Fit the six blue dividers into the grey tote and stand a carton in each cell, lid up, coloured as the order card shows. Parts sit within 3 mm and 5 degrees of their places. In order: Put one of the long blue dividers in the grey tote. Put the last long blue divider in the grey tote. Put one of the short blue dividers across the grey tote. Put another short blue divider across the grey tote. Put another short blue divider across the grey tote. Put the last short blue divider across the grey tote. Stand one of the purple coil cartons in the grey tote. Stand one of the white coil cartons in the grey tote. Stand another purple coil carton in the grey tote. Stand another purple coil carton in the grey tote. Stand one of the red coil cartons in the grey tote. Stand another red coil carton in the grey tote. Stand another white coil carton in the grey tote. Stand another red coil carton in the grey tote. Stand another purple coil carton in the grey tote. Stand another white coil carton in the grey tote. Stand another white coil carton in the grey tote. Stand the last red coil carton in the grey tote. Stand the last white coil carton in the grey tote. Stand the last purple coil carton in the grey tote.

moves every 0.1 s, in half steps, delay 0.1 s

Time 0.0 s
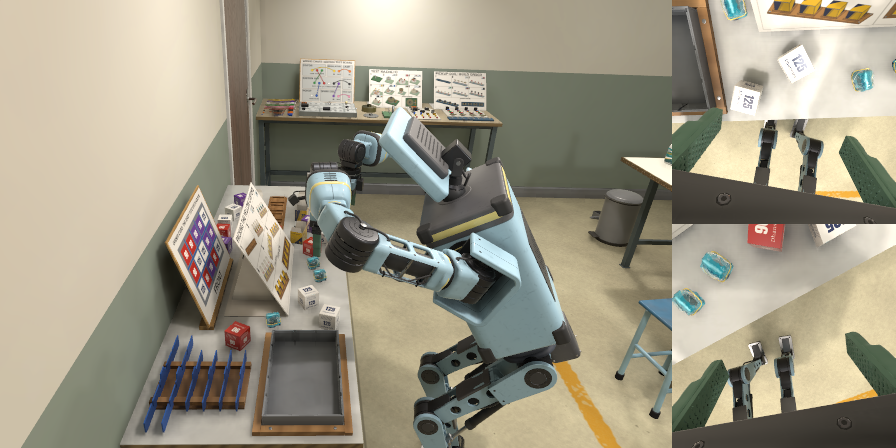C526 R518681637500600500523500597110e571639692 L497673561500600500523500597110e514630486

hold
R500496500 L500496500
R500486500e494508499 L500486500e492510503
R500472500e490508500 L500472500e488510504
R500462500501500502500e492496499 L500464500e491498505
R500454500e495482497 L500454500501500502500e497484505
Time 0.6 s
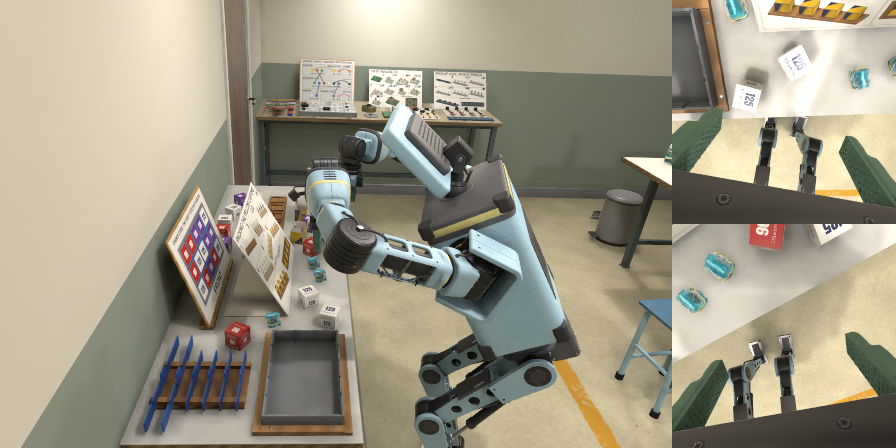C526 R518677637500600500523500597110e570639692 L497668561500600501523499597110e512631486

R500444500e495478494 L502444499e497480510
R500444500e495474494 L502444499e500476510
R500458500e499474496 L500458500498500501500e502474506
R500464500500500500500e502474496 L500464500e502474506
R500458500500500503500e503468495 L501460502e504468505
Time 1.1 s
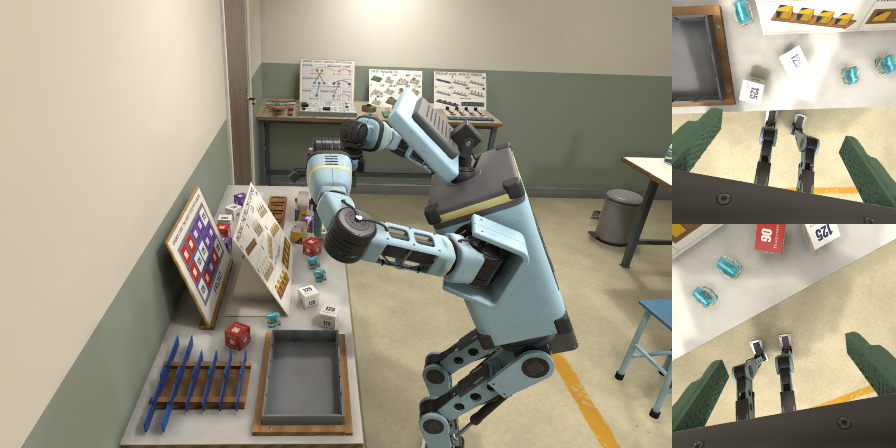C526 R518664637499600500523500597110e568633691 L497655560499600500523500597110e512625488

R500450500e505462493 L501452502501500502500e507462505
R502452499e504462492 L502450499e508462504
R502456499e505464491 L502456499e510464503
R500458500e507462492 L500458500e511464504
R500458500e508462491 L500458500e512466506
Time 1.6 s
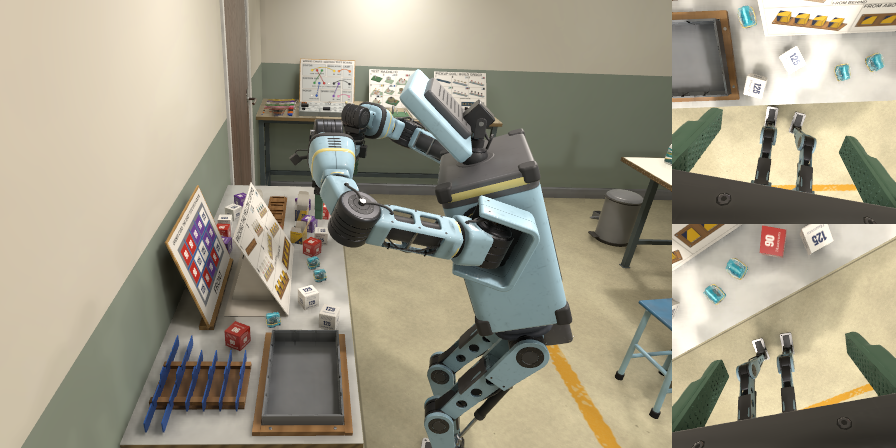C526 R518651637498600500523501597110e570624689 L498642561498600501523499597110e514616489

R500458500e510464490 L502458499e515466506
R500454500501500502500e512460486 L503454500e518460506
R502458499e513462485 L500458500e521462507
R500464500500500500500e515468483 L500466500e522470508
R498470501499500498500e515472480 L498472501e524474511
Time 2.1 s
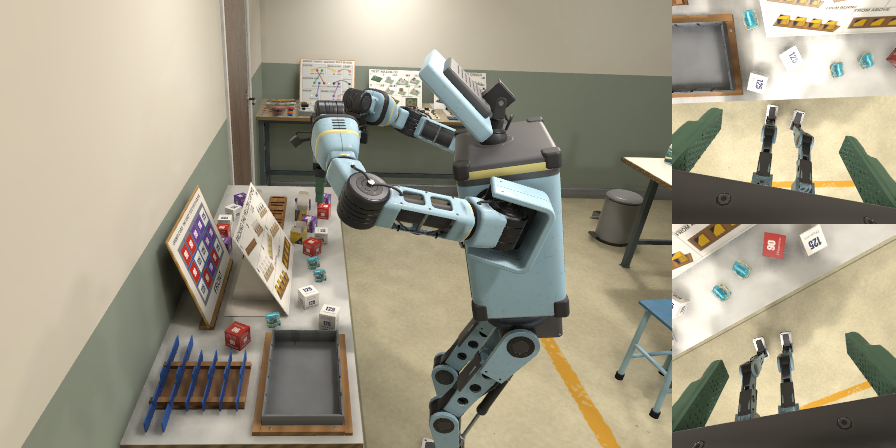C526 R518639637498600500523500597110e572613686 L498630560499600501523499597110e518605491

R497482500e516478478 L496484501499500498500e528480513
R497498500500500497500e508498481 L496498501e518500514
R496508501500500497500e500512490 L497508500500500497500e505514509
L497512500e494516505
hold
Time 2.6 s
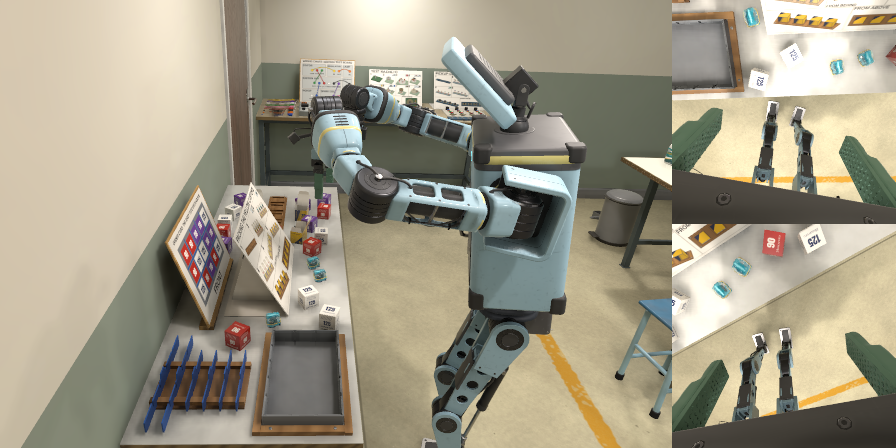C526 R518638637501600500523500597110e575610681 L497630561501600501523499597110e523603494

L502488499500500503500
hold
L502506493500500500460
L504526476500498500460e504496463
L508550455500494500460e511488433
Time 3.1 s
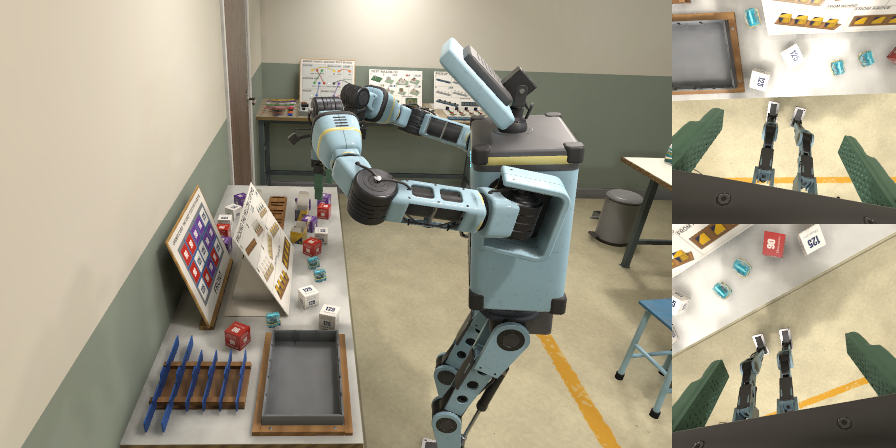C526 R518637637500600500523500597110e574610681 L497630560501600500523499597100e523604493

L516568436500488500460e519490414
L519580427500482500460e521514410
L518586422500480500464e522534412
L518590422500478500500e526544416
L517586421500478500500
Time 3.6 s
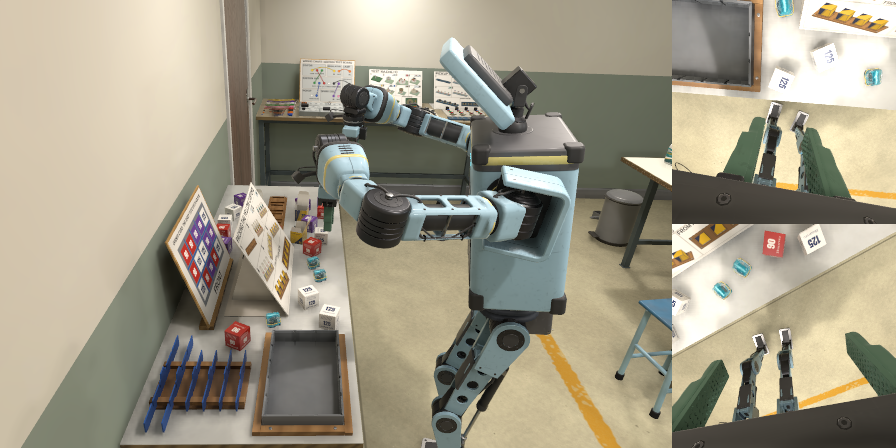C526 R517638637500600500523500597110e574611681 L502651541500600500509500600029e527606472

L518584422500480500500
L518588422500480500500
L518588422500480500500
L518584425498482501500
L515574435498486501500
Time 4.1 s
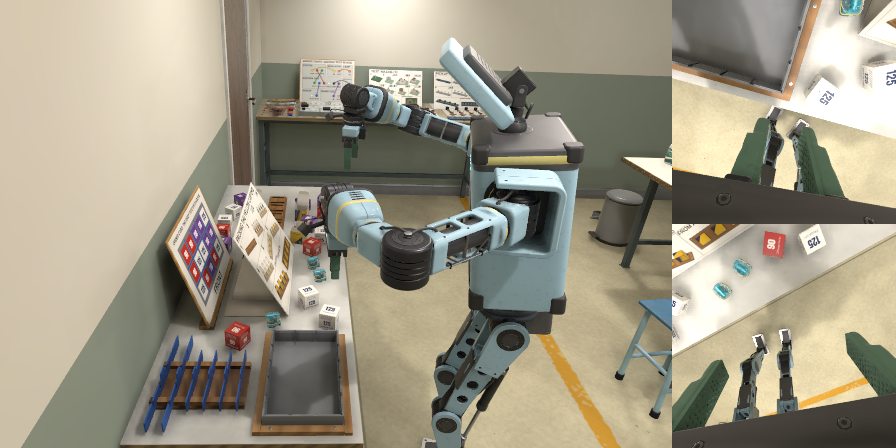C526 R517637637500600500523500597110e574610681 L506675520500600500489500599028e538618452

L511558449500490500500
L507540464
L504516482
hold
L498498501
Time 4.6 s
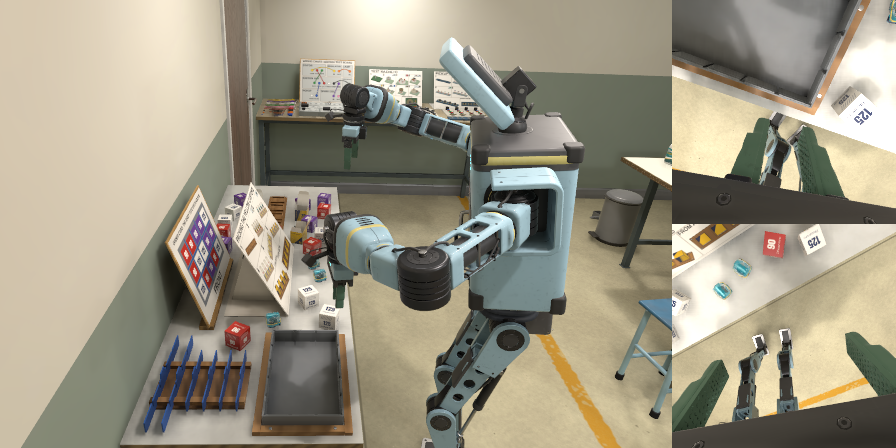C526 R517637637500600500523500597110e574610681 L509686510500600500484500599028e546622443

hold
hold
L500500500
B501502499
B503506498
B506511497
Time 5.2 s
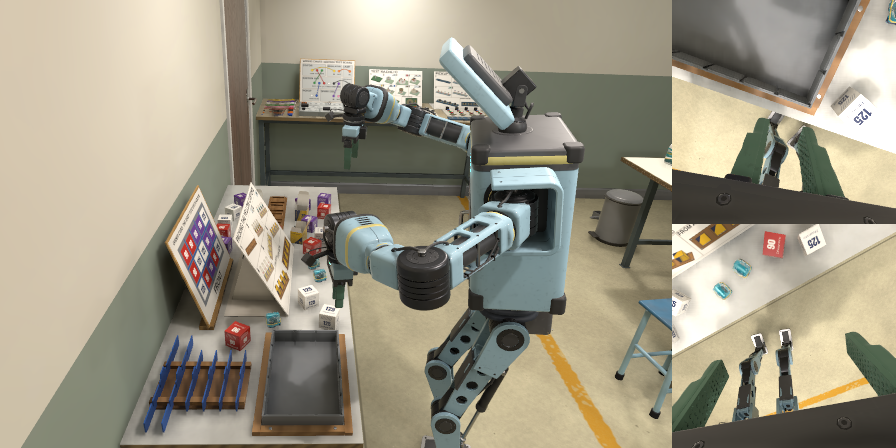C526 R517637637500600500523500597110e574610681 L508686510500600500484500599028e545622443

B509516496
R498500497 B512520494
B514524492
B516528491
B518532491
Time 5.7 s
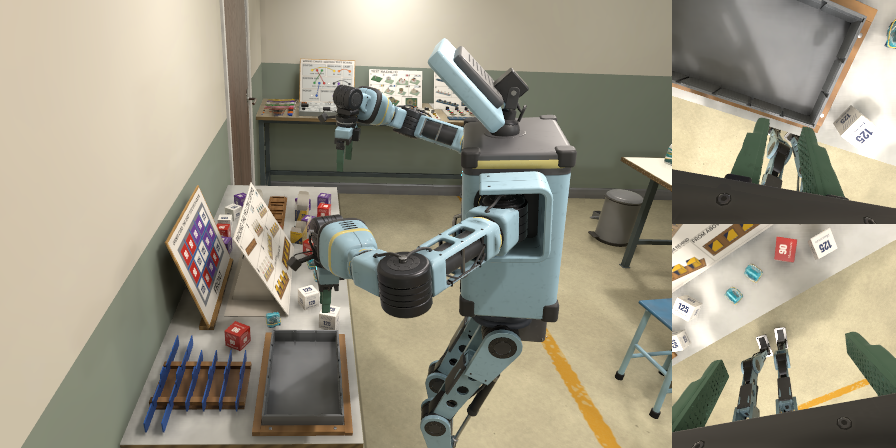C526 R511637631500600500525500597110e570610674 L499686504500600500486500599028e536622437

B519534490
B520536489
B521536488
B521537489
B521537489
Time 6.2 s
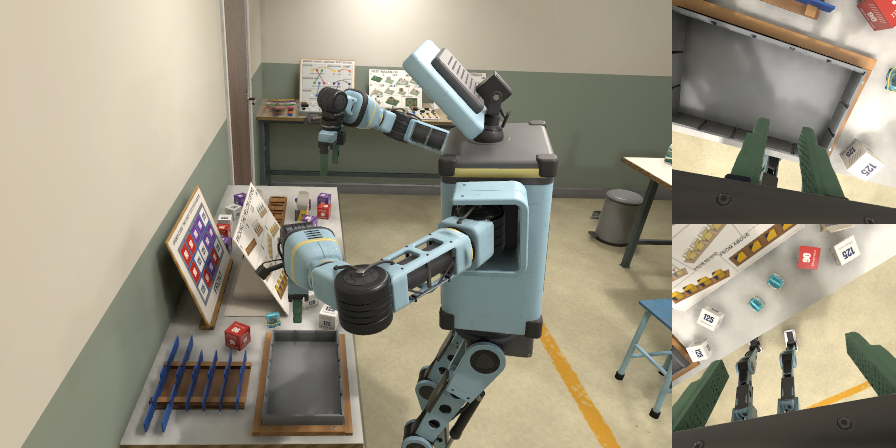C526 R499637619500600500529500596110e559610661 L481686493500600500490500599028e516622425

B521536489
B520534489
B518532490
B516529491
B515526492
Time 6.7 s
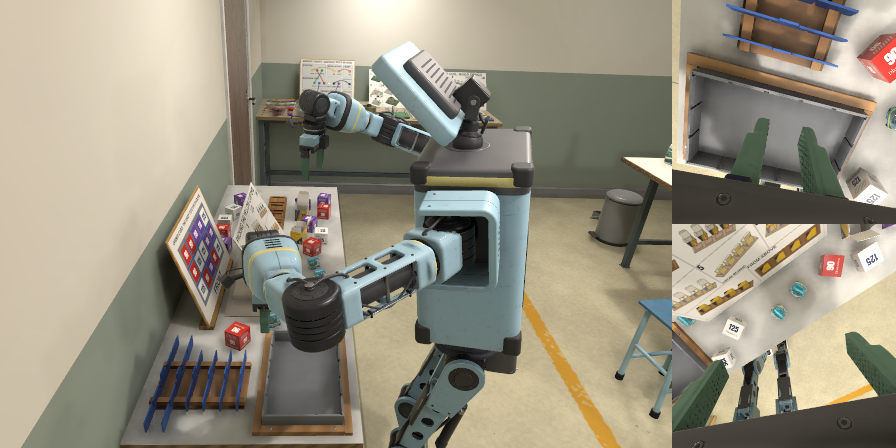C526 R486637608500600500533500595110e548610647 L464686483500600500494500600028e496622414

B513523493
B510518495
B507513496
B505509497
hold
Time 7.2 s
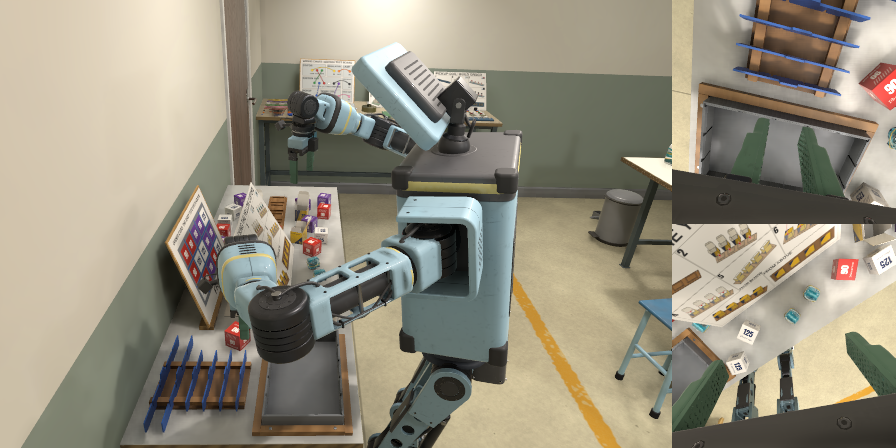C526 R479637602500600500535500594110e541610639 L454686478500600500496500600028e483622407

hold
hold
hold
hold
hold
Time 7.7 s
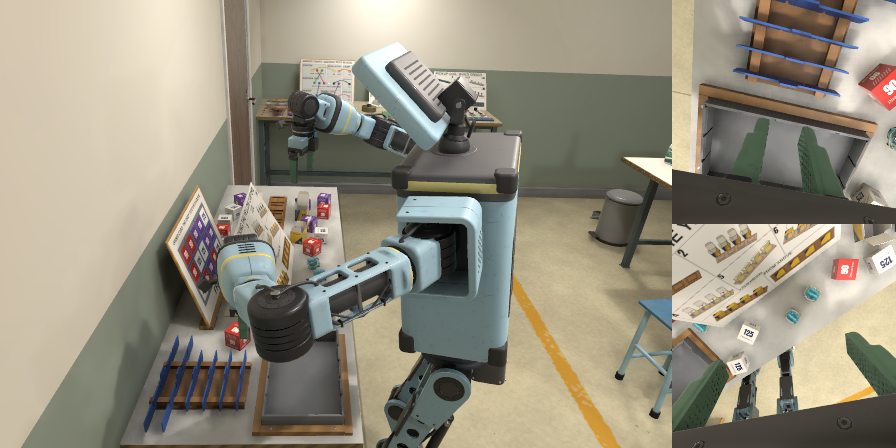C526 R479637603500600500535500594110e541610639 L454686478500600500496500600028e482622407

L477512500500512500500
L456524499500528500500
L446532499500548500500
L443532499500564500500
L443532499500572500500
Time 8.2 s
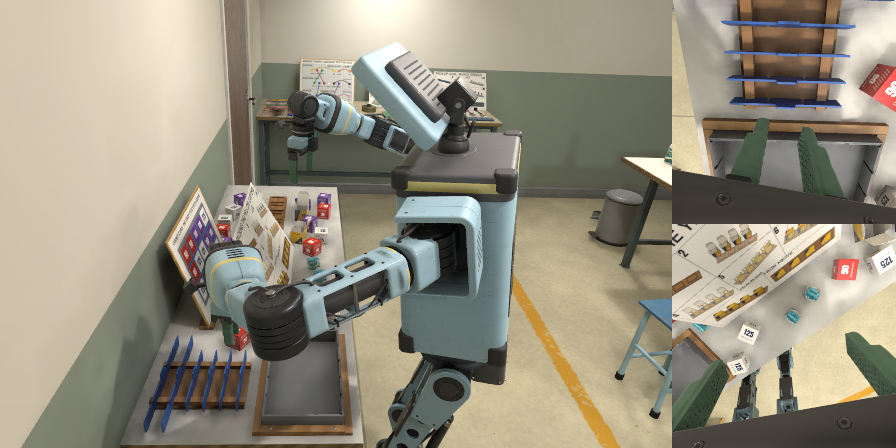C526 R479637602500600500535500594110e541610639 L446690478500600500516500599028e480624409

L442530497500574500500
L443530499500574500500e483506531
L443532499500576500500e482506532
L440530498501576502500e483510534
L443532499500574503500e484514538
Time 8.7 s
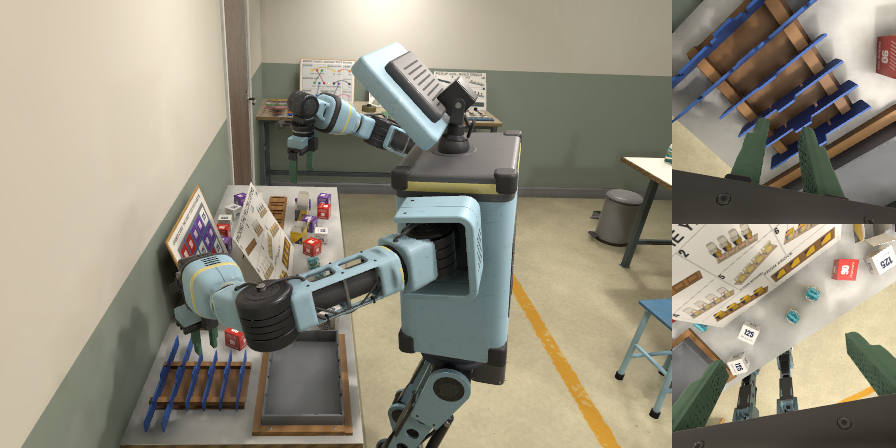C526 R479637602500600500535500594110e541610639 L429700478501600501580499561028e476627417

L442528500500572503500e485512540
L446530499500568500500
L450530498500550500500
L453522499500534503500
L472514499498516501500
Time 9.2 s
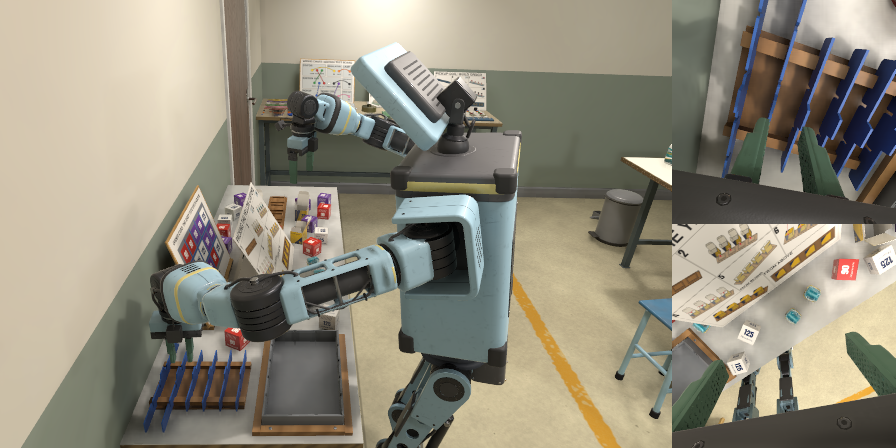C526 R479637602500600500535500594110e541610639 L414708477500600501600500508028e472631428

hold
hold
L500500500501500502500
L500500500
hold
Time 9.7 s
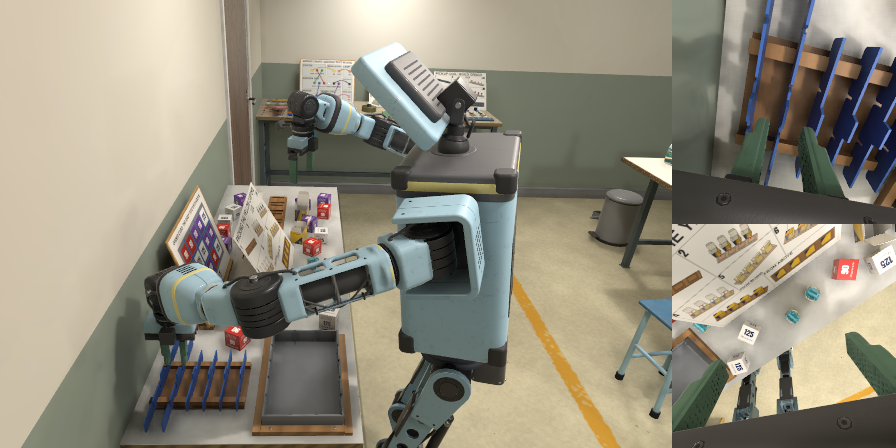C526 R479637602500600500535500594110e541610639 L412709477500600501600500504028e471632432

L500504500
L498530501
L500554503
L501558502499500498500
L500546500
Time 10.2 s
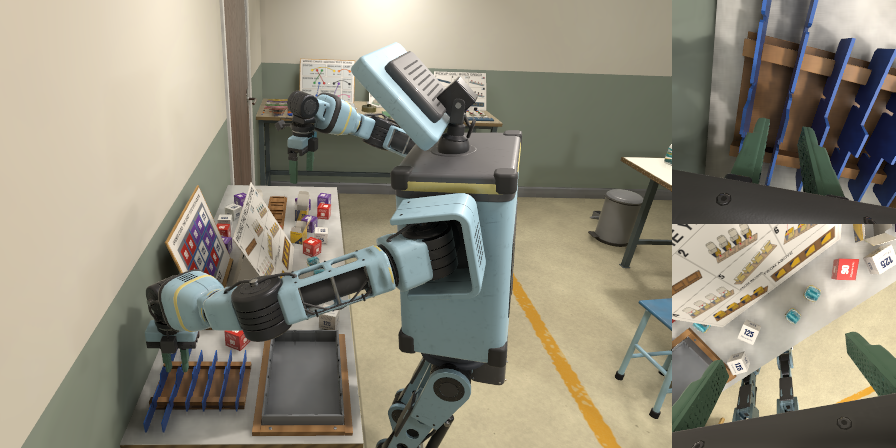C526 R479637602500600500535500594110e541610639 L412715478500600501600500504028e471635434

L500526500
hold
L500500500
hold
L500502500500500500472
hold
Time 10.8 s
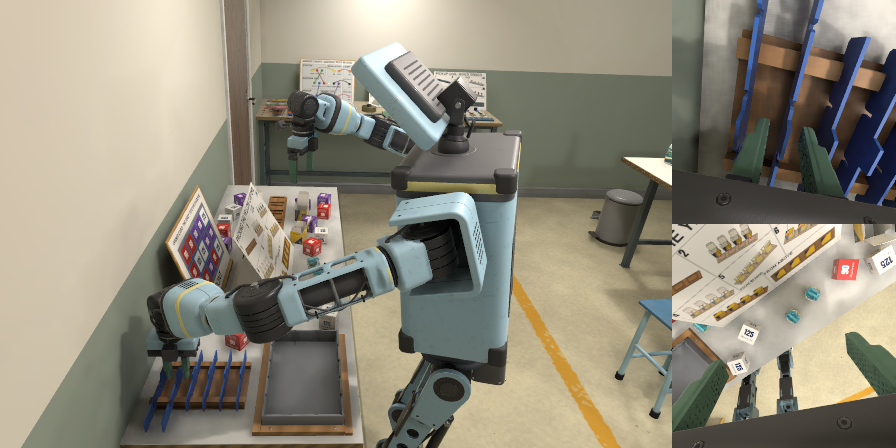C526 R479637602500600500535500594110e541610639 L412721477500600500600500504028e471639437

hold
hold
L500494500
L501470502
L506442501e497464474
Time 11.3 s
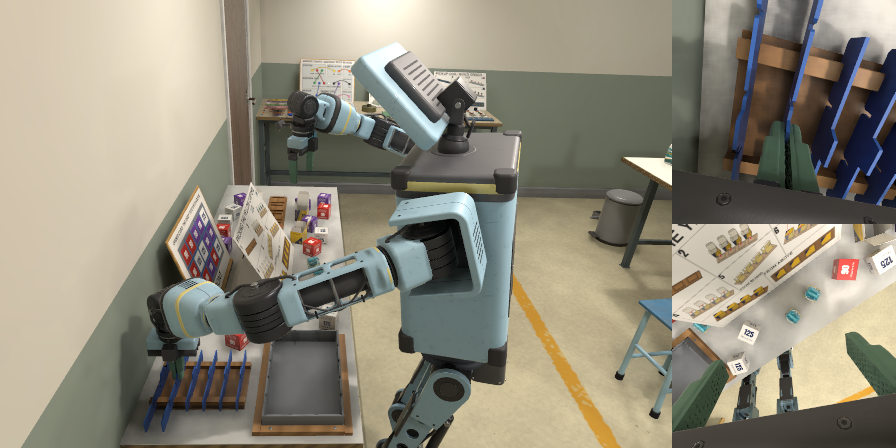C526 R479637602500600500535500594110e541610639 L412721478500600501600500504002e471639436

L527416502e502450450
L558408506e512450435
L590426508e522460427
L610450511
L625476511
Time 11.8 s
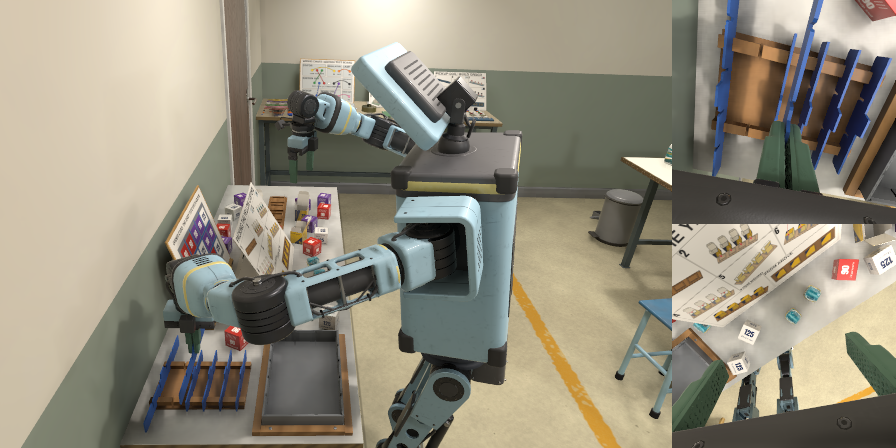C526 R479637602500600500535500594110e541610639 L426700479499600500600501504002e474627423

L631488514
L634504515
L632514513e517504474
L631524514e512510483
L621530515e509518493
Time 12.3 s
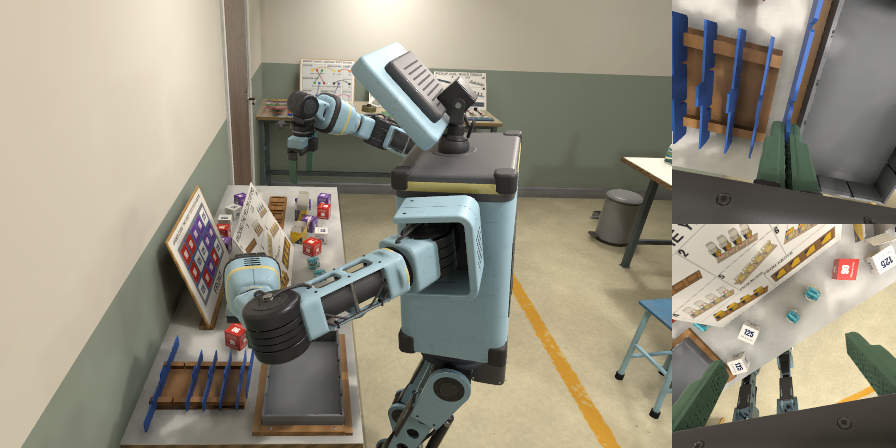C526 R479637602500600500535500594110e541610639 L458699482500600500600500504002e480626410

L601532512e504522499
L573528509
L541518504
hold
hold
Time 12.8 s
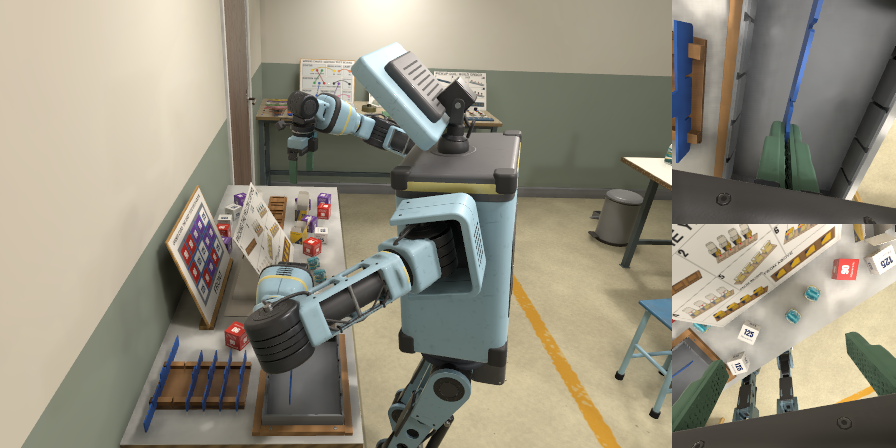C526 R479637602500600500535500594110e541610639 L481706485500600500600500504002e481631410

L500502500
L500504500
L500518500
L500536500
L500542500
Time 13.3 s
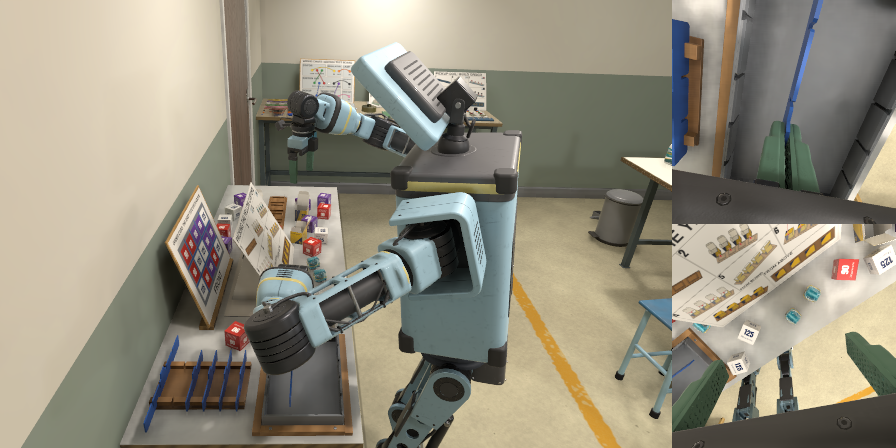C526 R479637602500600500535500594110e541610639 L481708485501600500600499504002e481632410

L500536500
L500532500
L500532500
L500532500
L500528500
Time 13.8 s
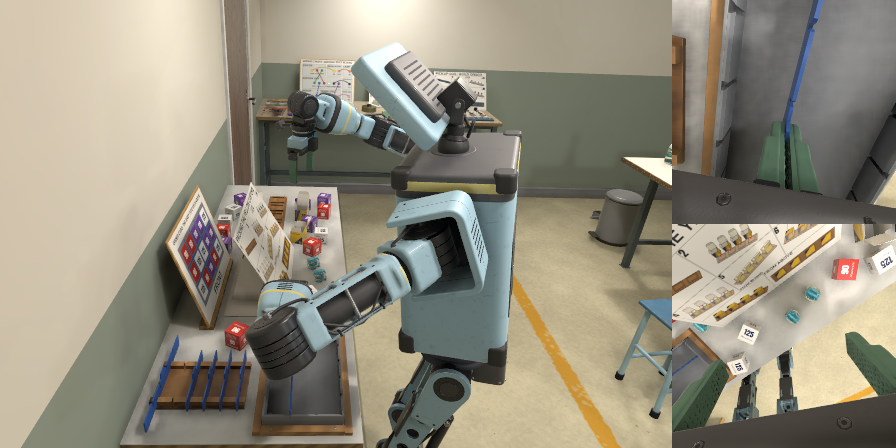C526 R479637602500600500535500594110e541610639 L481719485501600500600499504002e482637412

L500518500
L501506502
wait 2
L500500500
L500500500500500500526
hold
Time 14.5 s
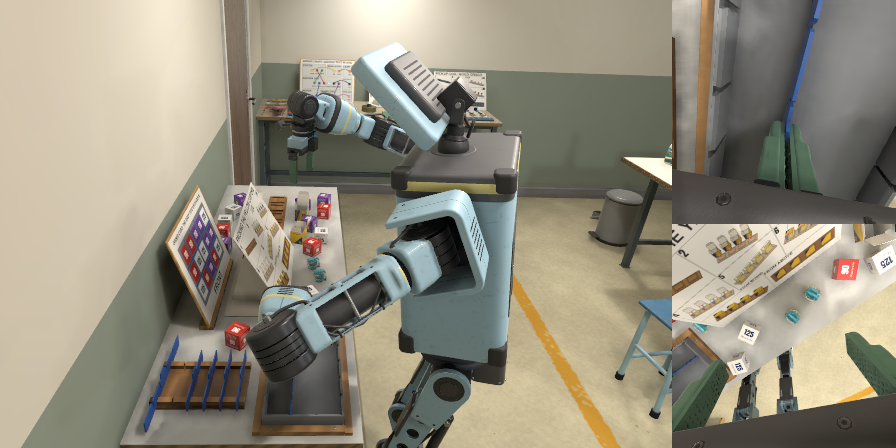C526 R479637602500600500535500594110e541610639 L481722485500600500600500504002e482639413

hold
hold
L500498500
L500478500
L497454500
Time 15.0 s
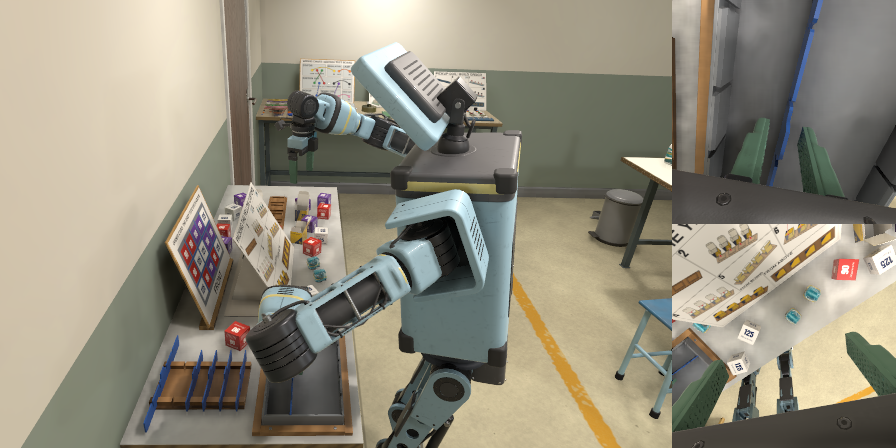C526 R479637602500600500535500594110e541610639 L481722485500600500600500504028e482639413

L487444500
L473448498e497466490
L441448496501500502500e495462491
L409446490
L390448489500500503500
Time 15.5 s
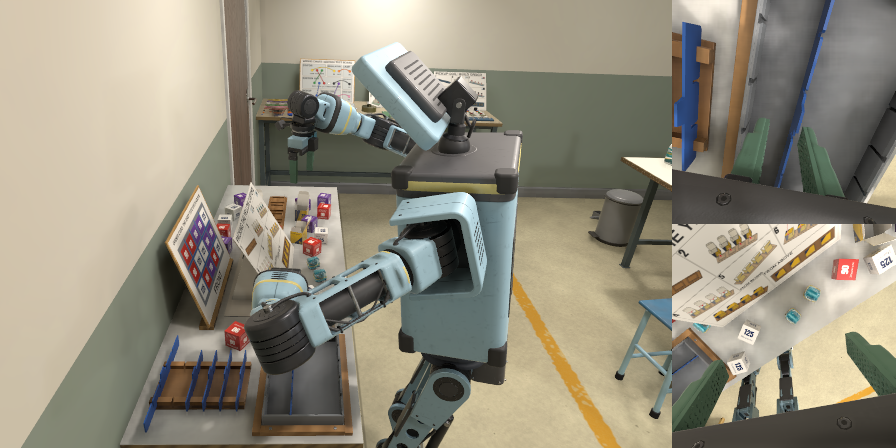C526 R479637602500600500535500594110e541610639 L477710484500600501600500504028e481631410

L385452489
L382464488500500503500
L377478489500500503500
L377502489500500503500e477496538
L376522488499500506500
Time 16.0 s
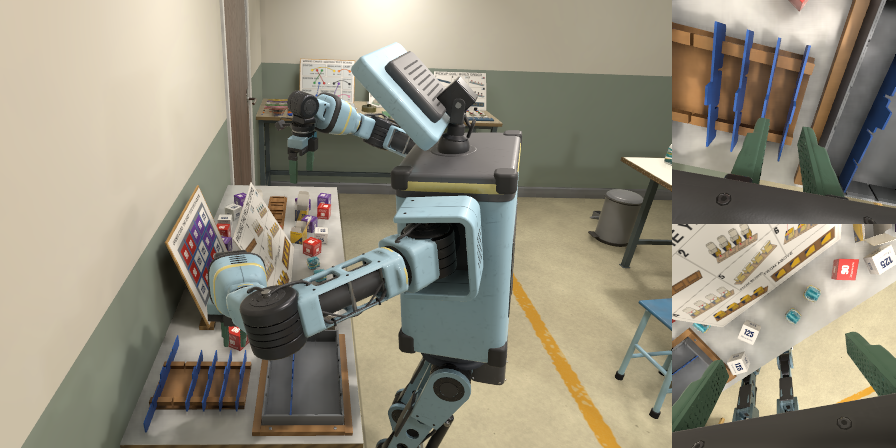C526 R479637602500600500535500594110e541610639 L444697481498600501600502504028e478626413

L380536487
L387546489
L399550491500500503500
L410552492499500506500
L437552494
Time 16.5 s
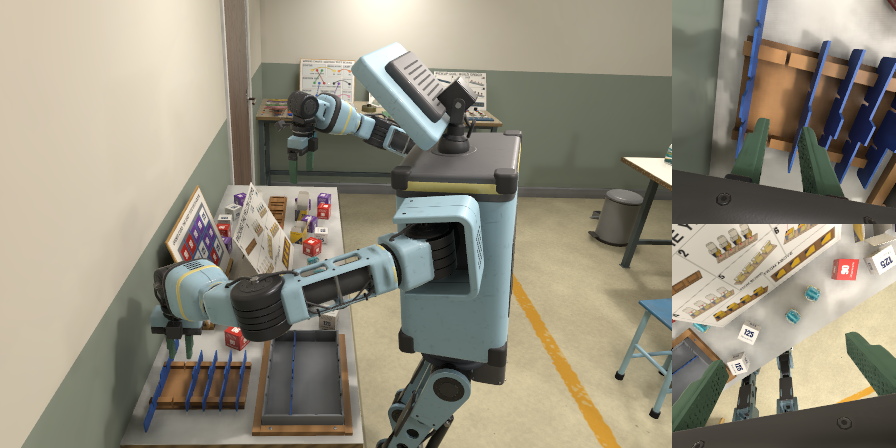C526 R479637602500600500535500594110e541610639 L412707478496600501600504504028e471631430

L463554496
L483550498
L496546501
L500532500
L500514500
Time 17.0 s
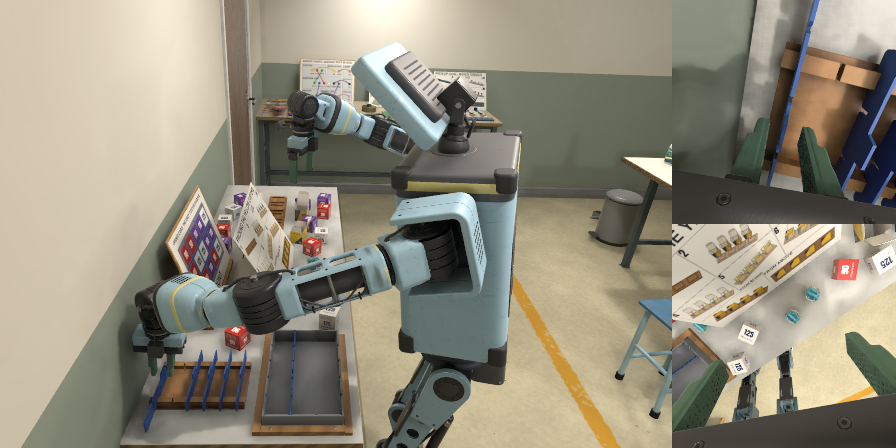C526 R479637602500600500535500594110e541610639 L403720477494600501600506504028e470639443

hold
hold
L500500500500500500472
L500500500
hold
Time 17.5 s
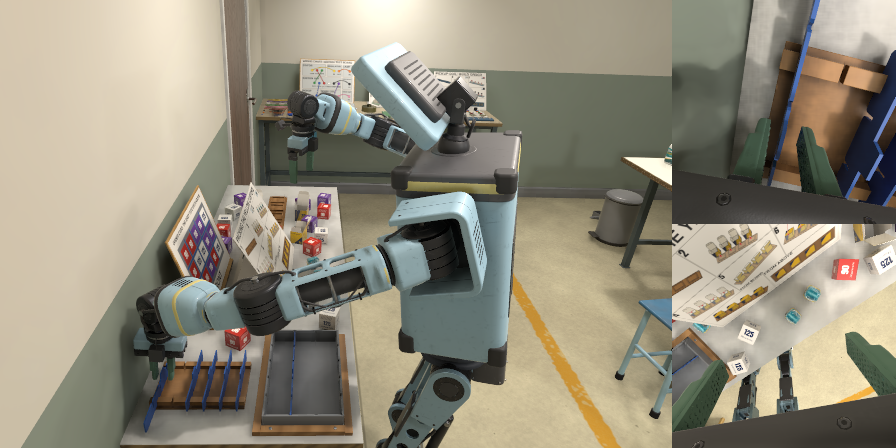C526 R479637602500600500535500594110e541610639 L403721477494600501600506504019e470640443

hold
hold
L502482499
L504458499e496470475
L524442501
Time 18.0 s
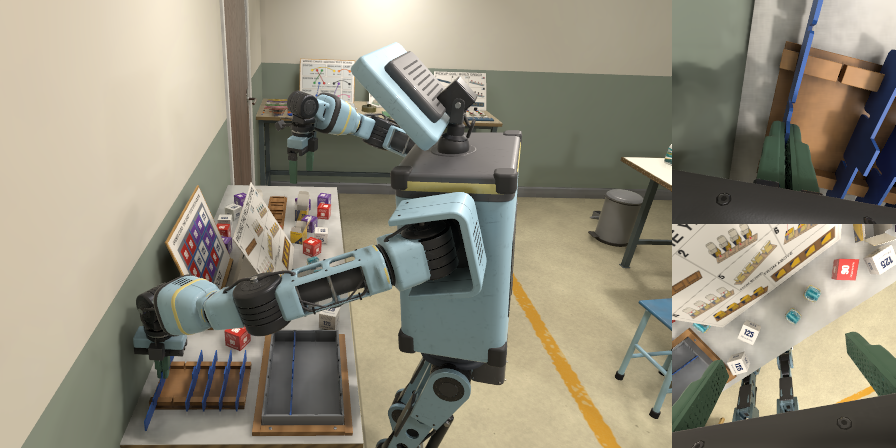C526 R479637602500600500535500594110e541610639 L403719477494600501600506504002e470639442

L549438505
L571442503500500497500
L592444504
L607448507499500496500
L617456510e525472437
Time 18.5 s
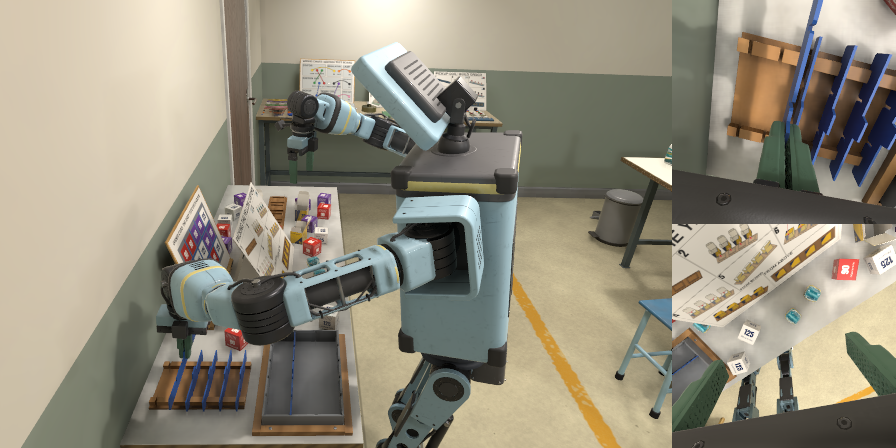C526 R479637602500600500535500594110e541610639 L420703478494600501600506504002e473629424

L621466512501500494500e525476445
L625480511
L624494512
L624506512499502496500
L625512514
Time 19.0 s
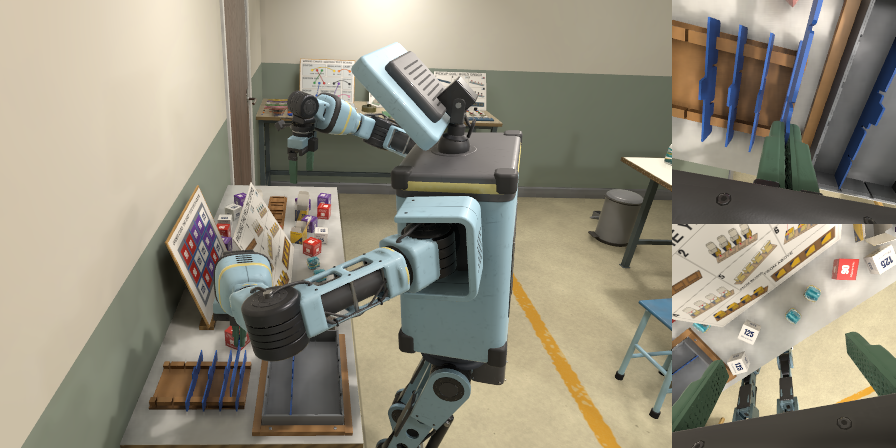C526 R479637602500600500535500594110e541610639 L453697481496600501600504504002e480625410

L625518514501500494500
L621520512e503514498
L615524511e498518507
L605528511500500497500e497526512
L586528509
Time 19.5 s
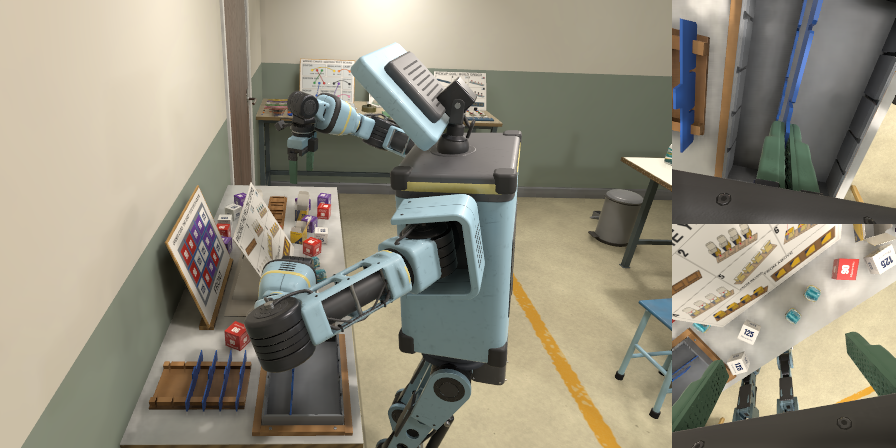C526 R479637602500600500535500594110e541611639 L486702484499600500600501503002e482629408

L558522506
L528514503
hold
hold
hold
L499520498
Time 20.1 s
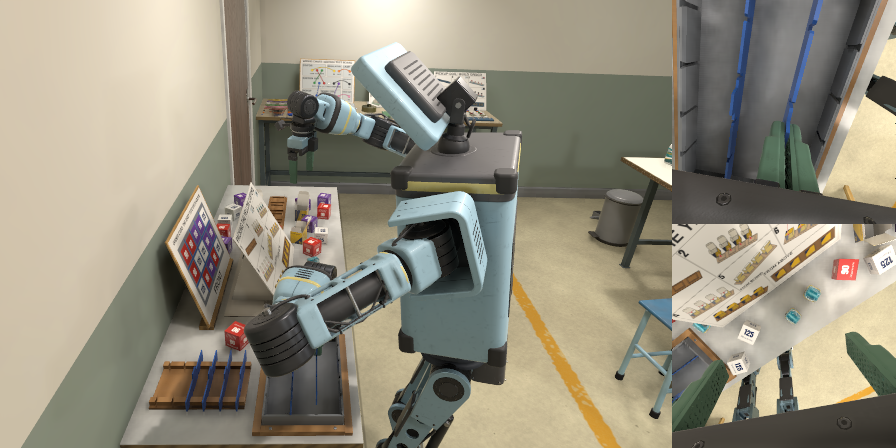C526 R479637602500600500535500594110e541610639 L496706485500600500600500503002e481634411

L499538498
L499542498
L500534500
L501532502
L500532500
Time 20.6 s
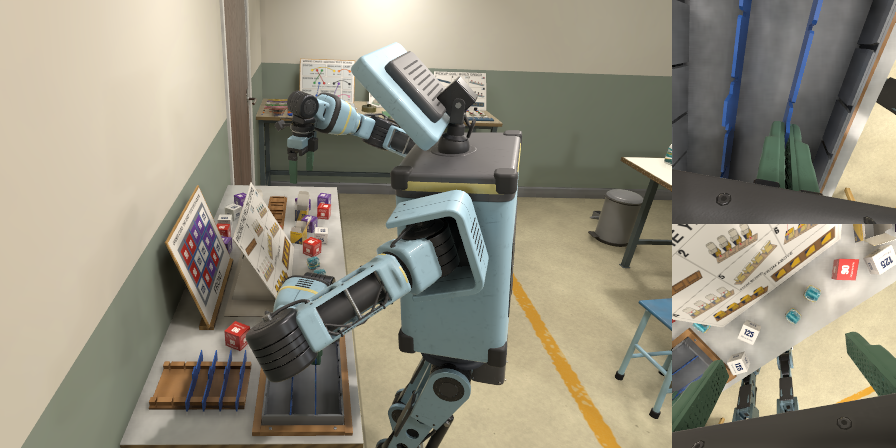C526 R479637602500600500535500594110e541610639 L496714485500600500600500503002e482638412

L500532500
L500528500
L500518500
hold
hold
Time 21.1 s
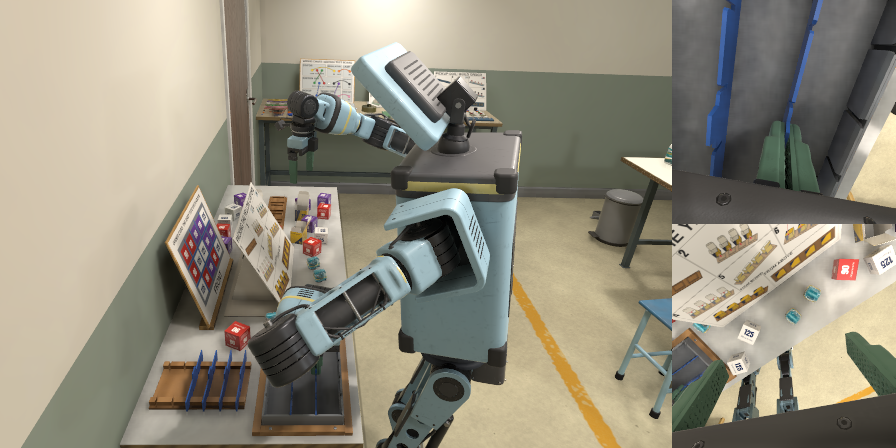C526 R479637602500600500535500594110e541610639 L496722485500600501600500503002e483642413

L499500498500500500526
hold
L500500500
hold
L500496500
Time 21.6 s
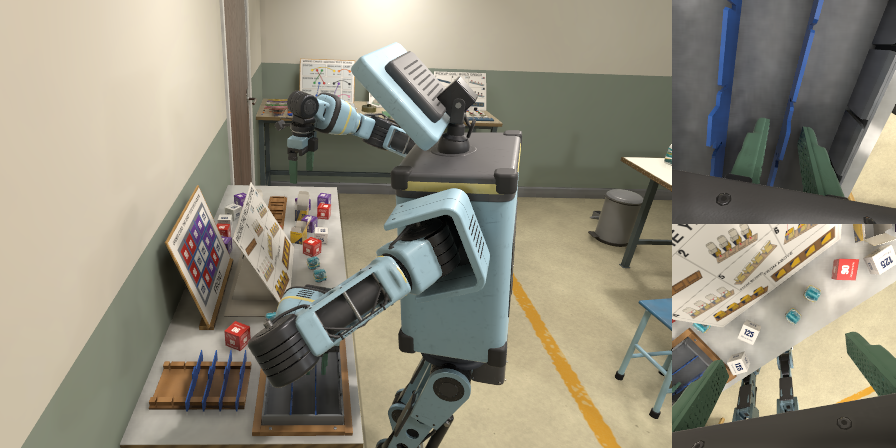C526 R479637602500600500535500594110e541610639 L496722485500600501600500503028e483641413

L500474500
L496450501
L483432498e491458489
L461424495
L427432488
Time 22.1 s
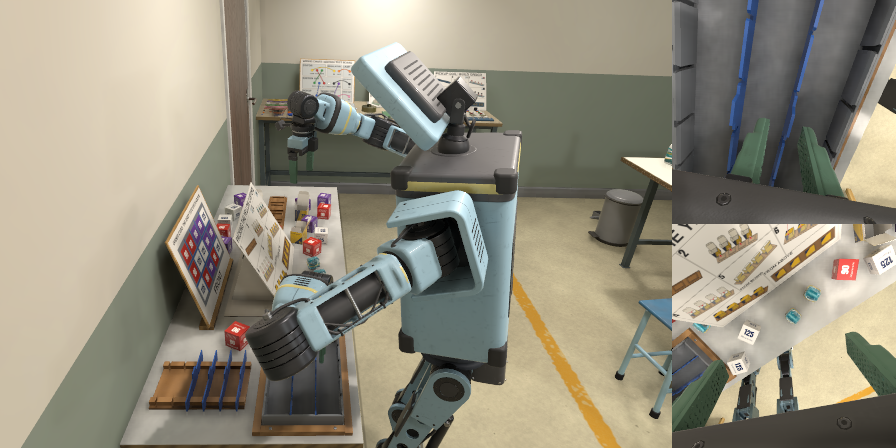C526 R479637602500600500535500594110e541610639 L493710485500600501600500503028e482636411

L398446486
L380472483
L374498482
L381530484
L392554485
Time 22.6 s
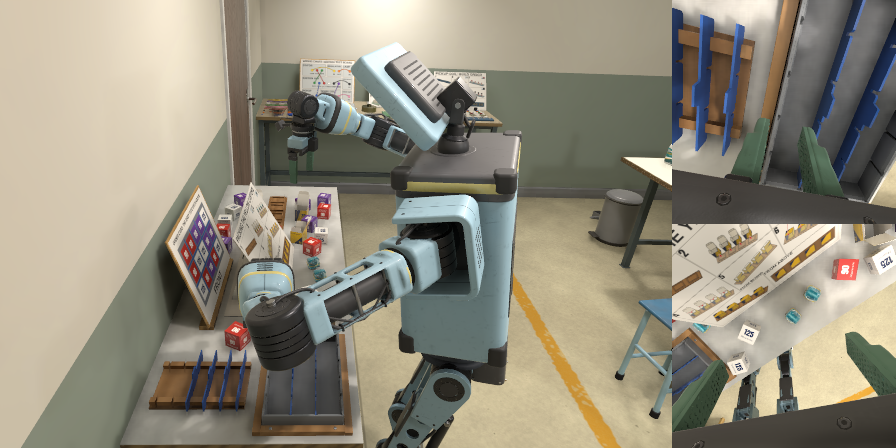C526 R479637602500600500535500594110e541610639 L464702481501600501600499503028e482627407

L426570490e487520528
L459572494
L485564497
L497550500
L500526500
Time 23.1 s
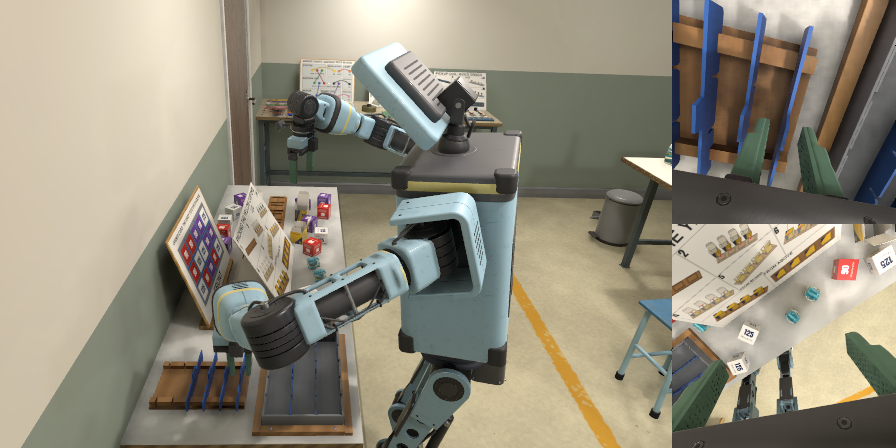C526 R479637602500600500535500594110e541610639 L450719479501600501600499503028e479633414

L502508499
hold
hold
L500500500500500500472
hold
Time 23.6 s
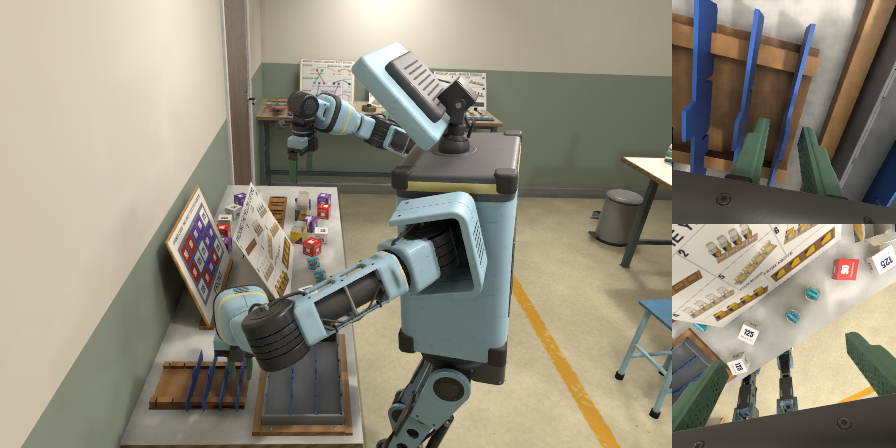C526 R479637602500600500535500594110e541610639 L450721479500600501600500503028e479634414

hold
hold
L500496500
L500472500500498500500
L502444499500492500500
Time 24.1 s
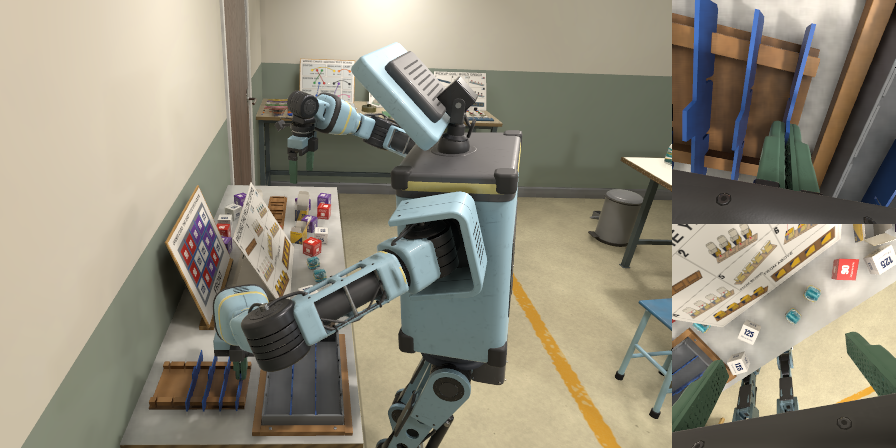C526 R479637602500600500535500594110e541610639 L450720479500600501600500503002e479634414

L513426495500468500500
L528424491499442498500
L545434483499426498500e520472464
L555448480500422500500e525476460
L567466475500420500500e531484458
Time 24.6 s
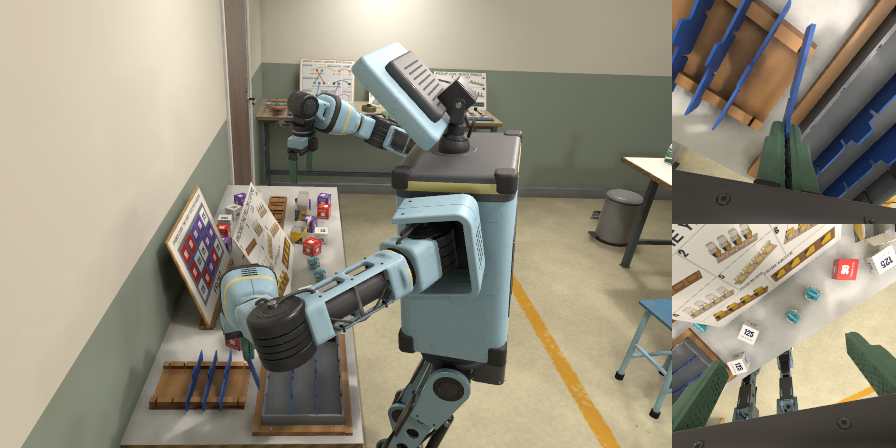C526 R479637602500600500535500594110e541610639 L456703477500600501592500540002e483628407

L575482472500420497500e534492458
L575496472500420497500
L575510472500420500500
L572520472500420500500
L567526473502426499500
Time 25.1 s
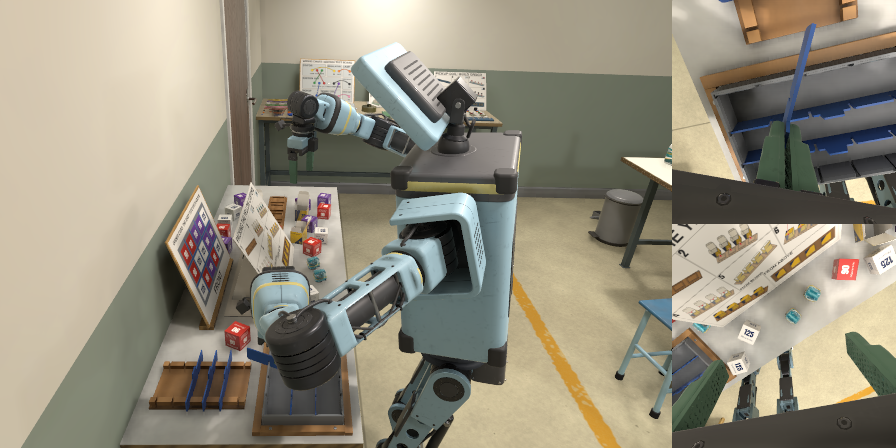C526 R479637602500600500535500594110e541610639 L475700469500600500540500592002e492626396

L561530475502444499500
L551530478500464500500
L530518487499482498500
hold
L500500500
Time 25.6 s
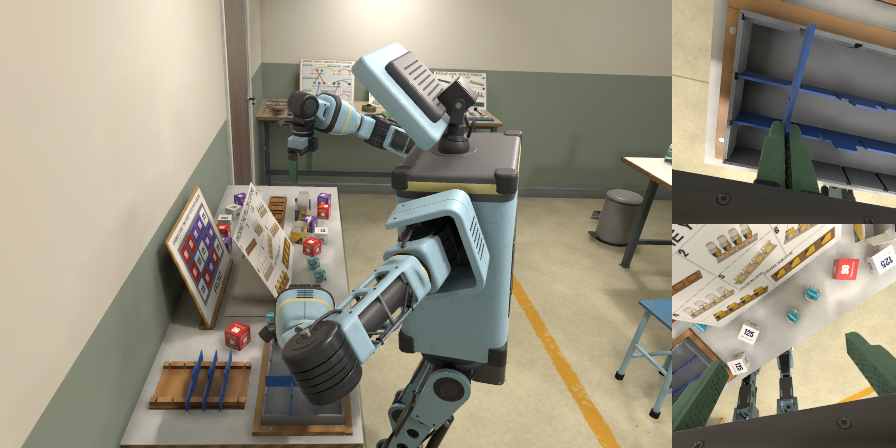C526 R479637602500600500535500594110e541610639 L489706463500600501497499600002e499627390

hold
L500504500
L500520500
L497538500
L497542500
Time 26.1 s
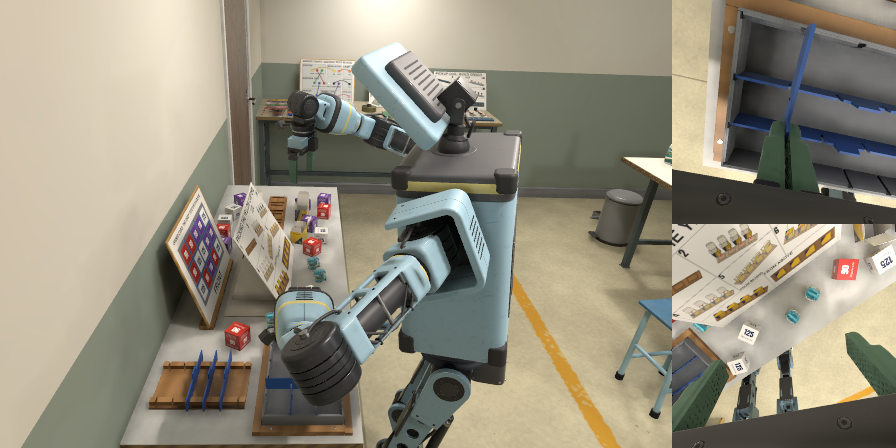C526 R479637602500600500535500594110e541610639 L489709463501600500496500600002e499628391

L500536500
L502532499
L500534500500500500500e492508509
L500532500e490508510
L500528500
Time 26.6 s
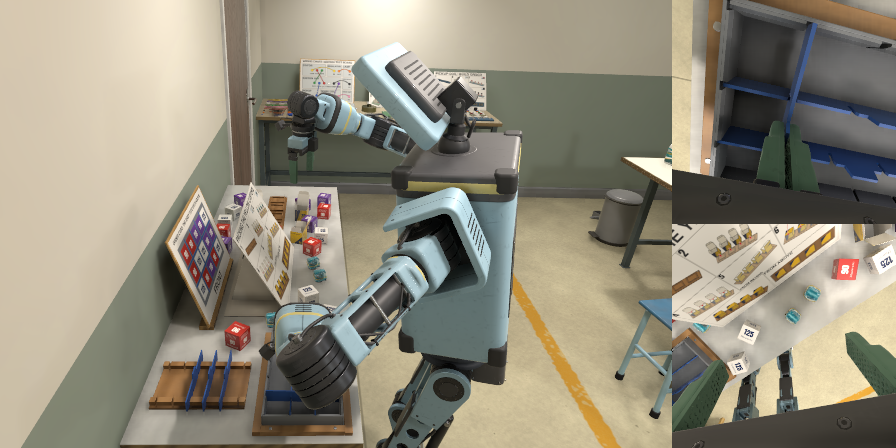C526 R479637602500600500535500594110e541610639 L489719463500600500496500600002e497632393

L500518500
hold
hold
L500502500
L500502500500500503526
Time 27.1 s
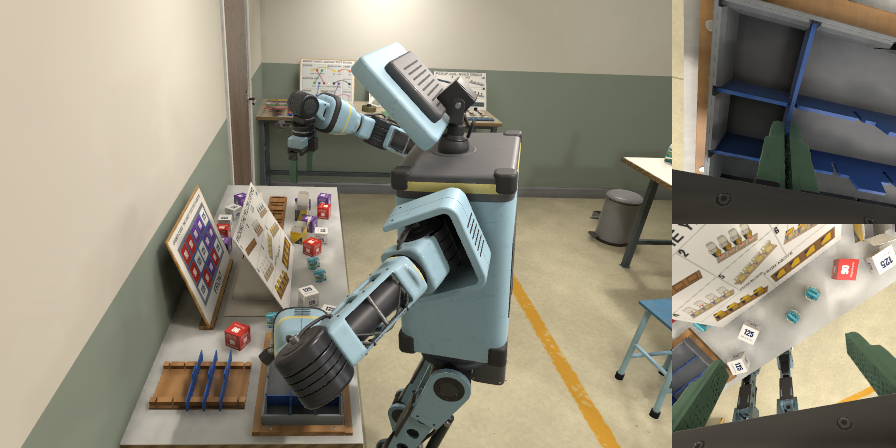C526 R479637602500600500535500594110e541610639 L489722463501600500497500600002e496633394

hold
hold
hold
L500494500
L500474500
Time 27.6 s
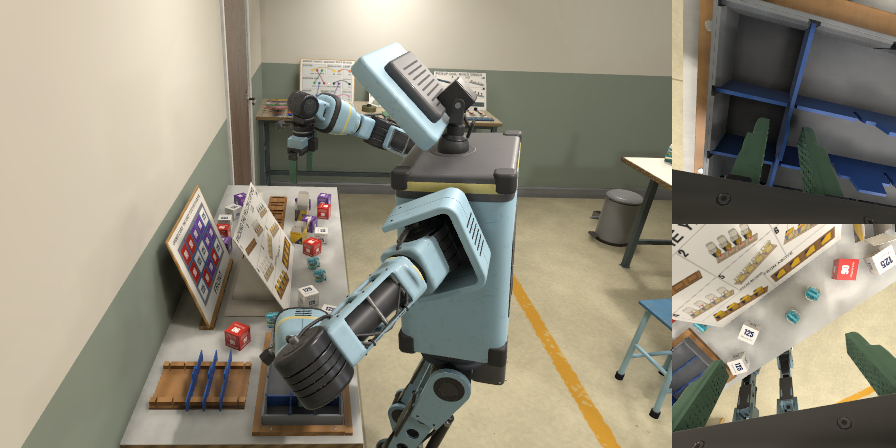C526 R479637602500600500535500594110e541610639 L489722463500600500497500600028e496633394

L497450500500502500500
L487432505500510500500
L473422508500522500500
L454424516500544500500
L438432521499566498500
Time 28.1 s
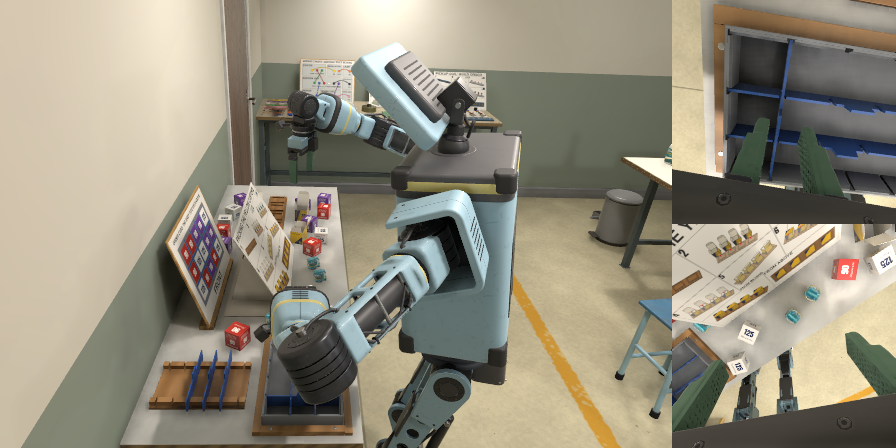C526 R479637602500600500535500594110e541610639 L485706465500600501509499600028e497628392

L423446525499576498500
L414462527500576500500e463486531
L410482527500578500500e460492539
L410500527500578500500e459500545
L411520529500578500500e459506548
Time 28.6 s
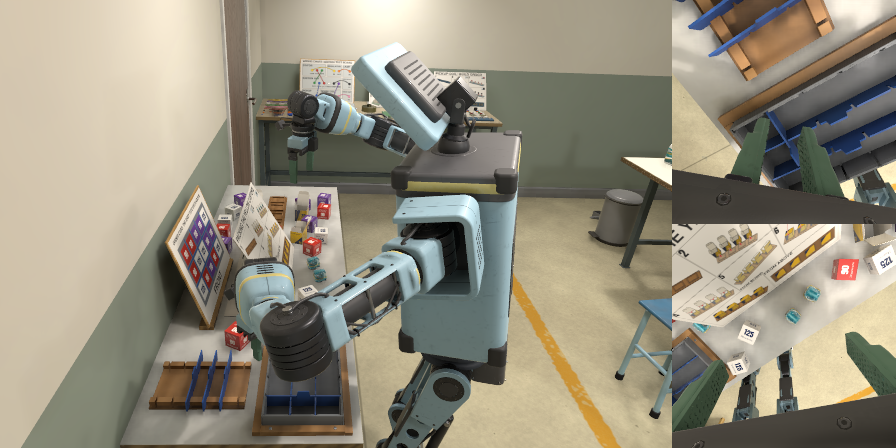C526 R479637602500600500535500594110e541610639 L463696471501600501571499571028e489624399

L414538527500578500500
L423554522501576502500
L435568518500570503500
L454576513500550503500
L473578508501526502500
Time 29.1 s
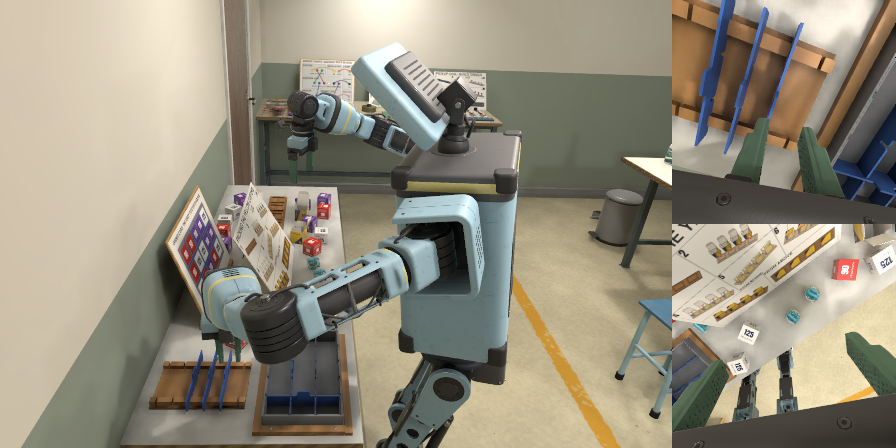C526 R479637602500600500535500594110e541610639 L443709478501600501599499511028e479628412

L487566503501510502500
L497550500
L502526499
hold
L500500500
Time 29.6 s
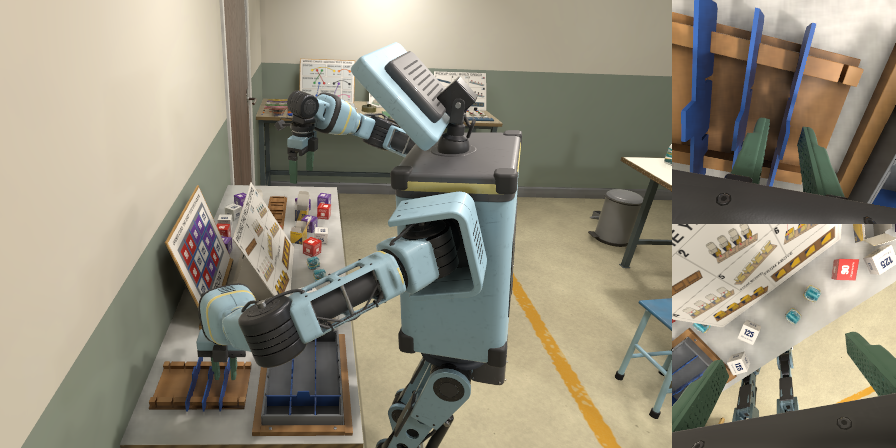C526 R479637602500600500535500594110e541610639 L440721479500600501600500504028e478635418

hold
L500502500500500500472
hold
hold
hold
L500494500
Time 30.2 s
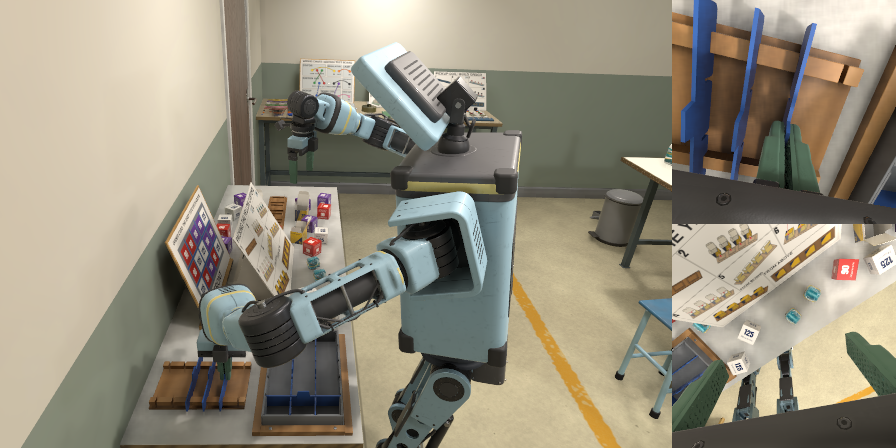C526 R479637602500600500535500594110e541610639 L440722479500600501600500504002e478635418

L503470500
L508444501500492500500
L527430502500468500500e506466475
L546432500499444498500e509466470
L563440499499428498500
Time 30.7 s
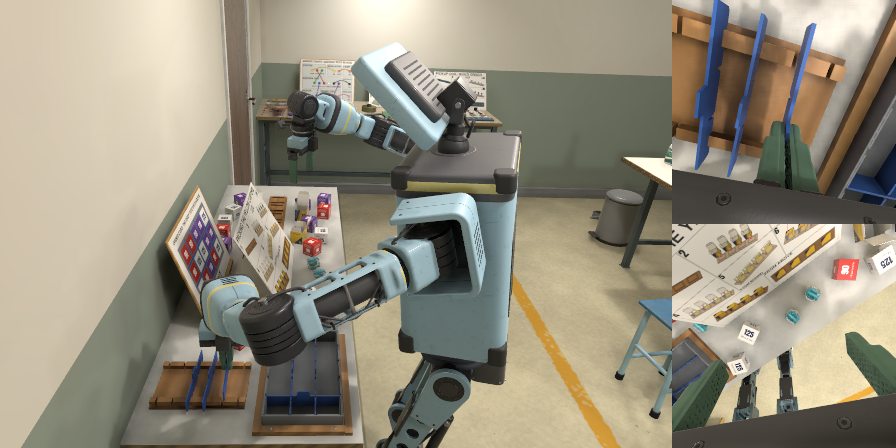C526 R479637602500600500535500594110e541610639 L443711479500600501599500514002e479631414

L571452500499422498500
L577466501500420500500
L584480500500418500500
L586496499500418497500
L586508499500420497500
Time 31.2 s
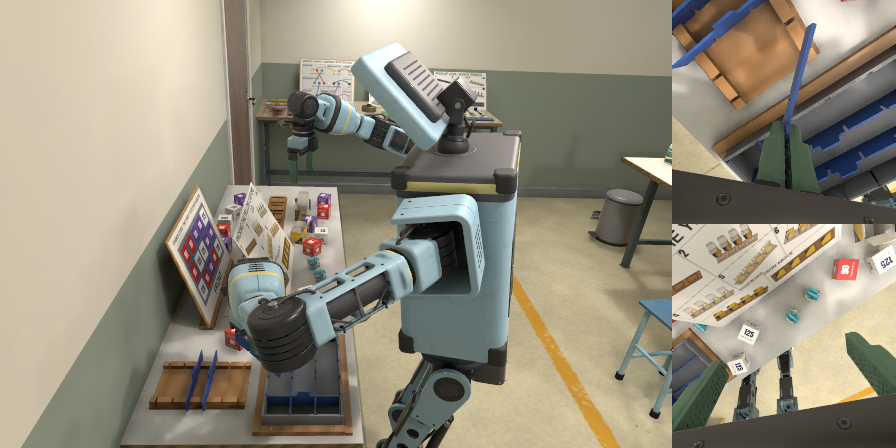C526 R479637602500600500535500594110e541610639 L463700479499600500566500575002e483628406

L583516499500420500500e513510487
L577522498500426500500e511512491
L572526497502442499500
L562526498502464499500
L534516498500484500500
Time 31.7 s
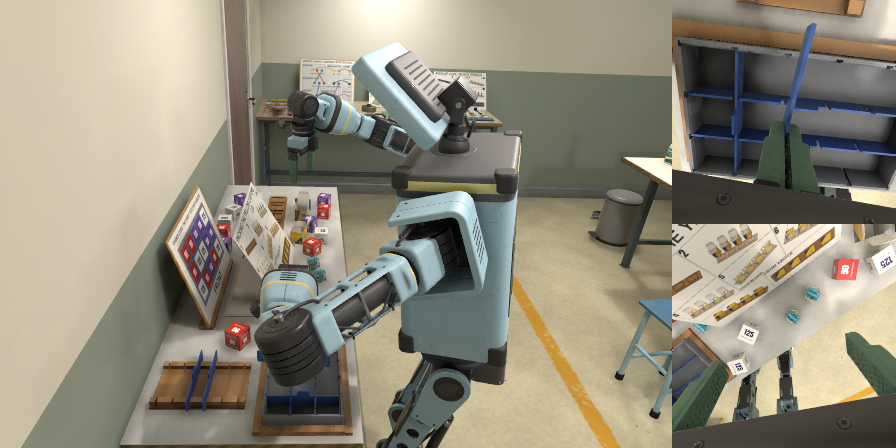C526 R479637602500600500535500594110e541610639 L482704478500600500508500600002e487631403

L512506499
hold
L500500500
L500504500
L500522500
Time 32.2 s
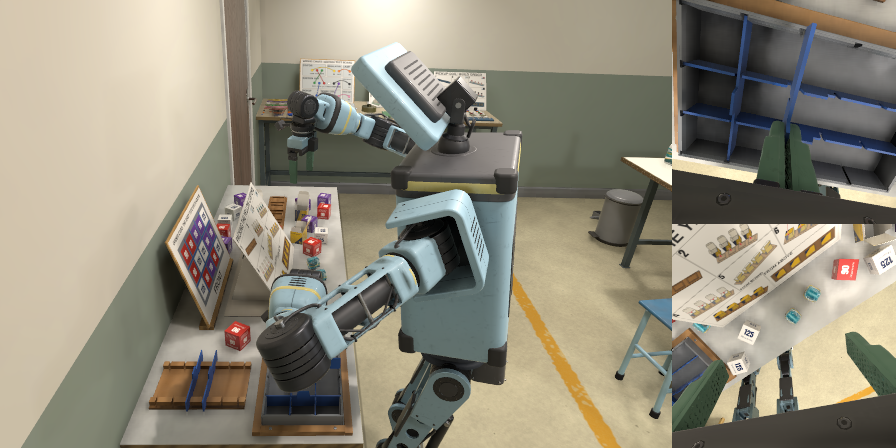C526 R479637602500600500535500594110e541610639 L489706478500600501497500600002e488633402

L500538500
L500540500
L500534500
L500532500
L500532500
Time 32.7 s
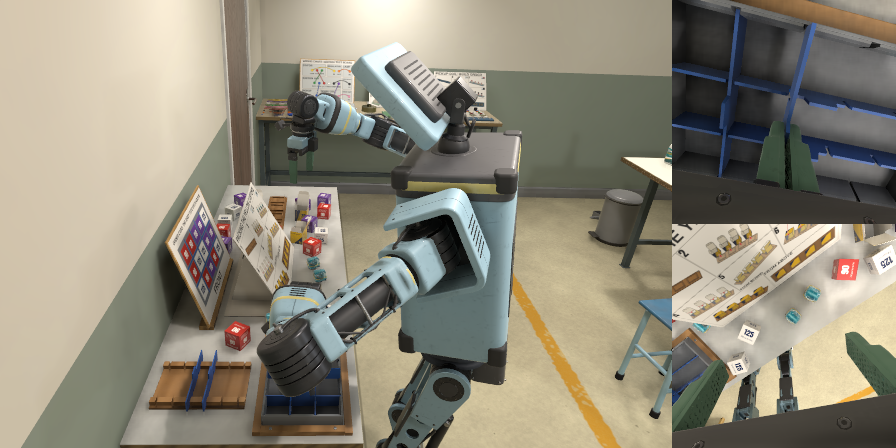C526 R479637602500600500535500594110e541610639 L489715478500600500497500600002e488637404

L500532500
L500530500
L500518500
hold
L500500500
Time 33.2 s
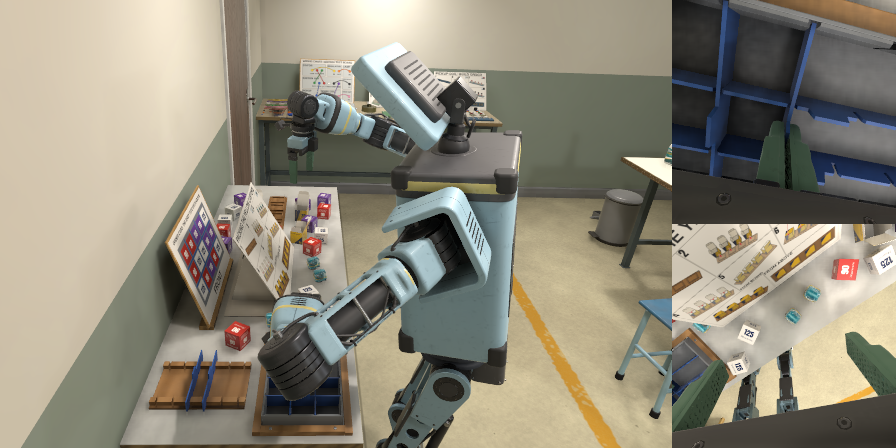C526 R479637602500600500535500594110e541610639 L489722478500600501497499600002e488640405

hold
L500500500500500500526
hold
hold
hold
L500496500
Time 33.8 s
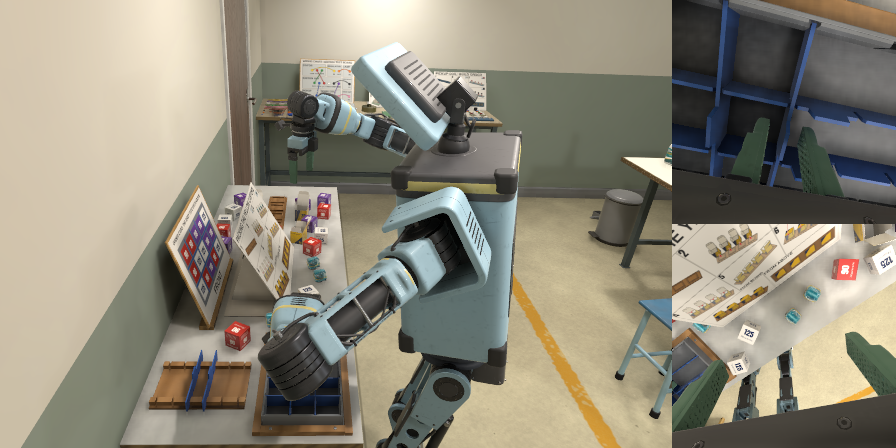C526 R479637602500600500535500594110e541610639 L489722478500600501497499600028e488640405

L500474500e496484498
L497448502e495472494
L486432501500508500500e495466491
L469424499499520498500
L444422500499542498500
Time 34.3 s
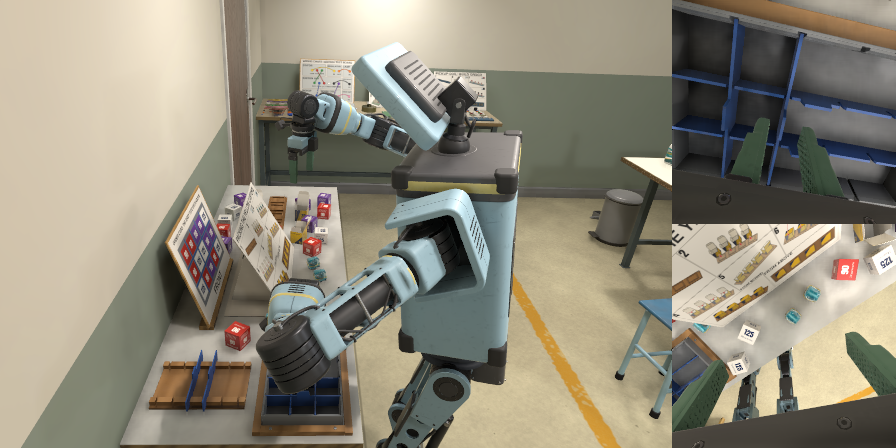C526 R479637602500600500535500594110e541610639 L487710478500600501502499600028e487635404

L424428501500564500500
L412444501500576500500
L402460501500578500500
L394480501500580500500
L392498501500580500500e475490533
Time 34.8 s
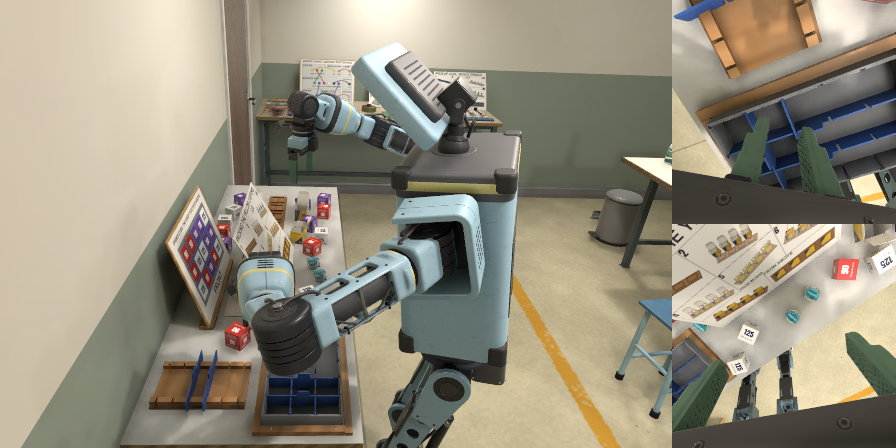C526 R479637602500600500535500594110e541610639 L467696478500600501553499584028e485626404

L396520500498578501500
L399538501498580501500
L412562501500578500500
L420574499501572502500
L443580499500548503500
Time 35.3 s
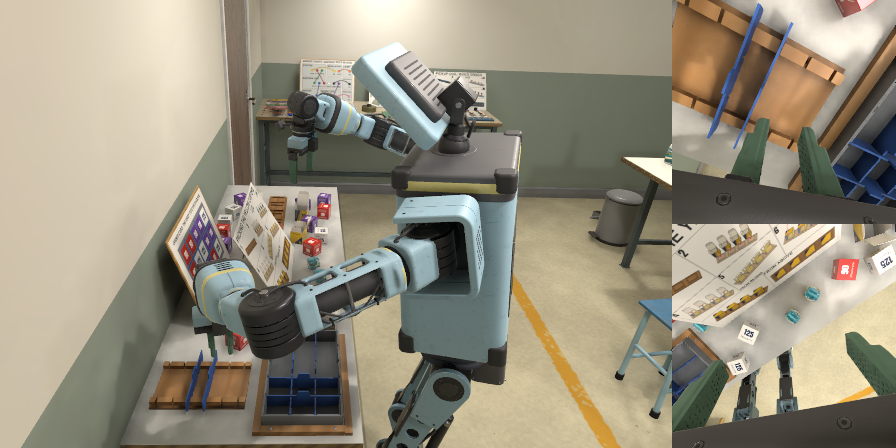C526 R479637602500600500535500594110e541610639 L439702478501600501596499527028e478628414

L469576499500524503500
L487566500e494524522
L497550500
L500528500
hold
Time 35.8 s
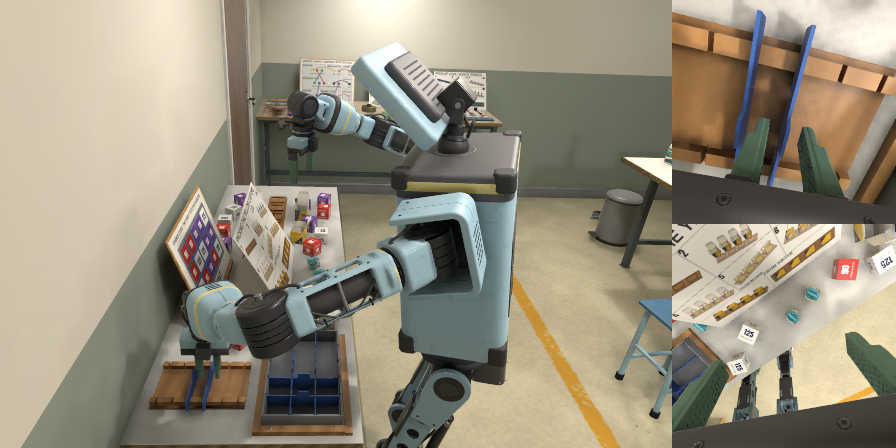C526 R479637602500600500535500594110e541610639 L431721478500600501600500504028e475635422

hold
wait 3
L502500499500500500472
hold
L500500500
hold
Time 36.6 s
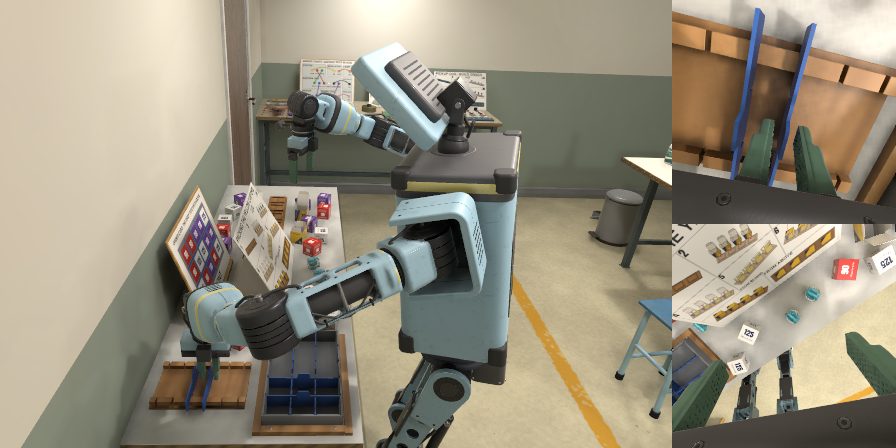C526 R479637602500600500535500594110e541610639 L431721478500600501600500504020e475636422

hold
hold
L501488502
L503468500
L515448503500490500500
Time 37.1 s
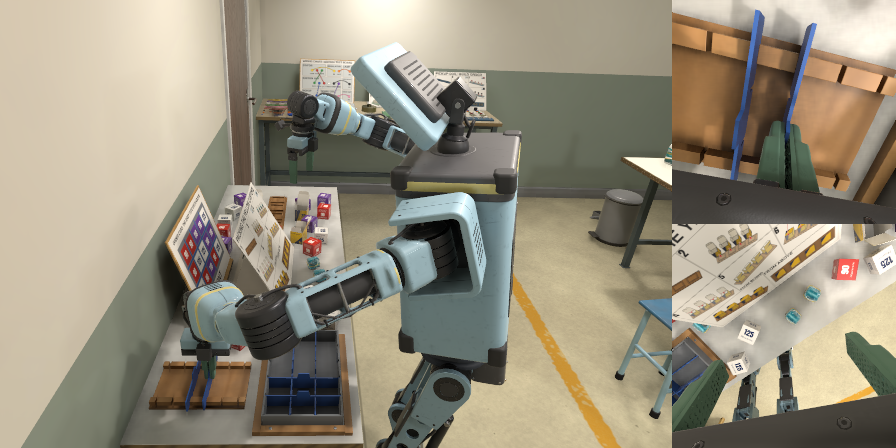C526 R479637602500600500535500594110e541610639 L431720478500600501600500504002e475635422

L537436509500472500500
L557436514499454498500
L568442515499438498500
L575454518499430498500e510482477
L580464521500426500500e508486481
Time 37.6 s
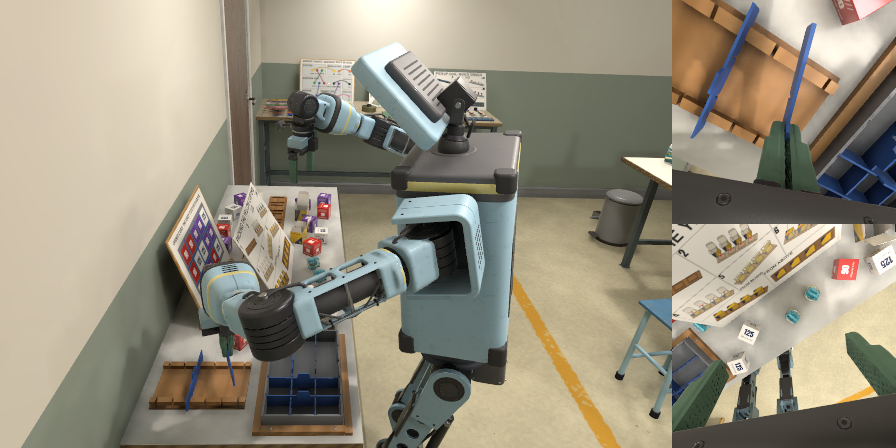C526 R479637602500600500535500594110e541610639 L444704481500600500591500541002e478630415

L583476521502426499500e507494487
L587488521500428497500
L588498522500428497500
L588510522500428500500
L587516523500428500500
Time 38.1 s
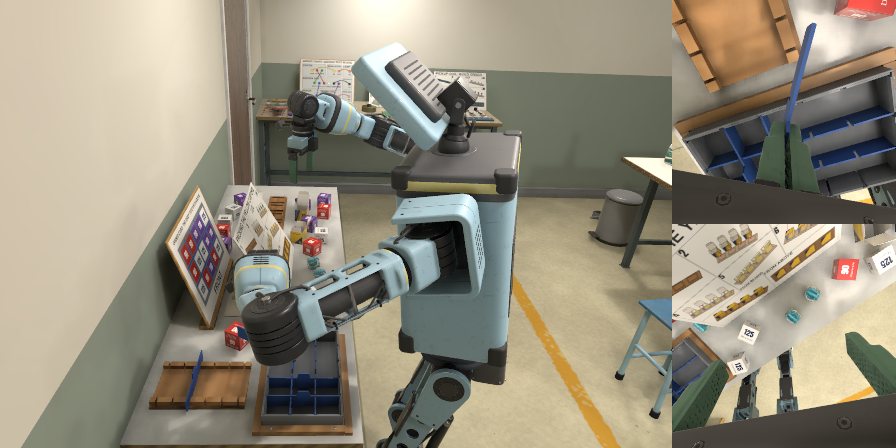C526 R479637602500600500535500594110e541610639 L467700487500600500545500589002e479629412

L583522521502430499500
L574526520502442499500
L562526515500466500500e496524518
L543520510499484498500
L521508504
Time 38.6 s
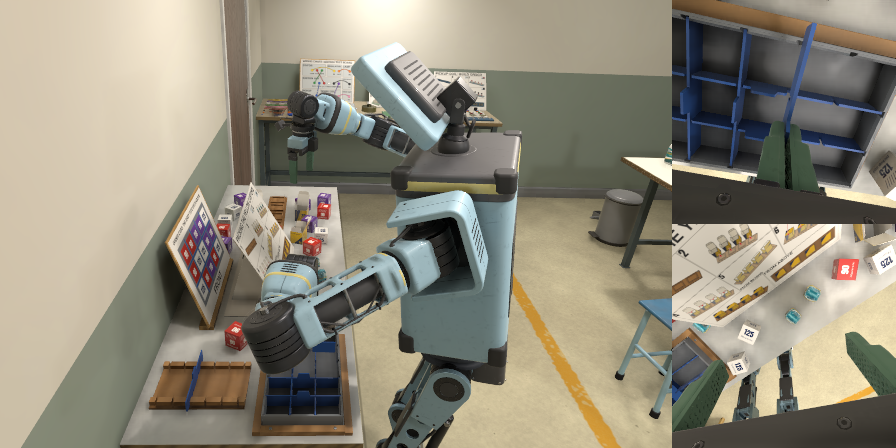C526 R479637602500600500535500594110e541610639 L487706492500600500499500600002e479637416

hold
L499500498
hold
L500512500
L500530500501500502500
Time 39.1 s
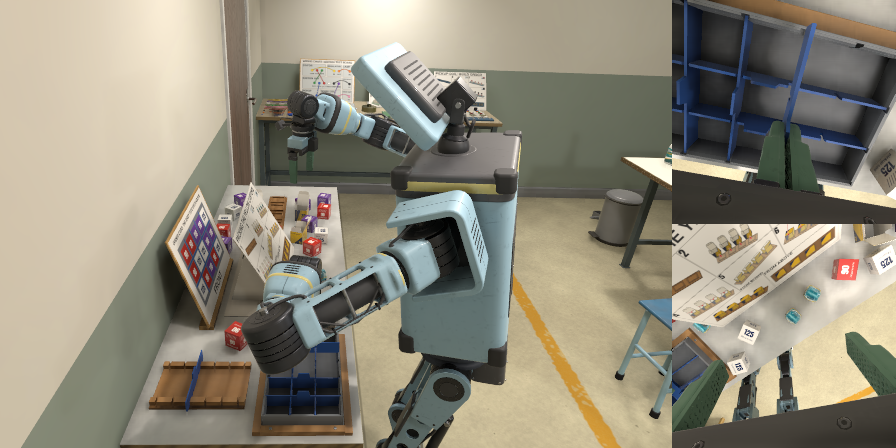C526 R479637602500600500535500594110e541610639 L488707492501600500497500600002e479638417

L499540498
L497538500
L500534500
L501532502
L500536500
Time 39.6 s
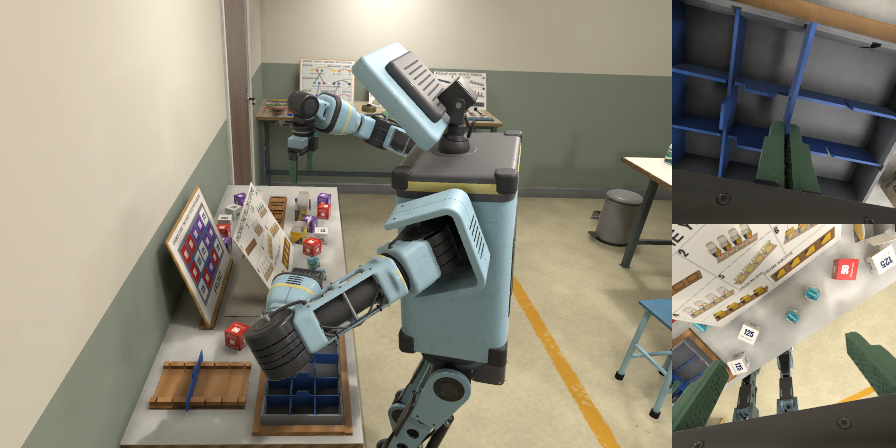C526 R479637602500600500535500594110e541610639 L488716492500600501497499600003e480642417

L497534500
L499524498
L499510498
hold
L500504500
hold
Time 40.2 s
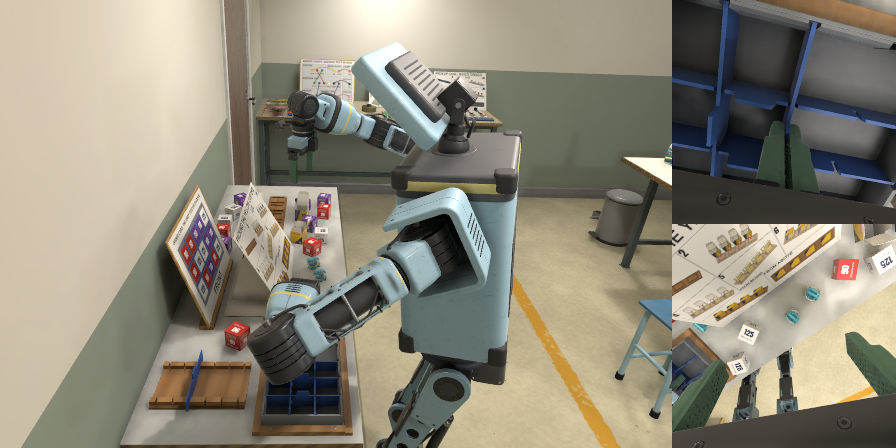C526 R479637602500600500535500594110e541610639 L488722492501600501497499600002e481645418

L500500500500500500500
hold
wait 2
L500500500500500500526
hold
hold
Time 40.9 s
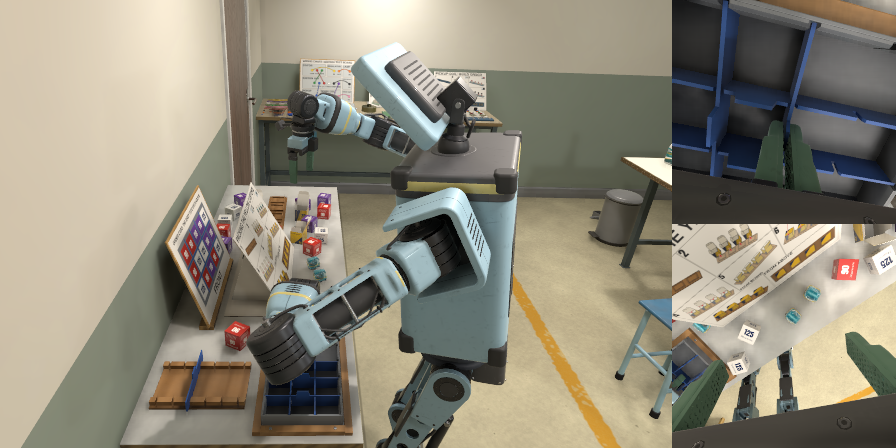C526 R479637602500600500535500594110e541610639 L488722492502600501497499600004e481645418

hold
hold
hold
L500490500
L500466500500500503500
L494446499500502503500
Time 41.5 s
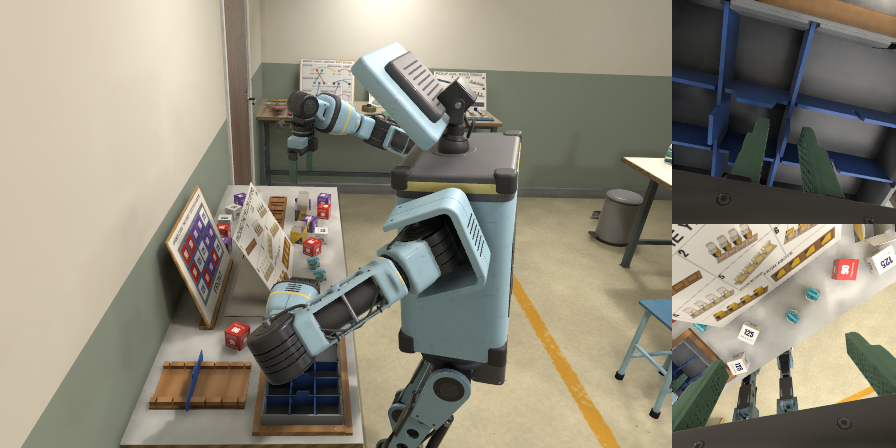C526 R479637602500600500535500594110e541610639 L488720492501600501497499600028e481645418

L479434496500508500500
L454430490500524500500
L425428485500550500500
L404434478499570498500e492436483
L396450477500574500500e493444491
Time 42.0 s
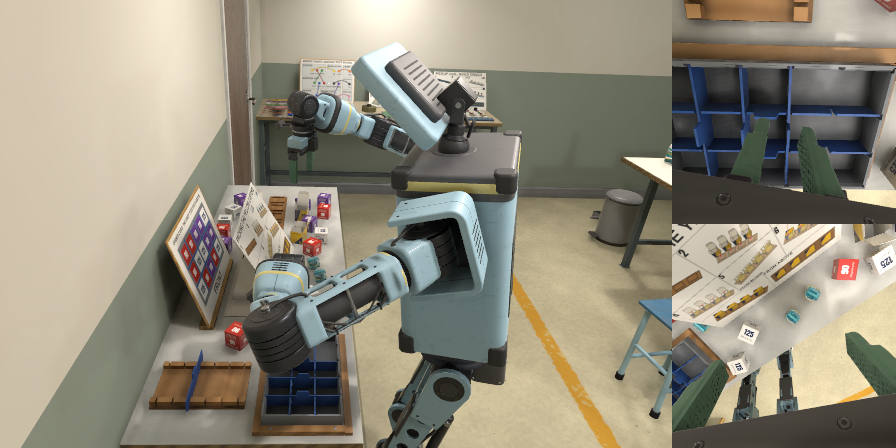C526 R479637602500600500535500594110e541610639 L476702490500600501523499597028e480635414

L394466479500574500500e495462497
L395486476498576501500e494480505
L392500475498576501500
L393520477500576500500
L397534479501574502500
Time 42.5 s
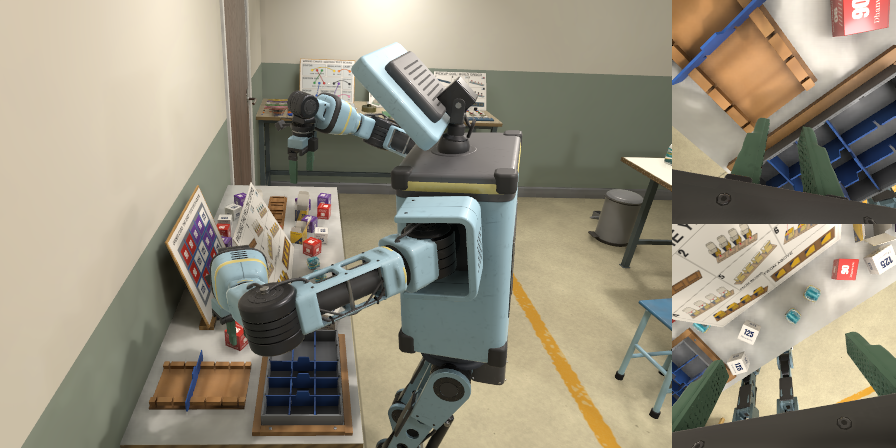C526 R479637602500600500535500594110e541610639 L447697483501600501580499560028e478625414

L400552476500574503500
L404566478498572501500
L426572484498554501500
L454570490501528502500
L479562496501510502500e495524529
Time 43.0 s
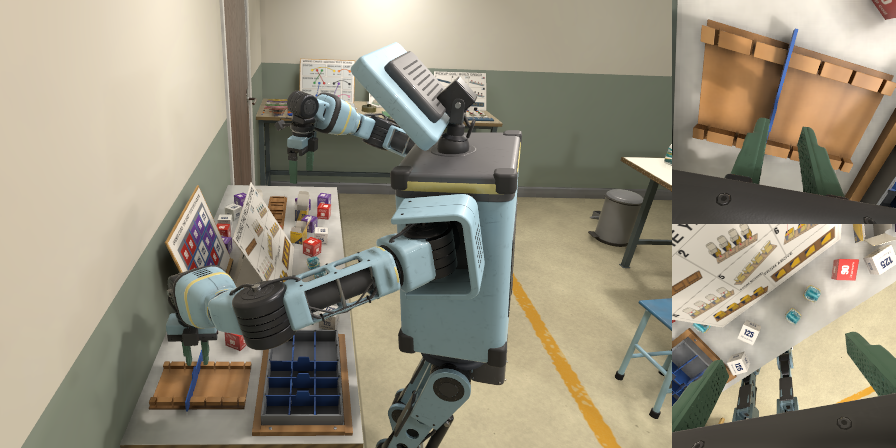C526 R479637602500600500535500594110e541610639 L424710479501600501600499508028e474631424

L494554499e497520522
L498534501
L503520500
hold
hold
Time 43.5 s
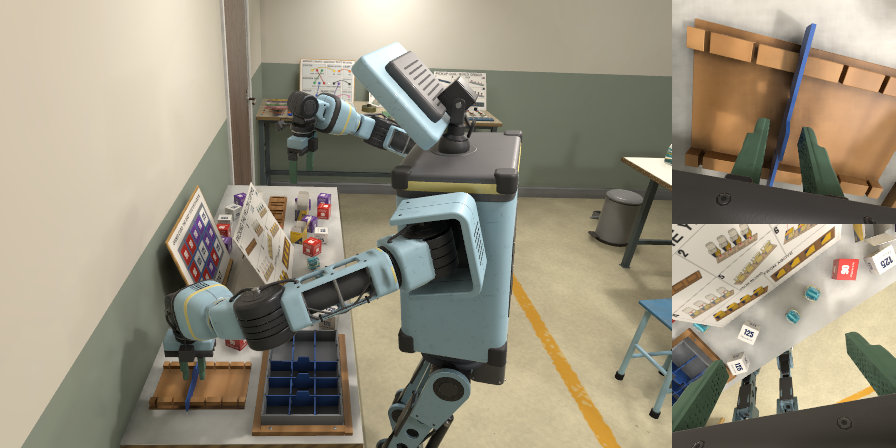C526 R479637602500600500535500594110e541610639 L421722478501600501600499504028e473636429

L500500500500500500472
hold
L500500500
hold
hold
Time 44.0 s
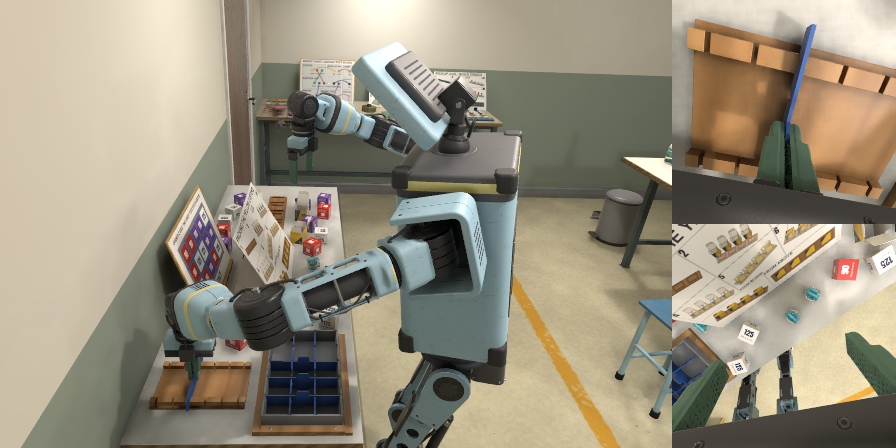C526 R479637602500600500535500594110e541610639 L421722478501600501600499504002e473636429

L500484500
L503462500
L524446511500488500500
L553444522500472500500
L573444532500454500500
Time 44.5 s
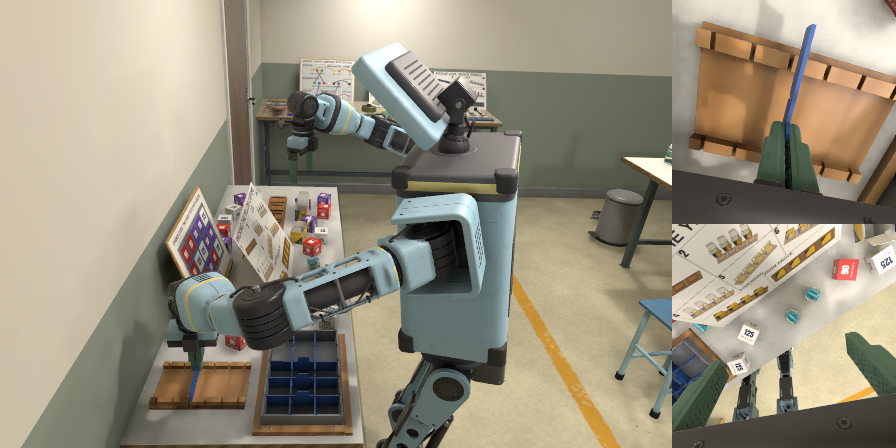C526 R479637602500600500535500594110e541610639 L425713480500600501599500510002e474633426

L585448537499438498500
L590454541499428498500e504482482
L595460543499424498500e501486489
L599474542500424497500e500496497
L600486544502424499500
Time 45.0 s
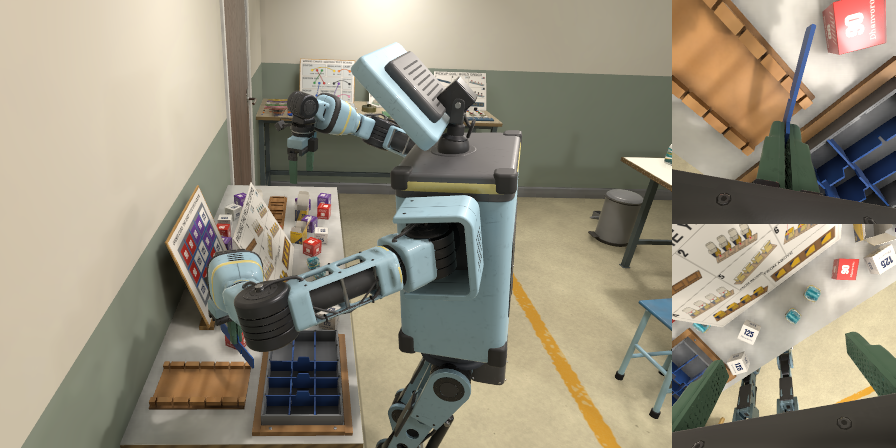C526 R479637602500600500535500594110e541610639 L446701489500600500580500560002e475628419

L603502544502424499500
L600512544499424498500
L599518545499426498500
L597520543500430500500
L585524537502448499500e494532538
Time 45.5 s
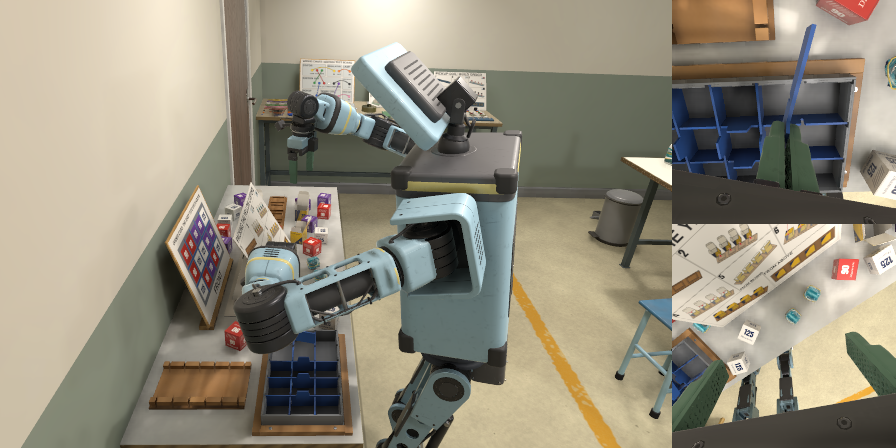C526 R479637602500600500535500594110e541610639 L476702501500600500517500599002e474634424

L565524528502472499500
L538518516502488499500
hold
hold
hold
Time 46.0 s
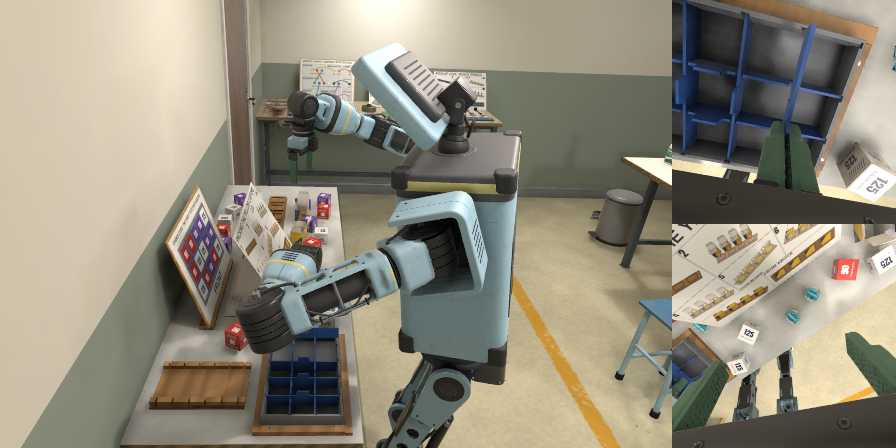C526 R479637602500600500535500594110e541610639 L488707507501600501497499600002e474640431

L498520501
L497538502498500501500
L498542501
L500534500
L499532498
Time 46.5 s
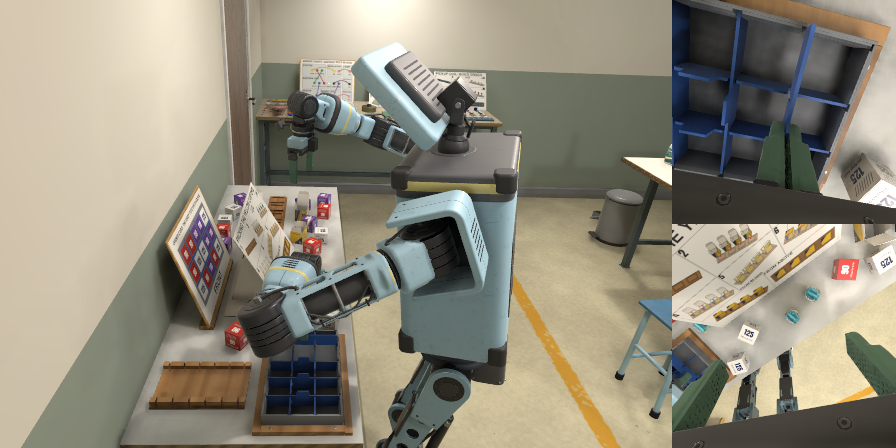C526 R479637602500600500535500594110e541610639 L487714507501600500497500600002e474643432

L500532500
L500532500
L500530500
L500518500
L500506500
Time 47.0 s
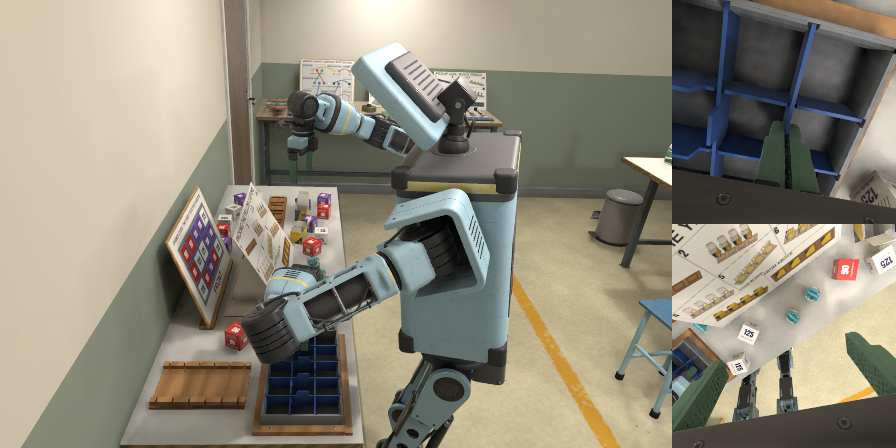C526 R479637602500600500535500594110e541610639 L487722507501600500497500600002e476647433

hold
hold
R500500500500500500460 L500502500500500500526
R500500500500500500460
R500500500500500500464 L500500500
hold
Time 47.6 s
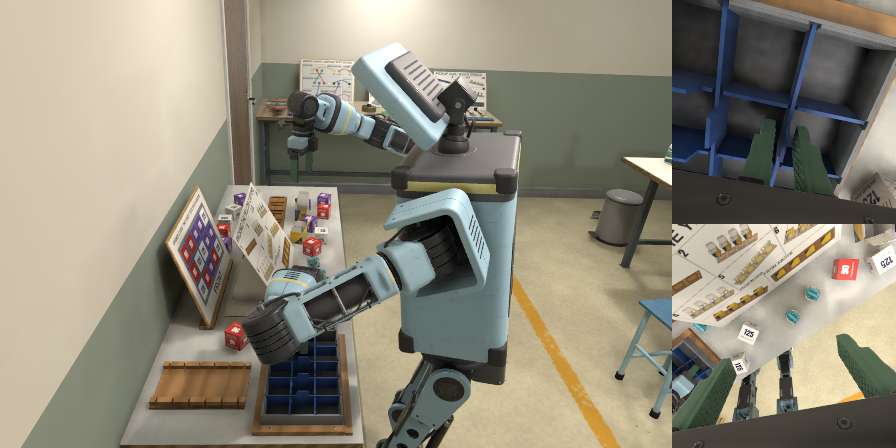C526 R479637602500600500535500594088e541610639 L487722507501600500497500600025e476648433

hold
hold
hold
hold
R499514508500502500500e508498507 L500486500
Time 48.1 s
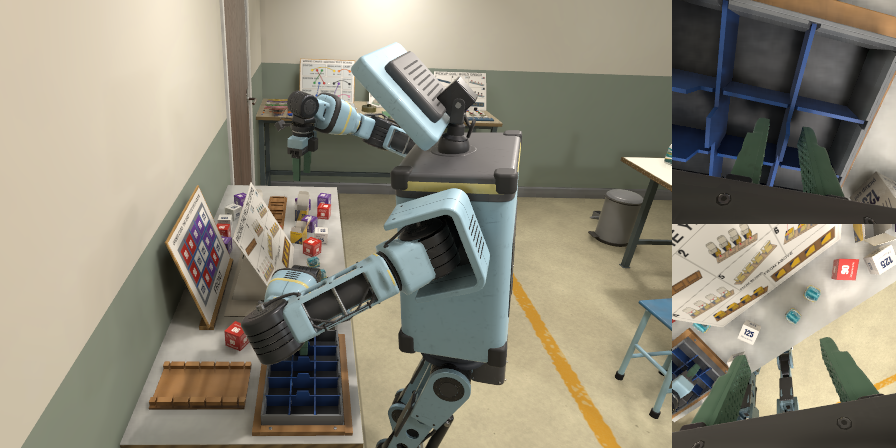C526 R479637602500600500535500594066e541610639 L487722507500600500497500600028e476648433

R497540525500506500500e521496517 L500462500e490478497
R493568546500516500500e531498524 L501446507e487472503
R491588563500526500500e533516523 L504444522e487476515
R490602569498532501500e529536521 L510446548e483486546
R489606570498534501500 L517448583e479492583
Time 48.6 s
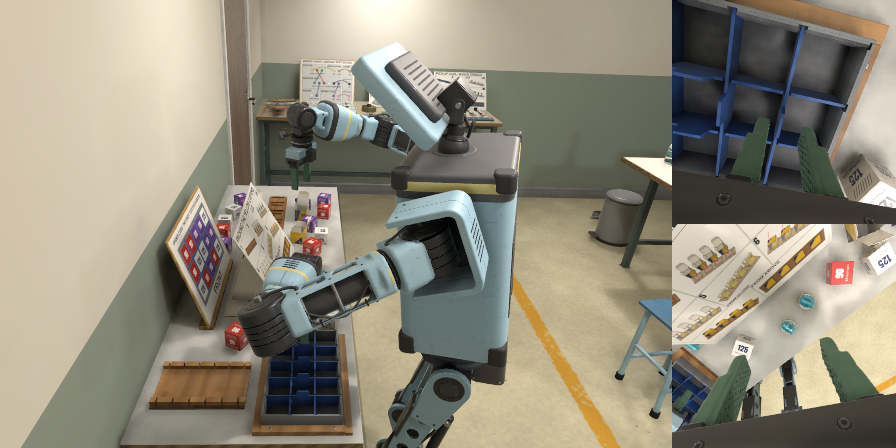C526 R478650611500600501545499589066e546611643 L488712509500600500497500600028e474643434

R489606570500536500500 L524456608e480498614
R490598569500534500500 L525464623e490500627
R490586559500526500500 L526486624e503506627
R492568545501516502500e506538498 L525508623500502500500e516512624
R494544528501508502500 L525522620e528516620
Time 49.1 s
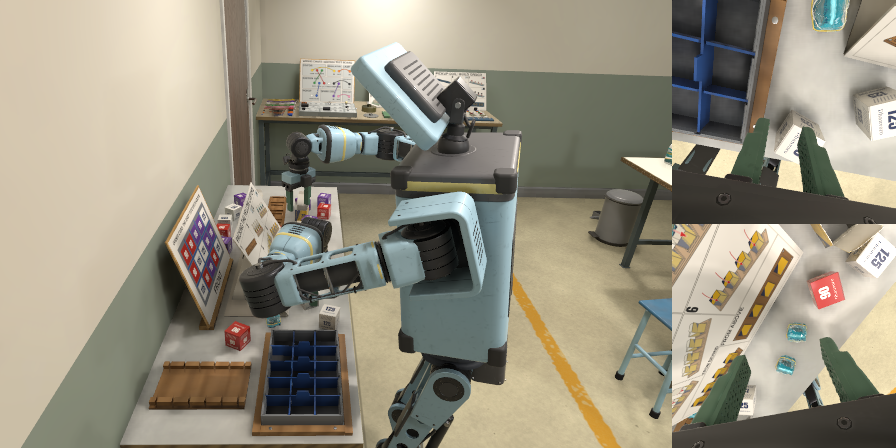C526 R475675628501600500568500573066e551622645 L493702533501600500497500600028e471642463

R497518512 L525526620e539514614
L521524605e541510598
L516518582
R502502499 L509512551
L503506523
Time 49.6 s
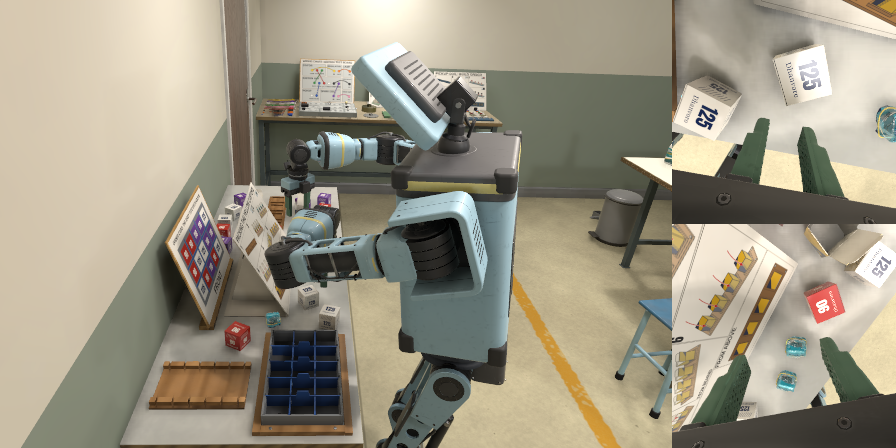C526 R475683633500600501572500569066e551626645 L500708566501600499498501600028e480645492

hold
hold
L499500498
hold
hold
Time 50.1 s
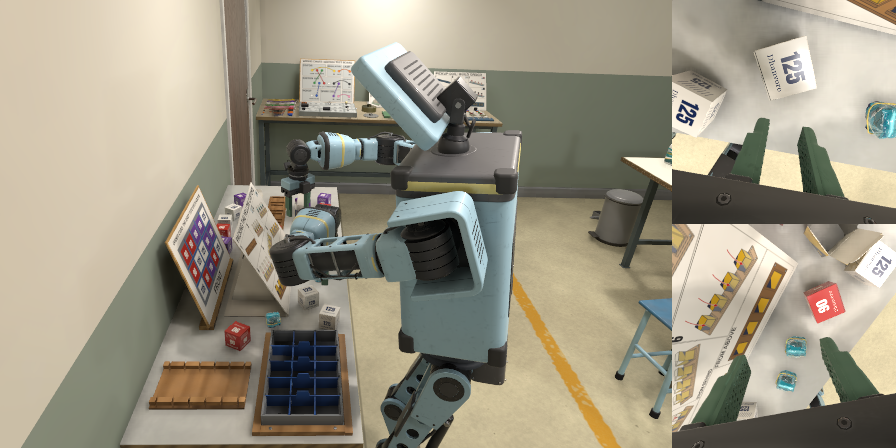C526 R475683633500600501572500569066e551626645 L500708569501600500498500600028e481646494

B501498500
B502495500
B503492500
B505488500
B506484500
B507481500
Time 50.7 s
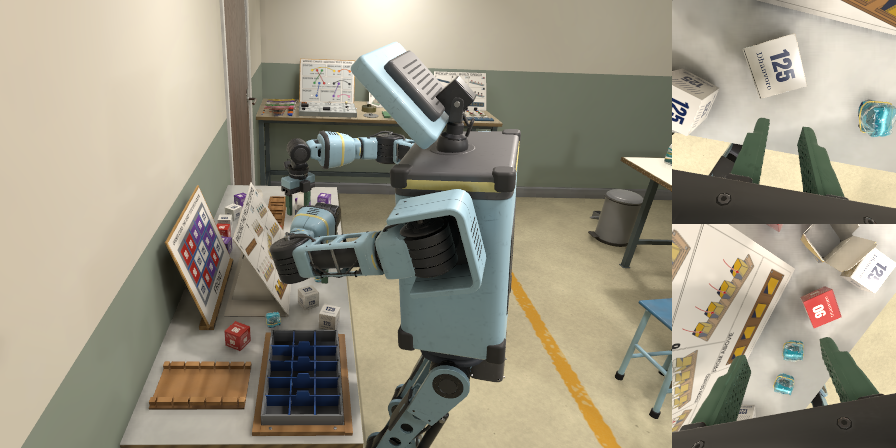C526 R475683637500600501572499569066e551626649 L500708572501600500498500600028e481646497

B508478500
B510476500
B511473499
B512470499
B512468500
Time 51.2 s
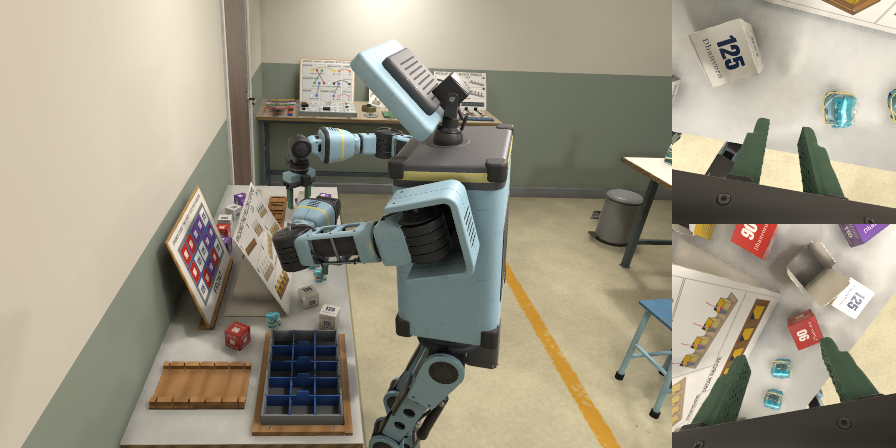C526 R475683650500600501572499569066e551626662 L500708585501600500498500600028e481646511

B513466500
B514465500
B515463500
B515462500
B515461499
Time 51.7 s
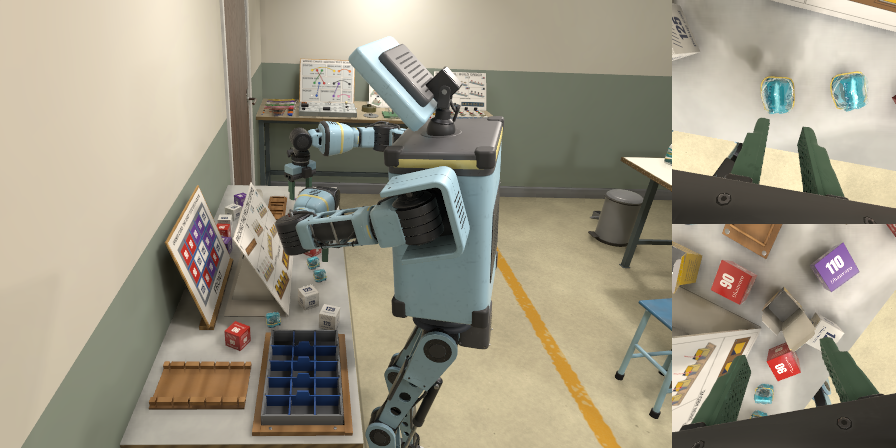C526 R474683670500600501572500569066e551626682 L500708605501600500498500600028e481646531

B515461499
B515461500
B515461500
B515462500
B515463499
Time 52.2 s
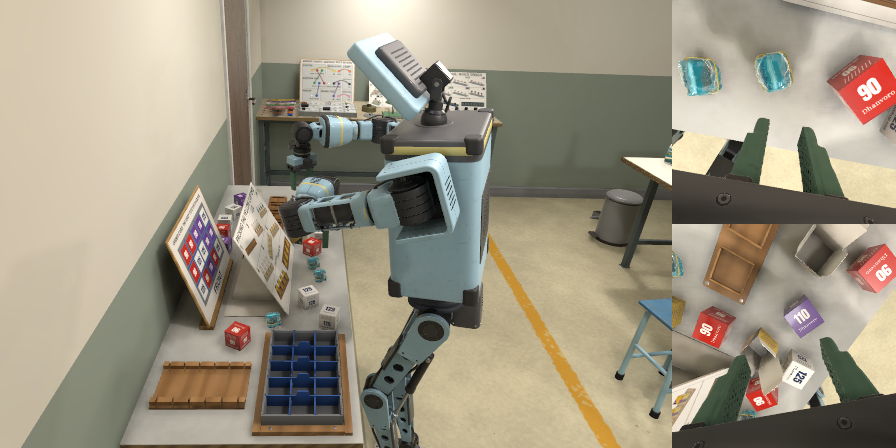C526 R474683693500600501572500569066e551626704 L500708628501600500498500600028e481646553

B514464499
B513465500
B513467500
B512469500
B511471500
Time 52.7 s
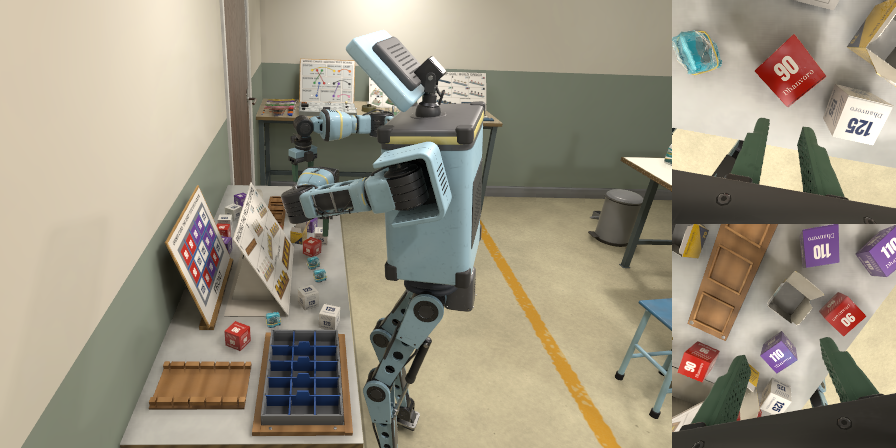C526 R474683714500600501572500569066e551626725 L500708649501600500498500600028e480646574

B510473500
B509476499
B508479500
B507483500
B506486500
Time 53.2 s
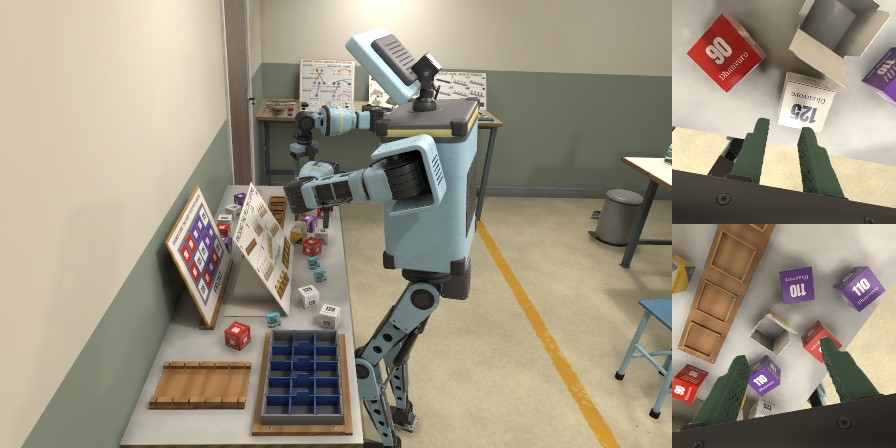C526 R475683729500600501572500569066e551626740 L500708664501600500499500600028e481646589

B505489500
B503493500
B501496500
hold
hold
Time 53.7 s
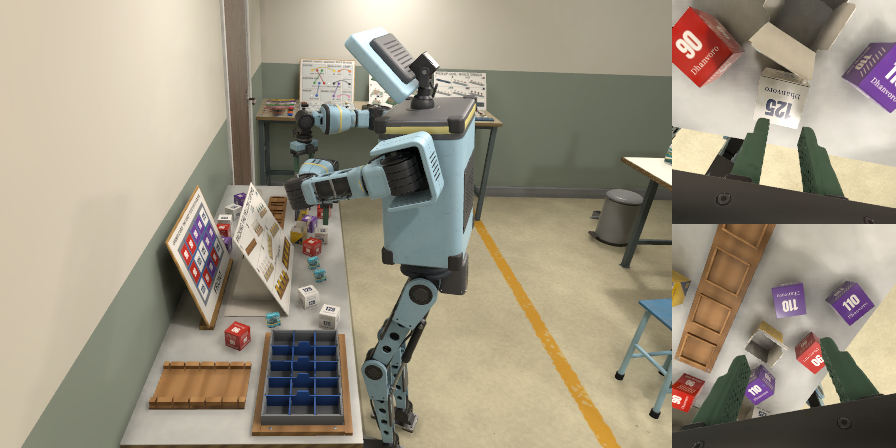C526 R474683735500600501572500569066e551626746 L499708670501600500499500600028e480646595

hold
hold
hold
hold
hold
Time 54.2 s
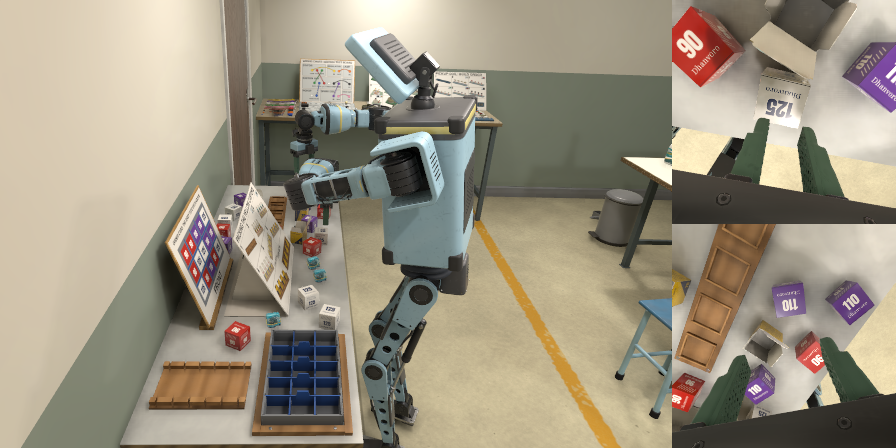C526 R474683735500600501572500569066e551626746 L499708670501600500498500600028e480646595

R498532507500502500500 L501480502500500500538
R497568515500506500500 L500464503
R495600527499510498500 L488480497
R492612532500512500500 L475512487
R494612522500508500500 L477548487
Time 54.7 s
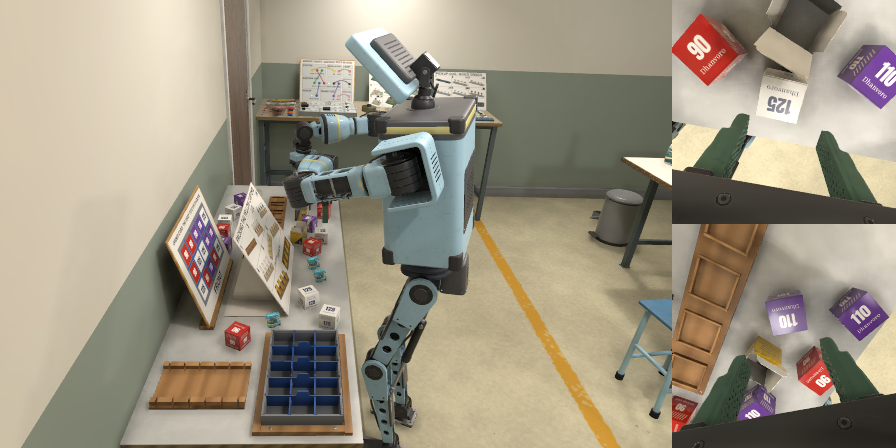C526 R474699739501600500576499565066e550631744 L498704669501600500499500600066e479644595

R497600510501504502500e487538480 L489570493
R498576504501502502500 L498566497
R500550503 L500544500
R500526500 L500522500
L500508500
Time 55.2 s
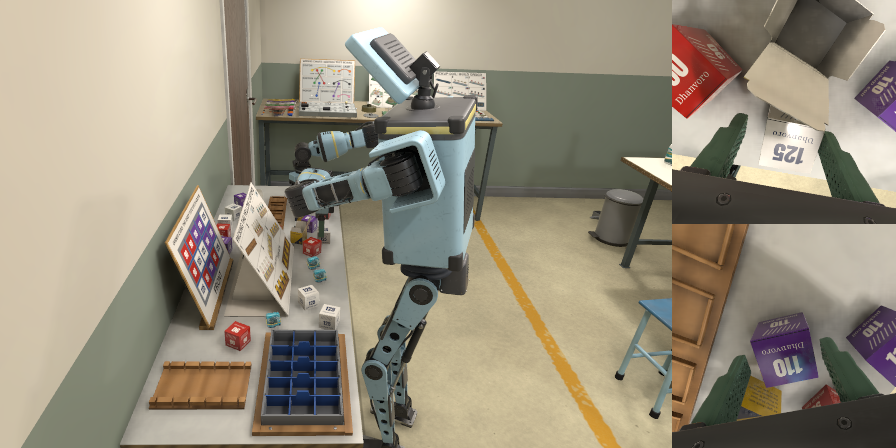C526 R473719741501600501578499563066e547641739 L496718668501600500498500600066e482650593

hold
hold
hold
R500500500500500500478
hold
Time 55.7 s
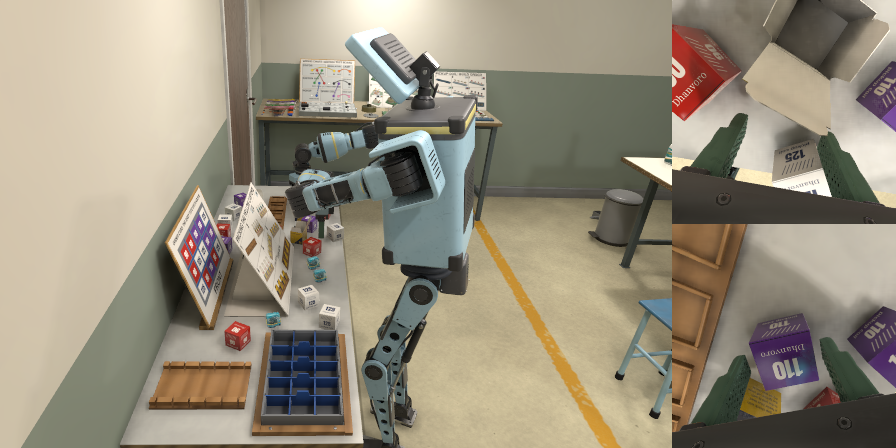C526 R473720741500600501578499563066e547642739 L495719668501600500498500600066e482651593

hold
hold
R501494502 L500496500
R505470509500500500494 L500474500
R508440517500502500500 L500450500e486474498
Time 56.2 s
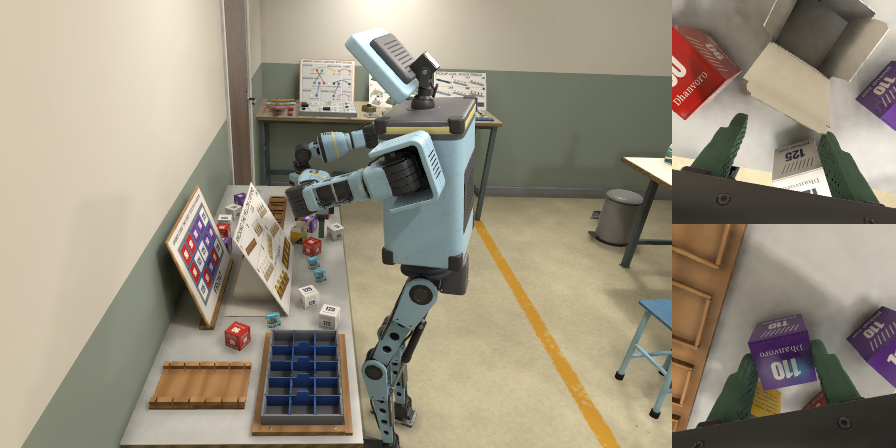C526 R474719741500600501578499563049e547642739 L496718668501600500498500600066e482651593

R518410524500508500500 L497442500500498500500e484468500
R530394522499512498500 L497450500e487474500
R540386502499514498500 L499470498
R545390473502514499500
R548400445502514499500 L500500500
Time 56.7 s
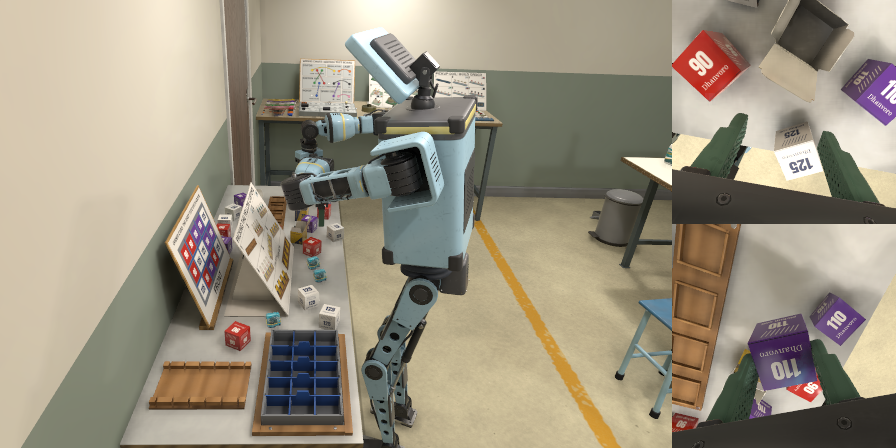C526 R480693744500600501583499555049e556631748 L495706668501600500498500600066e478645592

R550412428499514498500e533464520
R551420417499514498500
R551424412499514498500
R549430411500514497500
R546436416500512497500
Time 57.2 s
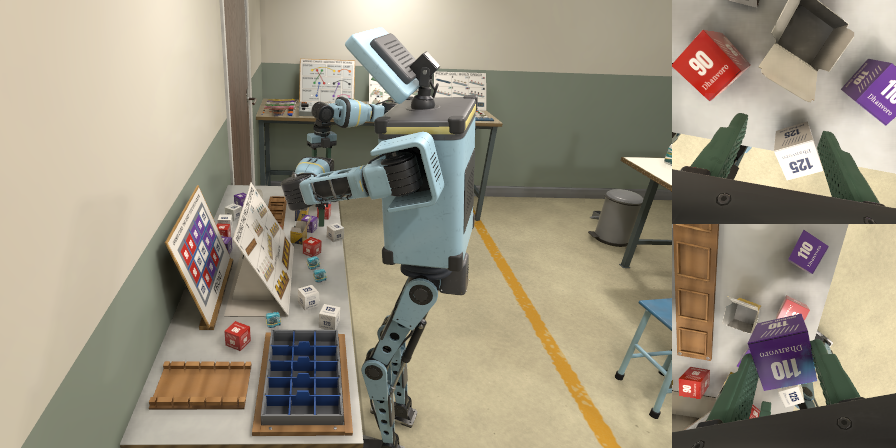C526 R493670724500600501590499544049e564623753 L495706668501600500498500600066e479645593

R537448430499508498500
R528462448
R515480470
hold
R500500500500502500500
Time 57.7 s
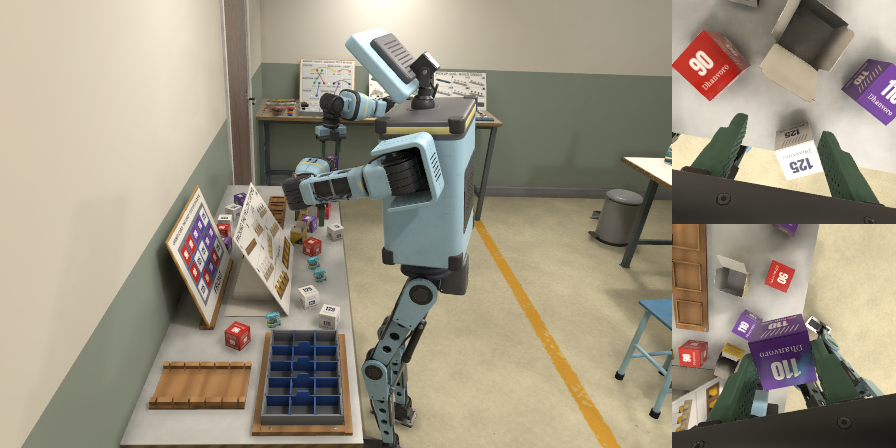C526 R501660710501600501592499540049e563619752 L495706668501600500498500600066e479645593

R500500500
hold
R496496498 L500496500500498500500
R479476493 L502484499500488500500
R459454486e459470484 L503470495500476500500
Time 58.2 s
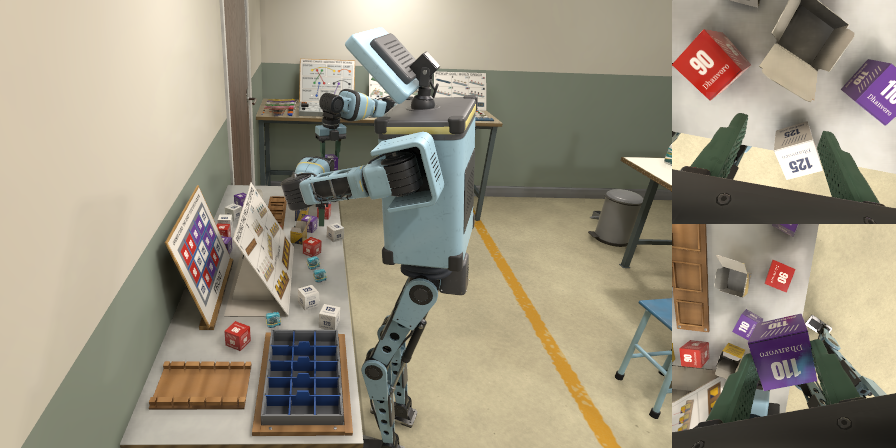C526 R501660710501600501592499539049e563619752 L495706668501600500497500600066e479644593

R443434479e445444475 L505458491500462500500
R433424476500498500500e441424467 L505452491500452500500
R441432480e450436465 L505458491500456500500
R458450485e465454472 L505466493500470500500
R478474492e483474485 L503480498500484500500
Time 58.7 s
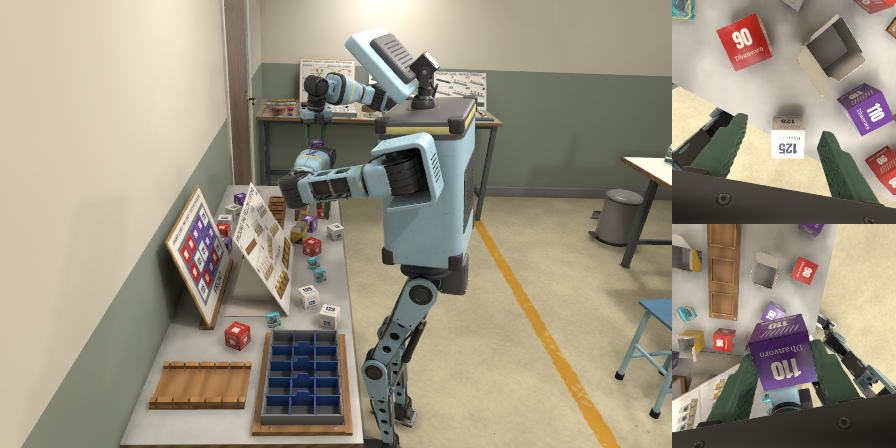C526 R486643705501600501592499540049e549605745 L496696666501600500464500593066e477642591

hold
hold
R500498500
hold
hold
B499498497
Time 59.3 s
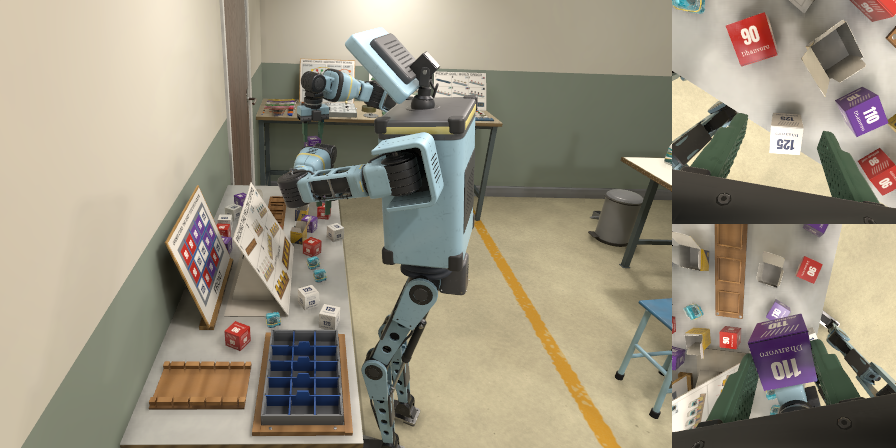C526 R483640704501600501592499540049e547602743 L497693666501600500457500591066e476641591

B495491489
B491483479
B488479473
B489481475
B493488485
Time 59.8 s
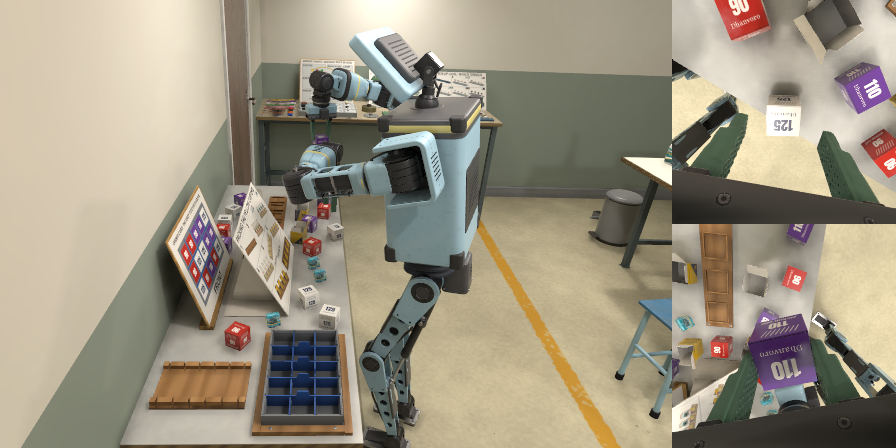C526 R493640713501600501594499535049e559602749 L505693674501600500462500593066e480641600

hold
hold
hold
hold
hold
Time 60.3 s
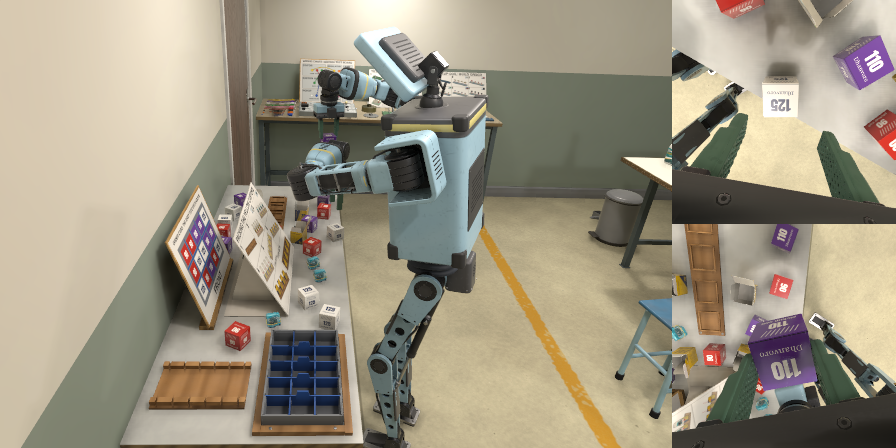C526 R498640716501600501595499532049e565602751 L508693677501600500465500594066e483641605

hold
hold
hold
hold
hold
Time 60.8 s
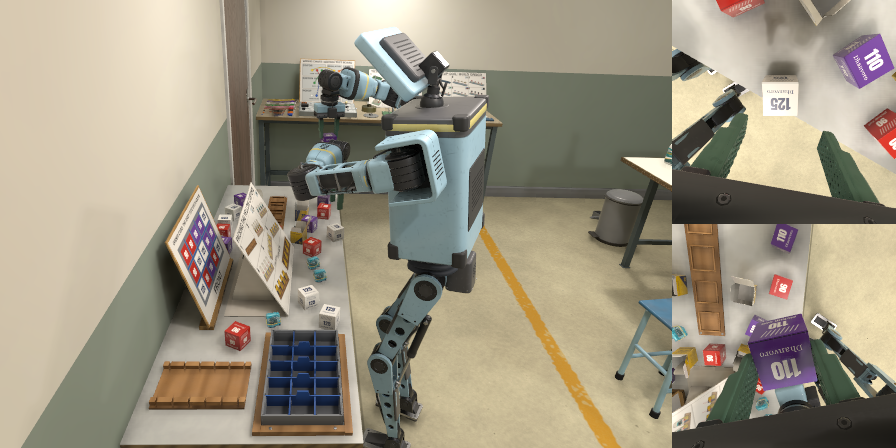C526 R498640717501600501595499532049e565602751 L509693678501600500465500594066e483641605

L500534497500486500500
L501572494500470500500
L502596493500468500500
L502596496500474500500
L502578499500486500500e516534495
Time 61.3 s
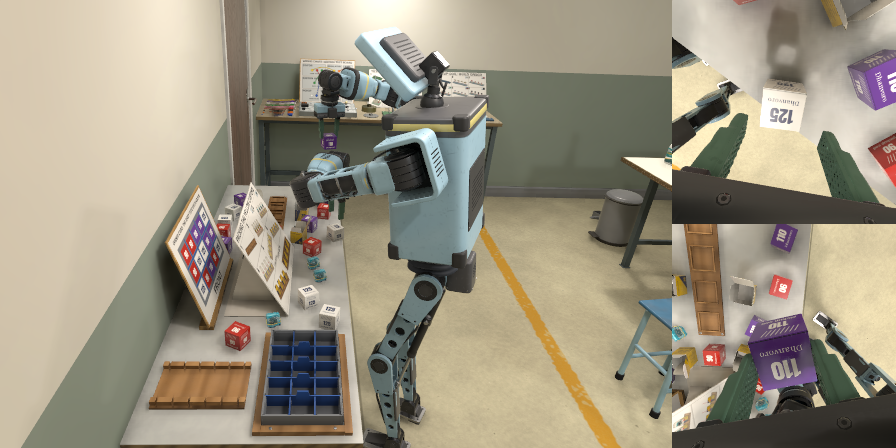C526 R499640717501600501595499532049e565602751 L509703677501600500452500588066e485649603

L502554499e510518497
L500528500
hold
hold
hold
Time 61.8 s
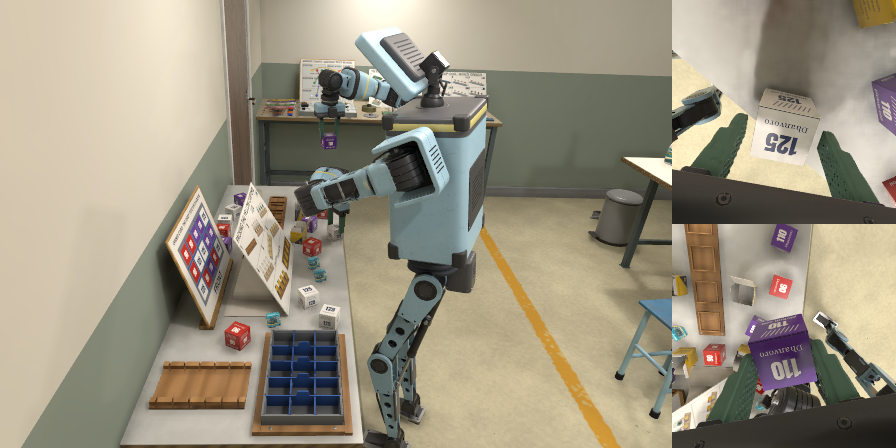C526 R499640717501600501595499532049e565602751 L509719677501600500445500583066e488654603

L499500498500500500478
hold
L500500500
hold
L500496500
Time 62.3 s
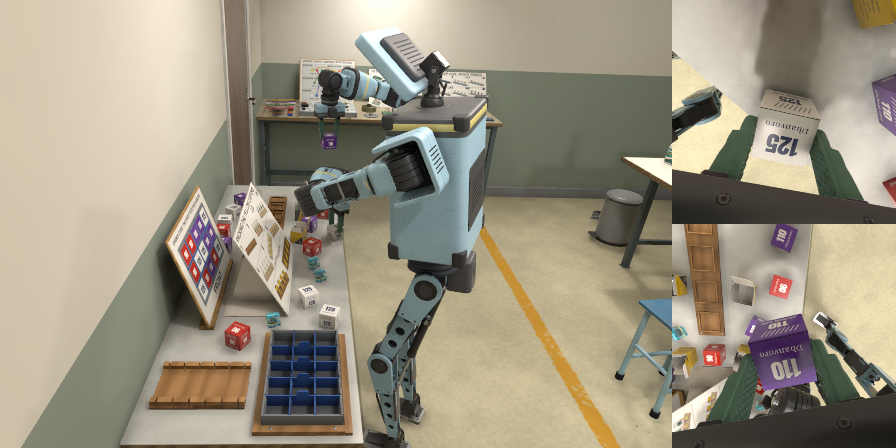C526 R499640717501600501595499532049e565602751 L509719677501600500445500583049e488654603

L497472500500502500494
L490442500501506502500
L477414500501516502500
L466398499500524500500
L458396498499528498500e468436495
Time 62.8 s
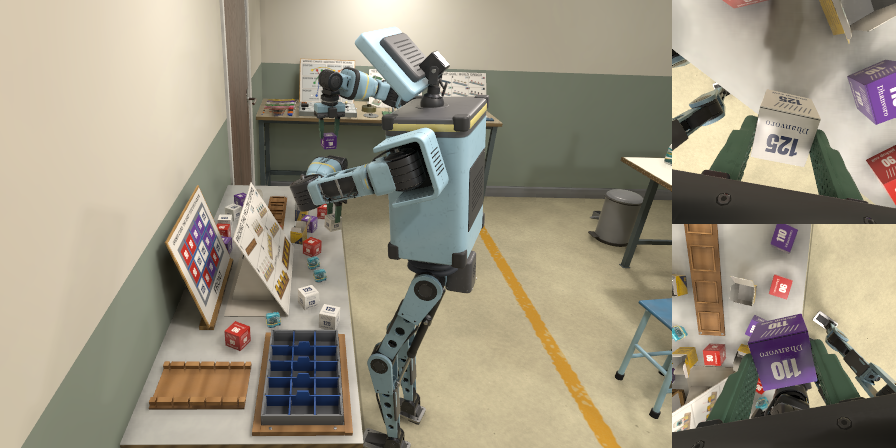C526 R499640717501600501595499532049e565602751 L506705676500600501452499588049e485649602

L454406496499526498500e472438494
L459424496500518500500e481452495
L469444499500510500500
L483472498
L494492499
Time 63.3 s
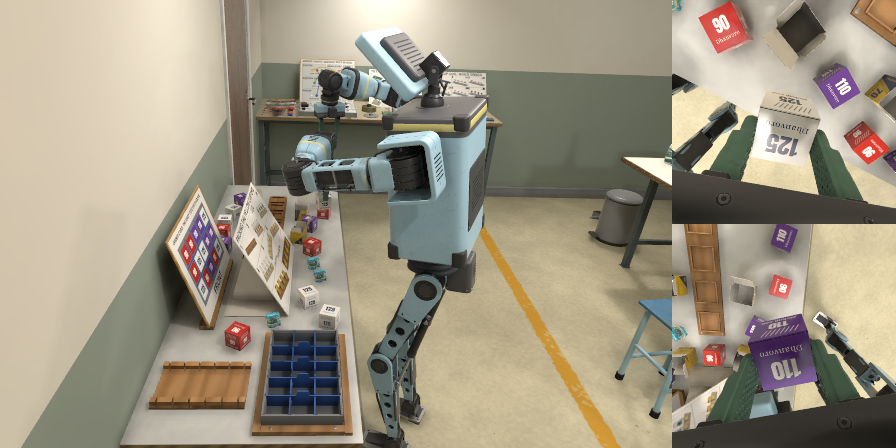C526 R499640717501600501595499532049e565602751 L496684676501600501468500595049e479636600

hold
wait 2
B500502504
L500500500500502500500 B500505511
B501508520
L498500497500500500500 B501511528
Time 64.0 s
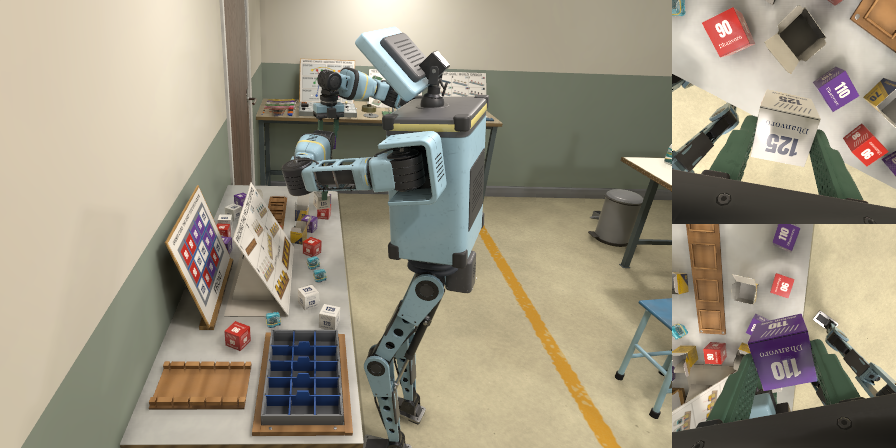C526 R497640715501600501594499534049e563602750 L495684674501600501467500594049e478635598

B501514535
B500517542
B500520549
L502498499 B500523556
B501525562
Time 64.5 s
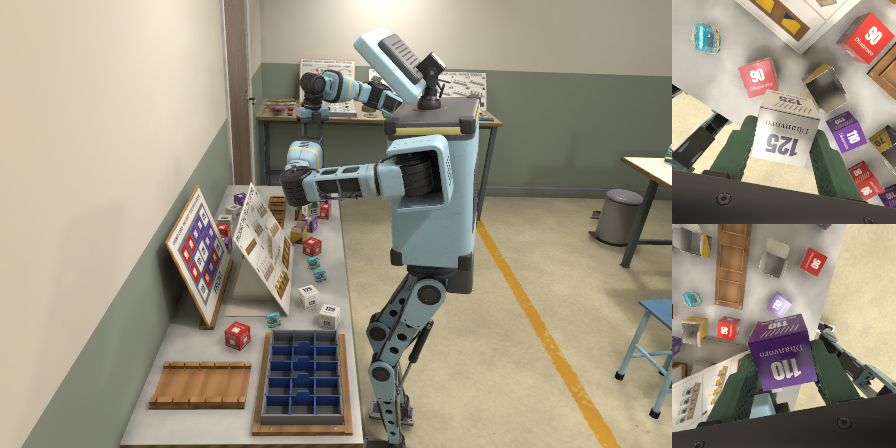C526 R481640695501600501589499546049e542602739 L484684654500600500454500589049e479635577

B501527568
B500529572
B500531575
B500532578
B500533581
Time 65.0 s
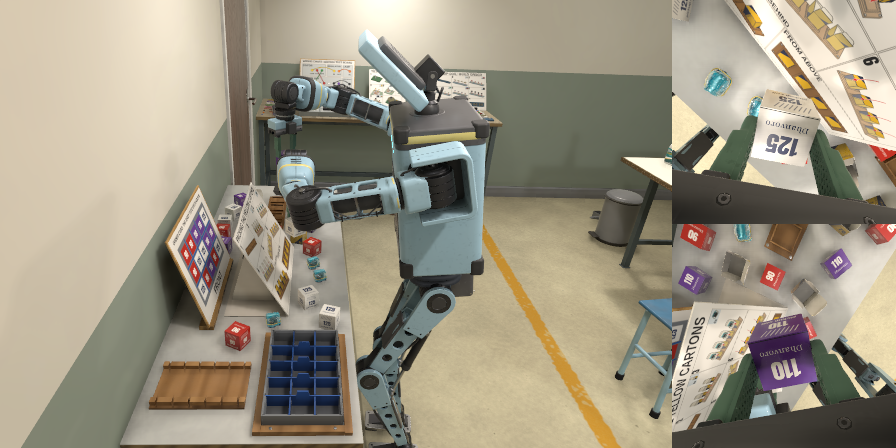C526 R461640659501600501576499565049e507602712 L474684619500600501435500576049e488635539

B500533583
B500533583
B500533583
B500533582
B500533581
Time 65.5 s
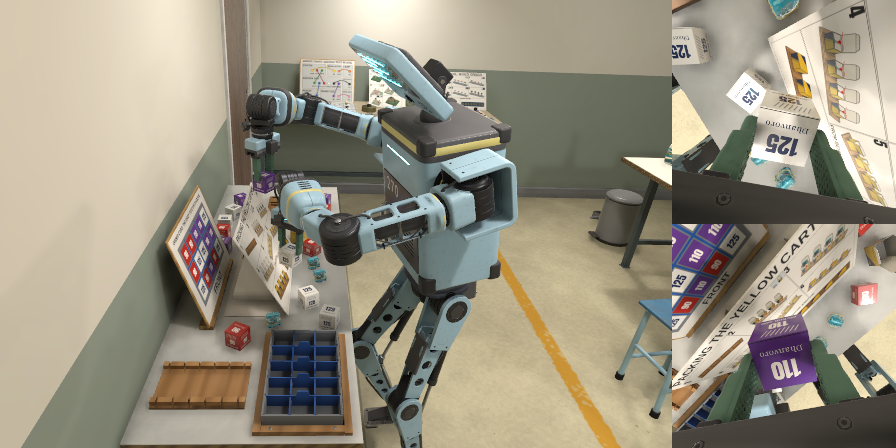C526 R449640598500600501549499587049e476602668 L474684566500600501413500550049e512635498

B500532578
B500530575
B500528571
B500527566
B500525561
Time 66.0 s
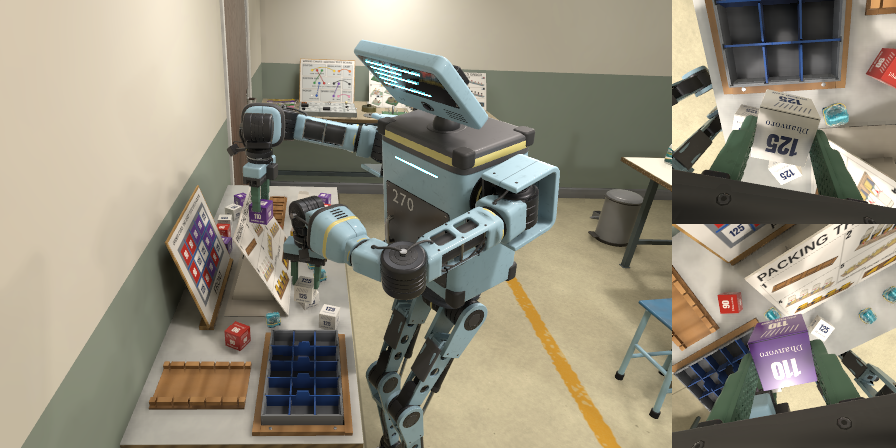C526 R455640546500600501522499597049e461602621 L489684522500600501403500523049e544635468

B501522555
B501520549
B501517542
B500514534
B500511527
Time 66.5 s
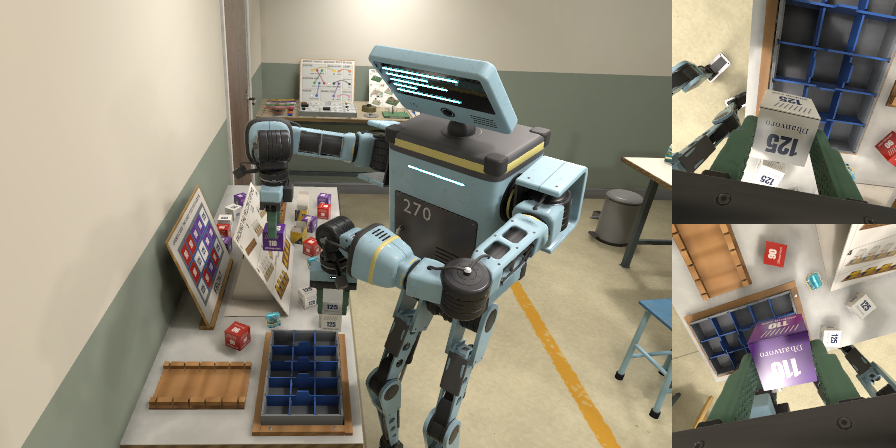C526 R468640512499600501503499600049e459602587 L506684495500600501400500503049e571635453

B500508519
L498500501 B501504511
hold
hold
hold
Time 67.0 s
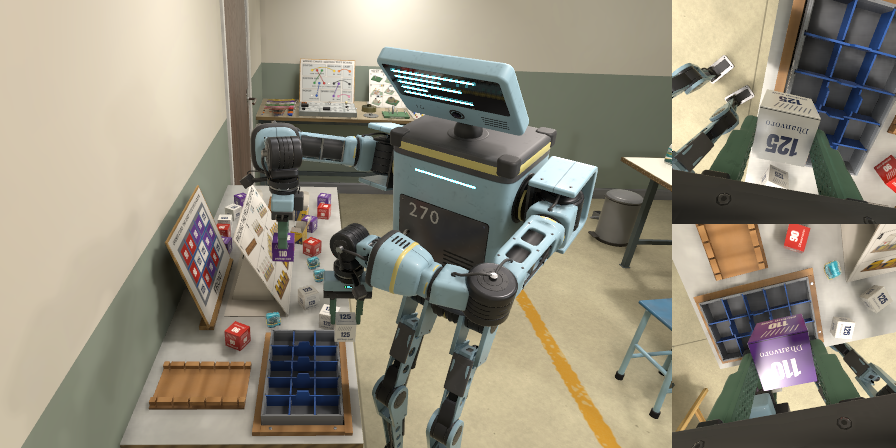C526 R474640502499600501496499600049e460602576 L512684488500600501400500497049e579635450

hold
hold
hold
hold
hold
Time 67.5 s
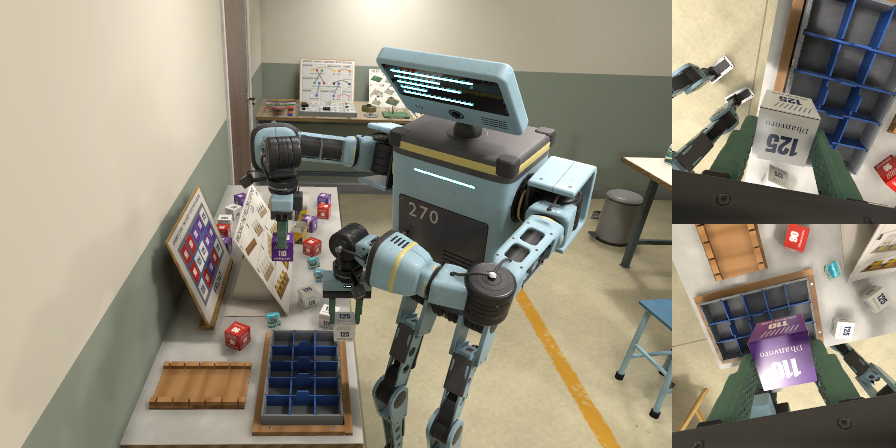C526 R473640503499600501496499600049e460602576 L512684488500600501400500497049e579635450

hold
L494512477
L486526450
L479542428
L475548413
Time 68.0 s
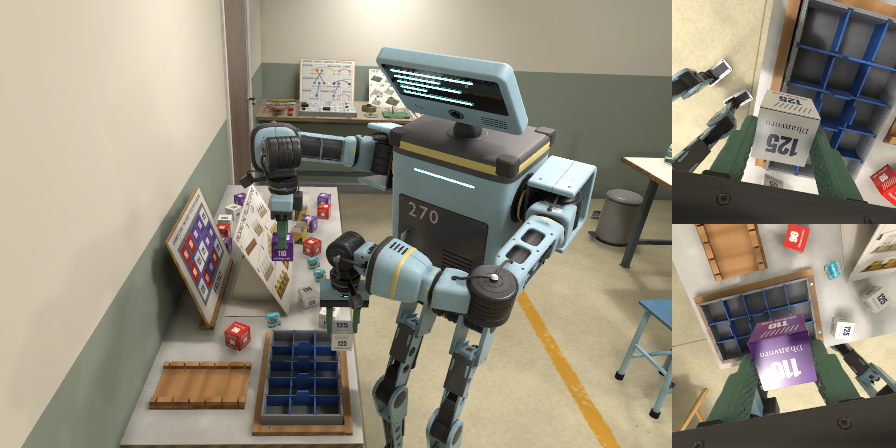C526 R473640503499600501496499600049e460602576 L510687481500600501400500497049e580636449

L474550409
L476548414
L480538429
L485526448
L492514473
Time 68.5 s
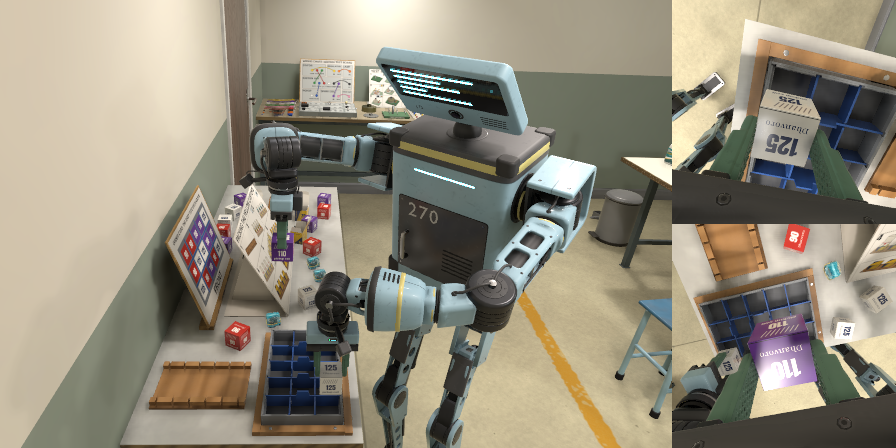C526 R473640503499600501496499600049e460602576 L504700459500600501400500497049e581639450

hold
hold
L500500500500498500500
L500500500
hold
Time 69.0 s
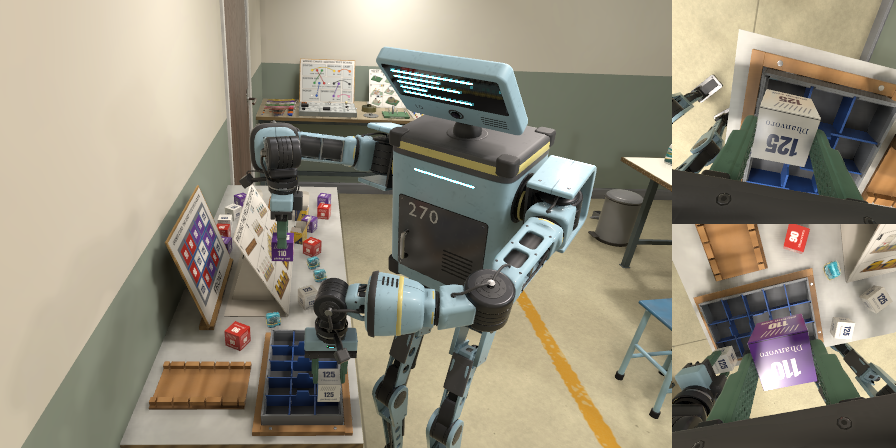C526 R473640503499600501496499600049e460602576 L503701457499600501400500496049e580639451

L498502501
L500522500
L500544500500502500500e497514510
L500554500e496518511
L499550498e495520514
L500550500e497522515
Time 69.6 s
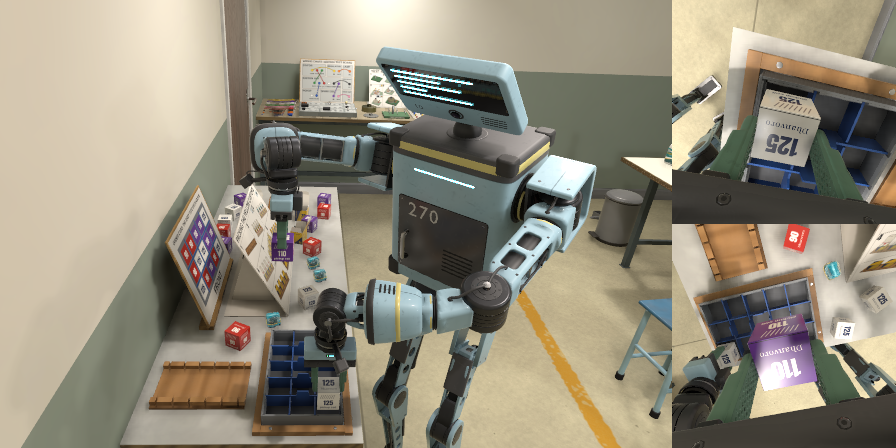C526 R473640503499600501496499600049e460602576 L503707457500600501400500497049e579642452

L500542500
L500528500
L500510500
hold
hold
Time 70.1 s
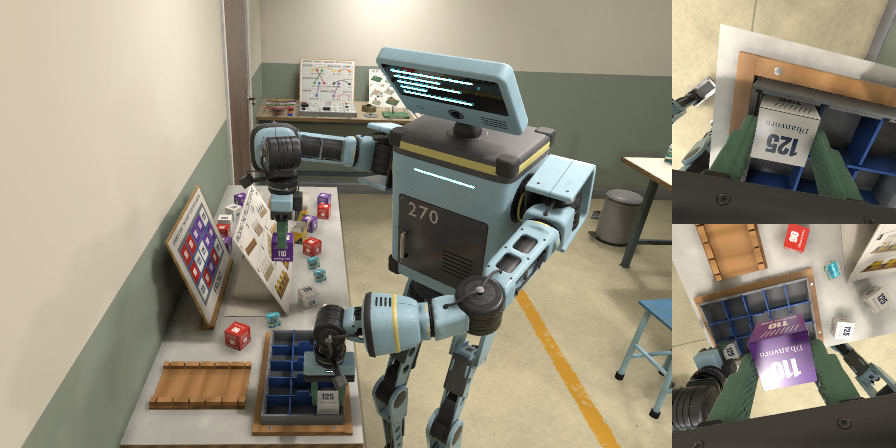C526 R473640503499600501496499600049e460602576 L503717457499600501400499497049e579646455

L500500500500500500517
hold
hold
hold
R500504500 L500496500
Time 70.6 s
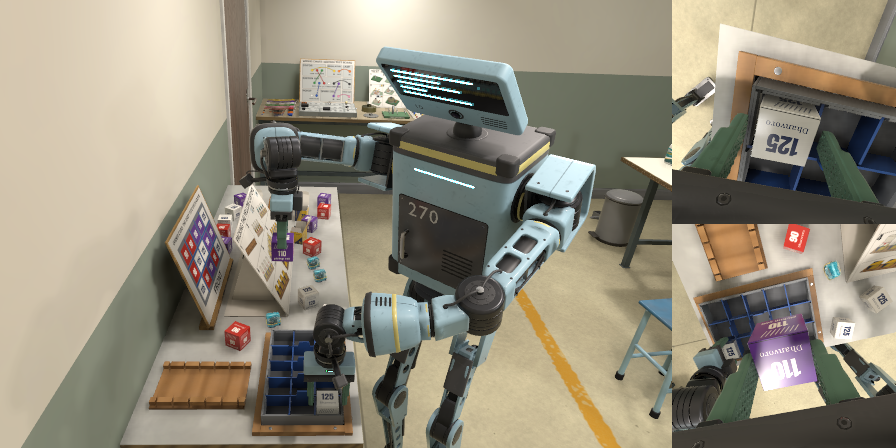C526 R473640503499600501496499600049e460602576 L503718457499600501400499497066e579646455

R499528493 L501476502
R499556483 L506454508500504500500
R499586473 L523440530500524500500
R500604467 L543438555500546500500
R500612467 L562450576500560500500e539480459
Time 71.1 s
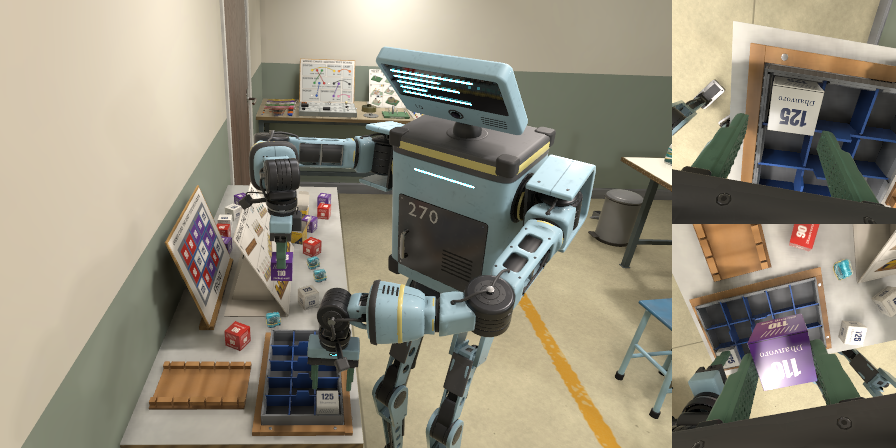C526 R473654498499600501496499600049e460607574 L506707462499600501400499509066e582643451

R500614467 L572468589502568499500
R500614467e509548473 L576490590500570497500
R498616466e512548470 L571504587500564497500
R498610466e515550468 L560510570500546497500
R498604468e519550470 L545510551502528499500
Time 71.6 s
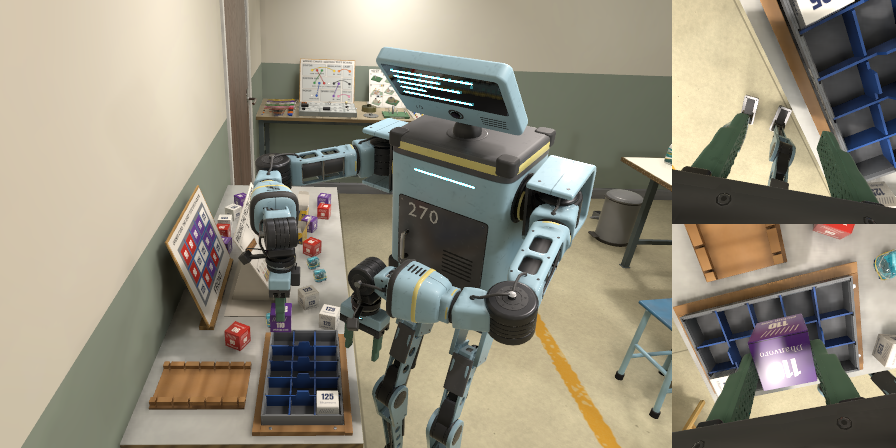C526 R473685490499600502496498600049e462621566 L525702484499600500422499563066e590641444

R499584476e517540474 L525508529
R501560482
R500532490
hold
hold
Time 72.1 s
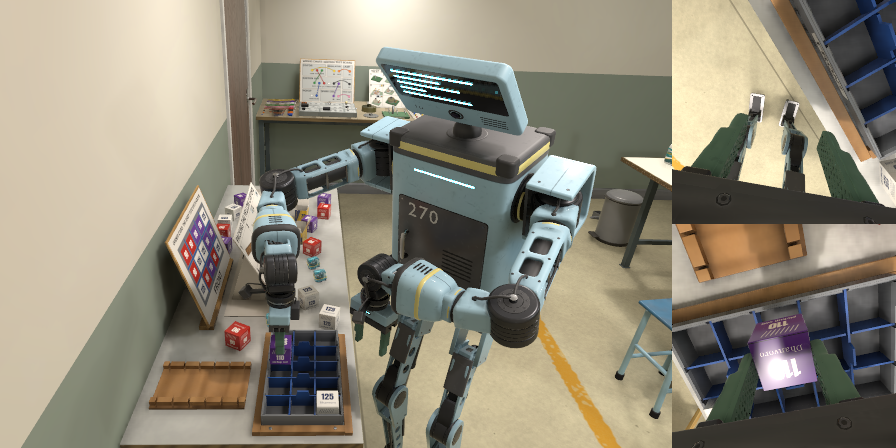C526 R473702485499600501496499600049e466631560 L529703489500600501427499569066e592643443

L501500502
R499502498
R498516497499500498500
R498532494
R499540496
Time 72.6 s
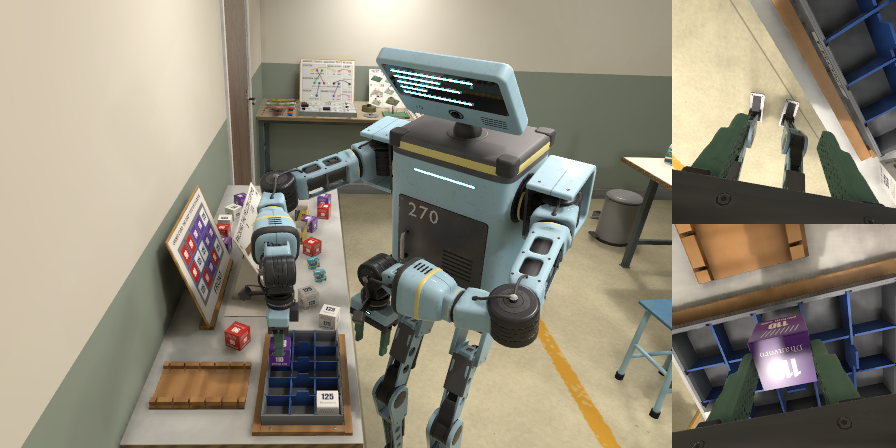C526 R473705485499600501496499600049e466631560 L529703489500600501427499568066e592643443

R500540497
R500538500498500501500
R501540502
R500538500
R500534500
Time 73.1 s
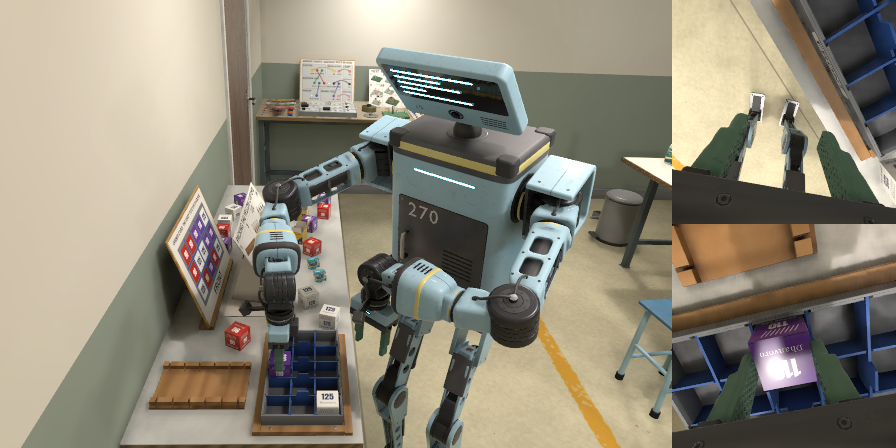C526 R473716484499600500496500600049e469637558 L529703489500600501427499568066e592643443

R500518500
R500506500
hold
hold
R500500500500500500517
hold
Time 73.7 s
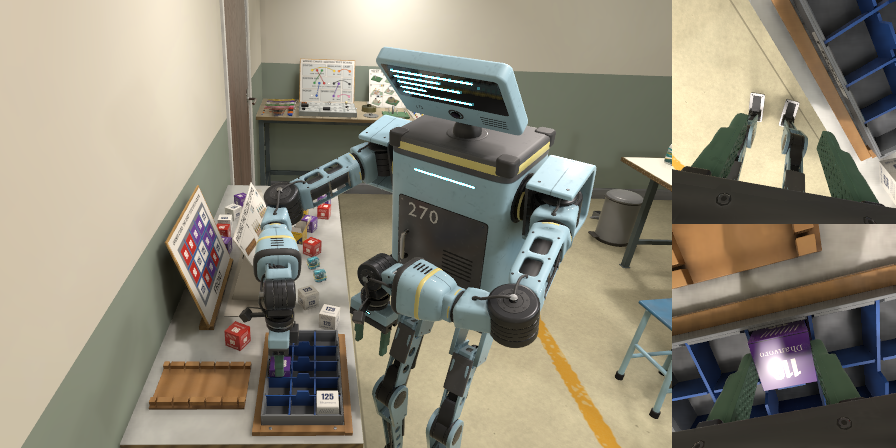C526 R473719484499600500496500600049e470640558 L529703489500600501427499568066e592643443

hold
hold
R500496500
R500476503e492482503
R501450507500496500500e484468512
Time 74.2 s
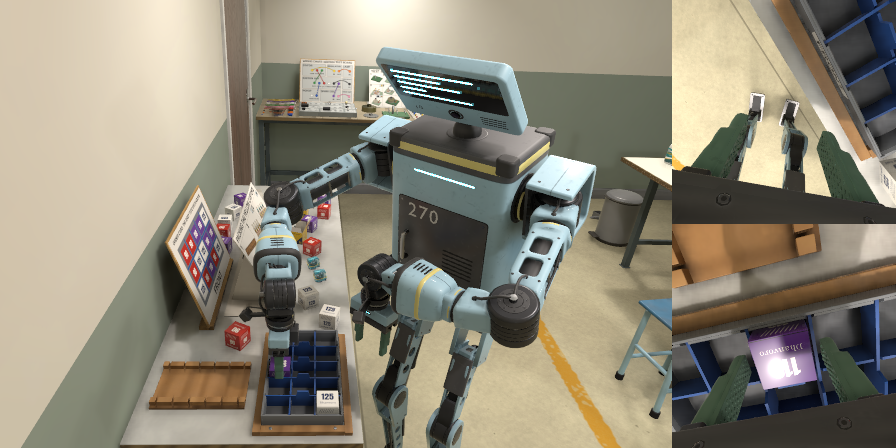C526 R473718484499600500496500600066e470640558 L529703489500600501427499568066e592643443

R503426526500486500500e473458531
R508414549502474499500e465454553
R515410567502466499500e463452567
R525420577502462499500e468456573
R533432581500462500500
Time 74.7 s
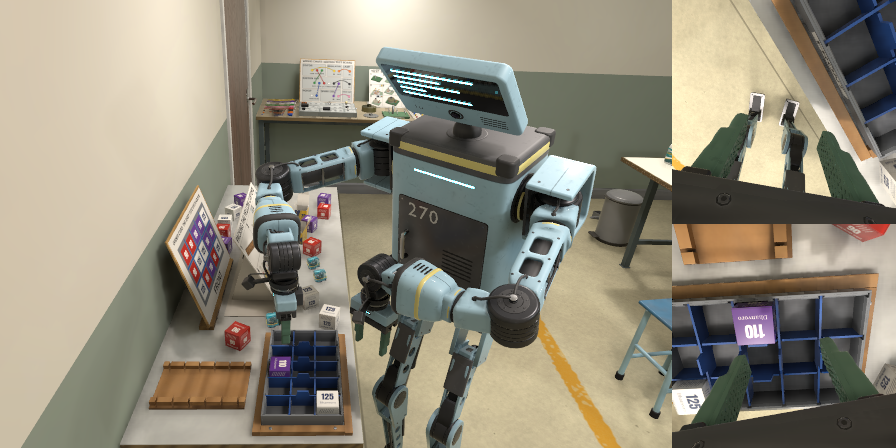C526 R475697495499600500476500597066e462629568 L529703489500600501427499568066e592643443

R537442580502466499500
R533456568502476499500
R525468549502486499500
R513482526
R503494508502498499500
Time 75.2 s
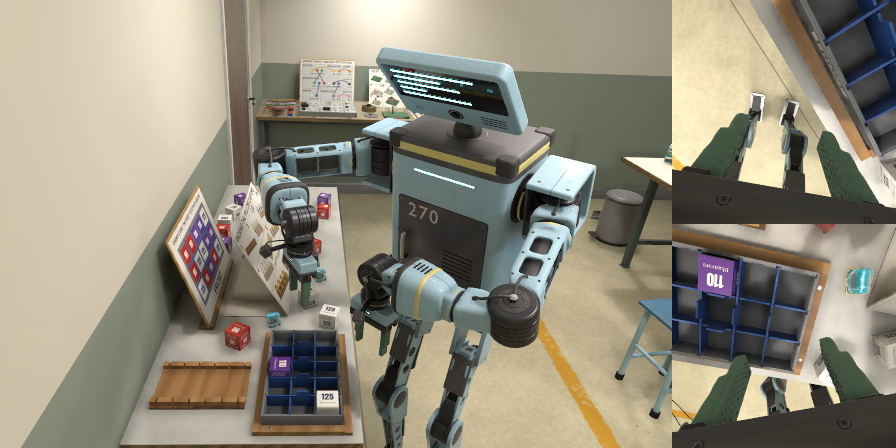C526 R483685512499600499455500589066e458622585 L529703489500600501427499568066e592643443

hold
hold
hold
B500498497
B499495491
B498491483
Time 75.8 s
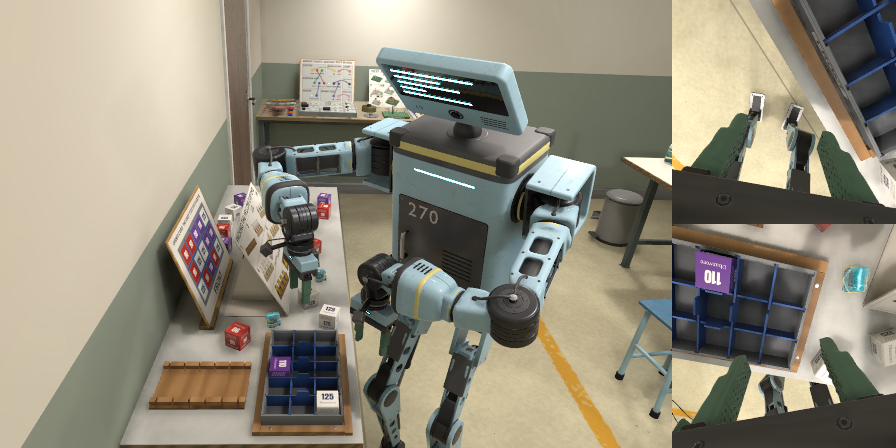C526 R483684513500600500454500589066e458621586 L529703489500600501427499569066e591643443

R500502503 B497488476
B496484470
B495481464
B495478458
B494475452
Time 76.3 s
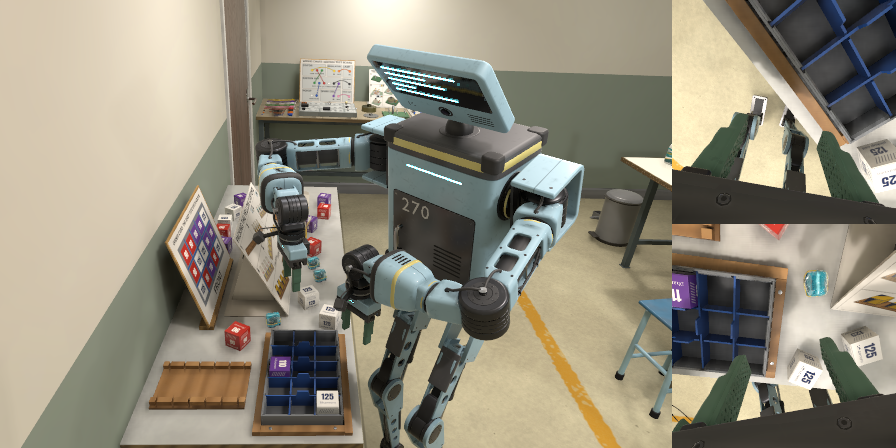C526 R476685529500600500463500593066e457621604 L519703501500600501434499575066e577643450

B493473448
B492471443
B491468438
B491466434
B491464432
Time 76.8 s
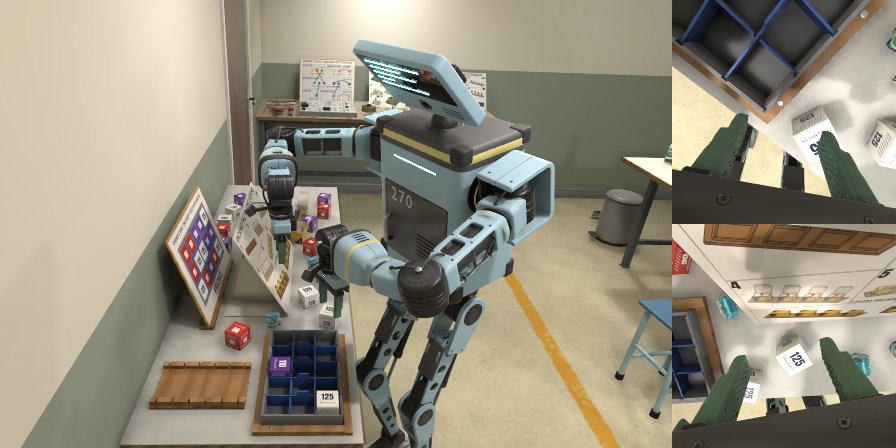C526 R466685566500600500483500599066e463621643 L502703530500600501451499587066e548643468

B490463429
B489462427
B489462426
B489462426
B489462426
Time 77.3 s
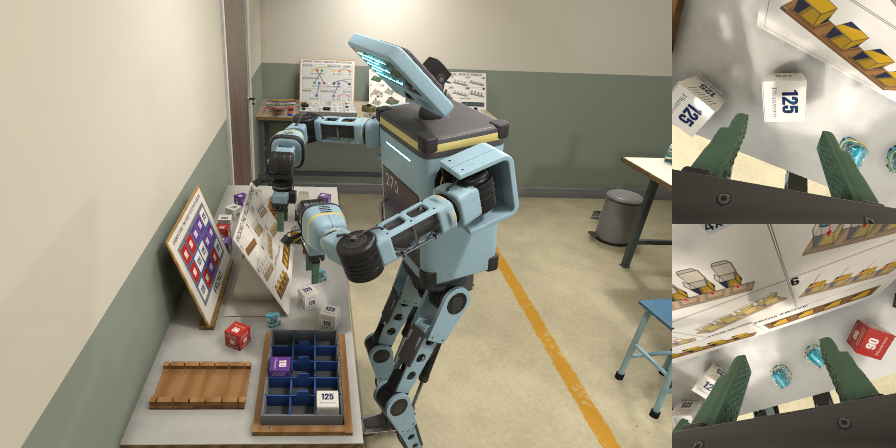C526 R464685617500600500510500600066e481621692 L489703572501600501476499597066e517643500

B490462427
B490463428
B490464429
B490465432
B491467437
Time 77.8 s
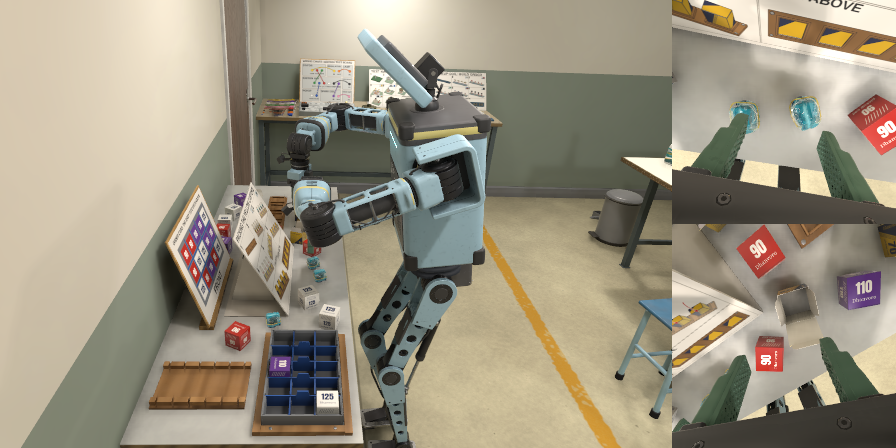C526 R474685662500600500534500594066e513621734 L488703612501600501500499600066e495643540

B492469440
B493471444
B494473449
B494476454
B495479460
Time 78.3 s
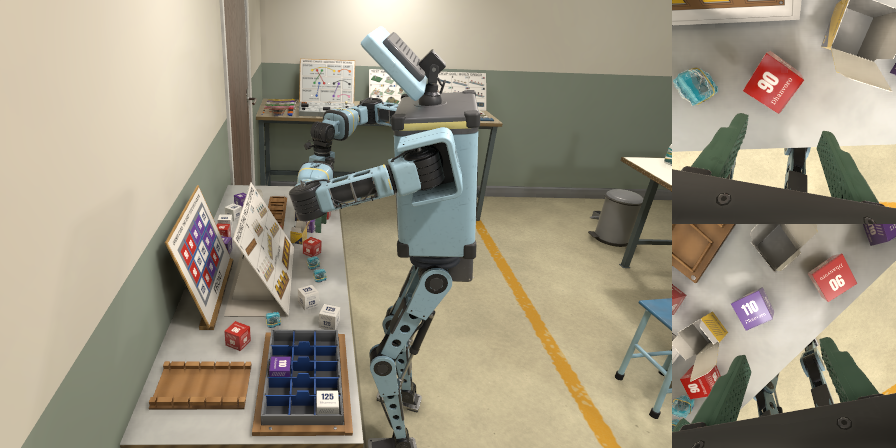C526 R495685703500600500556500583066e546621761 L496703652501600500525499597066e486643575

B496483467
B497486473
B497489479
B498493486
B499496493
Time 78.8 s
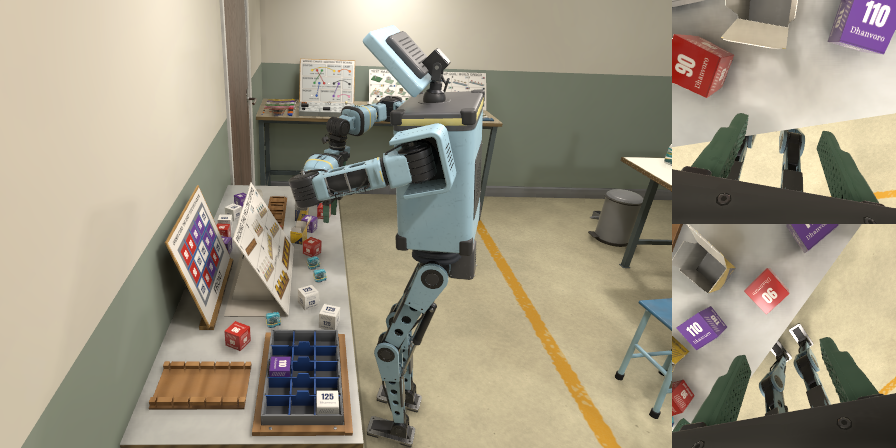C526 R508685720500600500565500576066e566621772 L503703669501600500536499593066e484643595

hold
hold
hold
hold
R498502504 L499500506
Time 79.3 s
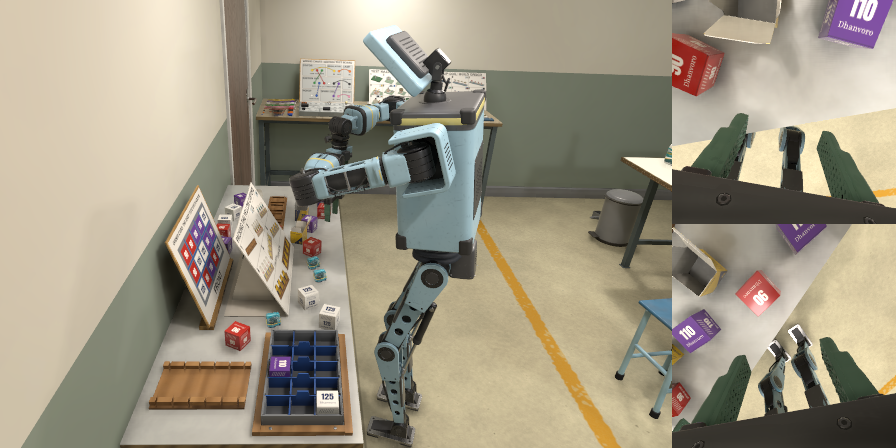C526 R510685723500600500566500575066e568621773 L505703671501600500537499593066e484643597

R490518523500492500500 L487504535
R480536546500484500500 L470510569
R467552569500472500500 L443512586
R461562584500460500500 L420510586
R461566586500454500500 L417508565
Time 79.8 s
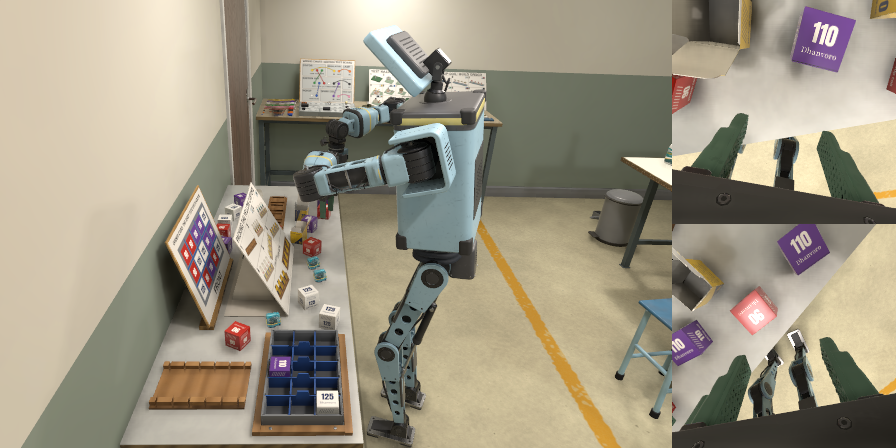C526 R506692732500600500557500582066e570624773 L498705684501600500537500593066e487643607

R461566584500456500500 L428506541
R467554569500468500500 L456502519
R477538551500480500500 L482500506
R487520528501490502500
R495506509
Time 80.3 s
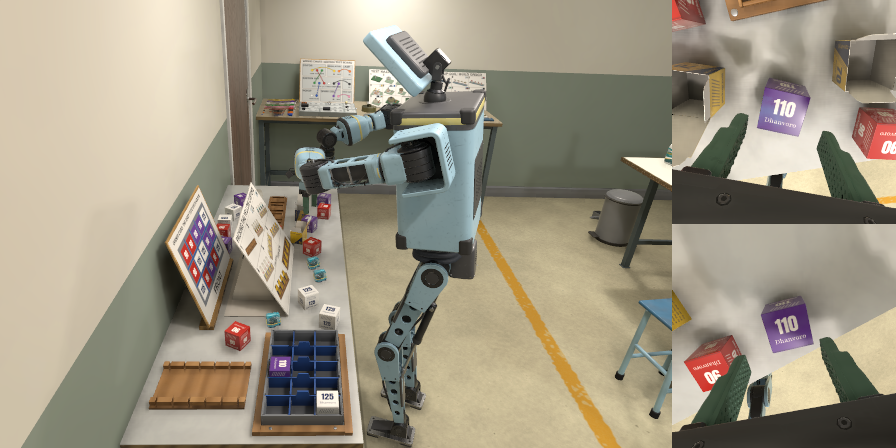C526 R497707752501600500527500596066e568630772 L483706694501600500537499593066e491641617

R498500501
hold
R500504500 L499504498
R499528498e493506495 L499526498
R498554497e489518489 L497554500
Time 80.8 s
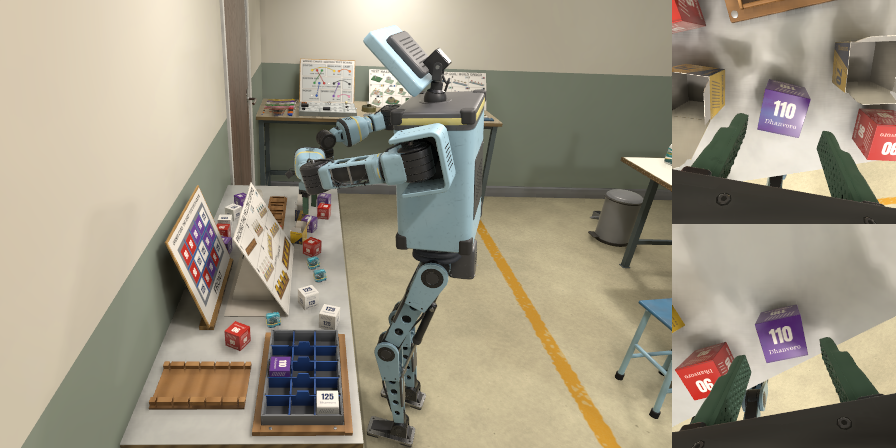C526 R497709753500600501526499597066e568630771 L483707694501600501537499593066e491641617

R499560498e490526487 L497562500
R498548501e494522492 L497548500
R500528500e496514495 L501528502
R502512499e499506498
hold
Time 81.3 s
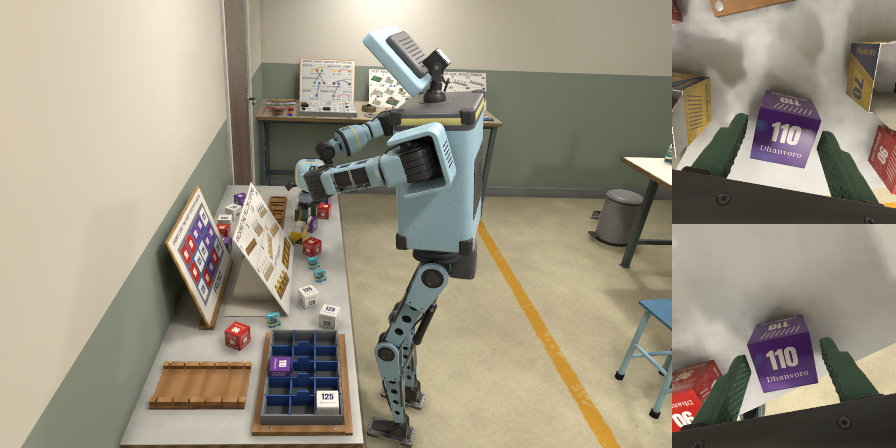C526 R497721753501600501525499597066e566636769 L483719694501600500537499593066e494647619

hold
hold
hold
R500500500500500500478 L499500498500502500478
hold
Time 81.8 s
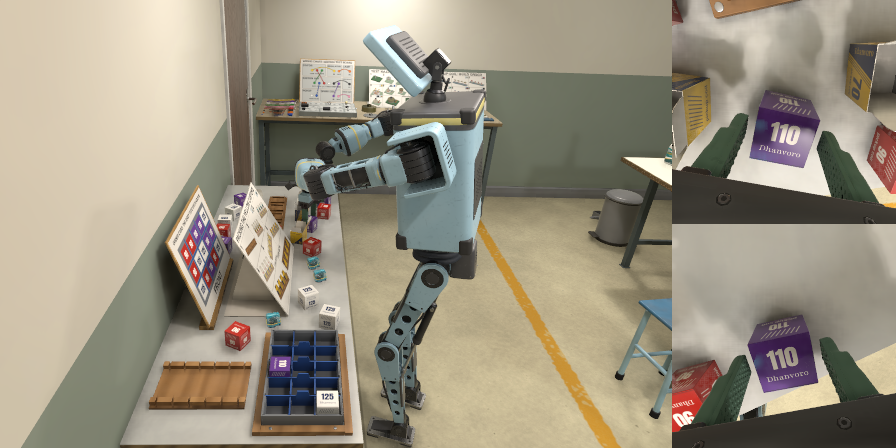C526 R496721753500600501525499597064e566635769 L483719694501600501537499593065e494647619

L500500500500500500500
hold
R500484497498498501500 L500486500
R503454490498492501494 L499458498500500500494e485474491
R507424469500476500500 L497426492e475458484
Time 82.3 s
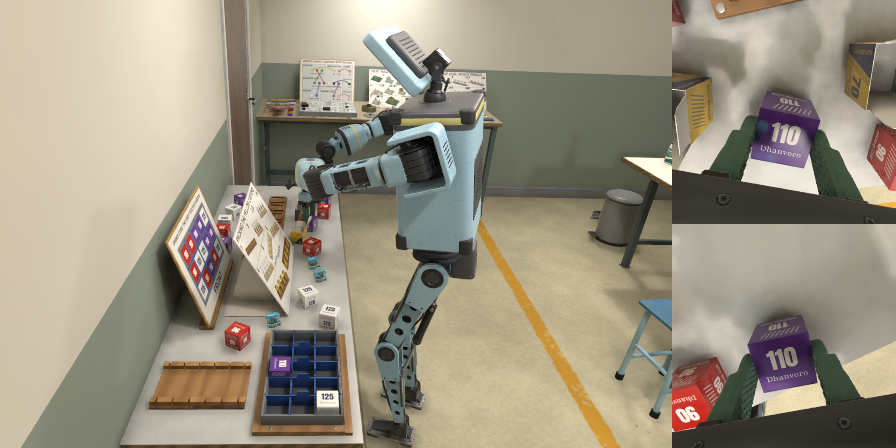C526 R497720752500600500525500597049e566635769 L483718694501600500538499593049e494647619

R513412436500454500500 L495402481e468450472
R522414412500438497500 L493394468
R524422397500432497500 L490396455
R523430390499432498500 L492412448
R522440386499432498500e465472482 L495436448
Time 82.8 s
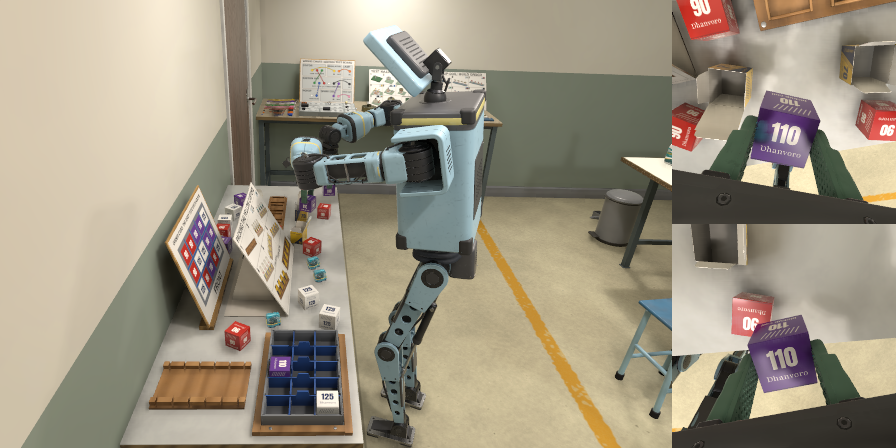C526 R501696732500600500476500597049e566626771 L481691686500600501538499592049e485635610

R518450397500444500500e460474478 L499462463
R514462418500464500500 L499484483
R509478447499482498500
R503488478 L498498501
hold
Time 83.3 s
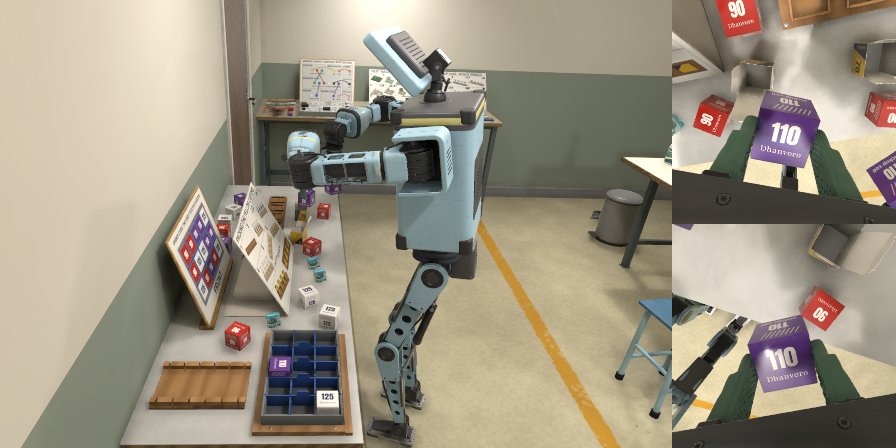C526 R505685710500600500442500582049e557620766 L480684679501600500538499592049e482631602

hold
hold
B500501502
B500504508
B500508518
B499513528
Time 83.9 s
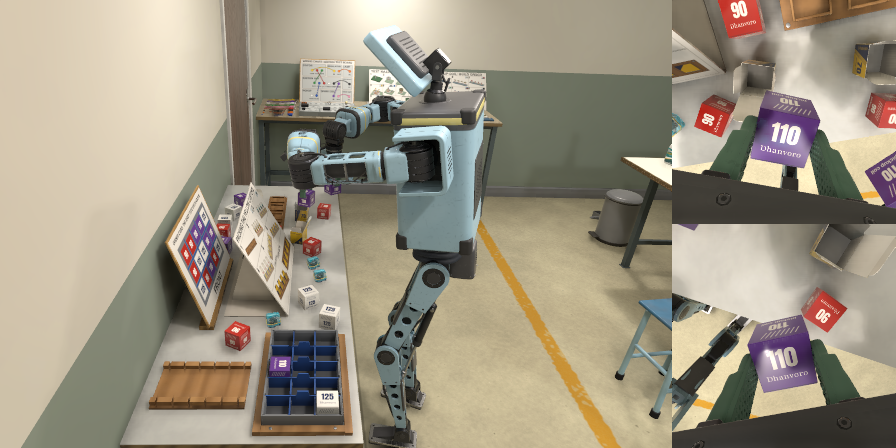C526 R504685709500600500442500581049e556620765 L480684678501600500537499593049e482631600

B499517537
R499498496 B498521546
B498525554
B498528562
B497531567
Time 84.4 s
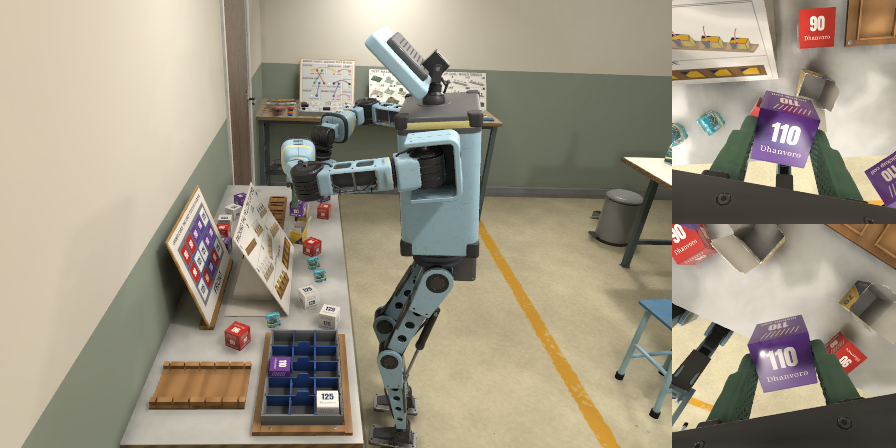C526 R494685690500600500432500573049e535620750 L474684656501600500525499597049e487631576

B496533572
B496535577
B496536579
B496537581
B496536581
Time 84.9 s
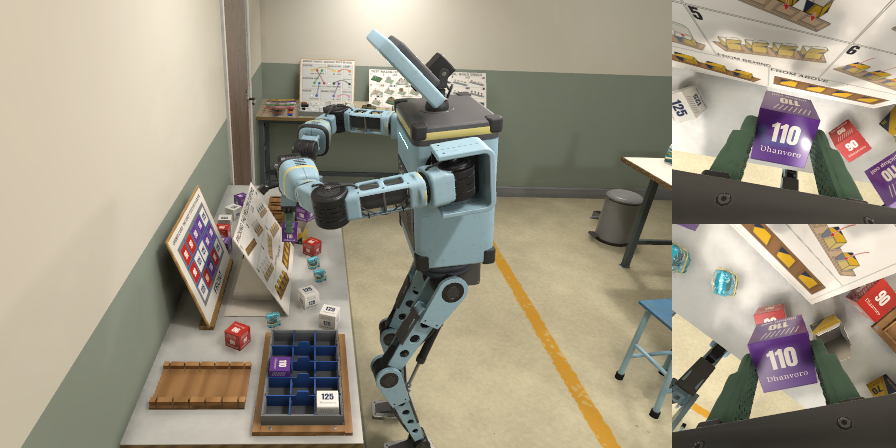C526 R480685646500600500415500553049e503620714 L470684609501600501498499600049e505631533

B496536580
B496535578
B497534575
B497532570
B497529564
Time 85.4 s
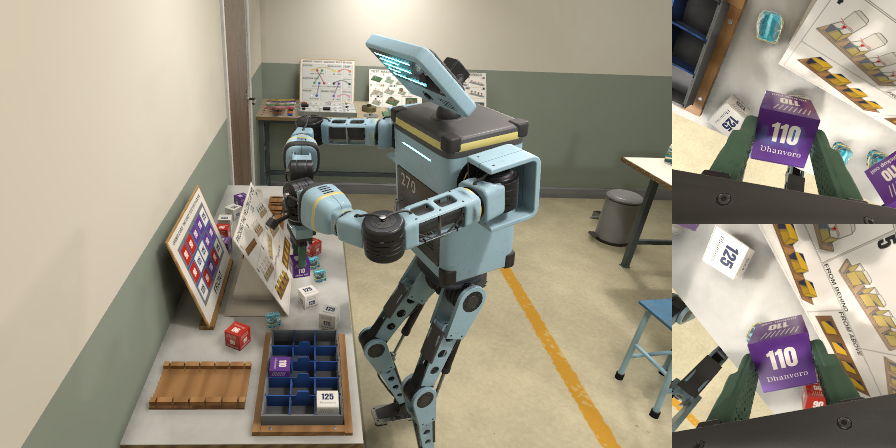C526 R479685595500600500403500525049e481620668 L481684556500600501469499595049e536631495

B498526558
B498522550
B499519541
B499515533
B500511523
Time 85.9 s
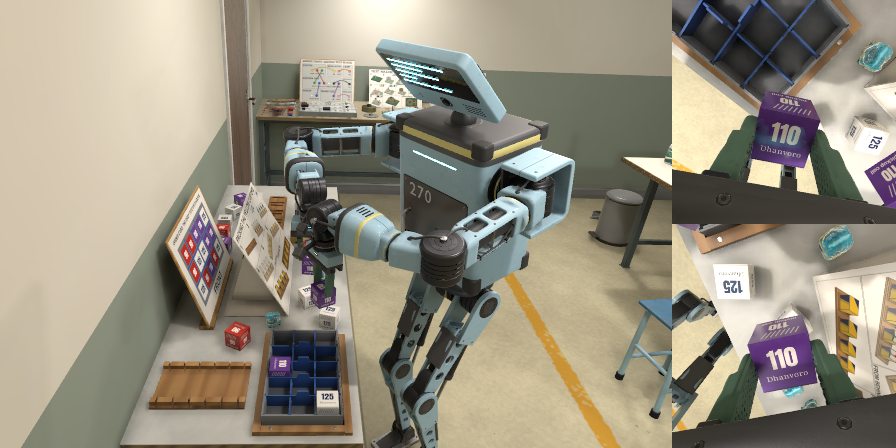C526 R489685557500600500400500502049e475620633 L500684519500600501448499585049e563631475

B500506513
hold
hold
L495520471500516500500 B500500500
L492540435500536500500
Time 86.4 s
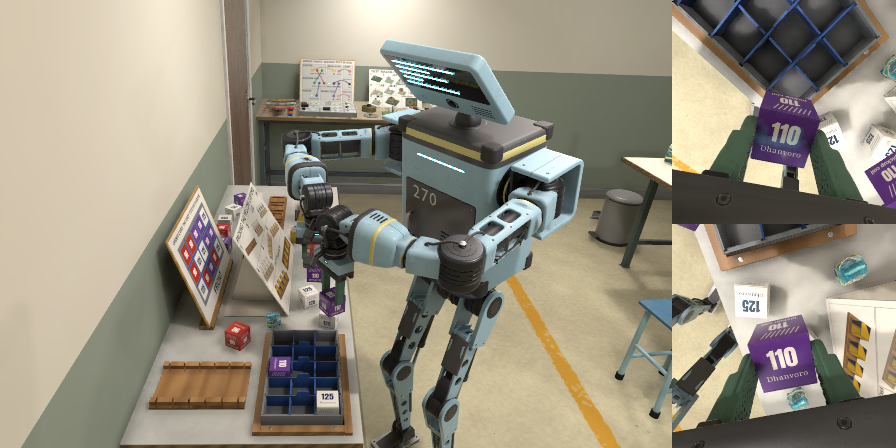C526 R492685550500600500400500497049e474620625 L504684513500600501444499583049e570631471

L493560407500556500500
L491564401500568500500
L491556411500558500500
L493540432498540501500
L497522464498520501500
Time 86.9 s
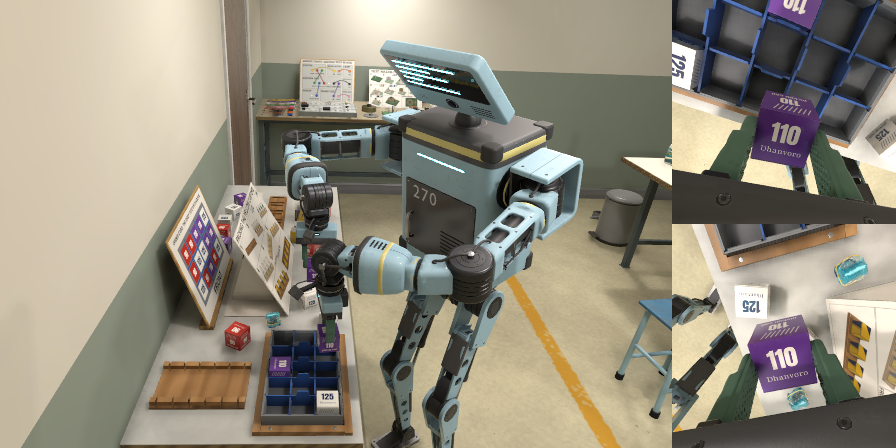C526 R492685550500600500400500497049e474620624 L502698491501600502488499599049e575635467

L499508488
hold
hold
hold
hold
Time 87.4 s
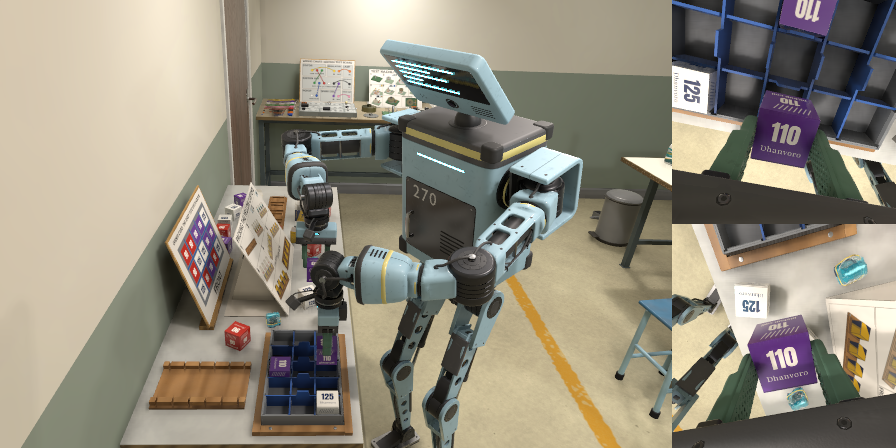C526 R492685550500600500400500497049e474620624 L501701486500600501497499600049e576636467

L501524502
L501548502
L501558502
L499552498e497518510
L500550497e496516511
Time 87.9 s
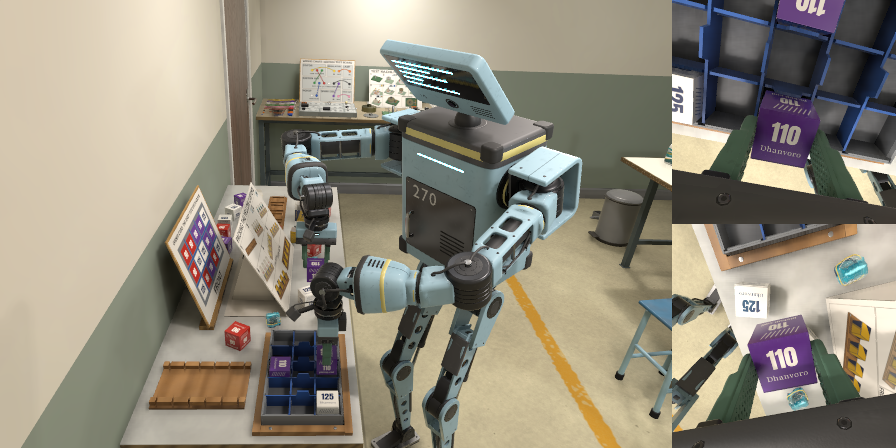C526 R492685550500600500400500497049e474620624 L502710486500600501496499600049e576640469

L500544500
L500526500
hold
hold
hold
L500500500500500500517
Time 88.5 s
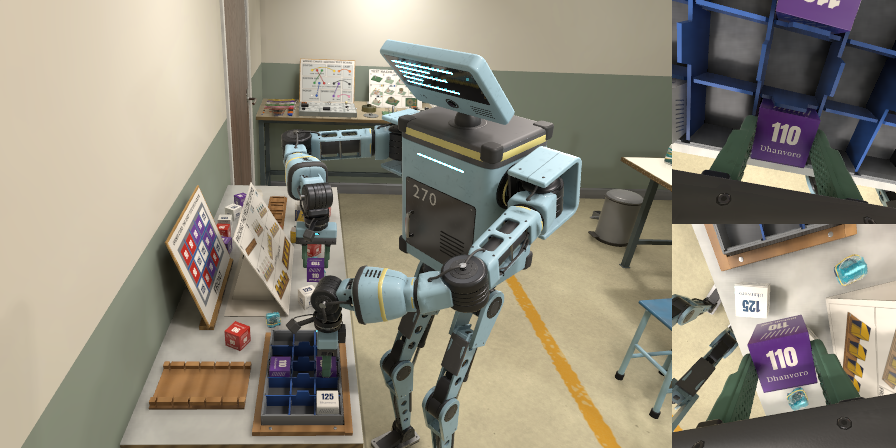C526 R492685550500600500400500497049e474620624 L502718486500600501496499600049e575643471

hold
hold
hold
R498506484 L501488502
R494520459 L503466500
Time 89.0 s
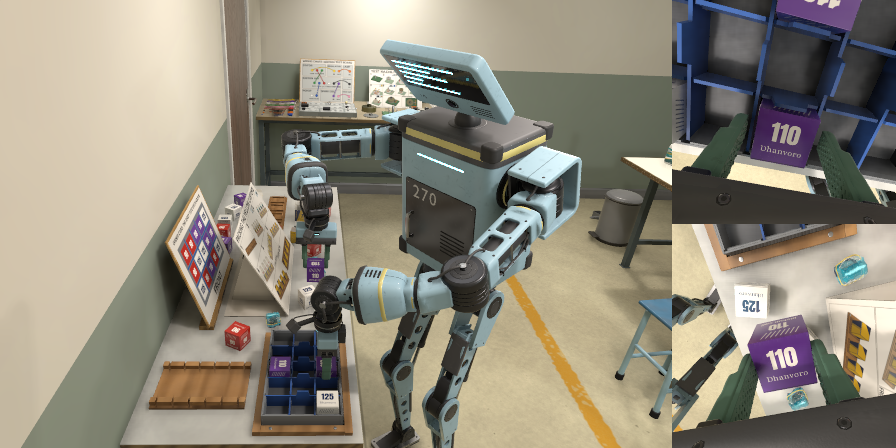C526 R492685550500600500400500497049e474620624 L502718486500600501496499600066e575643471

R489534430 L518448496500490500500
R484544406 L545438495500476500500
R483548394498498501500 L571446493500466500500
R482548392 L591464493500462500500
R484544408 L588486492502466499500e573492450
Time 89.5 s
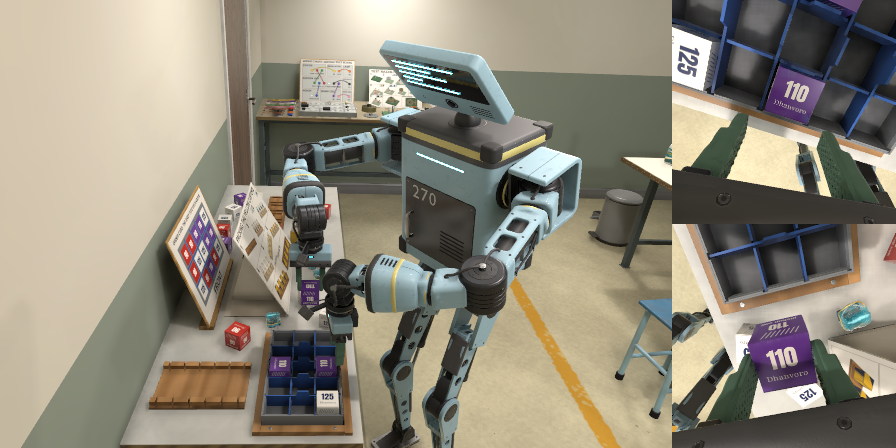C526 R489695530501600501400501497049e478626605 L510705485499600500481500598066e584639462

R488534426 L571496493502476499500
R491522453 L545500495502488499500
R495508481 L520502500
hold
hold
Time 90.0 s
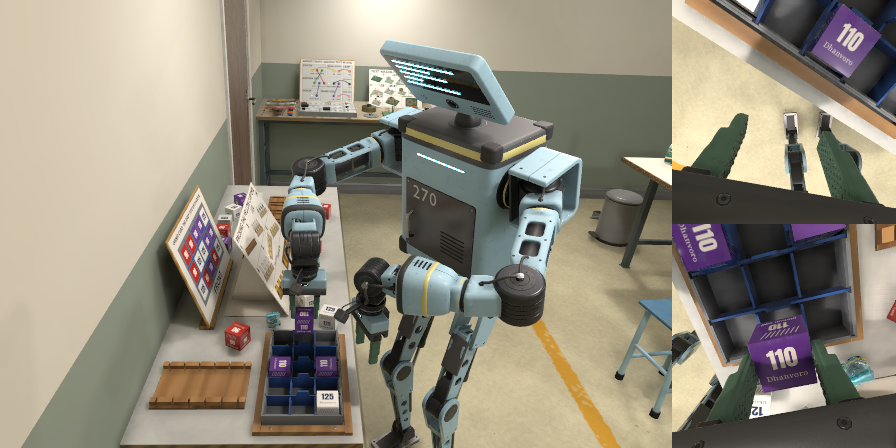C526 R486703514500600500400500496049e486631590 L526703484499600501464499593066e597638454

L500500500
R500510497
R501526494502498499500
R502538496e510514490
R500540500e508514494
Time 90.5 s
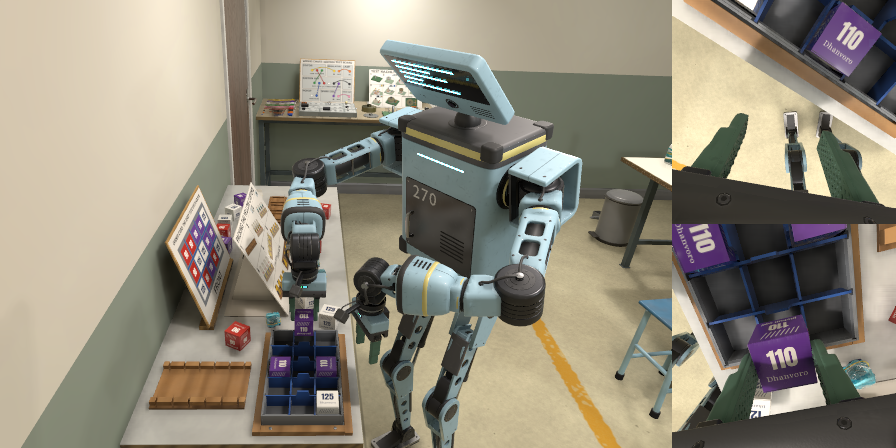C526 R486705514500600500400500496049e486633589 L526703484500600501464499593066e597638454

R500538500e508518497
R500540500e510520497
R500540500
R500536500
R500528500
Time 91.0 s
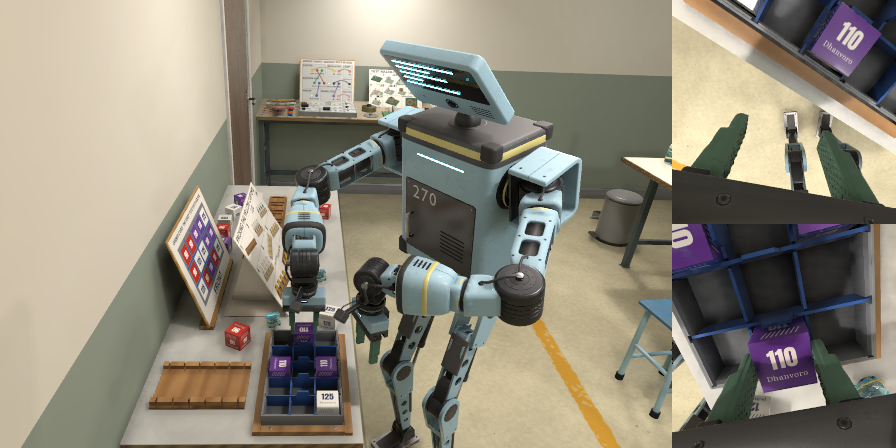C526 R486716514500600501400500495049e489638587 L526703484500600501464499593066e597638454

hold
hold
hold
R500500500500500500517
hold
hold
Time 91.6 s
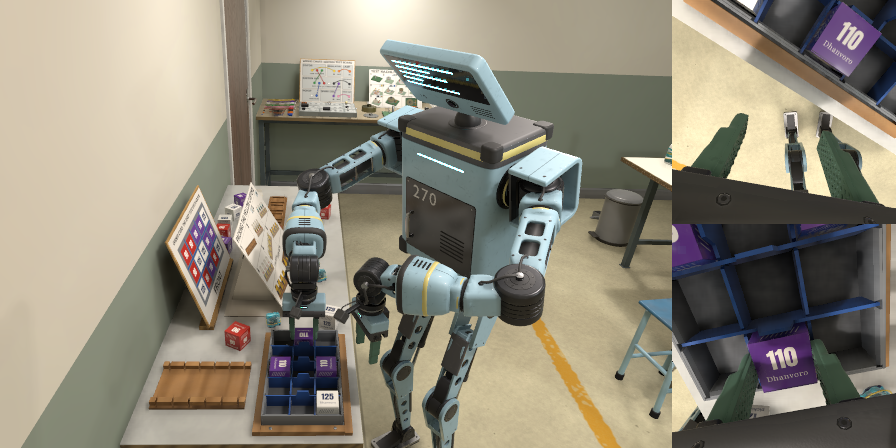C526 R486719513500600500400500495049e490640587 L526703484500600501464499593066e597638454

hold
R500496500 L498500501
R501476502 L489500511
R502454506500504500500 L476500524
R503432526500516500500 L472500529
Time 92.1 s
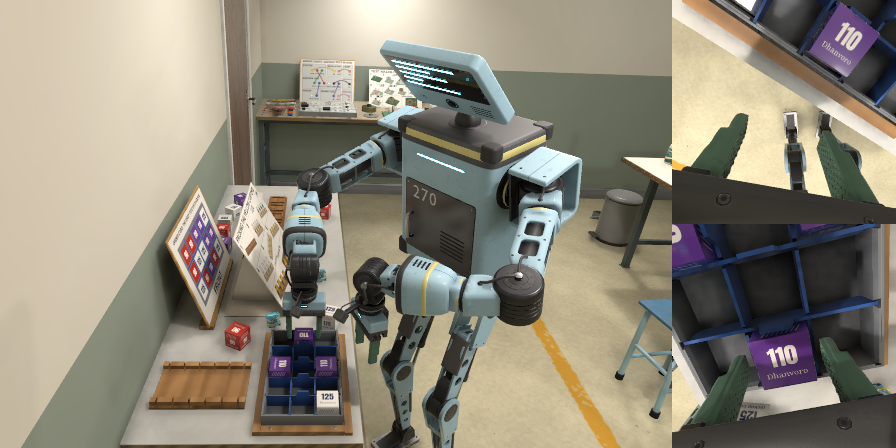C526 R486717514500600501400500495066e489639587 L525703485500600501464499593066e596638454

R507422551500528500500e457454559 L474500525
R511426570500534500500 L484500515500498500500
R515438577500536500500
R512454567502528499500
R508468549502516499500
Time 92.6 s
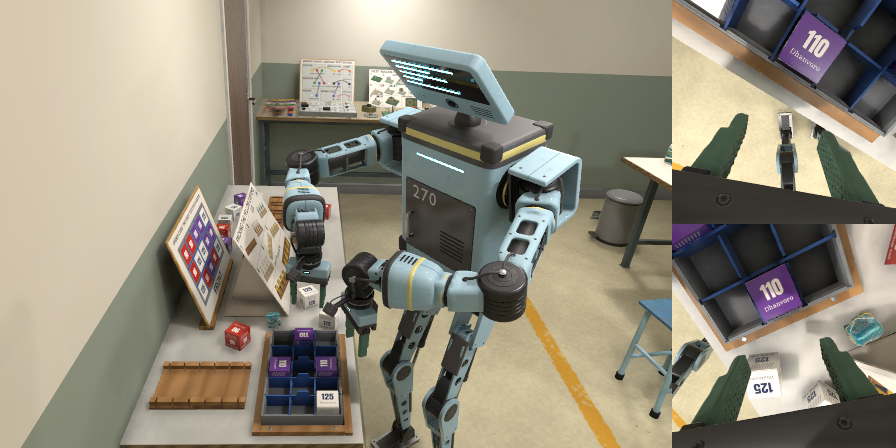C526 R488701525500600500401500516066e479629603 L520703490500600501463499593066e590639458

R505484529 L500500500
hold
hold
hold
B500499498
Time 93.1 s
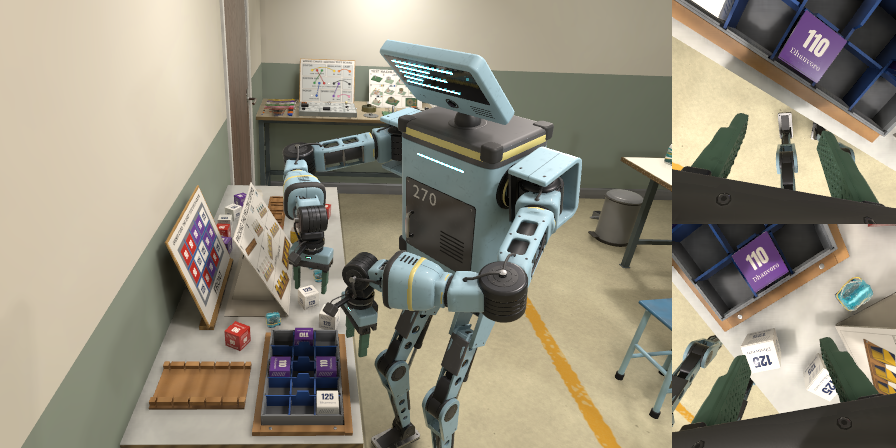C526 R490695534500600500404500527066e477627609 L520703490500600501463499593066e590639458

B499497491
B498494482
B497490472
B496487462
B495484454
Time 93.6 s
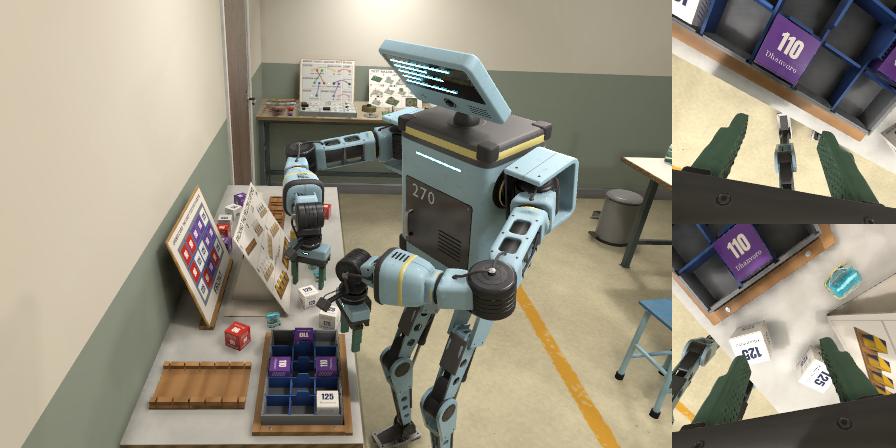C526 R488695539500600500405500530066e478627617 L516703494500600501467499594066e583639460

B494482446
B493479439
B492477433
B491476427
B490475424
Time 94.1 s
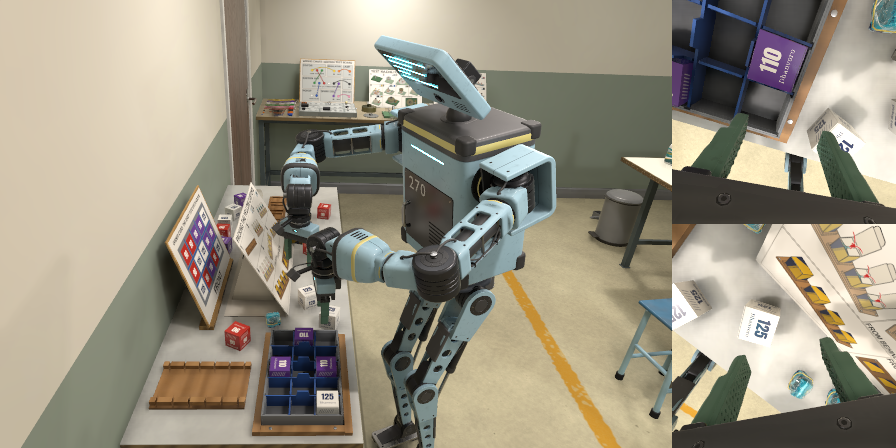C526 R479695575500600500414500551066e486627652 L497703525500600501488499599066e556639476

R502500499500502500500 B490473421
B490473419
B490473419
B490473419
B491473421
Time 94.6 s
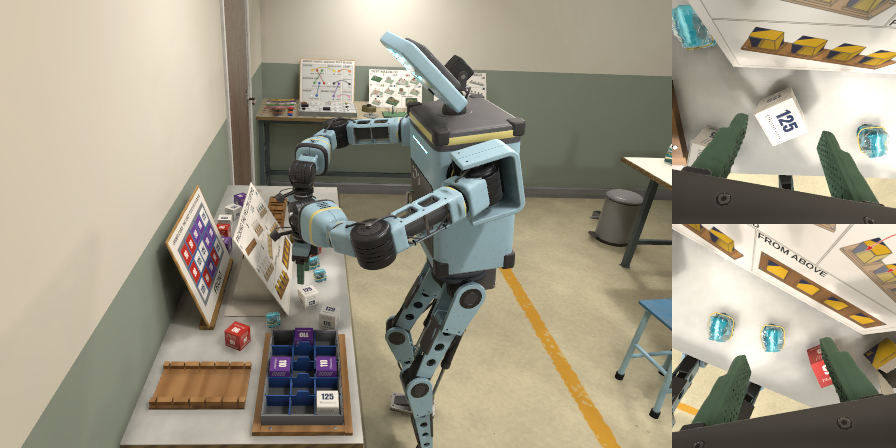C526 R480695625500600500433500574066e510627695 L482703572501600501518499598066e525639507

B491475425
B491476429
B492478435
B493480441
B494483448
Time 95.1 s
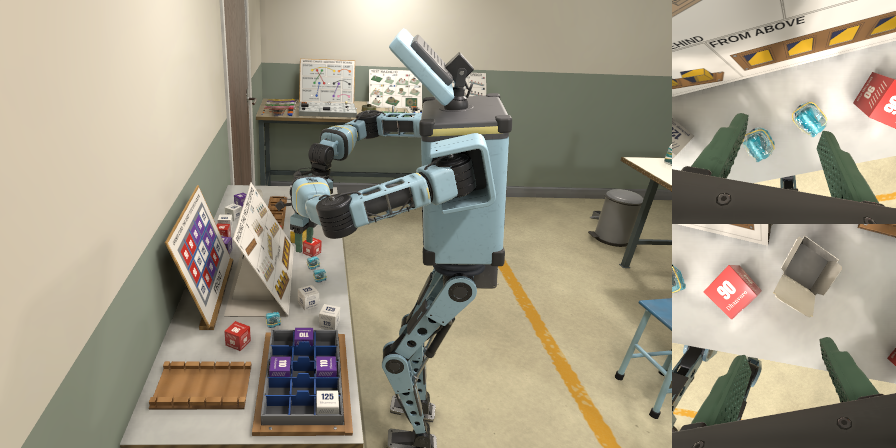C526 R495695669500600500456500590066e542627728 L482703617501600501544499590066e505639543

B495485456
B496488465
B498492474
B499495484
hold
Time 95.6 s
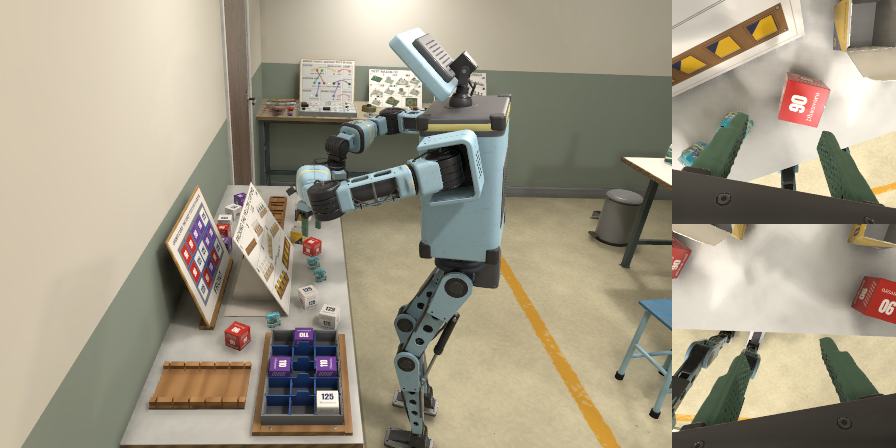C526 R508695691500600500470500595066e564627742 L488703641501600500558499582066e499639565

hold
hold
hold
hold
hold
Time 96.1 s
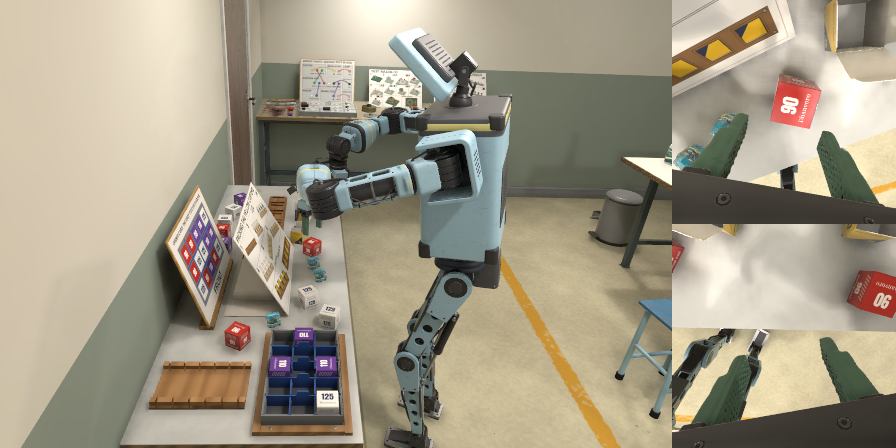C526 R508695692500600500471500596066e565627743 L488703643501600501558499581066e498639566

R491510525500508500500
R481520550500518500500
R474532577500532500500
R466538593500544500500
R465540598500550500500
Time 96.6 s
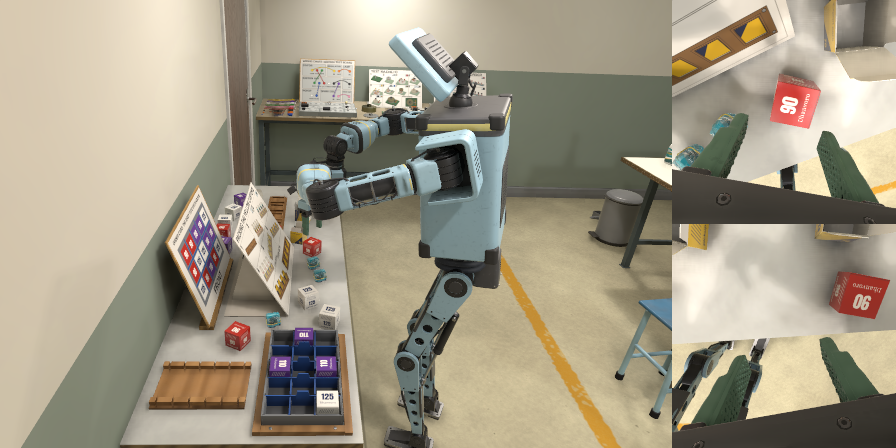C526 R505699702500600500484500599066e567629745 L488703643501600501558499581066e498639566

R468536591500546500500
R474530574501534502500
R481522553501520502500
R489510529
R496502508500502500500
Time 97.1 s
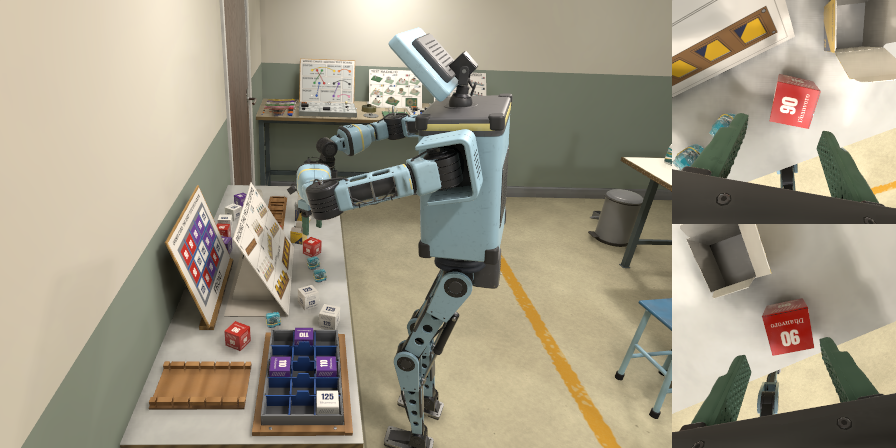C526 R498708724501600500519500598066e569633745 L488703643501600501558499581066e498639566

R500500500
hold
R500506500 L500504503
R499530498e495506494 L499522511
R499554498 L500542520500498500500
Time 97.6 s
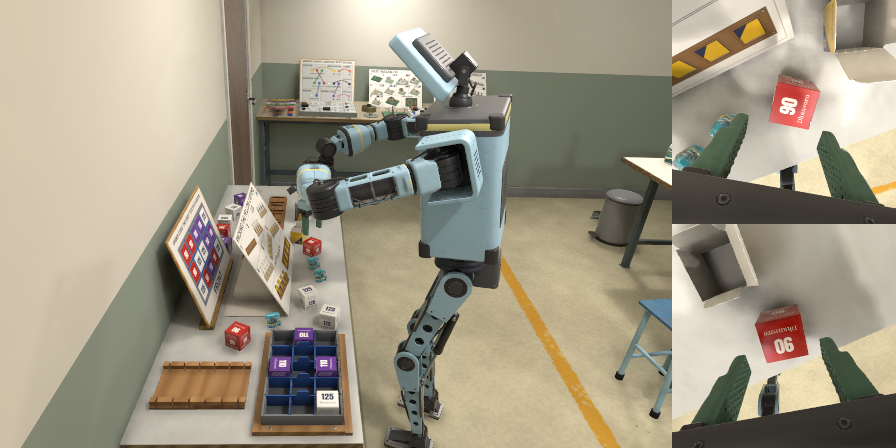C526 R497709725500600500520500598066e569634745 L488704643501600501558499581066e498639567

R499558498 L501554517
R498548501 L499554511
R500526500 L500546503
L500538500
L500522500
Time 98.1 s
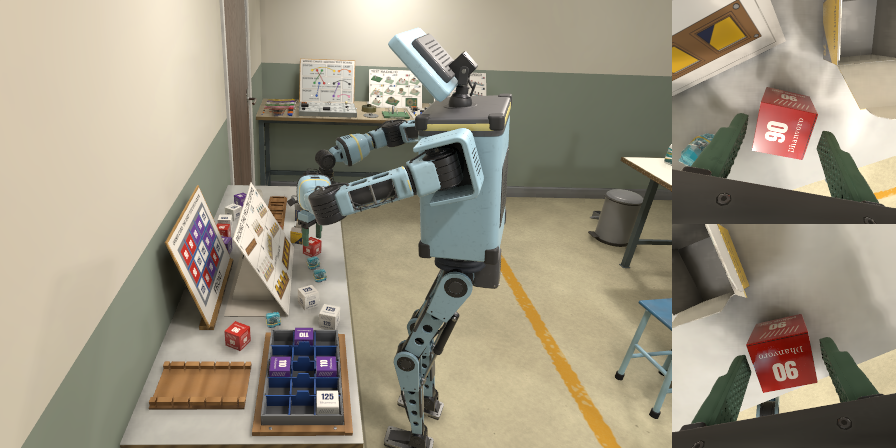C526 R497721725501600500520500598066e567639741 L487717646501600501558499582066e500645572

hold
hold
hold
R500500500500500500478 L500500500500500500478
hold
hold
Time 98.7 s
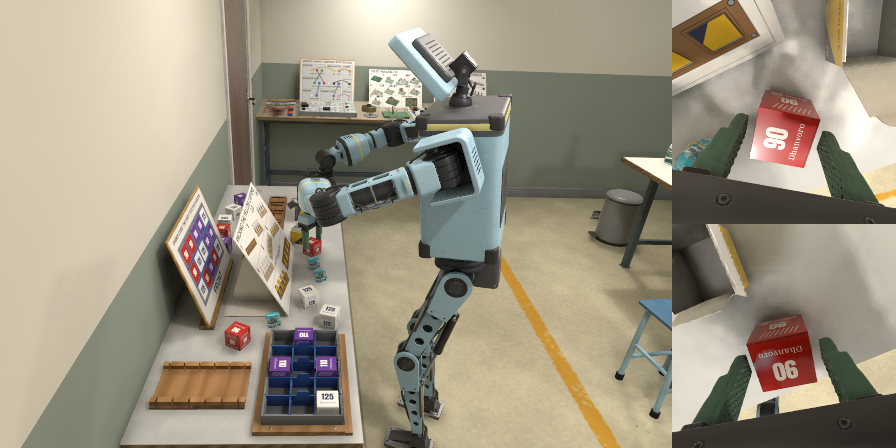C526 R497720725501600500520500598065e568639742 L488719646501600501558499582066e501647572

hold
hold
R500500500500500500494
hold
hold
R500484500 L506482501500496500494
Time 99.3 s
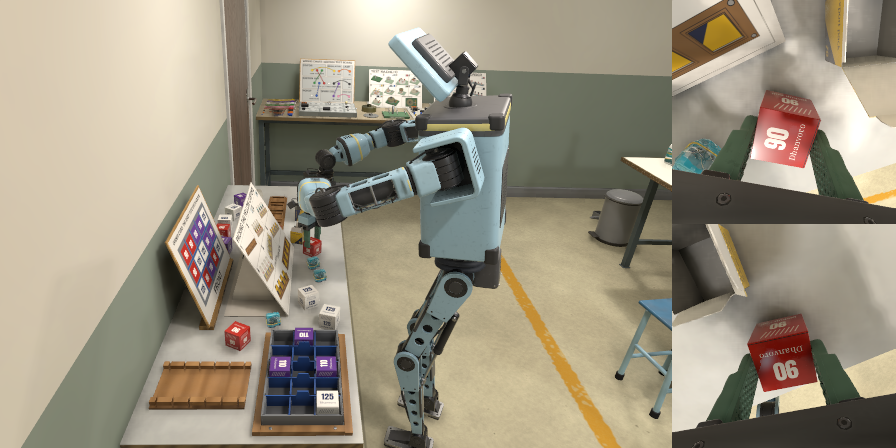C526 R497720725501600500520499598049e567639742 L488719646501600501558499582049e501647572

R499454498 L517452505500488500500
R498420497 L531422514500470500500e489468499
R498396494500500500500 L550404525500444500500e489466511
R497382492 L549398543500428500500e493470533
R495376491 L532398564499422498500e497470561
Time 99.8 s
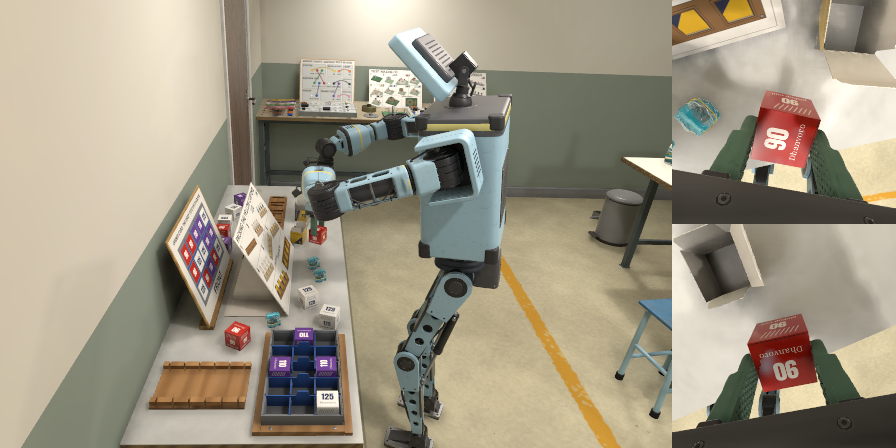C526 R496705724500600501520500598049e569632745 L494704649500600501537499593049e499641572

R494378489 L512404577499422498500e499466580
R494380489 L497410584500424500500e504462586
R494378489 L489422577500438500500
R494374489e492436493 L487438561500462500500
R494380489e490438487 L492462539500480500500
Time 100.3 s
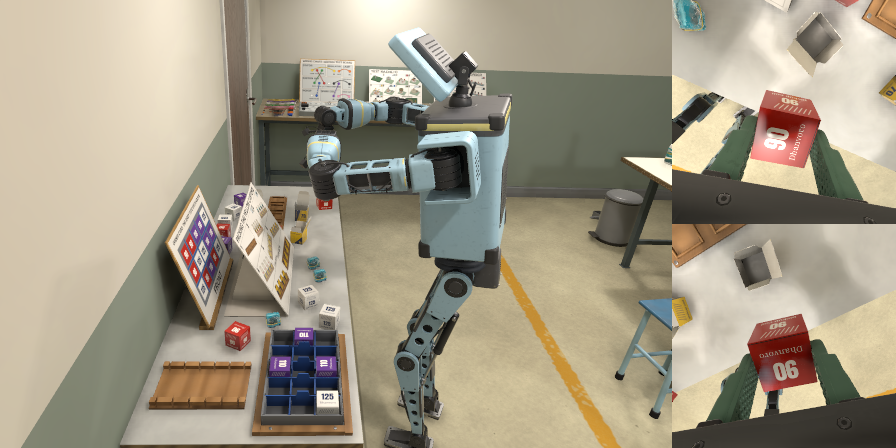C526 R495675721500600500520500598049e568616747 L497681667501600500475500597049e500632592

R493384491e489442483 L495484517
R494398489e489450483 L498496504
R495420491e489460483
R496450495
hold
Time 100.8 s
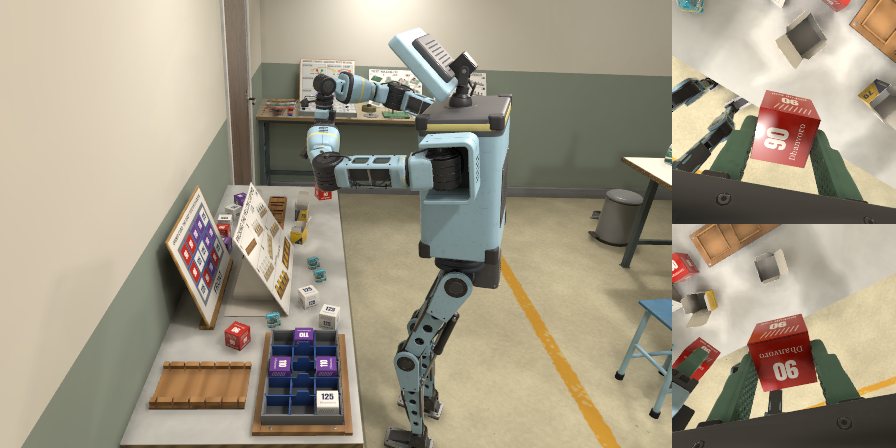C526 R493645719500600500521500598049e565602743 L496674674501600500462500592049e501629597

R500498500
hold
hold
hold
hold
B501502504
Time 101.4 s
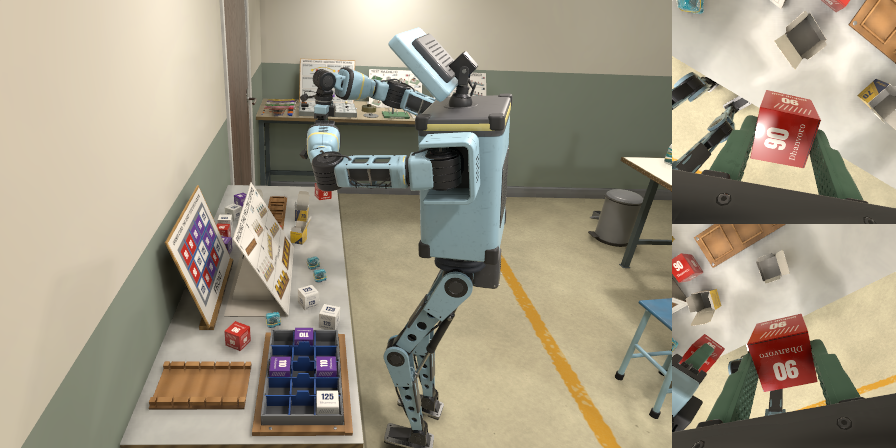C526 R493640718500600500521500598049e565600742 L496674674501600500462500593049e501629597

B502505512
B504509521
B505512529
B507516536
B508519544
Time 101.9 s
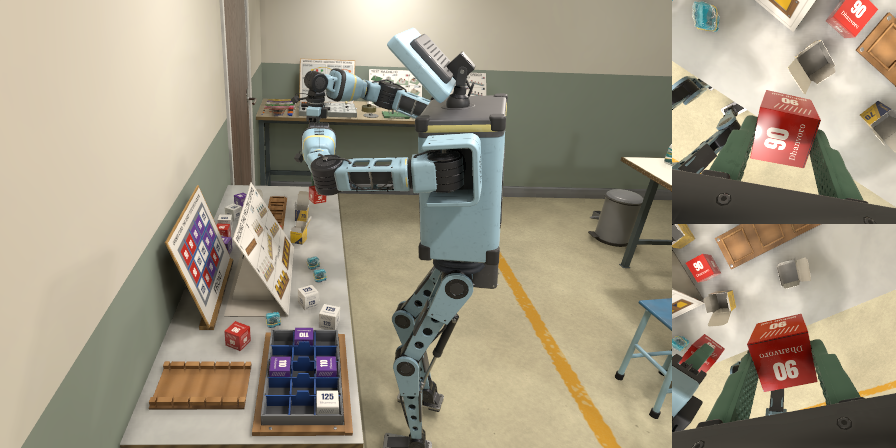C526 R485640709500600500515500599049e556600737 L491674665501600500457500590049e500629589

B509522551
B509525557
B510527563
L500500497 B511529569
B512531573
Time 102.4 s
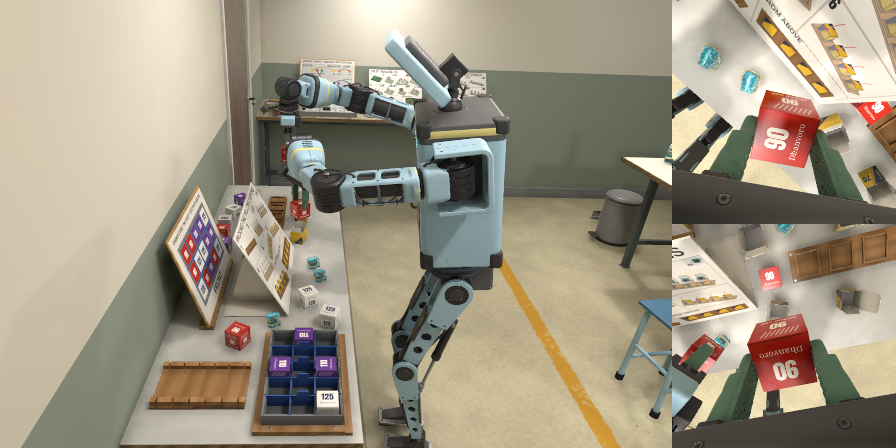C526 R463641675500600500495500600049e526600716 L477674632501600500440500580049e501629559

B513533576
B513535580
B513535581
B513536582
B513536584
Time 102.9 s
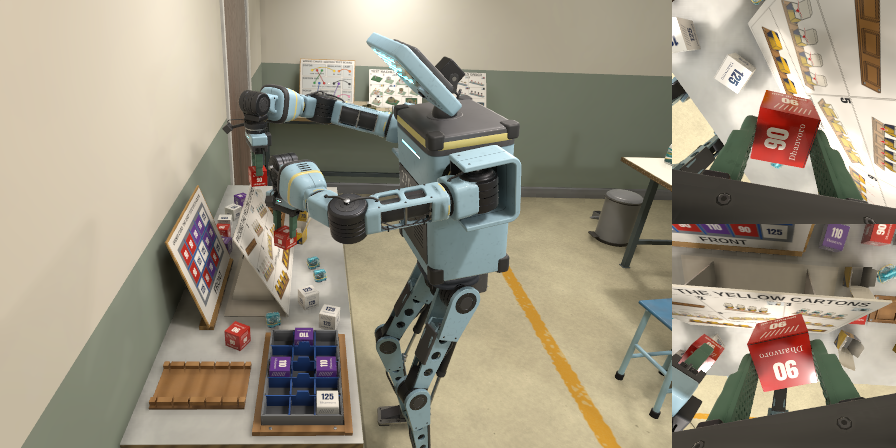C526 R443641617501600500467500594049e492600675 L469674580501600501420500559049e513629517

B513535582
B513535581
B513534578
B512532575
B512531571
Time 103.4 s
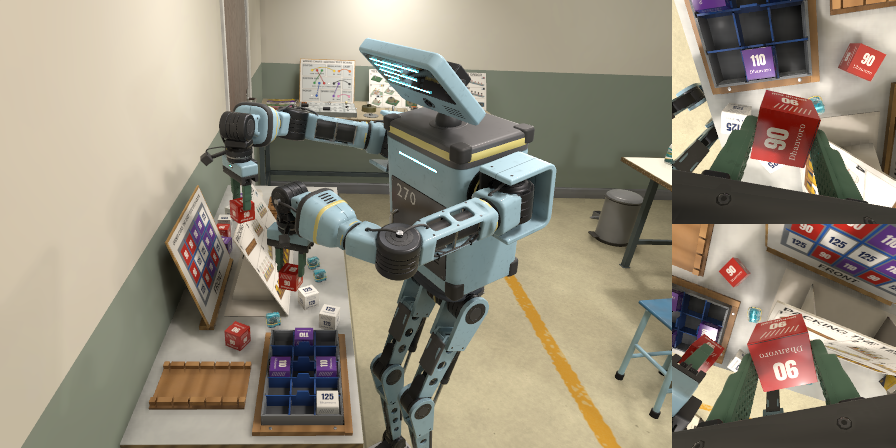C526 R442641546500600501437500578049e470600622 L478674521500600501404500529049e538629479

B511529566
B510526562
B509523555
B509521548
B508518541
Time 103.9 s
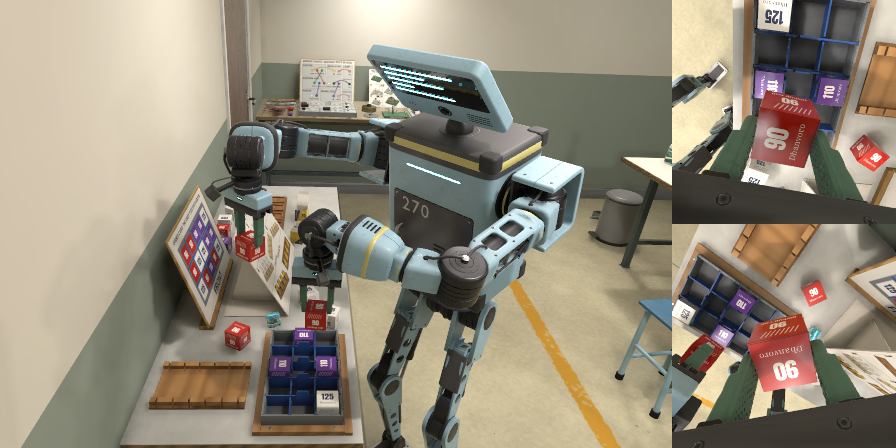C526 R455640500500600501421500561049e465600578 L497674483500600501400500506049e566629455

B506514534
R498500501 B504511526
B503507517
B502503508
hold
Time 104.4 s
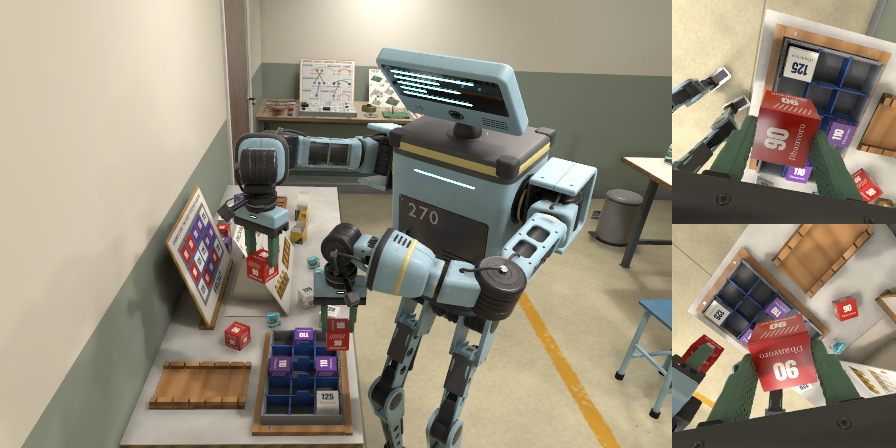C526 R465640480500600501415500553049e467600557 L508674468500600501400500496049e581629446

hold
hold
hold
hold
hold
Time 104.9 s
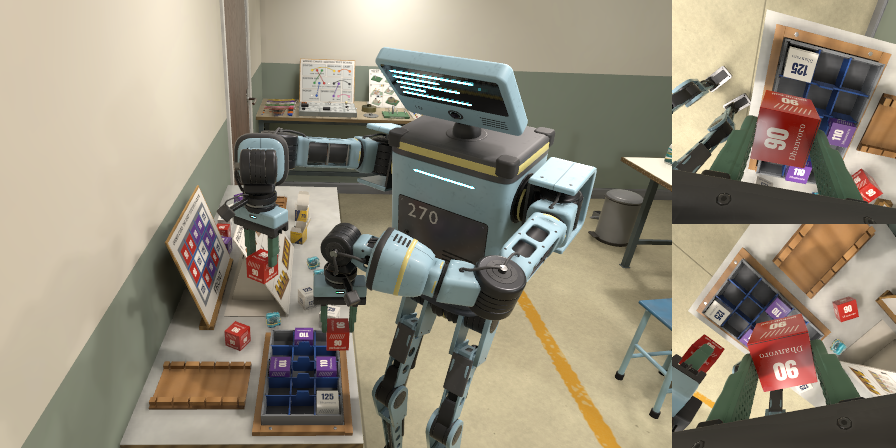C526 R464640481500600500415500553049e466600556 L507674468500600501400500496049e581629446

hold
hold
L500504500
L495530504
L491560507
L483590511
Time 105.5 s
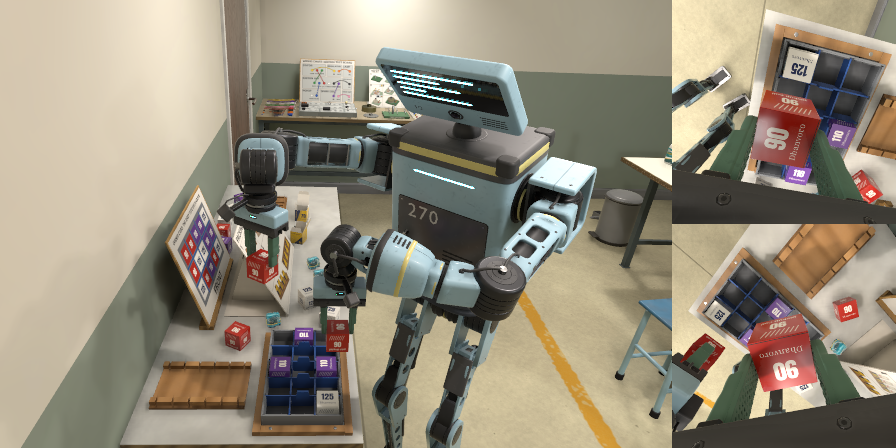C526 R464640480500600500415500553049e467600556 L507677468500600501400500496049e581630447

L477604513
L481602512
L491590507e494536522
L497570502
L498554501
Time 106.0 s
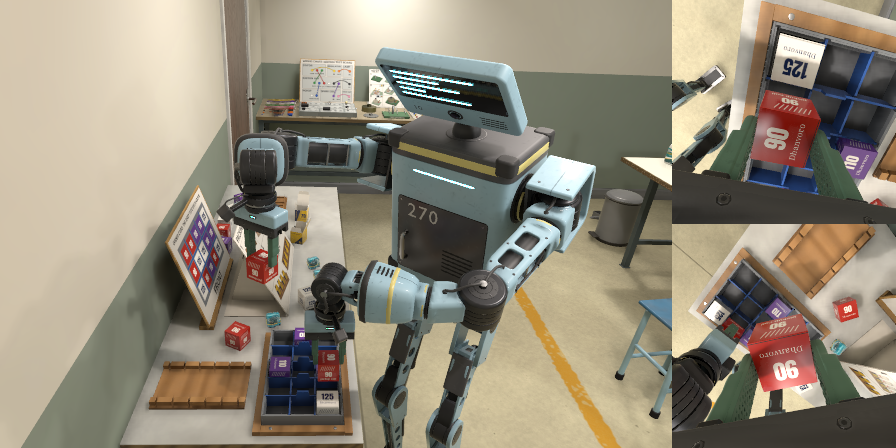C526 R464640480500600500415500553049e466600556 L503702471500600501400500496049e578642454

L500546500
L500542500
L500540500
L500536500
L500522500
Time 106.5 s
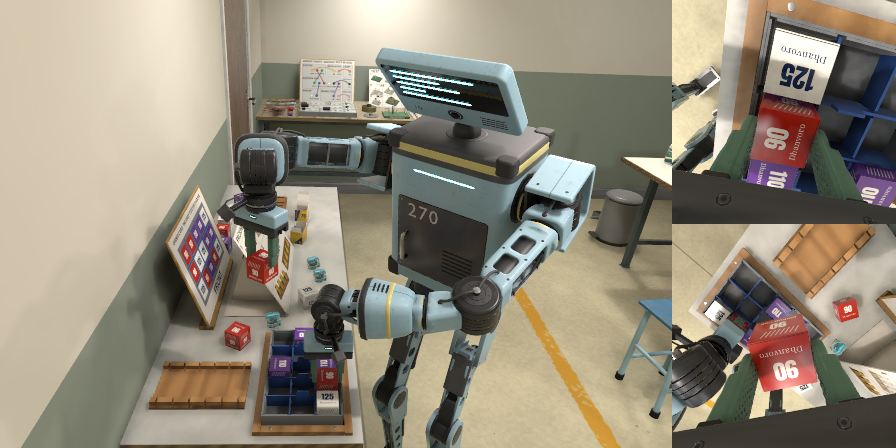C526 R464640480500600500415500553049e467600556 L502715471500600501400500496049e578648457

L500506500
hold
hold
L500500500500500500517
hold
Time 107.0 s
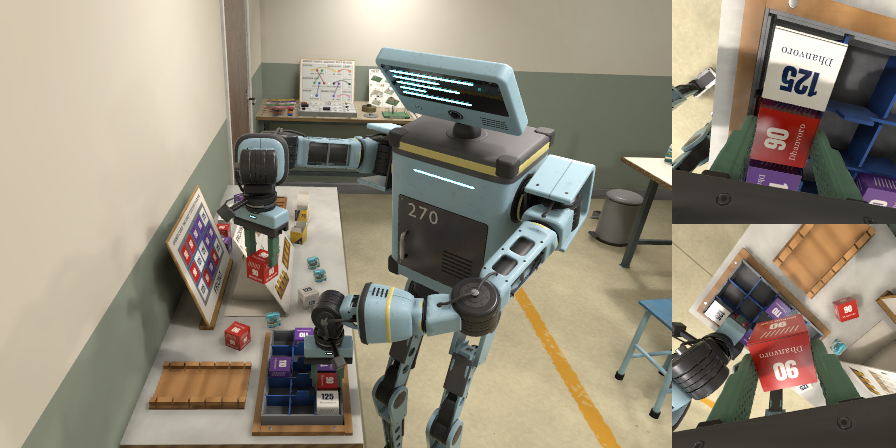C526 R464640480500600500415500553049e467600556 L502718471500600501400500496049e578649458

hold
hold
R502504499 L500496500
R503528495500496500500 L502472503
R508556491500492500500 L511444507
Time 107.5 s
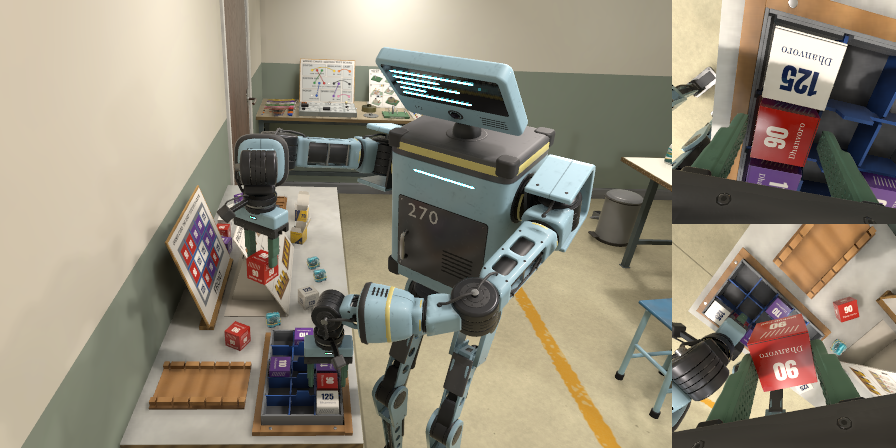C526 R464641480500600500415500553049e467601556 L503717471500600501400500496066e578649458

R513582485500480500500 L536426523e527472456
R515600480500470500500 L565420541
R517610479500466500500 L585430553
R518612481500464500500e508552484 L595444560
R517614479498462501500e512550483 L586462555
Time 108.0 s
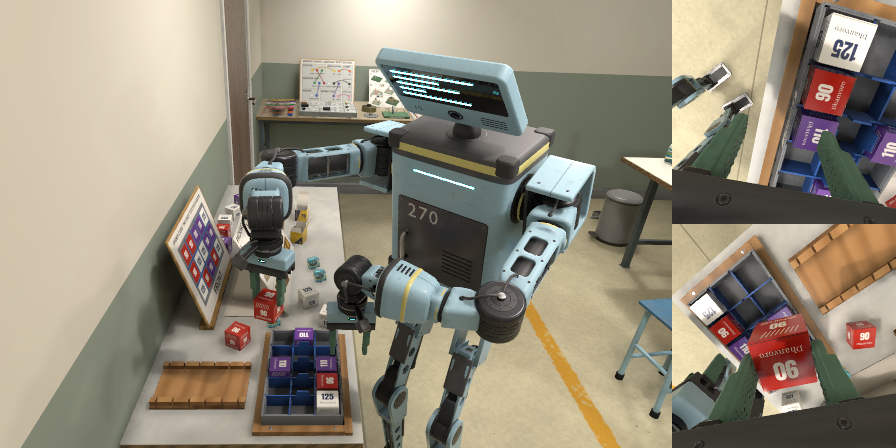C526 R468667476500600501405500531049e467612553 L517698481499600500400499496066e586644448

R517614479497462500500e515552480 L568474541
R517612479499464498500e518554478 L538488523
R514606482500468500500e521552476 L515498509
R512586483500478500500
R509562488498490501500
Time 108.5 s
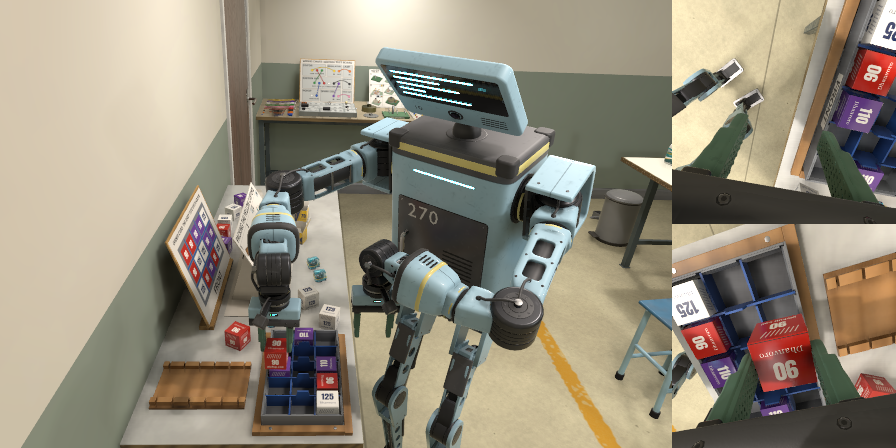C526 R473696471500600501400500499049e471626547 L529693488500600501400500496066e592644443

R505534493498496501500
hold
hold
R501524502
R501548502
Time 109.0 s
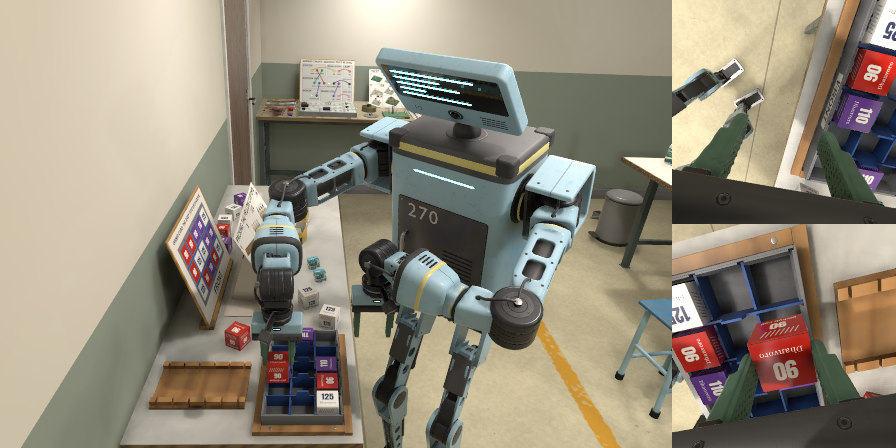C526 R473702470500600500400500496049e474631545 L529693488500600501400500496066e592644443

R502556499
R500550497
R500550500
R498546501
R500526500
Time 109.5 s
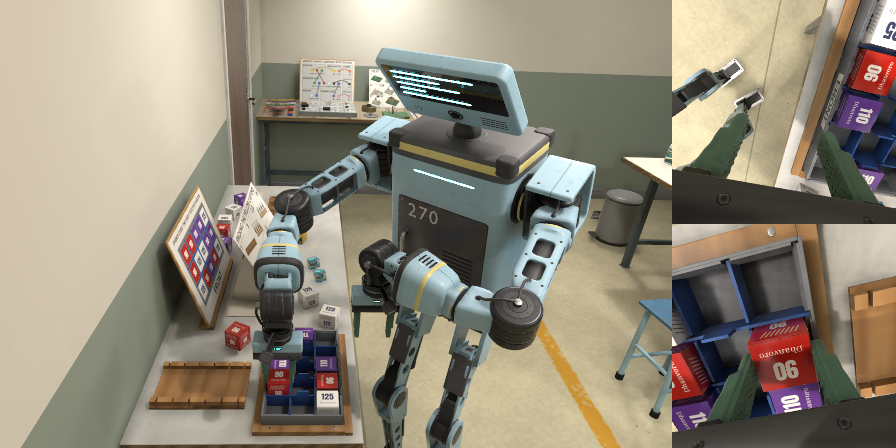C526 R474717470500600501400500496049e478638543 L529693488500600501400500496066e592644443

R500508500
hold
hold
R500500500500500500517
hold
hold
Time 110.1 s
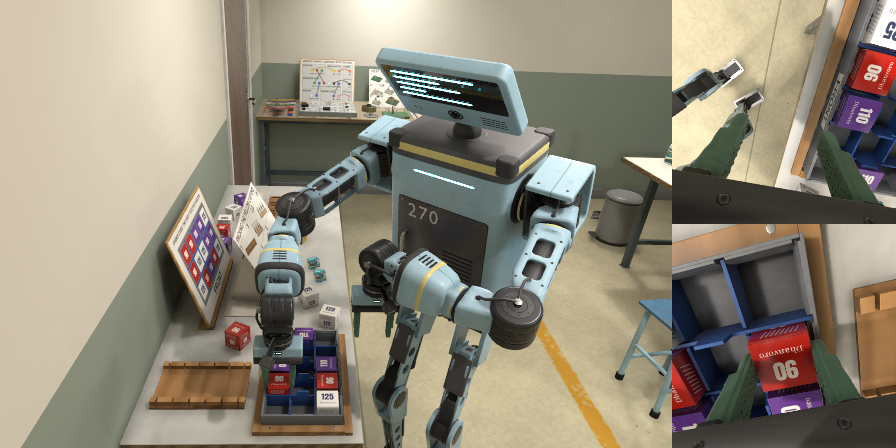C526 R474719470500600500400500496055e479640543 L529693488500600501400500496066e592644443

hold
R498494501
R498470501e490478503
R498440501500502500500e481462508
R494406502500506500500e471450515
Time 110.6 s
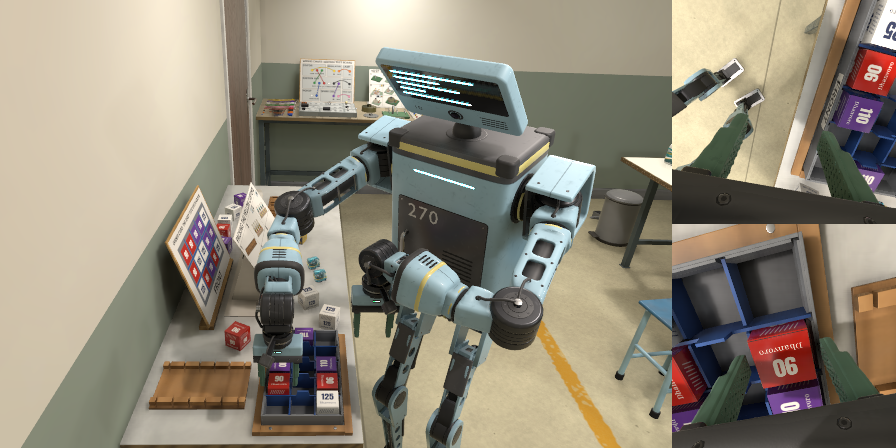C526 R474717470500600500400500496066e478639543 L529693488500600501400500496066e592644443

R489386509502510499500e468444520
R483372514502512499500e470436523
R480368513500514500500e474434523
R478370514500514500500e480434520
R480374516502514499500e485438517
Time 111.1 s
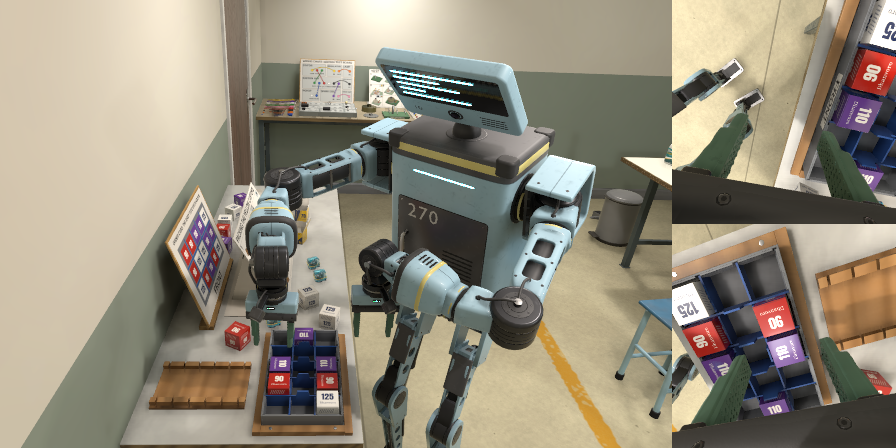C526 R470686472499600500400499505066e470623549 L529693488500600501400500496066e592644443

R478372514502514499500e493438513
R478380514502512499500e497442510
R482402509500508500500e501452504
R488430507500504500500e501466502
R494464502
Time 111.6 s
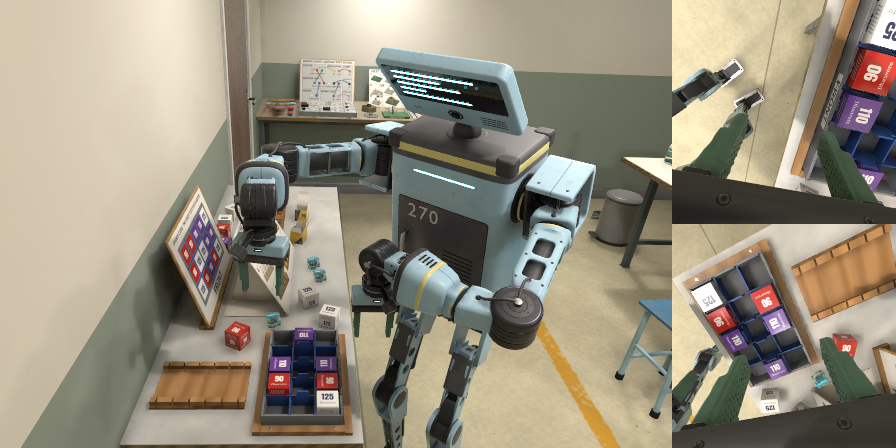C526 R465657475500600500401500516066e468607552 L529693488500600501400500496066e592644443

R497488500
R500500500
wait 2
B499499500
B499497499
B498495498
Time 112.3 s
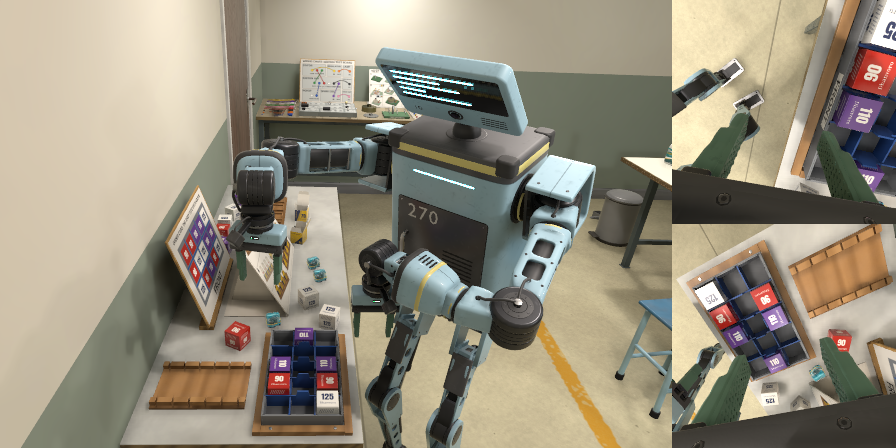C526 R463650476500600500401500517066e468605553 L529693488500600501400500496066e592644443

B496492497
B495490496
B495488496
B494486495
B492484494
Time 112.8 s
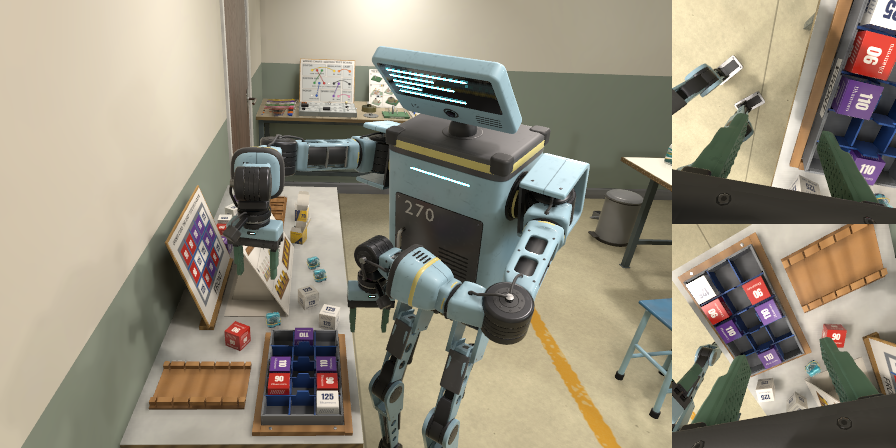C526 R461650481500600500402500518066e466605558 L527693493500600501400500497066e589644448

B491482493
B491480493
B490478492
B489476492
B488475491
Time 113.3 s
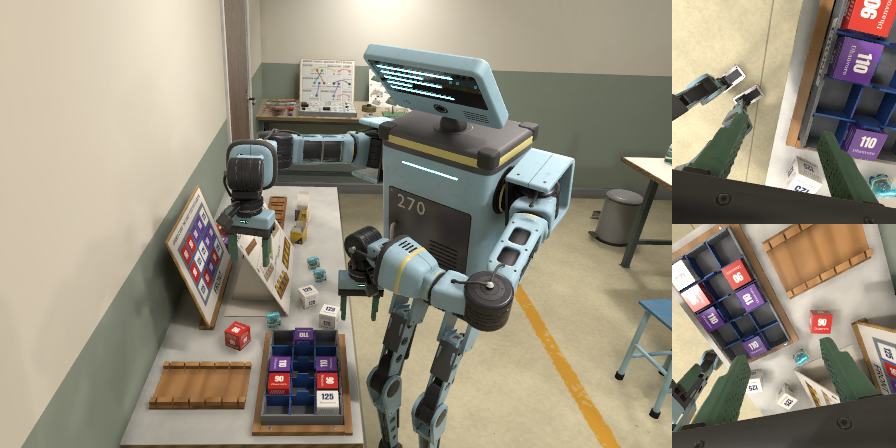C526 R455650495500600500402500521066e462605572 L521693505500600501400500500066e582644458

B487473490
B486471489
B485470489
B485469489
B484467488
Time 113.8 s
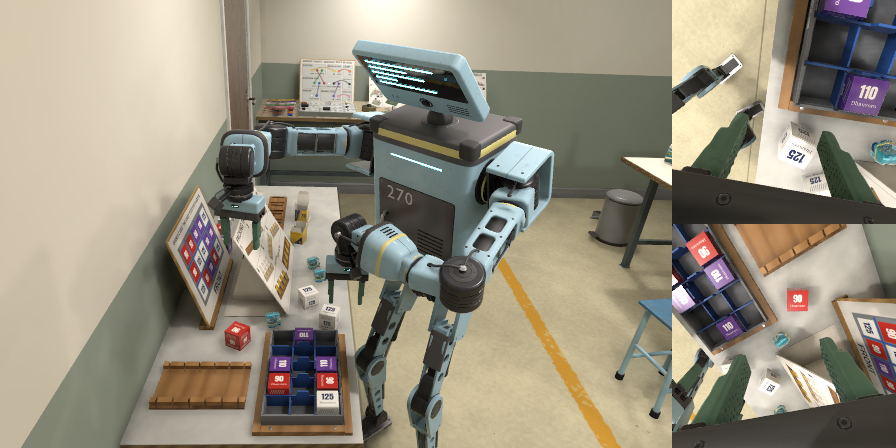C526 R446650516500600500403500524066e456605592 L513693523500600501400500504066e572644474

B484465487
B483464487
B482463487
B482463487
B482463486
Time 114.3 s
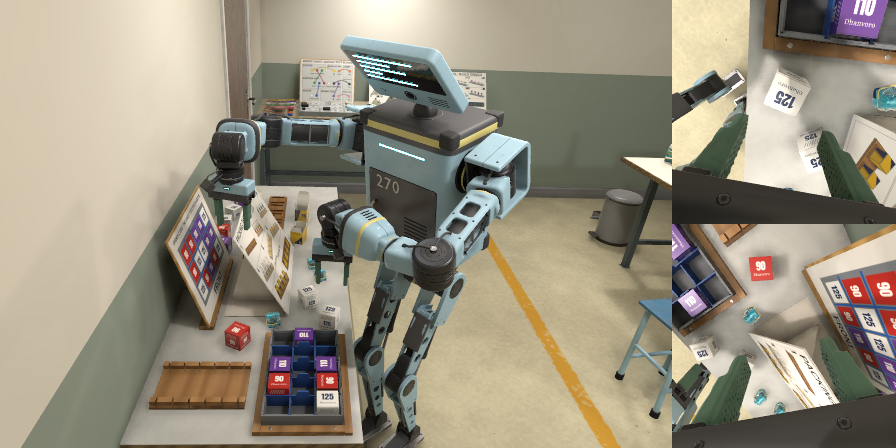C526 R437650542500600500404500529066e451605618 L504693546500600501400500508066e561644494

B482462486
B481460486
B481460486
B480459485
B480459485
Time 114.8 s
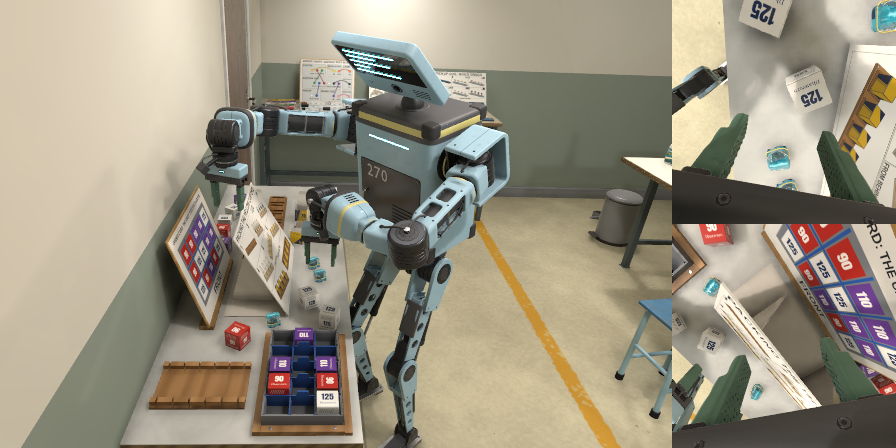C526 R428650572500600500406500534066e446605646 L495693572500600501401500514066e549644517

B481460485
B481460485
B481460485
B481460486
B481460486
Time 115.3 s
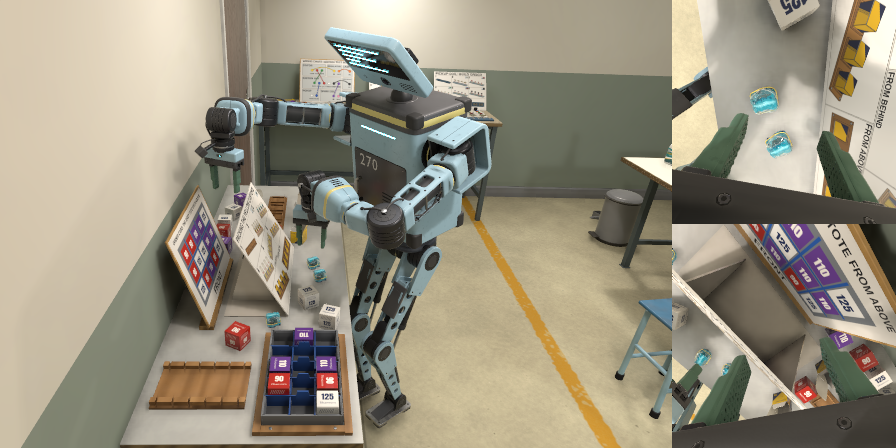C526 R420650603500600500408500539066e442605677 L487693600500600501402500519066e538644542

B481461486
B481461486
B482462486
B482463486
B482464486
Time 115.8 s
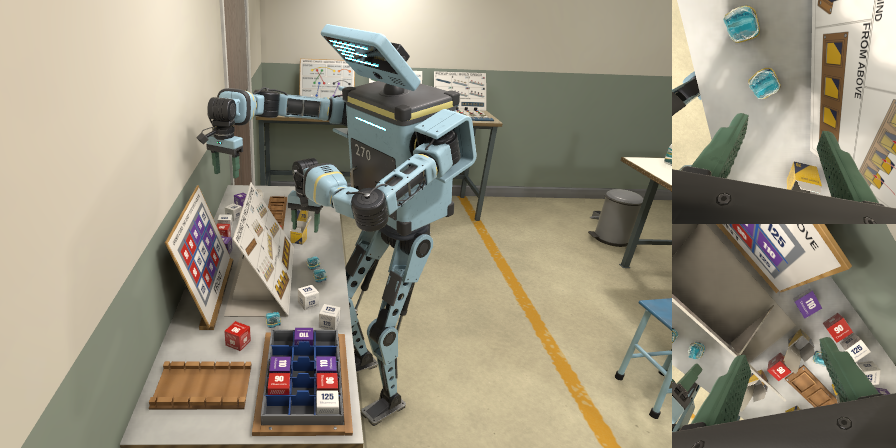C526 R415650634500600500410500544066e440605706 L481693628500600501403500524066e529644567

B483465487
B484466488
B485467488
B485468489
B486470489
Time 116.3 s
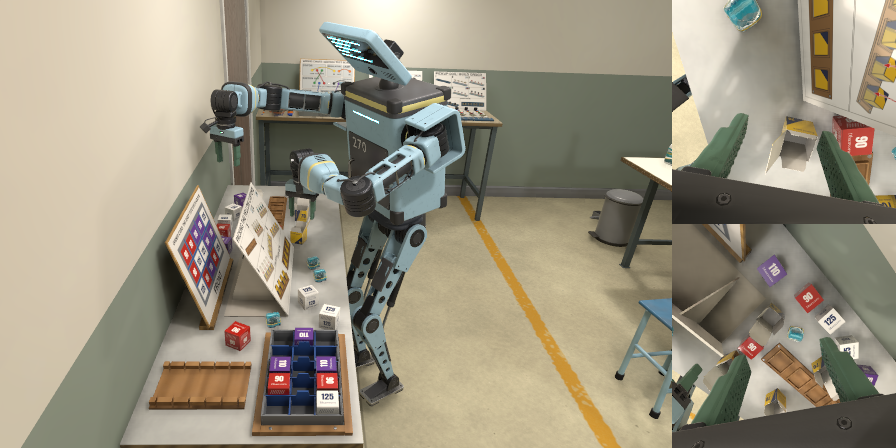C526 R411650662500600500412500548066e440605733 L477693652500600501404500529066e522644589

B487472490
B487474490
B488475491
B489477492
B490479493
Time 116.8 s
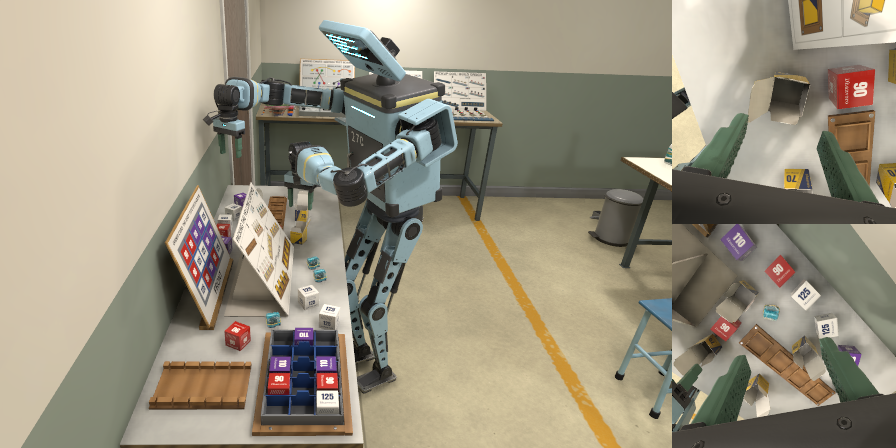C526 R409650684500600500414500552066e441605754 L475693672500600501406500533066e517644607

B491480493
B492482493
B493485494
B494487495
B494489496
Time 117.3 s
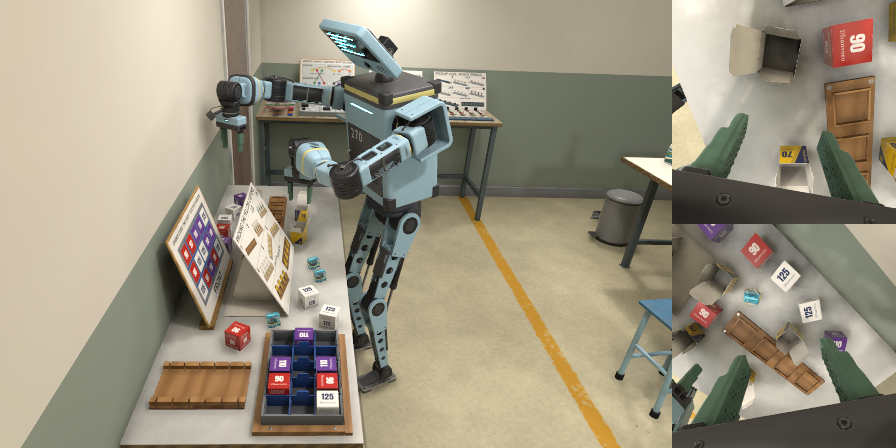C526 R408650699500600500416500554066e442605768 L473693685500600501406500535066e514644619

B495491497
B497493498
B498495498
hold
hold
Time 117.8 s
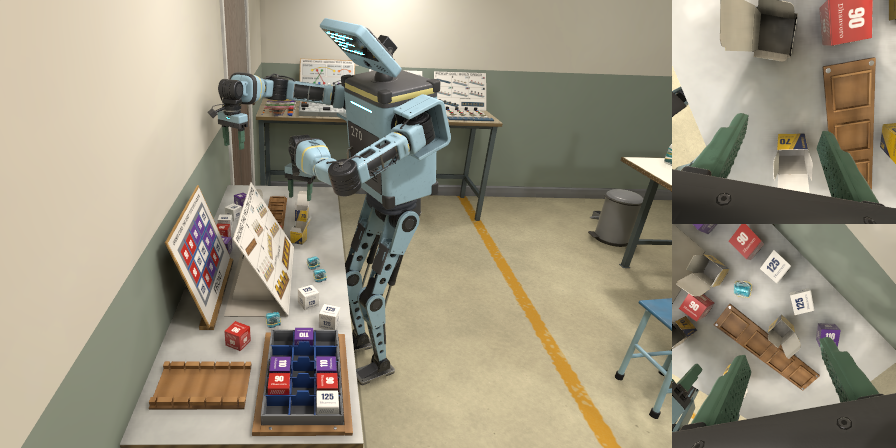C526 R408650706500600500416500555066e442605774 L473693691500600501407500536066e513644625

hold
hold
hold
hold
R495534507 L480512488492494503500
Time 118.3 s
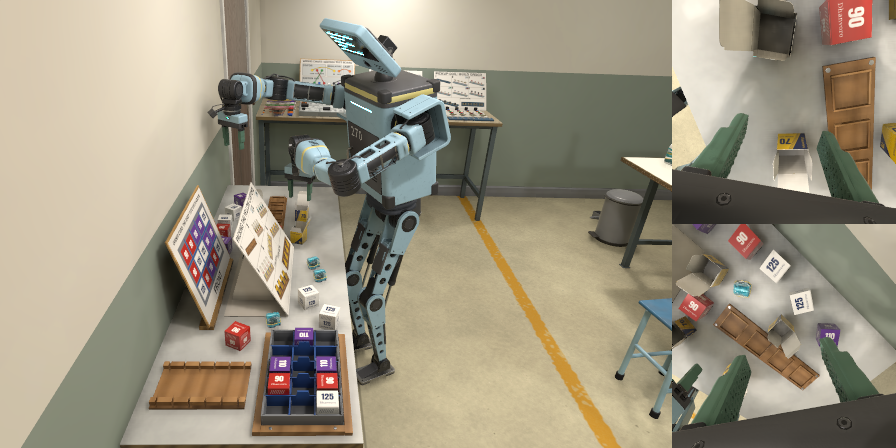C526 R408650706500600500416500555066e442605774 L473693691500600501407500536066e513644625

R491572512 L461524472482484506500
R484606518 L444536460468474507500
R479618522 L433538453455464510500
R479630522e500558513 L432538449449462509500
R480630520e502556506 L436536451452464507500
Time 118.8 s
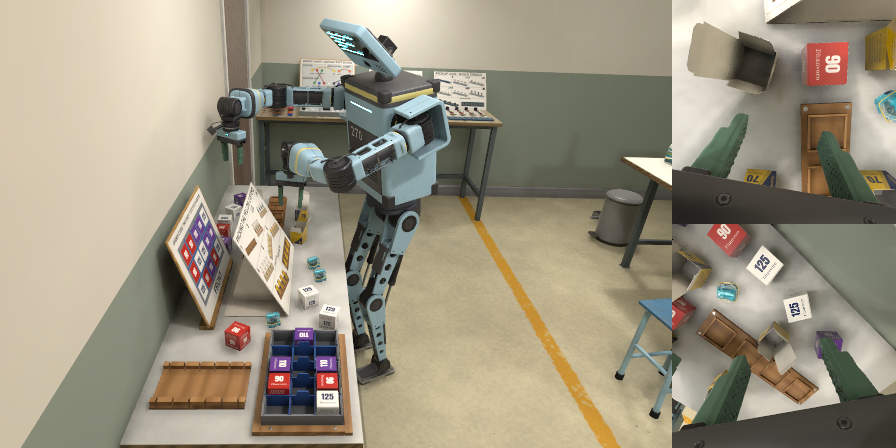C526 R405670709500600501416500555066e442616777 L462700683497598478402501519066e508644632

R485626520e506558501 L448530459464472506500
R491624517e509560498 L459522471477482503500
R497602512e509550495 L478514484488492501500
R501574507e508536494 L493506495496498501500
R500538503
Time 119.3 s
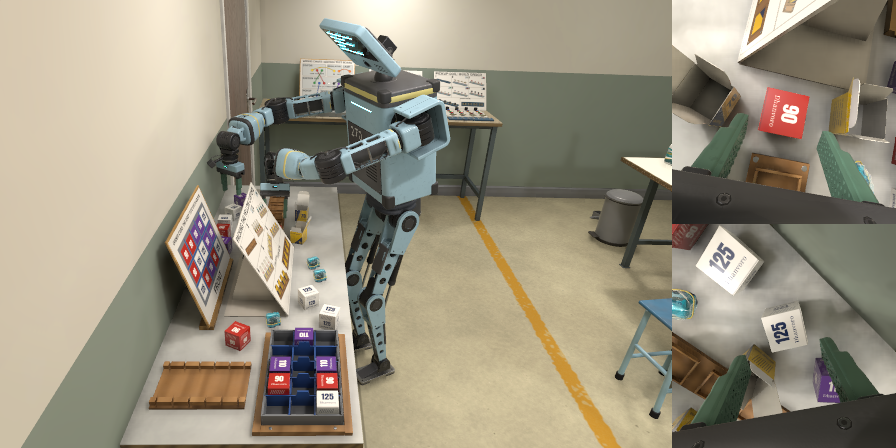C526 R402703715501600501416500555066e443631777 L450708674502587451400501496066e502644647

hold
R500500500
hold
R500504500 L500504497
R498530501500498500500 L502524486
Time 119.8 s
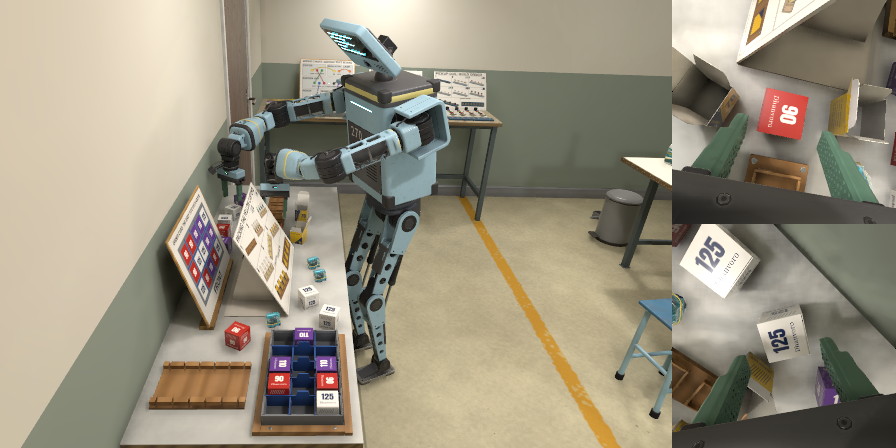C526 R402708715500600500416500555066e444633777 L450708674502587451400500496066e502644647

R500556500500496500500 L503548472
R500560500 L504552469
R499544498 L500540474
R500524500 L500522487
L500508497
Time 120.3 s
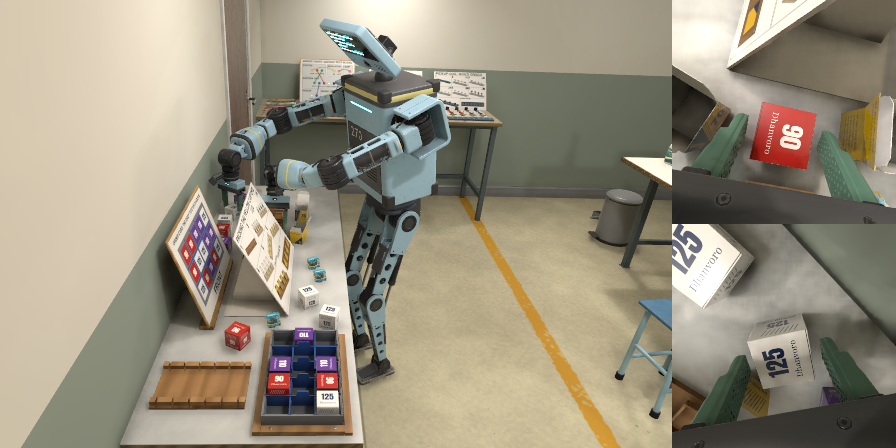C526 R402720715500600501415500553066e446639773 L450718668502587451400500496066e505648646

hold
hold
R500502500500500500478 L500500500500500500478
hold
hold
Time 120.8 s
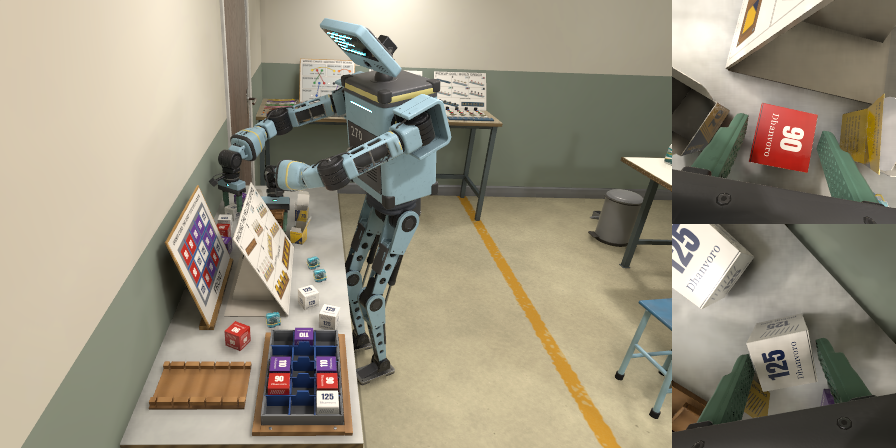C526 R402721715500600501415500553052e446640773 L450719668502587451400500496059e505649646

hold
R500494500 L500496500
R498468504500502500494 L500474510e492482496
R498436507500508500500 L503448520500502500494
R503404510500522500500e483448536 L513420530500506500500
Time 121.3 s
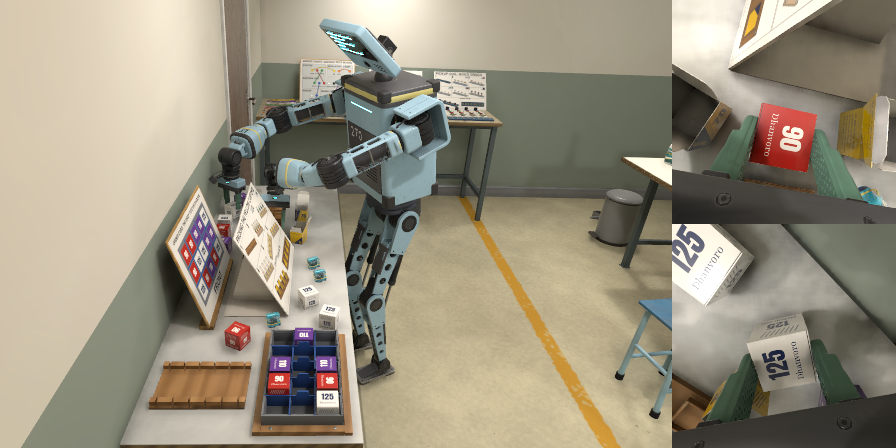C526 R402716716500600500416499554049e445639775 L450715669502587451400500496049e504647645

R517390512500536497500e486440544 L529402531500508500500e493454475
R542388508500548497500e490444549 L548394513500510500500e494426454
R567402498502552499500e493456543 L565404489499510498500e499398437
R591422487502554499500e496466534 L572420456500510497500e512382422
R607440477500554500500 L571436429500510497500e535402412
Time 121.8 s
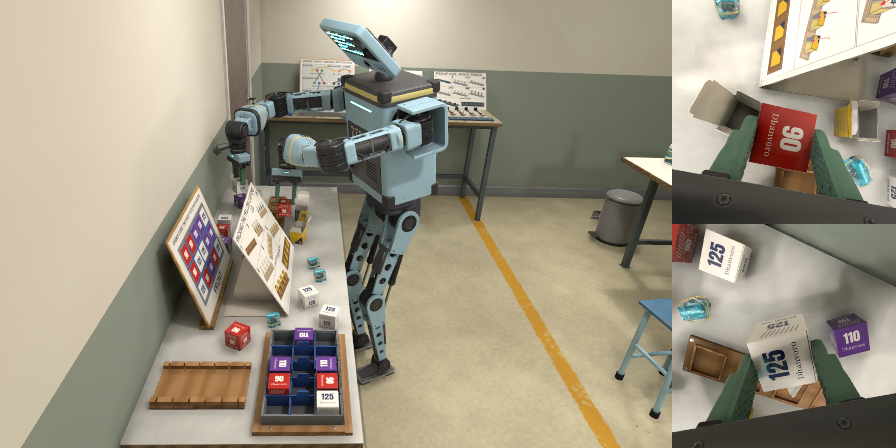C526 R412689716500600500443500582049e442625786 L462690671496587451400499506049e503630635

R614456474500554500500 L553456402500510497500e554440404
R617466472500554497500 L534474387500510497500e567464404
R621476469500554497500 L510490380500510497500e570478415
R618478466502552499500 L495496387500508500500e567484433
R618482466500550500500 L490502406498506501500
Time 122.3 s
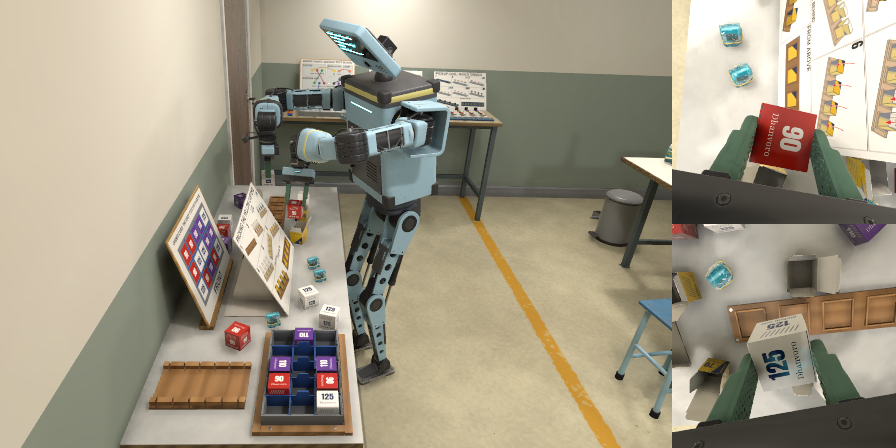C526 R439679710500600500484500599049e442621787 L472681647493587452401500515049e517614611

R611486469500544500500 L490502432
R590490475499528498500 L493502465
R563492483500514497500 L497500490
R534494491
hold
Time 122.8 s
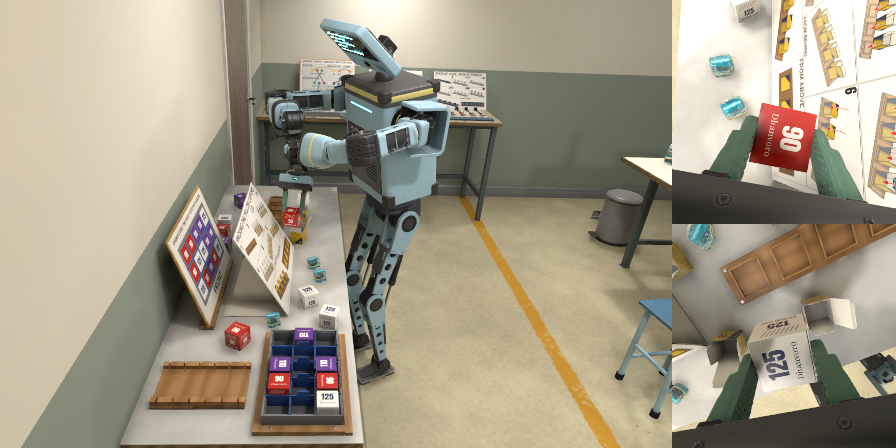C526 R467675702500600500517500599049e442621776 L470682632491587452402500517049e525613604

hold
R500500500
hold
B501502500
B502504501
B503507502
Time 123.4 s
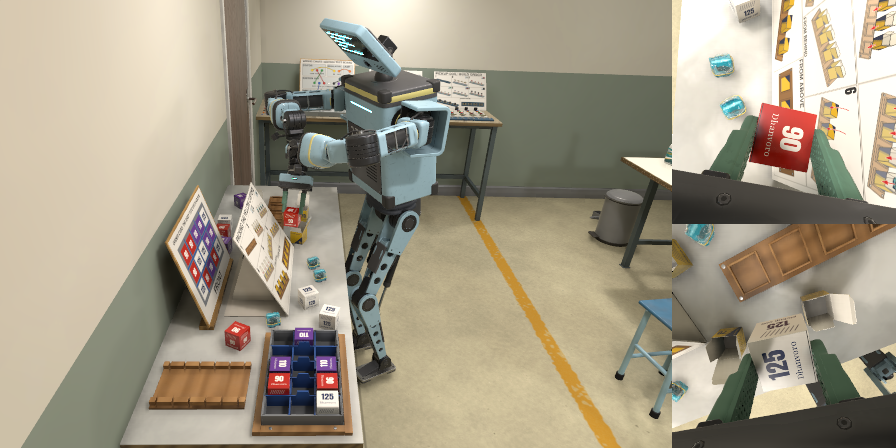C526 R467675702500600500517500599049e442621775 L470682632491587451402500517049e525613603

B504509502
B506512503
B507515504
L499500498 B508518504
B509520504
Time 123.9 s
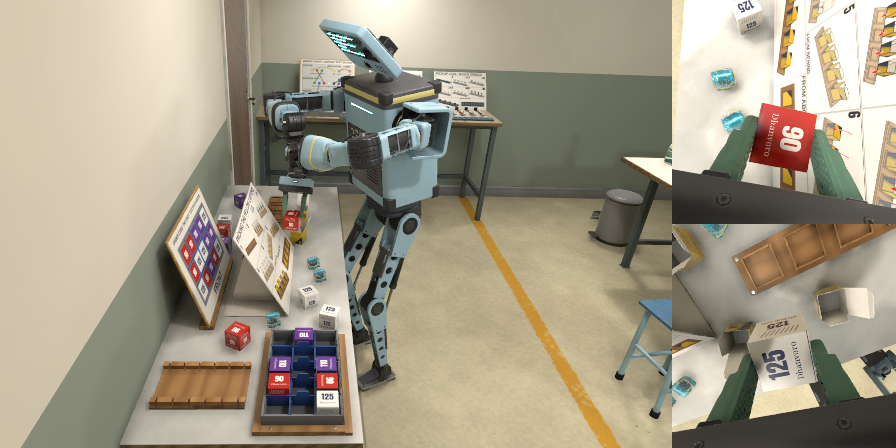C526 R467675694501600500516500599049e442621768 L471682624492587451401500516049e526613597

B510522505
B511524506
B512526507
B513529507
B514531507
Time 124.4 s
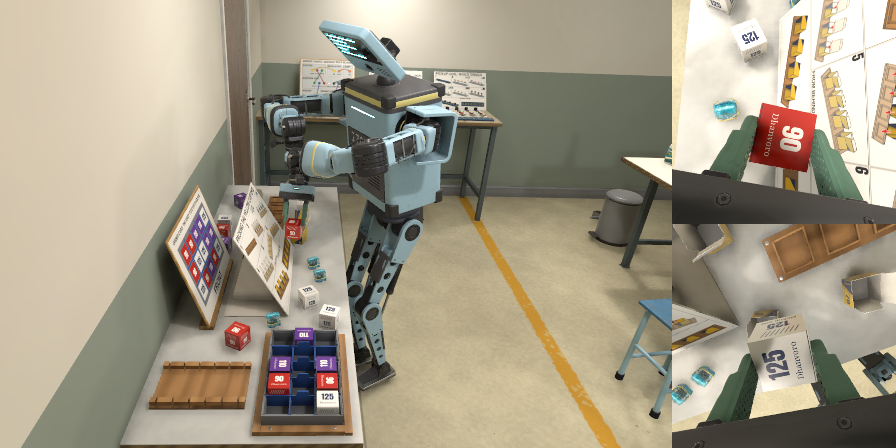C526 R468675678501600500513500599049e441621752 L473682608493587451401500514049e529613583

B515532508
B515534508
B515535508
B516537509
B517538509
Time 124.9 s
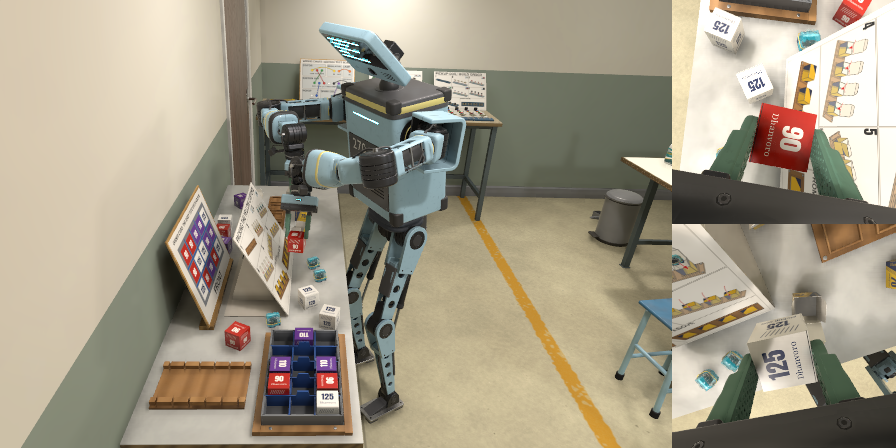C526 R470675655501600500511500599049e441621729 L477682585494587451401500511049e534613563

B518538509
B518539509
B518540510
B518540510
B518540510
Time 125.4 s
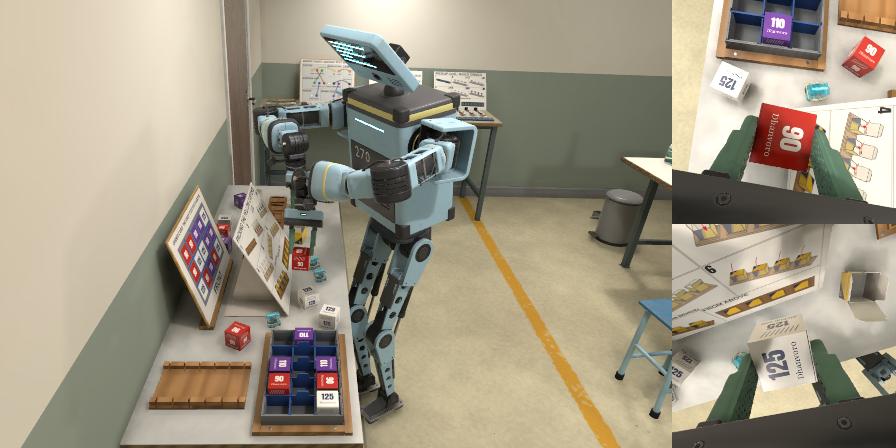C526 R473675629501600500507500600049e441621702 L482682559496587451400500508049e540613539

B518541509
B518541509
B518539509
B518538510
B517538509
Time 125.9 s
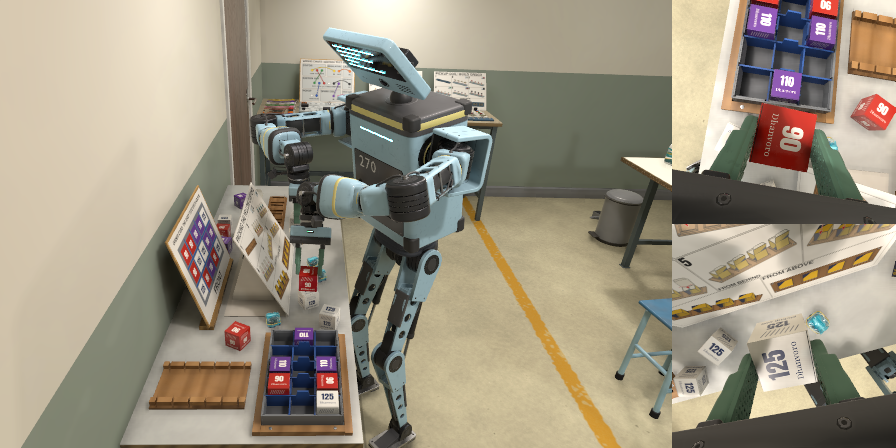C526 R477675602500600500503500600049e442621674 L489682533498587451400500504049e547613515

B517537509
B516536508
B515534508
B515533508
B515532508
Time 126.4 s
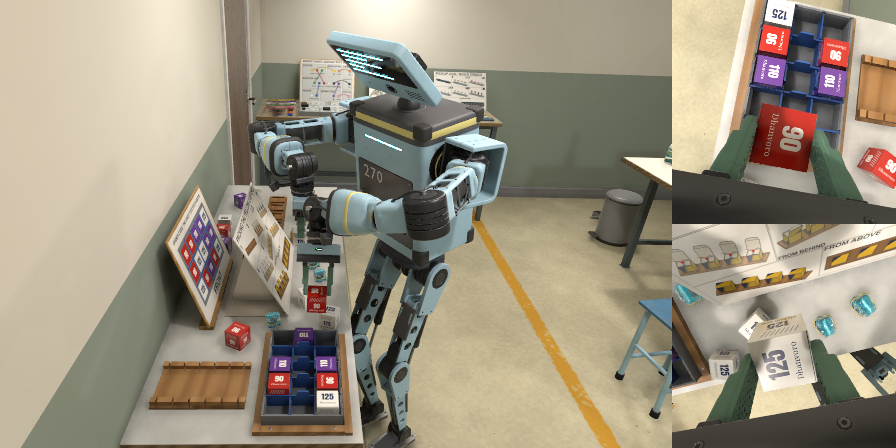C526 R481675578500600500500500600049e444621649 L495682510499587451400500501049e554613493

B513530507
B512527506
B511525506
B511523506
B510521505
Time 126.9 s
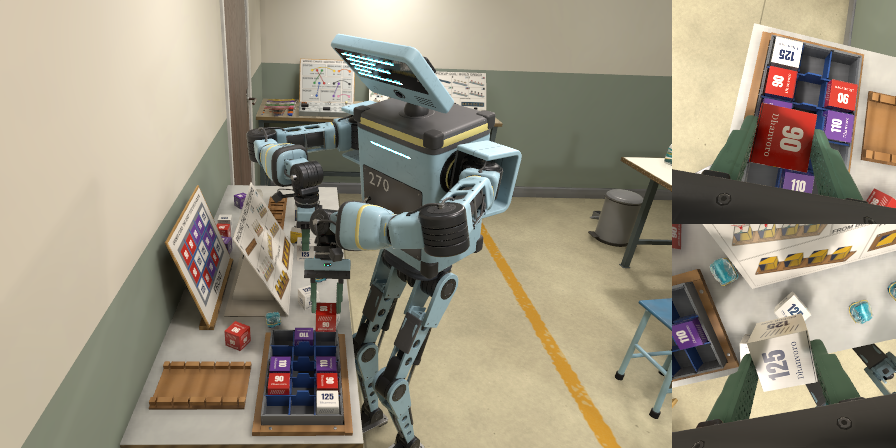C526 R485675560500600500498500600049e446621629 L501682492501587451400500498049e560613476

B509518504
B507516504
R500500503 B506513503
B505511503
B503508502
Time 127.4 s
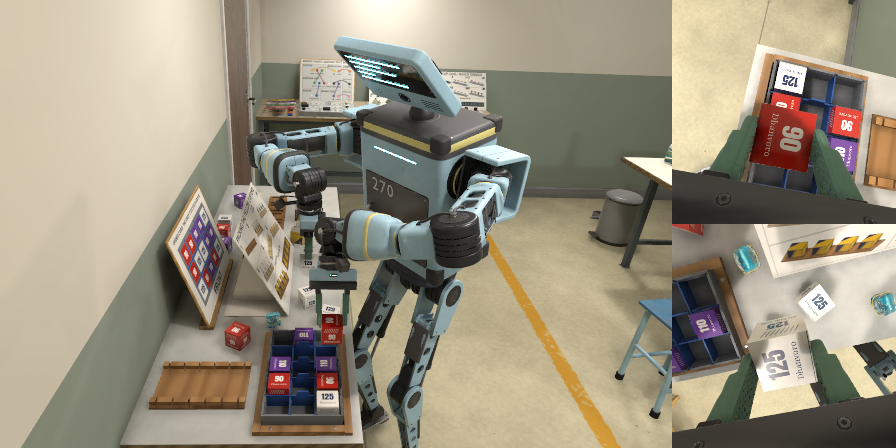C526 R488675549500600500496500600049e448621617 L505682481501587451400500497049e564613466

B502505501
hold
hold
hold
hold
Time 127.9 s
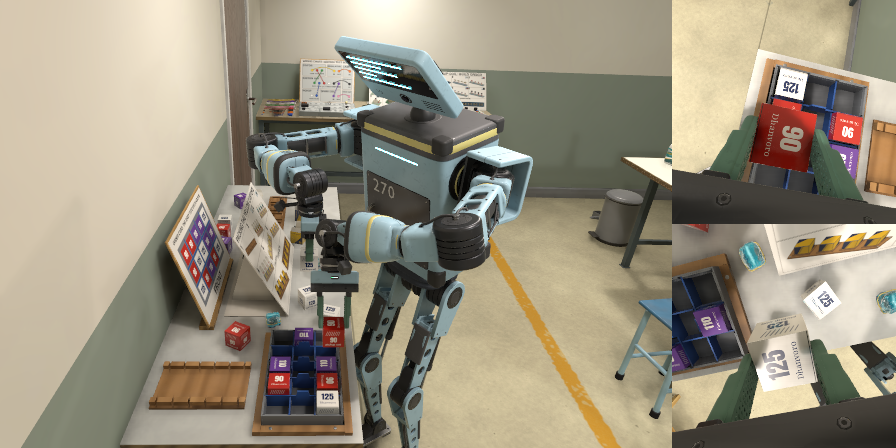C526 R488675547500600500496500600049e448621614 L505682479502587451400500496049e565613463

hold
L477514480
L448530459
L426546441
L413552431e454530529
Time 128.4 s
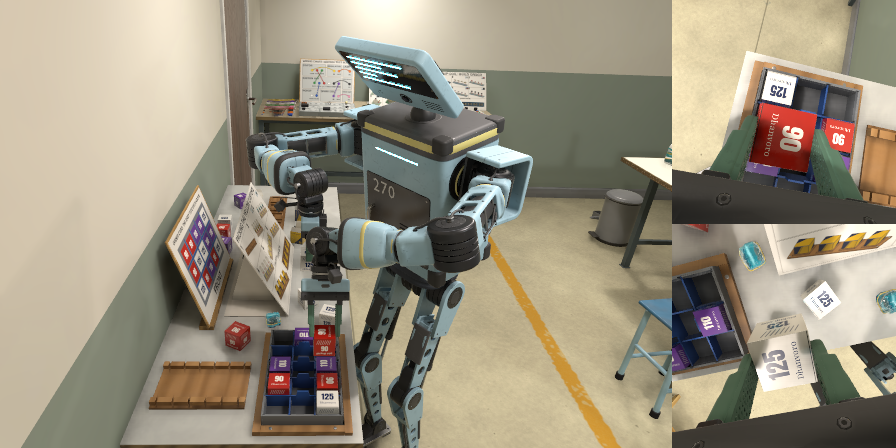C526 R488675547500600500496500600049e448621614 L498686474502587451400500496049e563615465

L410554428e446532538
L414550433e443536544
L430542446
L447532458
L470518475
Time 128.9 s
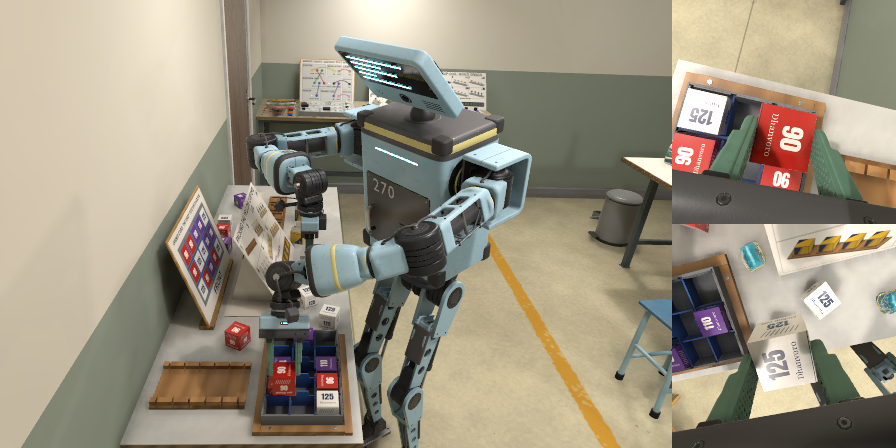C526 R488675547500600500496500600049e448621614 L477699457502587451400500496049e549625475

L488508491
hold
hold
L500500500
hold
L500510500
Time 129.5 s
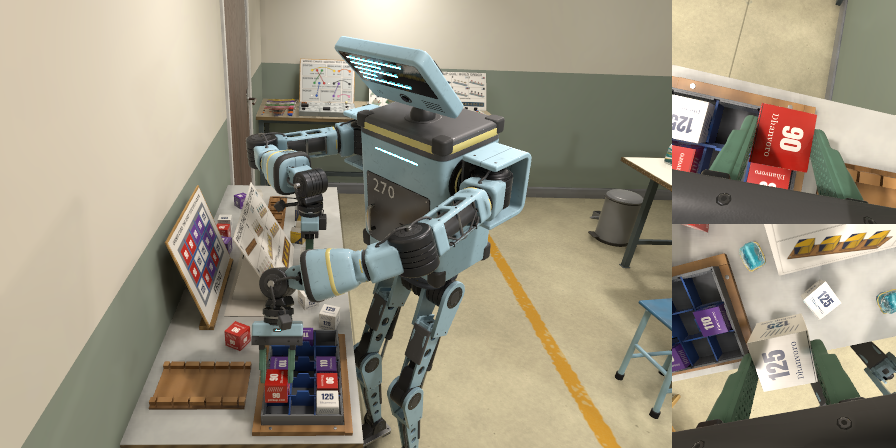C526 R488675547500600500496500600049e448621614 L474701454501587451400499496049e546627478

L498532501
L500550503
L498552501
L499548498500500500500
L500548500
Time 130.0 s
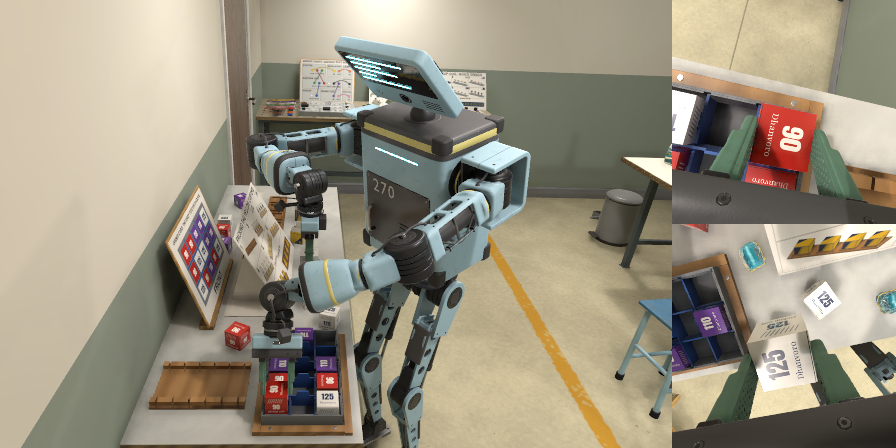C526 R488675547500600500496500600049e448621614 L474711454502587451400500496049e545633481

L500538500
hold
L498502501
hold
hold
L500500500500500500517
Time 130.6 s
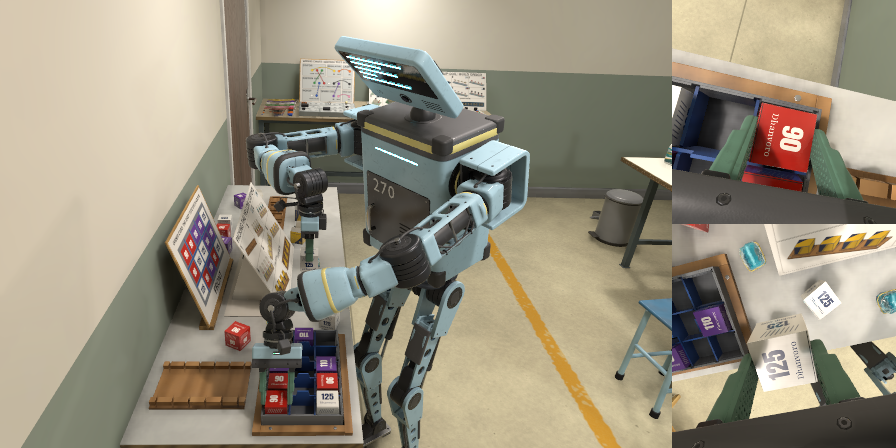C526 R488675547500600500496500600049e448621614 L474717455501587451400500496049e544638484

hold
hold
hold
R495510487 L502488499e501486492
R482530461 L503464500500502500500e508468478
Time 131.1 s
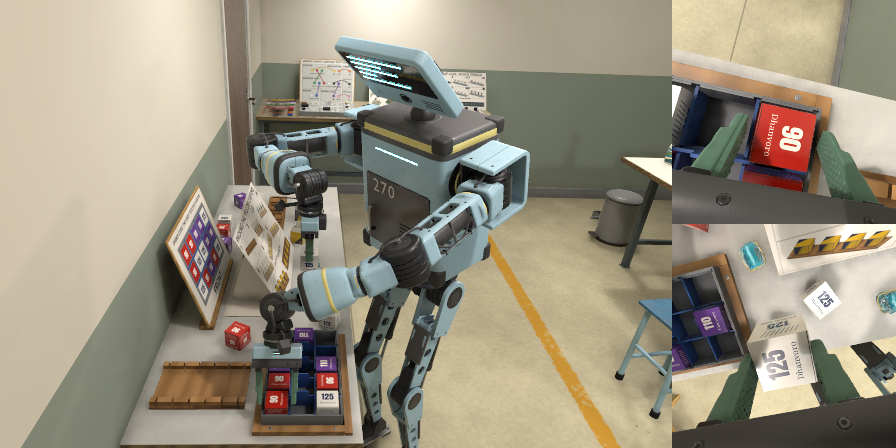C526 R488675547500600500496500600049e448621614 L474717455501587451400500496066e544638484

R469550435 L507448499504514499500
R459566412 L515450496512534499500
R457576399 L525458493518552496500
R455578398 L533468494522564496500
R457572406 L540474496522570493500e582468443
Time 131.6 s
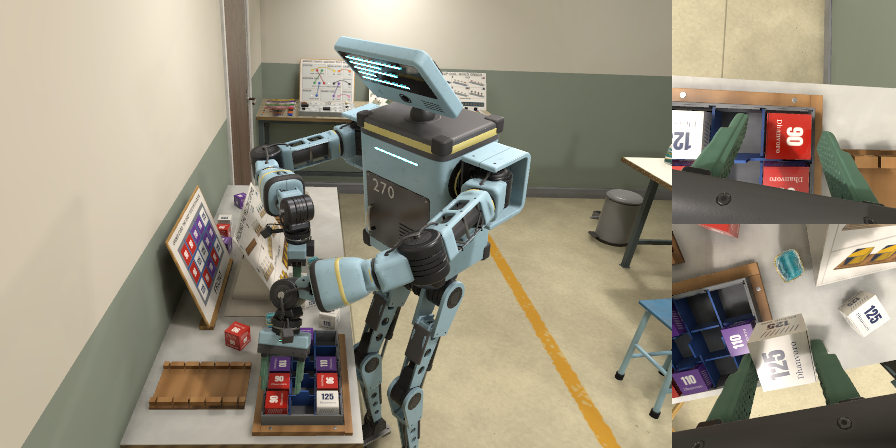C526 R480689529501600501496499600049e454628602 L477706454492590458402500519066e553628472

R465558426 L546482494520574490500e575474454
R477536452 L549490495520574487500e567484465
R490518477 L553498494518572484500
L554500491515572483500
L557508491512572480500
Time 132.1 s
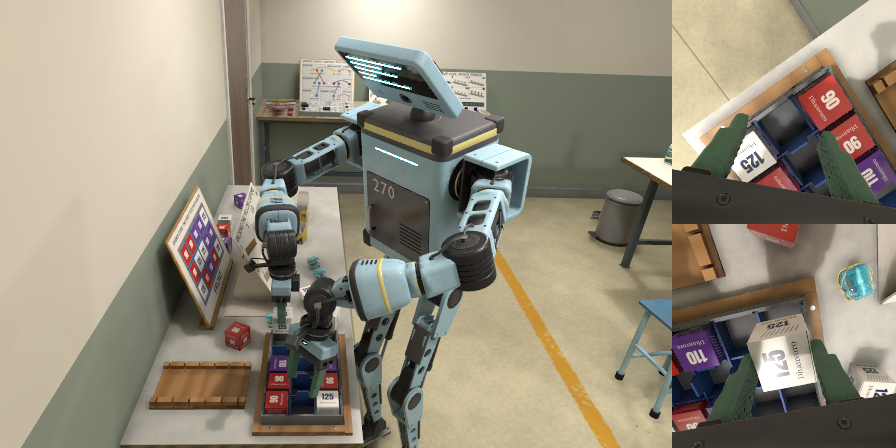C526 R472702513500600501496499600049e464634589 L489702453482597485435500576066e572623461

L555512490508570478500
L554512488506570478500
L553512486505560481500
L550514486502544486500e516496495
L540512489501528492500
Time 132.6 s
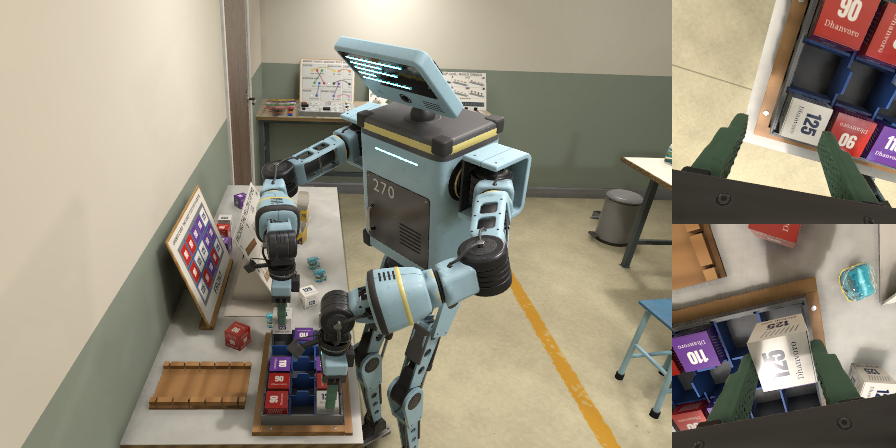C526 R472702513500600500496500600049e464634589 L503704450494600500488500599066e579624458

L521506494
L506502498499502498500
hold
hold
hold
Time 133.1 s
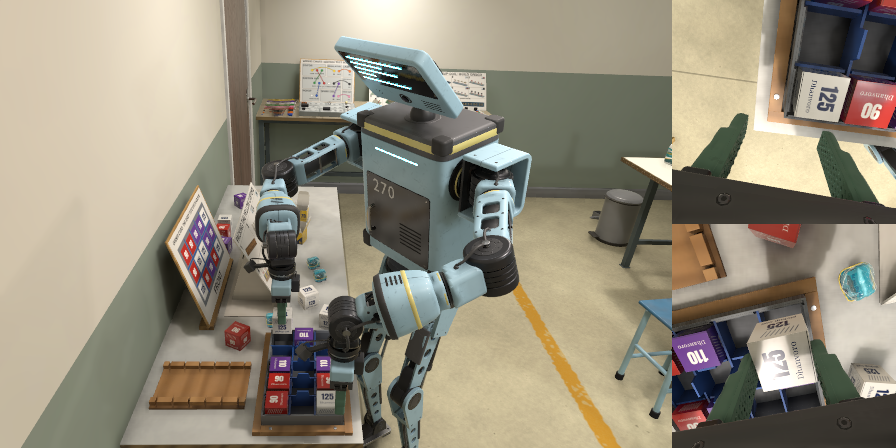C526 R472702513500600500496500600049e464634589 L509706448499600500505500600066e581623458

R500518500
R500538500
R500546500
R499540498e509514495
R500538500
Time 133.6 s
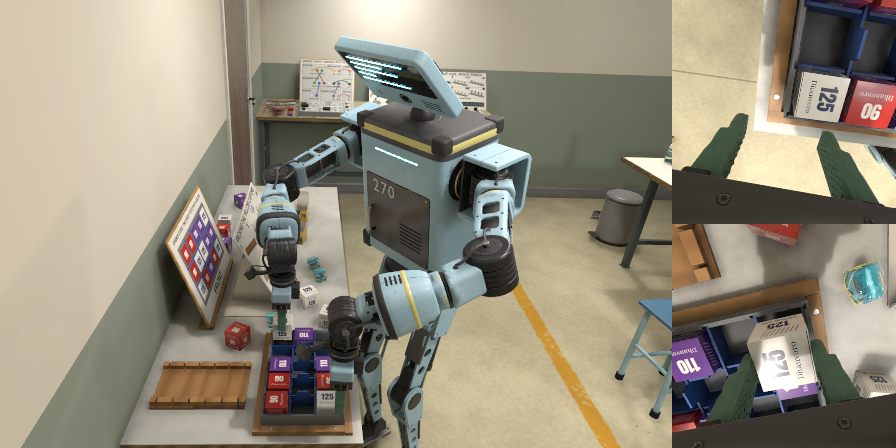C526 R472707513500600501496499600049e466637588 L509706448500600500505500600066e581624458

R500538500
R501538502
R500532500
R499520498
R500508500
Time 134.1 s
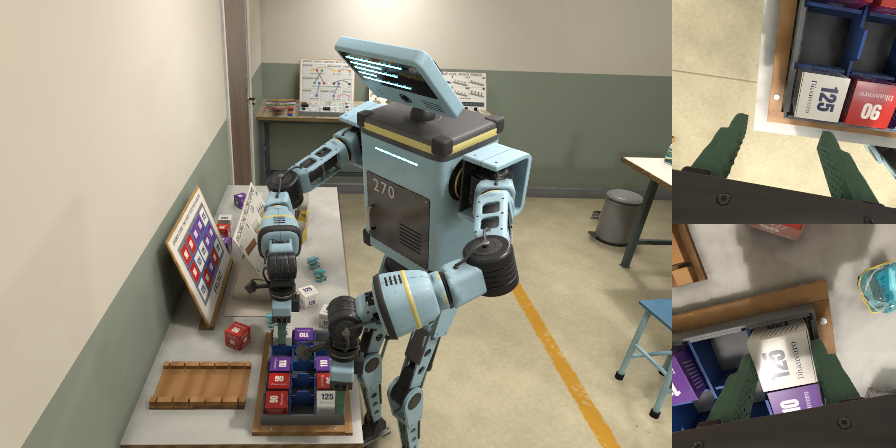C526 R472718513500600500496500600049e468642587 L509706448500600500505500600066e581623458

hold
hold
R500500500500500500517
hold
hold
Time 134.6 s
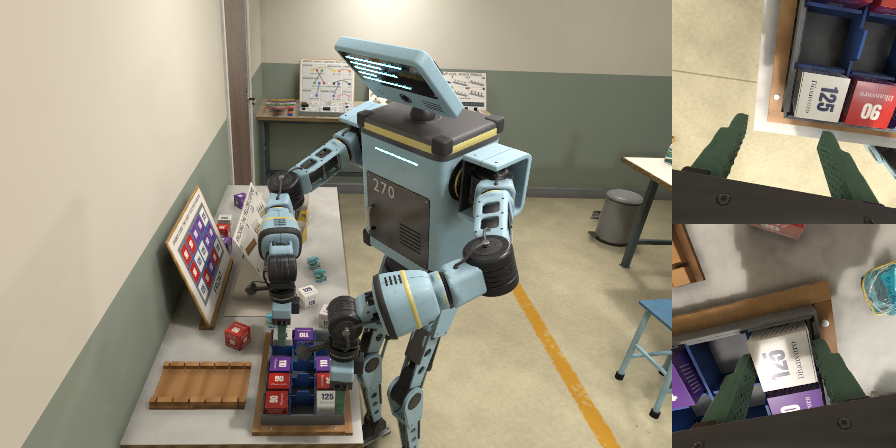C526 R472719513500600500496500600061e469642587 L509706448499600500505500600066e581623458

hold
R500496500
R501474502
R505448503500496500500
R525426513500484503500e473458514
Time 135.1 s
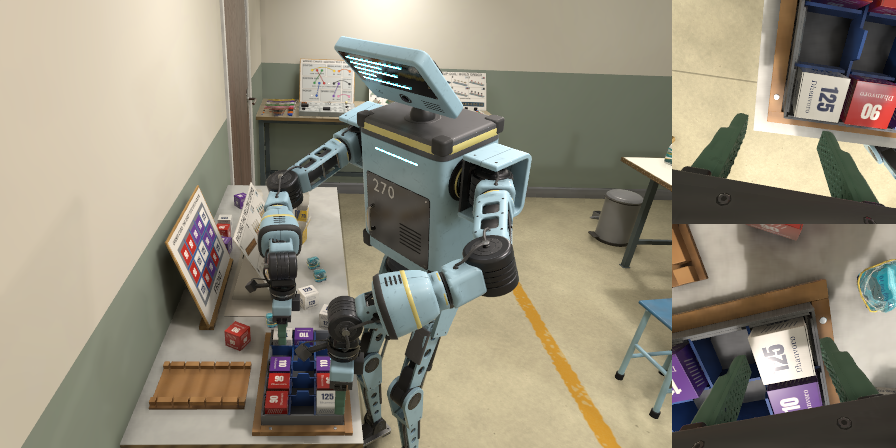C526 R472716513500600500495500600066e468642588 L509706448499600500505500600066e581623458

R550414522501468504500e470450516
R570416531499458506500e474452515
R582424537499454506500
R586432539499454506500
R585440537499456506500
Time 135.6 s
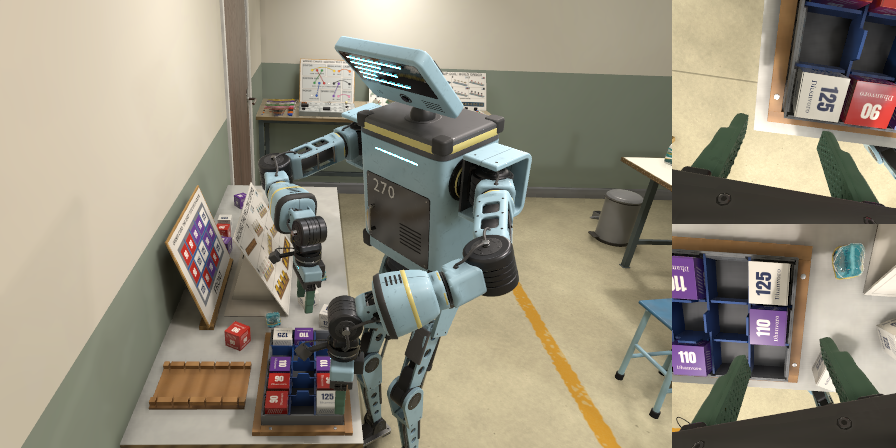C526 R486696519495600498467500594066e461630592 L509706448499600500505500600066e581623458

R569452530500468503500
R552464521500482500500
R529482511
hold
hold
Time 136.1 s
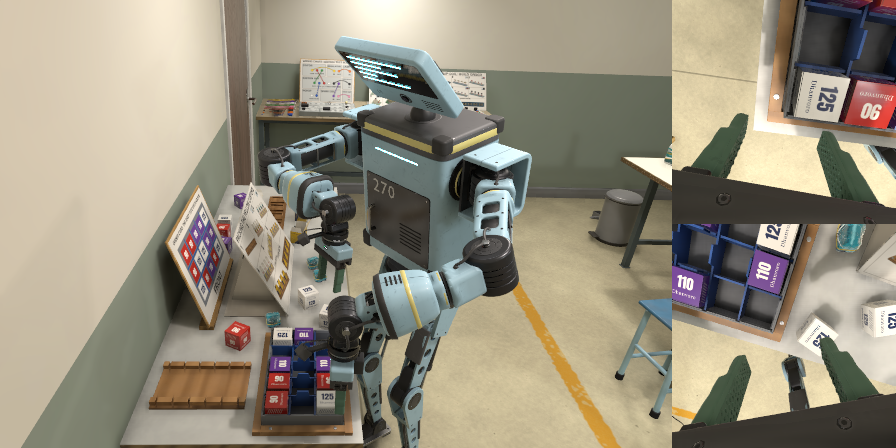C526 R502685526494600496445500584066e460625591 L509706448499600500505500600066e581623458

R500500500
hold
B500497496
B500491488
B500485479
B500479472
B500474465
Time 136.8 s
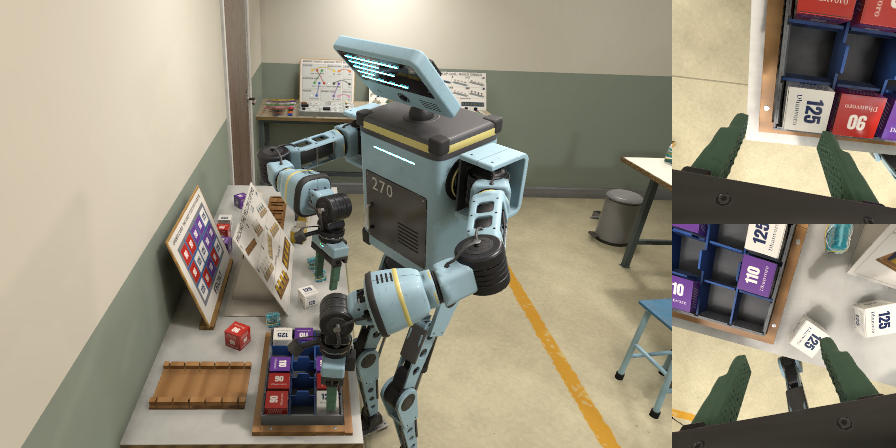C526 R499685530494600496448500585066e459625597 L503706452499600501508500600066e575623460

B499470459
B499467455
B499465453
B499465452
B499465452
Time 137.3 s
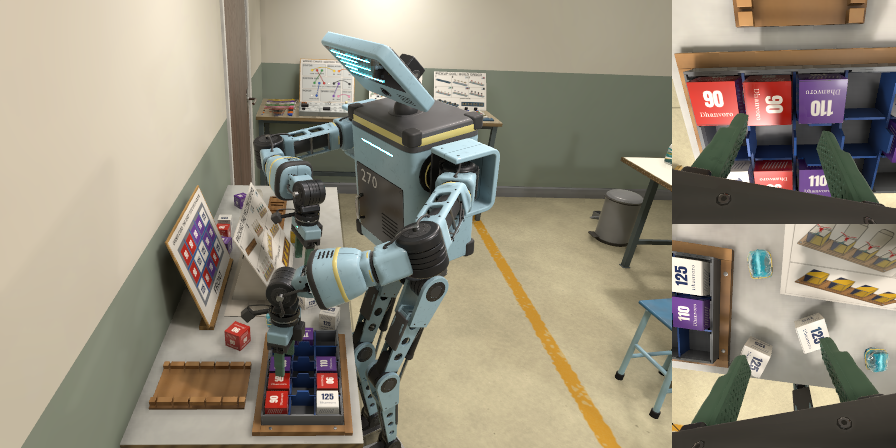C526 R481685555493600497462500592066e452625627 L474706478500600500523500597066e546623474

B500467455
B500469458
B500473464
B499478470
B500484477
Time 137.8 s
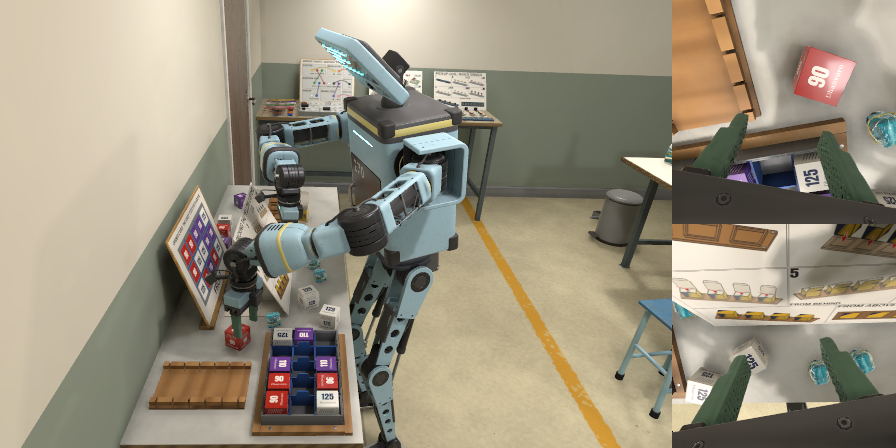C526 R468685582493600498476500597066e450625660 L449706507500600500538500593066e518623493

B500490485
B500495493
hold
hold
hold
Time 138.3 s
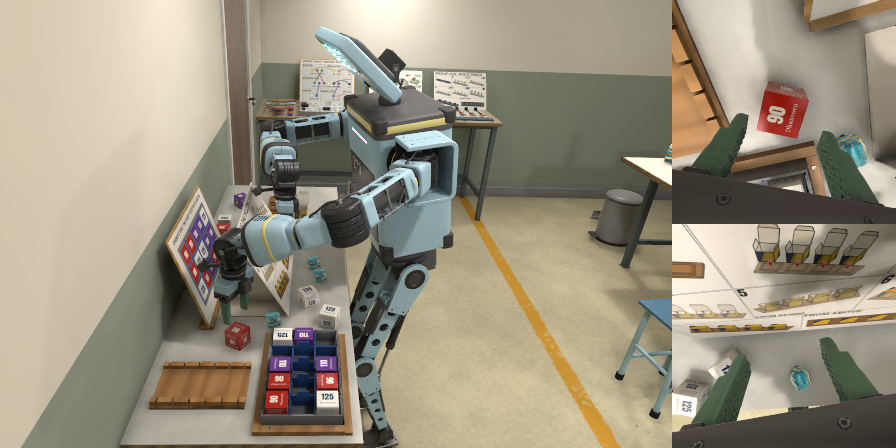C526 R464685594493600498482500598066e451625670 L440706519500600500544500590066e510623500

hold
hold
R503492536500498500500
R504484573500492500500
R504478606500482503500
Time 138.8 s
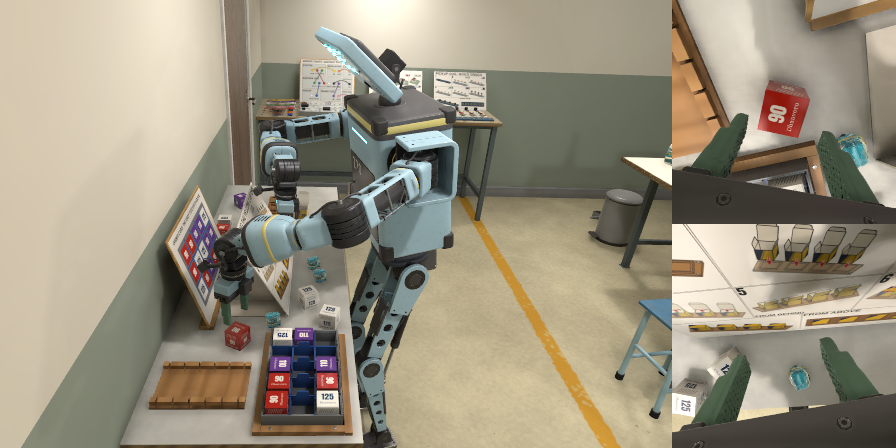C526 R465684596493600499482500598066e450624672 L440706519500600501543500590066e510623500

R505474626499472506500
R504474634499462506500e504472642
R498478636498458504500e519472650
R489484635498456504500e538480658
R481492634498456504500e560488661
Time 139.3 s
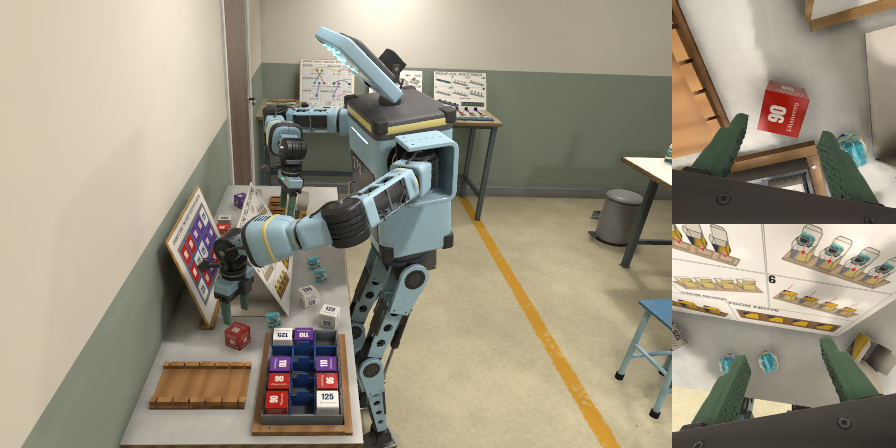C526 R465677628490599494456501590066e450619706 L440706519500600501543500590066e510623500

R467498630498456504500e579490656
R454508623498456504500e595496644
R435520609497458502500e592502614
R416528594495458504500e577502579
R399544569495456504500
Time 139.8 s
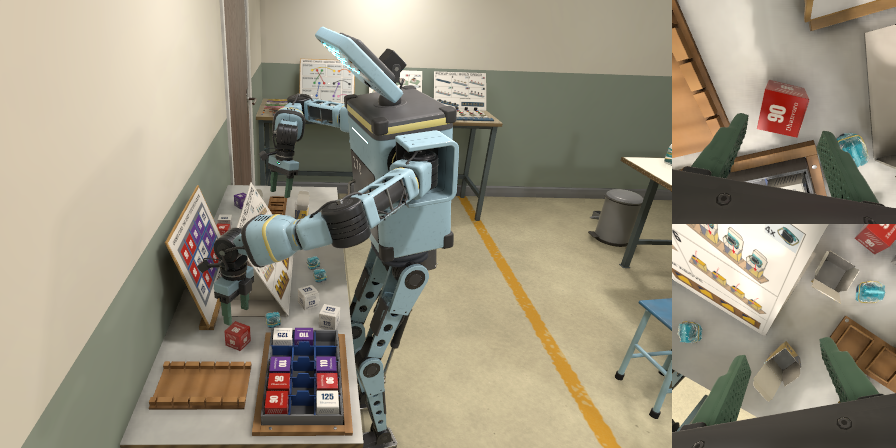C526 R456677659489599487426501567066e472617746 L440706519500600500544500590066e510623500

R387548540495456504500
R381558514495456504500
R382562488495456504500
R390562460495460504500
R399562436495466504500e430530407
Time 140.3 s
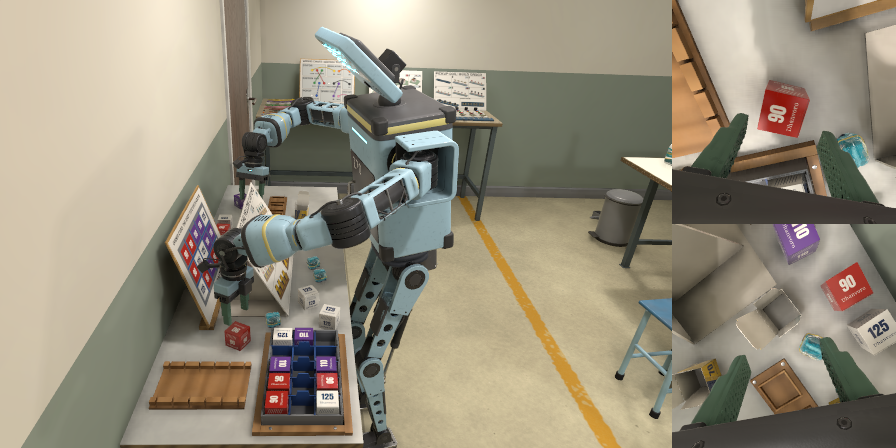C526 R424692672494597478404501529066e472622745 L440706519500600500543500590066e510623500

R423558411497480502500
R444552396498490501500
R472540403
R491524423
R500510454
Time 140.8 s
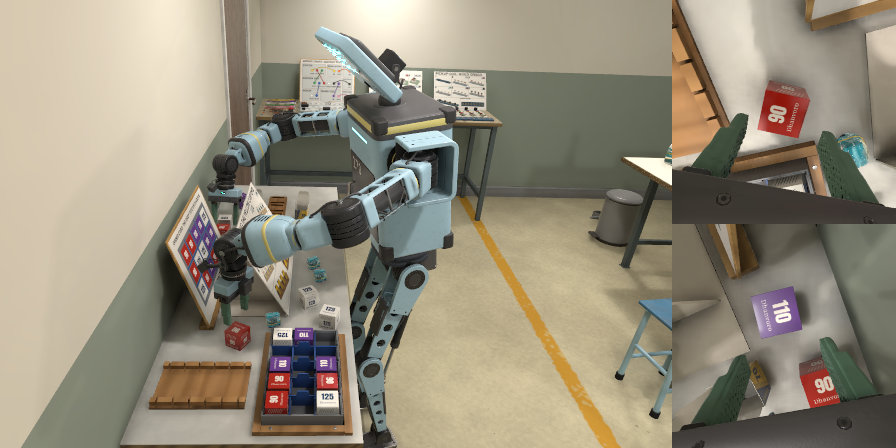C526 R406707651498597475401501512066e456631720 L440706519500600500543500590066e510623500

hold
R500500497
hold
hold
hold
R500500497
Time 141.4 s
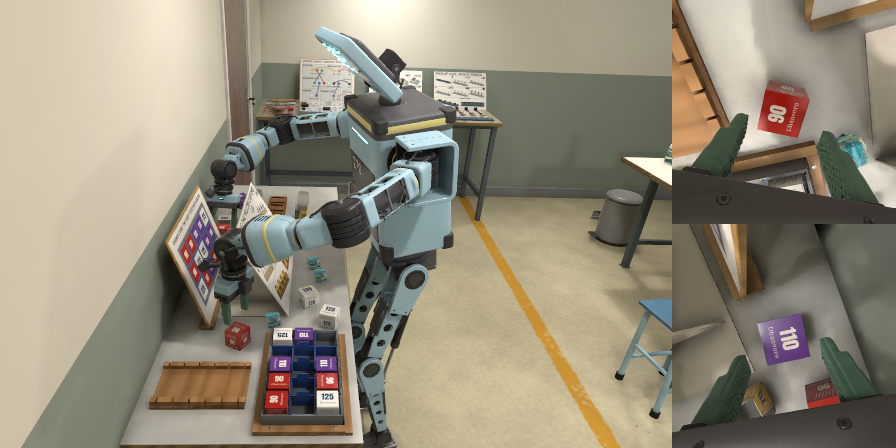C526 R406708645497597475401500513066e455632716 L440706519500600500543500590066e510623500

hold
hold
hold
R498528491500498500500 L500530500
R498554484 L499558498
R499562483e497526470 L502564499
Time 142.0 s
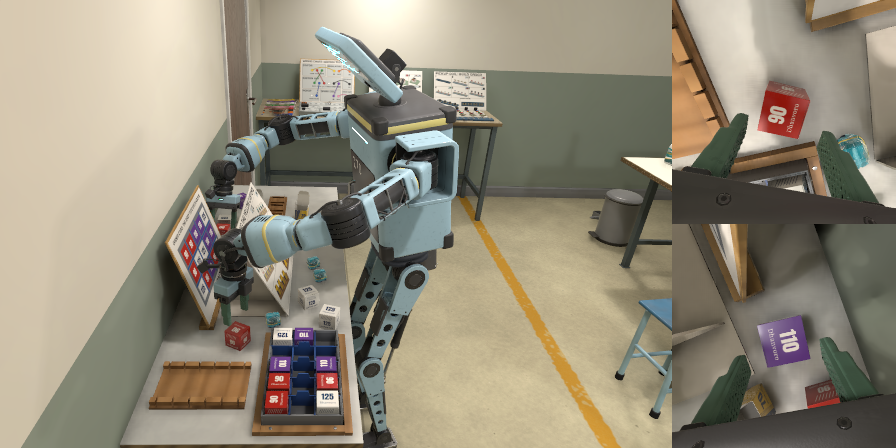C526 R406710644497597475401500512066e455633714 L440708519499600500543500590066e510624501

R497544487 L499544498500502500500
R498524494 L500524500
hold
hold
hold
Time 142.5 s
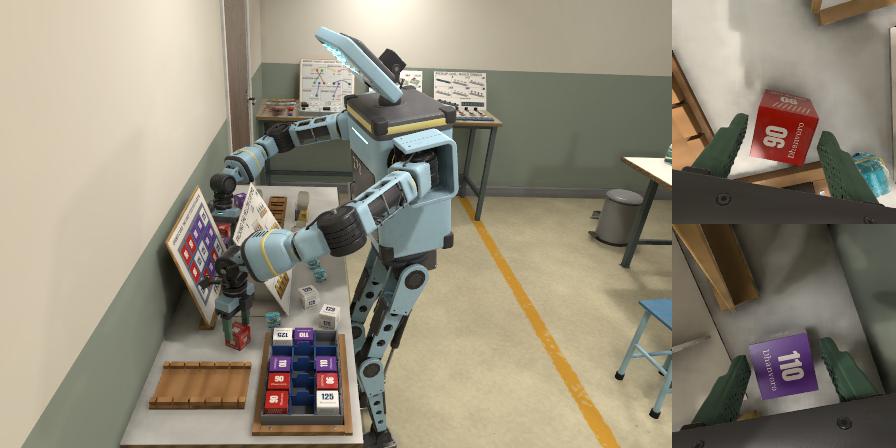C526 R405720642497597475401500512066e454638709 L440718519500600501544499590066e508630503

hold
hold
R500500500501500502478 L500500500500500500478
hold
hold
hold
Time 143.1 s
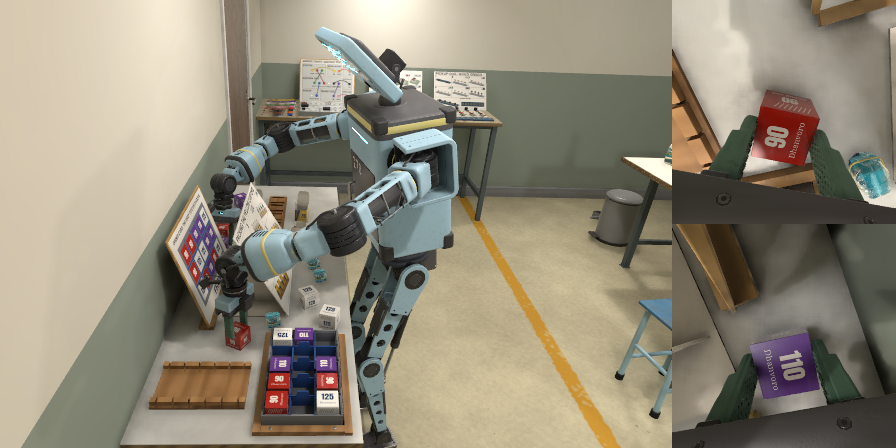C526 R405720642497597476401500512049e454638709 L440718519500600501544499590049e508630503

hold
R500500500500500500494 L500500500500500500494
R501482504 L500486500
R503450510 L500464500
R502414519 L499440498500496500500
R507392525 L501426502500494500500e510458484
R507378528 L501428502500490500500e509458485
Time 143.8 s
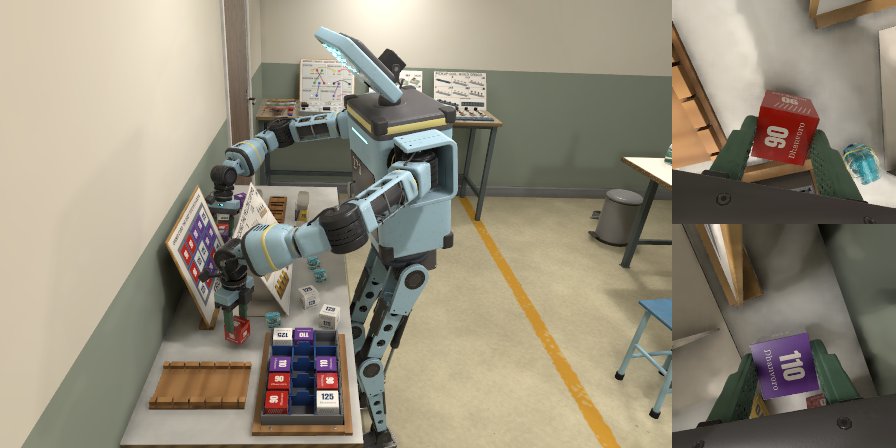C526 R406710644496597476401499512049e455633714 L440711519500600500543500590049e510627501

R507372525e506436541 L502442499500486500500
R507372522e507438532 L500464500502488499500
R508370519e510440525
R510370513e508444517 L500496500
R512370503499502498500e505444509
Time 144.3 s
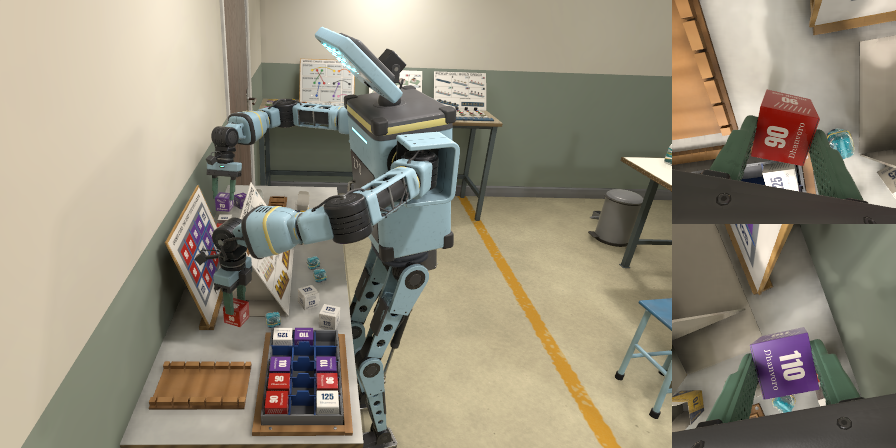C526 R407676650496597475401499512049e457617725 L440698519500600501535499594049e511620499

R519374488500506500500
R527380466500508500500
R542402440502508499500 L499498498
R561436416502508499500e487460454
R579466410500508500500e488466456
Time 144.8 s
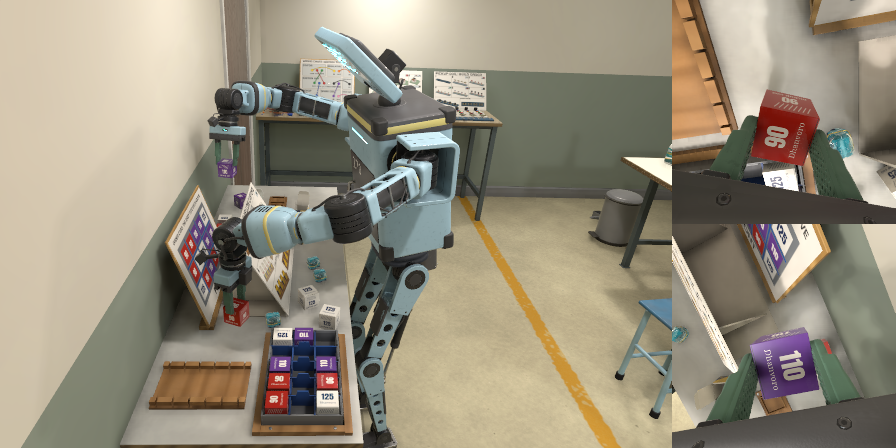C526 R412646646495597475401499517049e456603722 L440698519500600501535499594049e511620499

R595480418500508500500
R606494427500508500500
R608506433500508500500
R603528434499508498500
R594552432499508498500e486500443
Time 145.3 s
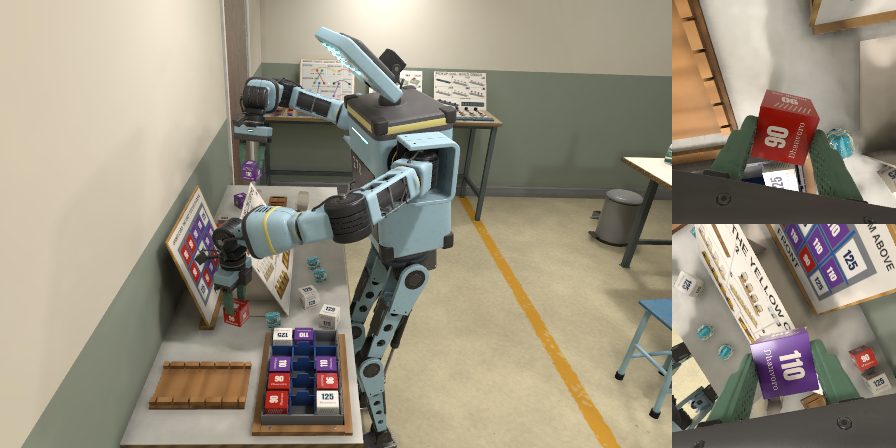C526 R439639622493597476403499525049e454596711 L440698519500600501535499594049e511620499

R580570430499508498500
R564580427500510500500
R552590427500508500500
R541594430499506498500
R530586438497506500500
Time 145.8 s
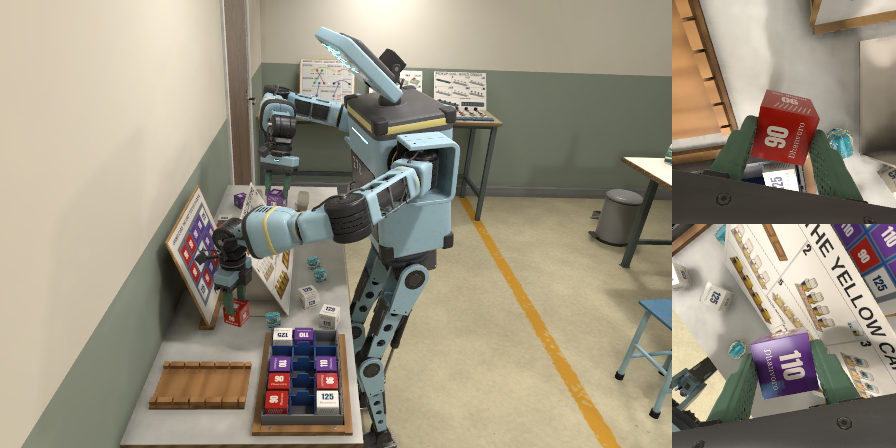C526 R460658603491597477405499532049e449601691 L440698519500600501535499594049e511620499

R517568451e500532444
R509544470
R503520488
hold
hold
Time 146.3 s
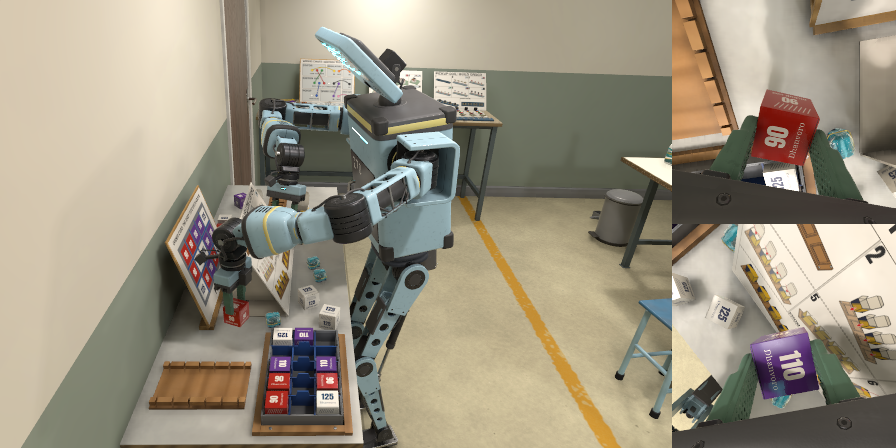C526 R465674592491597476406500535049e449609678 L440698519500600501535499594049e511620499

hold
hold
B500502502
B500506508
B500512516
B499518525
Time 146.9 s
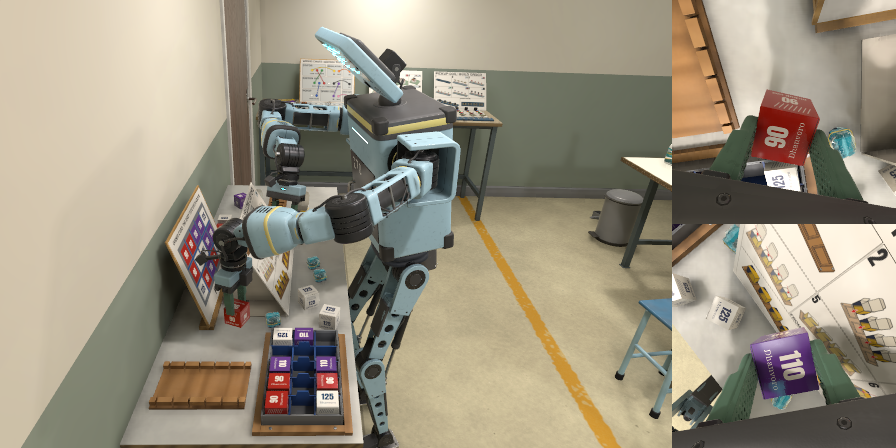C526 R465674590491597476406500534049e449609677 L441698517500600501534499594049e513620497

B499524532
B499528538
B499532543
B499534546
B498535548
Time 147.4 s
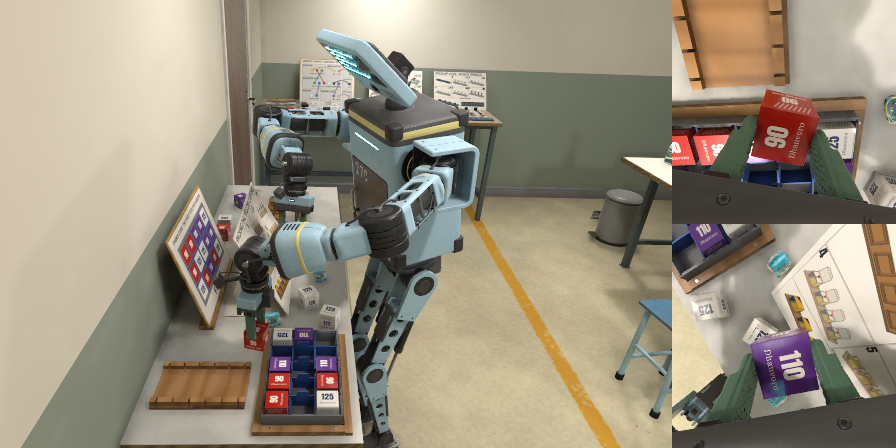C526 R473674570494597475403500524049e447609651 L457698495500600501524499597049e533620482

B498535548
B498534547
B499532543
L498500501499500498500 B499528539
B499524533
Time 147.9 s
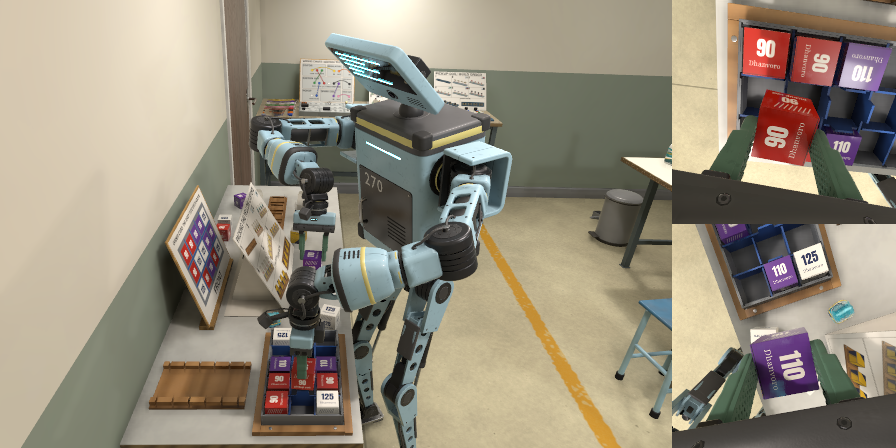C526 R491674540498597475400500506049e451609616 L488698463499600501507499600049e565620464

B499519526
B500513517
L500498503 B500506509
hold
R497500502
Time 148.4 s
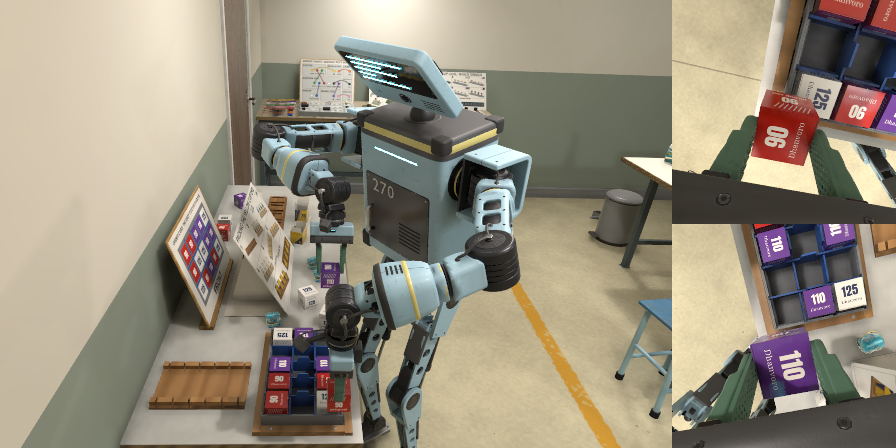C526 R503674524501597475400500496049e454609599 L508698448500600501496499600049e581620457

hold
hold
hold
hold
hold
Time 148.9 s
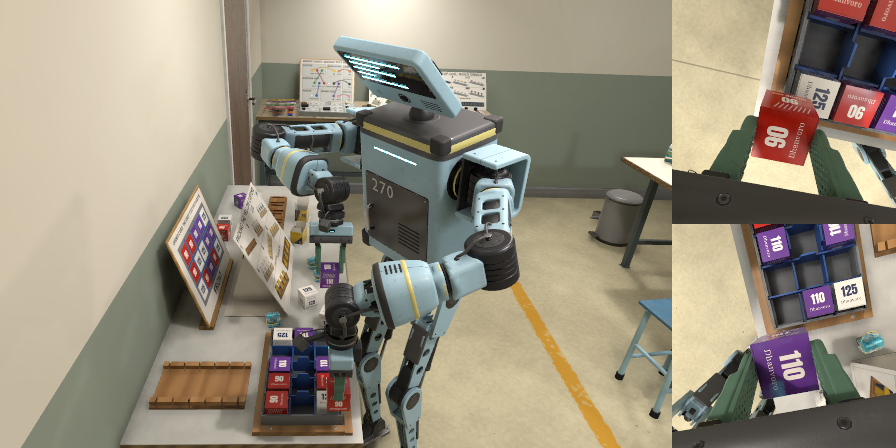C526 R502674525501597474400500496049e454609599 L508698448500600500496500600049e581620457

L497498502
L477496510
L454494519
L432500530
L422506533
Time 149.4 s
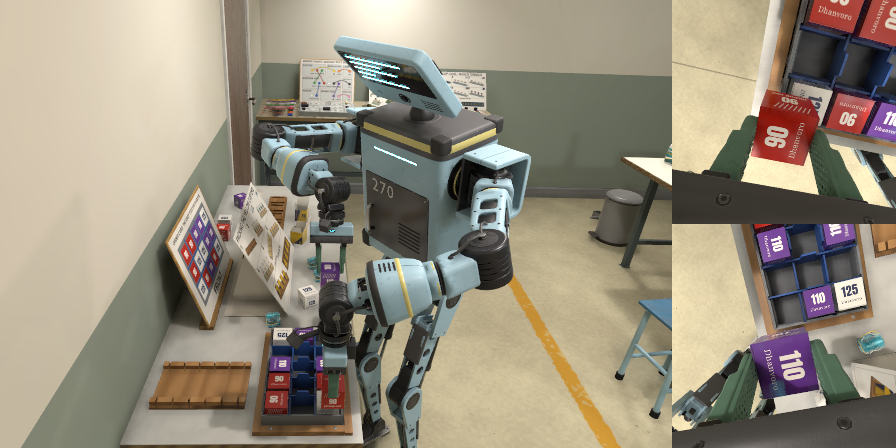C526 R503674525501597474400500496049e454609599 L503698450500600501496499600049e577620459

L431512529
L451514518
L475510510
hold
hold
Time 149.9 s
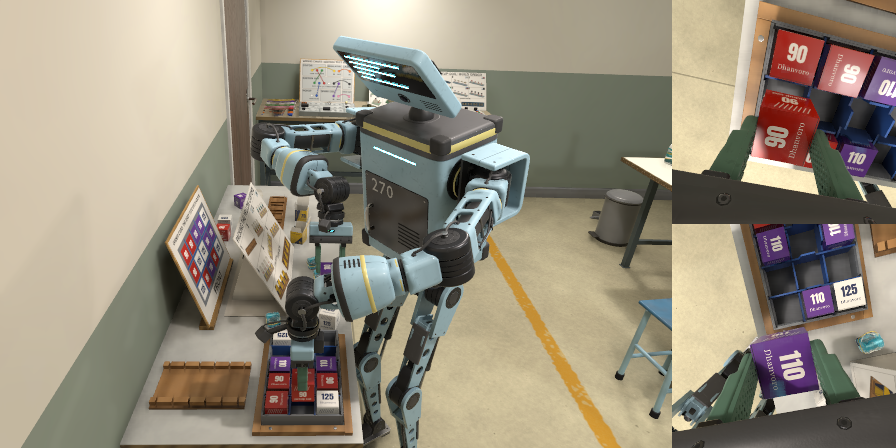C526 R502674525501597474400500496049e454609599 L488700457500600501496499600049e562624465

hold
L502522499
L500544497e492518506
L500552500e489522509
L497546500e490524510
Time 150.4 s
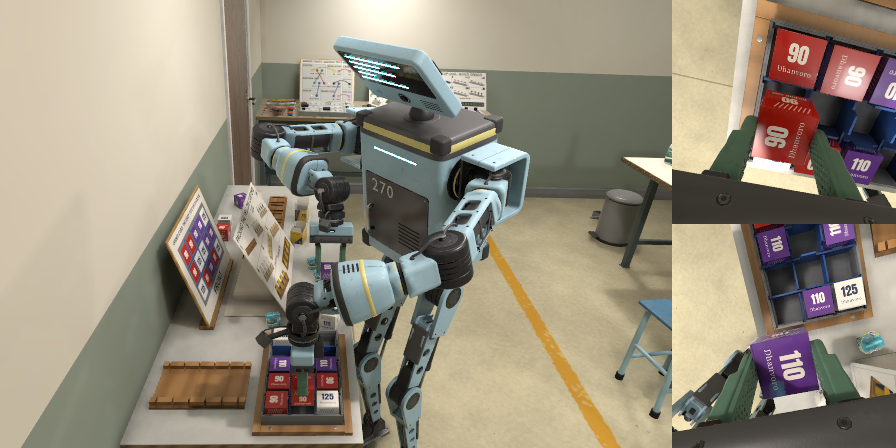C526 R503674525501597474400500496049e454609599 L488705456500600501496499600049e561626466

L500544500e493524511
L500540500e493522511
L501524502
L500506500
hold
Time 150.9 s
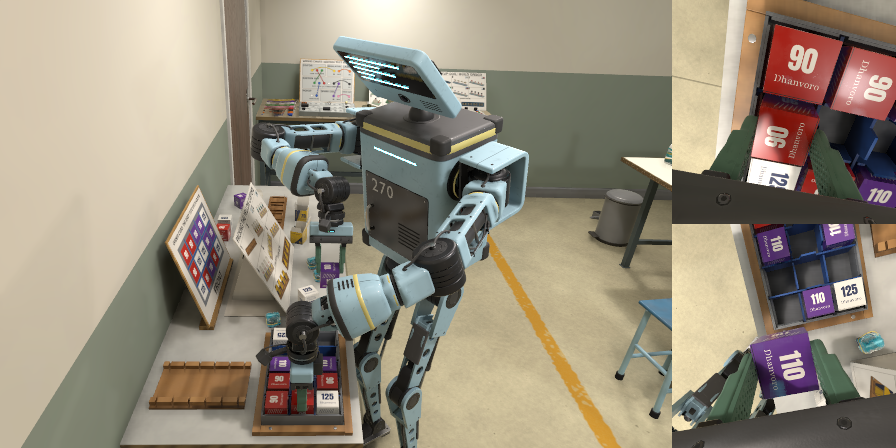C526 R502674525501597474400500496049e454609599 L488716456500600501496499600049e559632468

L500500500
L500500500501500502517
L500500500
hold
hold
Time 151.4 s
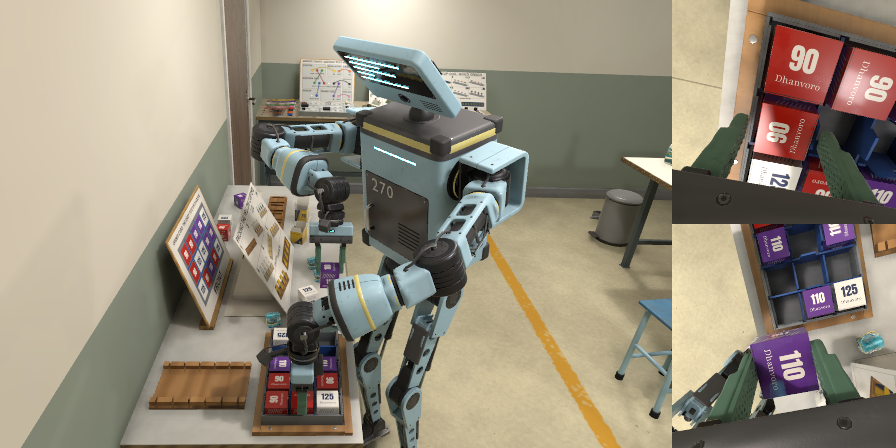C526 R502674525501597474400500496049e454609599 L488715456499600501496499600066e559632468

R498502497 L501496502
R483516485 L505476506500506500500
R465532469 L514454512500514500500
R449548451 L538448529500530500500
R438558440 L559454543500542500500
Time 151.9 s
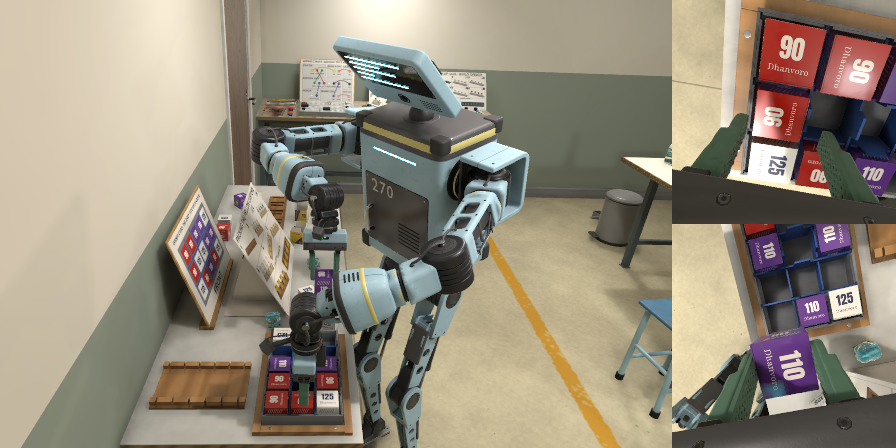C526 R497679520501597475400500496049e455611598 L490709458499600501504499600066e562629466

R431564435e516540475 L560470542500536500500e558468470
R430564433e522540470 L547484531500524500500
R431562435e527542466 L528496519502512499500
R436558441e531542465
R447548452e529536469
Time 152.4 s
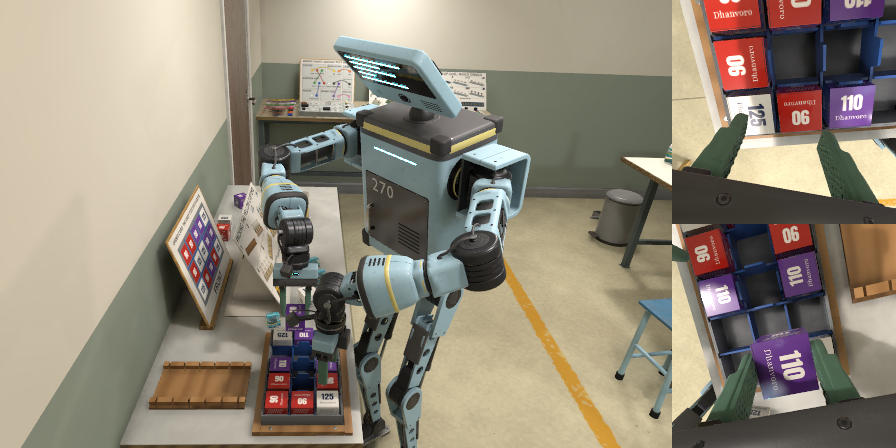C526 R481694505501597475400500496049e460623591 L502703466499600501527500596066e575622459

R462532464e526526475
R481518482e515514486
R495504494 L500498500
hold
hold
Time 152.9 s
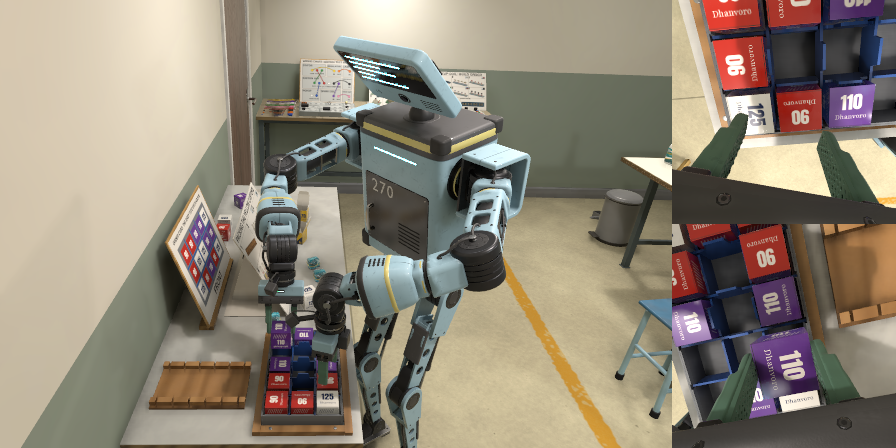C526 R473702497500597475400499496049e465629586 L502703467499600501527499596066e575622459

hold
hold
hold
R497498500
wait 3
R500524500
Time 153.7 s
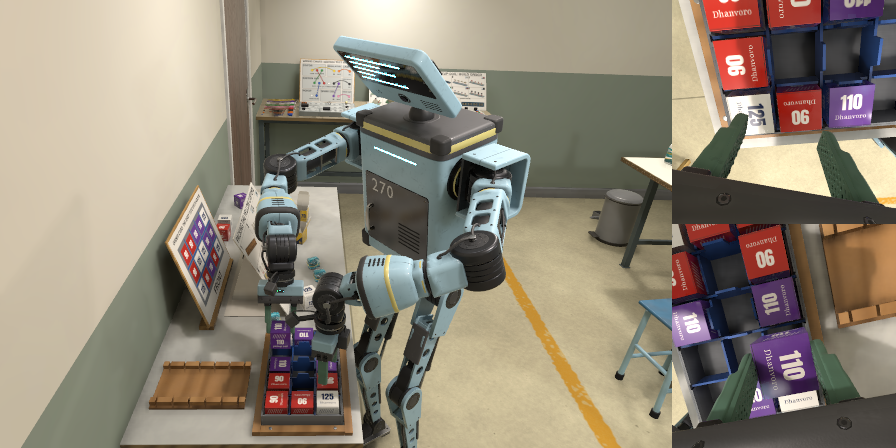C526 R472702497500597474400499496049e465629586 L502703466499600501527499596066e575622459

R502548499
R503558500
R500550500
R500548500
R501544502
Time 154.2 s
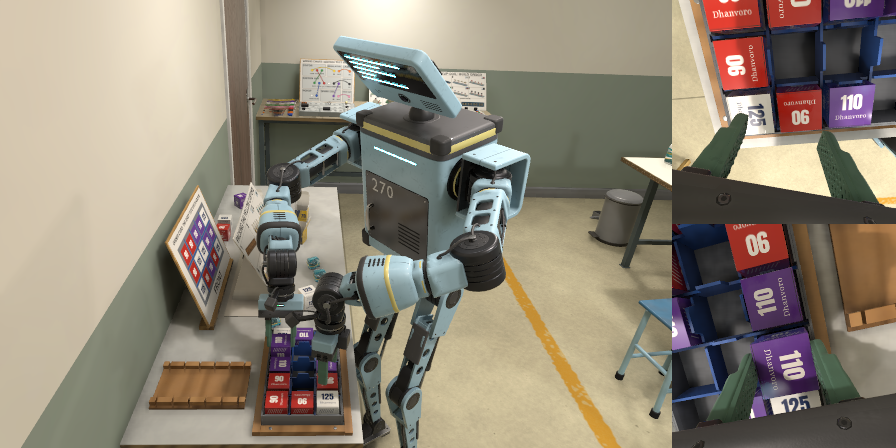C526 R472714497500597475400499496049e468635585 L502703466499600501527499596066e575622459

R500526500
R500508500
hold
hold
R500500500500500497517
hold
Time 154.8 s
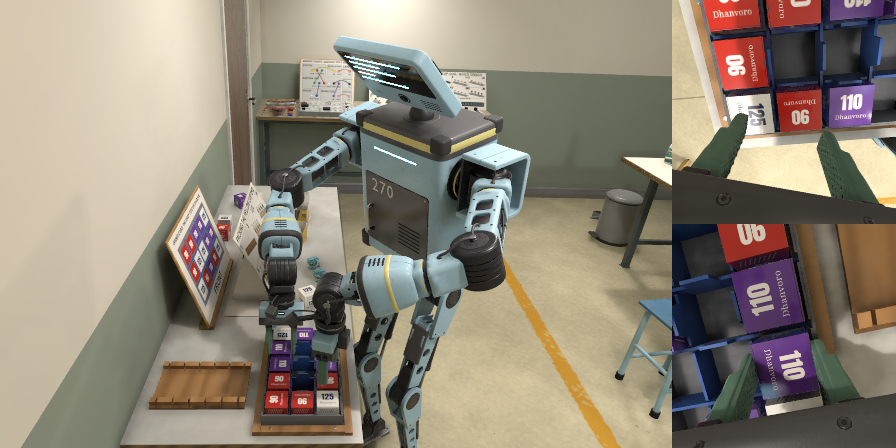C526 R472719497500597474400499496049e470639584 L502703466499600501527499596066e575622459

R500500500500500500500
hold
R500496500
R500476503e488480504
R500454513e473464514 L499500506
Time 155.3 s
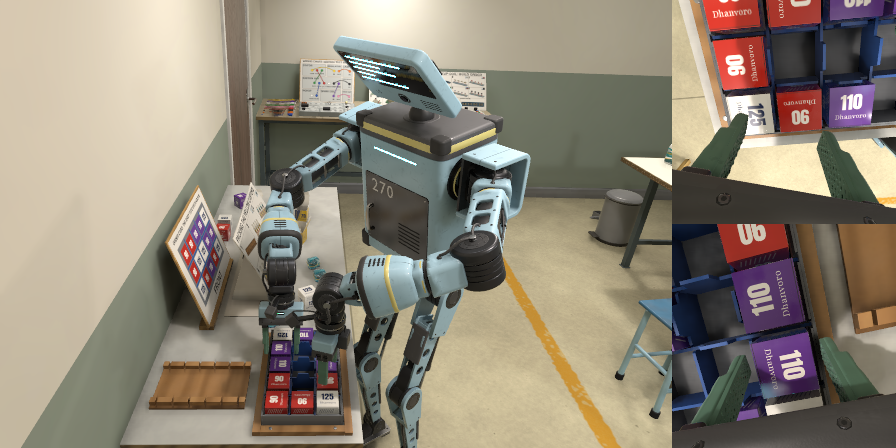C526 R473719497501597475400500496066e470639584 L502703466499600501527499596066e575622459

R500438543501504502500 L500500536
R504432576503510500500 L501502573
R502426600504522499500 L503504607
R499424612506532498500 L503504627
R498426618507538499500e448438589 L503504637e452502520
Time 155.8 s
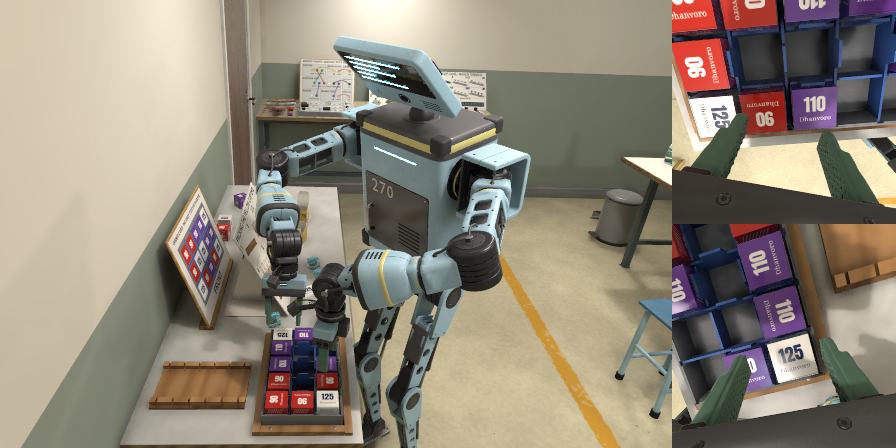C526 R473705508499597475400499501066e456627597 L502704477499600501527499596066e573622460

R500430620509540498500e459440588 L503504637e444502526
R498432624508542497500e466448593 L502504638
R493436625508544497500e472456598 L503504637
R489442625508544497500e481462602 L504504634
R486442625508544497500e488466608 L503504627500502500500
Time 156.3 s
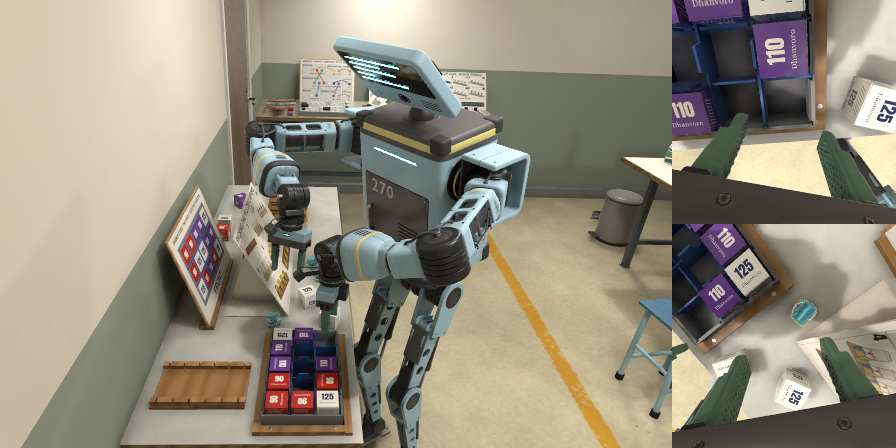C526 R472684544492598483409500541066e445612622 L504705518500600501527499596066e557624468

R484448629509544495500e497470616 L503504607
R481456632508542494500e506478625 L502502577
R476462631506542495500e515486633 L501500540
R473470631508544494500e526498637 L501502514
R470474630507544492500e543506639
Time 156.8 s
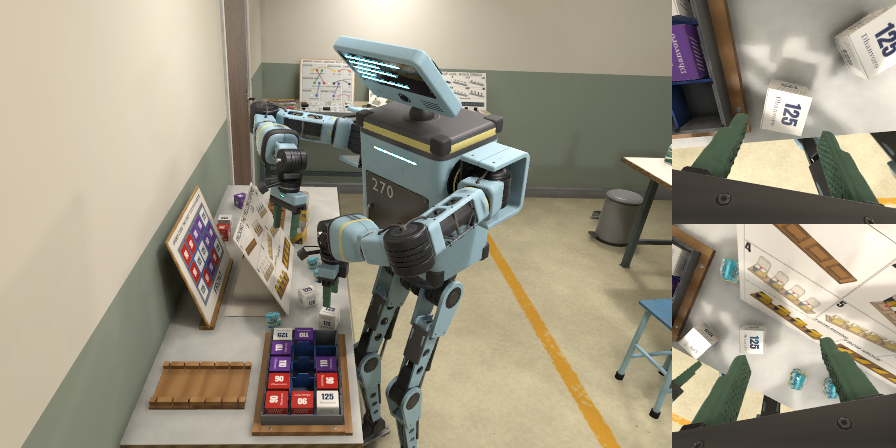C526 R467670578491599492432500573066e446605655 L504706542500600500528500596066e544628479

R467478633505544493500e559512644
R465488634505542493500
R466492631505542493500
R467496633504544492500
R470498633502542493500
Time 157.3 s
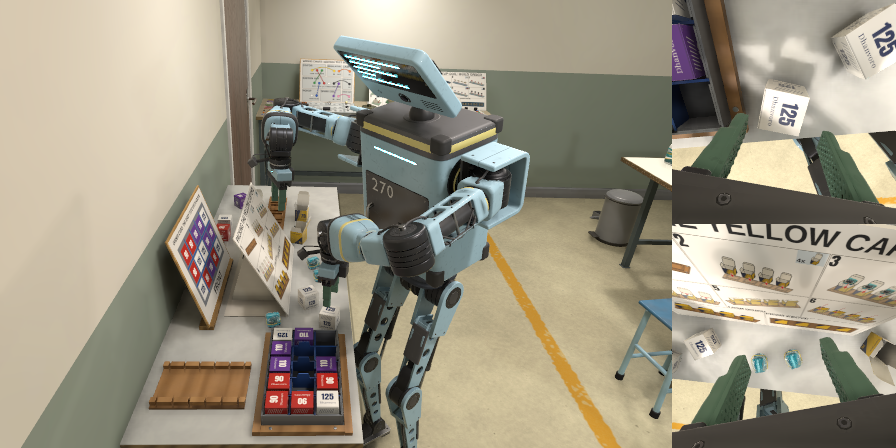C526 R458665614495600498465500594066e462610692 L504706542500600501528499596066e544628479

R478500634503534495500
R482502636502528496500e617544578
R488504637500518497500
R489510635502508499500
R478524631
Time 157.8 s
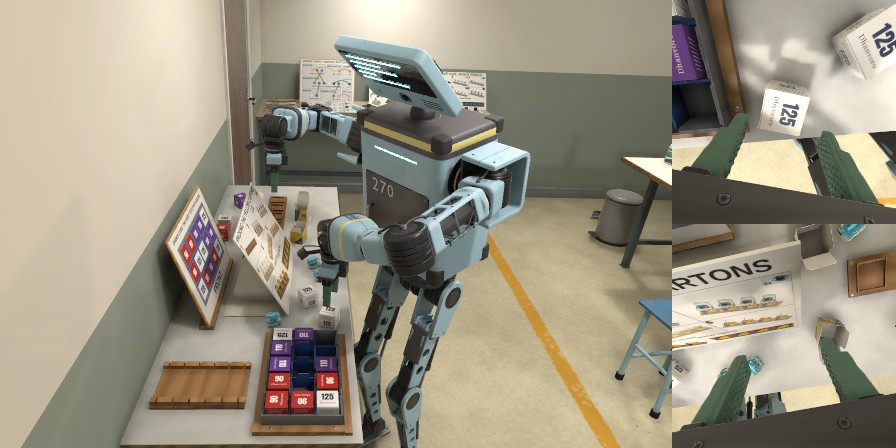C526 R453665646499600499493500600066e493621715 L504705542500600501528499596066e544627480

R461536622e569518517
R436552603500500500500e529512505
R417566583e490502497
R403572564e453490489
R397578547e431486480
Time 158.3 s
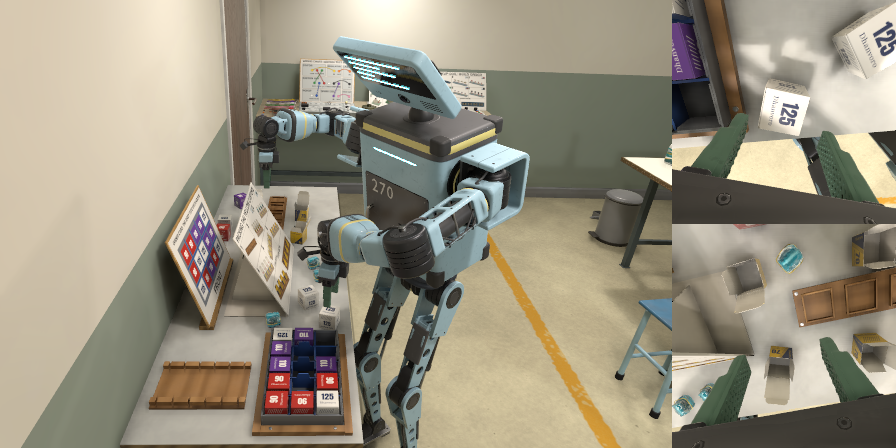C526 R440676679500600500495500600066e506625720 L504705542500600501528499596066e544628479

R392580534e415486470
R389578526501500502500
R389576521
R396572516
R410560512
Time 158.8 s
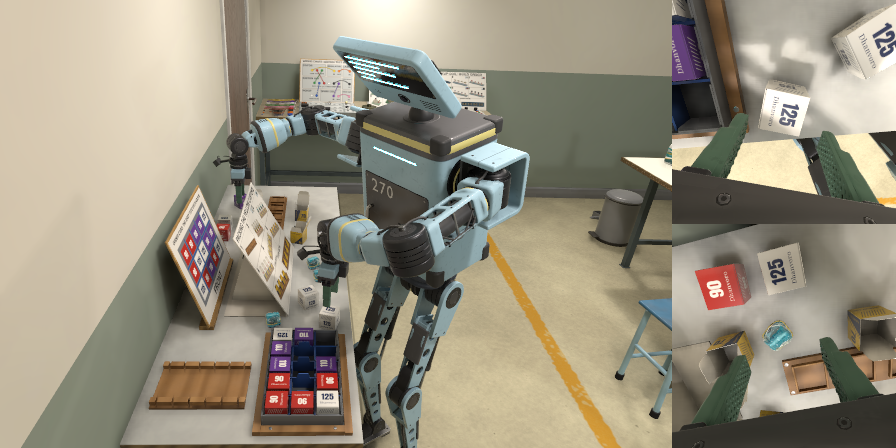C526 R413697688501600500495500600066e483620710 L504706542500600501528499596066e544628479

R431544509
R461526505
hold
hold
hold
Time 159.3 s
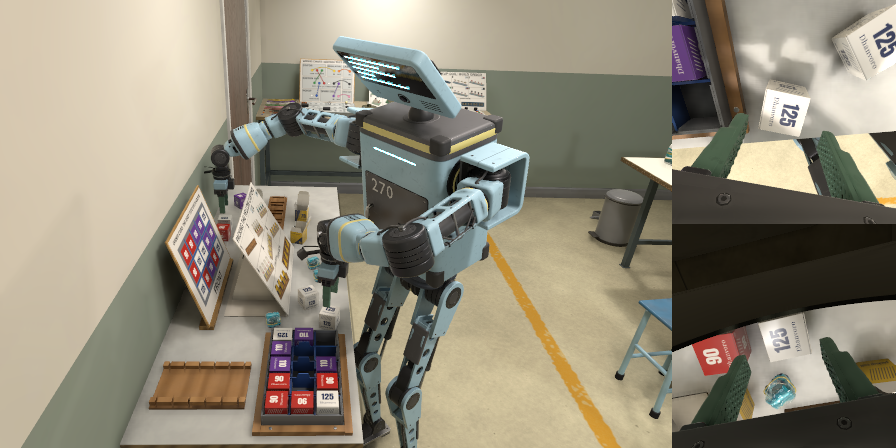C526 R398707690500600501494499600066e467617697 L504706542500600501528499596066e544628479

R497528502 L499530498
R495556504 L496558498500498500500
R497562502e480524475 L497562500
R498548501e488526484 L498546501
R501528502 L501526502
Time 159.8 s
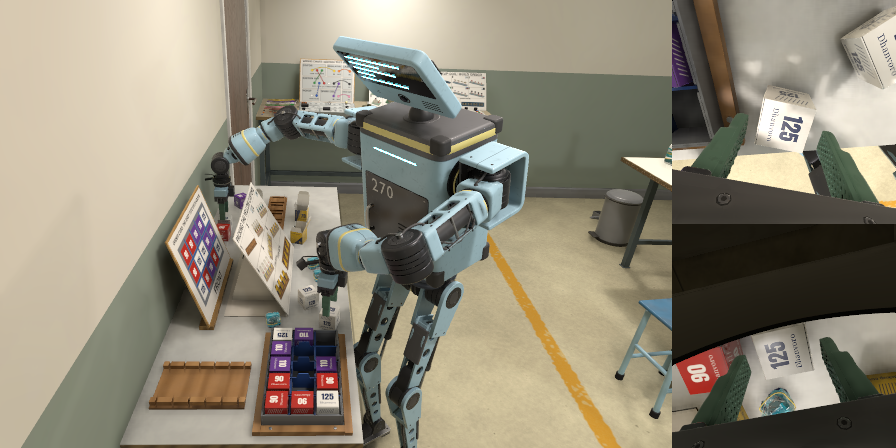C526 R398716691500600501494499600066e463620693 L504715542500600501527499596066e544634481

L502508499500500500500
hold
L500500500
R500500500500500500478 L500500500500500500478
hold
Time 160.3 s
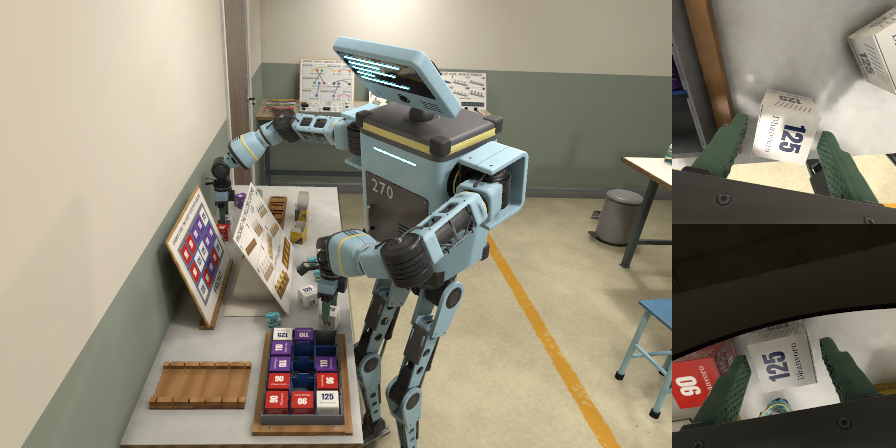C526 R398720691500600501494499600066e463622692 L504718542500600501527499596066e544636481

L500500500
hold
R503496500 L500494500
R513470500500500500494 L498466497500500500494
R527438499 L496432488500498500500
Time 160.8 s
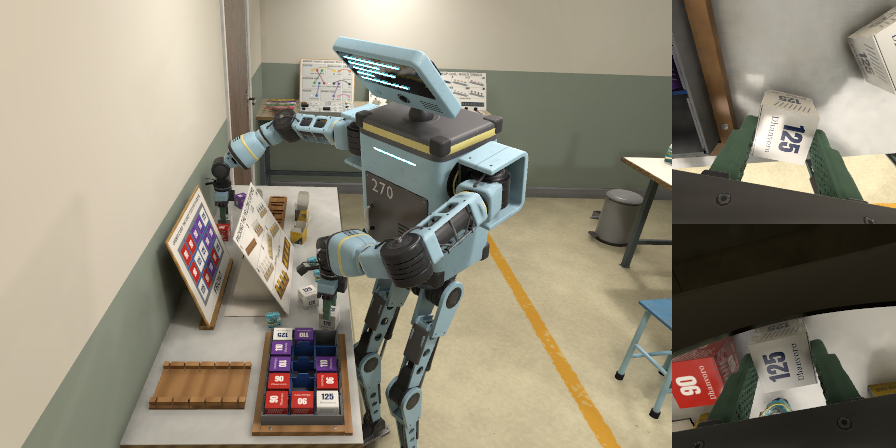C526 R398719691500600501494499600049e463622692 L504718542500600501527499596049e544636481

R553412496 L489408460500492500500e517436469
R573402493 L480406429500486500500
R585398489 L471422401500484500500
R587402485500498497500 L470450384499484498500
R586402481 L466470372500484500500
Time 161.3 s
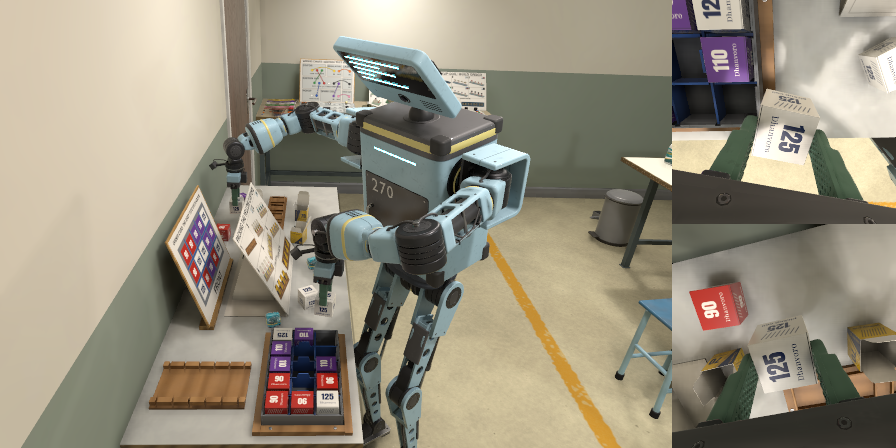C526 R413697689499600501495499600049e484618711 L500697528500600501519499598049e550622472

R588406477500500497500 L466484369500484500500
R591406470e569506527 L466496366500482500500e534492478
R590408460e558508518 L469502367498484501500e523494487
R586414448500500497500e540504512 L470504371498484501500
R581422434e521500507 L471504378500486500500
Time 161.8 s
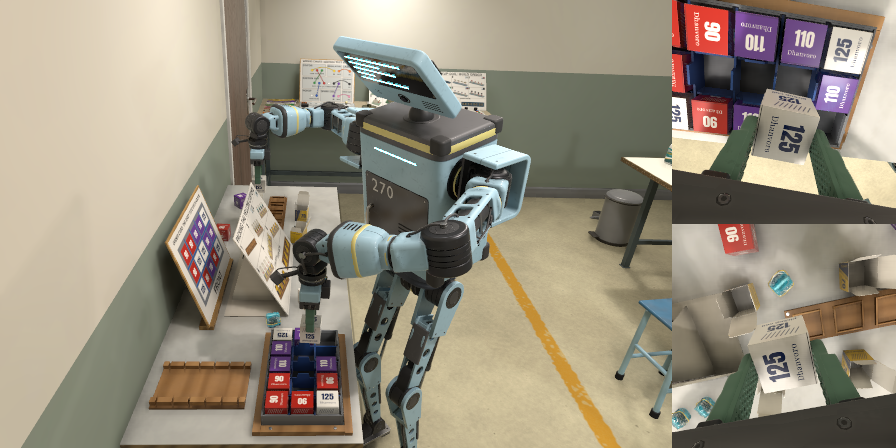C526 R436671682499600501494499600049e504619720 L491692493500600501504499600049e561619465

R570434415e488490497 L475504397500490500500
R559446398e459478489 L481500424
R546466383 L489500460
R533486373499500498500
R523500367 L498500501
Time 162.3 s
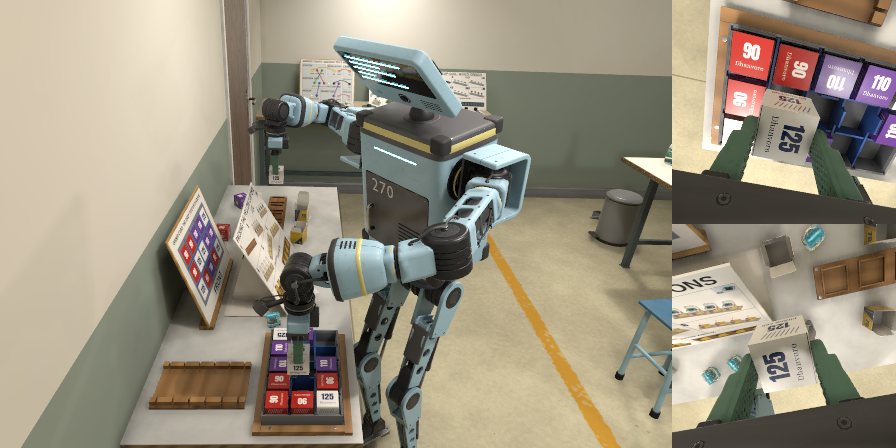C526 R453655658499600501495499600049e499616718 L485693469500600502497498600049e561620466

R518512367
R516522368
R518528367
R520532367
R524536372e405502379
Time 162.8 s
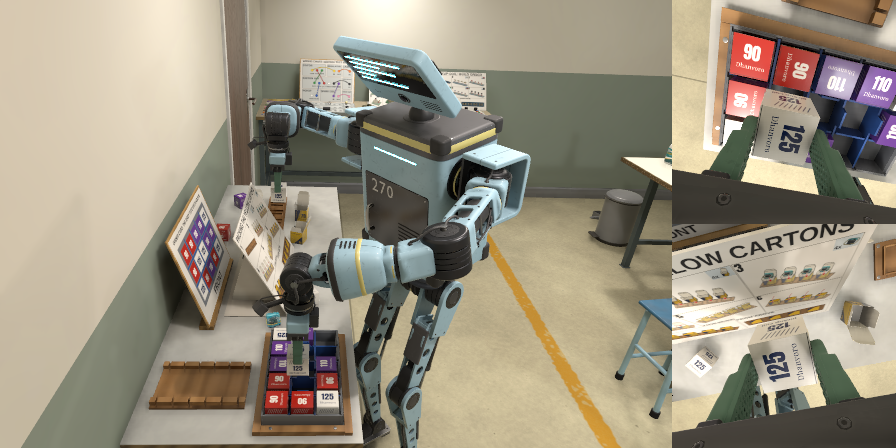C526 R458658622499600501495499600049e468613698 L485693469499600501497499600049e560620466

R531540374e417504372
R536542378e432510368 L500500500
R543544380e447518364
R547546379e460522358
R550548382e476526359
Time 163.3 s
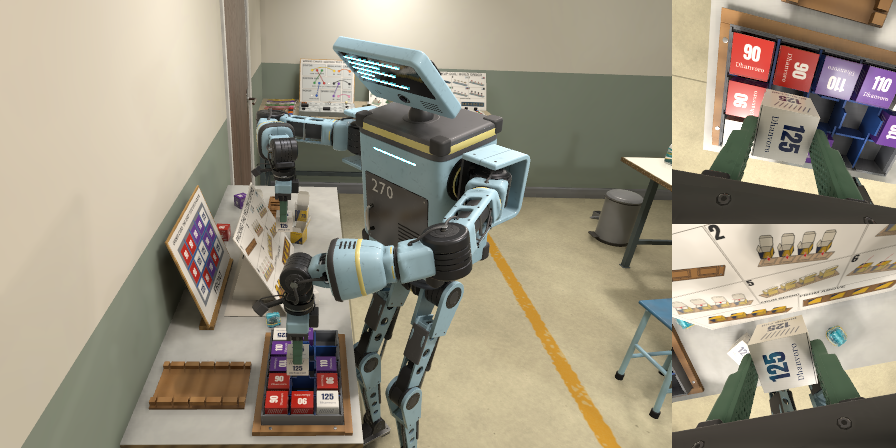C526 R467669589499600501495499600049e447615663 L485693469499600501497499600049e560620465

R552548385e488530362
R555548386499502498500e501532365
R558550386e513534368
R556550387e525532373
R556552387e536532378
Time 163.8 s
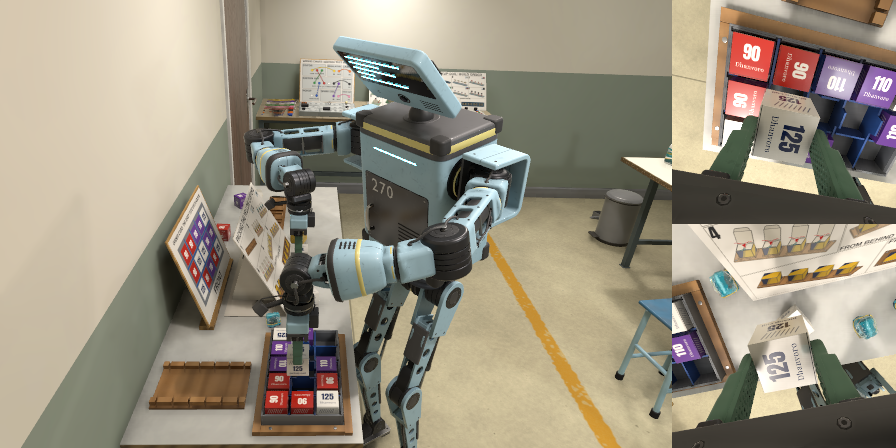C526 R481681558500600501496499600049e445623626 L485693469499600501497499600049e560620466

R554552387
R552552385
R549552388
R546550393
R537544410
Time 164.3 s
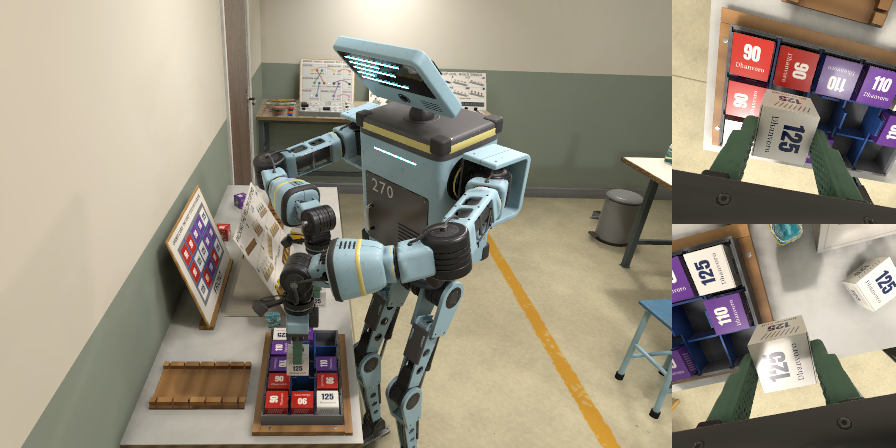C526 R494694531500600501496499600049e458632596 L485693469499600501497499600049e560620466

R524532433e548512447
R512518463e526504472
R503506488e508500491
hold
hold
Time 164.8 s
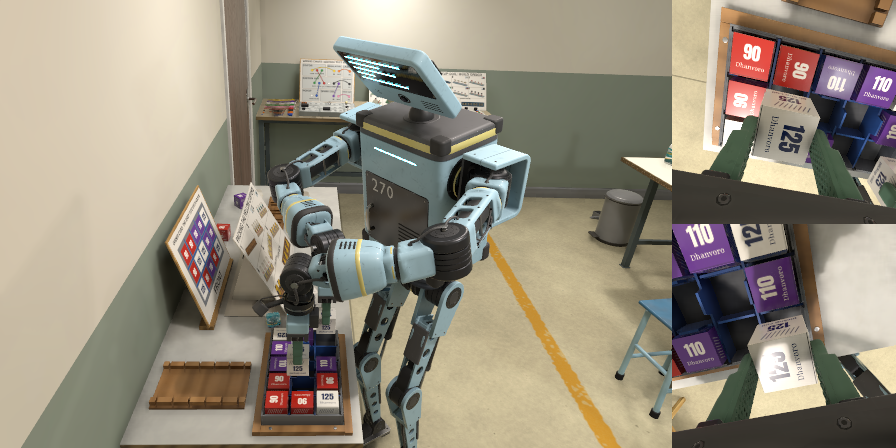C526 R501702514500600500496500600049e469635583 L485693469499600501497499600049e560620465

hold
hold
R501502502
hold
hold
hold
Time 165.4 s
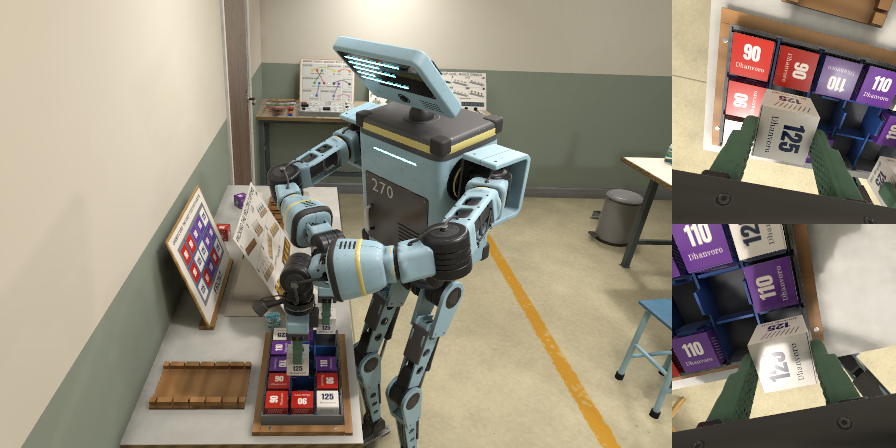C526 R501702514500600500496500600049e469635583 L485693469499600501497499600049e560620466

R502524499
R502548499
R500558500
R499552498
R500550500
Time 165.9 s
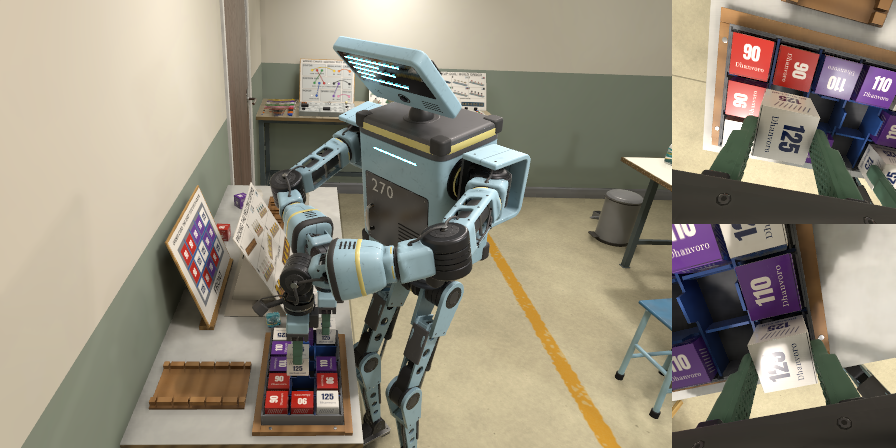C526 R501712514500600500496499600049e471640583 L485693469499600501497499600049e560620466

R501546502
R500528500
hold
R500502500
hold
R500502500500502500517
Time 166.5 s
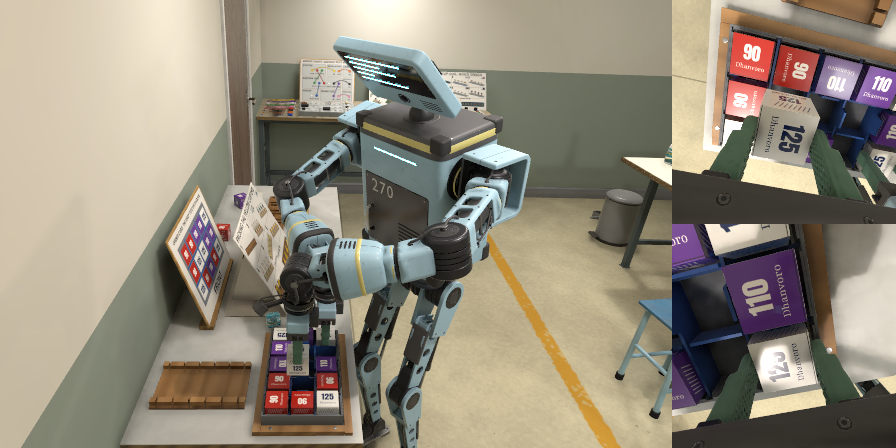C526 R501719514500600500495500600049e473644583 L485693469499600501497499600049e560620466

hold
R500500500500500500500
hold
R500494500
R500472503e490478500
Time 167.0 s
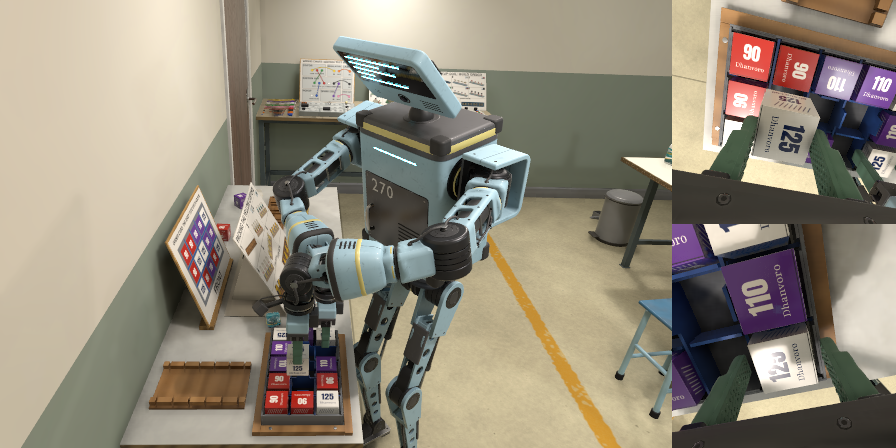C526 R501719514500600500496500600066e473645583 L485693469499600501497499600049e560620466

R498442507 L501502504
R488414527 L504514535
R478404556 L511530565
R466408580 L512532574
R460418595e432450579 L512528567
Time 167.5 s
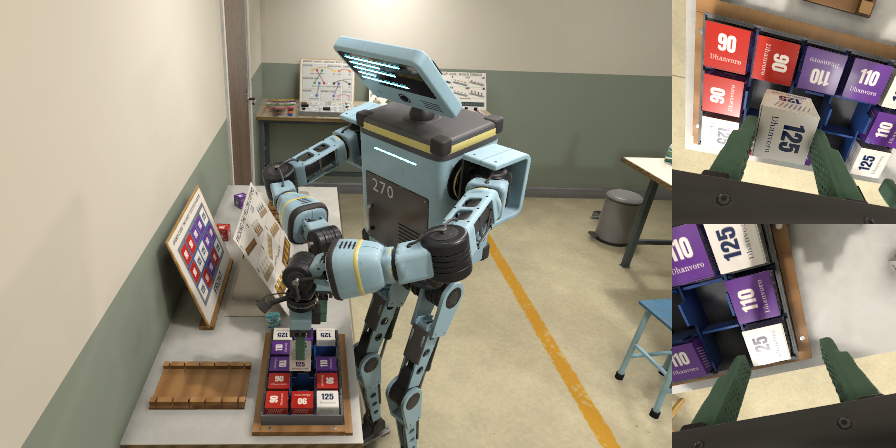C526 R498700522500600499496501600066e464636589 L486697478499600501497499600049e560622466

R458428602 L506516541
R454436607
R454444613503502500500 L500500500
R450450615
R452454617e469466623
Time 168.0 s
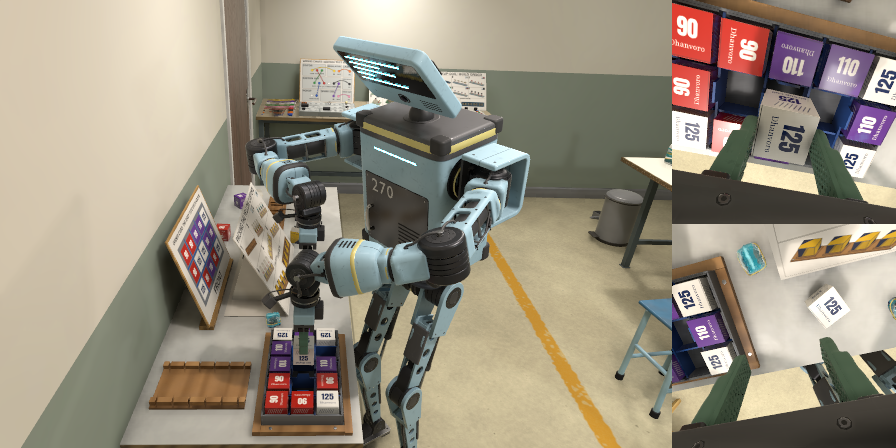C526 R486682550500600500497500600066e448625614 L488700485499600501497499600049e560623466

R450458618
R452462617
R451464619502502499500
R450468621
R450470621
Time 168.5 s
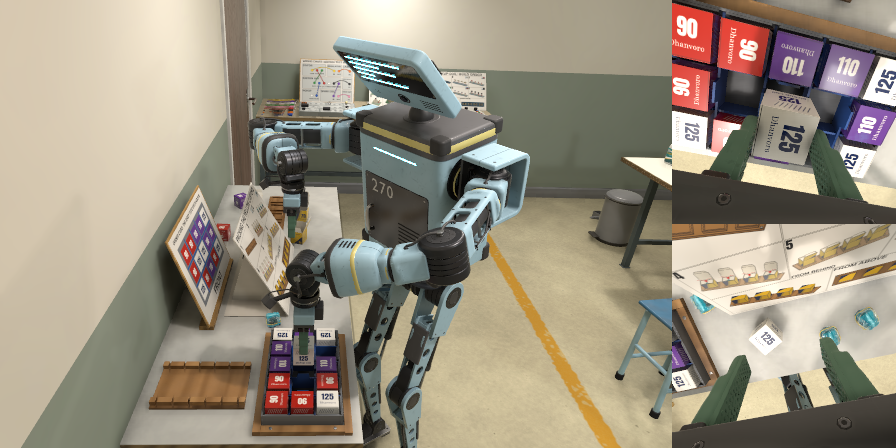C526 R472671581500600500498500600066e444618650 L488700485499600501497499600049e560624466

R450476621
R453480621503502500500
R458488625
R462494626
R469498629500502500500
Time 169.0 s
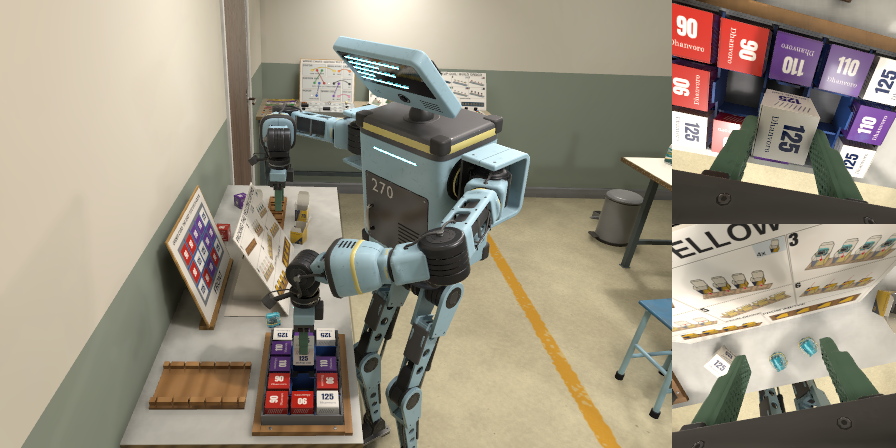C526 R461666611500600500498500600066e459615688 L488700485499600501497499600049e560624466

R474500629
R481500632e619498584
R484498629e618502570
R483502628502502499500e610502553
R479506628e603498541 L499496498498500501500
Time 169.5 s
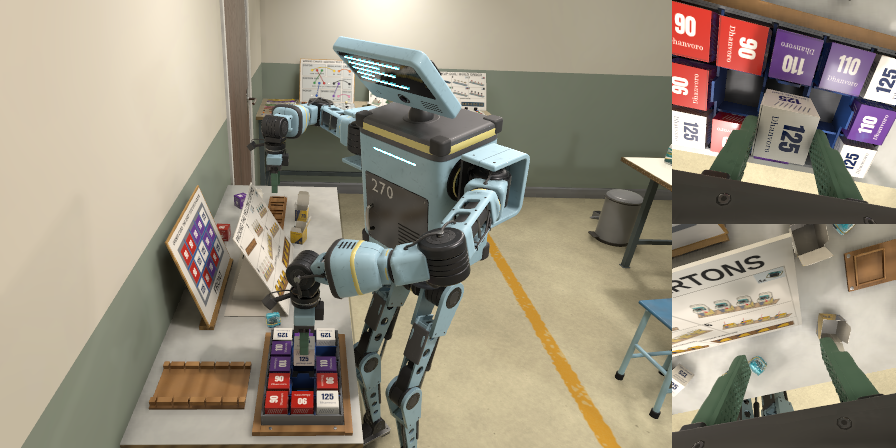C526 R453665649500600500499500600066e490614714 L488700485499600501497499600049e560624466

R464522622e575500525
R447532608e543500512
R427550585500502500500e498500501
R412568559e459502489
R401580526e429506477
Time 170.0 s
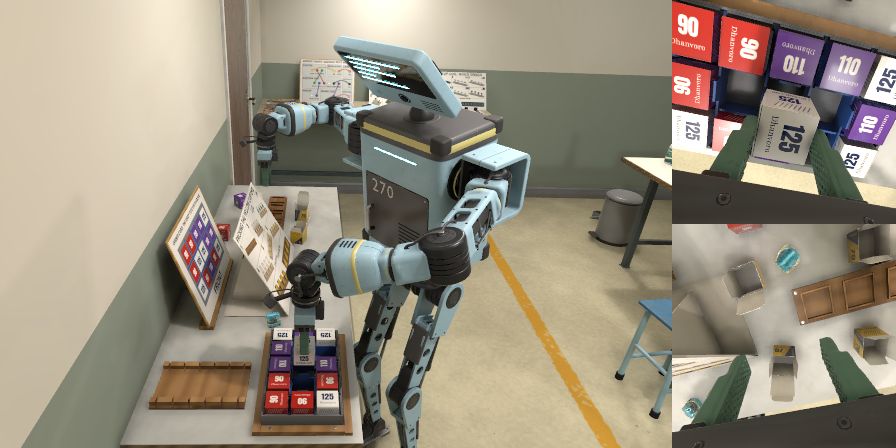C526 R440674679501600500501500600066e506614720 L488700485499600501497499600049e560623466

R400584502501500502500
R397586482
R400584469501502502500
R404584461
R411578458
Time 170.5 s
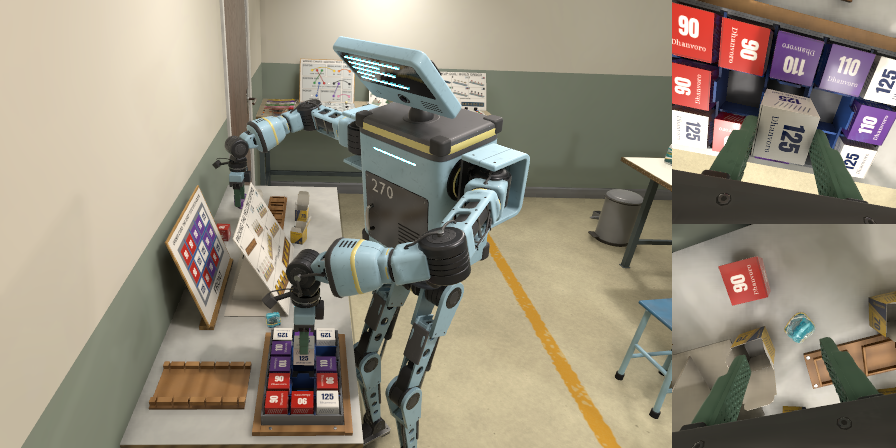C526 R414697678501600501502499600066e482616710 L488700485499600501497499600049e560623466

R428564460
R447546465
R470526478 L500498500
hold
hold
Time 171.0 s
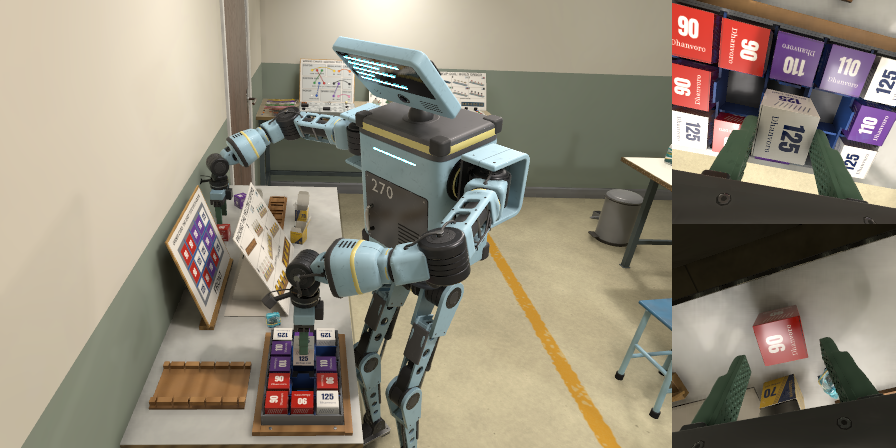C526 R400710671501600501502499600066e465620695 L488700485499600501497499600049e560623466

R500500497
hold
hold
R499500498
hold
hold
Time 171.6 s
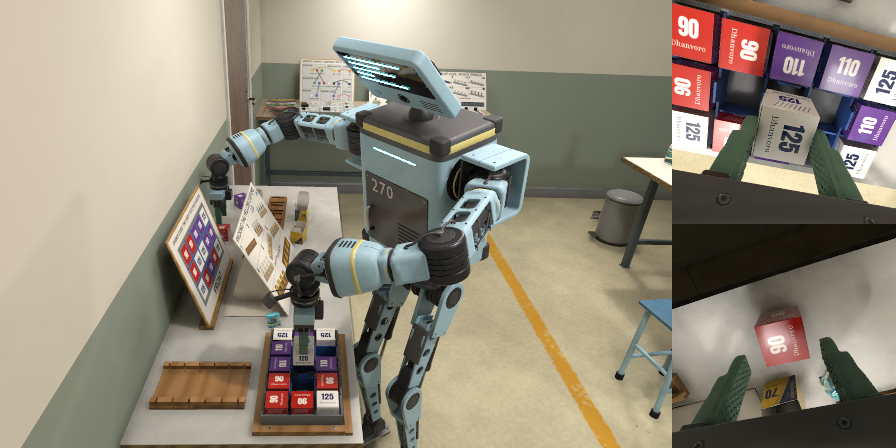C526 R400710670500600501502499600066e464620694 L488700485499600501497499600049e560623466

hold
L500522500
L500544500
R500500500 L501554502
L497548500e491520512
L498546501e491518512
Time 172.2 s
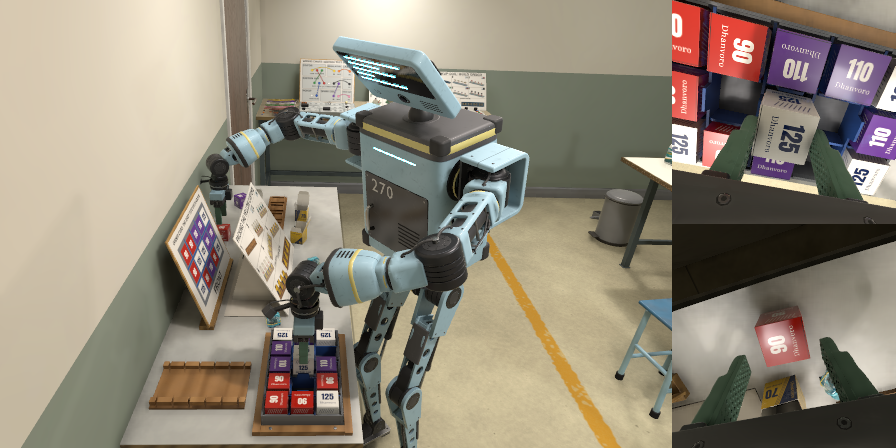C526 R400710670500600501501499600066e464620694 L488709485500600501497499600049e559628467

R500500500 L500538500500498500500
L503528500
hold
hold
hold
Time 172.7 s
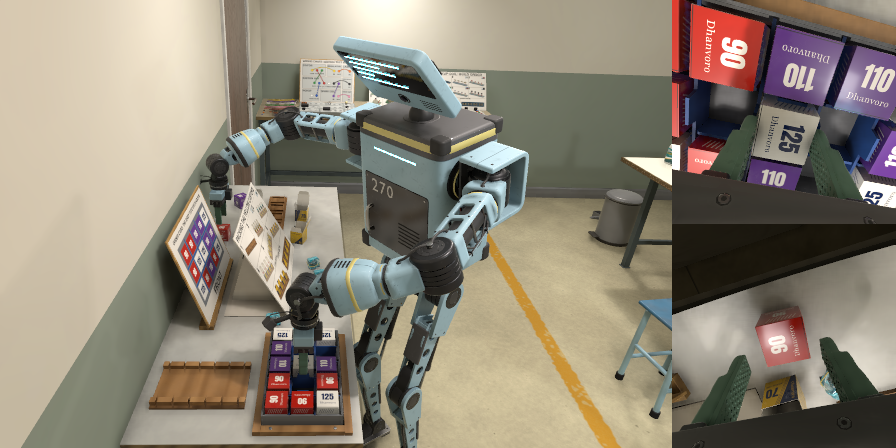C526 R400709670500600501502499600066e464620694 L487716485500600501496499600049e558631469

L500500500500500500517
L500500500
hold
hold
R500504500 L503496500
R500524500 L512480499
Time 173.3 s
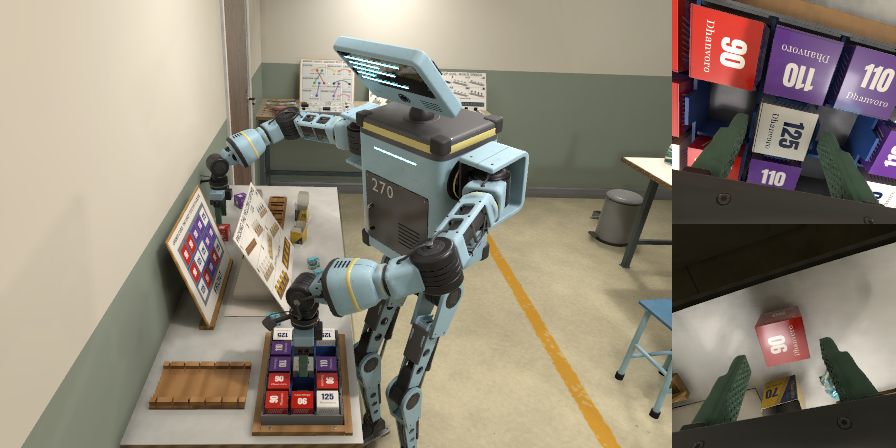C526 R400709670500600501502499600066e464620694 L487716485500600501496499600066e558631469

R502546499 L529460495500494500500
R502550499 L567448488500478500500
R500540500 L602446484500462500500
R500520500 L623454482500450500500e614462451
L630464482502444499500e622468461
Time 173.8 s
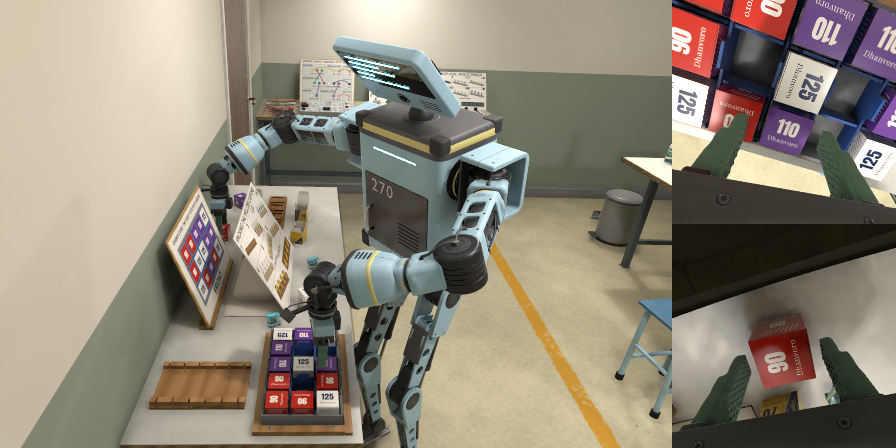C526 R400718670500600501501499600066e462623691 L498707484499600500485500599066e571625461

R500500500 L633478482502442499500
L635494481502440499500
L635506481502440499500
L636514480500442497500
L632516480500446497500
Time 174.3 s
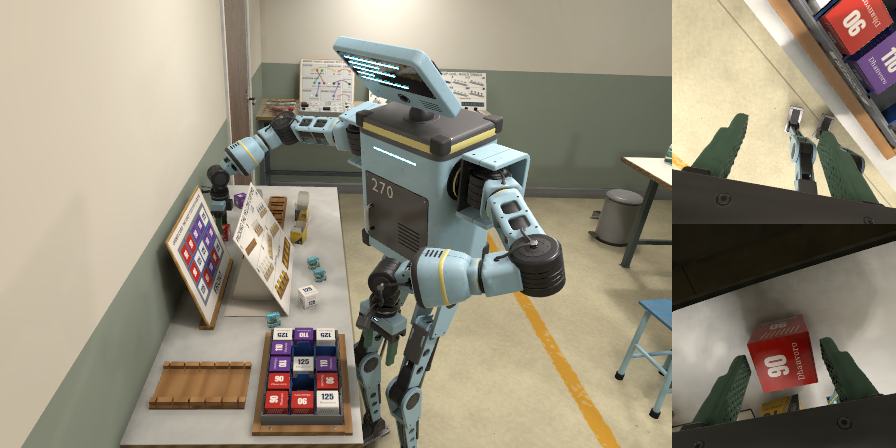C526 R400720670500600501501499600066e462624691 L537701478499600501433499574066e607621455

L626516483502450499500
L604512487500466500500
L577508491500482500500
L539504495
L512502499
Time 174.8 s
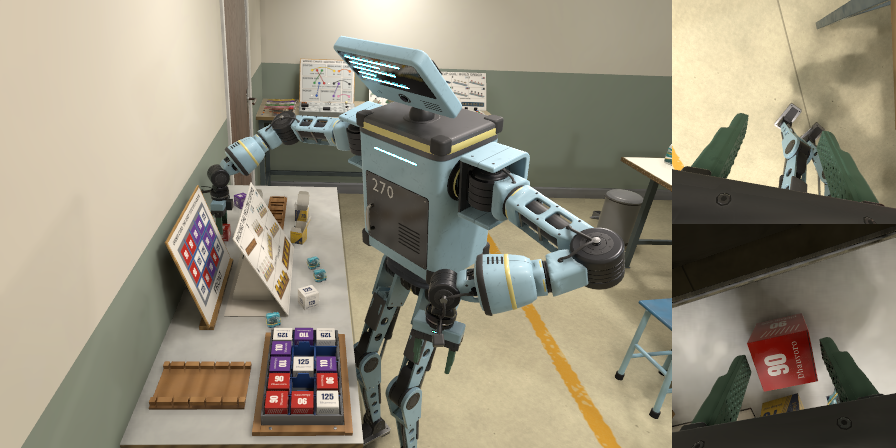C526 R400720670500600501501499600066e462624691 L566704474499600501410499545066e637620462

hold
L499500498
R500500500
hold
hold
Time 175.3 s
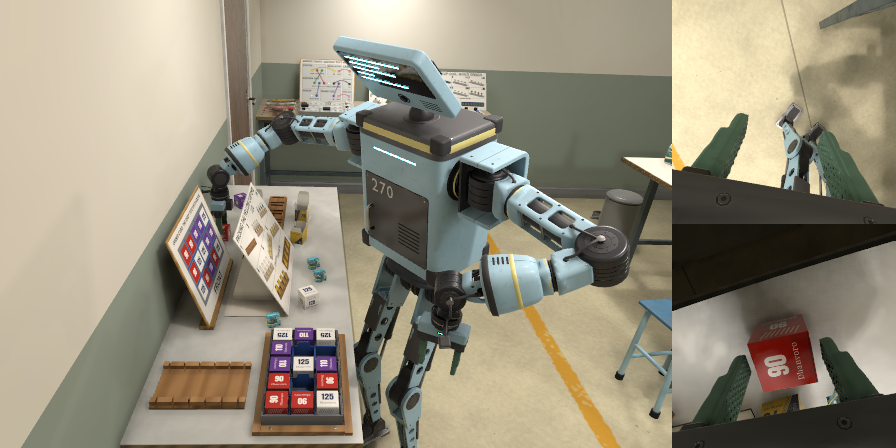C526 R400720670500600501501499600066e462624691 L568704474499600501410499544066e639619463

R501500502
hold
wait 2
R500500500500500500478
hold
hold
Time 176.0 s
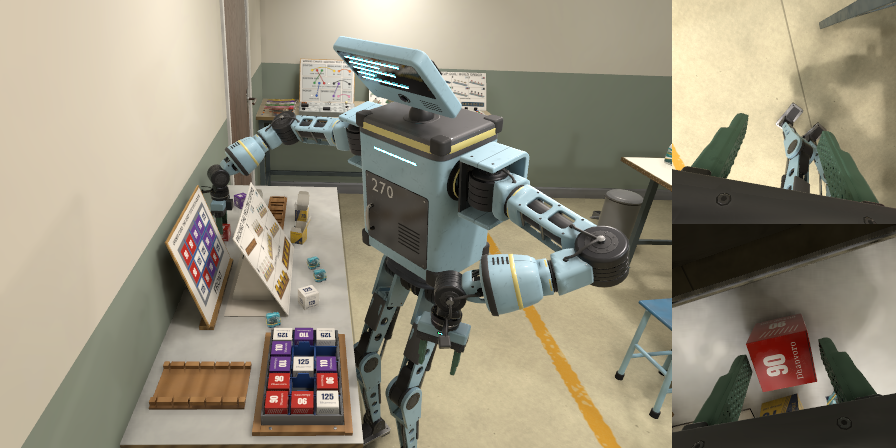C526 R400720670500600501501499600056e462624691 L568704473499600501410499544066e639619463

hold
hold
R500500500500500500494
R500482500500494500500
R499448498500486500500
R502410493498468501500
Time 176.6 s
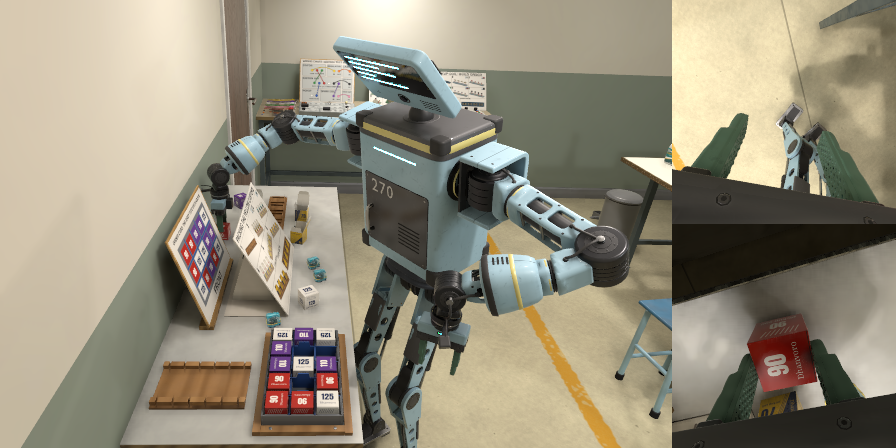C526 R400717670500600501498499600049e462623691 L568704474499600501410499544066e639619463

R506384485499444498500
R509372475499428498500
R511370466500426500500
R515376458502442499500
R518378448502470499500
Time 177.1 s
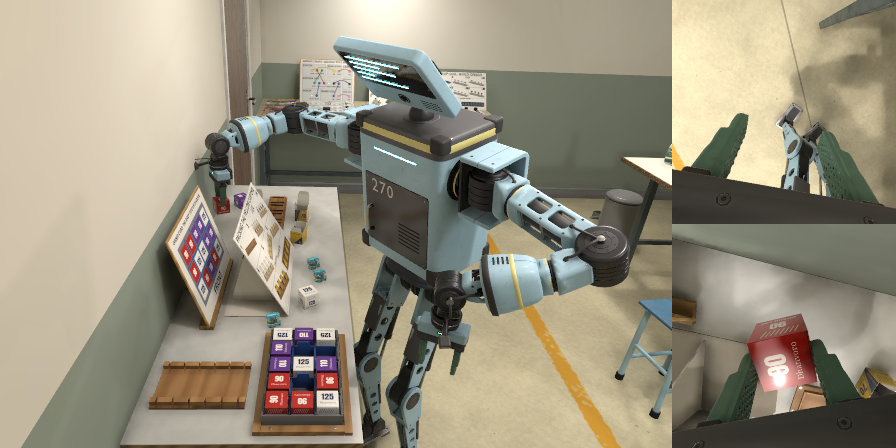C526 R402685664499600500447499585049e469616699 L568704474499600501410499544066e639619463

R520382438
R524386430
R528392422e476478476
R533400413e468472466
R533414403
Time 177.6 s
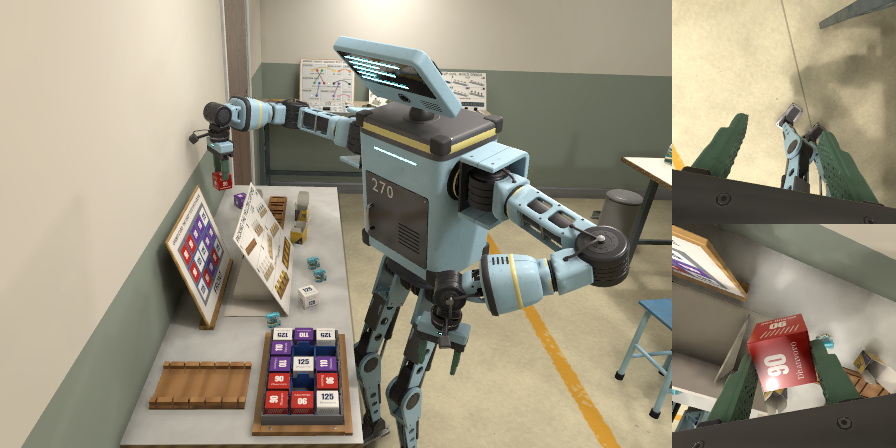C526 R407658648500600501441499581049e466612697 L568704474499600501410499544066e639619463

R535438392
R530454380
R521472374
R511484387
R505490409
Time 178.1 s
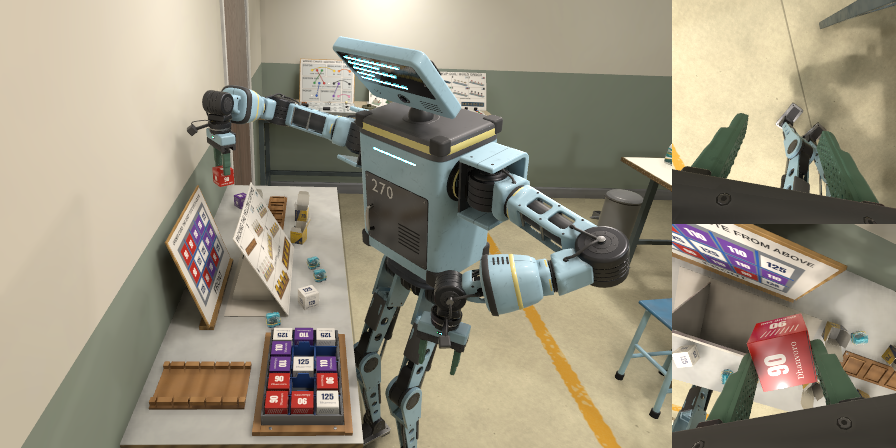C526 R415641614500600501441500581049e455605681 L568704473499600501410499544066e639620463

R503494442
R501498476
hold
hold
R500500500
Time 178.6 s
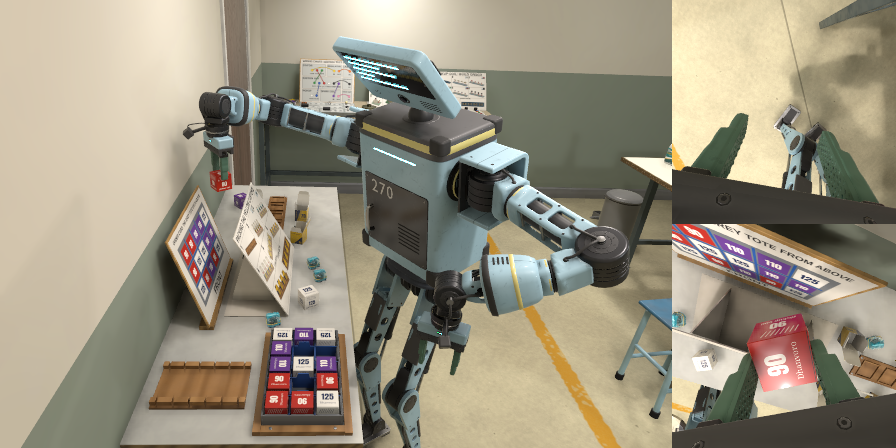C526 R416640604500600500441500581049e450603671 L568704474499600501410499544066e639620463

hold
B497502507
B491506519
B485511533
L506500501500500500500 B479514546
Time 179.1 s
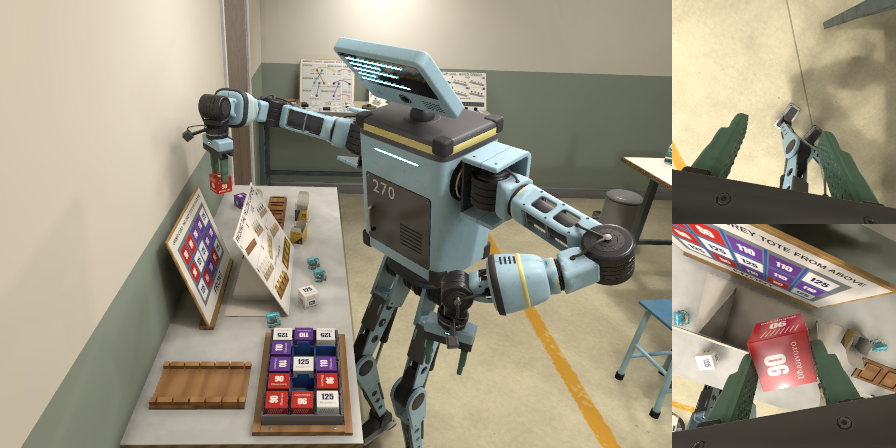C526 R418641599501600500438500578049e450603668 L574704474500600501409499541066e644620465

B474517557
L503500500 B470520565
B467522571
B465522574
B465522575
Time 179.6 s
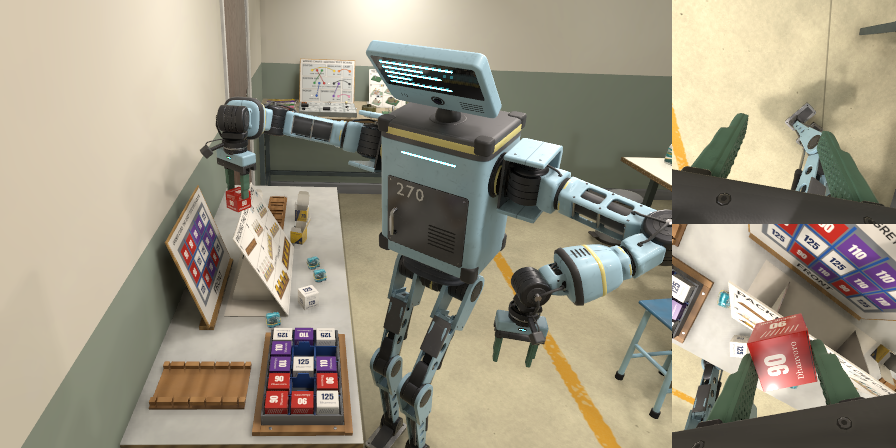C526 R439640566500600500421500562049e453603643 L620704481500600501402499519066e686620486

B467521573
B469520568
B472518561
B476516553
B481512541
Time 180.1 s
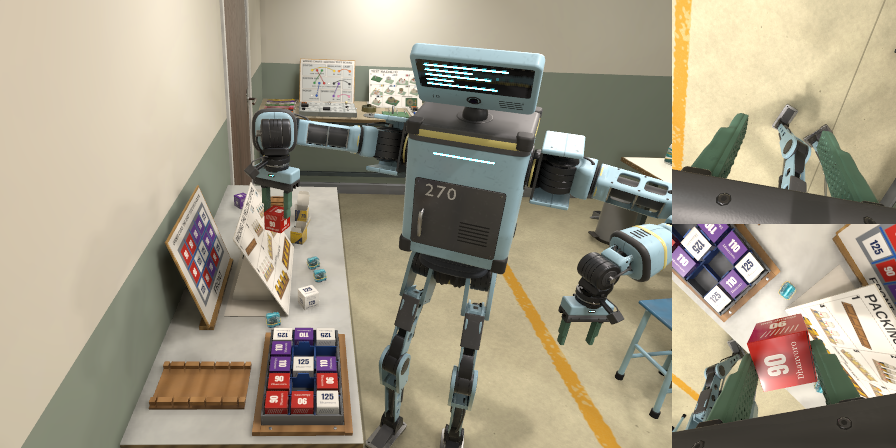C526 R469640537500600501408500540049e464603614 L666704501499600500400499493066e729620524

B487508528
B494505514
L496500498
hold
hold
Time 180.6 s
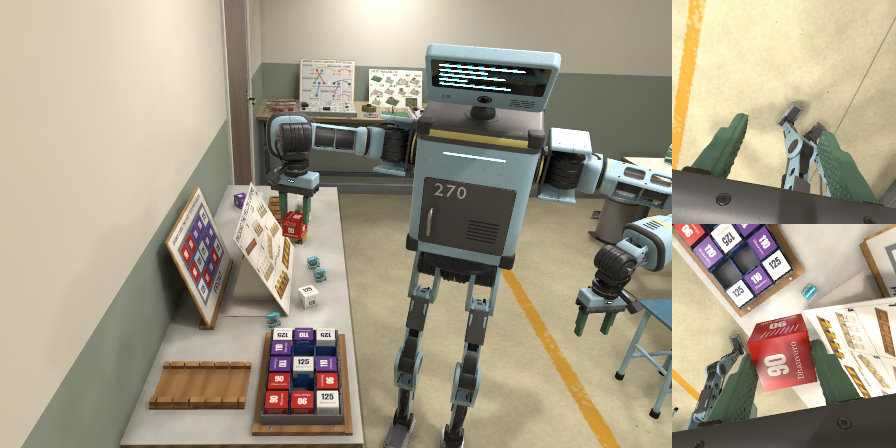C526 R479640531500600500406500533049e469603605 L677704509499600500401499486066e742620540

hold
hold
hold
hold
hold
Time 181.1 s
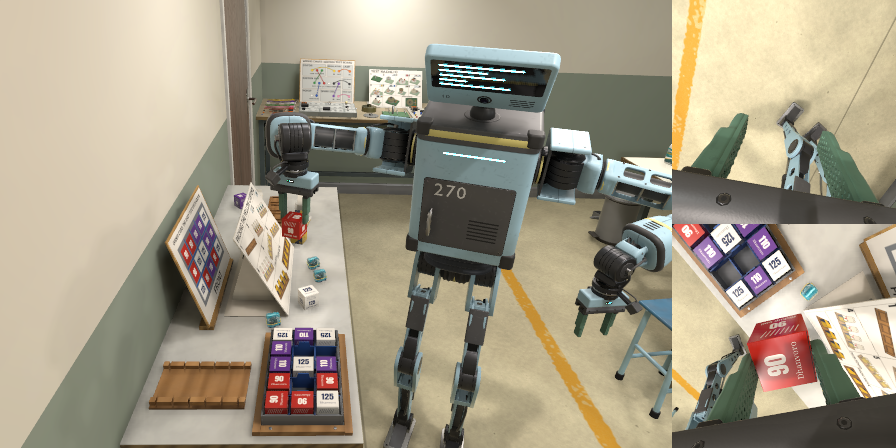C526 R478640531500600500406500533049e469603606 L677704508499600500401499486066e742620539

hold
R512528486500498500500
R524562469500494500500
R533590454500486500500
R536602446500480500500
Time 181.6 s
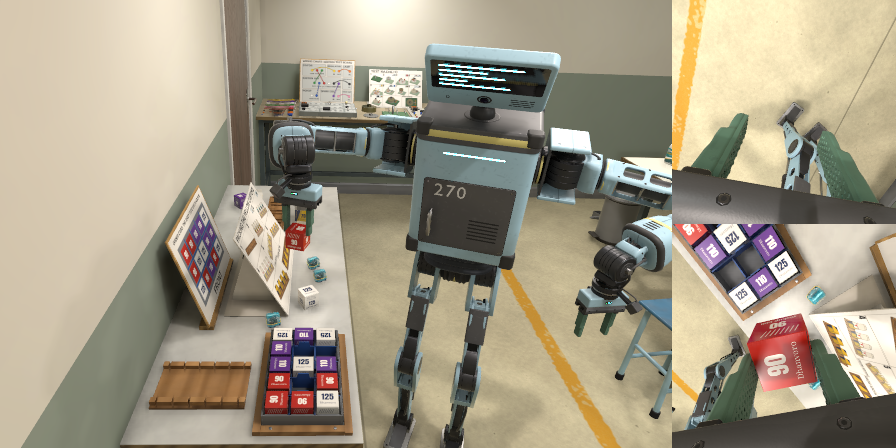C526 R482649527500600501405500530049e469605603 L677705508499600500401499486066e742620540

R541612442500478500500e515532445
R541614442497478500500e518534442
R541612442497476500500e523540442
R541612442500476500500e529546437
R541608442498478501500e535546437
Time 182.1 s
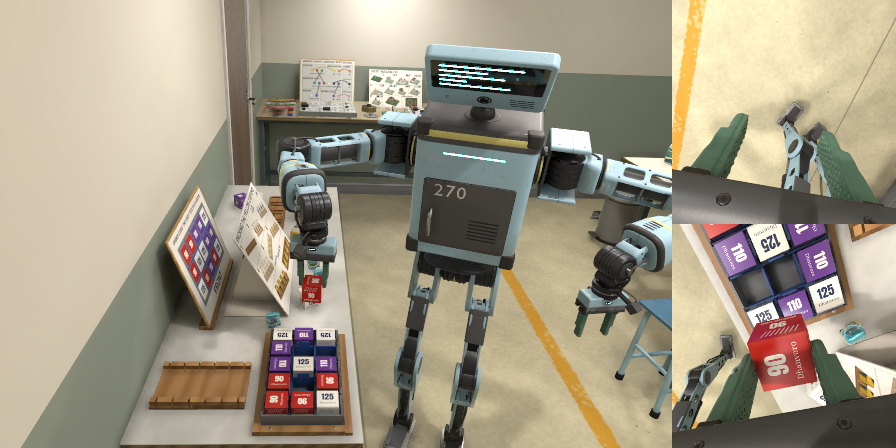C526 R493679512500600501400500509049e474615588 L677704508499600500401499486066e742620539

R539604446497480500500e540548441
R532586457497486500500e537540450
R523564467e530532464
R514536482500498500500e517520479
hold
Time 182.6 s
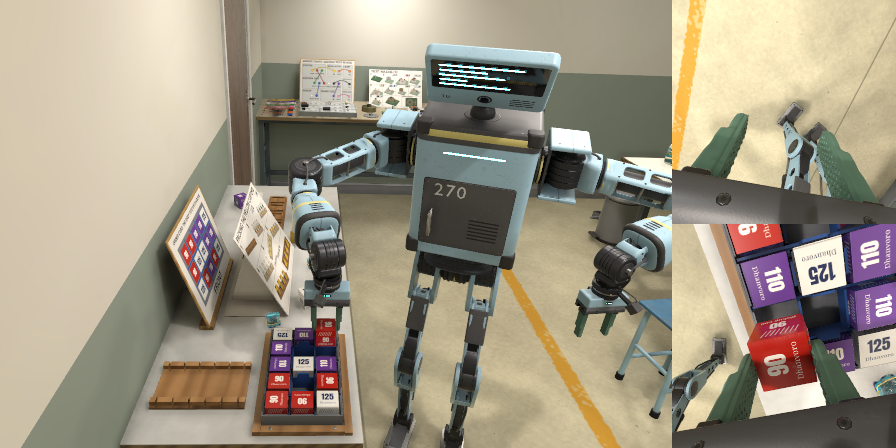C526 R501701501500600500400500497049e484626574 L677705508499600500401499486066e742620539

hold
hold
R499524498
R500548497
R502558499
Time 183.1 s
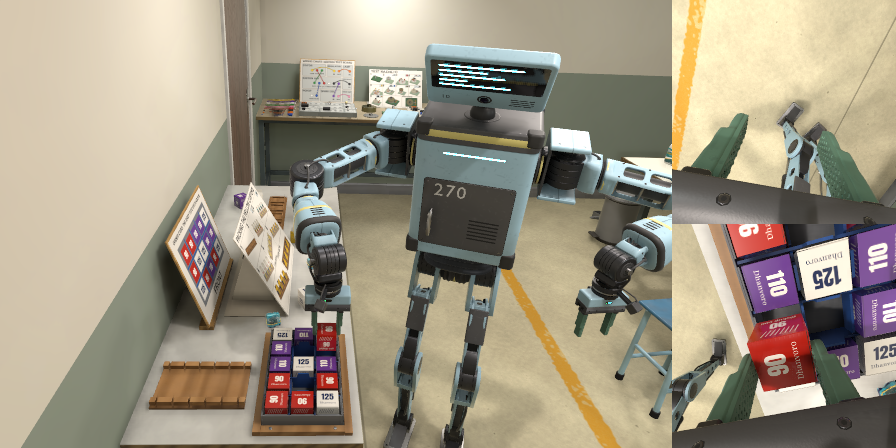C526 R501706500500600501400500496049e485628572 L677704508499600500401499486066e742620540

R500552500
R498548501
R500544500
R500526500
R500508500
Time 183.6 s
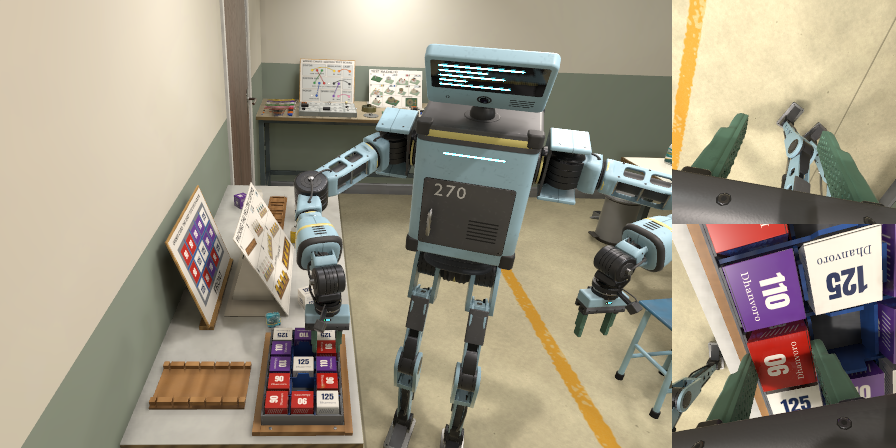C526 R501719500500600501400500496049e488635571 L677704508499600500401499486066e742620539

hold
hold
R500500500500500500517
hold
hold
hold
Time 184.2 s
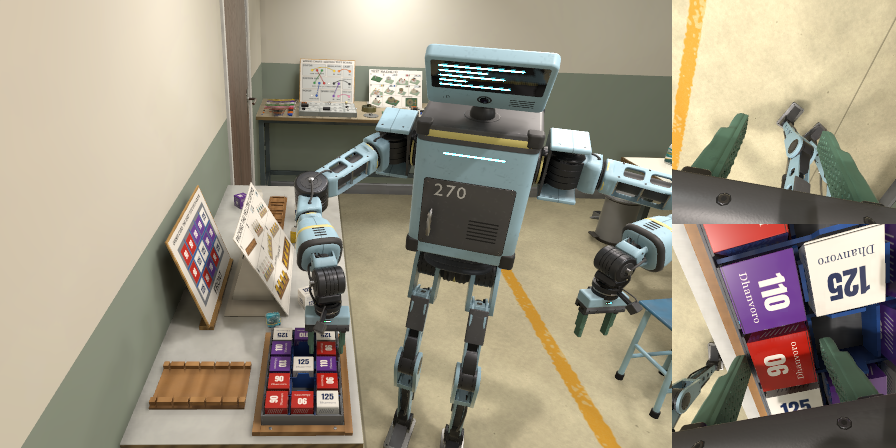C526 R501719500500600500400500496066e488636571 L677704508499600500401499486066e742620540

R500484500
R500456500e488472504
R500422500e481454508
R500394500e479446512
R500376500e480442513
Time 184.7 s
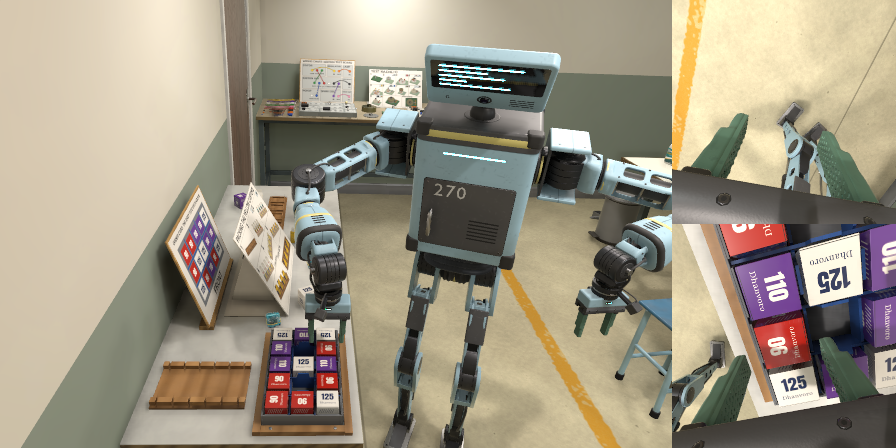C526 R501707500500600500400500496066e486631572 L677704508499600500401499486066e742620539

R500368500e483440511
R500370500e489440509
R500370500e494442505
R500370500e500444503
R500376500e503446500
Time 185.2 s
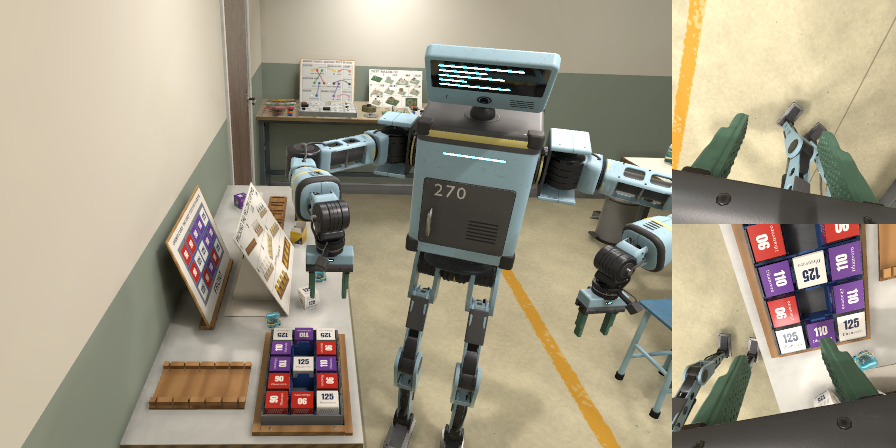C526 R501676499500600500400500497066e482615574 L677704508499600500401499486066e742620540

R500392500e506452498
R500418500
R499446498500498500500
R500480500
hold
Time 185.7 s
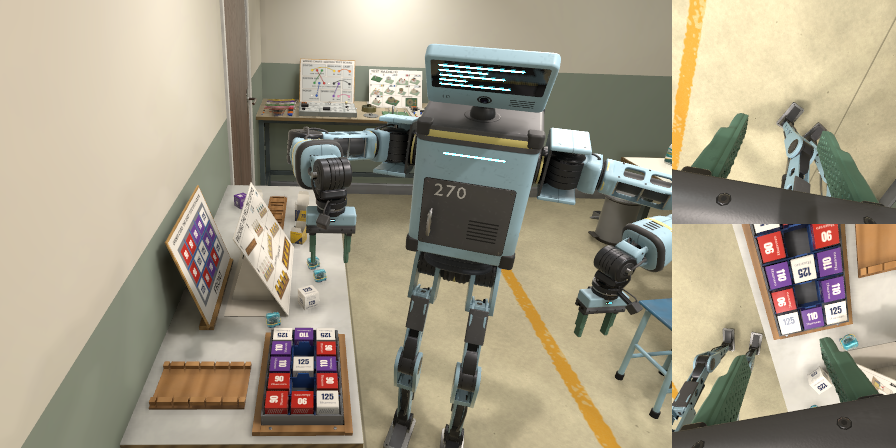C526 R501650499500600500400500496066e483604574 L677705508499600500401499486066e742620540

hold
hold
B500498496
B501495490
B501491483
B502487476
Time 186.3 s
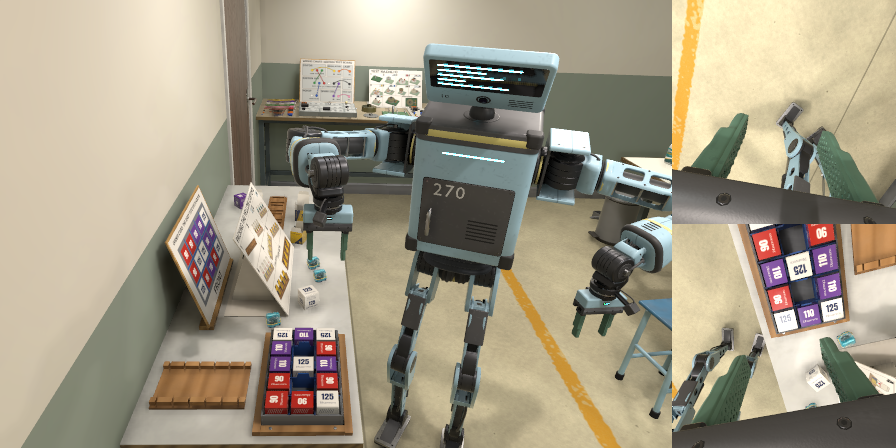C526 R498649502500600500400500498066e482604576 L674705507499600500401499488066e740620538

B502484470
B502481463
B502477457
B502474451
B502472446
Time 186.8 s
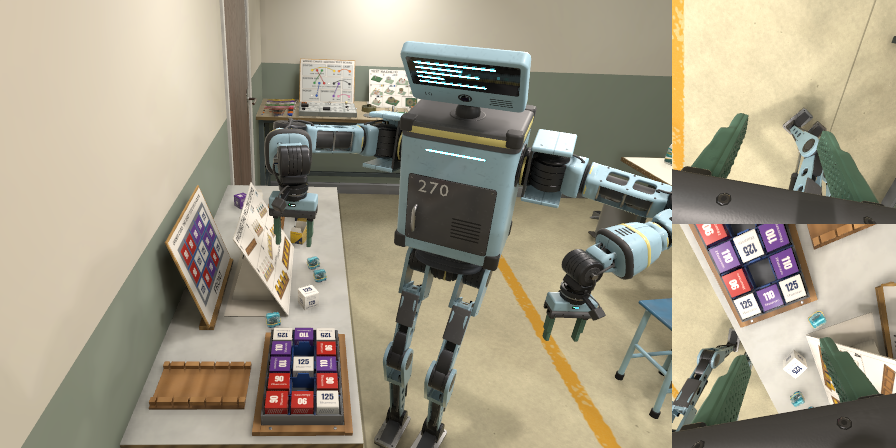C526 R479650517500600500400500509066e470604594 L654705503499600501400499500066e722620525

B503470442
B503467437
B503465434
B502464431
B502462428
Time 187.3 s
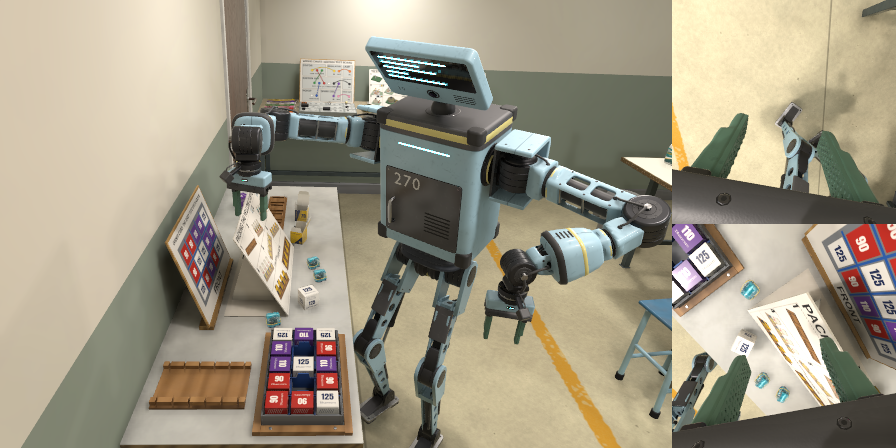C526 R447650554500600500405500531066e456604631 L614705501499600501402499522066e686620507

B503461426
B503461426
B503461425
B502461425
B502461427
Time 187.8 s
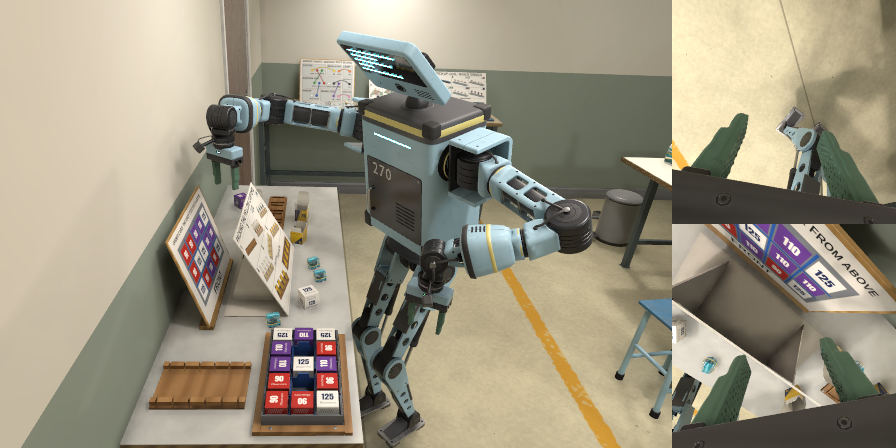C526 R420650608500600500417500556066e449604679 L566705510500600501412499548066e637620497

B503462429
B503464431
B503466434
B502467438
B502469441
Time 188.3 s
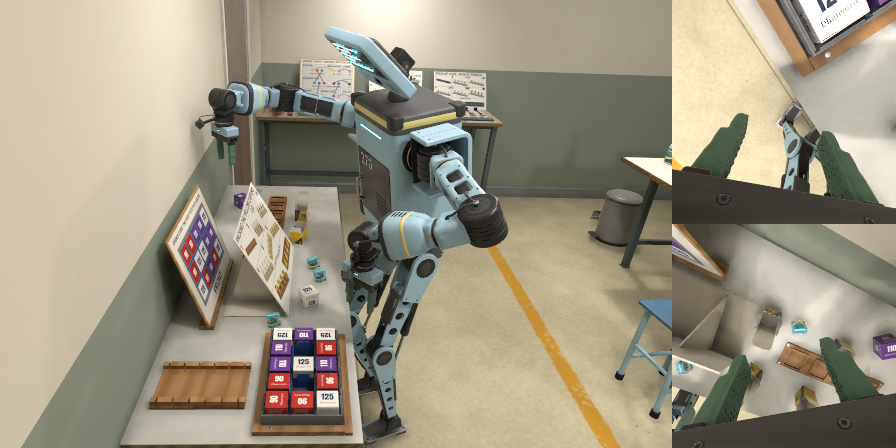C526 R408650670500600500437500578066e456604725 L521705534500600501430500571066e589620501

B502472446
B503475452
B503478457
B502481463
B501484469
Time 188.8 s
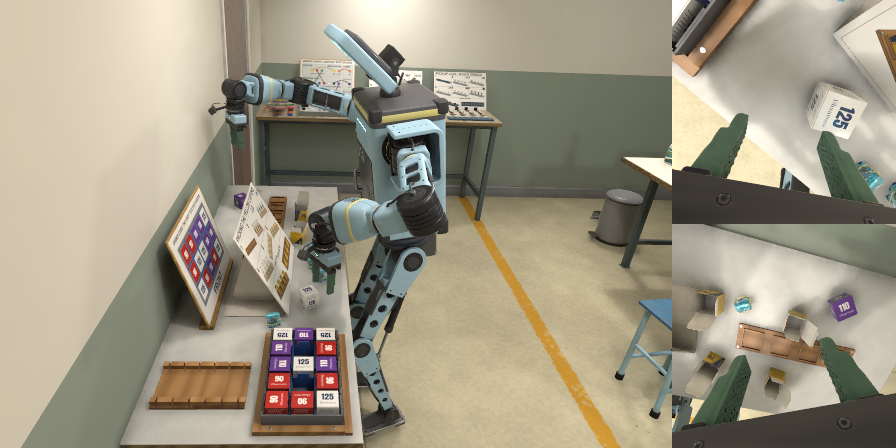C526 R411650708500600500451500587066e469604758 L498704555500600501443500582066e555620511

B501487476
B501491483
B501495490
hold
hold
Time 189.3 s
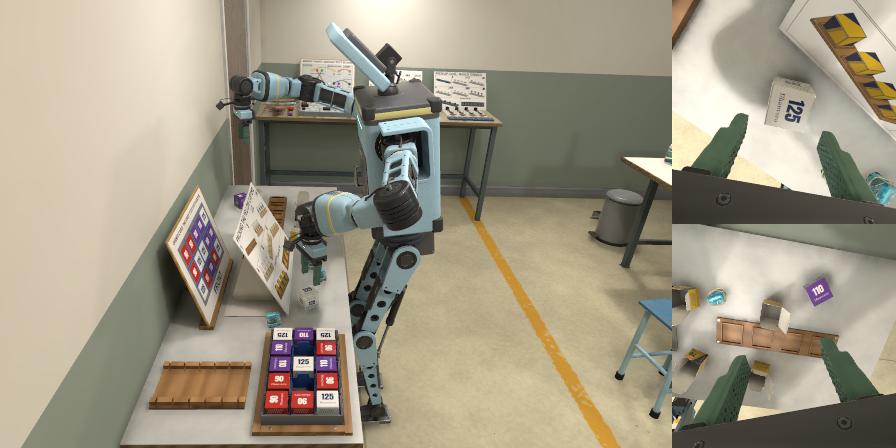C526 R414650725500600500459500591066e476604770 L489704566500600501450500587066e542620518

hold
hold
hold
R494534512500496500500
R490570523500492500500
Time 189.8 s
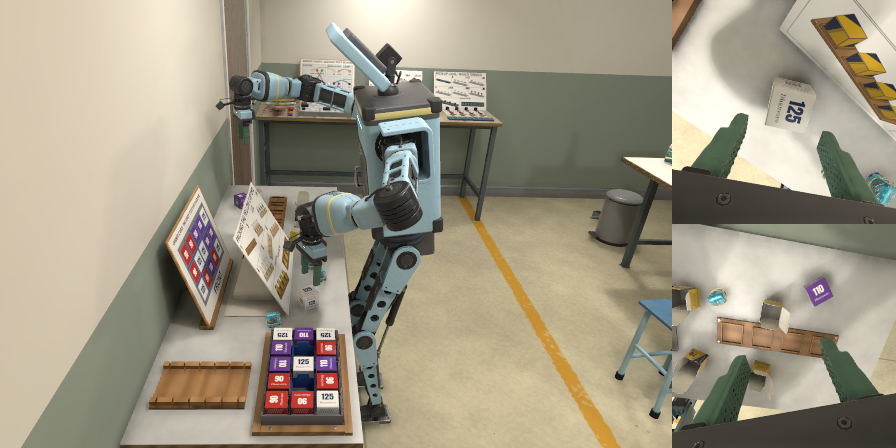C526 R414650725500600500458500591066e476604770 L489704565500600501450499587066e542620517

R484604535500488500500
R480616543500482500500
R482626545500478500500e502552506
R480626543500478500500e502548499
R480624543500478500500e499552493
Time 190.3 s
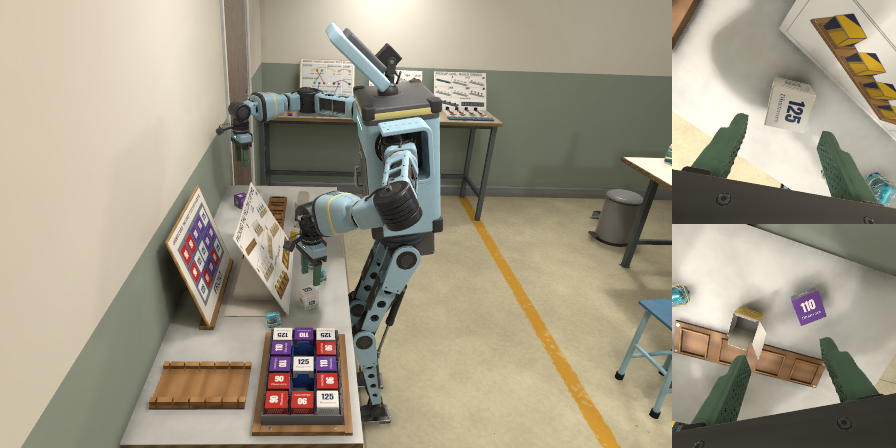C526 R410680736501600500445500583066e477616773 L489704566500600501450499587066e542620517

R482616539498480501500e497554487
R485598532498486501500e496546485
R489570524500492503500
R494538512501496502500
hold
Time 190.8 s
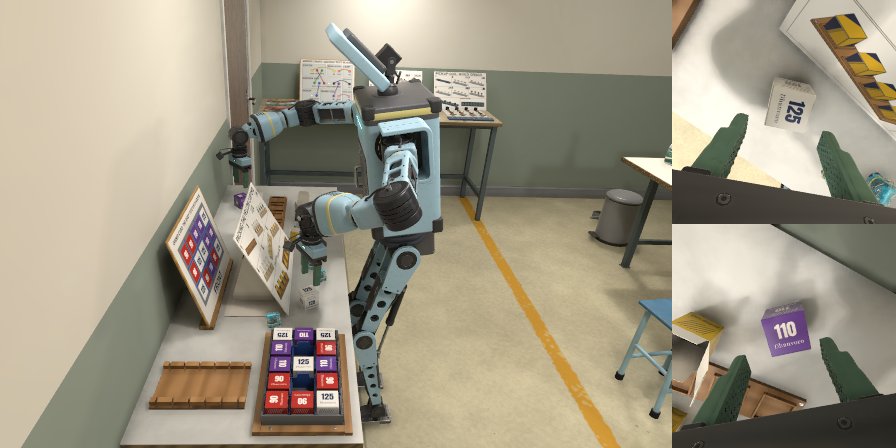C526 R406705744501600500434501575066e476629769 L489705566500600501450499587066e542620517

hold
hold
R500502500
hold
R500516500 L497514502
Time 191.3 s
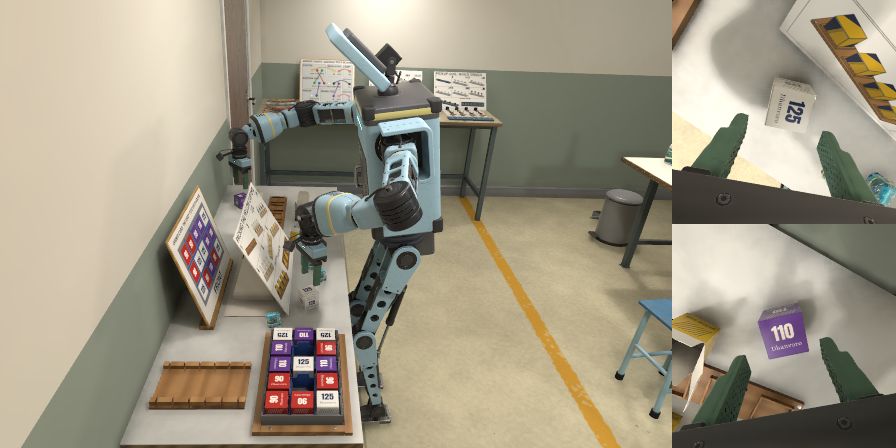C526 R406706745500600500434500575066e476629769 L489704565500600501450499587066e542620517

R500544500 L492538506
R500560500 L492554506
R498554501 L495556504
R498534501 L498542501
R500516500 L500520500
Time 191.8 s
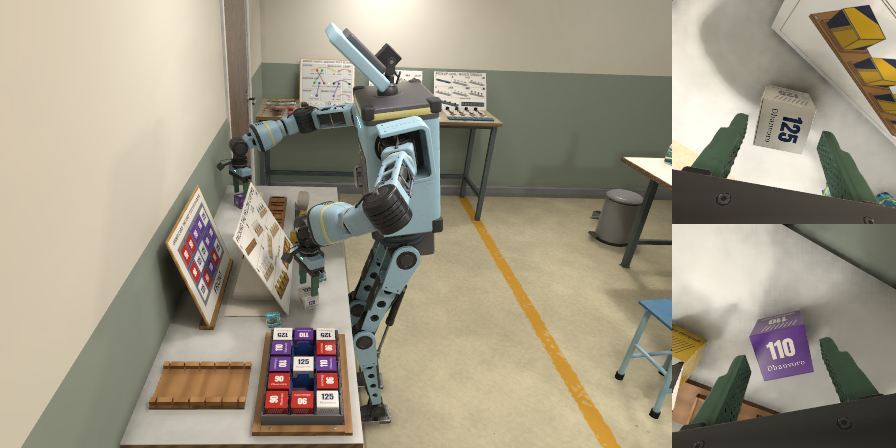C526 R406717745501600500434500575066e475635766 L487715567500600501450500587066e536623519

hold
hold
hold
R500500500500498500478 L500498500500502500478
hold
R500500500500500500500 L500500500500500500500
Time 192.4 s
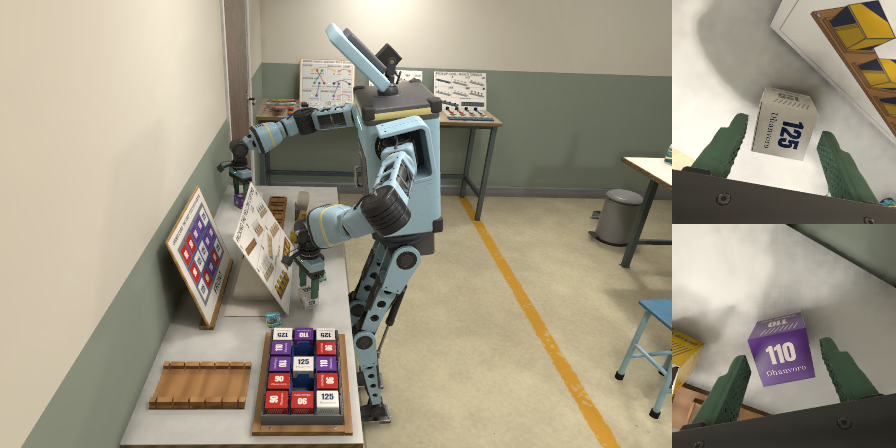C526 R406719745501600501433500574064e475636765 L487717567500600501450499587064e535624519

hold
hold
R500500500500500500494 L500500500500500500494
R502484499 L500482500
R505454496 L498448501500498500500
R519424488500496500500e511454537 L491410507500494500500
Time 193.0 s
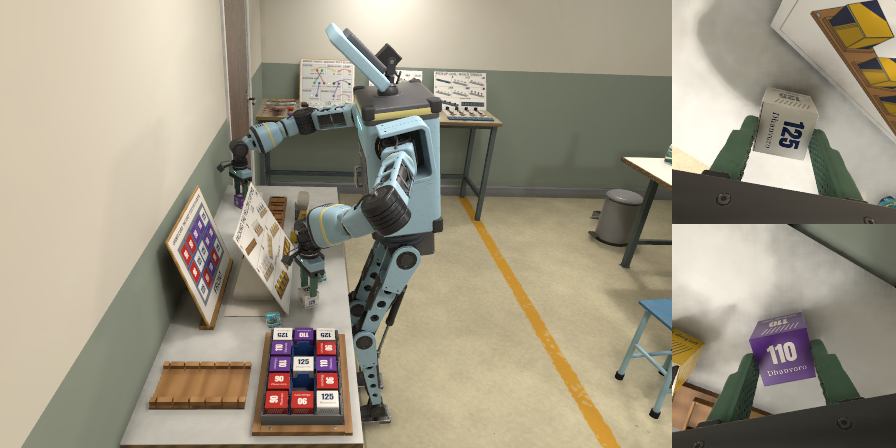C526 R406718745501600501433500574049e476636765 L487716567500600501450500587049e536623519

R539408475500494500500e520444548 L482386516500490500500
R559410459500492500500 L473376527500484500500
R575424446499488498500 L464376536502482499500
R587442437500488497500 L453380544500482497500
R593454430500488497500 L445384550499480498500e424468519
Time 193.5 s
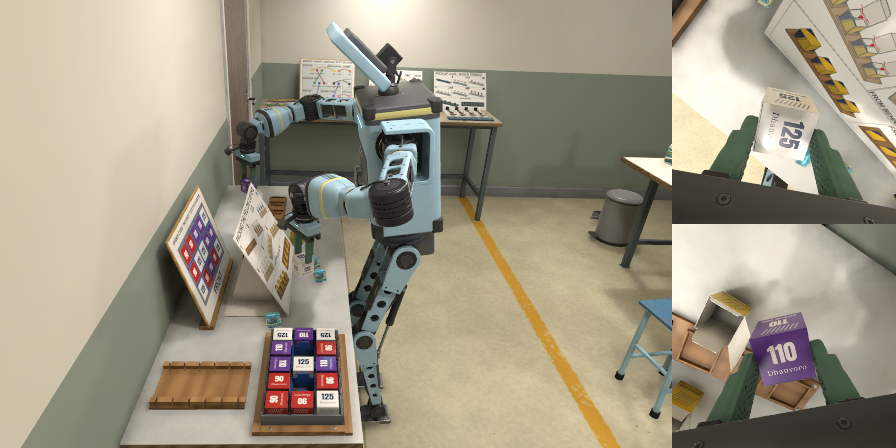C526 R415698738499600501430499571049e481624777 L483690571499600501443499582049e536617518

R593464427499488498500 L439392555500480500500e413460528
R592474423499488498500e502486506 L434396559500480500500
R593482417499488498500 L430400563500480500500
R589486413499488498500 L427400562500480500500
R591494411500488497500 L424410562500480500500
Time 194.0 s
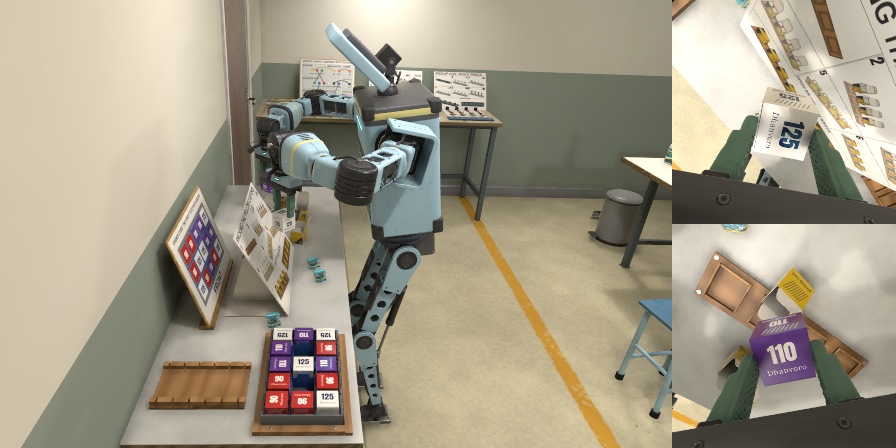C526 R442686716499600500422499562049e483620781 L465657587500600501427500569049e514607526

R589494413502488499500 L416416561500482500500
R586492415500488500500 L403434558501482502500
R584492419499490498500e464498444 L392458557501484502500
R573492430499492498500 L399482546498488501500
R558492444 L417498534498494501500
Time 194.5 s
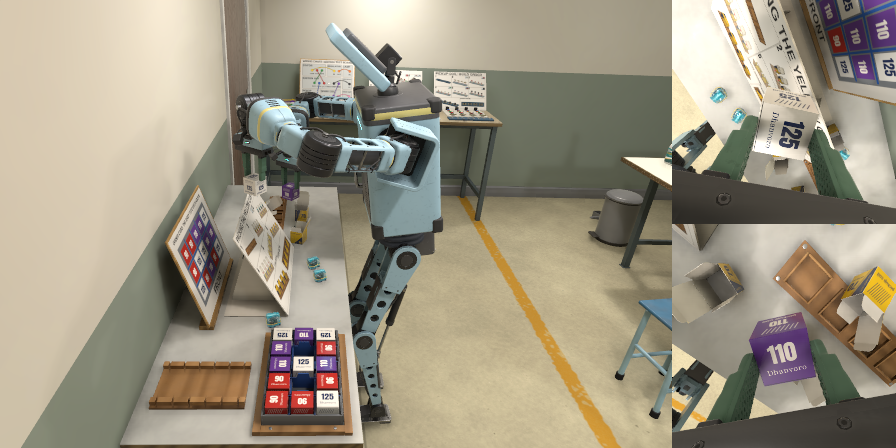C526 R463684695500600500416500554049e475621769 L444638601501600501417500556049e491597546

R537496463 L446506522
R515498483 L476506509
L494502499
hold
hold
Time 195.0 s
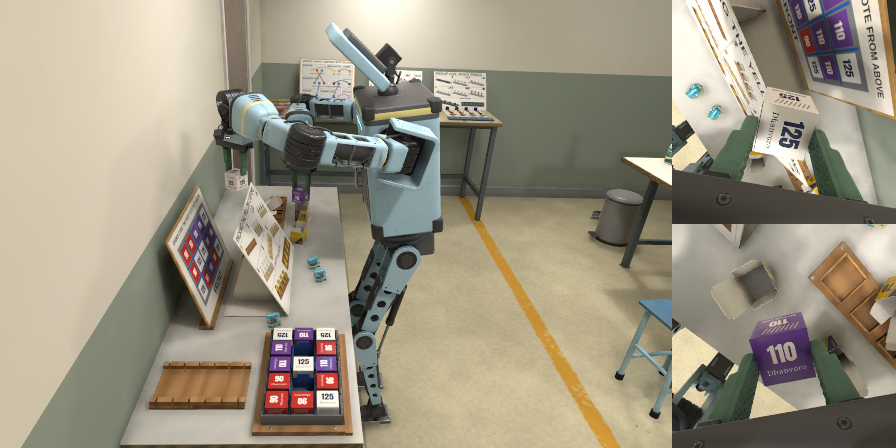C526 R474683684500600500414500552049e471621762 L428637608500600501415500553049e484597556

hold
hold
L500502497
Le503494498
hold
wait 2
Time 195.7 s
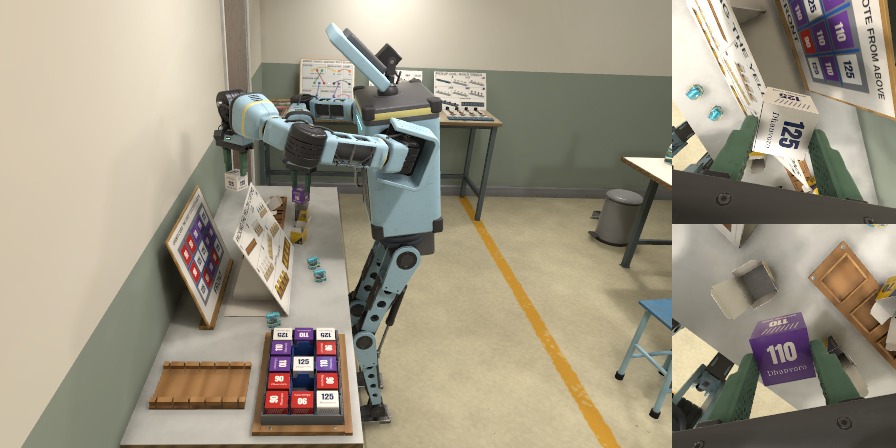C526 R474683684500600500414501552049e471621762 L429637608500600501415500553049e484596556

hold
B500502502
B500505505
B500509508
B500512511
B500516514
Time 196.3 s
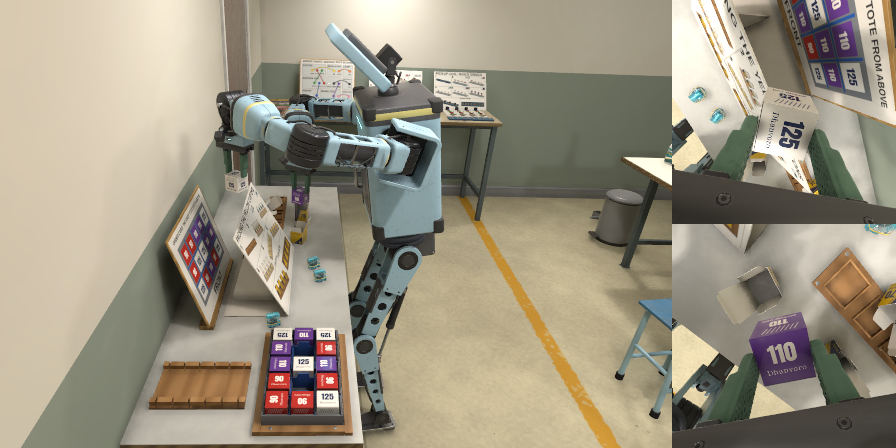C526 R474683681500600500414501550049e470621759 L430637603500600501414500552049e486596553

B500519517
B500522519
B500524522
B500527525
L500500500 B499530527
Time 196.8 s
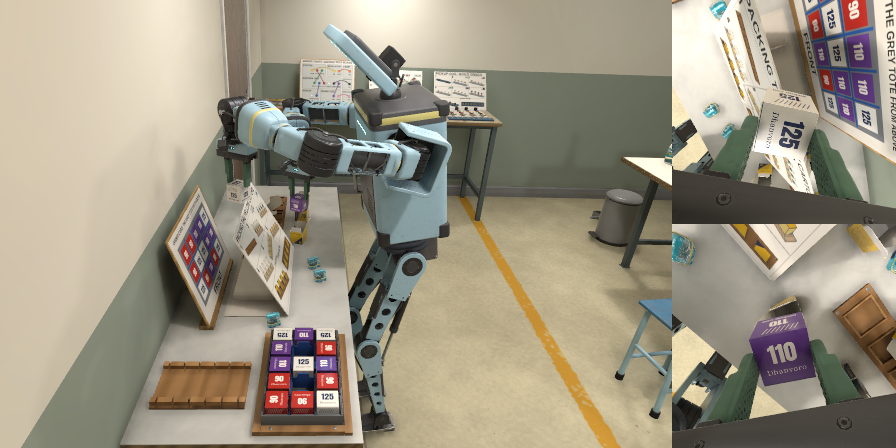C526 R473683664500600500410501544049e464621742 L435637583500600501411500545049e494596538

B499532529
B499534531
B500536533
B500537534
B499538535
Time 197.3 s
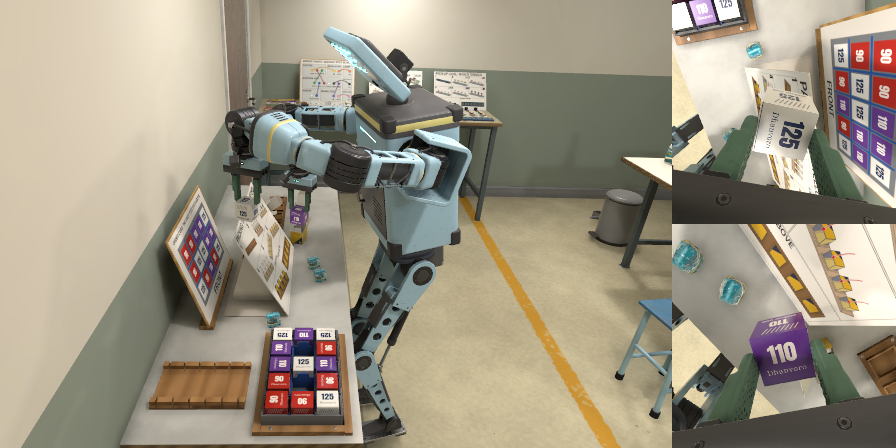C526 R476683636500600500406500533049e458621715 L447637552500600501406500535049e510596515

B499539535
B499539535
B499539535
B499539536
B499538535
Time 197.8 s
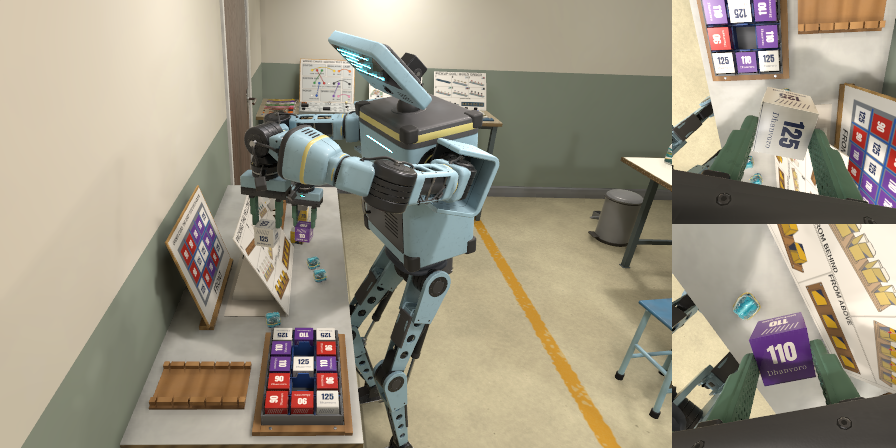C526 R482683606500600500402501520049e454621681 L465637518500600501402500522049e532596490

B499537534
B499536533
B500534531
B500532529
B500531528
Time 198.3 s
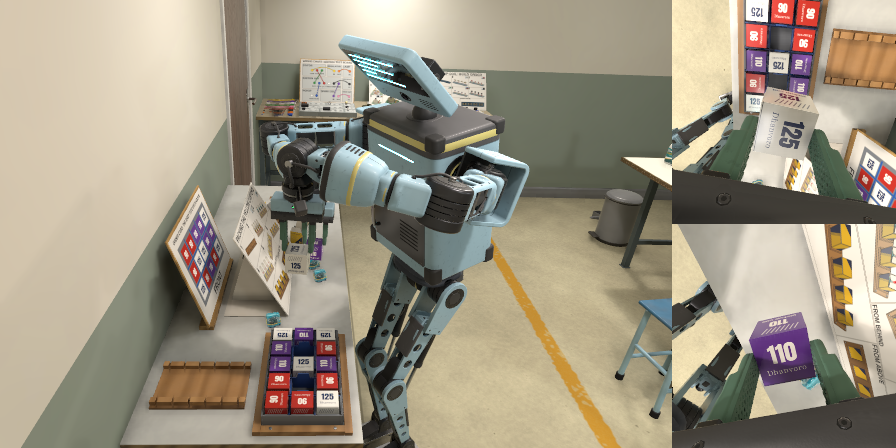C526 R492683578500600500400500508049e454621649 L485637489500600501400500510049e556596469

R500500503 B499529526
B499526523
B500522520
B500520518
B500516515
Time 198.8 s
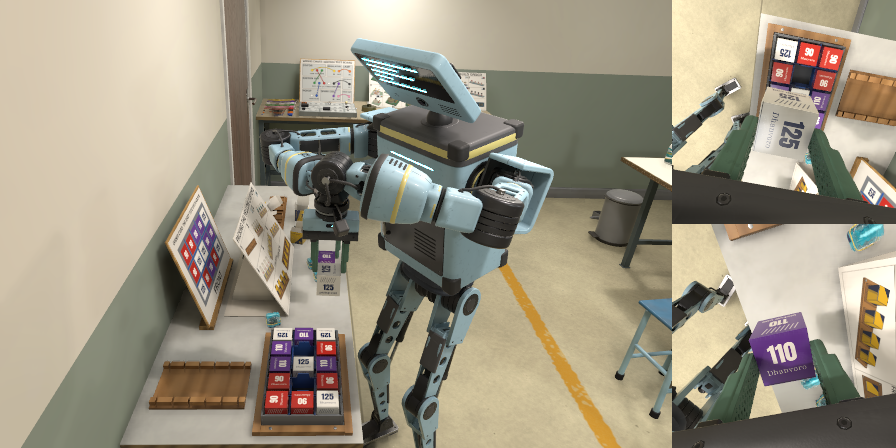C526 R501683559500600500400500499049e457621625 L502637470500600501400500501049e575596456

B500513512
B500510509
B500506506
hold
hold
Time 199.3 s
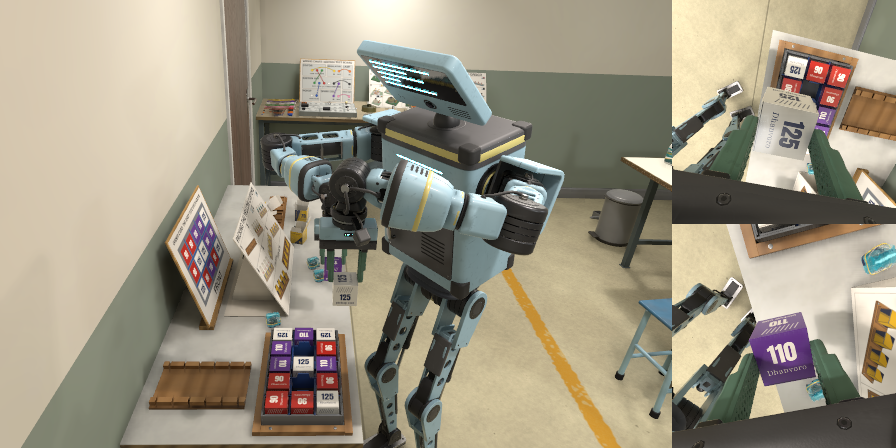C526 R505683552500600500400500496049e459621615 L510637463500600501400500497049e584596450

hold
hold
hold
L491528502
L479560509
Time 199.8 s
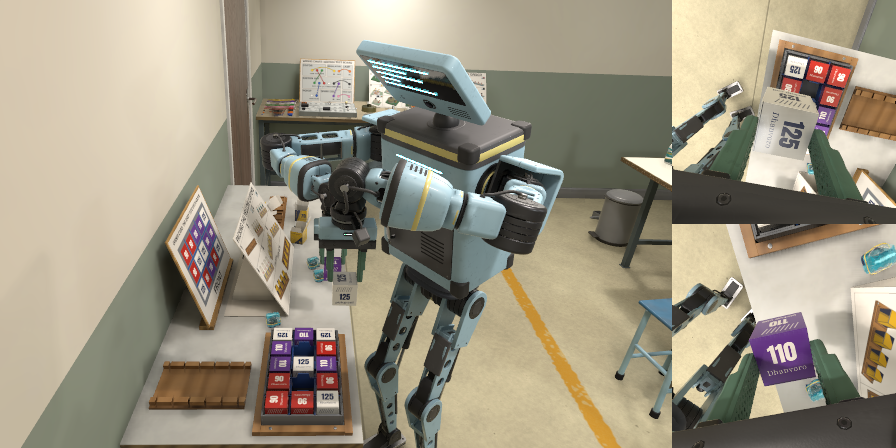C526 R505683552500600500400500496049e459621615 L509637463500600501400500497049e584596450

L469590512
L464604513
L463614514e467548510
L461612515e464548516
L461612515e462552520
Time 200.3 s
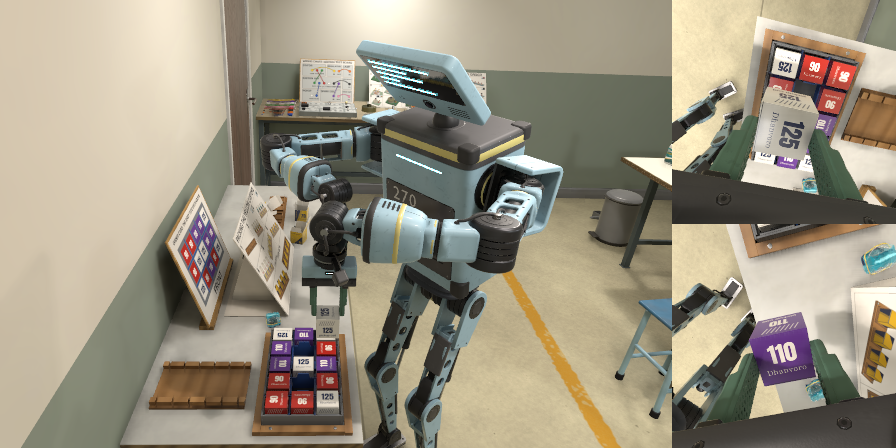C526 R505683552500600500400500496049e459621615 L500664466500600501400500497049e577607452

L463614514e462556522
L463610514e461556525
L464604513e462556530
L472584509e469546529
L479560506e479532524
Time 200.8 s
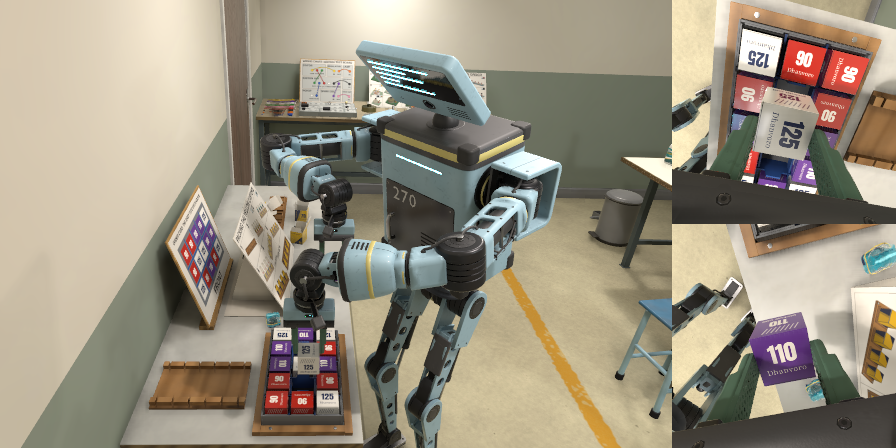C526 R505683552500600500400500496049e459621614 L490693470501600501400501497049e566622459

L490532503
hold
hold
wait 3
L498498501
hold
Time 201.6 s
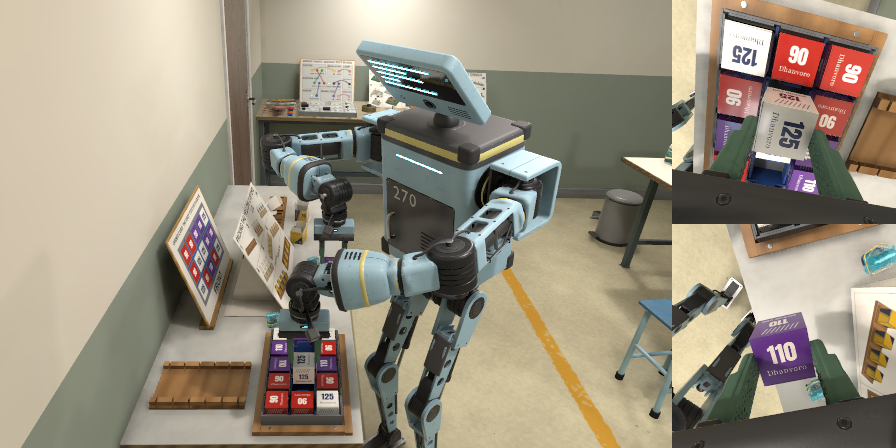C526 R505683552500600500400500496049e459621615 L488699471500600501400500497049e563626462

L498498501
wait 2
L500522500
L498544501
L498554501
L499546498
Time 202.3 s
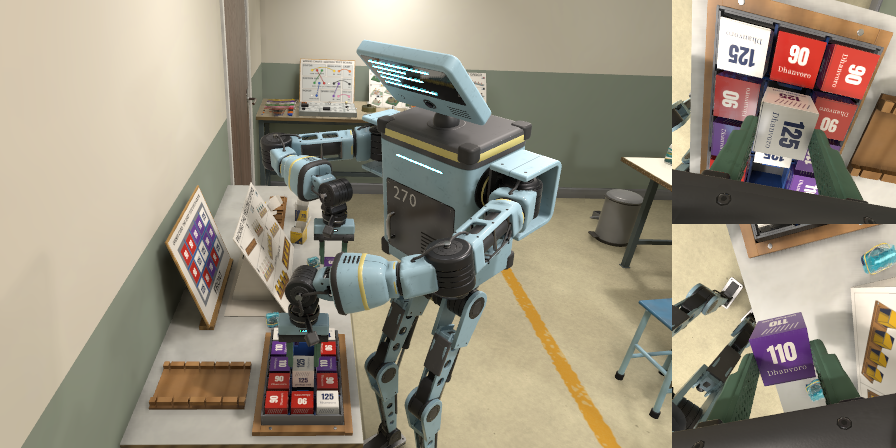C526 R505683552500600500400500496049e459621615 L488704471500600501400500497049e562629463

L502544499
L500540500
L500524500
L500508500
L500500500
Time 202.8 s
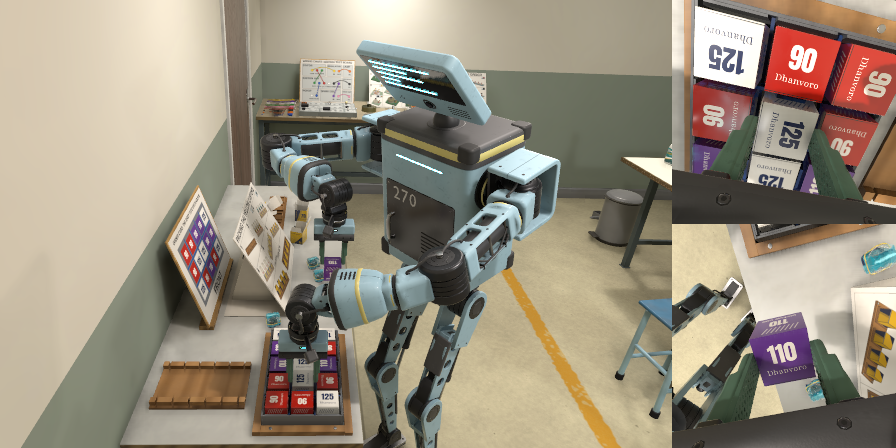C526 R505683552500600500400500496049e459621615 L488714471500600501400500497049e561635466

L500500500500498500500
hold
hold
L500500500500500500517
hold
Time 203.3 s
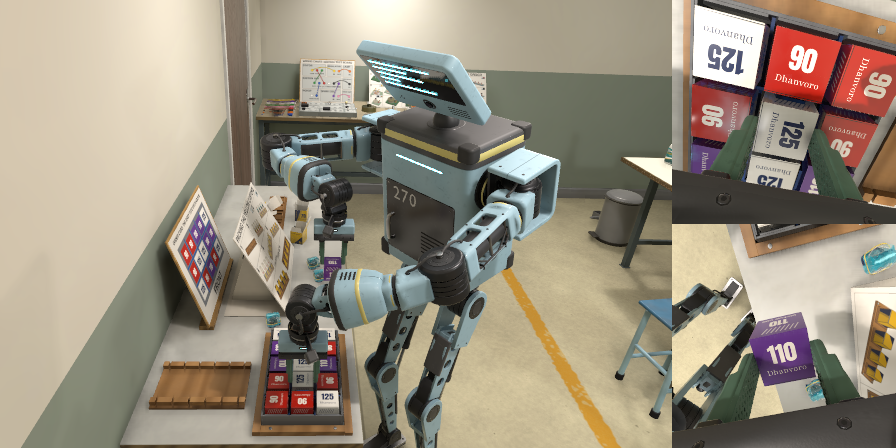C526 R505683552500600500400500496049e459621615 L488714471500600501400500496049e561635466

hold
hold
R498502494 L502496499
R490508467 L508476491
R479518438 L518454478e522468470
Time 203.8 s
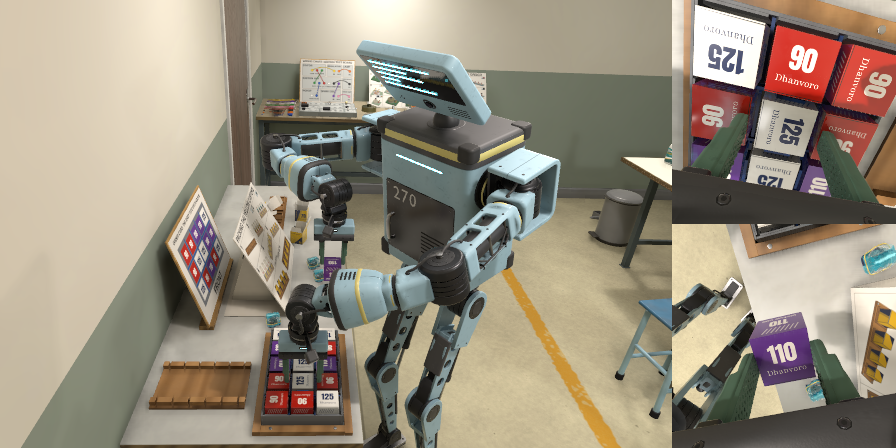C526 R504683551500600500400500496049e459621614 L488714471500600501400500496066e561635466

R470526407 L536448452e541462455
R464532386 L556456428e561468448
R461534376 L564474417e567480450
R461532376 L560490418e562490462
R462536380 L551500432e547496473
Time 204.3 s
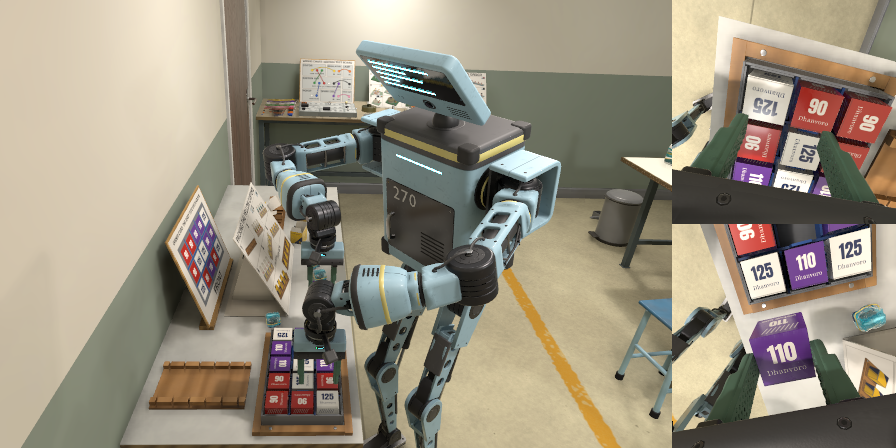C526 R496691527501600501400501496049e465625596 L499703457499600501400499496066e574627454

R464536386 L536500452
R470534407 L517502474
R478528433
R487514464
hold
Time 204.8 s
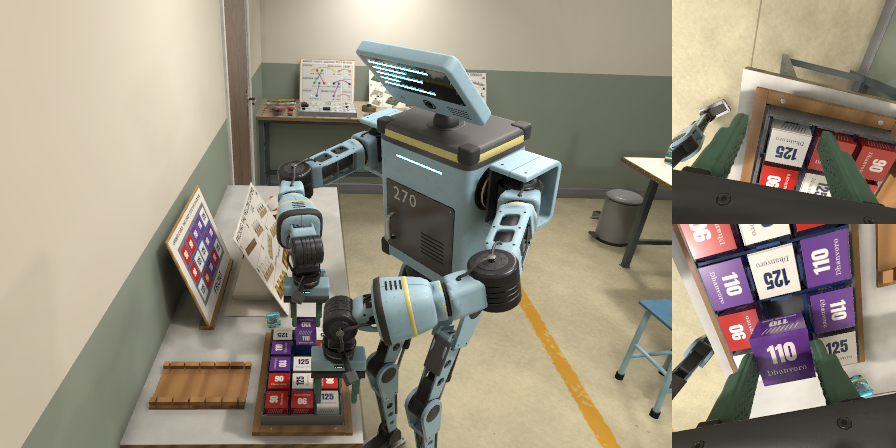C526 R488700500500600501400500496049e478630575 L507703445500600501400500496066e581627450

hold
hold
R500522500
R499544498
R500552500
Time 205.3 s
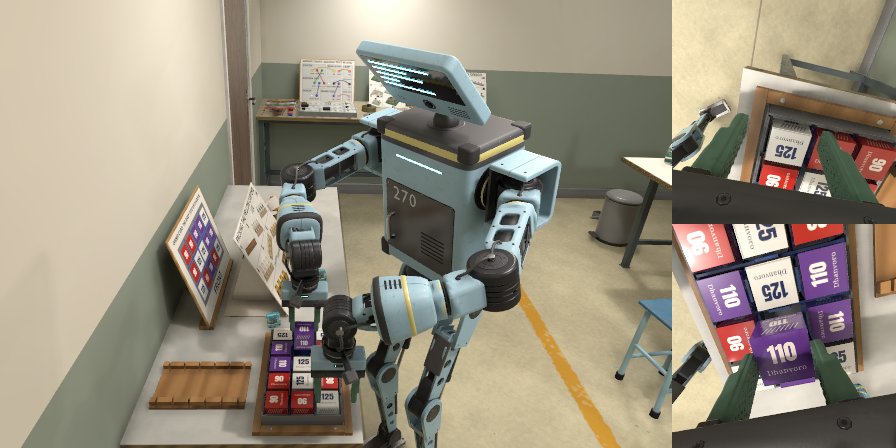C526 R487702499500600500400500496049e479632574 L507703445500600501400500496066e581627450

R500546500500500500500
R498544501e512516496
R500540500
R500524500
hold
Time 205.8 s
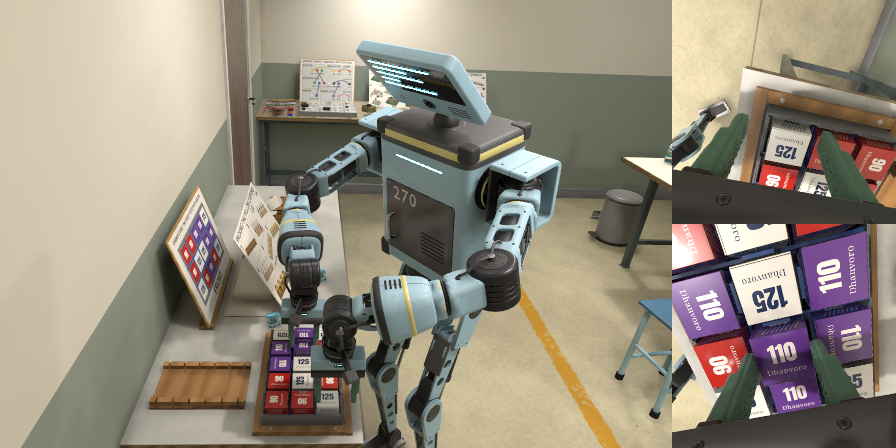C526 R487715499500600500400500496049e482638573 L507703445500600501400500496066e581627450

hold
hold
hold
R500500500500500500517
hold
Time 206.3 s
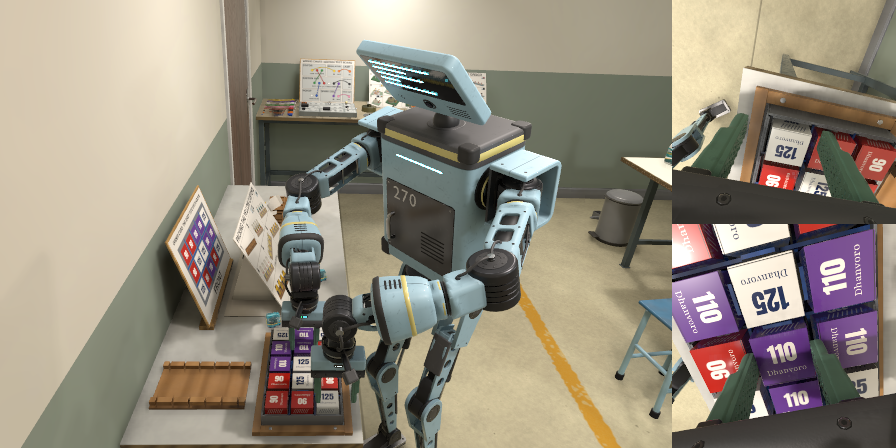C526 R487716499500600500400500496049e482638573 L507703446500600501400500496066e581627450

hold
hold
R500494500 L504496502
R505470503 L518474514
R513442510 L537446527
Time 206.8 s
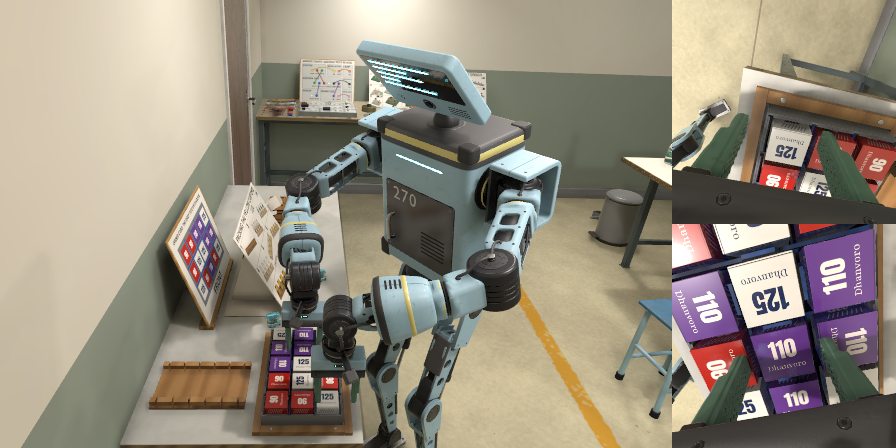C526 R487715499500600500400500496066e482638573 L507703446500600501400500496066e582627450

R529416521 L555424541
R542404534e464448526 L563416545
R551402539e469444525 L556424540
R554410539 L542444531
R546430533 L524470517
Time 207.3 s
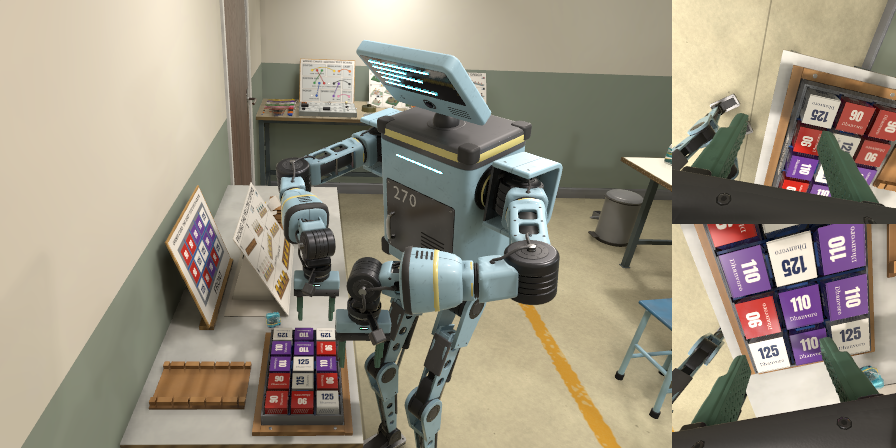C526 R494696504500600500400500496066e474627579 L519686454499600500400499496066e596617444

R534450524
R518474514
R505490503
hold
hold
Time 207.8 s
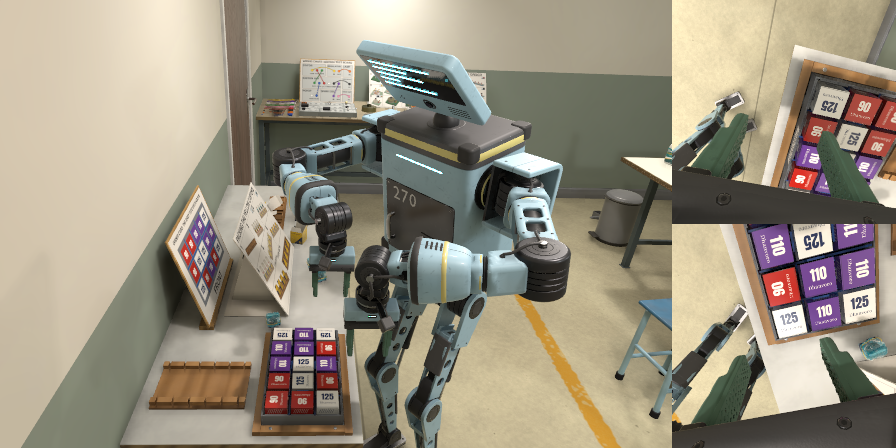C526 R503682510500600500400500496066e472621581 L523681457500600501400500496066e599616443

B500499499
B499496498
B499491497
B498486495
B497482492
B496478490
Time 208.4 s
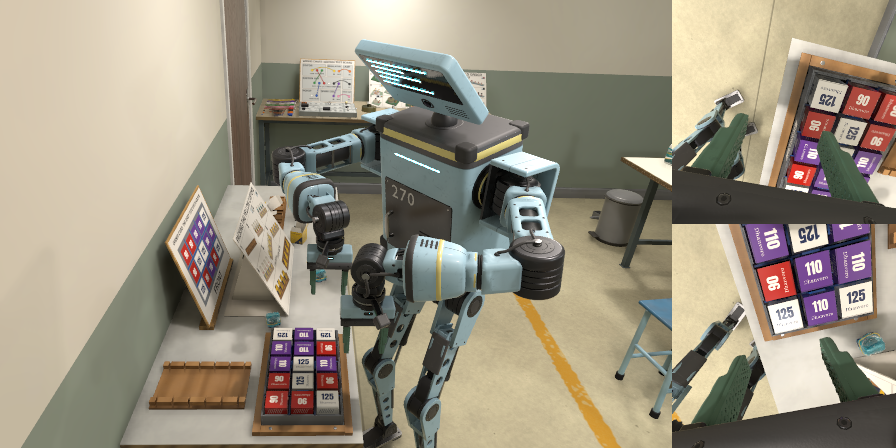C526 R501682514500600500400500497066e471621585 L521681461500600501400500497066e596616446

B496475489
B496472488
B495469487
B494466486
B494464485
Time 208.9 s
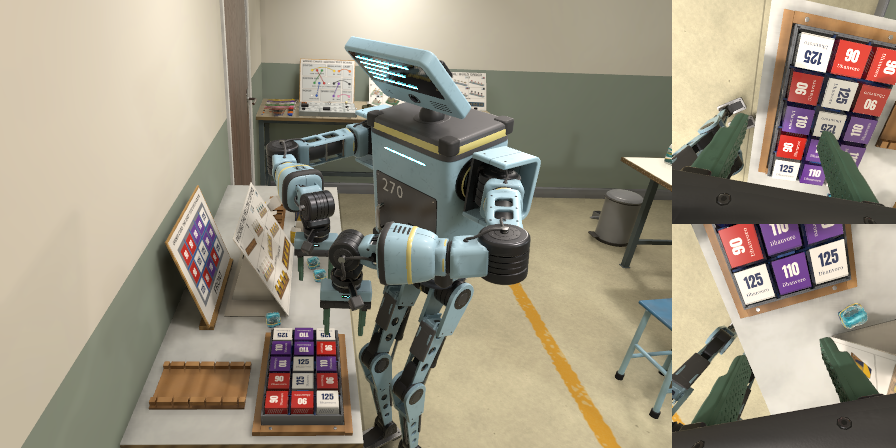C526 R492682530500600500400500501066e465621602 L509681476500600501400500502066e584616458

B494463484
B494462484
B494462484
B494463484
B494464484
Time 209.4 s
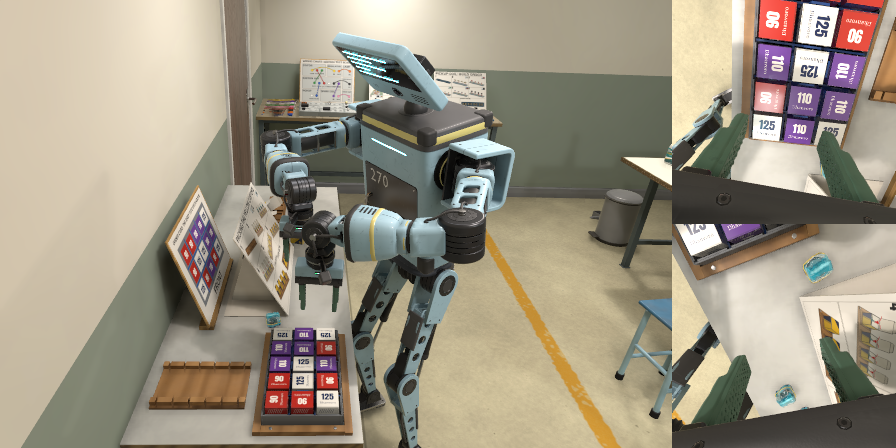C526 R480682554500600500400500507066e457621628 L494681499500600501400500507066e568616477

B494465485
B494467486
B495469487
B496473488
B496476490
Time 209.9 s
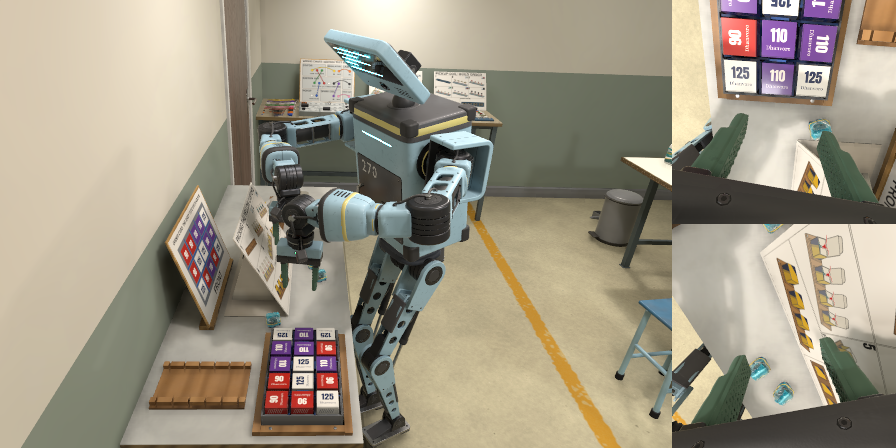C526 R471682576500600500401500512066e452621651 L482681521500600501401500513066e554616495

B496480491
B497484493
B498488495
B499492497
hold
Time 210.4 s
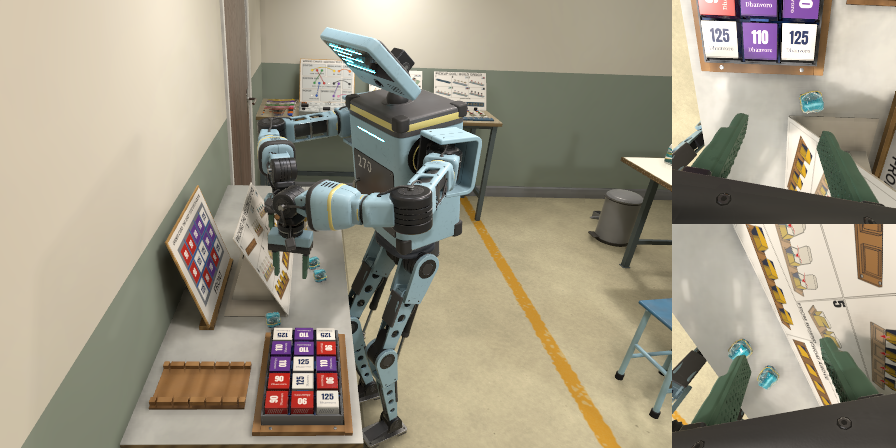C526 R466682589500600500401500515066e450621664 L476681533500600501401500516066e547616505

hold
hold
hold
hold
hold
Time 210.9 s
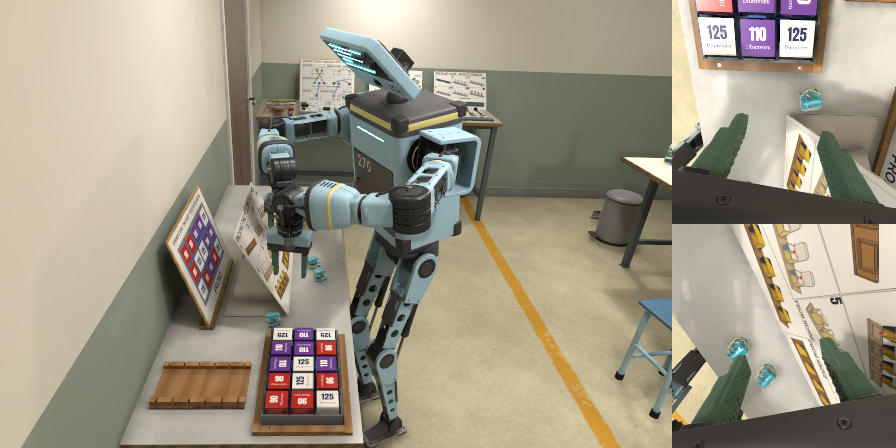C526 R466682590500600500401500516066e450621665 L475681534500600501401500516066e547616505

hold
hold
R509490531500500500508
R517478568
R518472600
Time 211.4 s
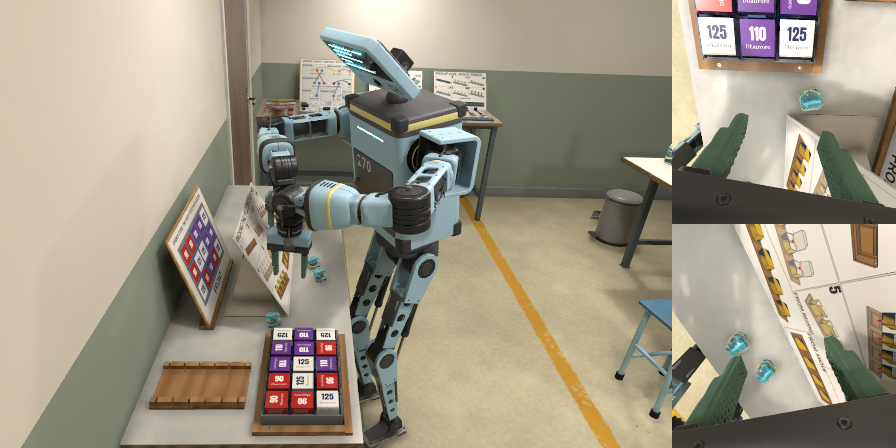C526 R467681594500600500401500516074e449621667 L475681534500600501401500516066e547616505

R514470621
R508472631e481480619
R500476632502502499500e490480627
R488484634498510501500e504488642
R479488628493524501500e521496656
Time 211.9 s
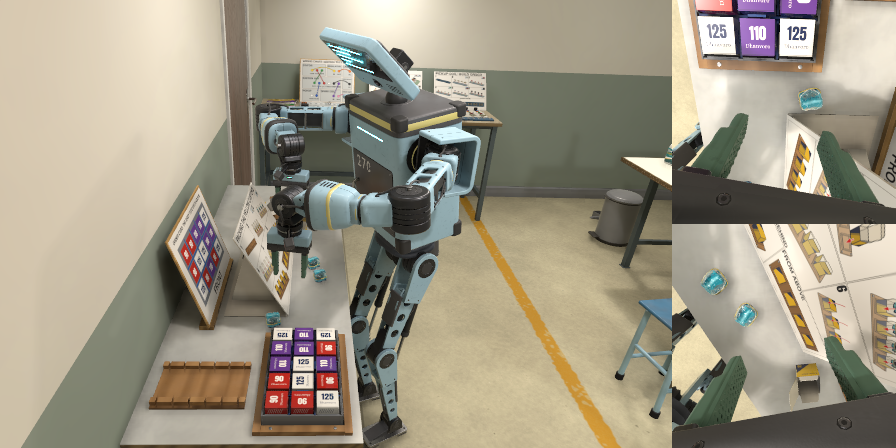C526 R469674623500600499401500516074e443617697 L475681534500600501401500516066e547616505

R469496626487538503500e541502669
R458506622481550505500e563506674
R444518613481556508500
R430530605482558509500
R426540601481556512500
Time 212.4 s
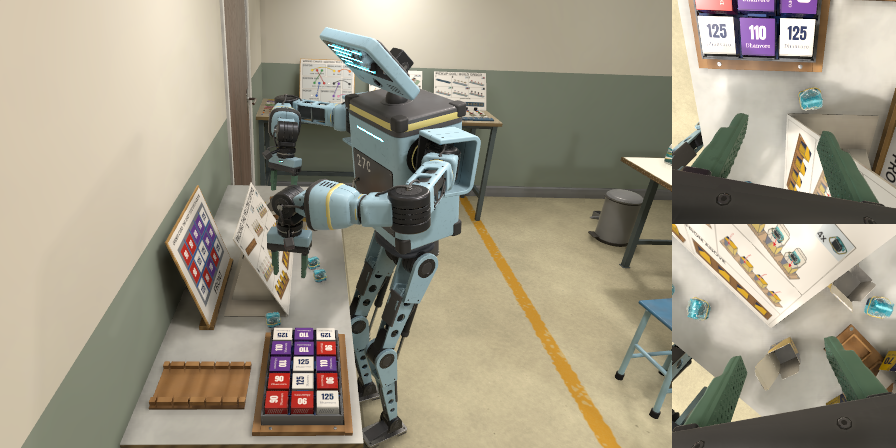C526 R459674656494599487414501551074e456618741 L475681534500600501401500516066e547616505

R430548598483556514500
R438556602485556517500
R450562605486556518500
R460568608488556520500
R467572607490554523500
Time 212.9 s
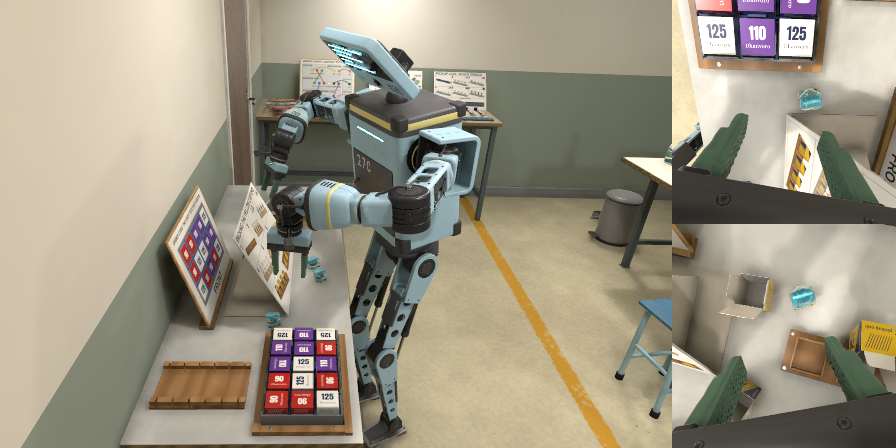C526 R441690688468593481456503590074e482618766 L475681534500600501401500516066e547616505

R473572605493550521500
R478570598494542518500
R484558581497528512500
R491544560499514506500
R496524531
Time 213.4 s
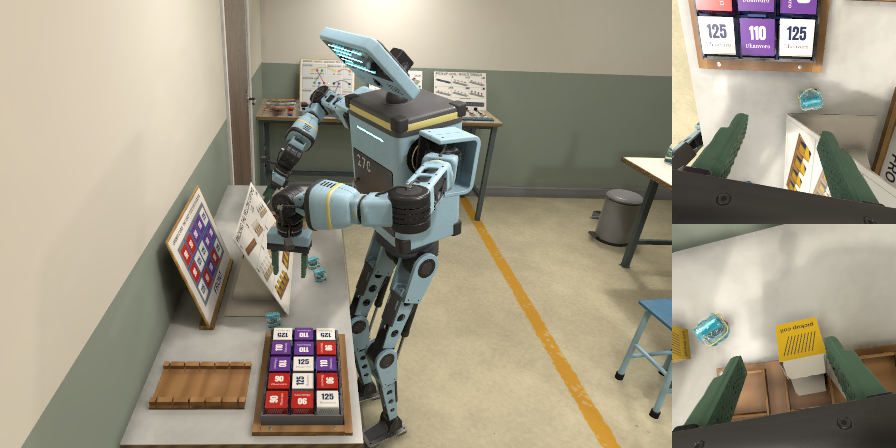C526 R435707713450586492490504599074e494616773 L475681534500600501401500516066e547616505

R500510513
hold
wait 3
R499498498
R499498496
hold
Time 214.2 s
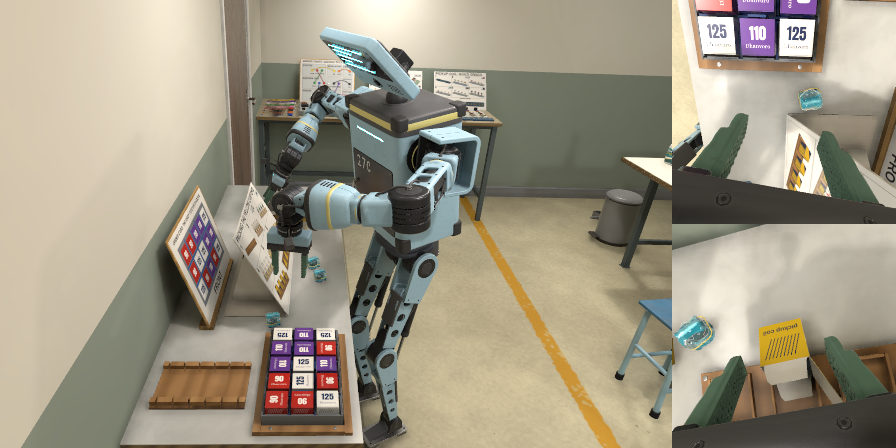C526 R435710716450586492491503600074e494615773 L475681534500600501401500516066e547616505

hold
hold
R487518500501500502500
R479536499502498503500
R478540497
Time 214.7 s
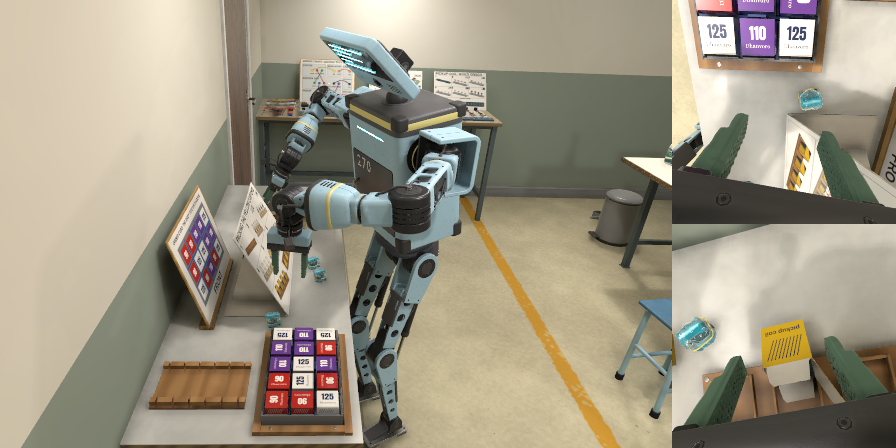C526 R434711716449586493491503600074e493616772 L475681534500600501401500516066e547616505

R480532498
R485526497
R488522497
R492514499
hold
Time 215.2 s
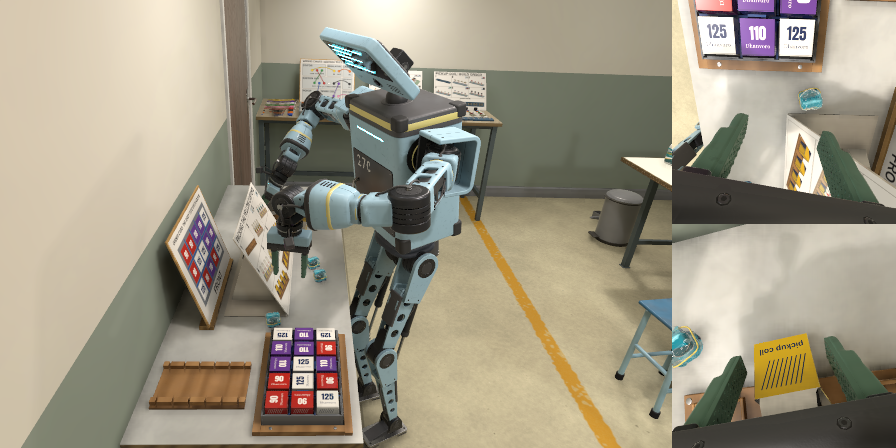C526 R429719715448585493490502599074e486621769 L475681534500600501401500516066e547616505

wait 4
R501500502
hold
hold
hold
R498500501501500502473
hold
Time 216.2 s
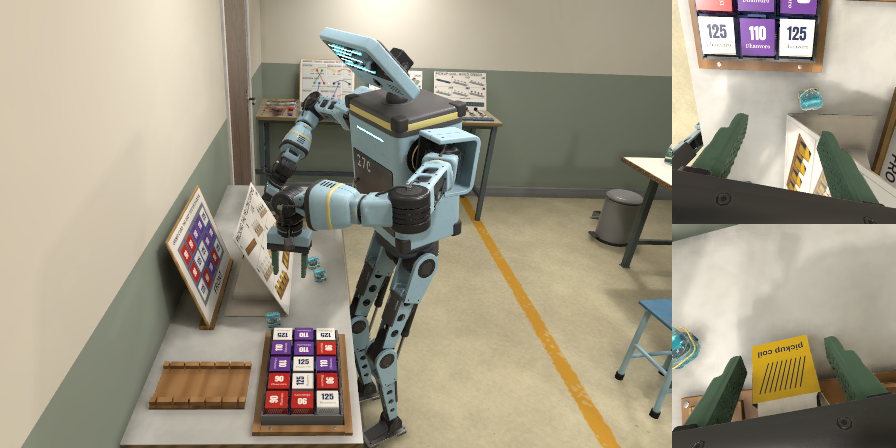C526 R428720715448585493490502599073e486621769 L475681534500600501401500516066e547616505

hold
hold
hold
hold
R497496500499500493500
R496486501501500482500
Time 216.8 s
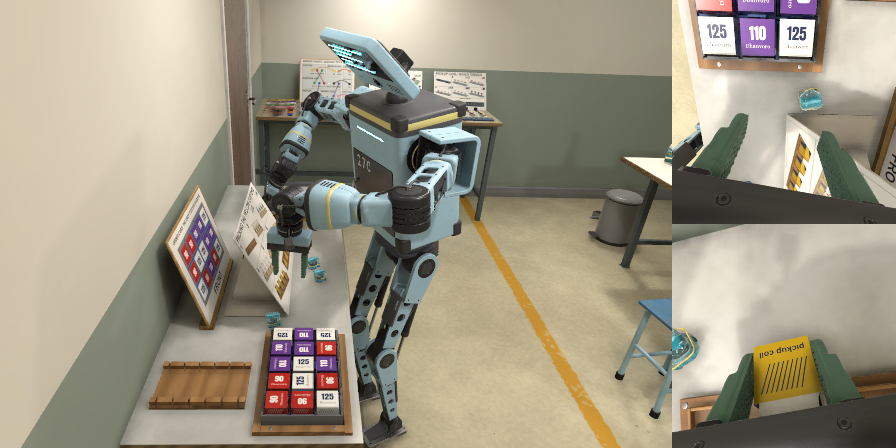C526 R428720715448585493490502599050e486621769 L475681534500600501401500516066e547616505

R493484501503502472500
R490490500503502465500
R490498500504502459500
R490502503501502456500
R492506503501502456500e455506469
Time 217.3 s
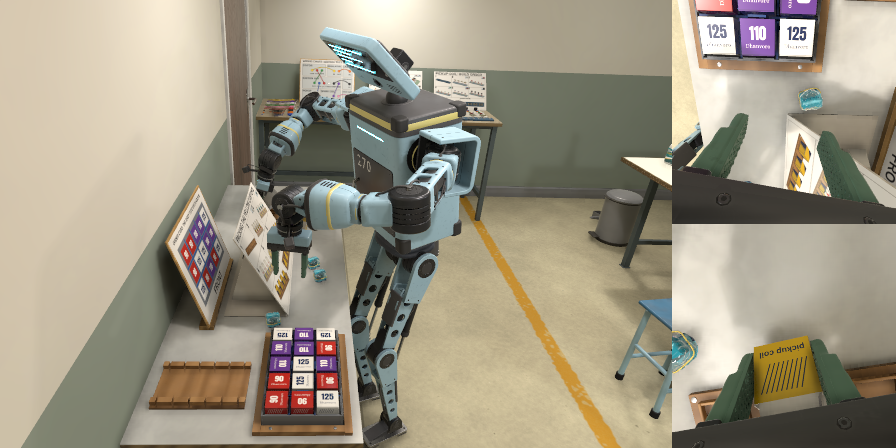C526 R426717716476597496492502600050e483621767 L475681534500600501401500516066e547616505

R494508505503502455500e452508464
R492508506504502456500e450512458
R495512507503504455500
R494510505502504458500
R497514505502502458500
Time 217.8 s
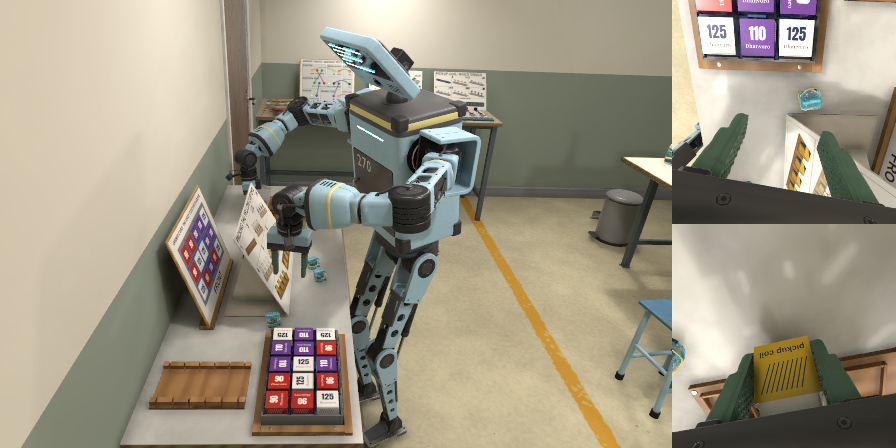C526 R423720718516599499496502600049e470624757 L475681534500600501401500516066e547616505

R497514505504502459500
R497510505503502462500
R498508504502502473500
R500504503500502487500
R501500502500500497500
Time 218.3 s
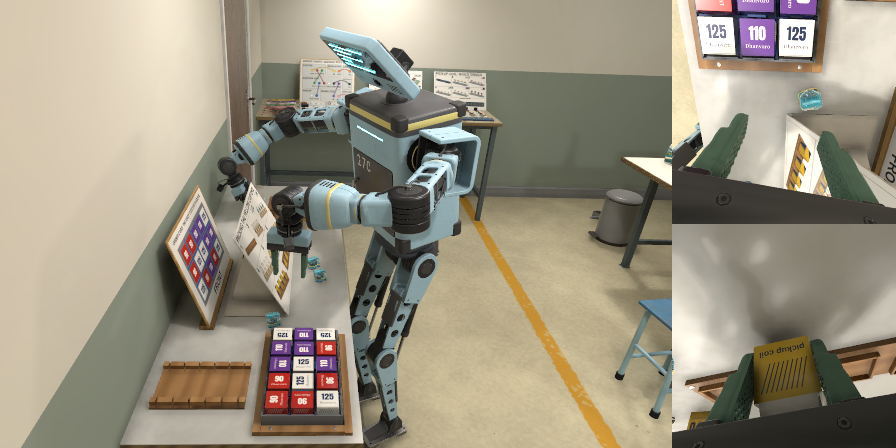C526 R423723719547589500499501600049e459632742 L475681534500600501401500516066e547616505

hold
hold
R497510500502500499500
R497518500500500497500
R500520500499500496500
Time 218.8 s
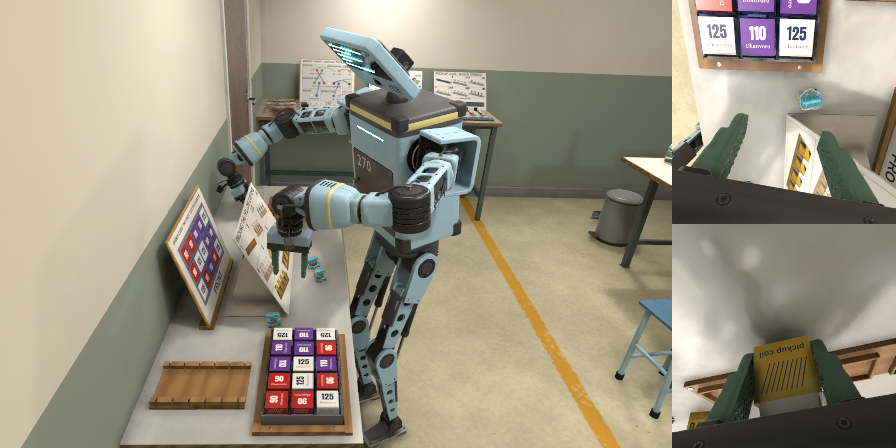C526 R423724719548588500499501600049e459633740 L475681534500600501401500516066e547616505

R498518501
hold
hold
R500500500500498500500
hold
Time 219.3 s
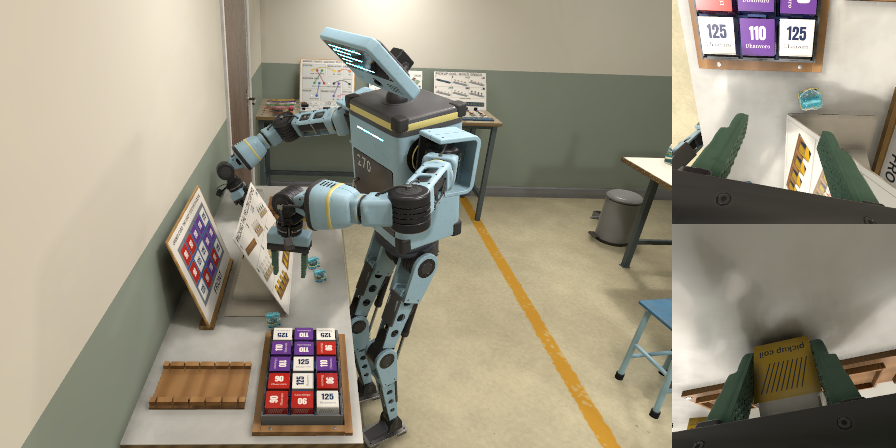C526 R423727719549587500499501600049e458636737 L475681534500600501401500516066e547616505

hold
R500500500500500500540
R500500500500500500540
R500500500500500500540
R500500500500500500537
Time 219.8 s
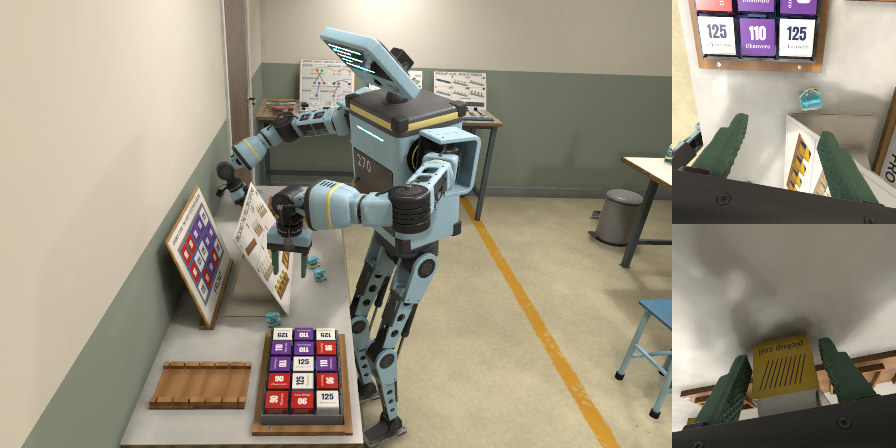C526 R423727719549587500498501600071e457636737 L475681534500600501401500516066e547616505

hold
hold
R501496502
R499474506501500502500
R498450507501500507500
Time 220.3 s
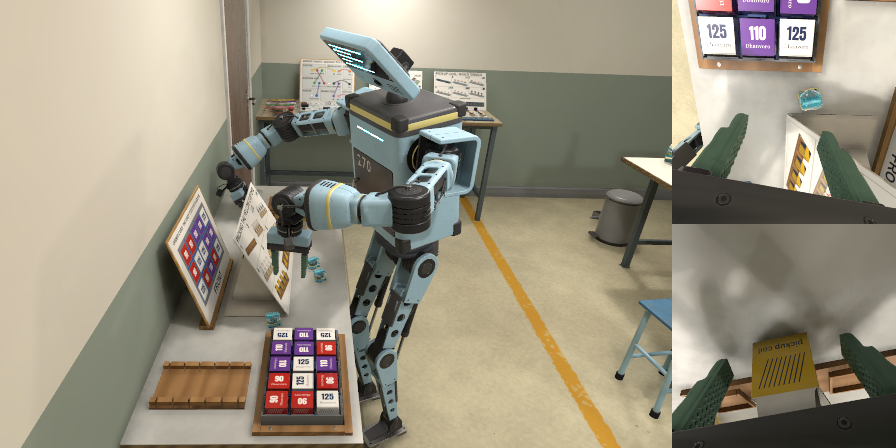C526 R423726719549587500498501600100e458636738 L475681534500600501401500516066e547616505

R495430507499502518500
R494420505499502531500
R495408504499500541500
R500400503499500547500
R501404502500500538500
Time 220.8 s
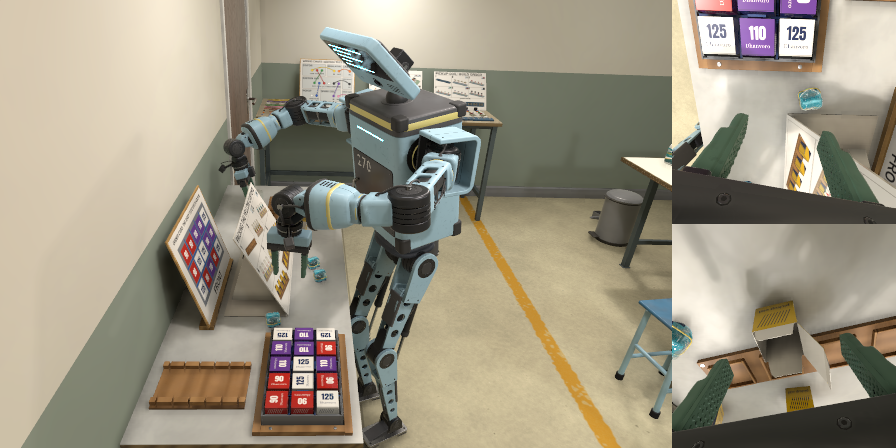C526 R421705720524597500498501600100e468623754 L475681534500600501401500516066e547616505

R504420499499500521500
R503450498499498508500
R502480499
hold
R500500500
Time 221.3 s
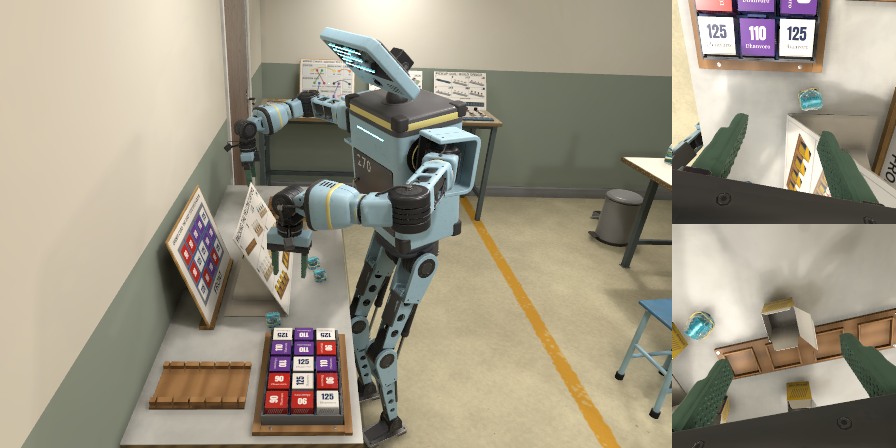C526 R422690720509600499497501600100e479617764 L475681534500600501401500516066e547616505

hold
hold
hold
hold
hold
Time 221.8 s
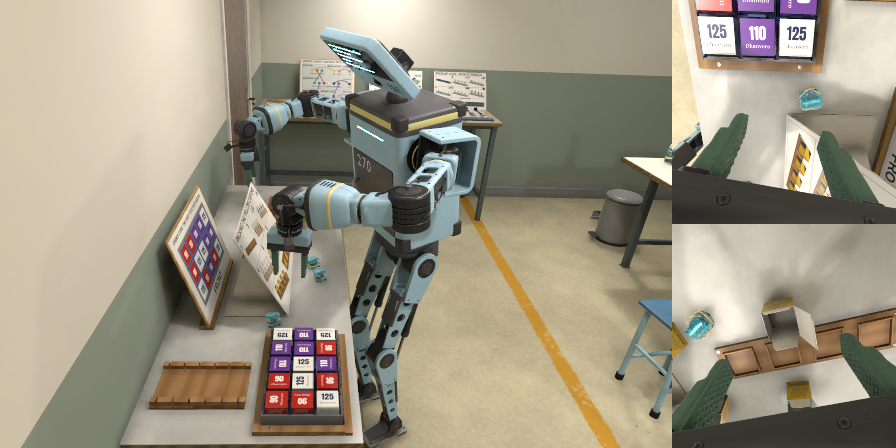C526 R422690720509600499497501600100e478617764 L475681534500600501401500516066e547616505

hold
hold
hold
hold
hold
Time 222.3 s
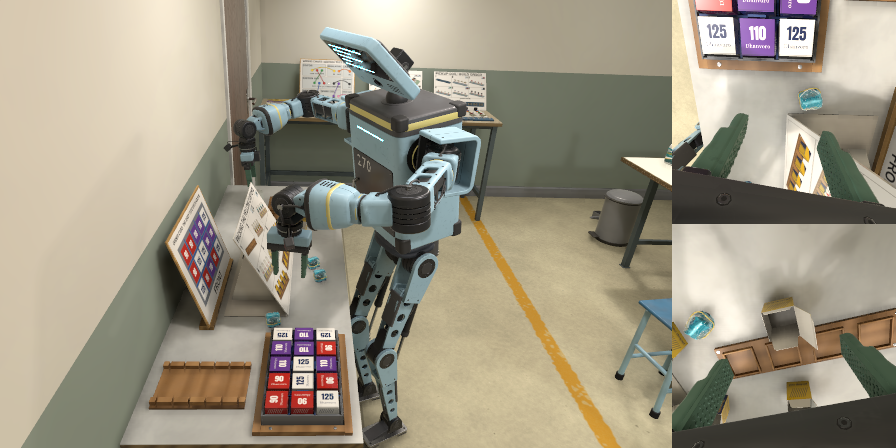C526 R422690720509600499497501600100e478617764 L475681534500600501401500516066e547616505

done
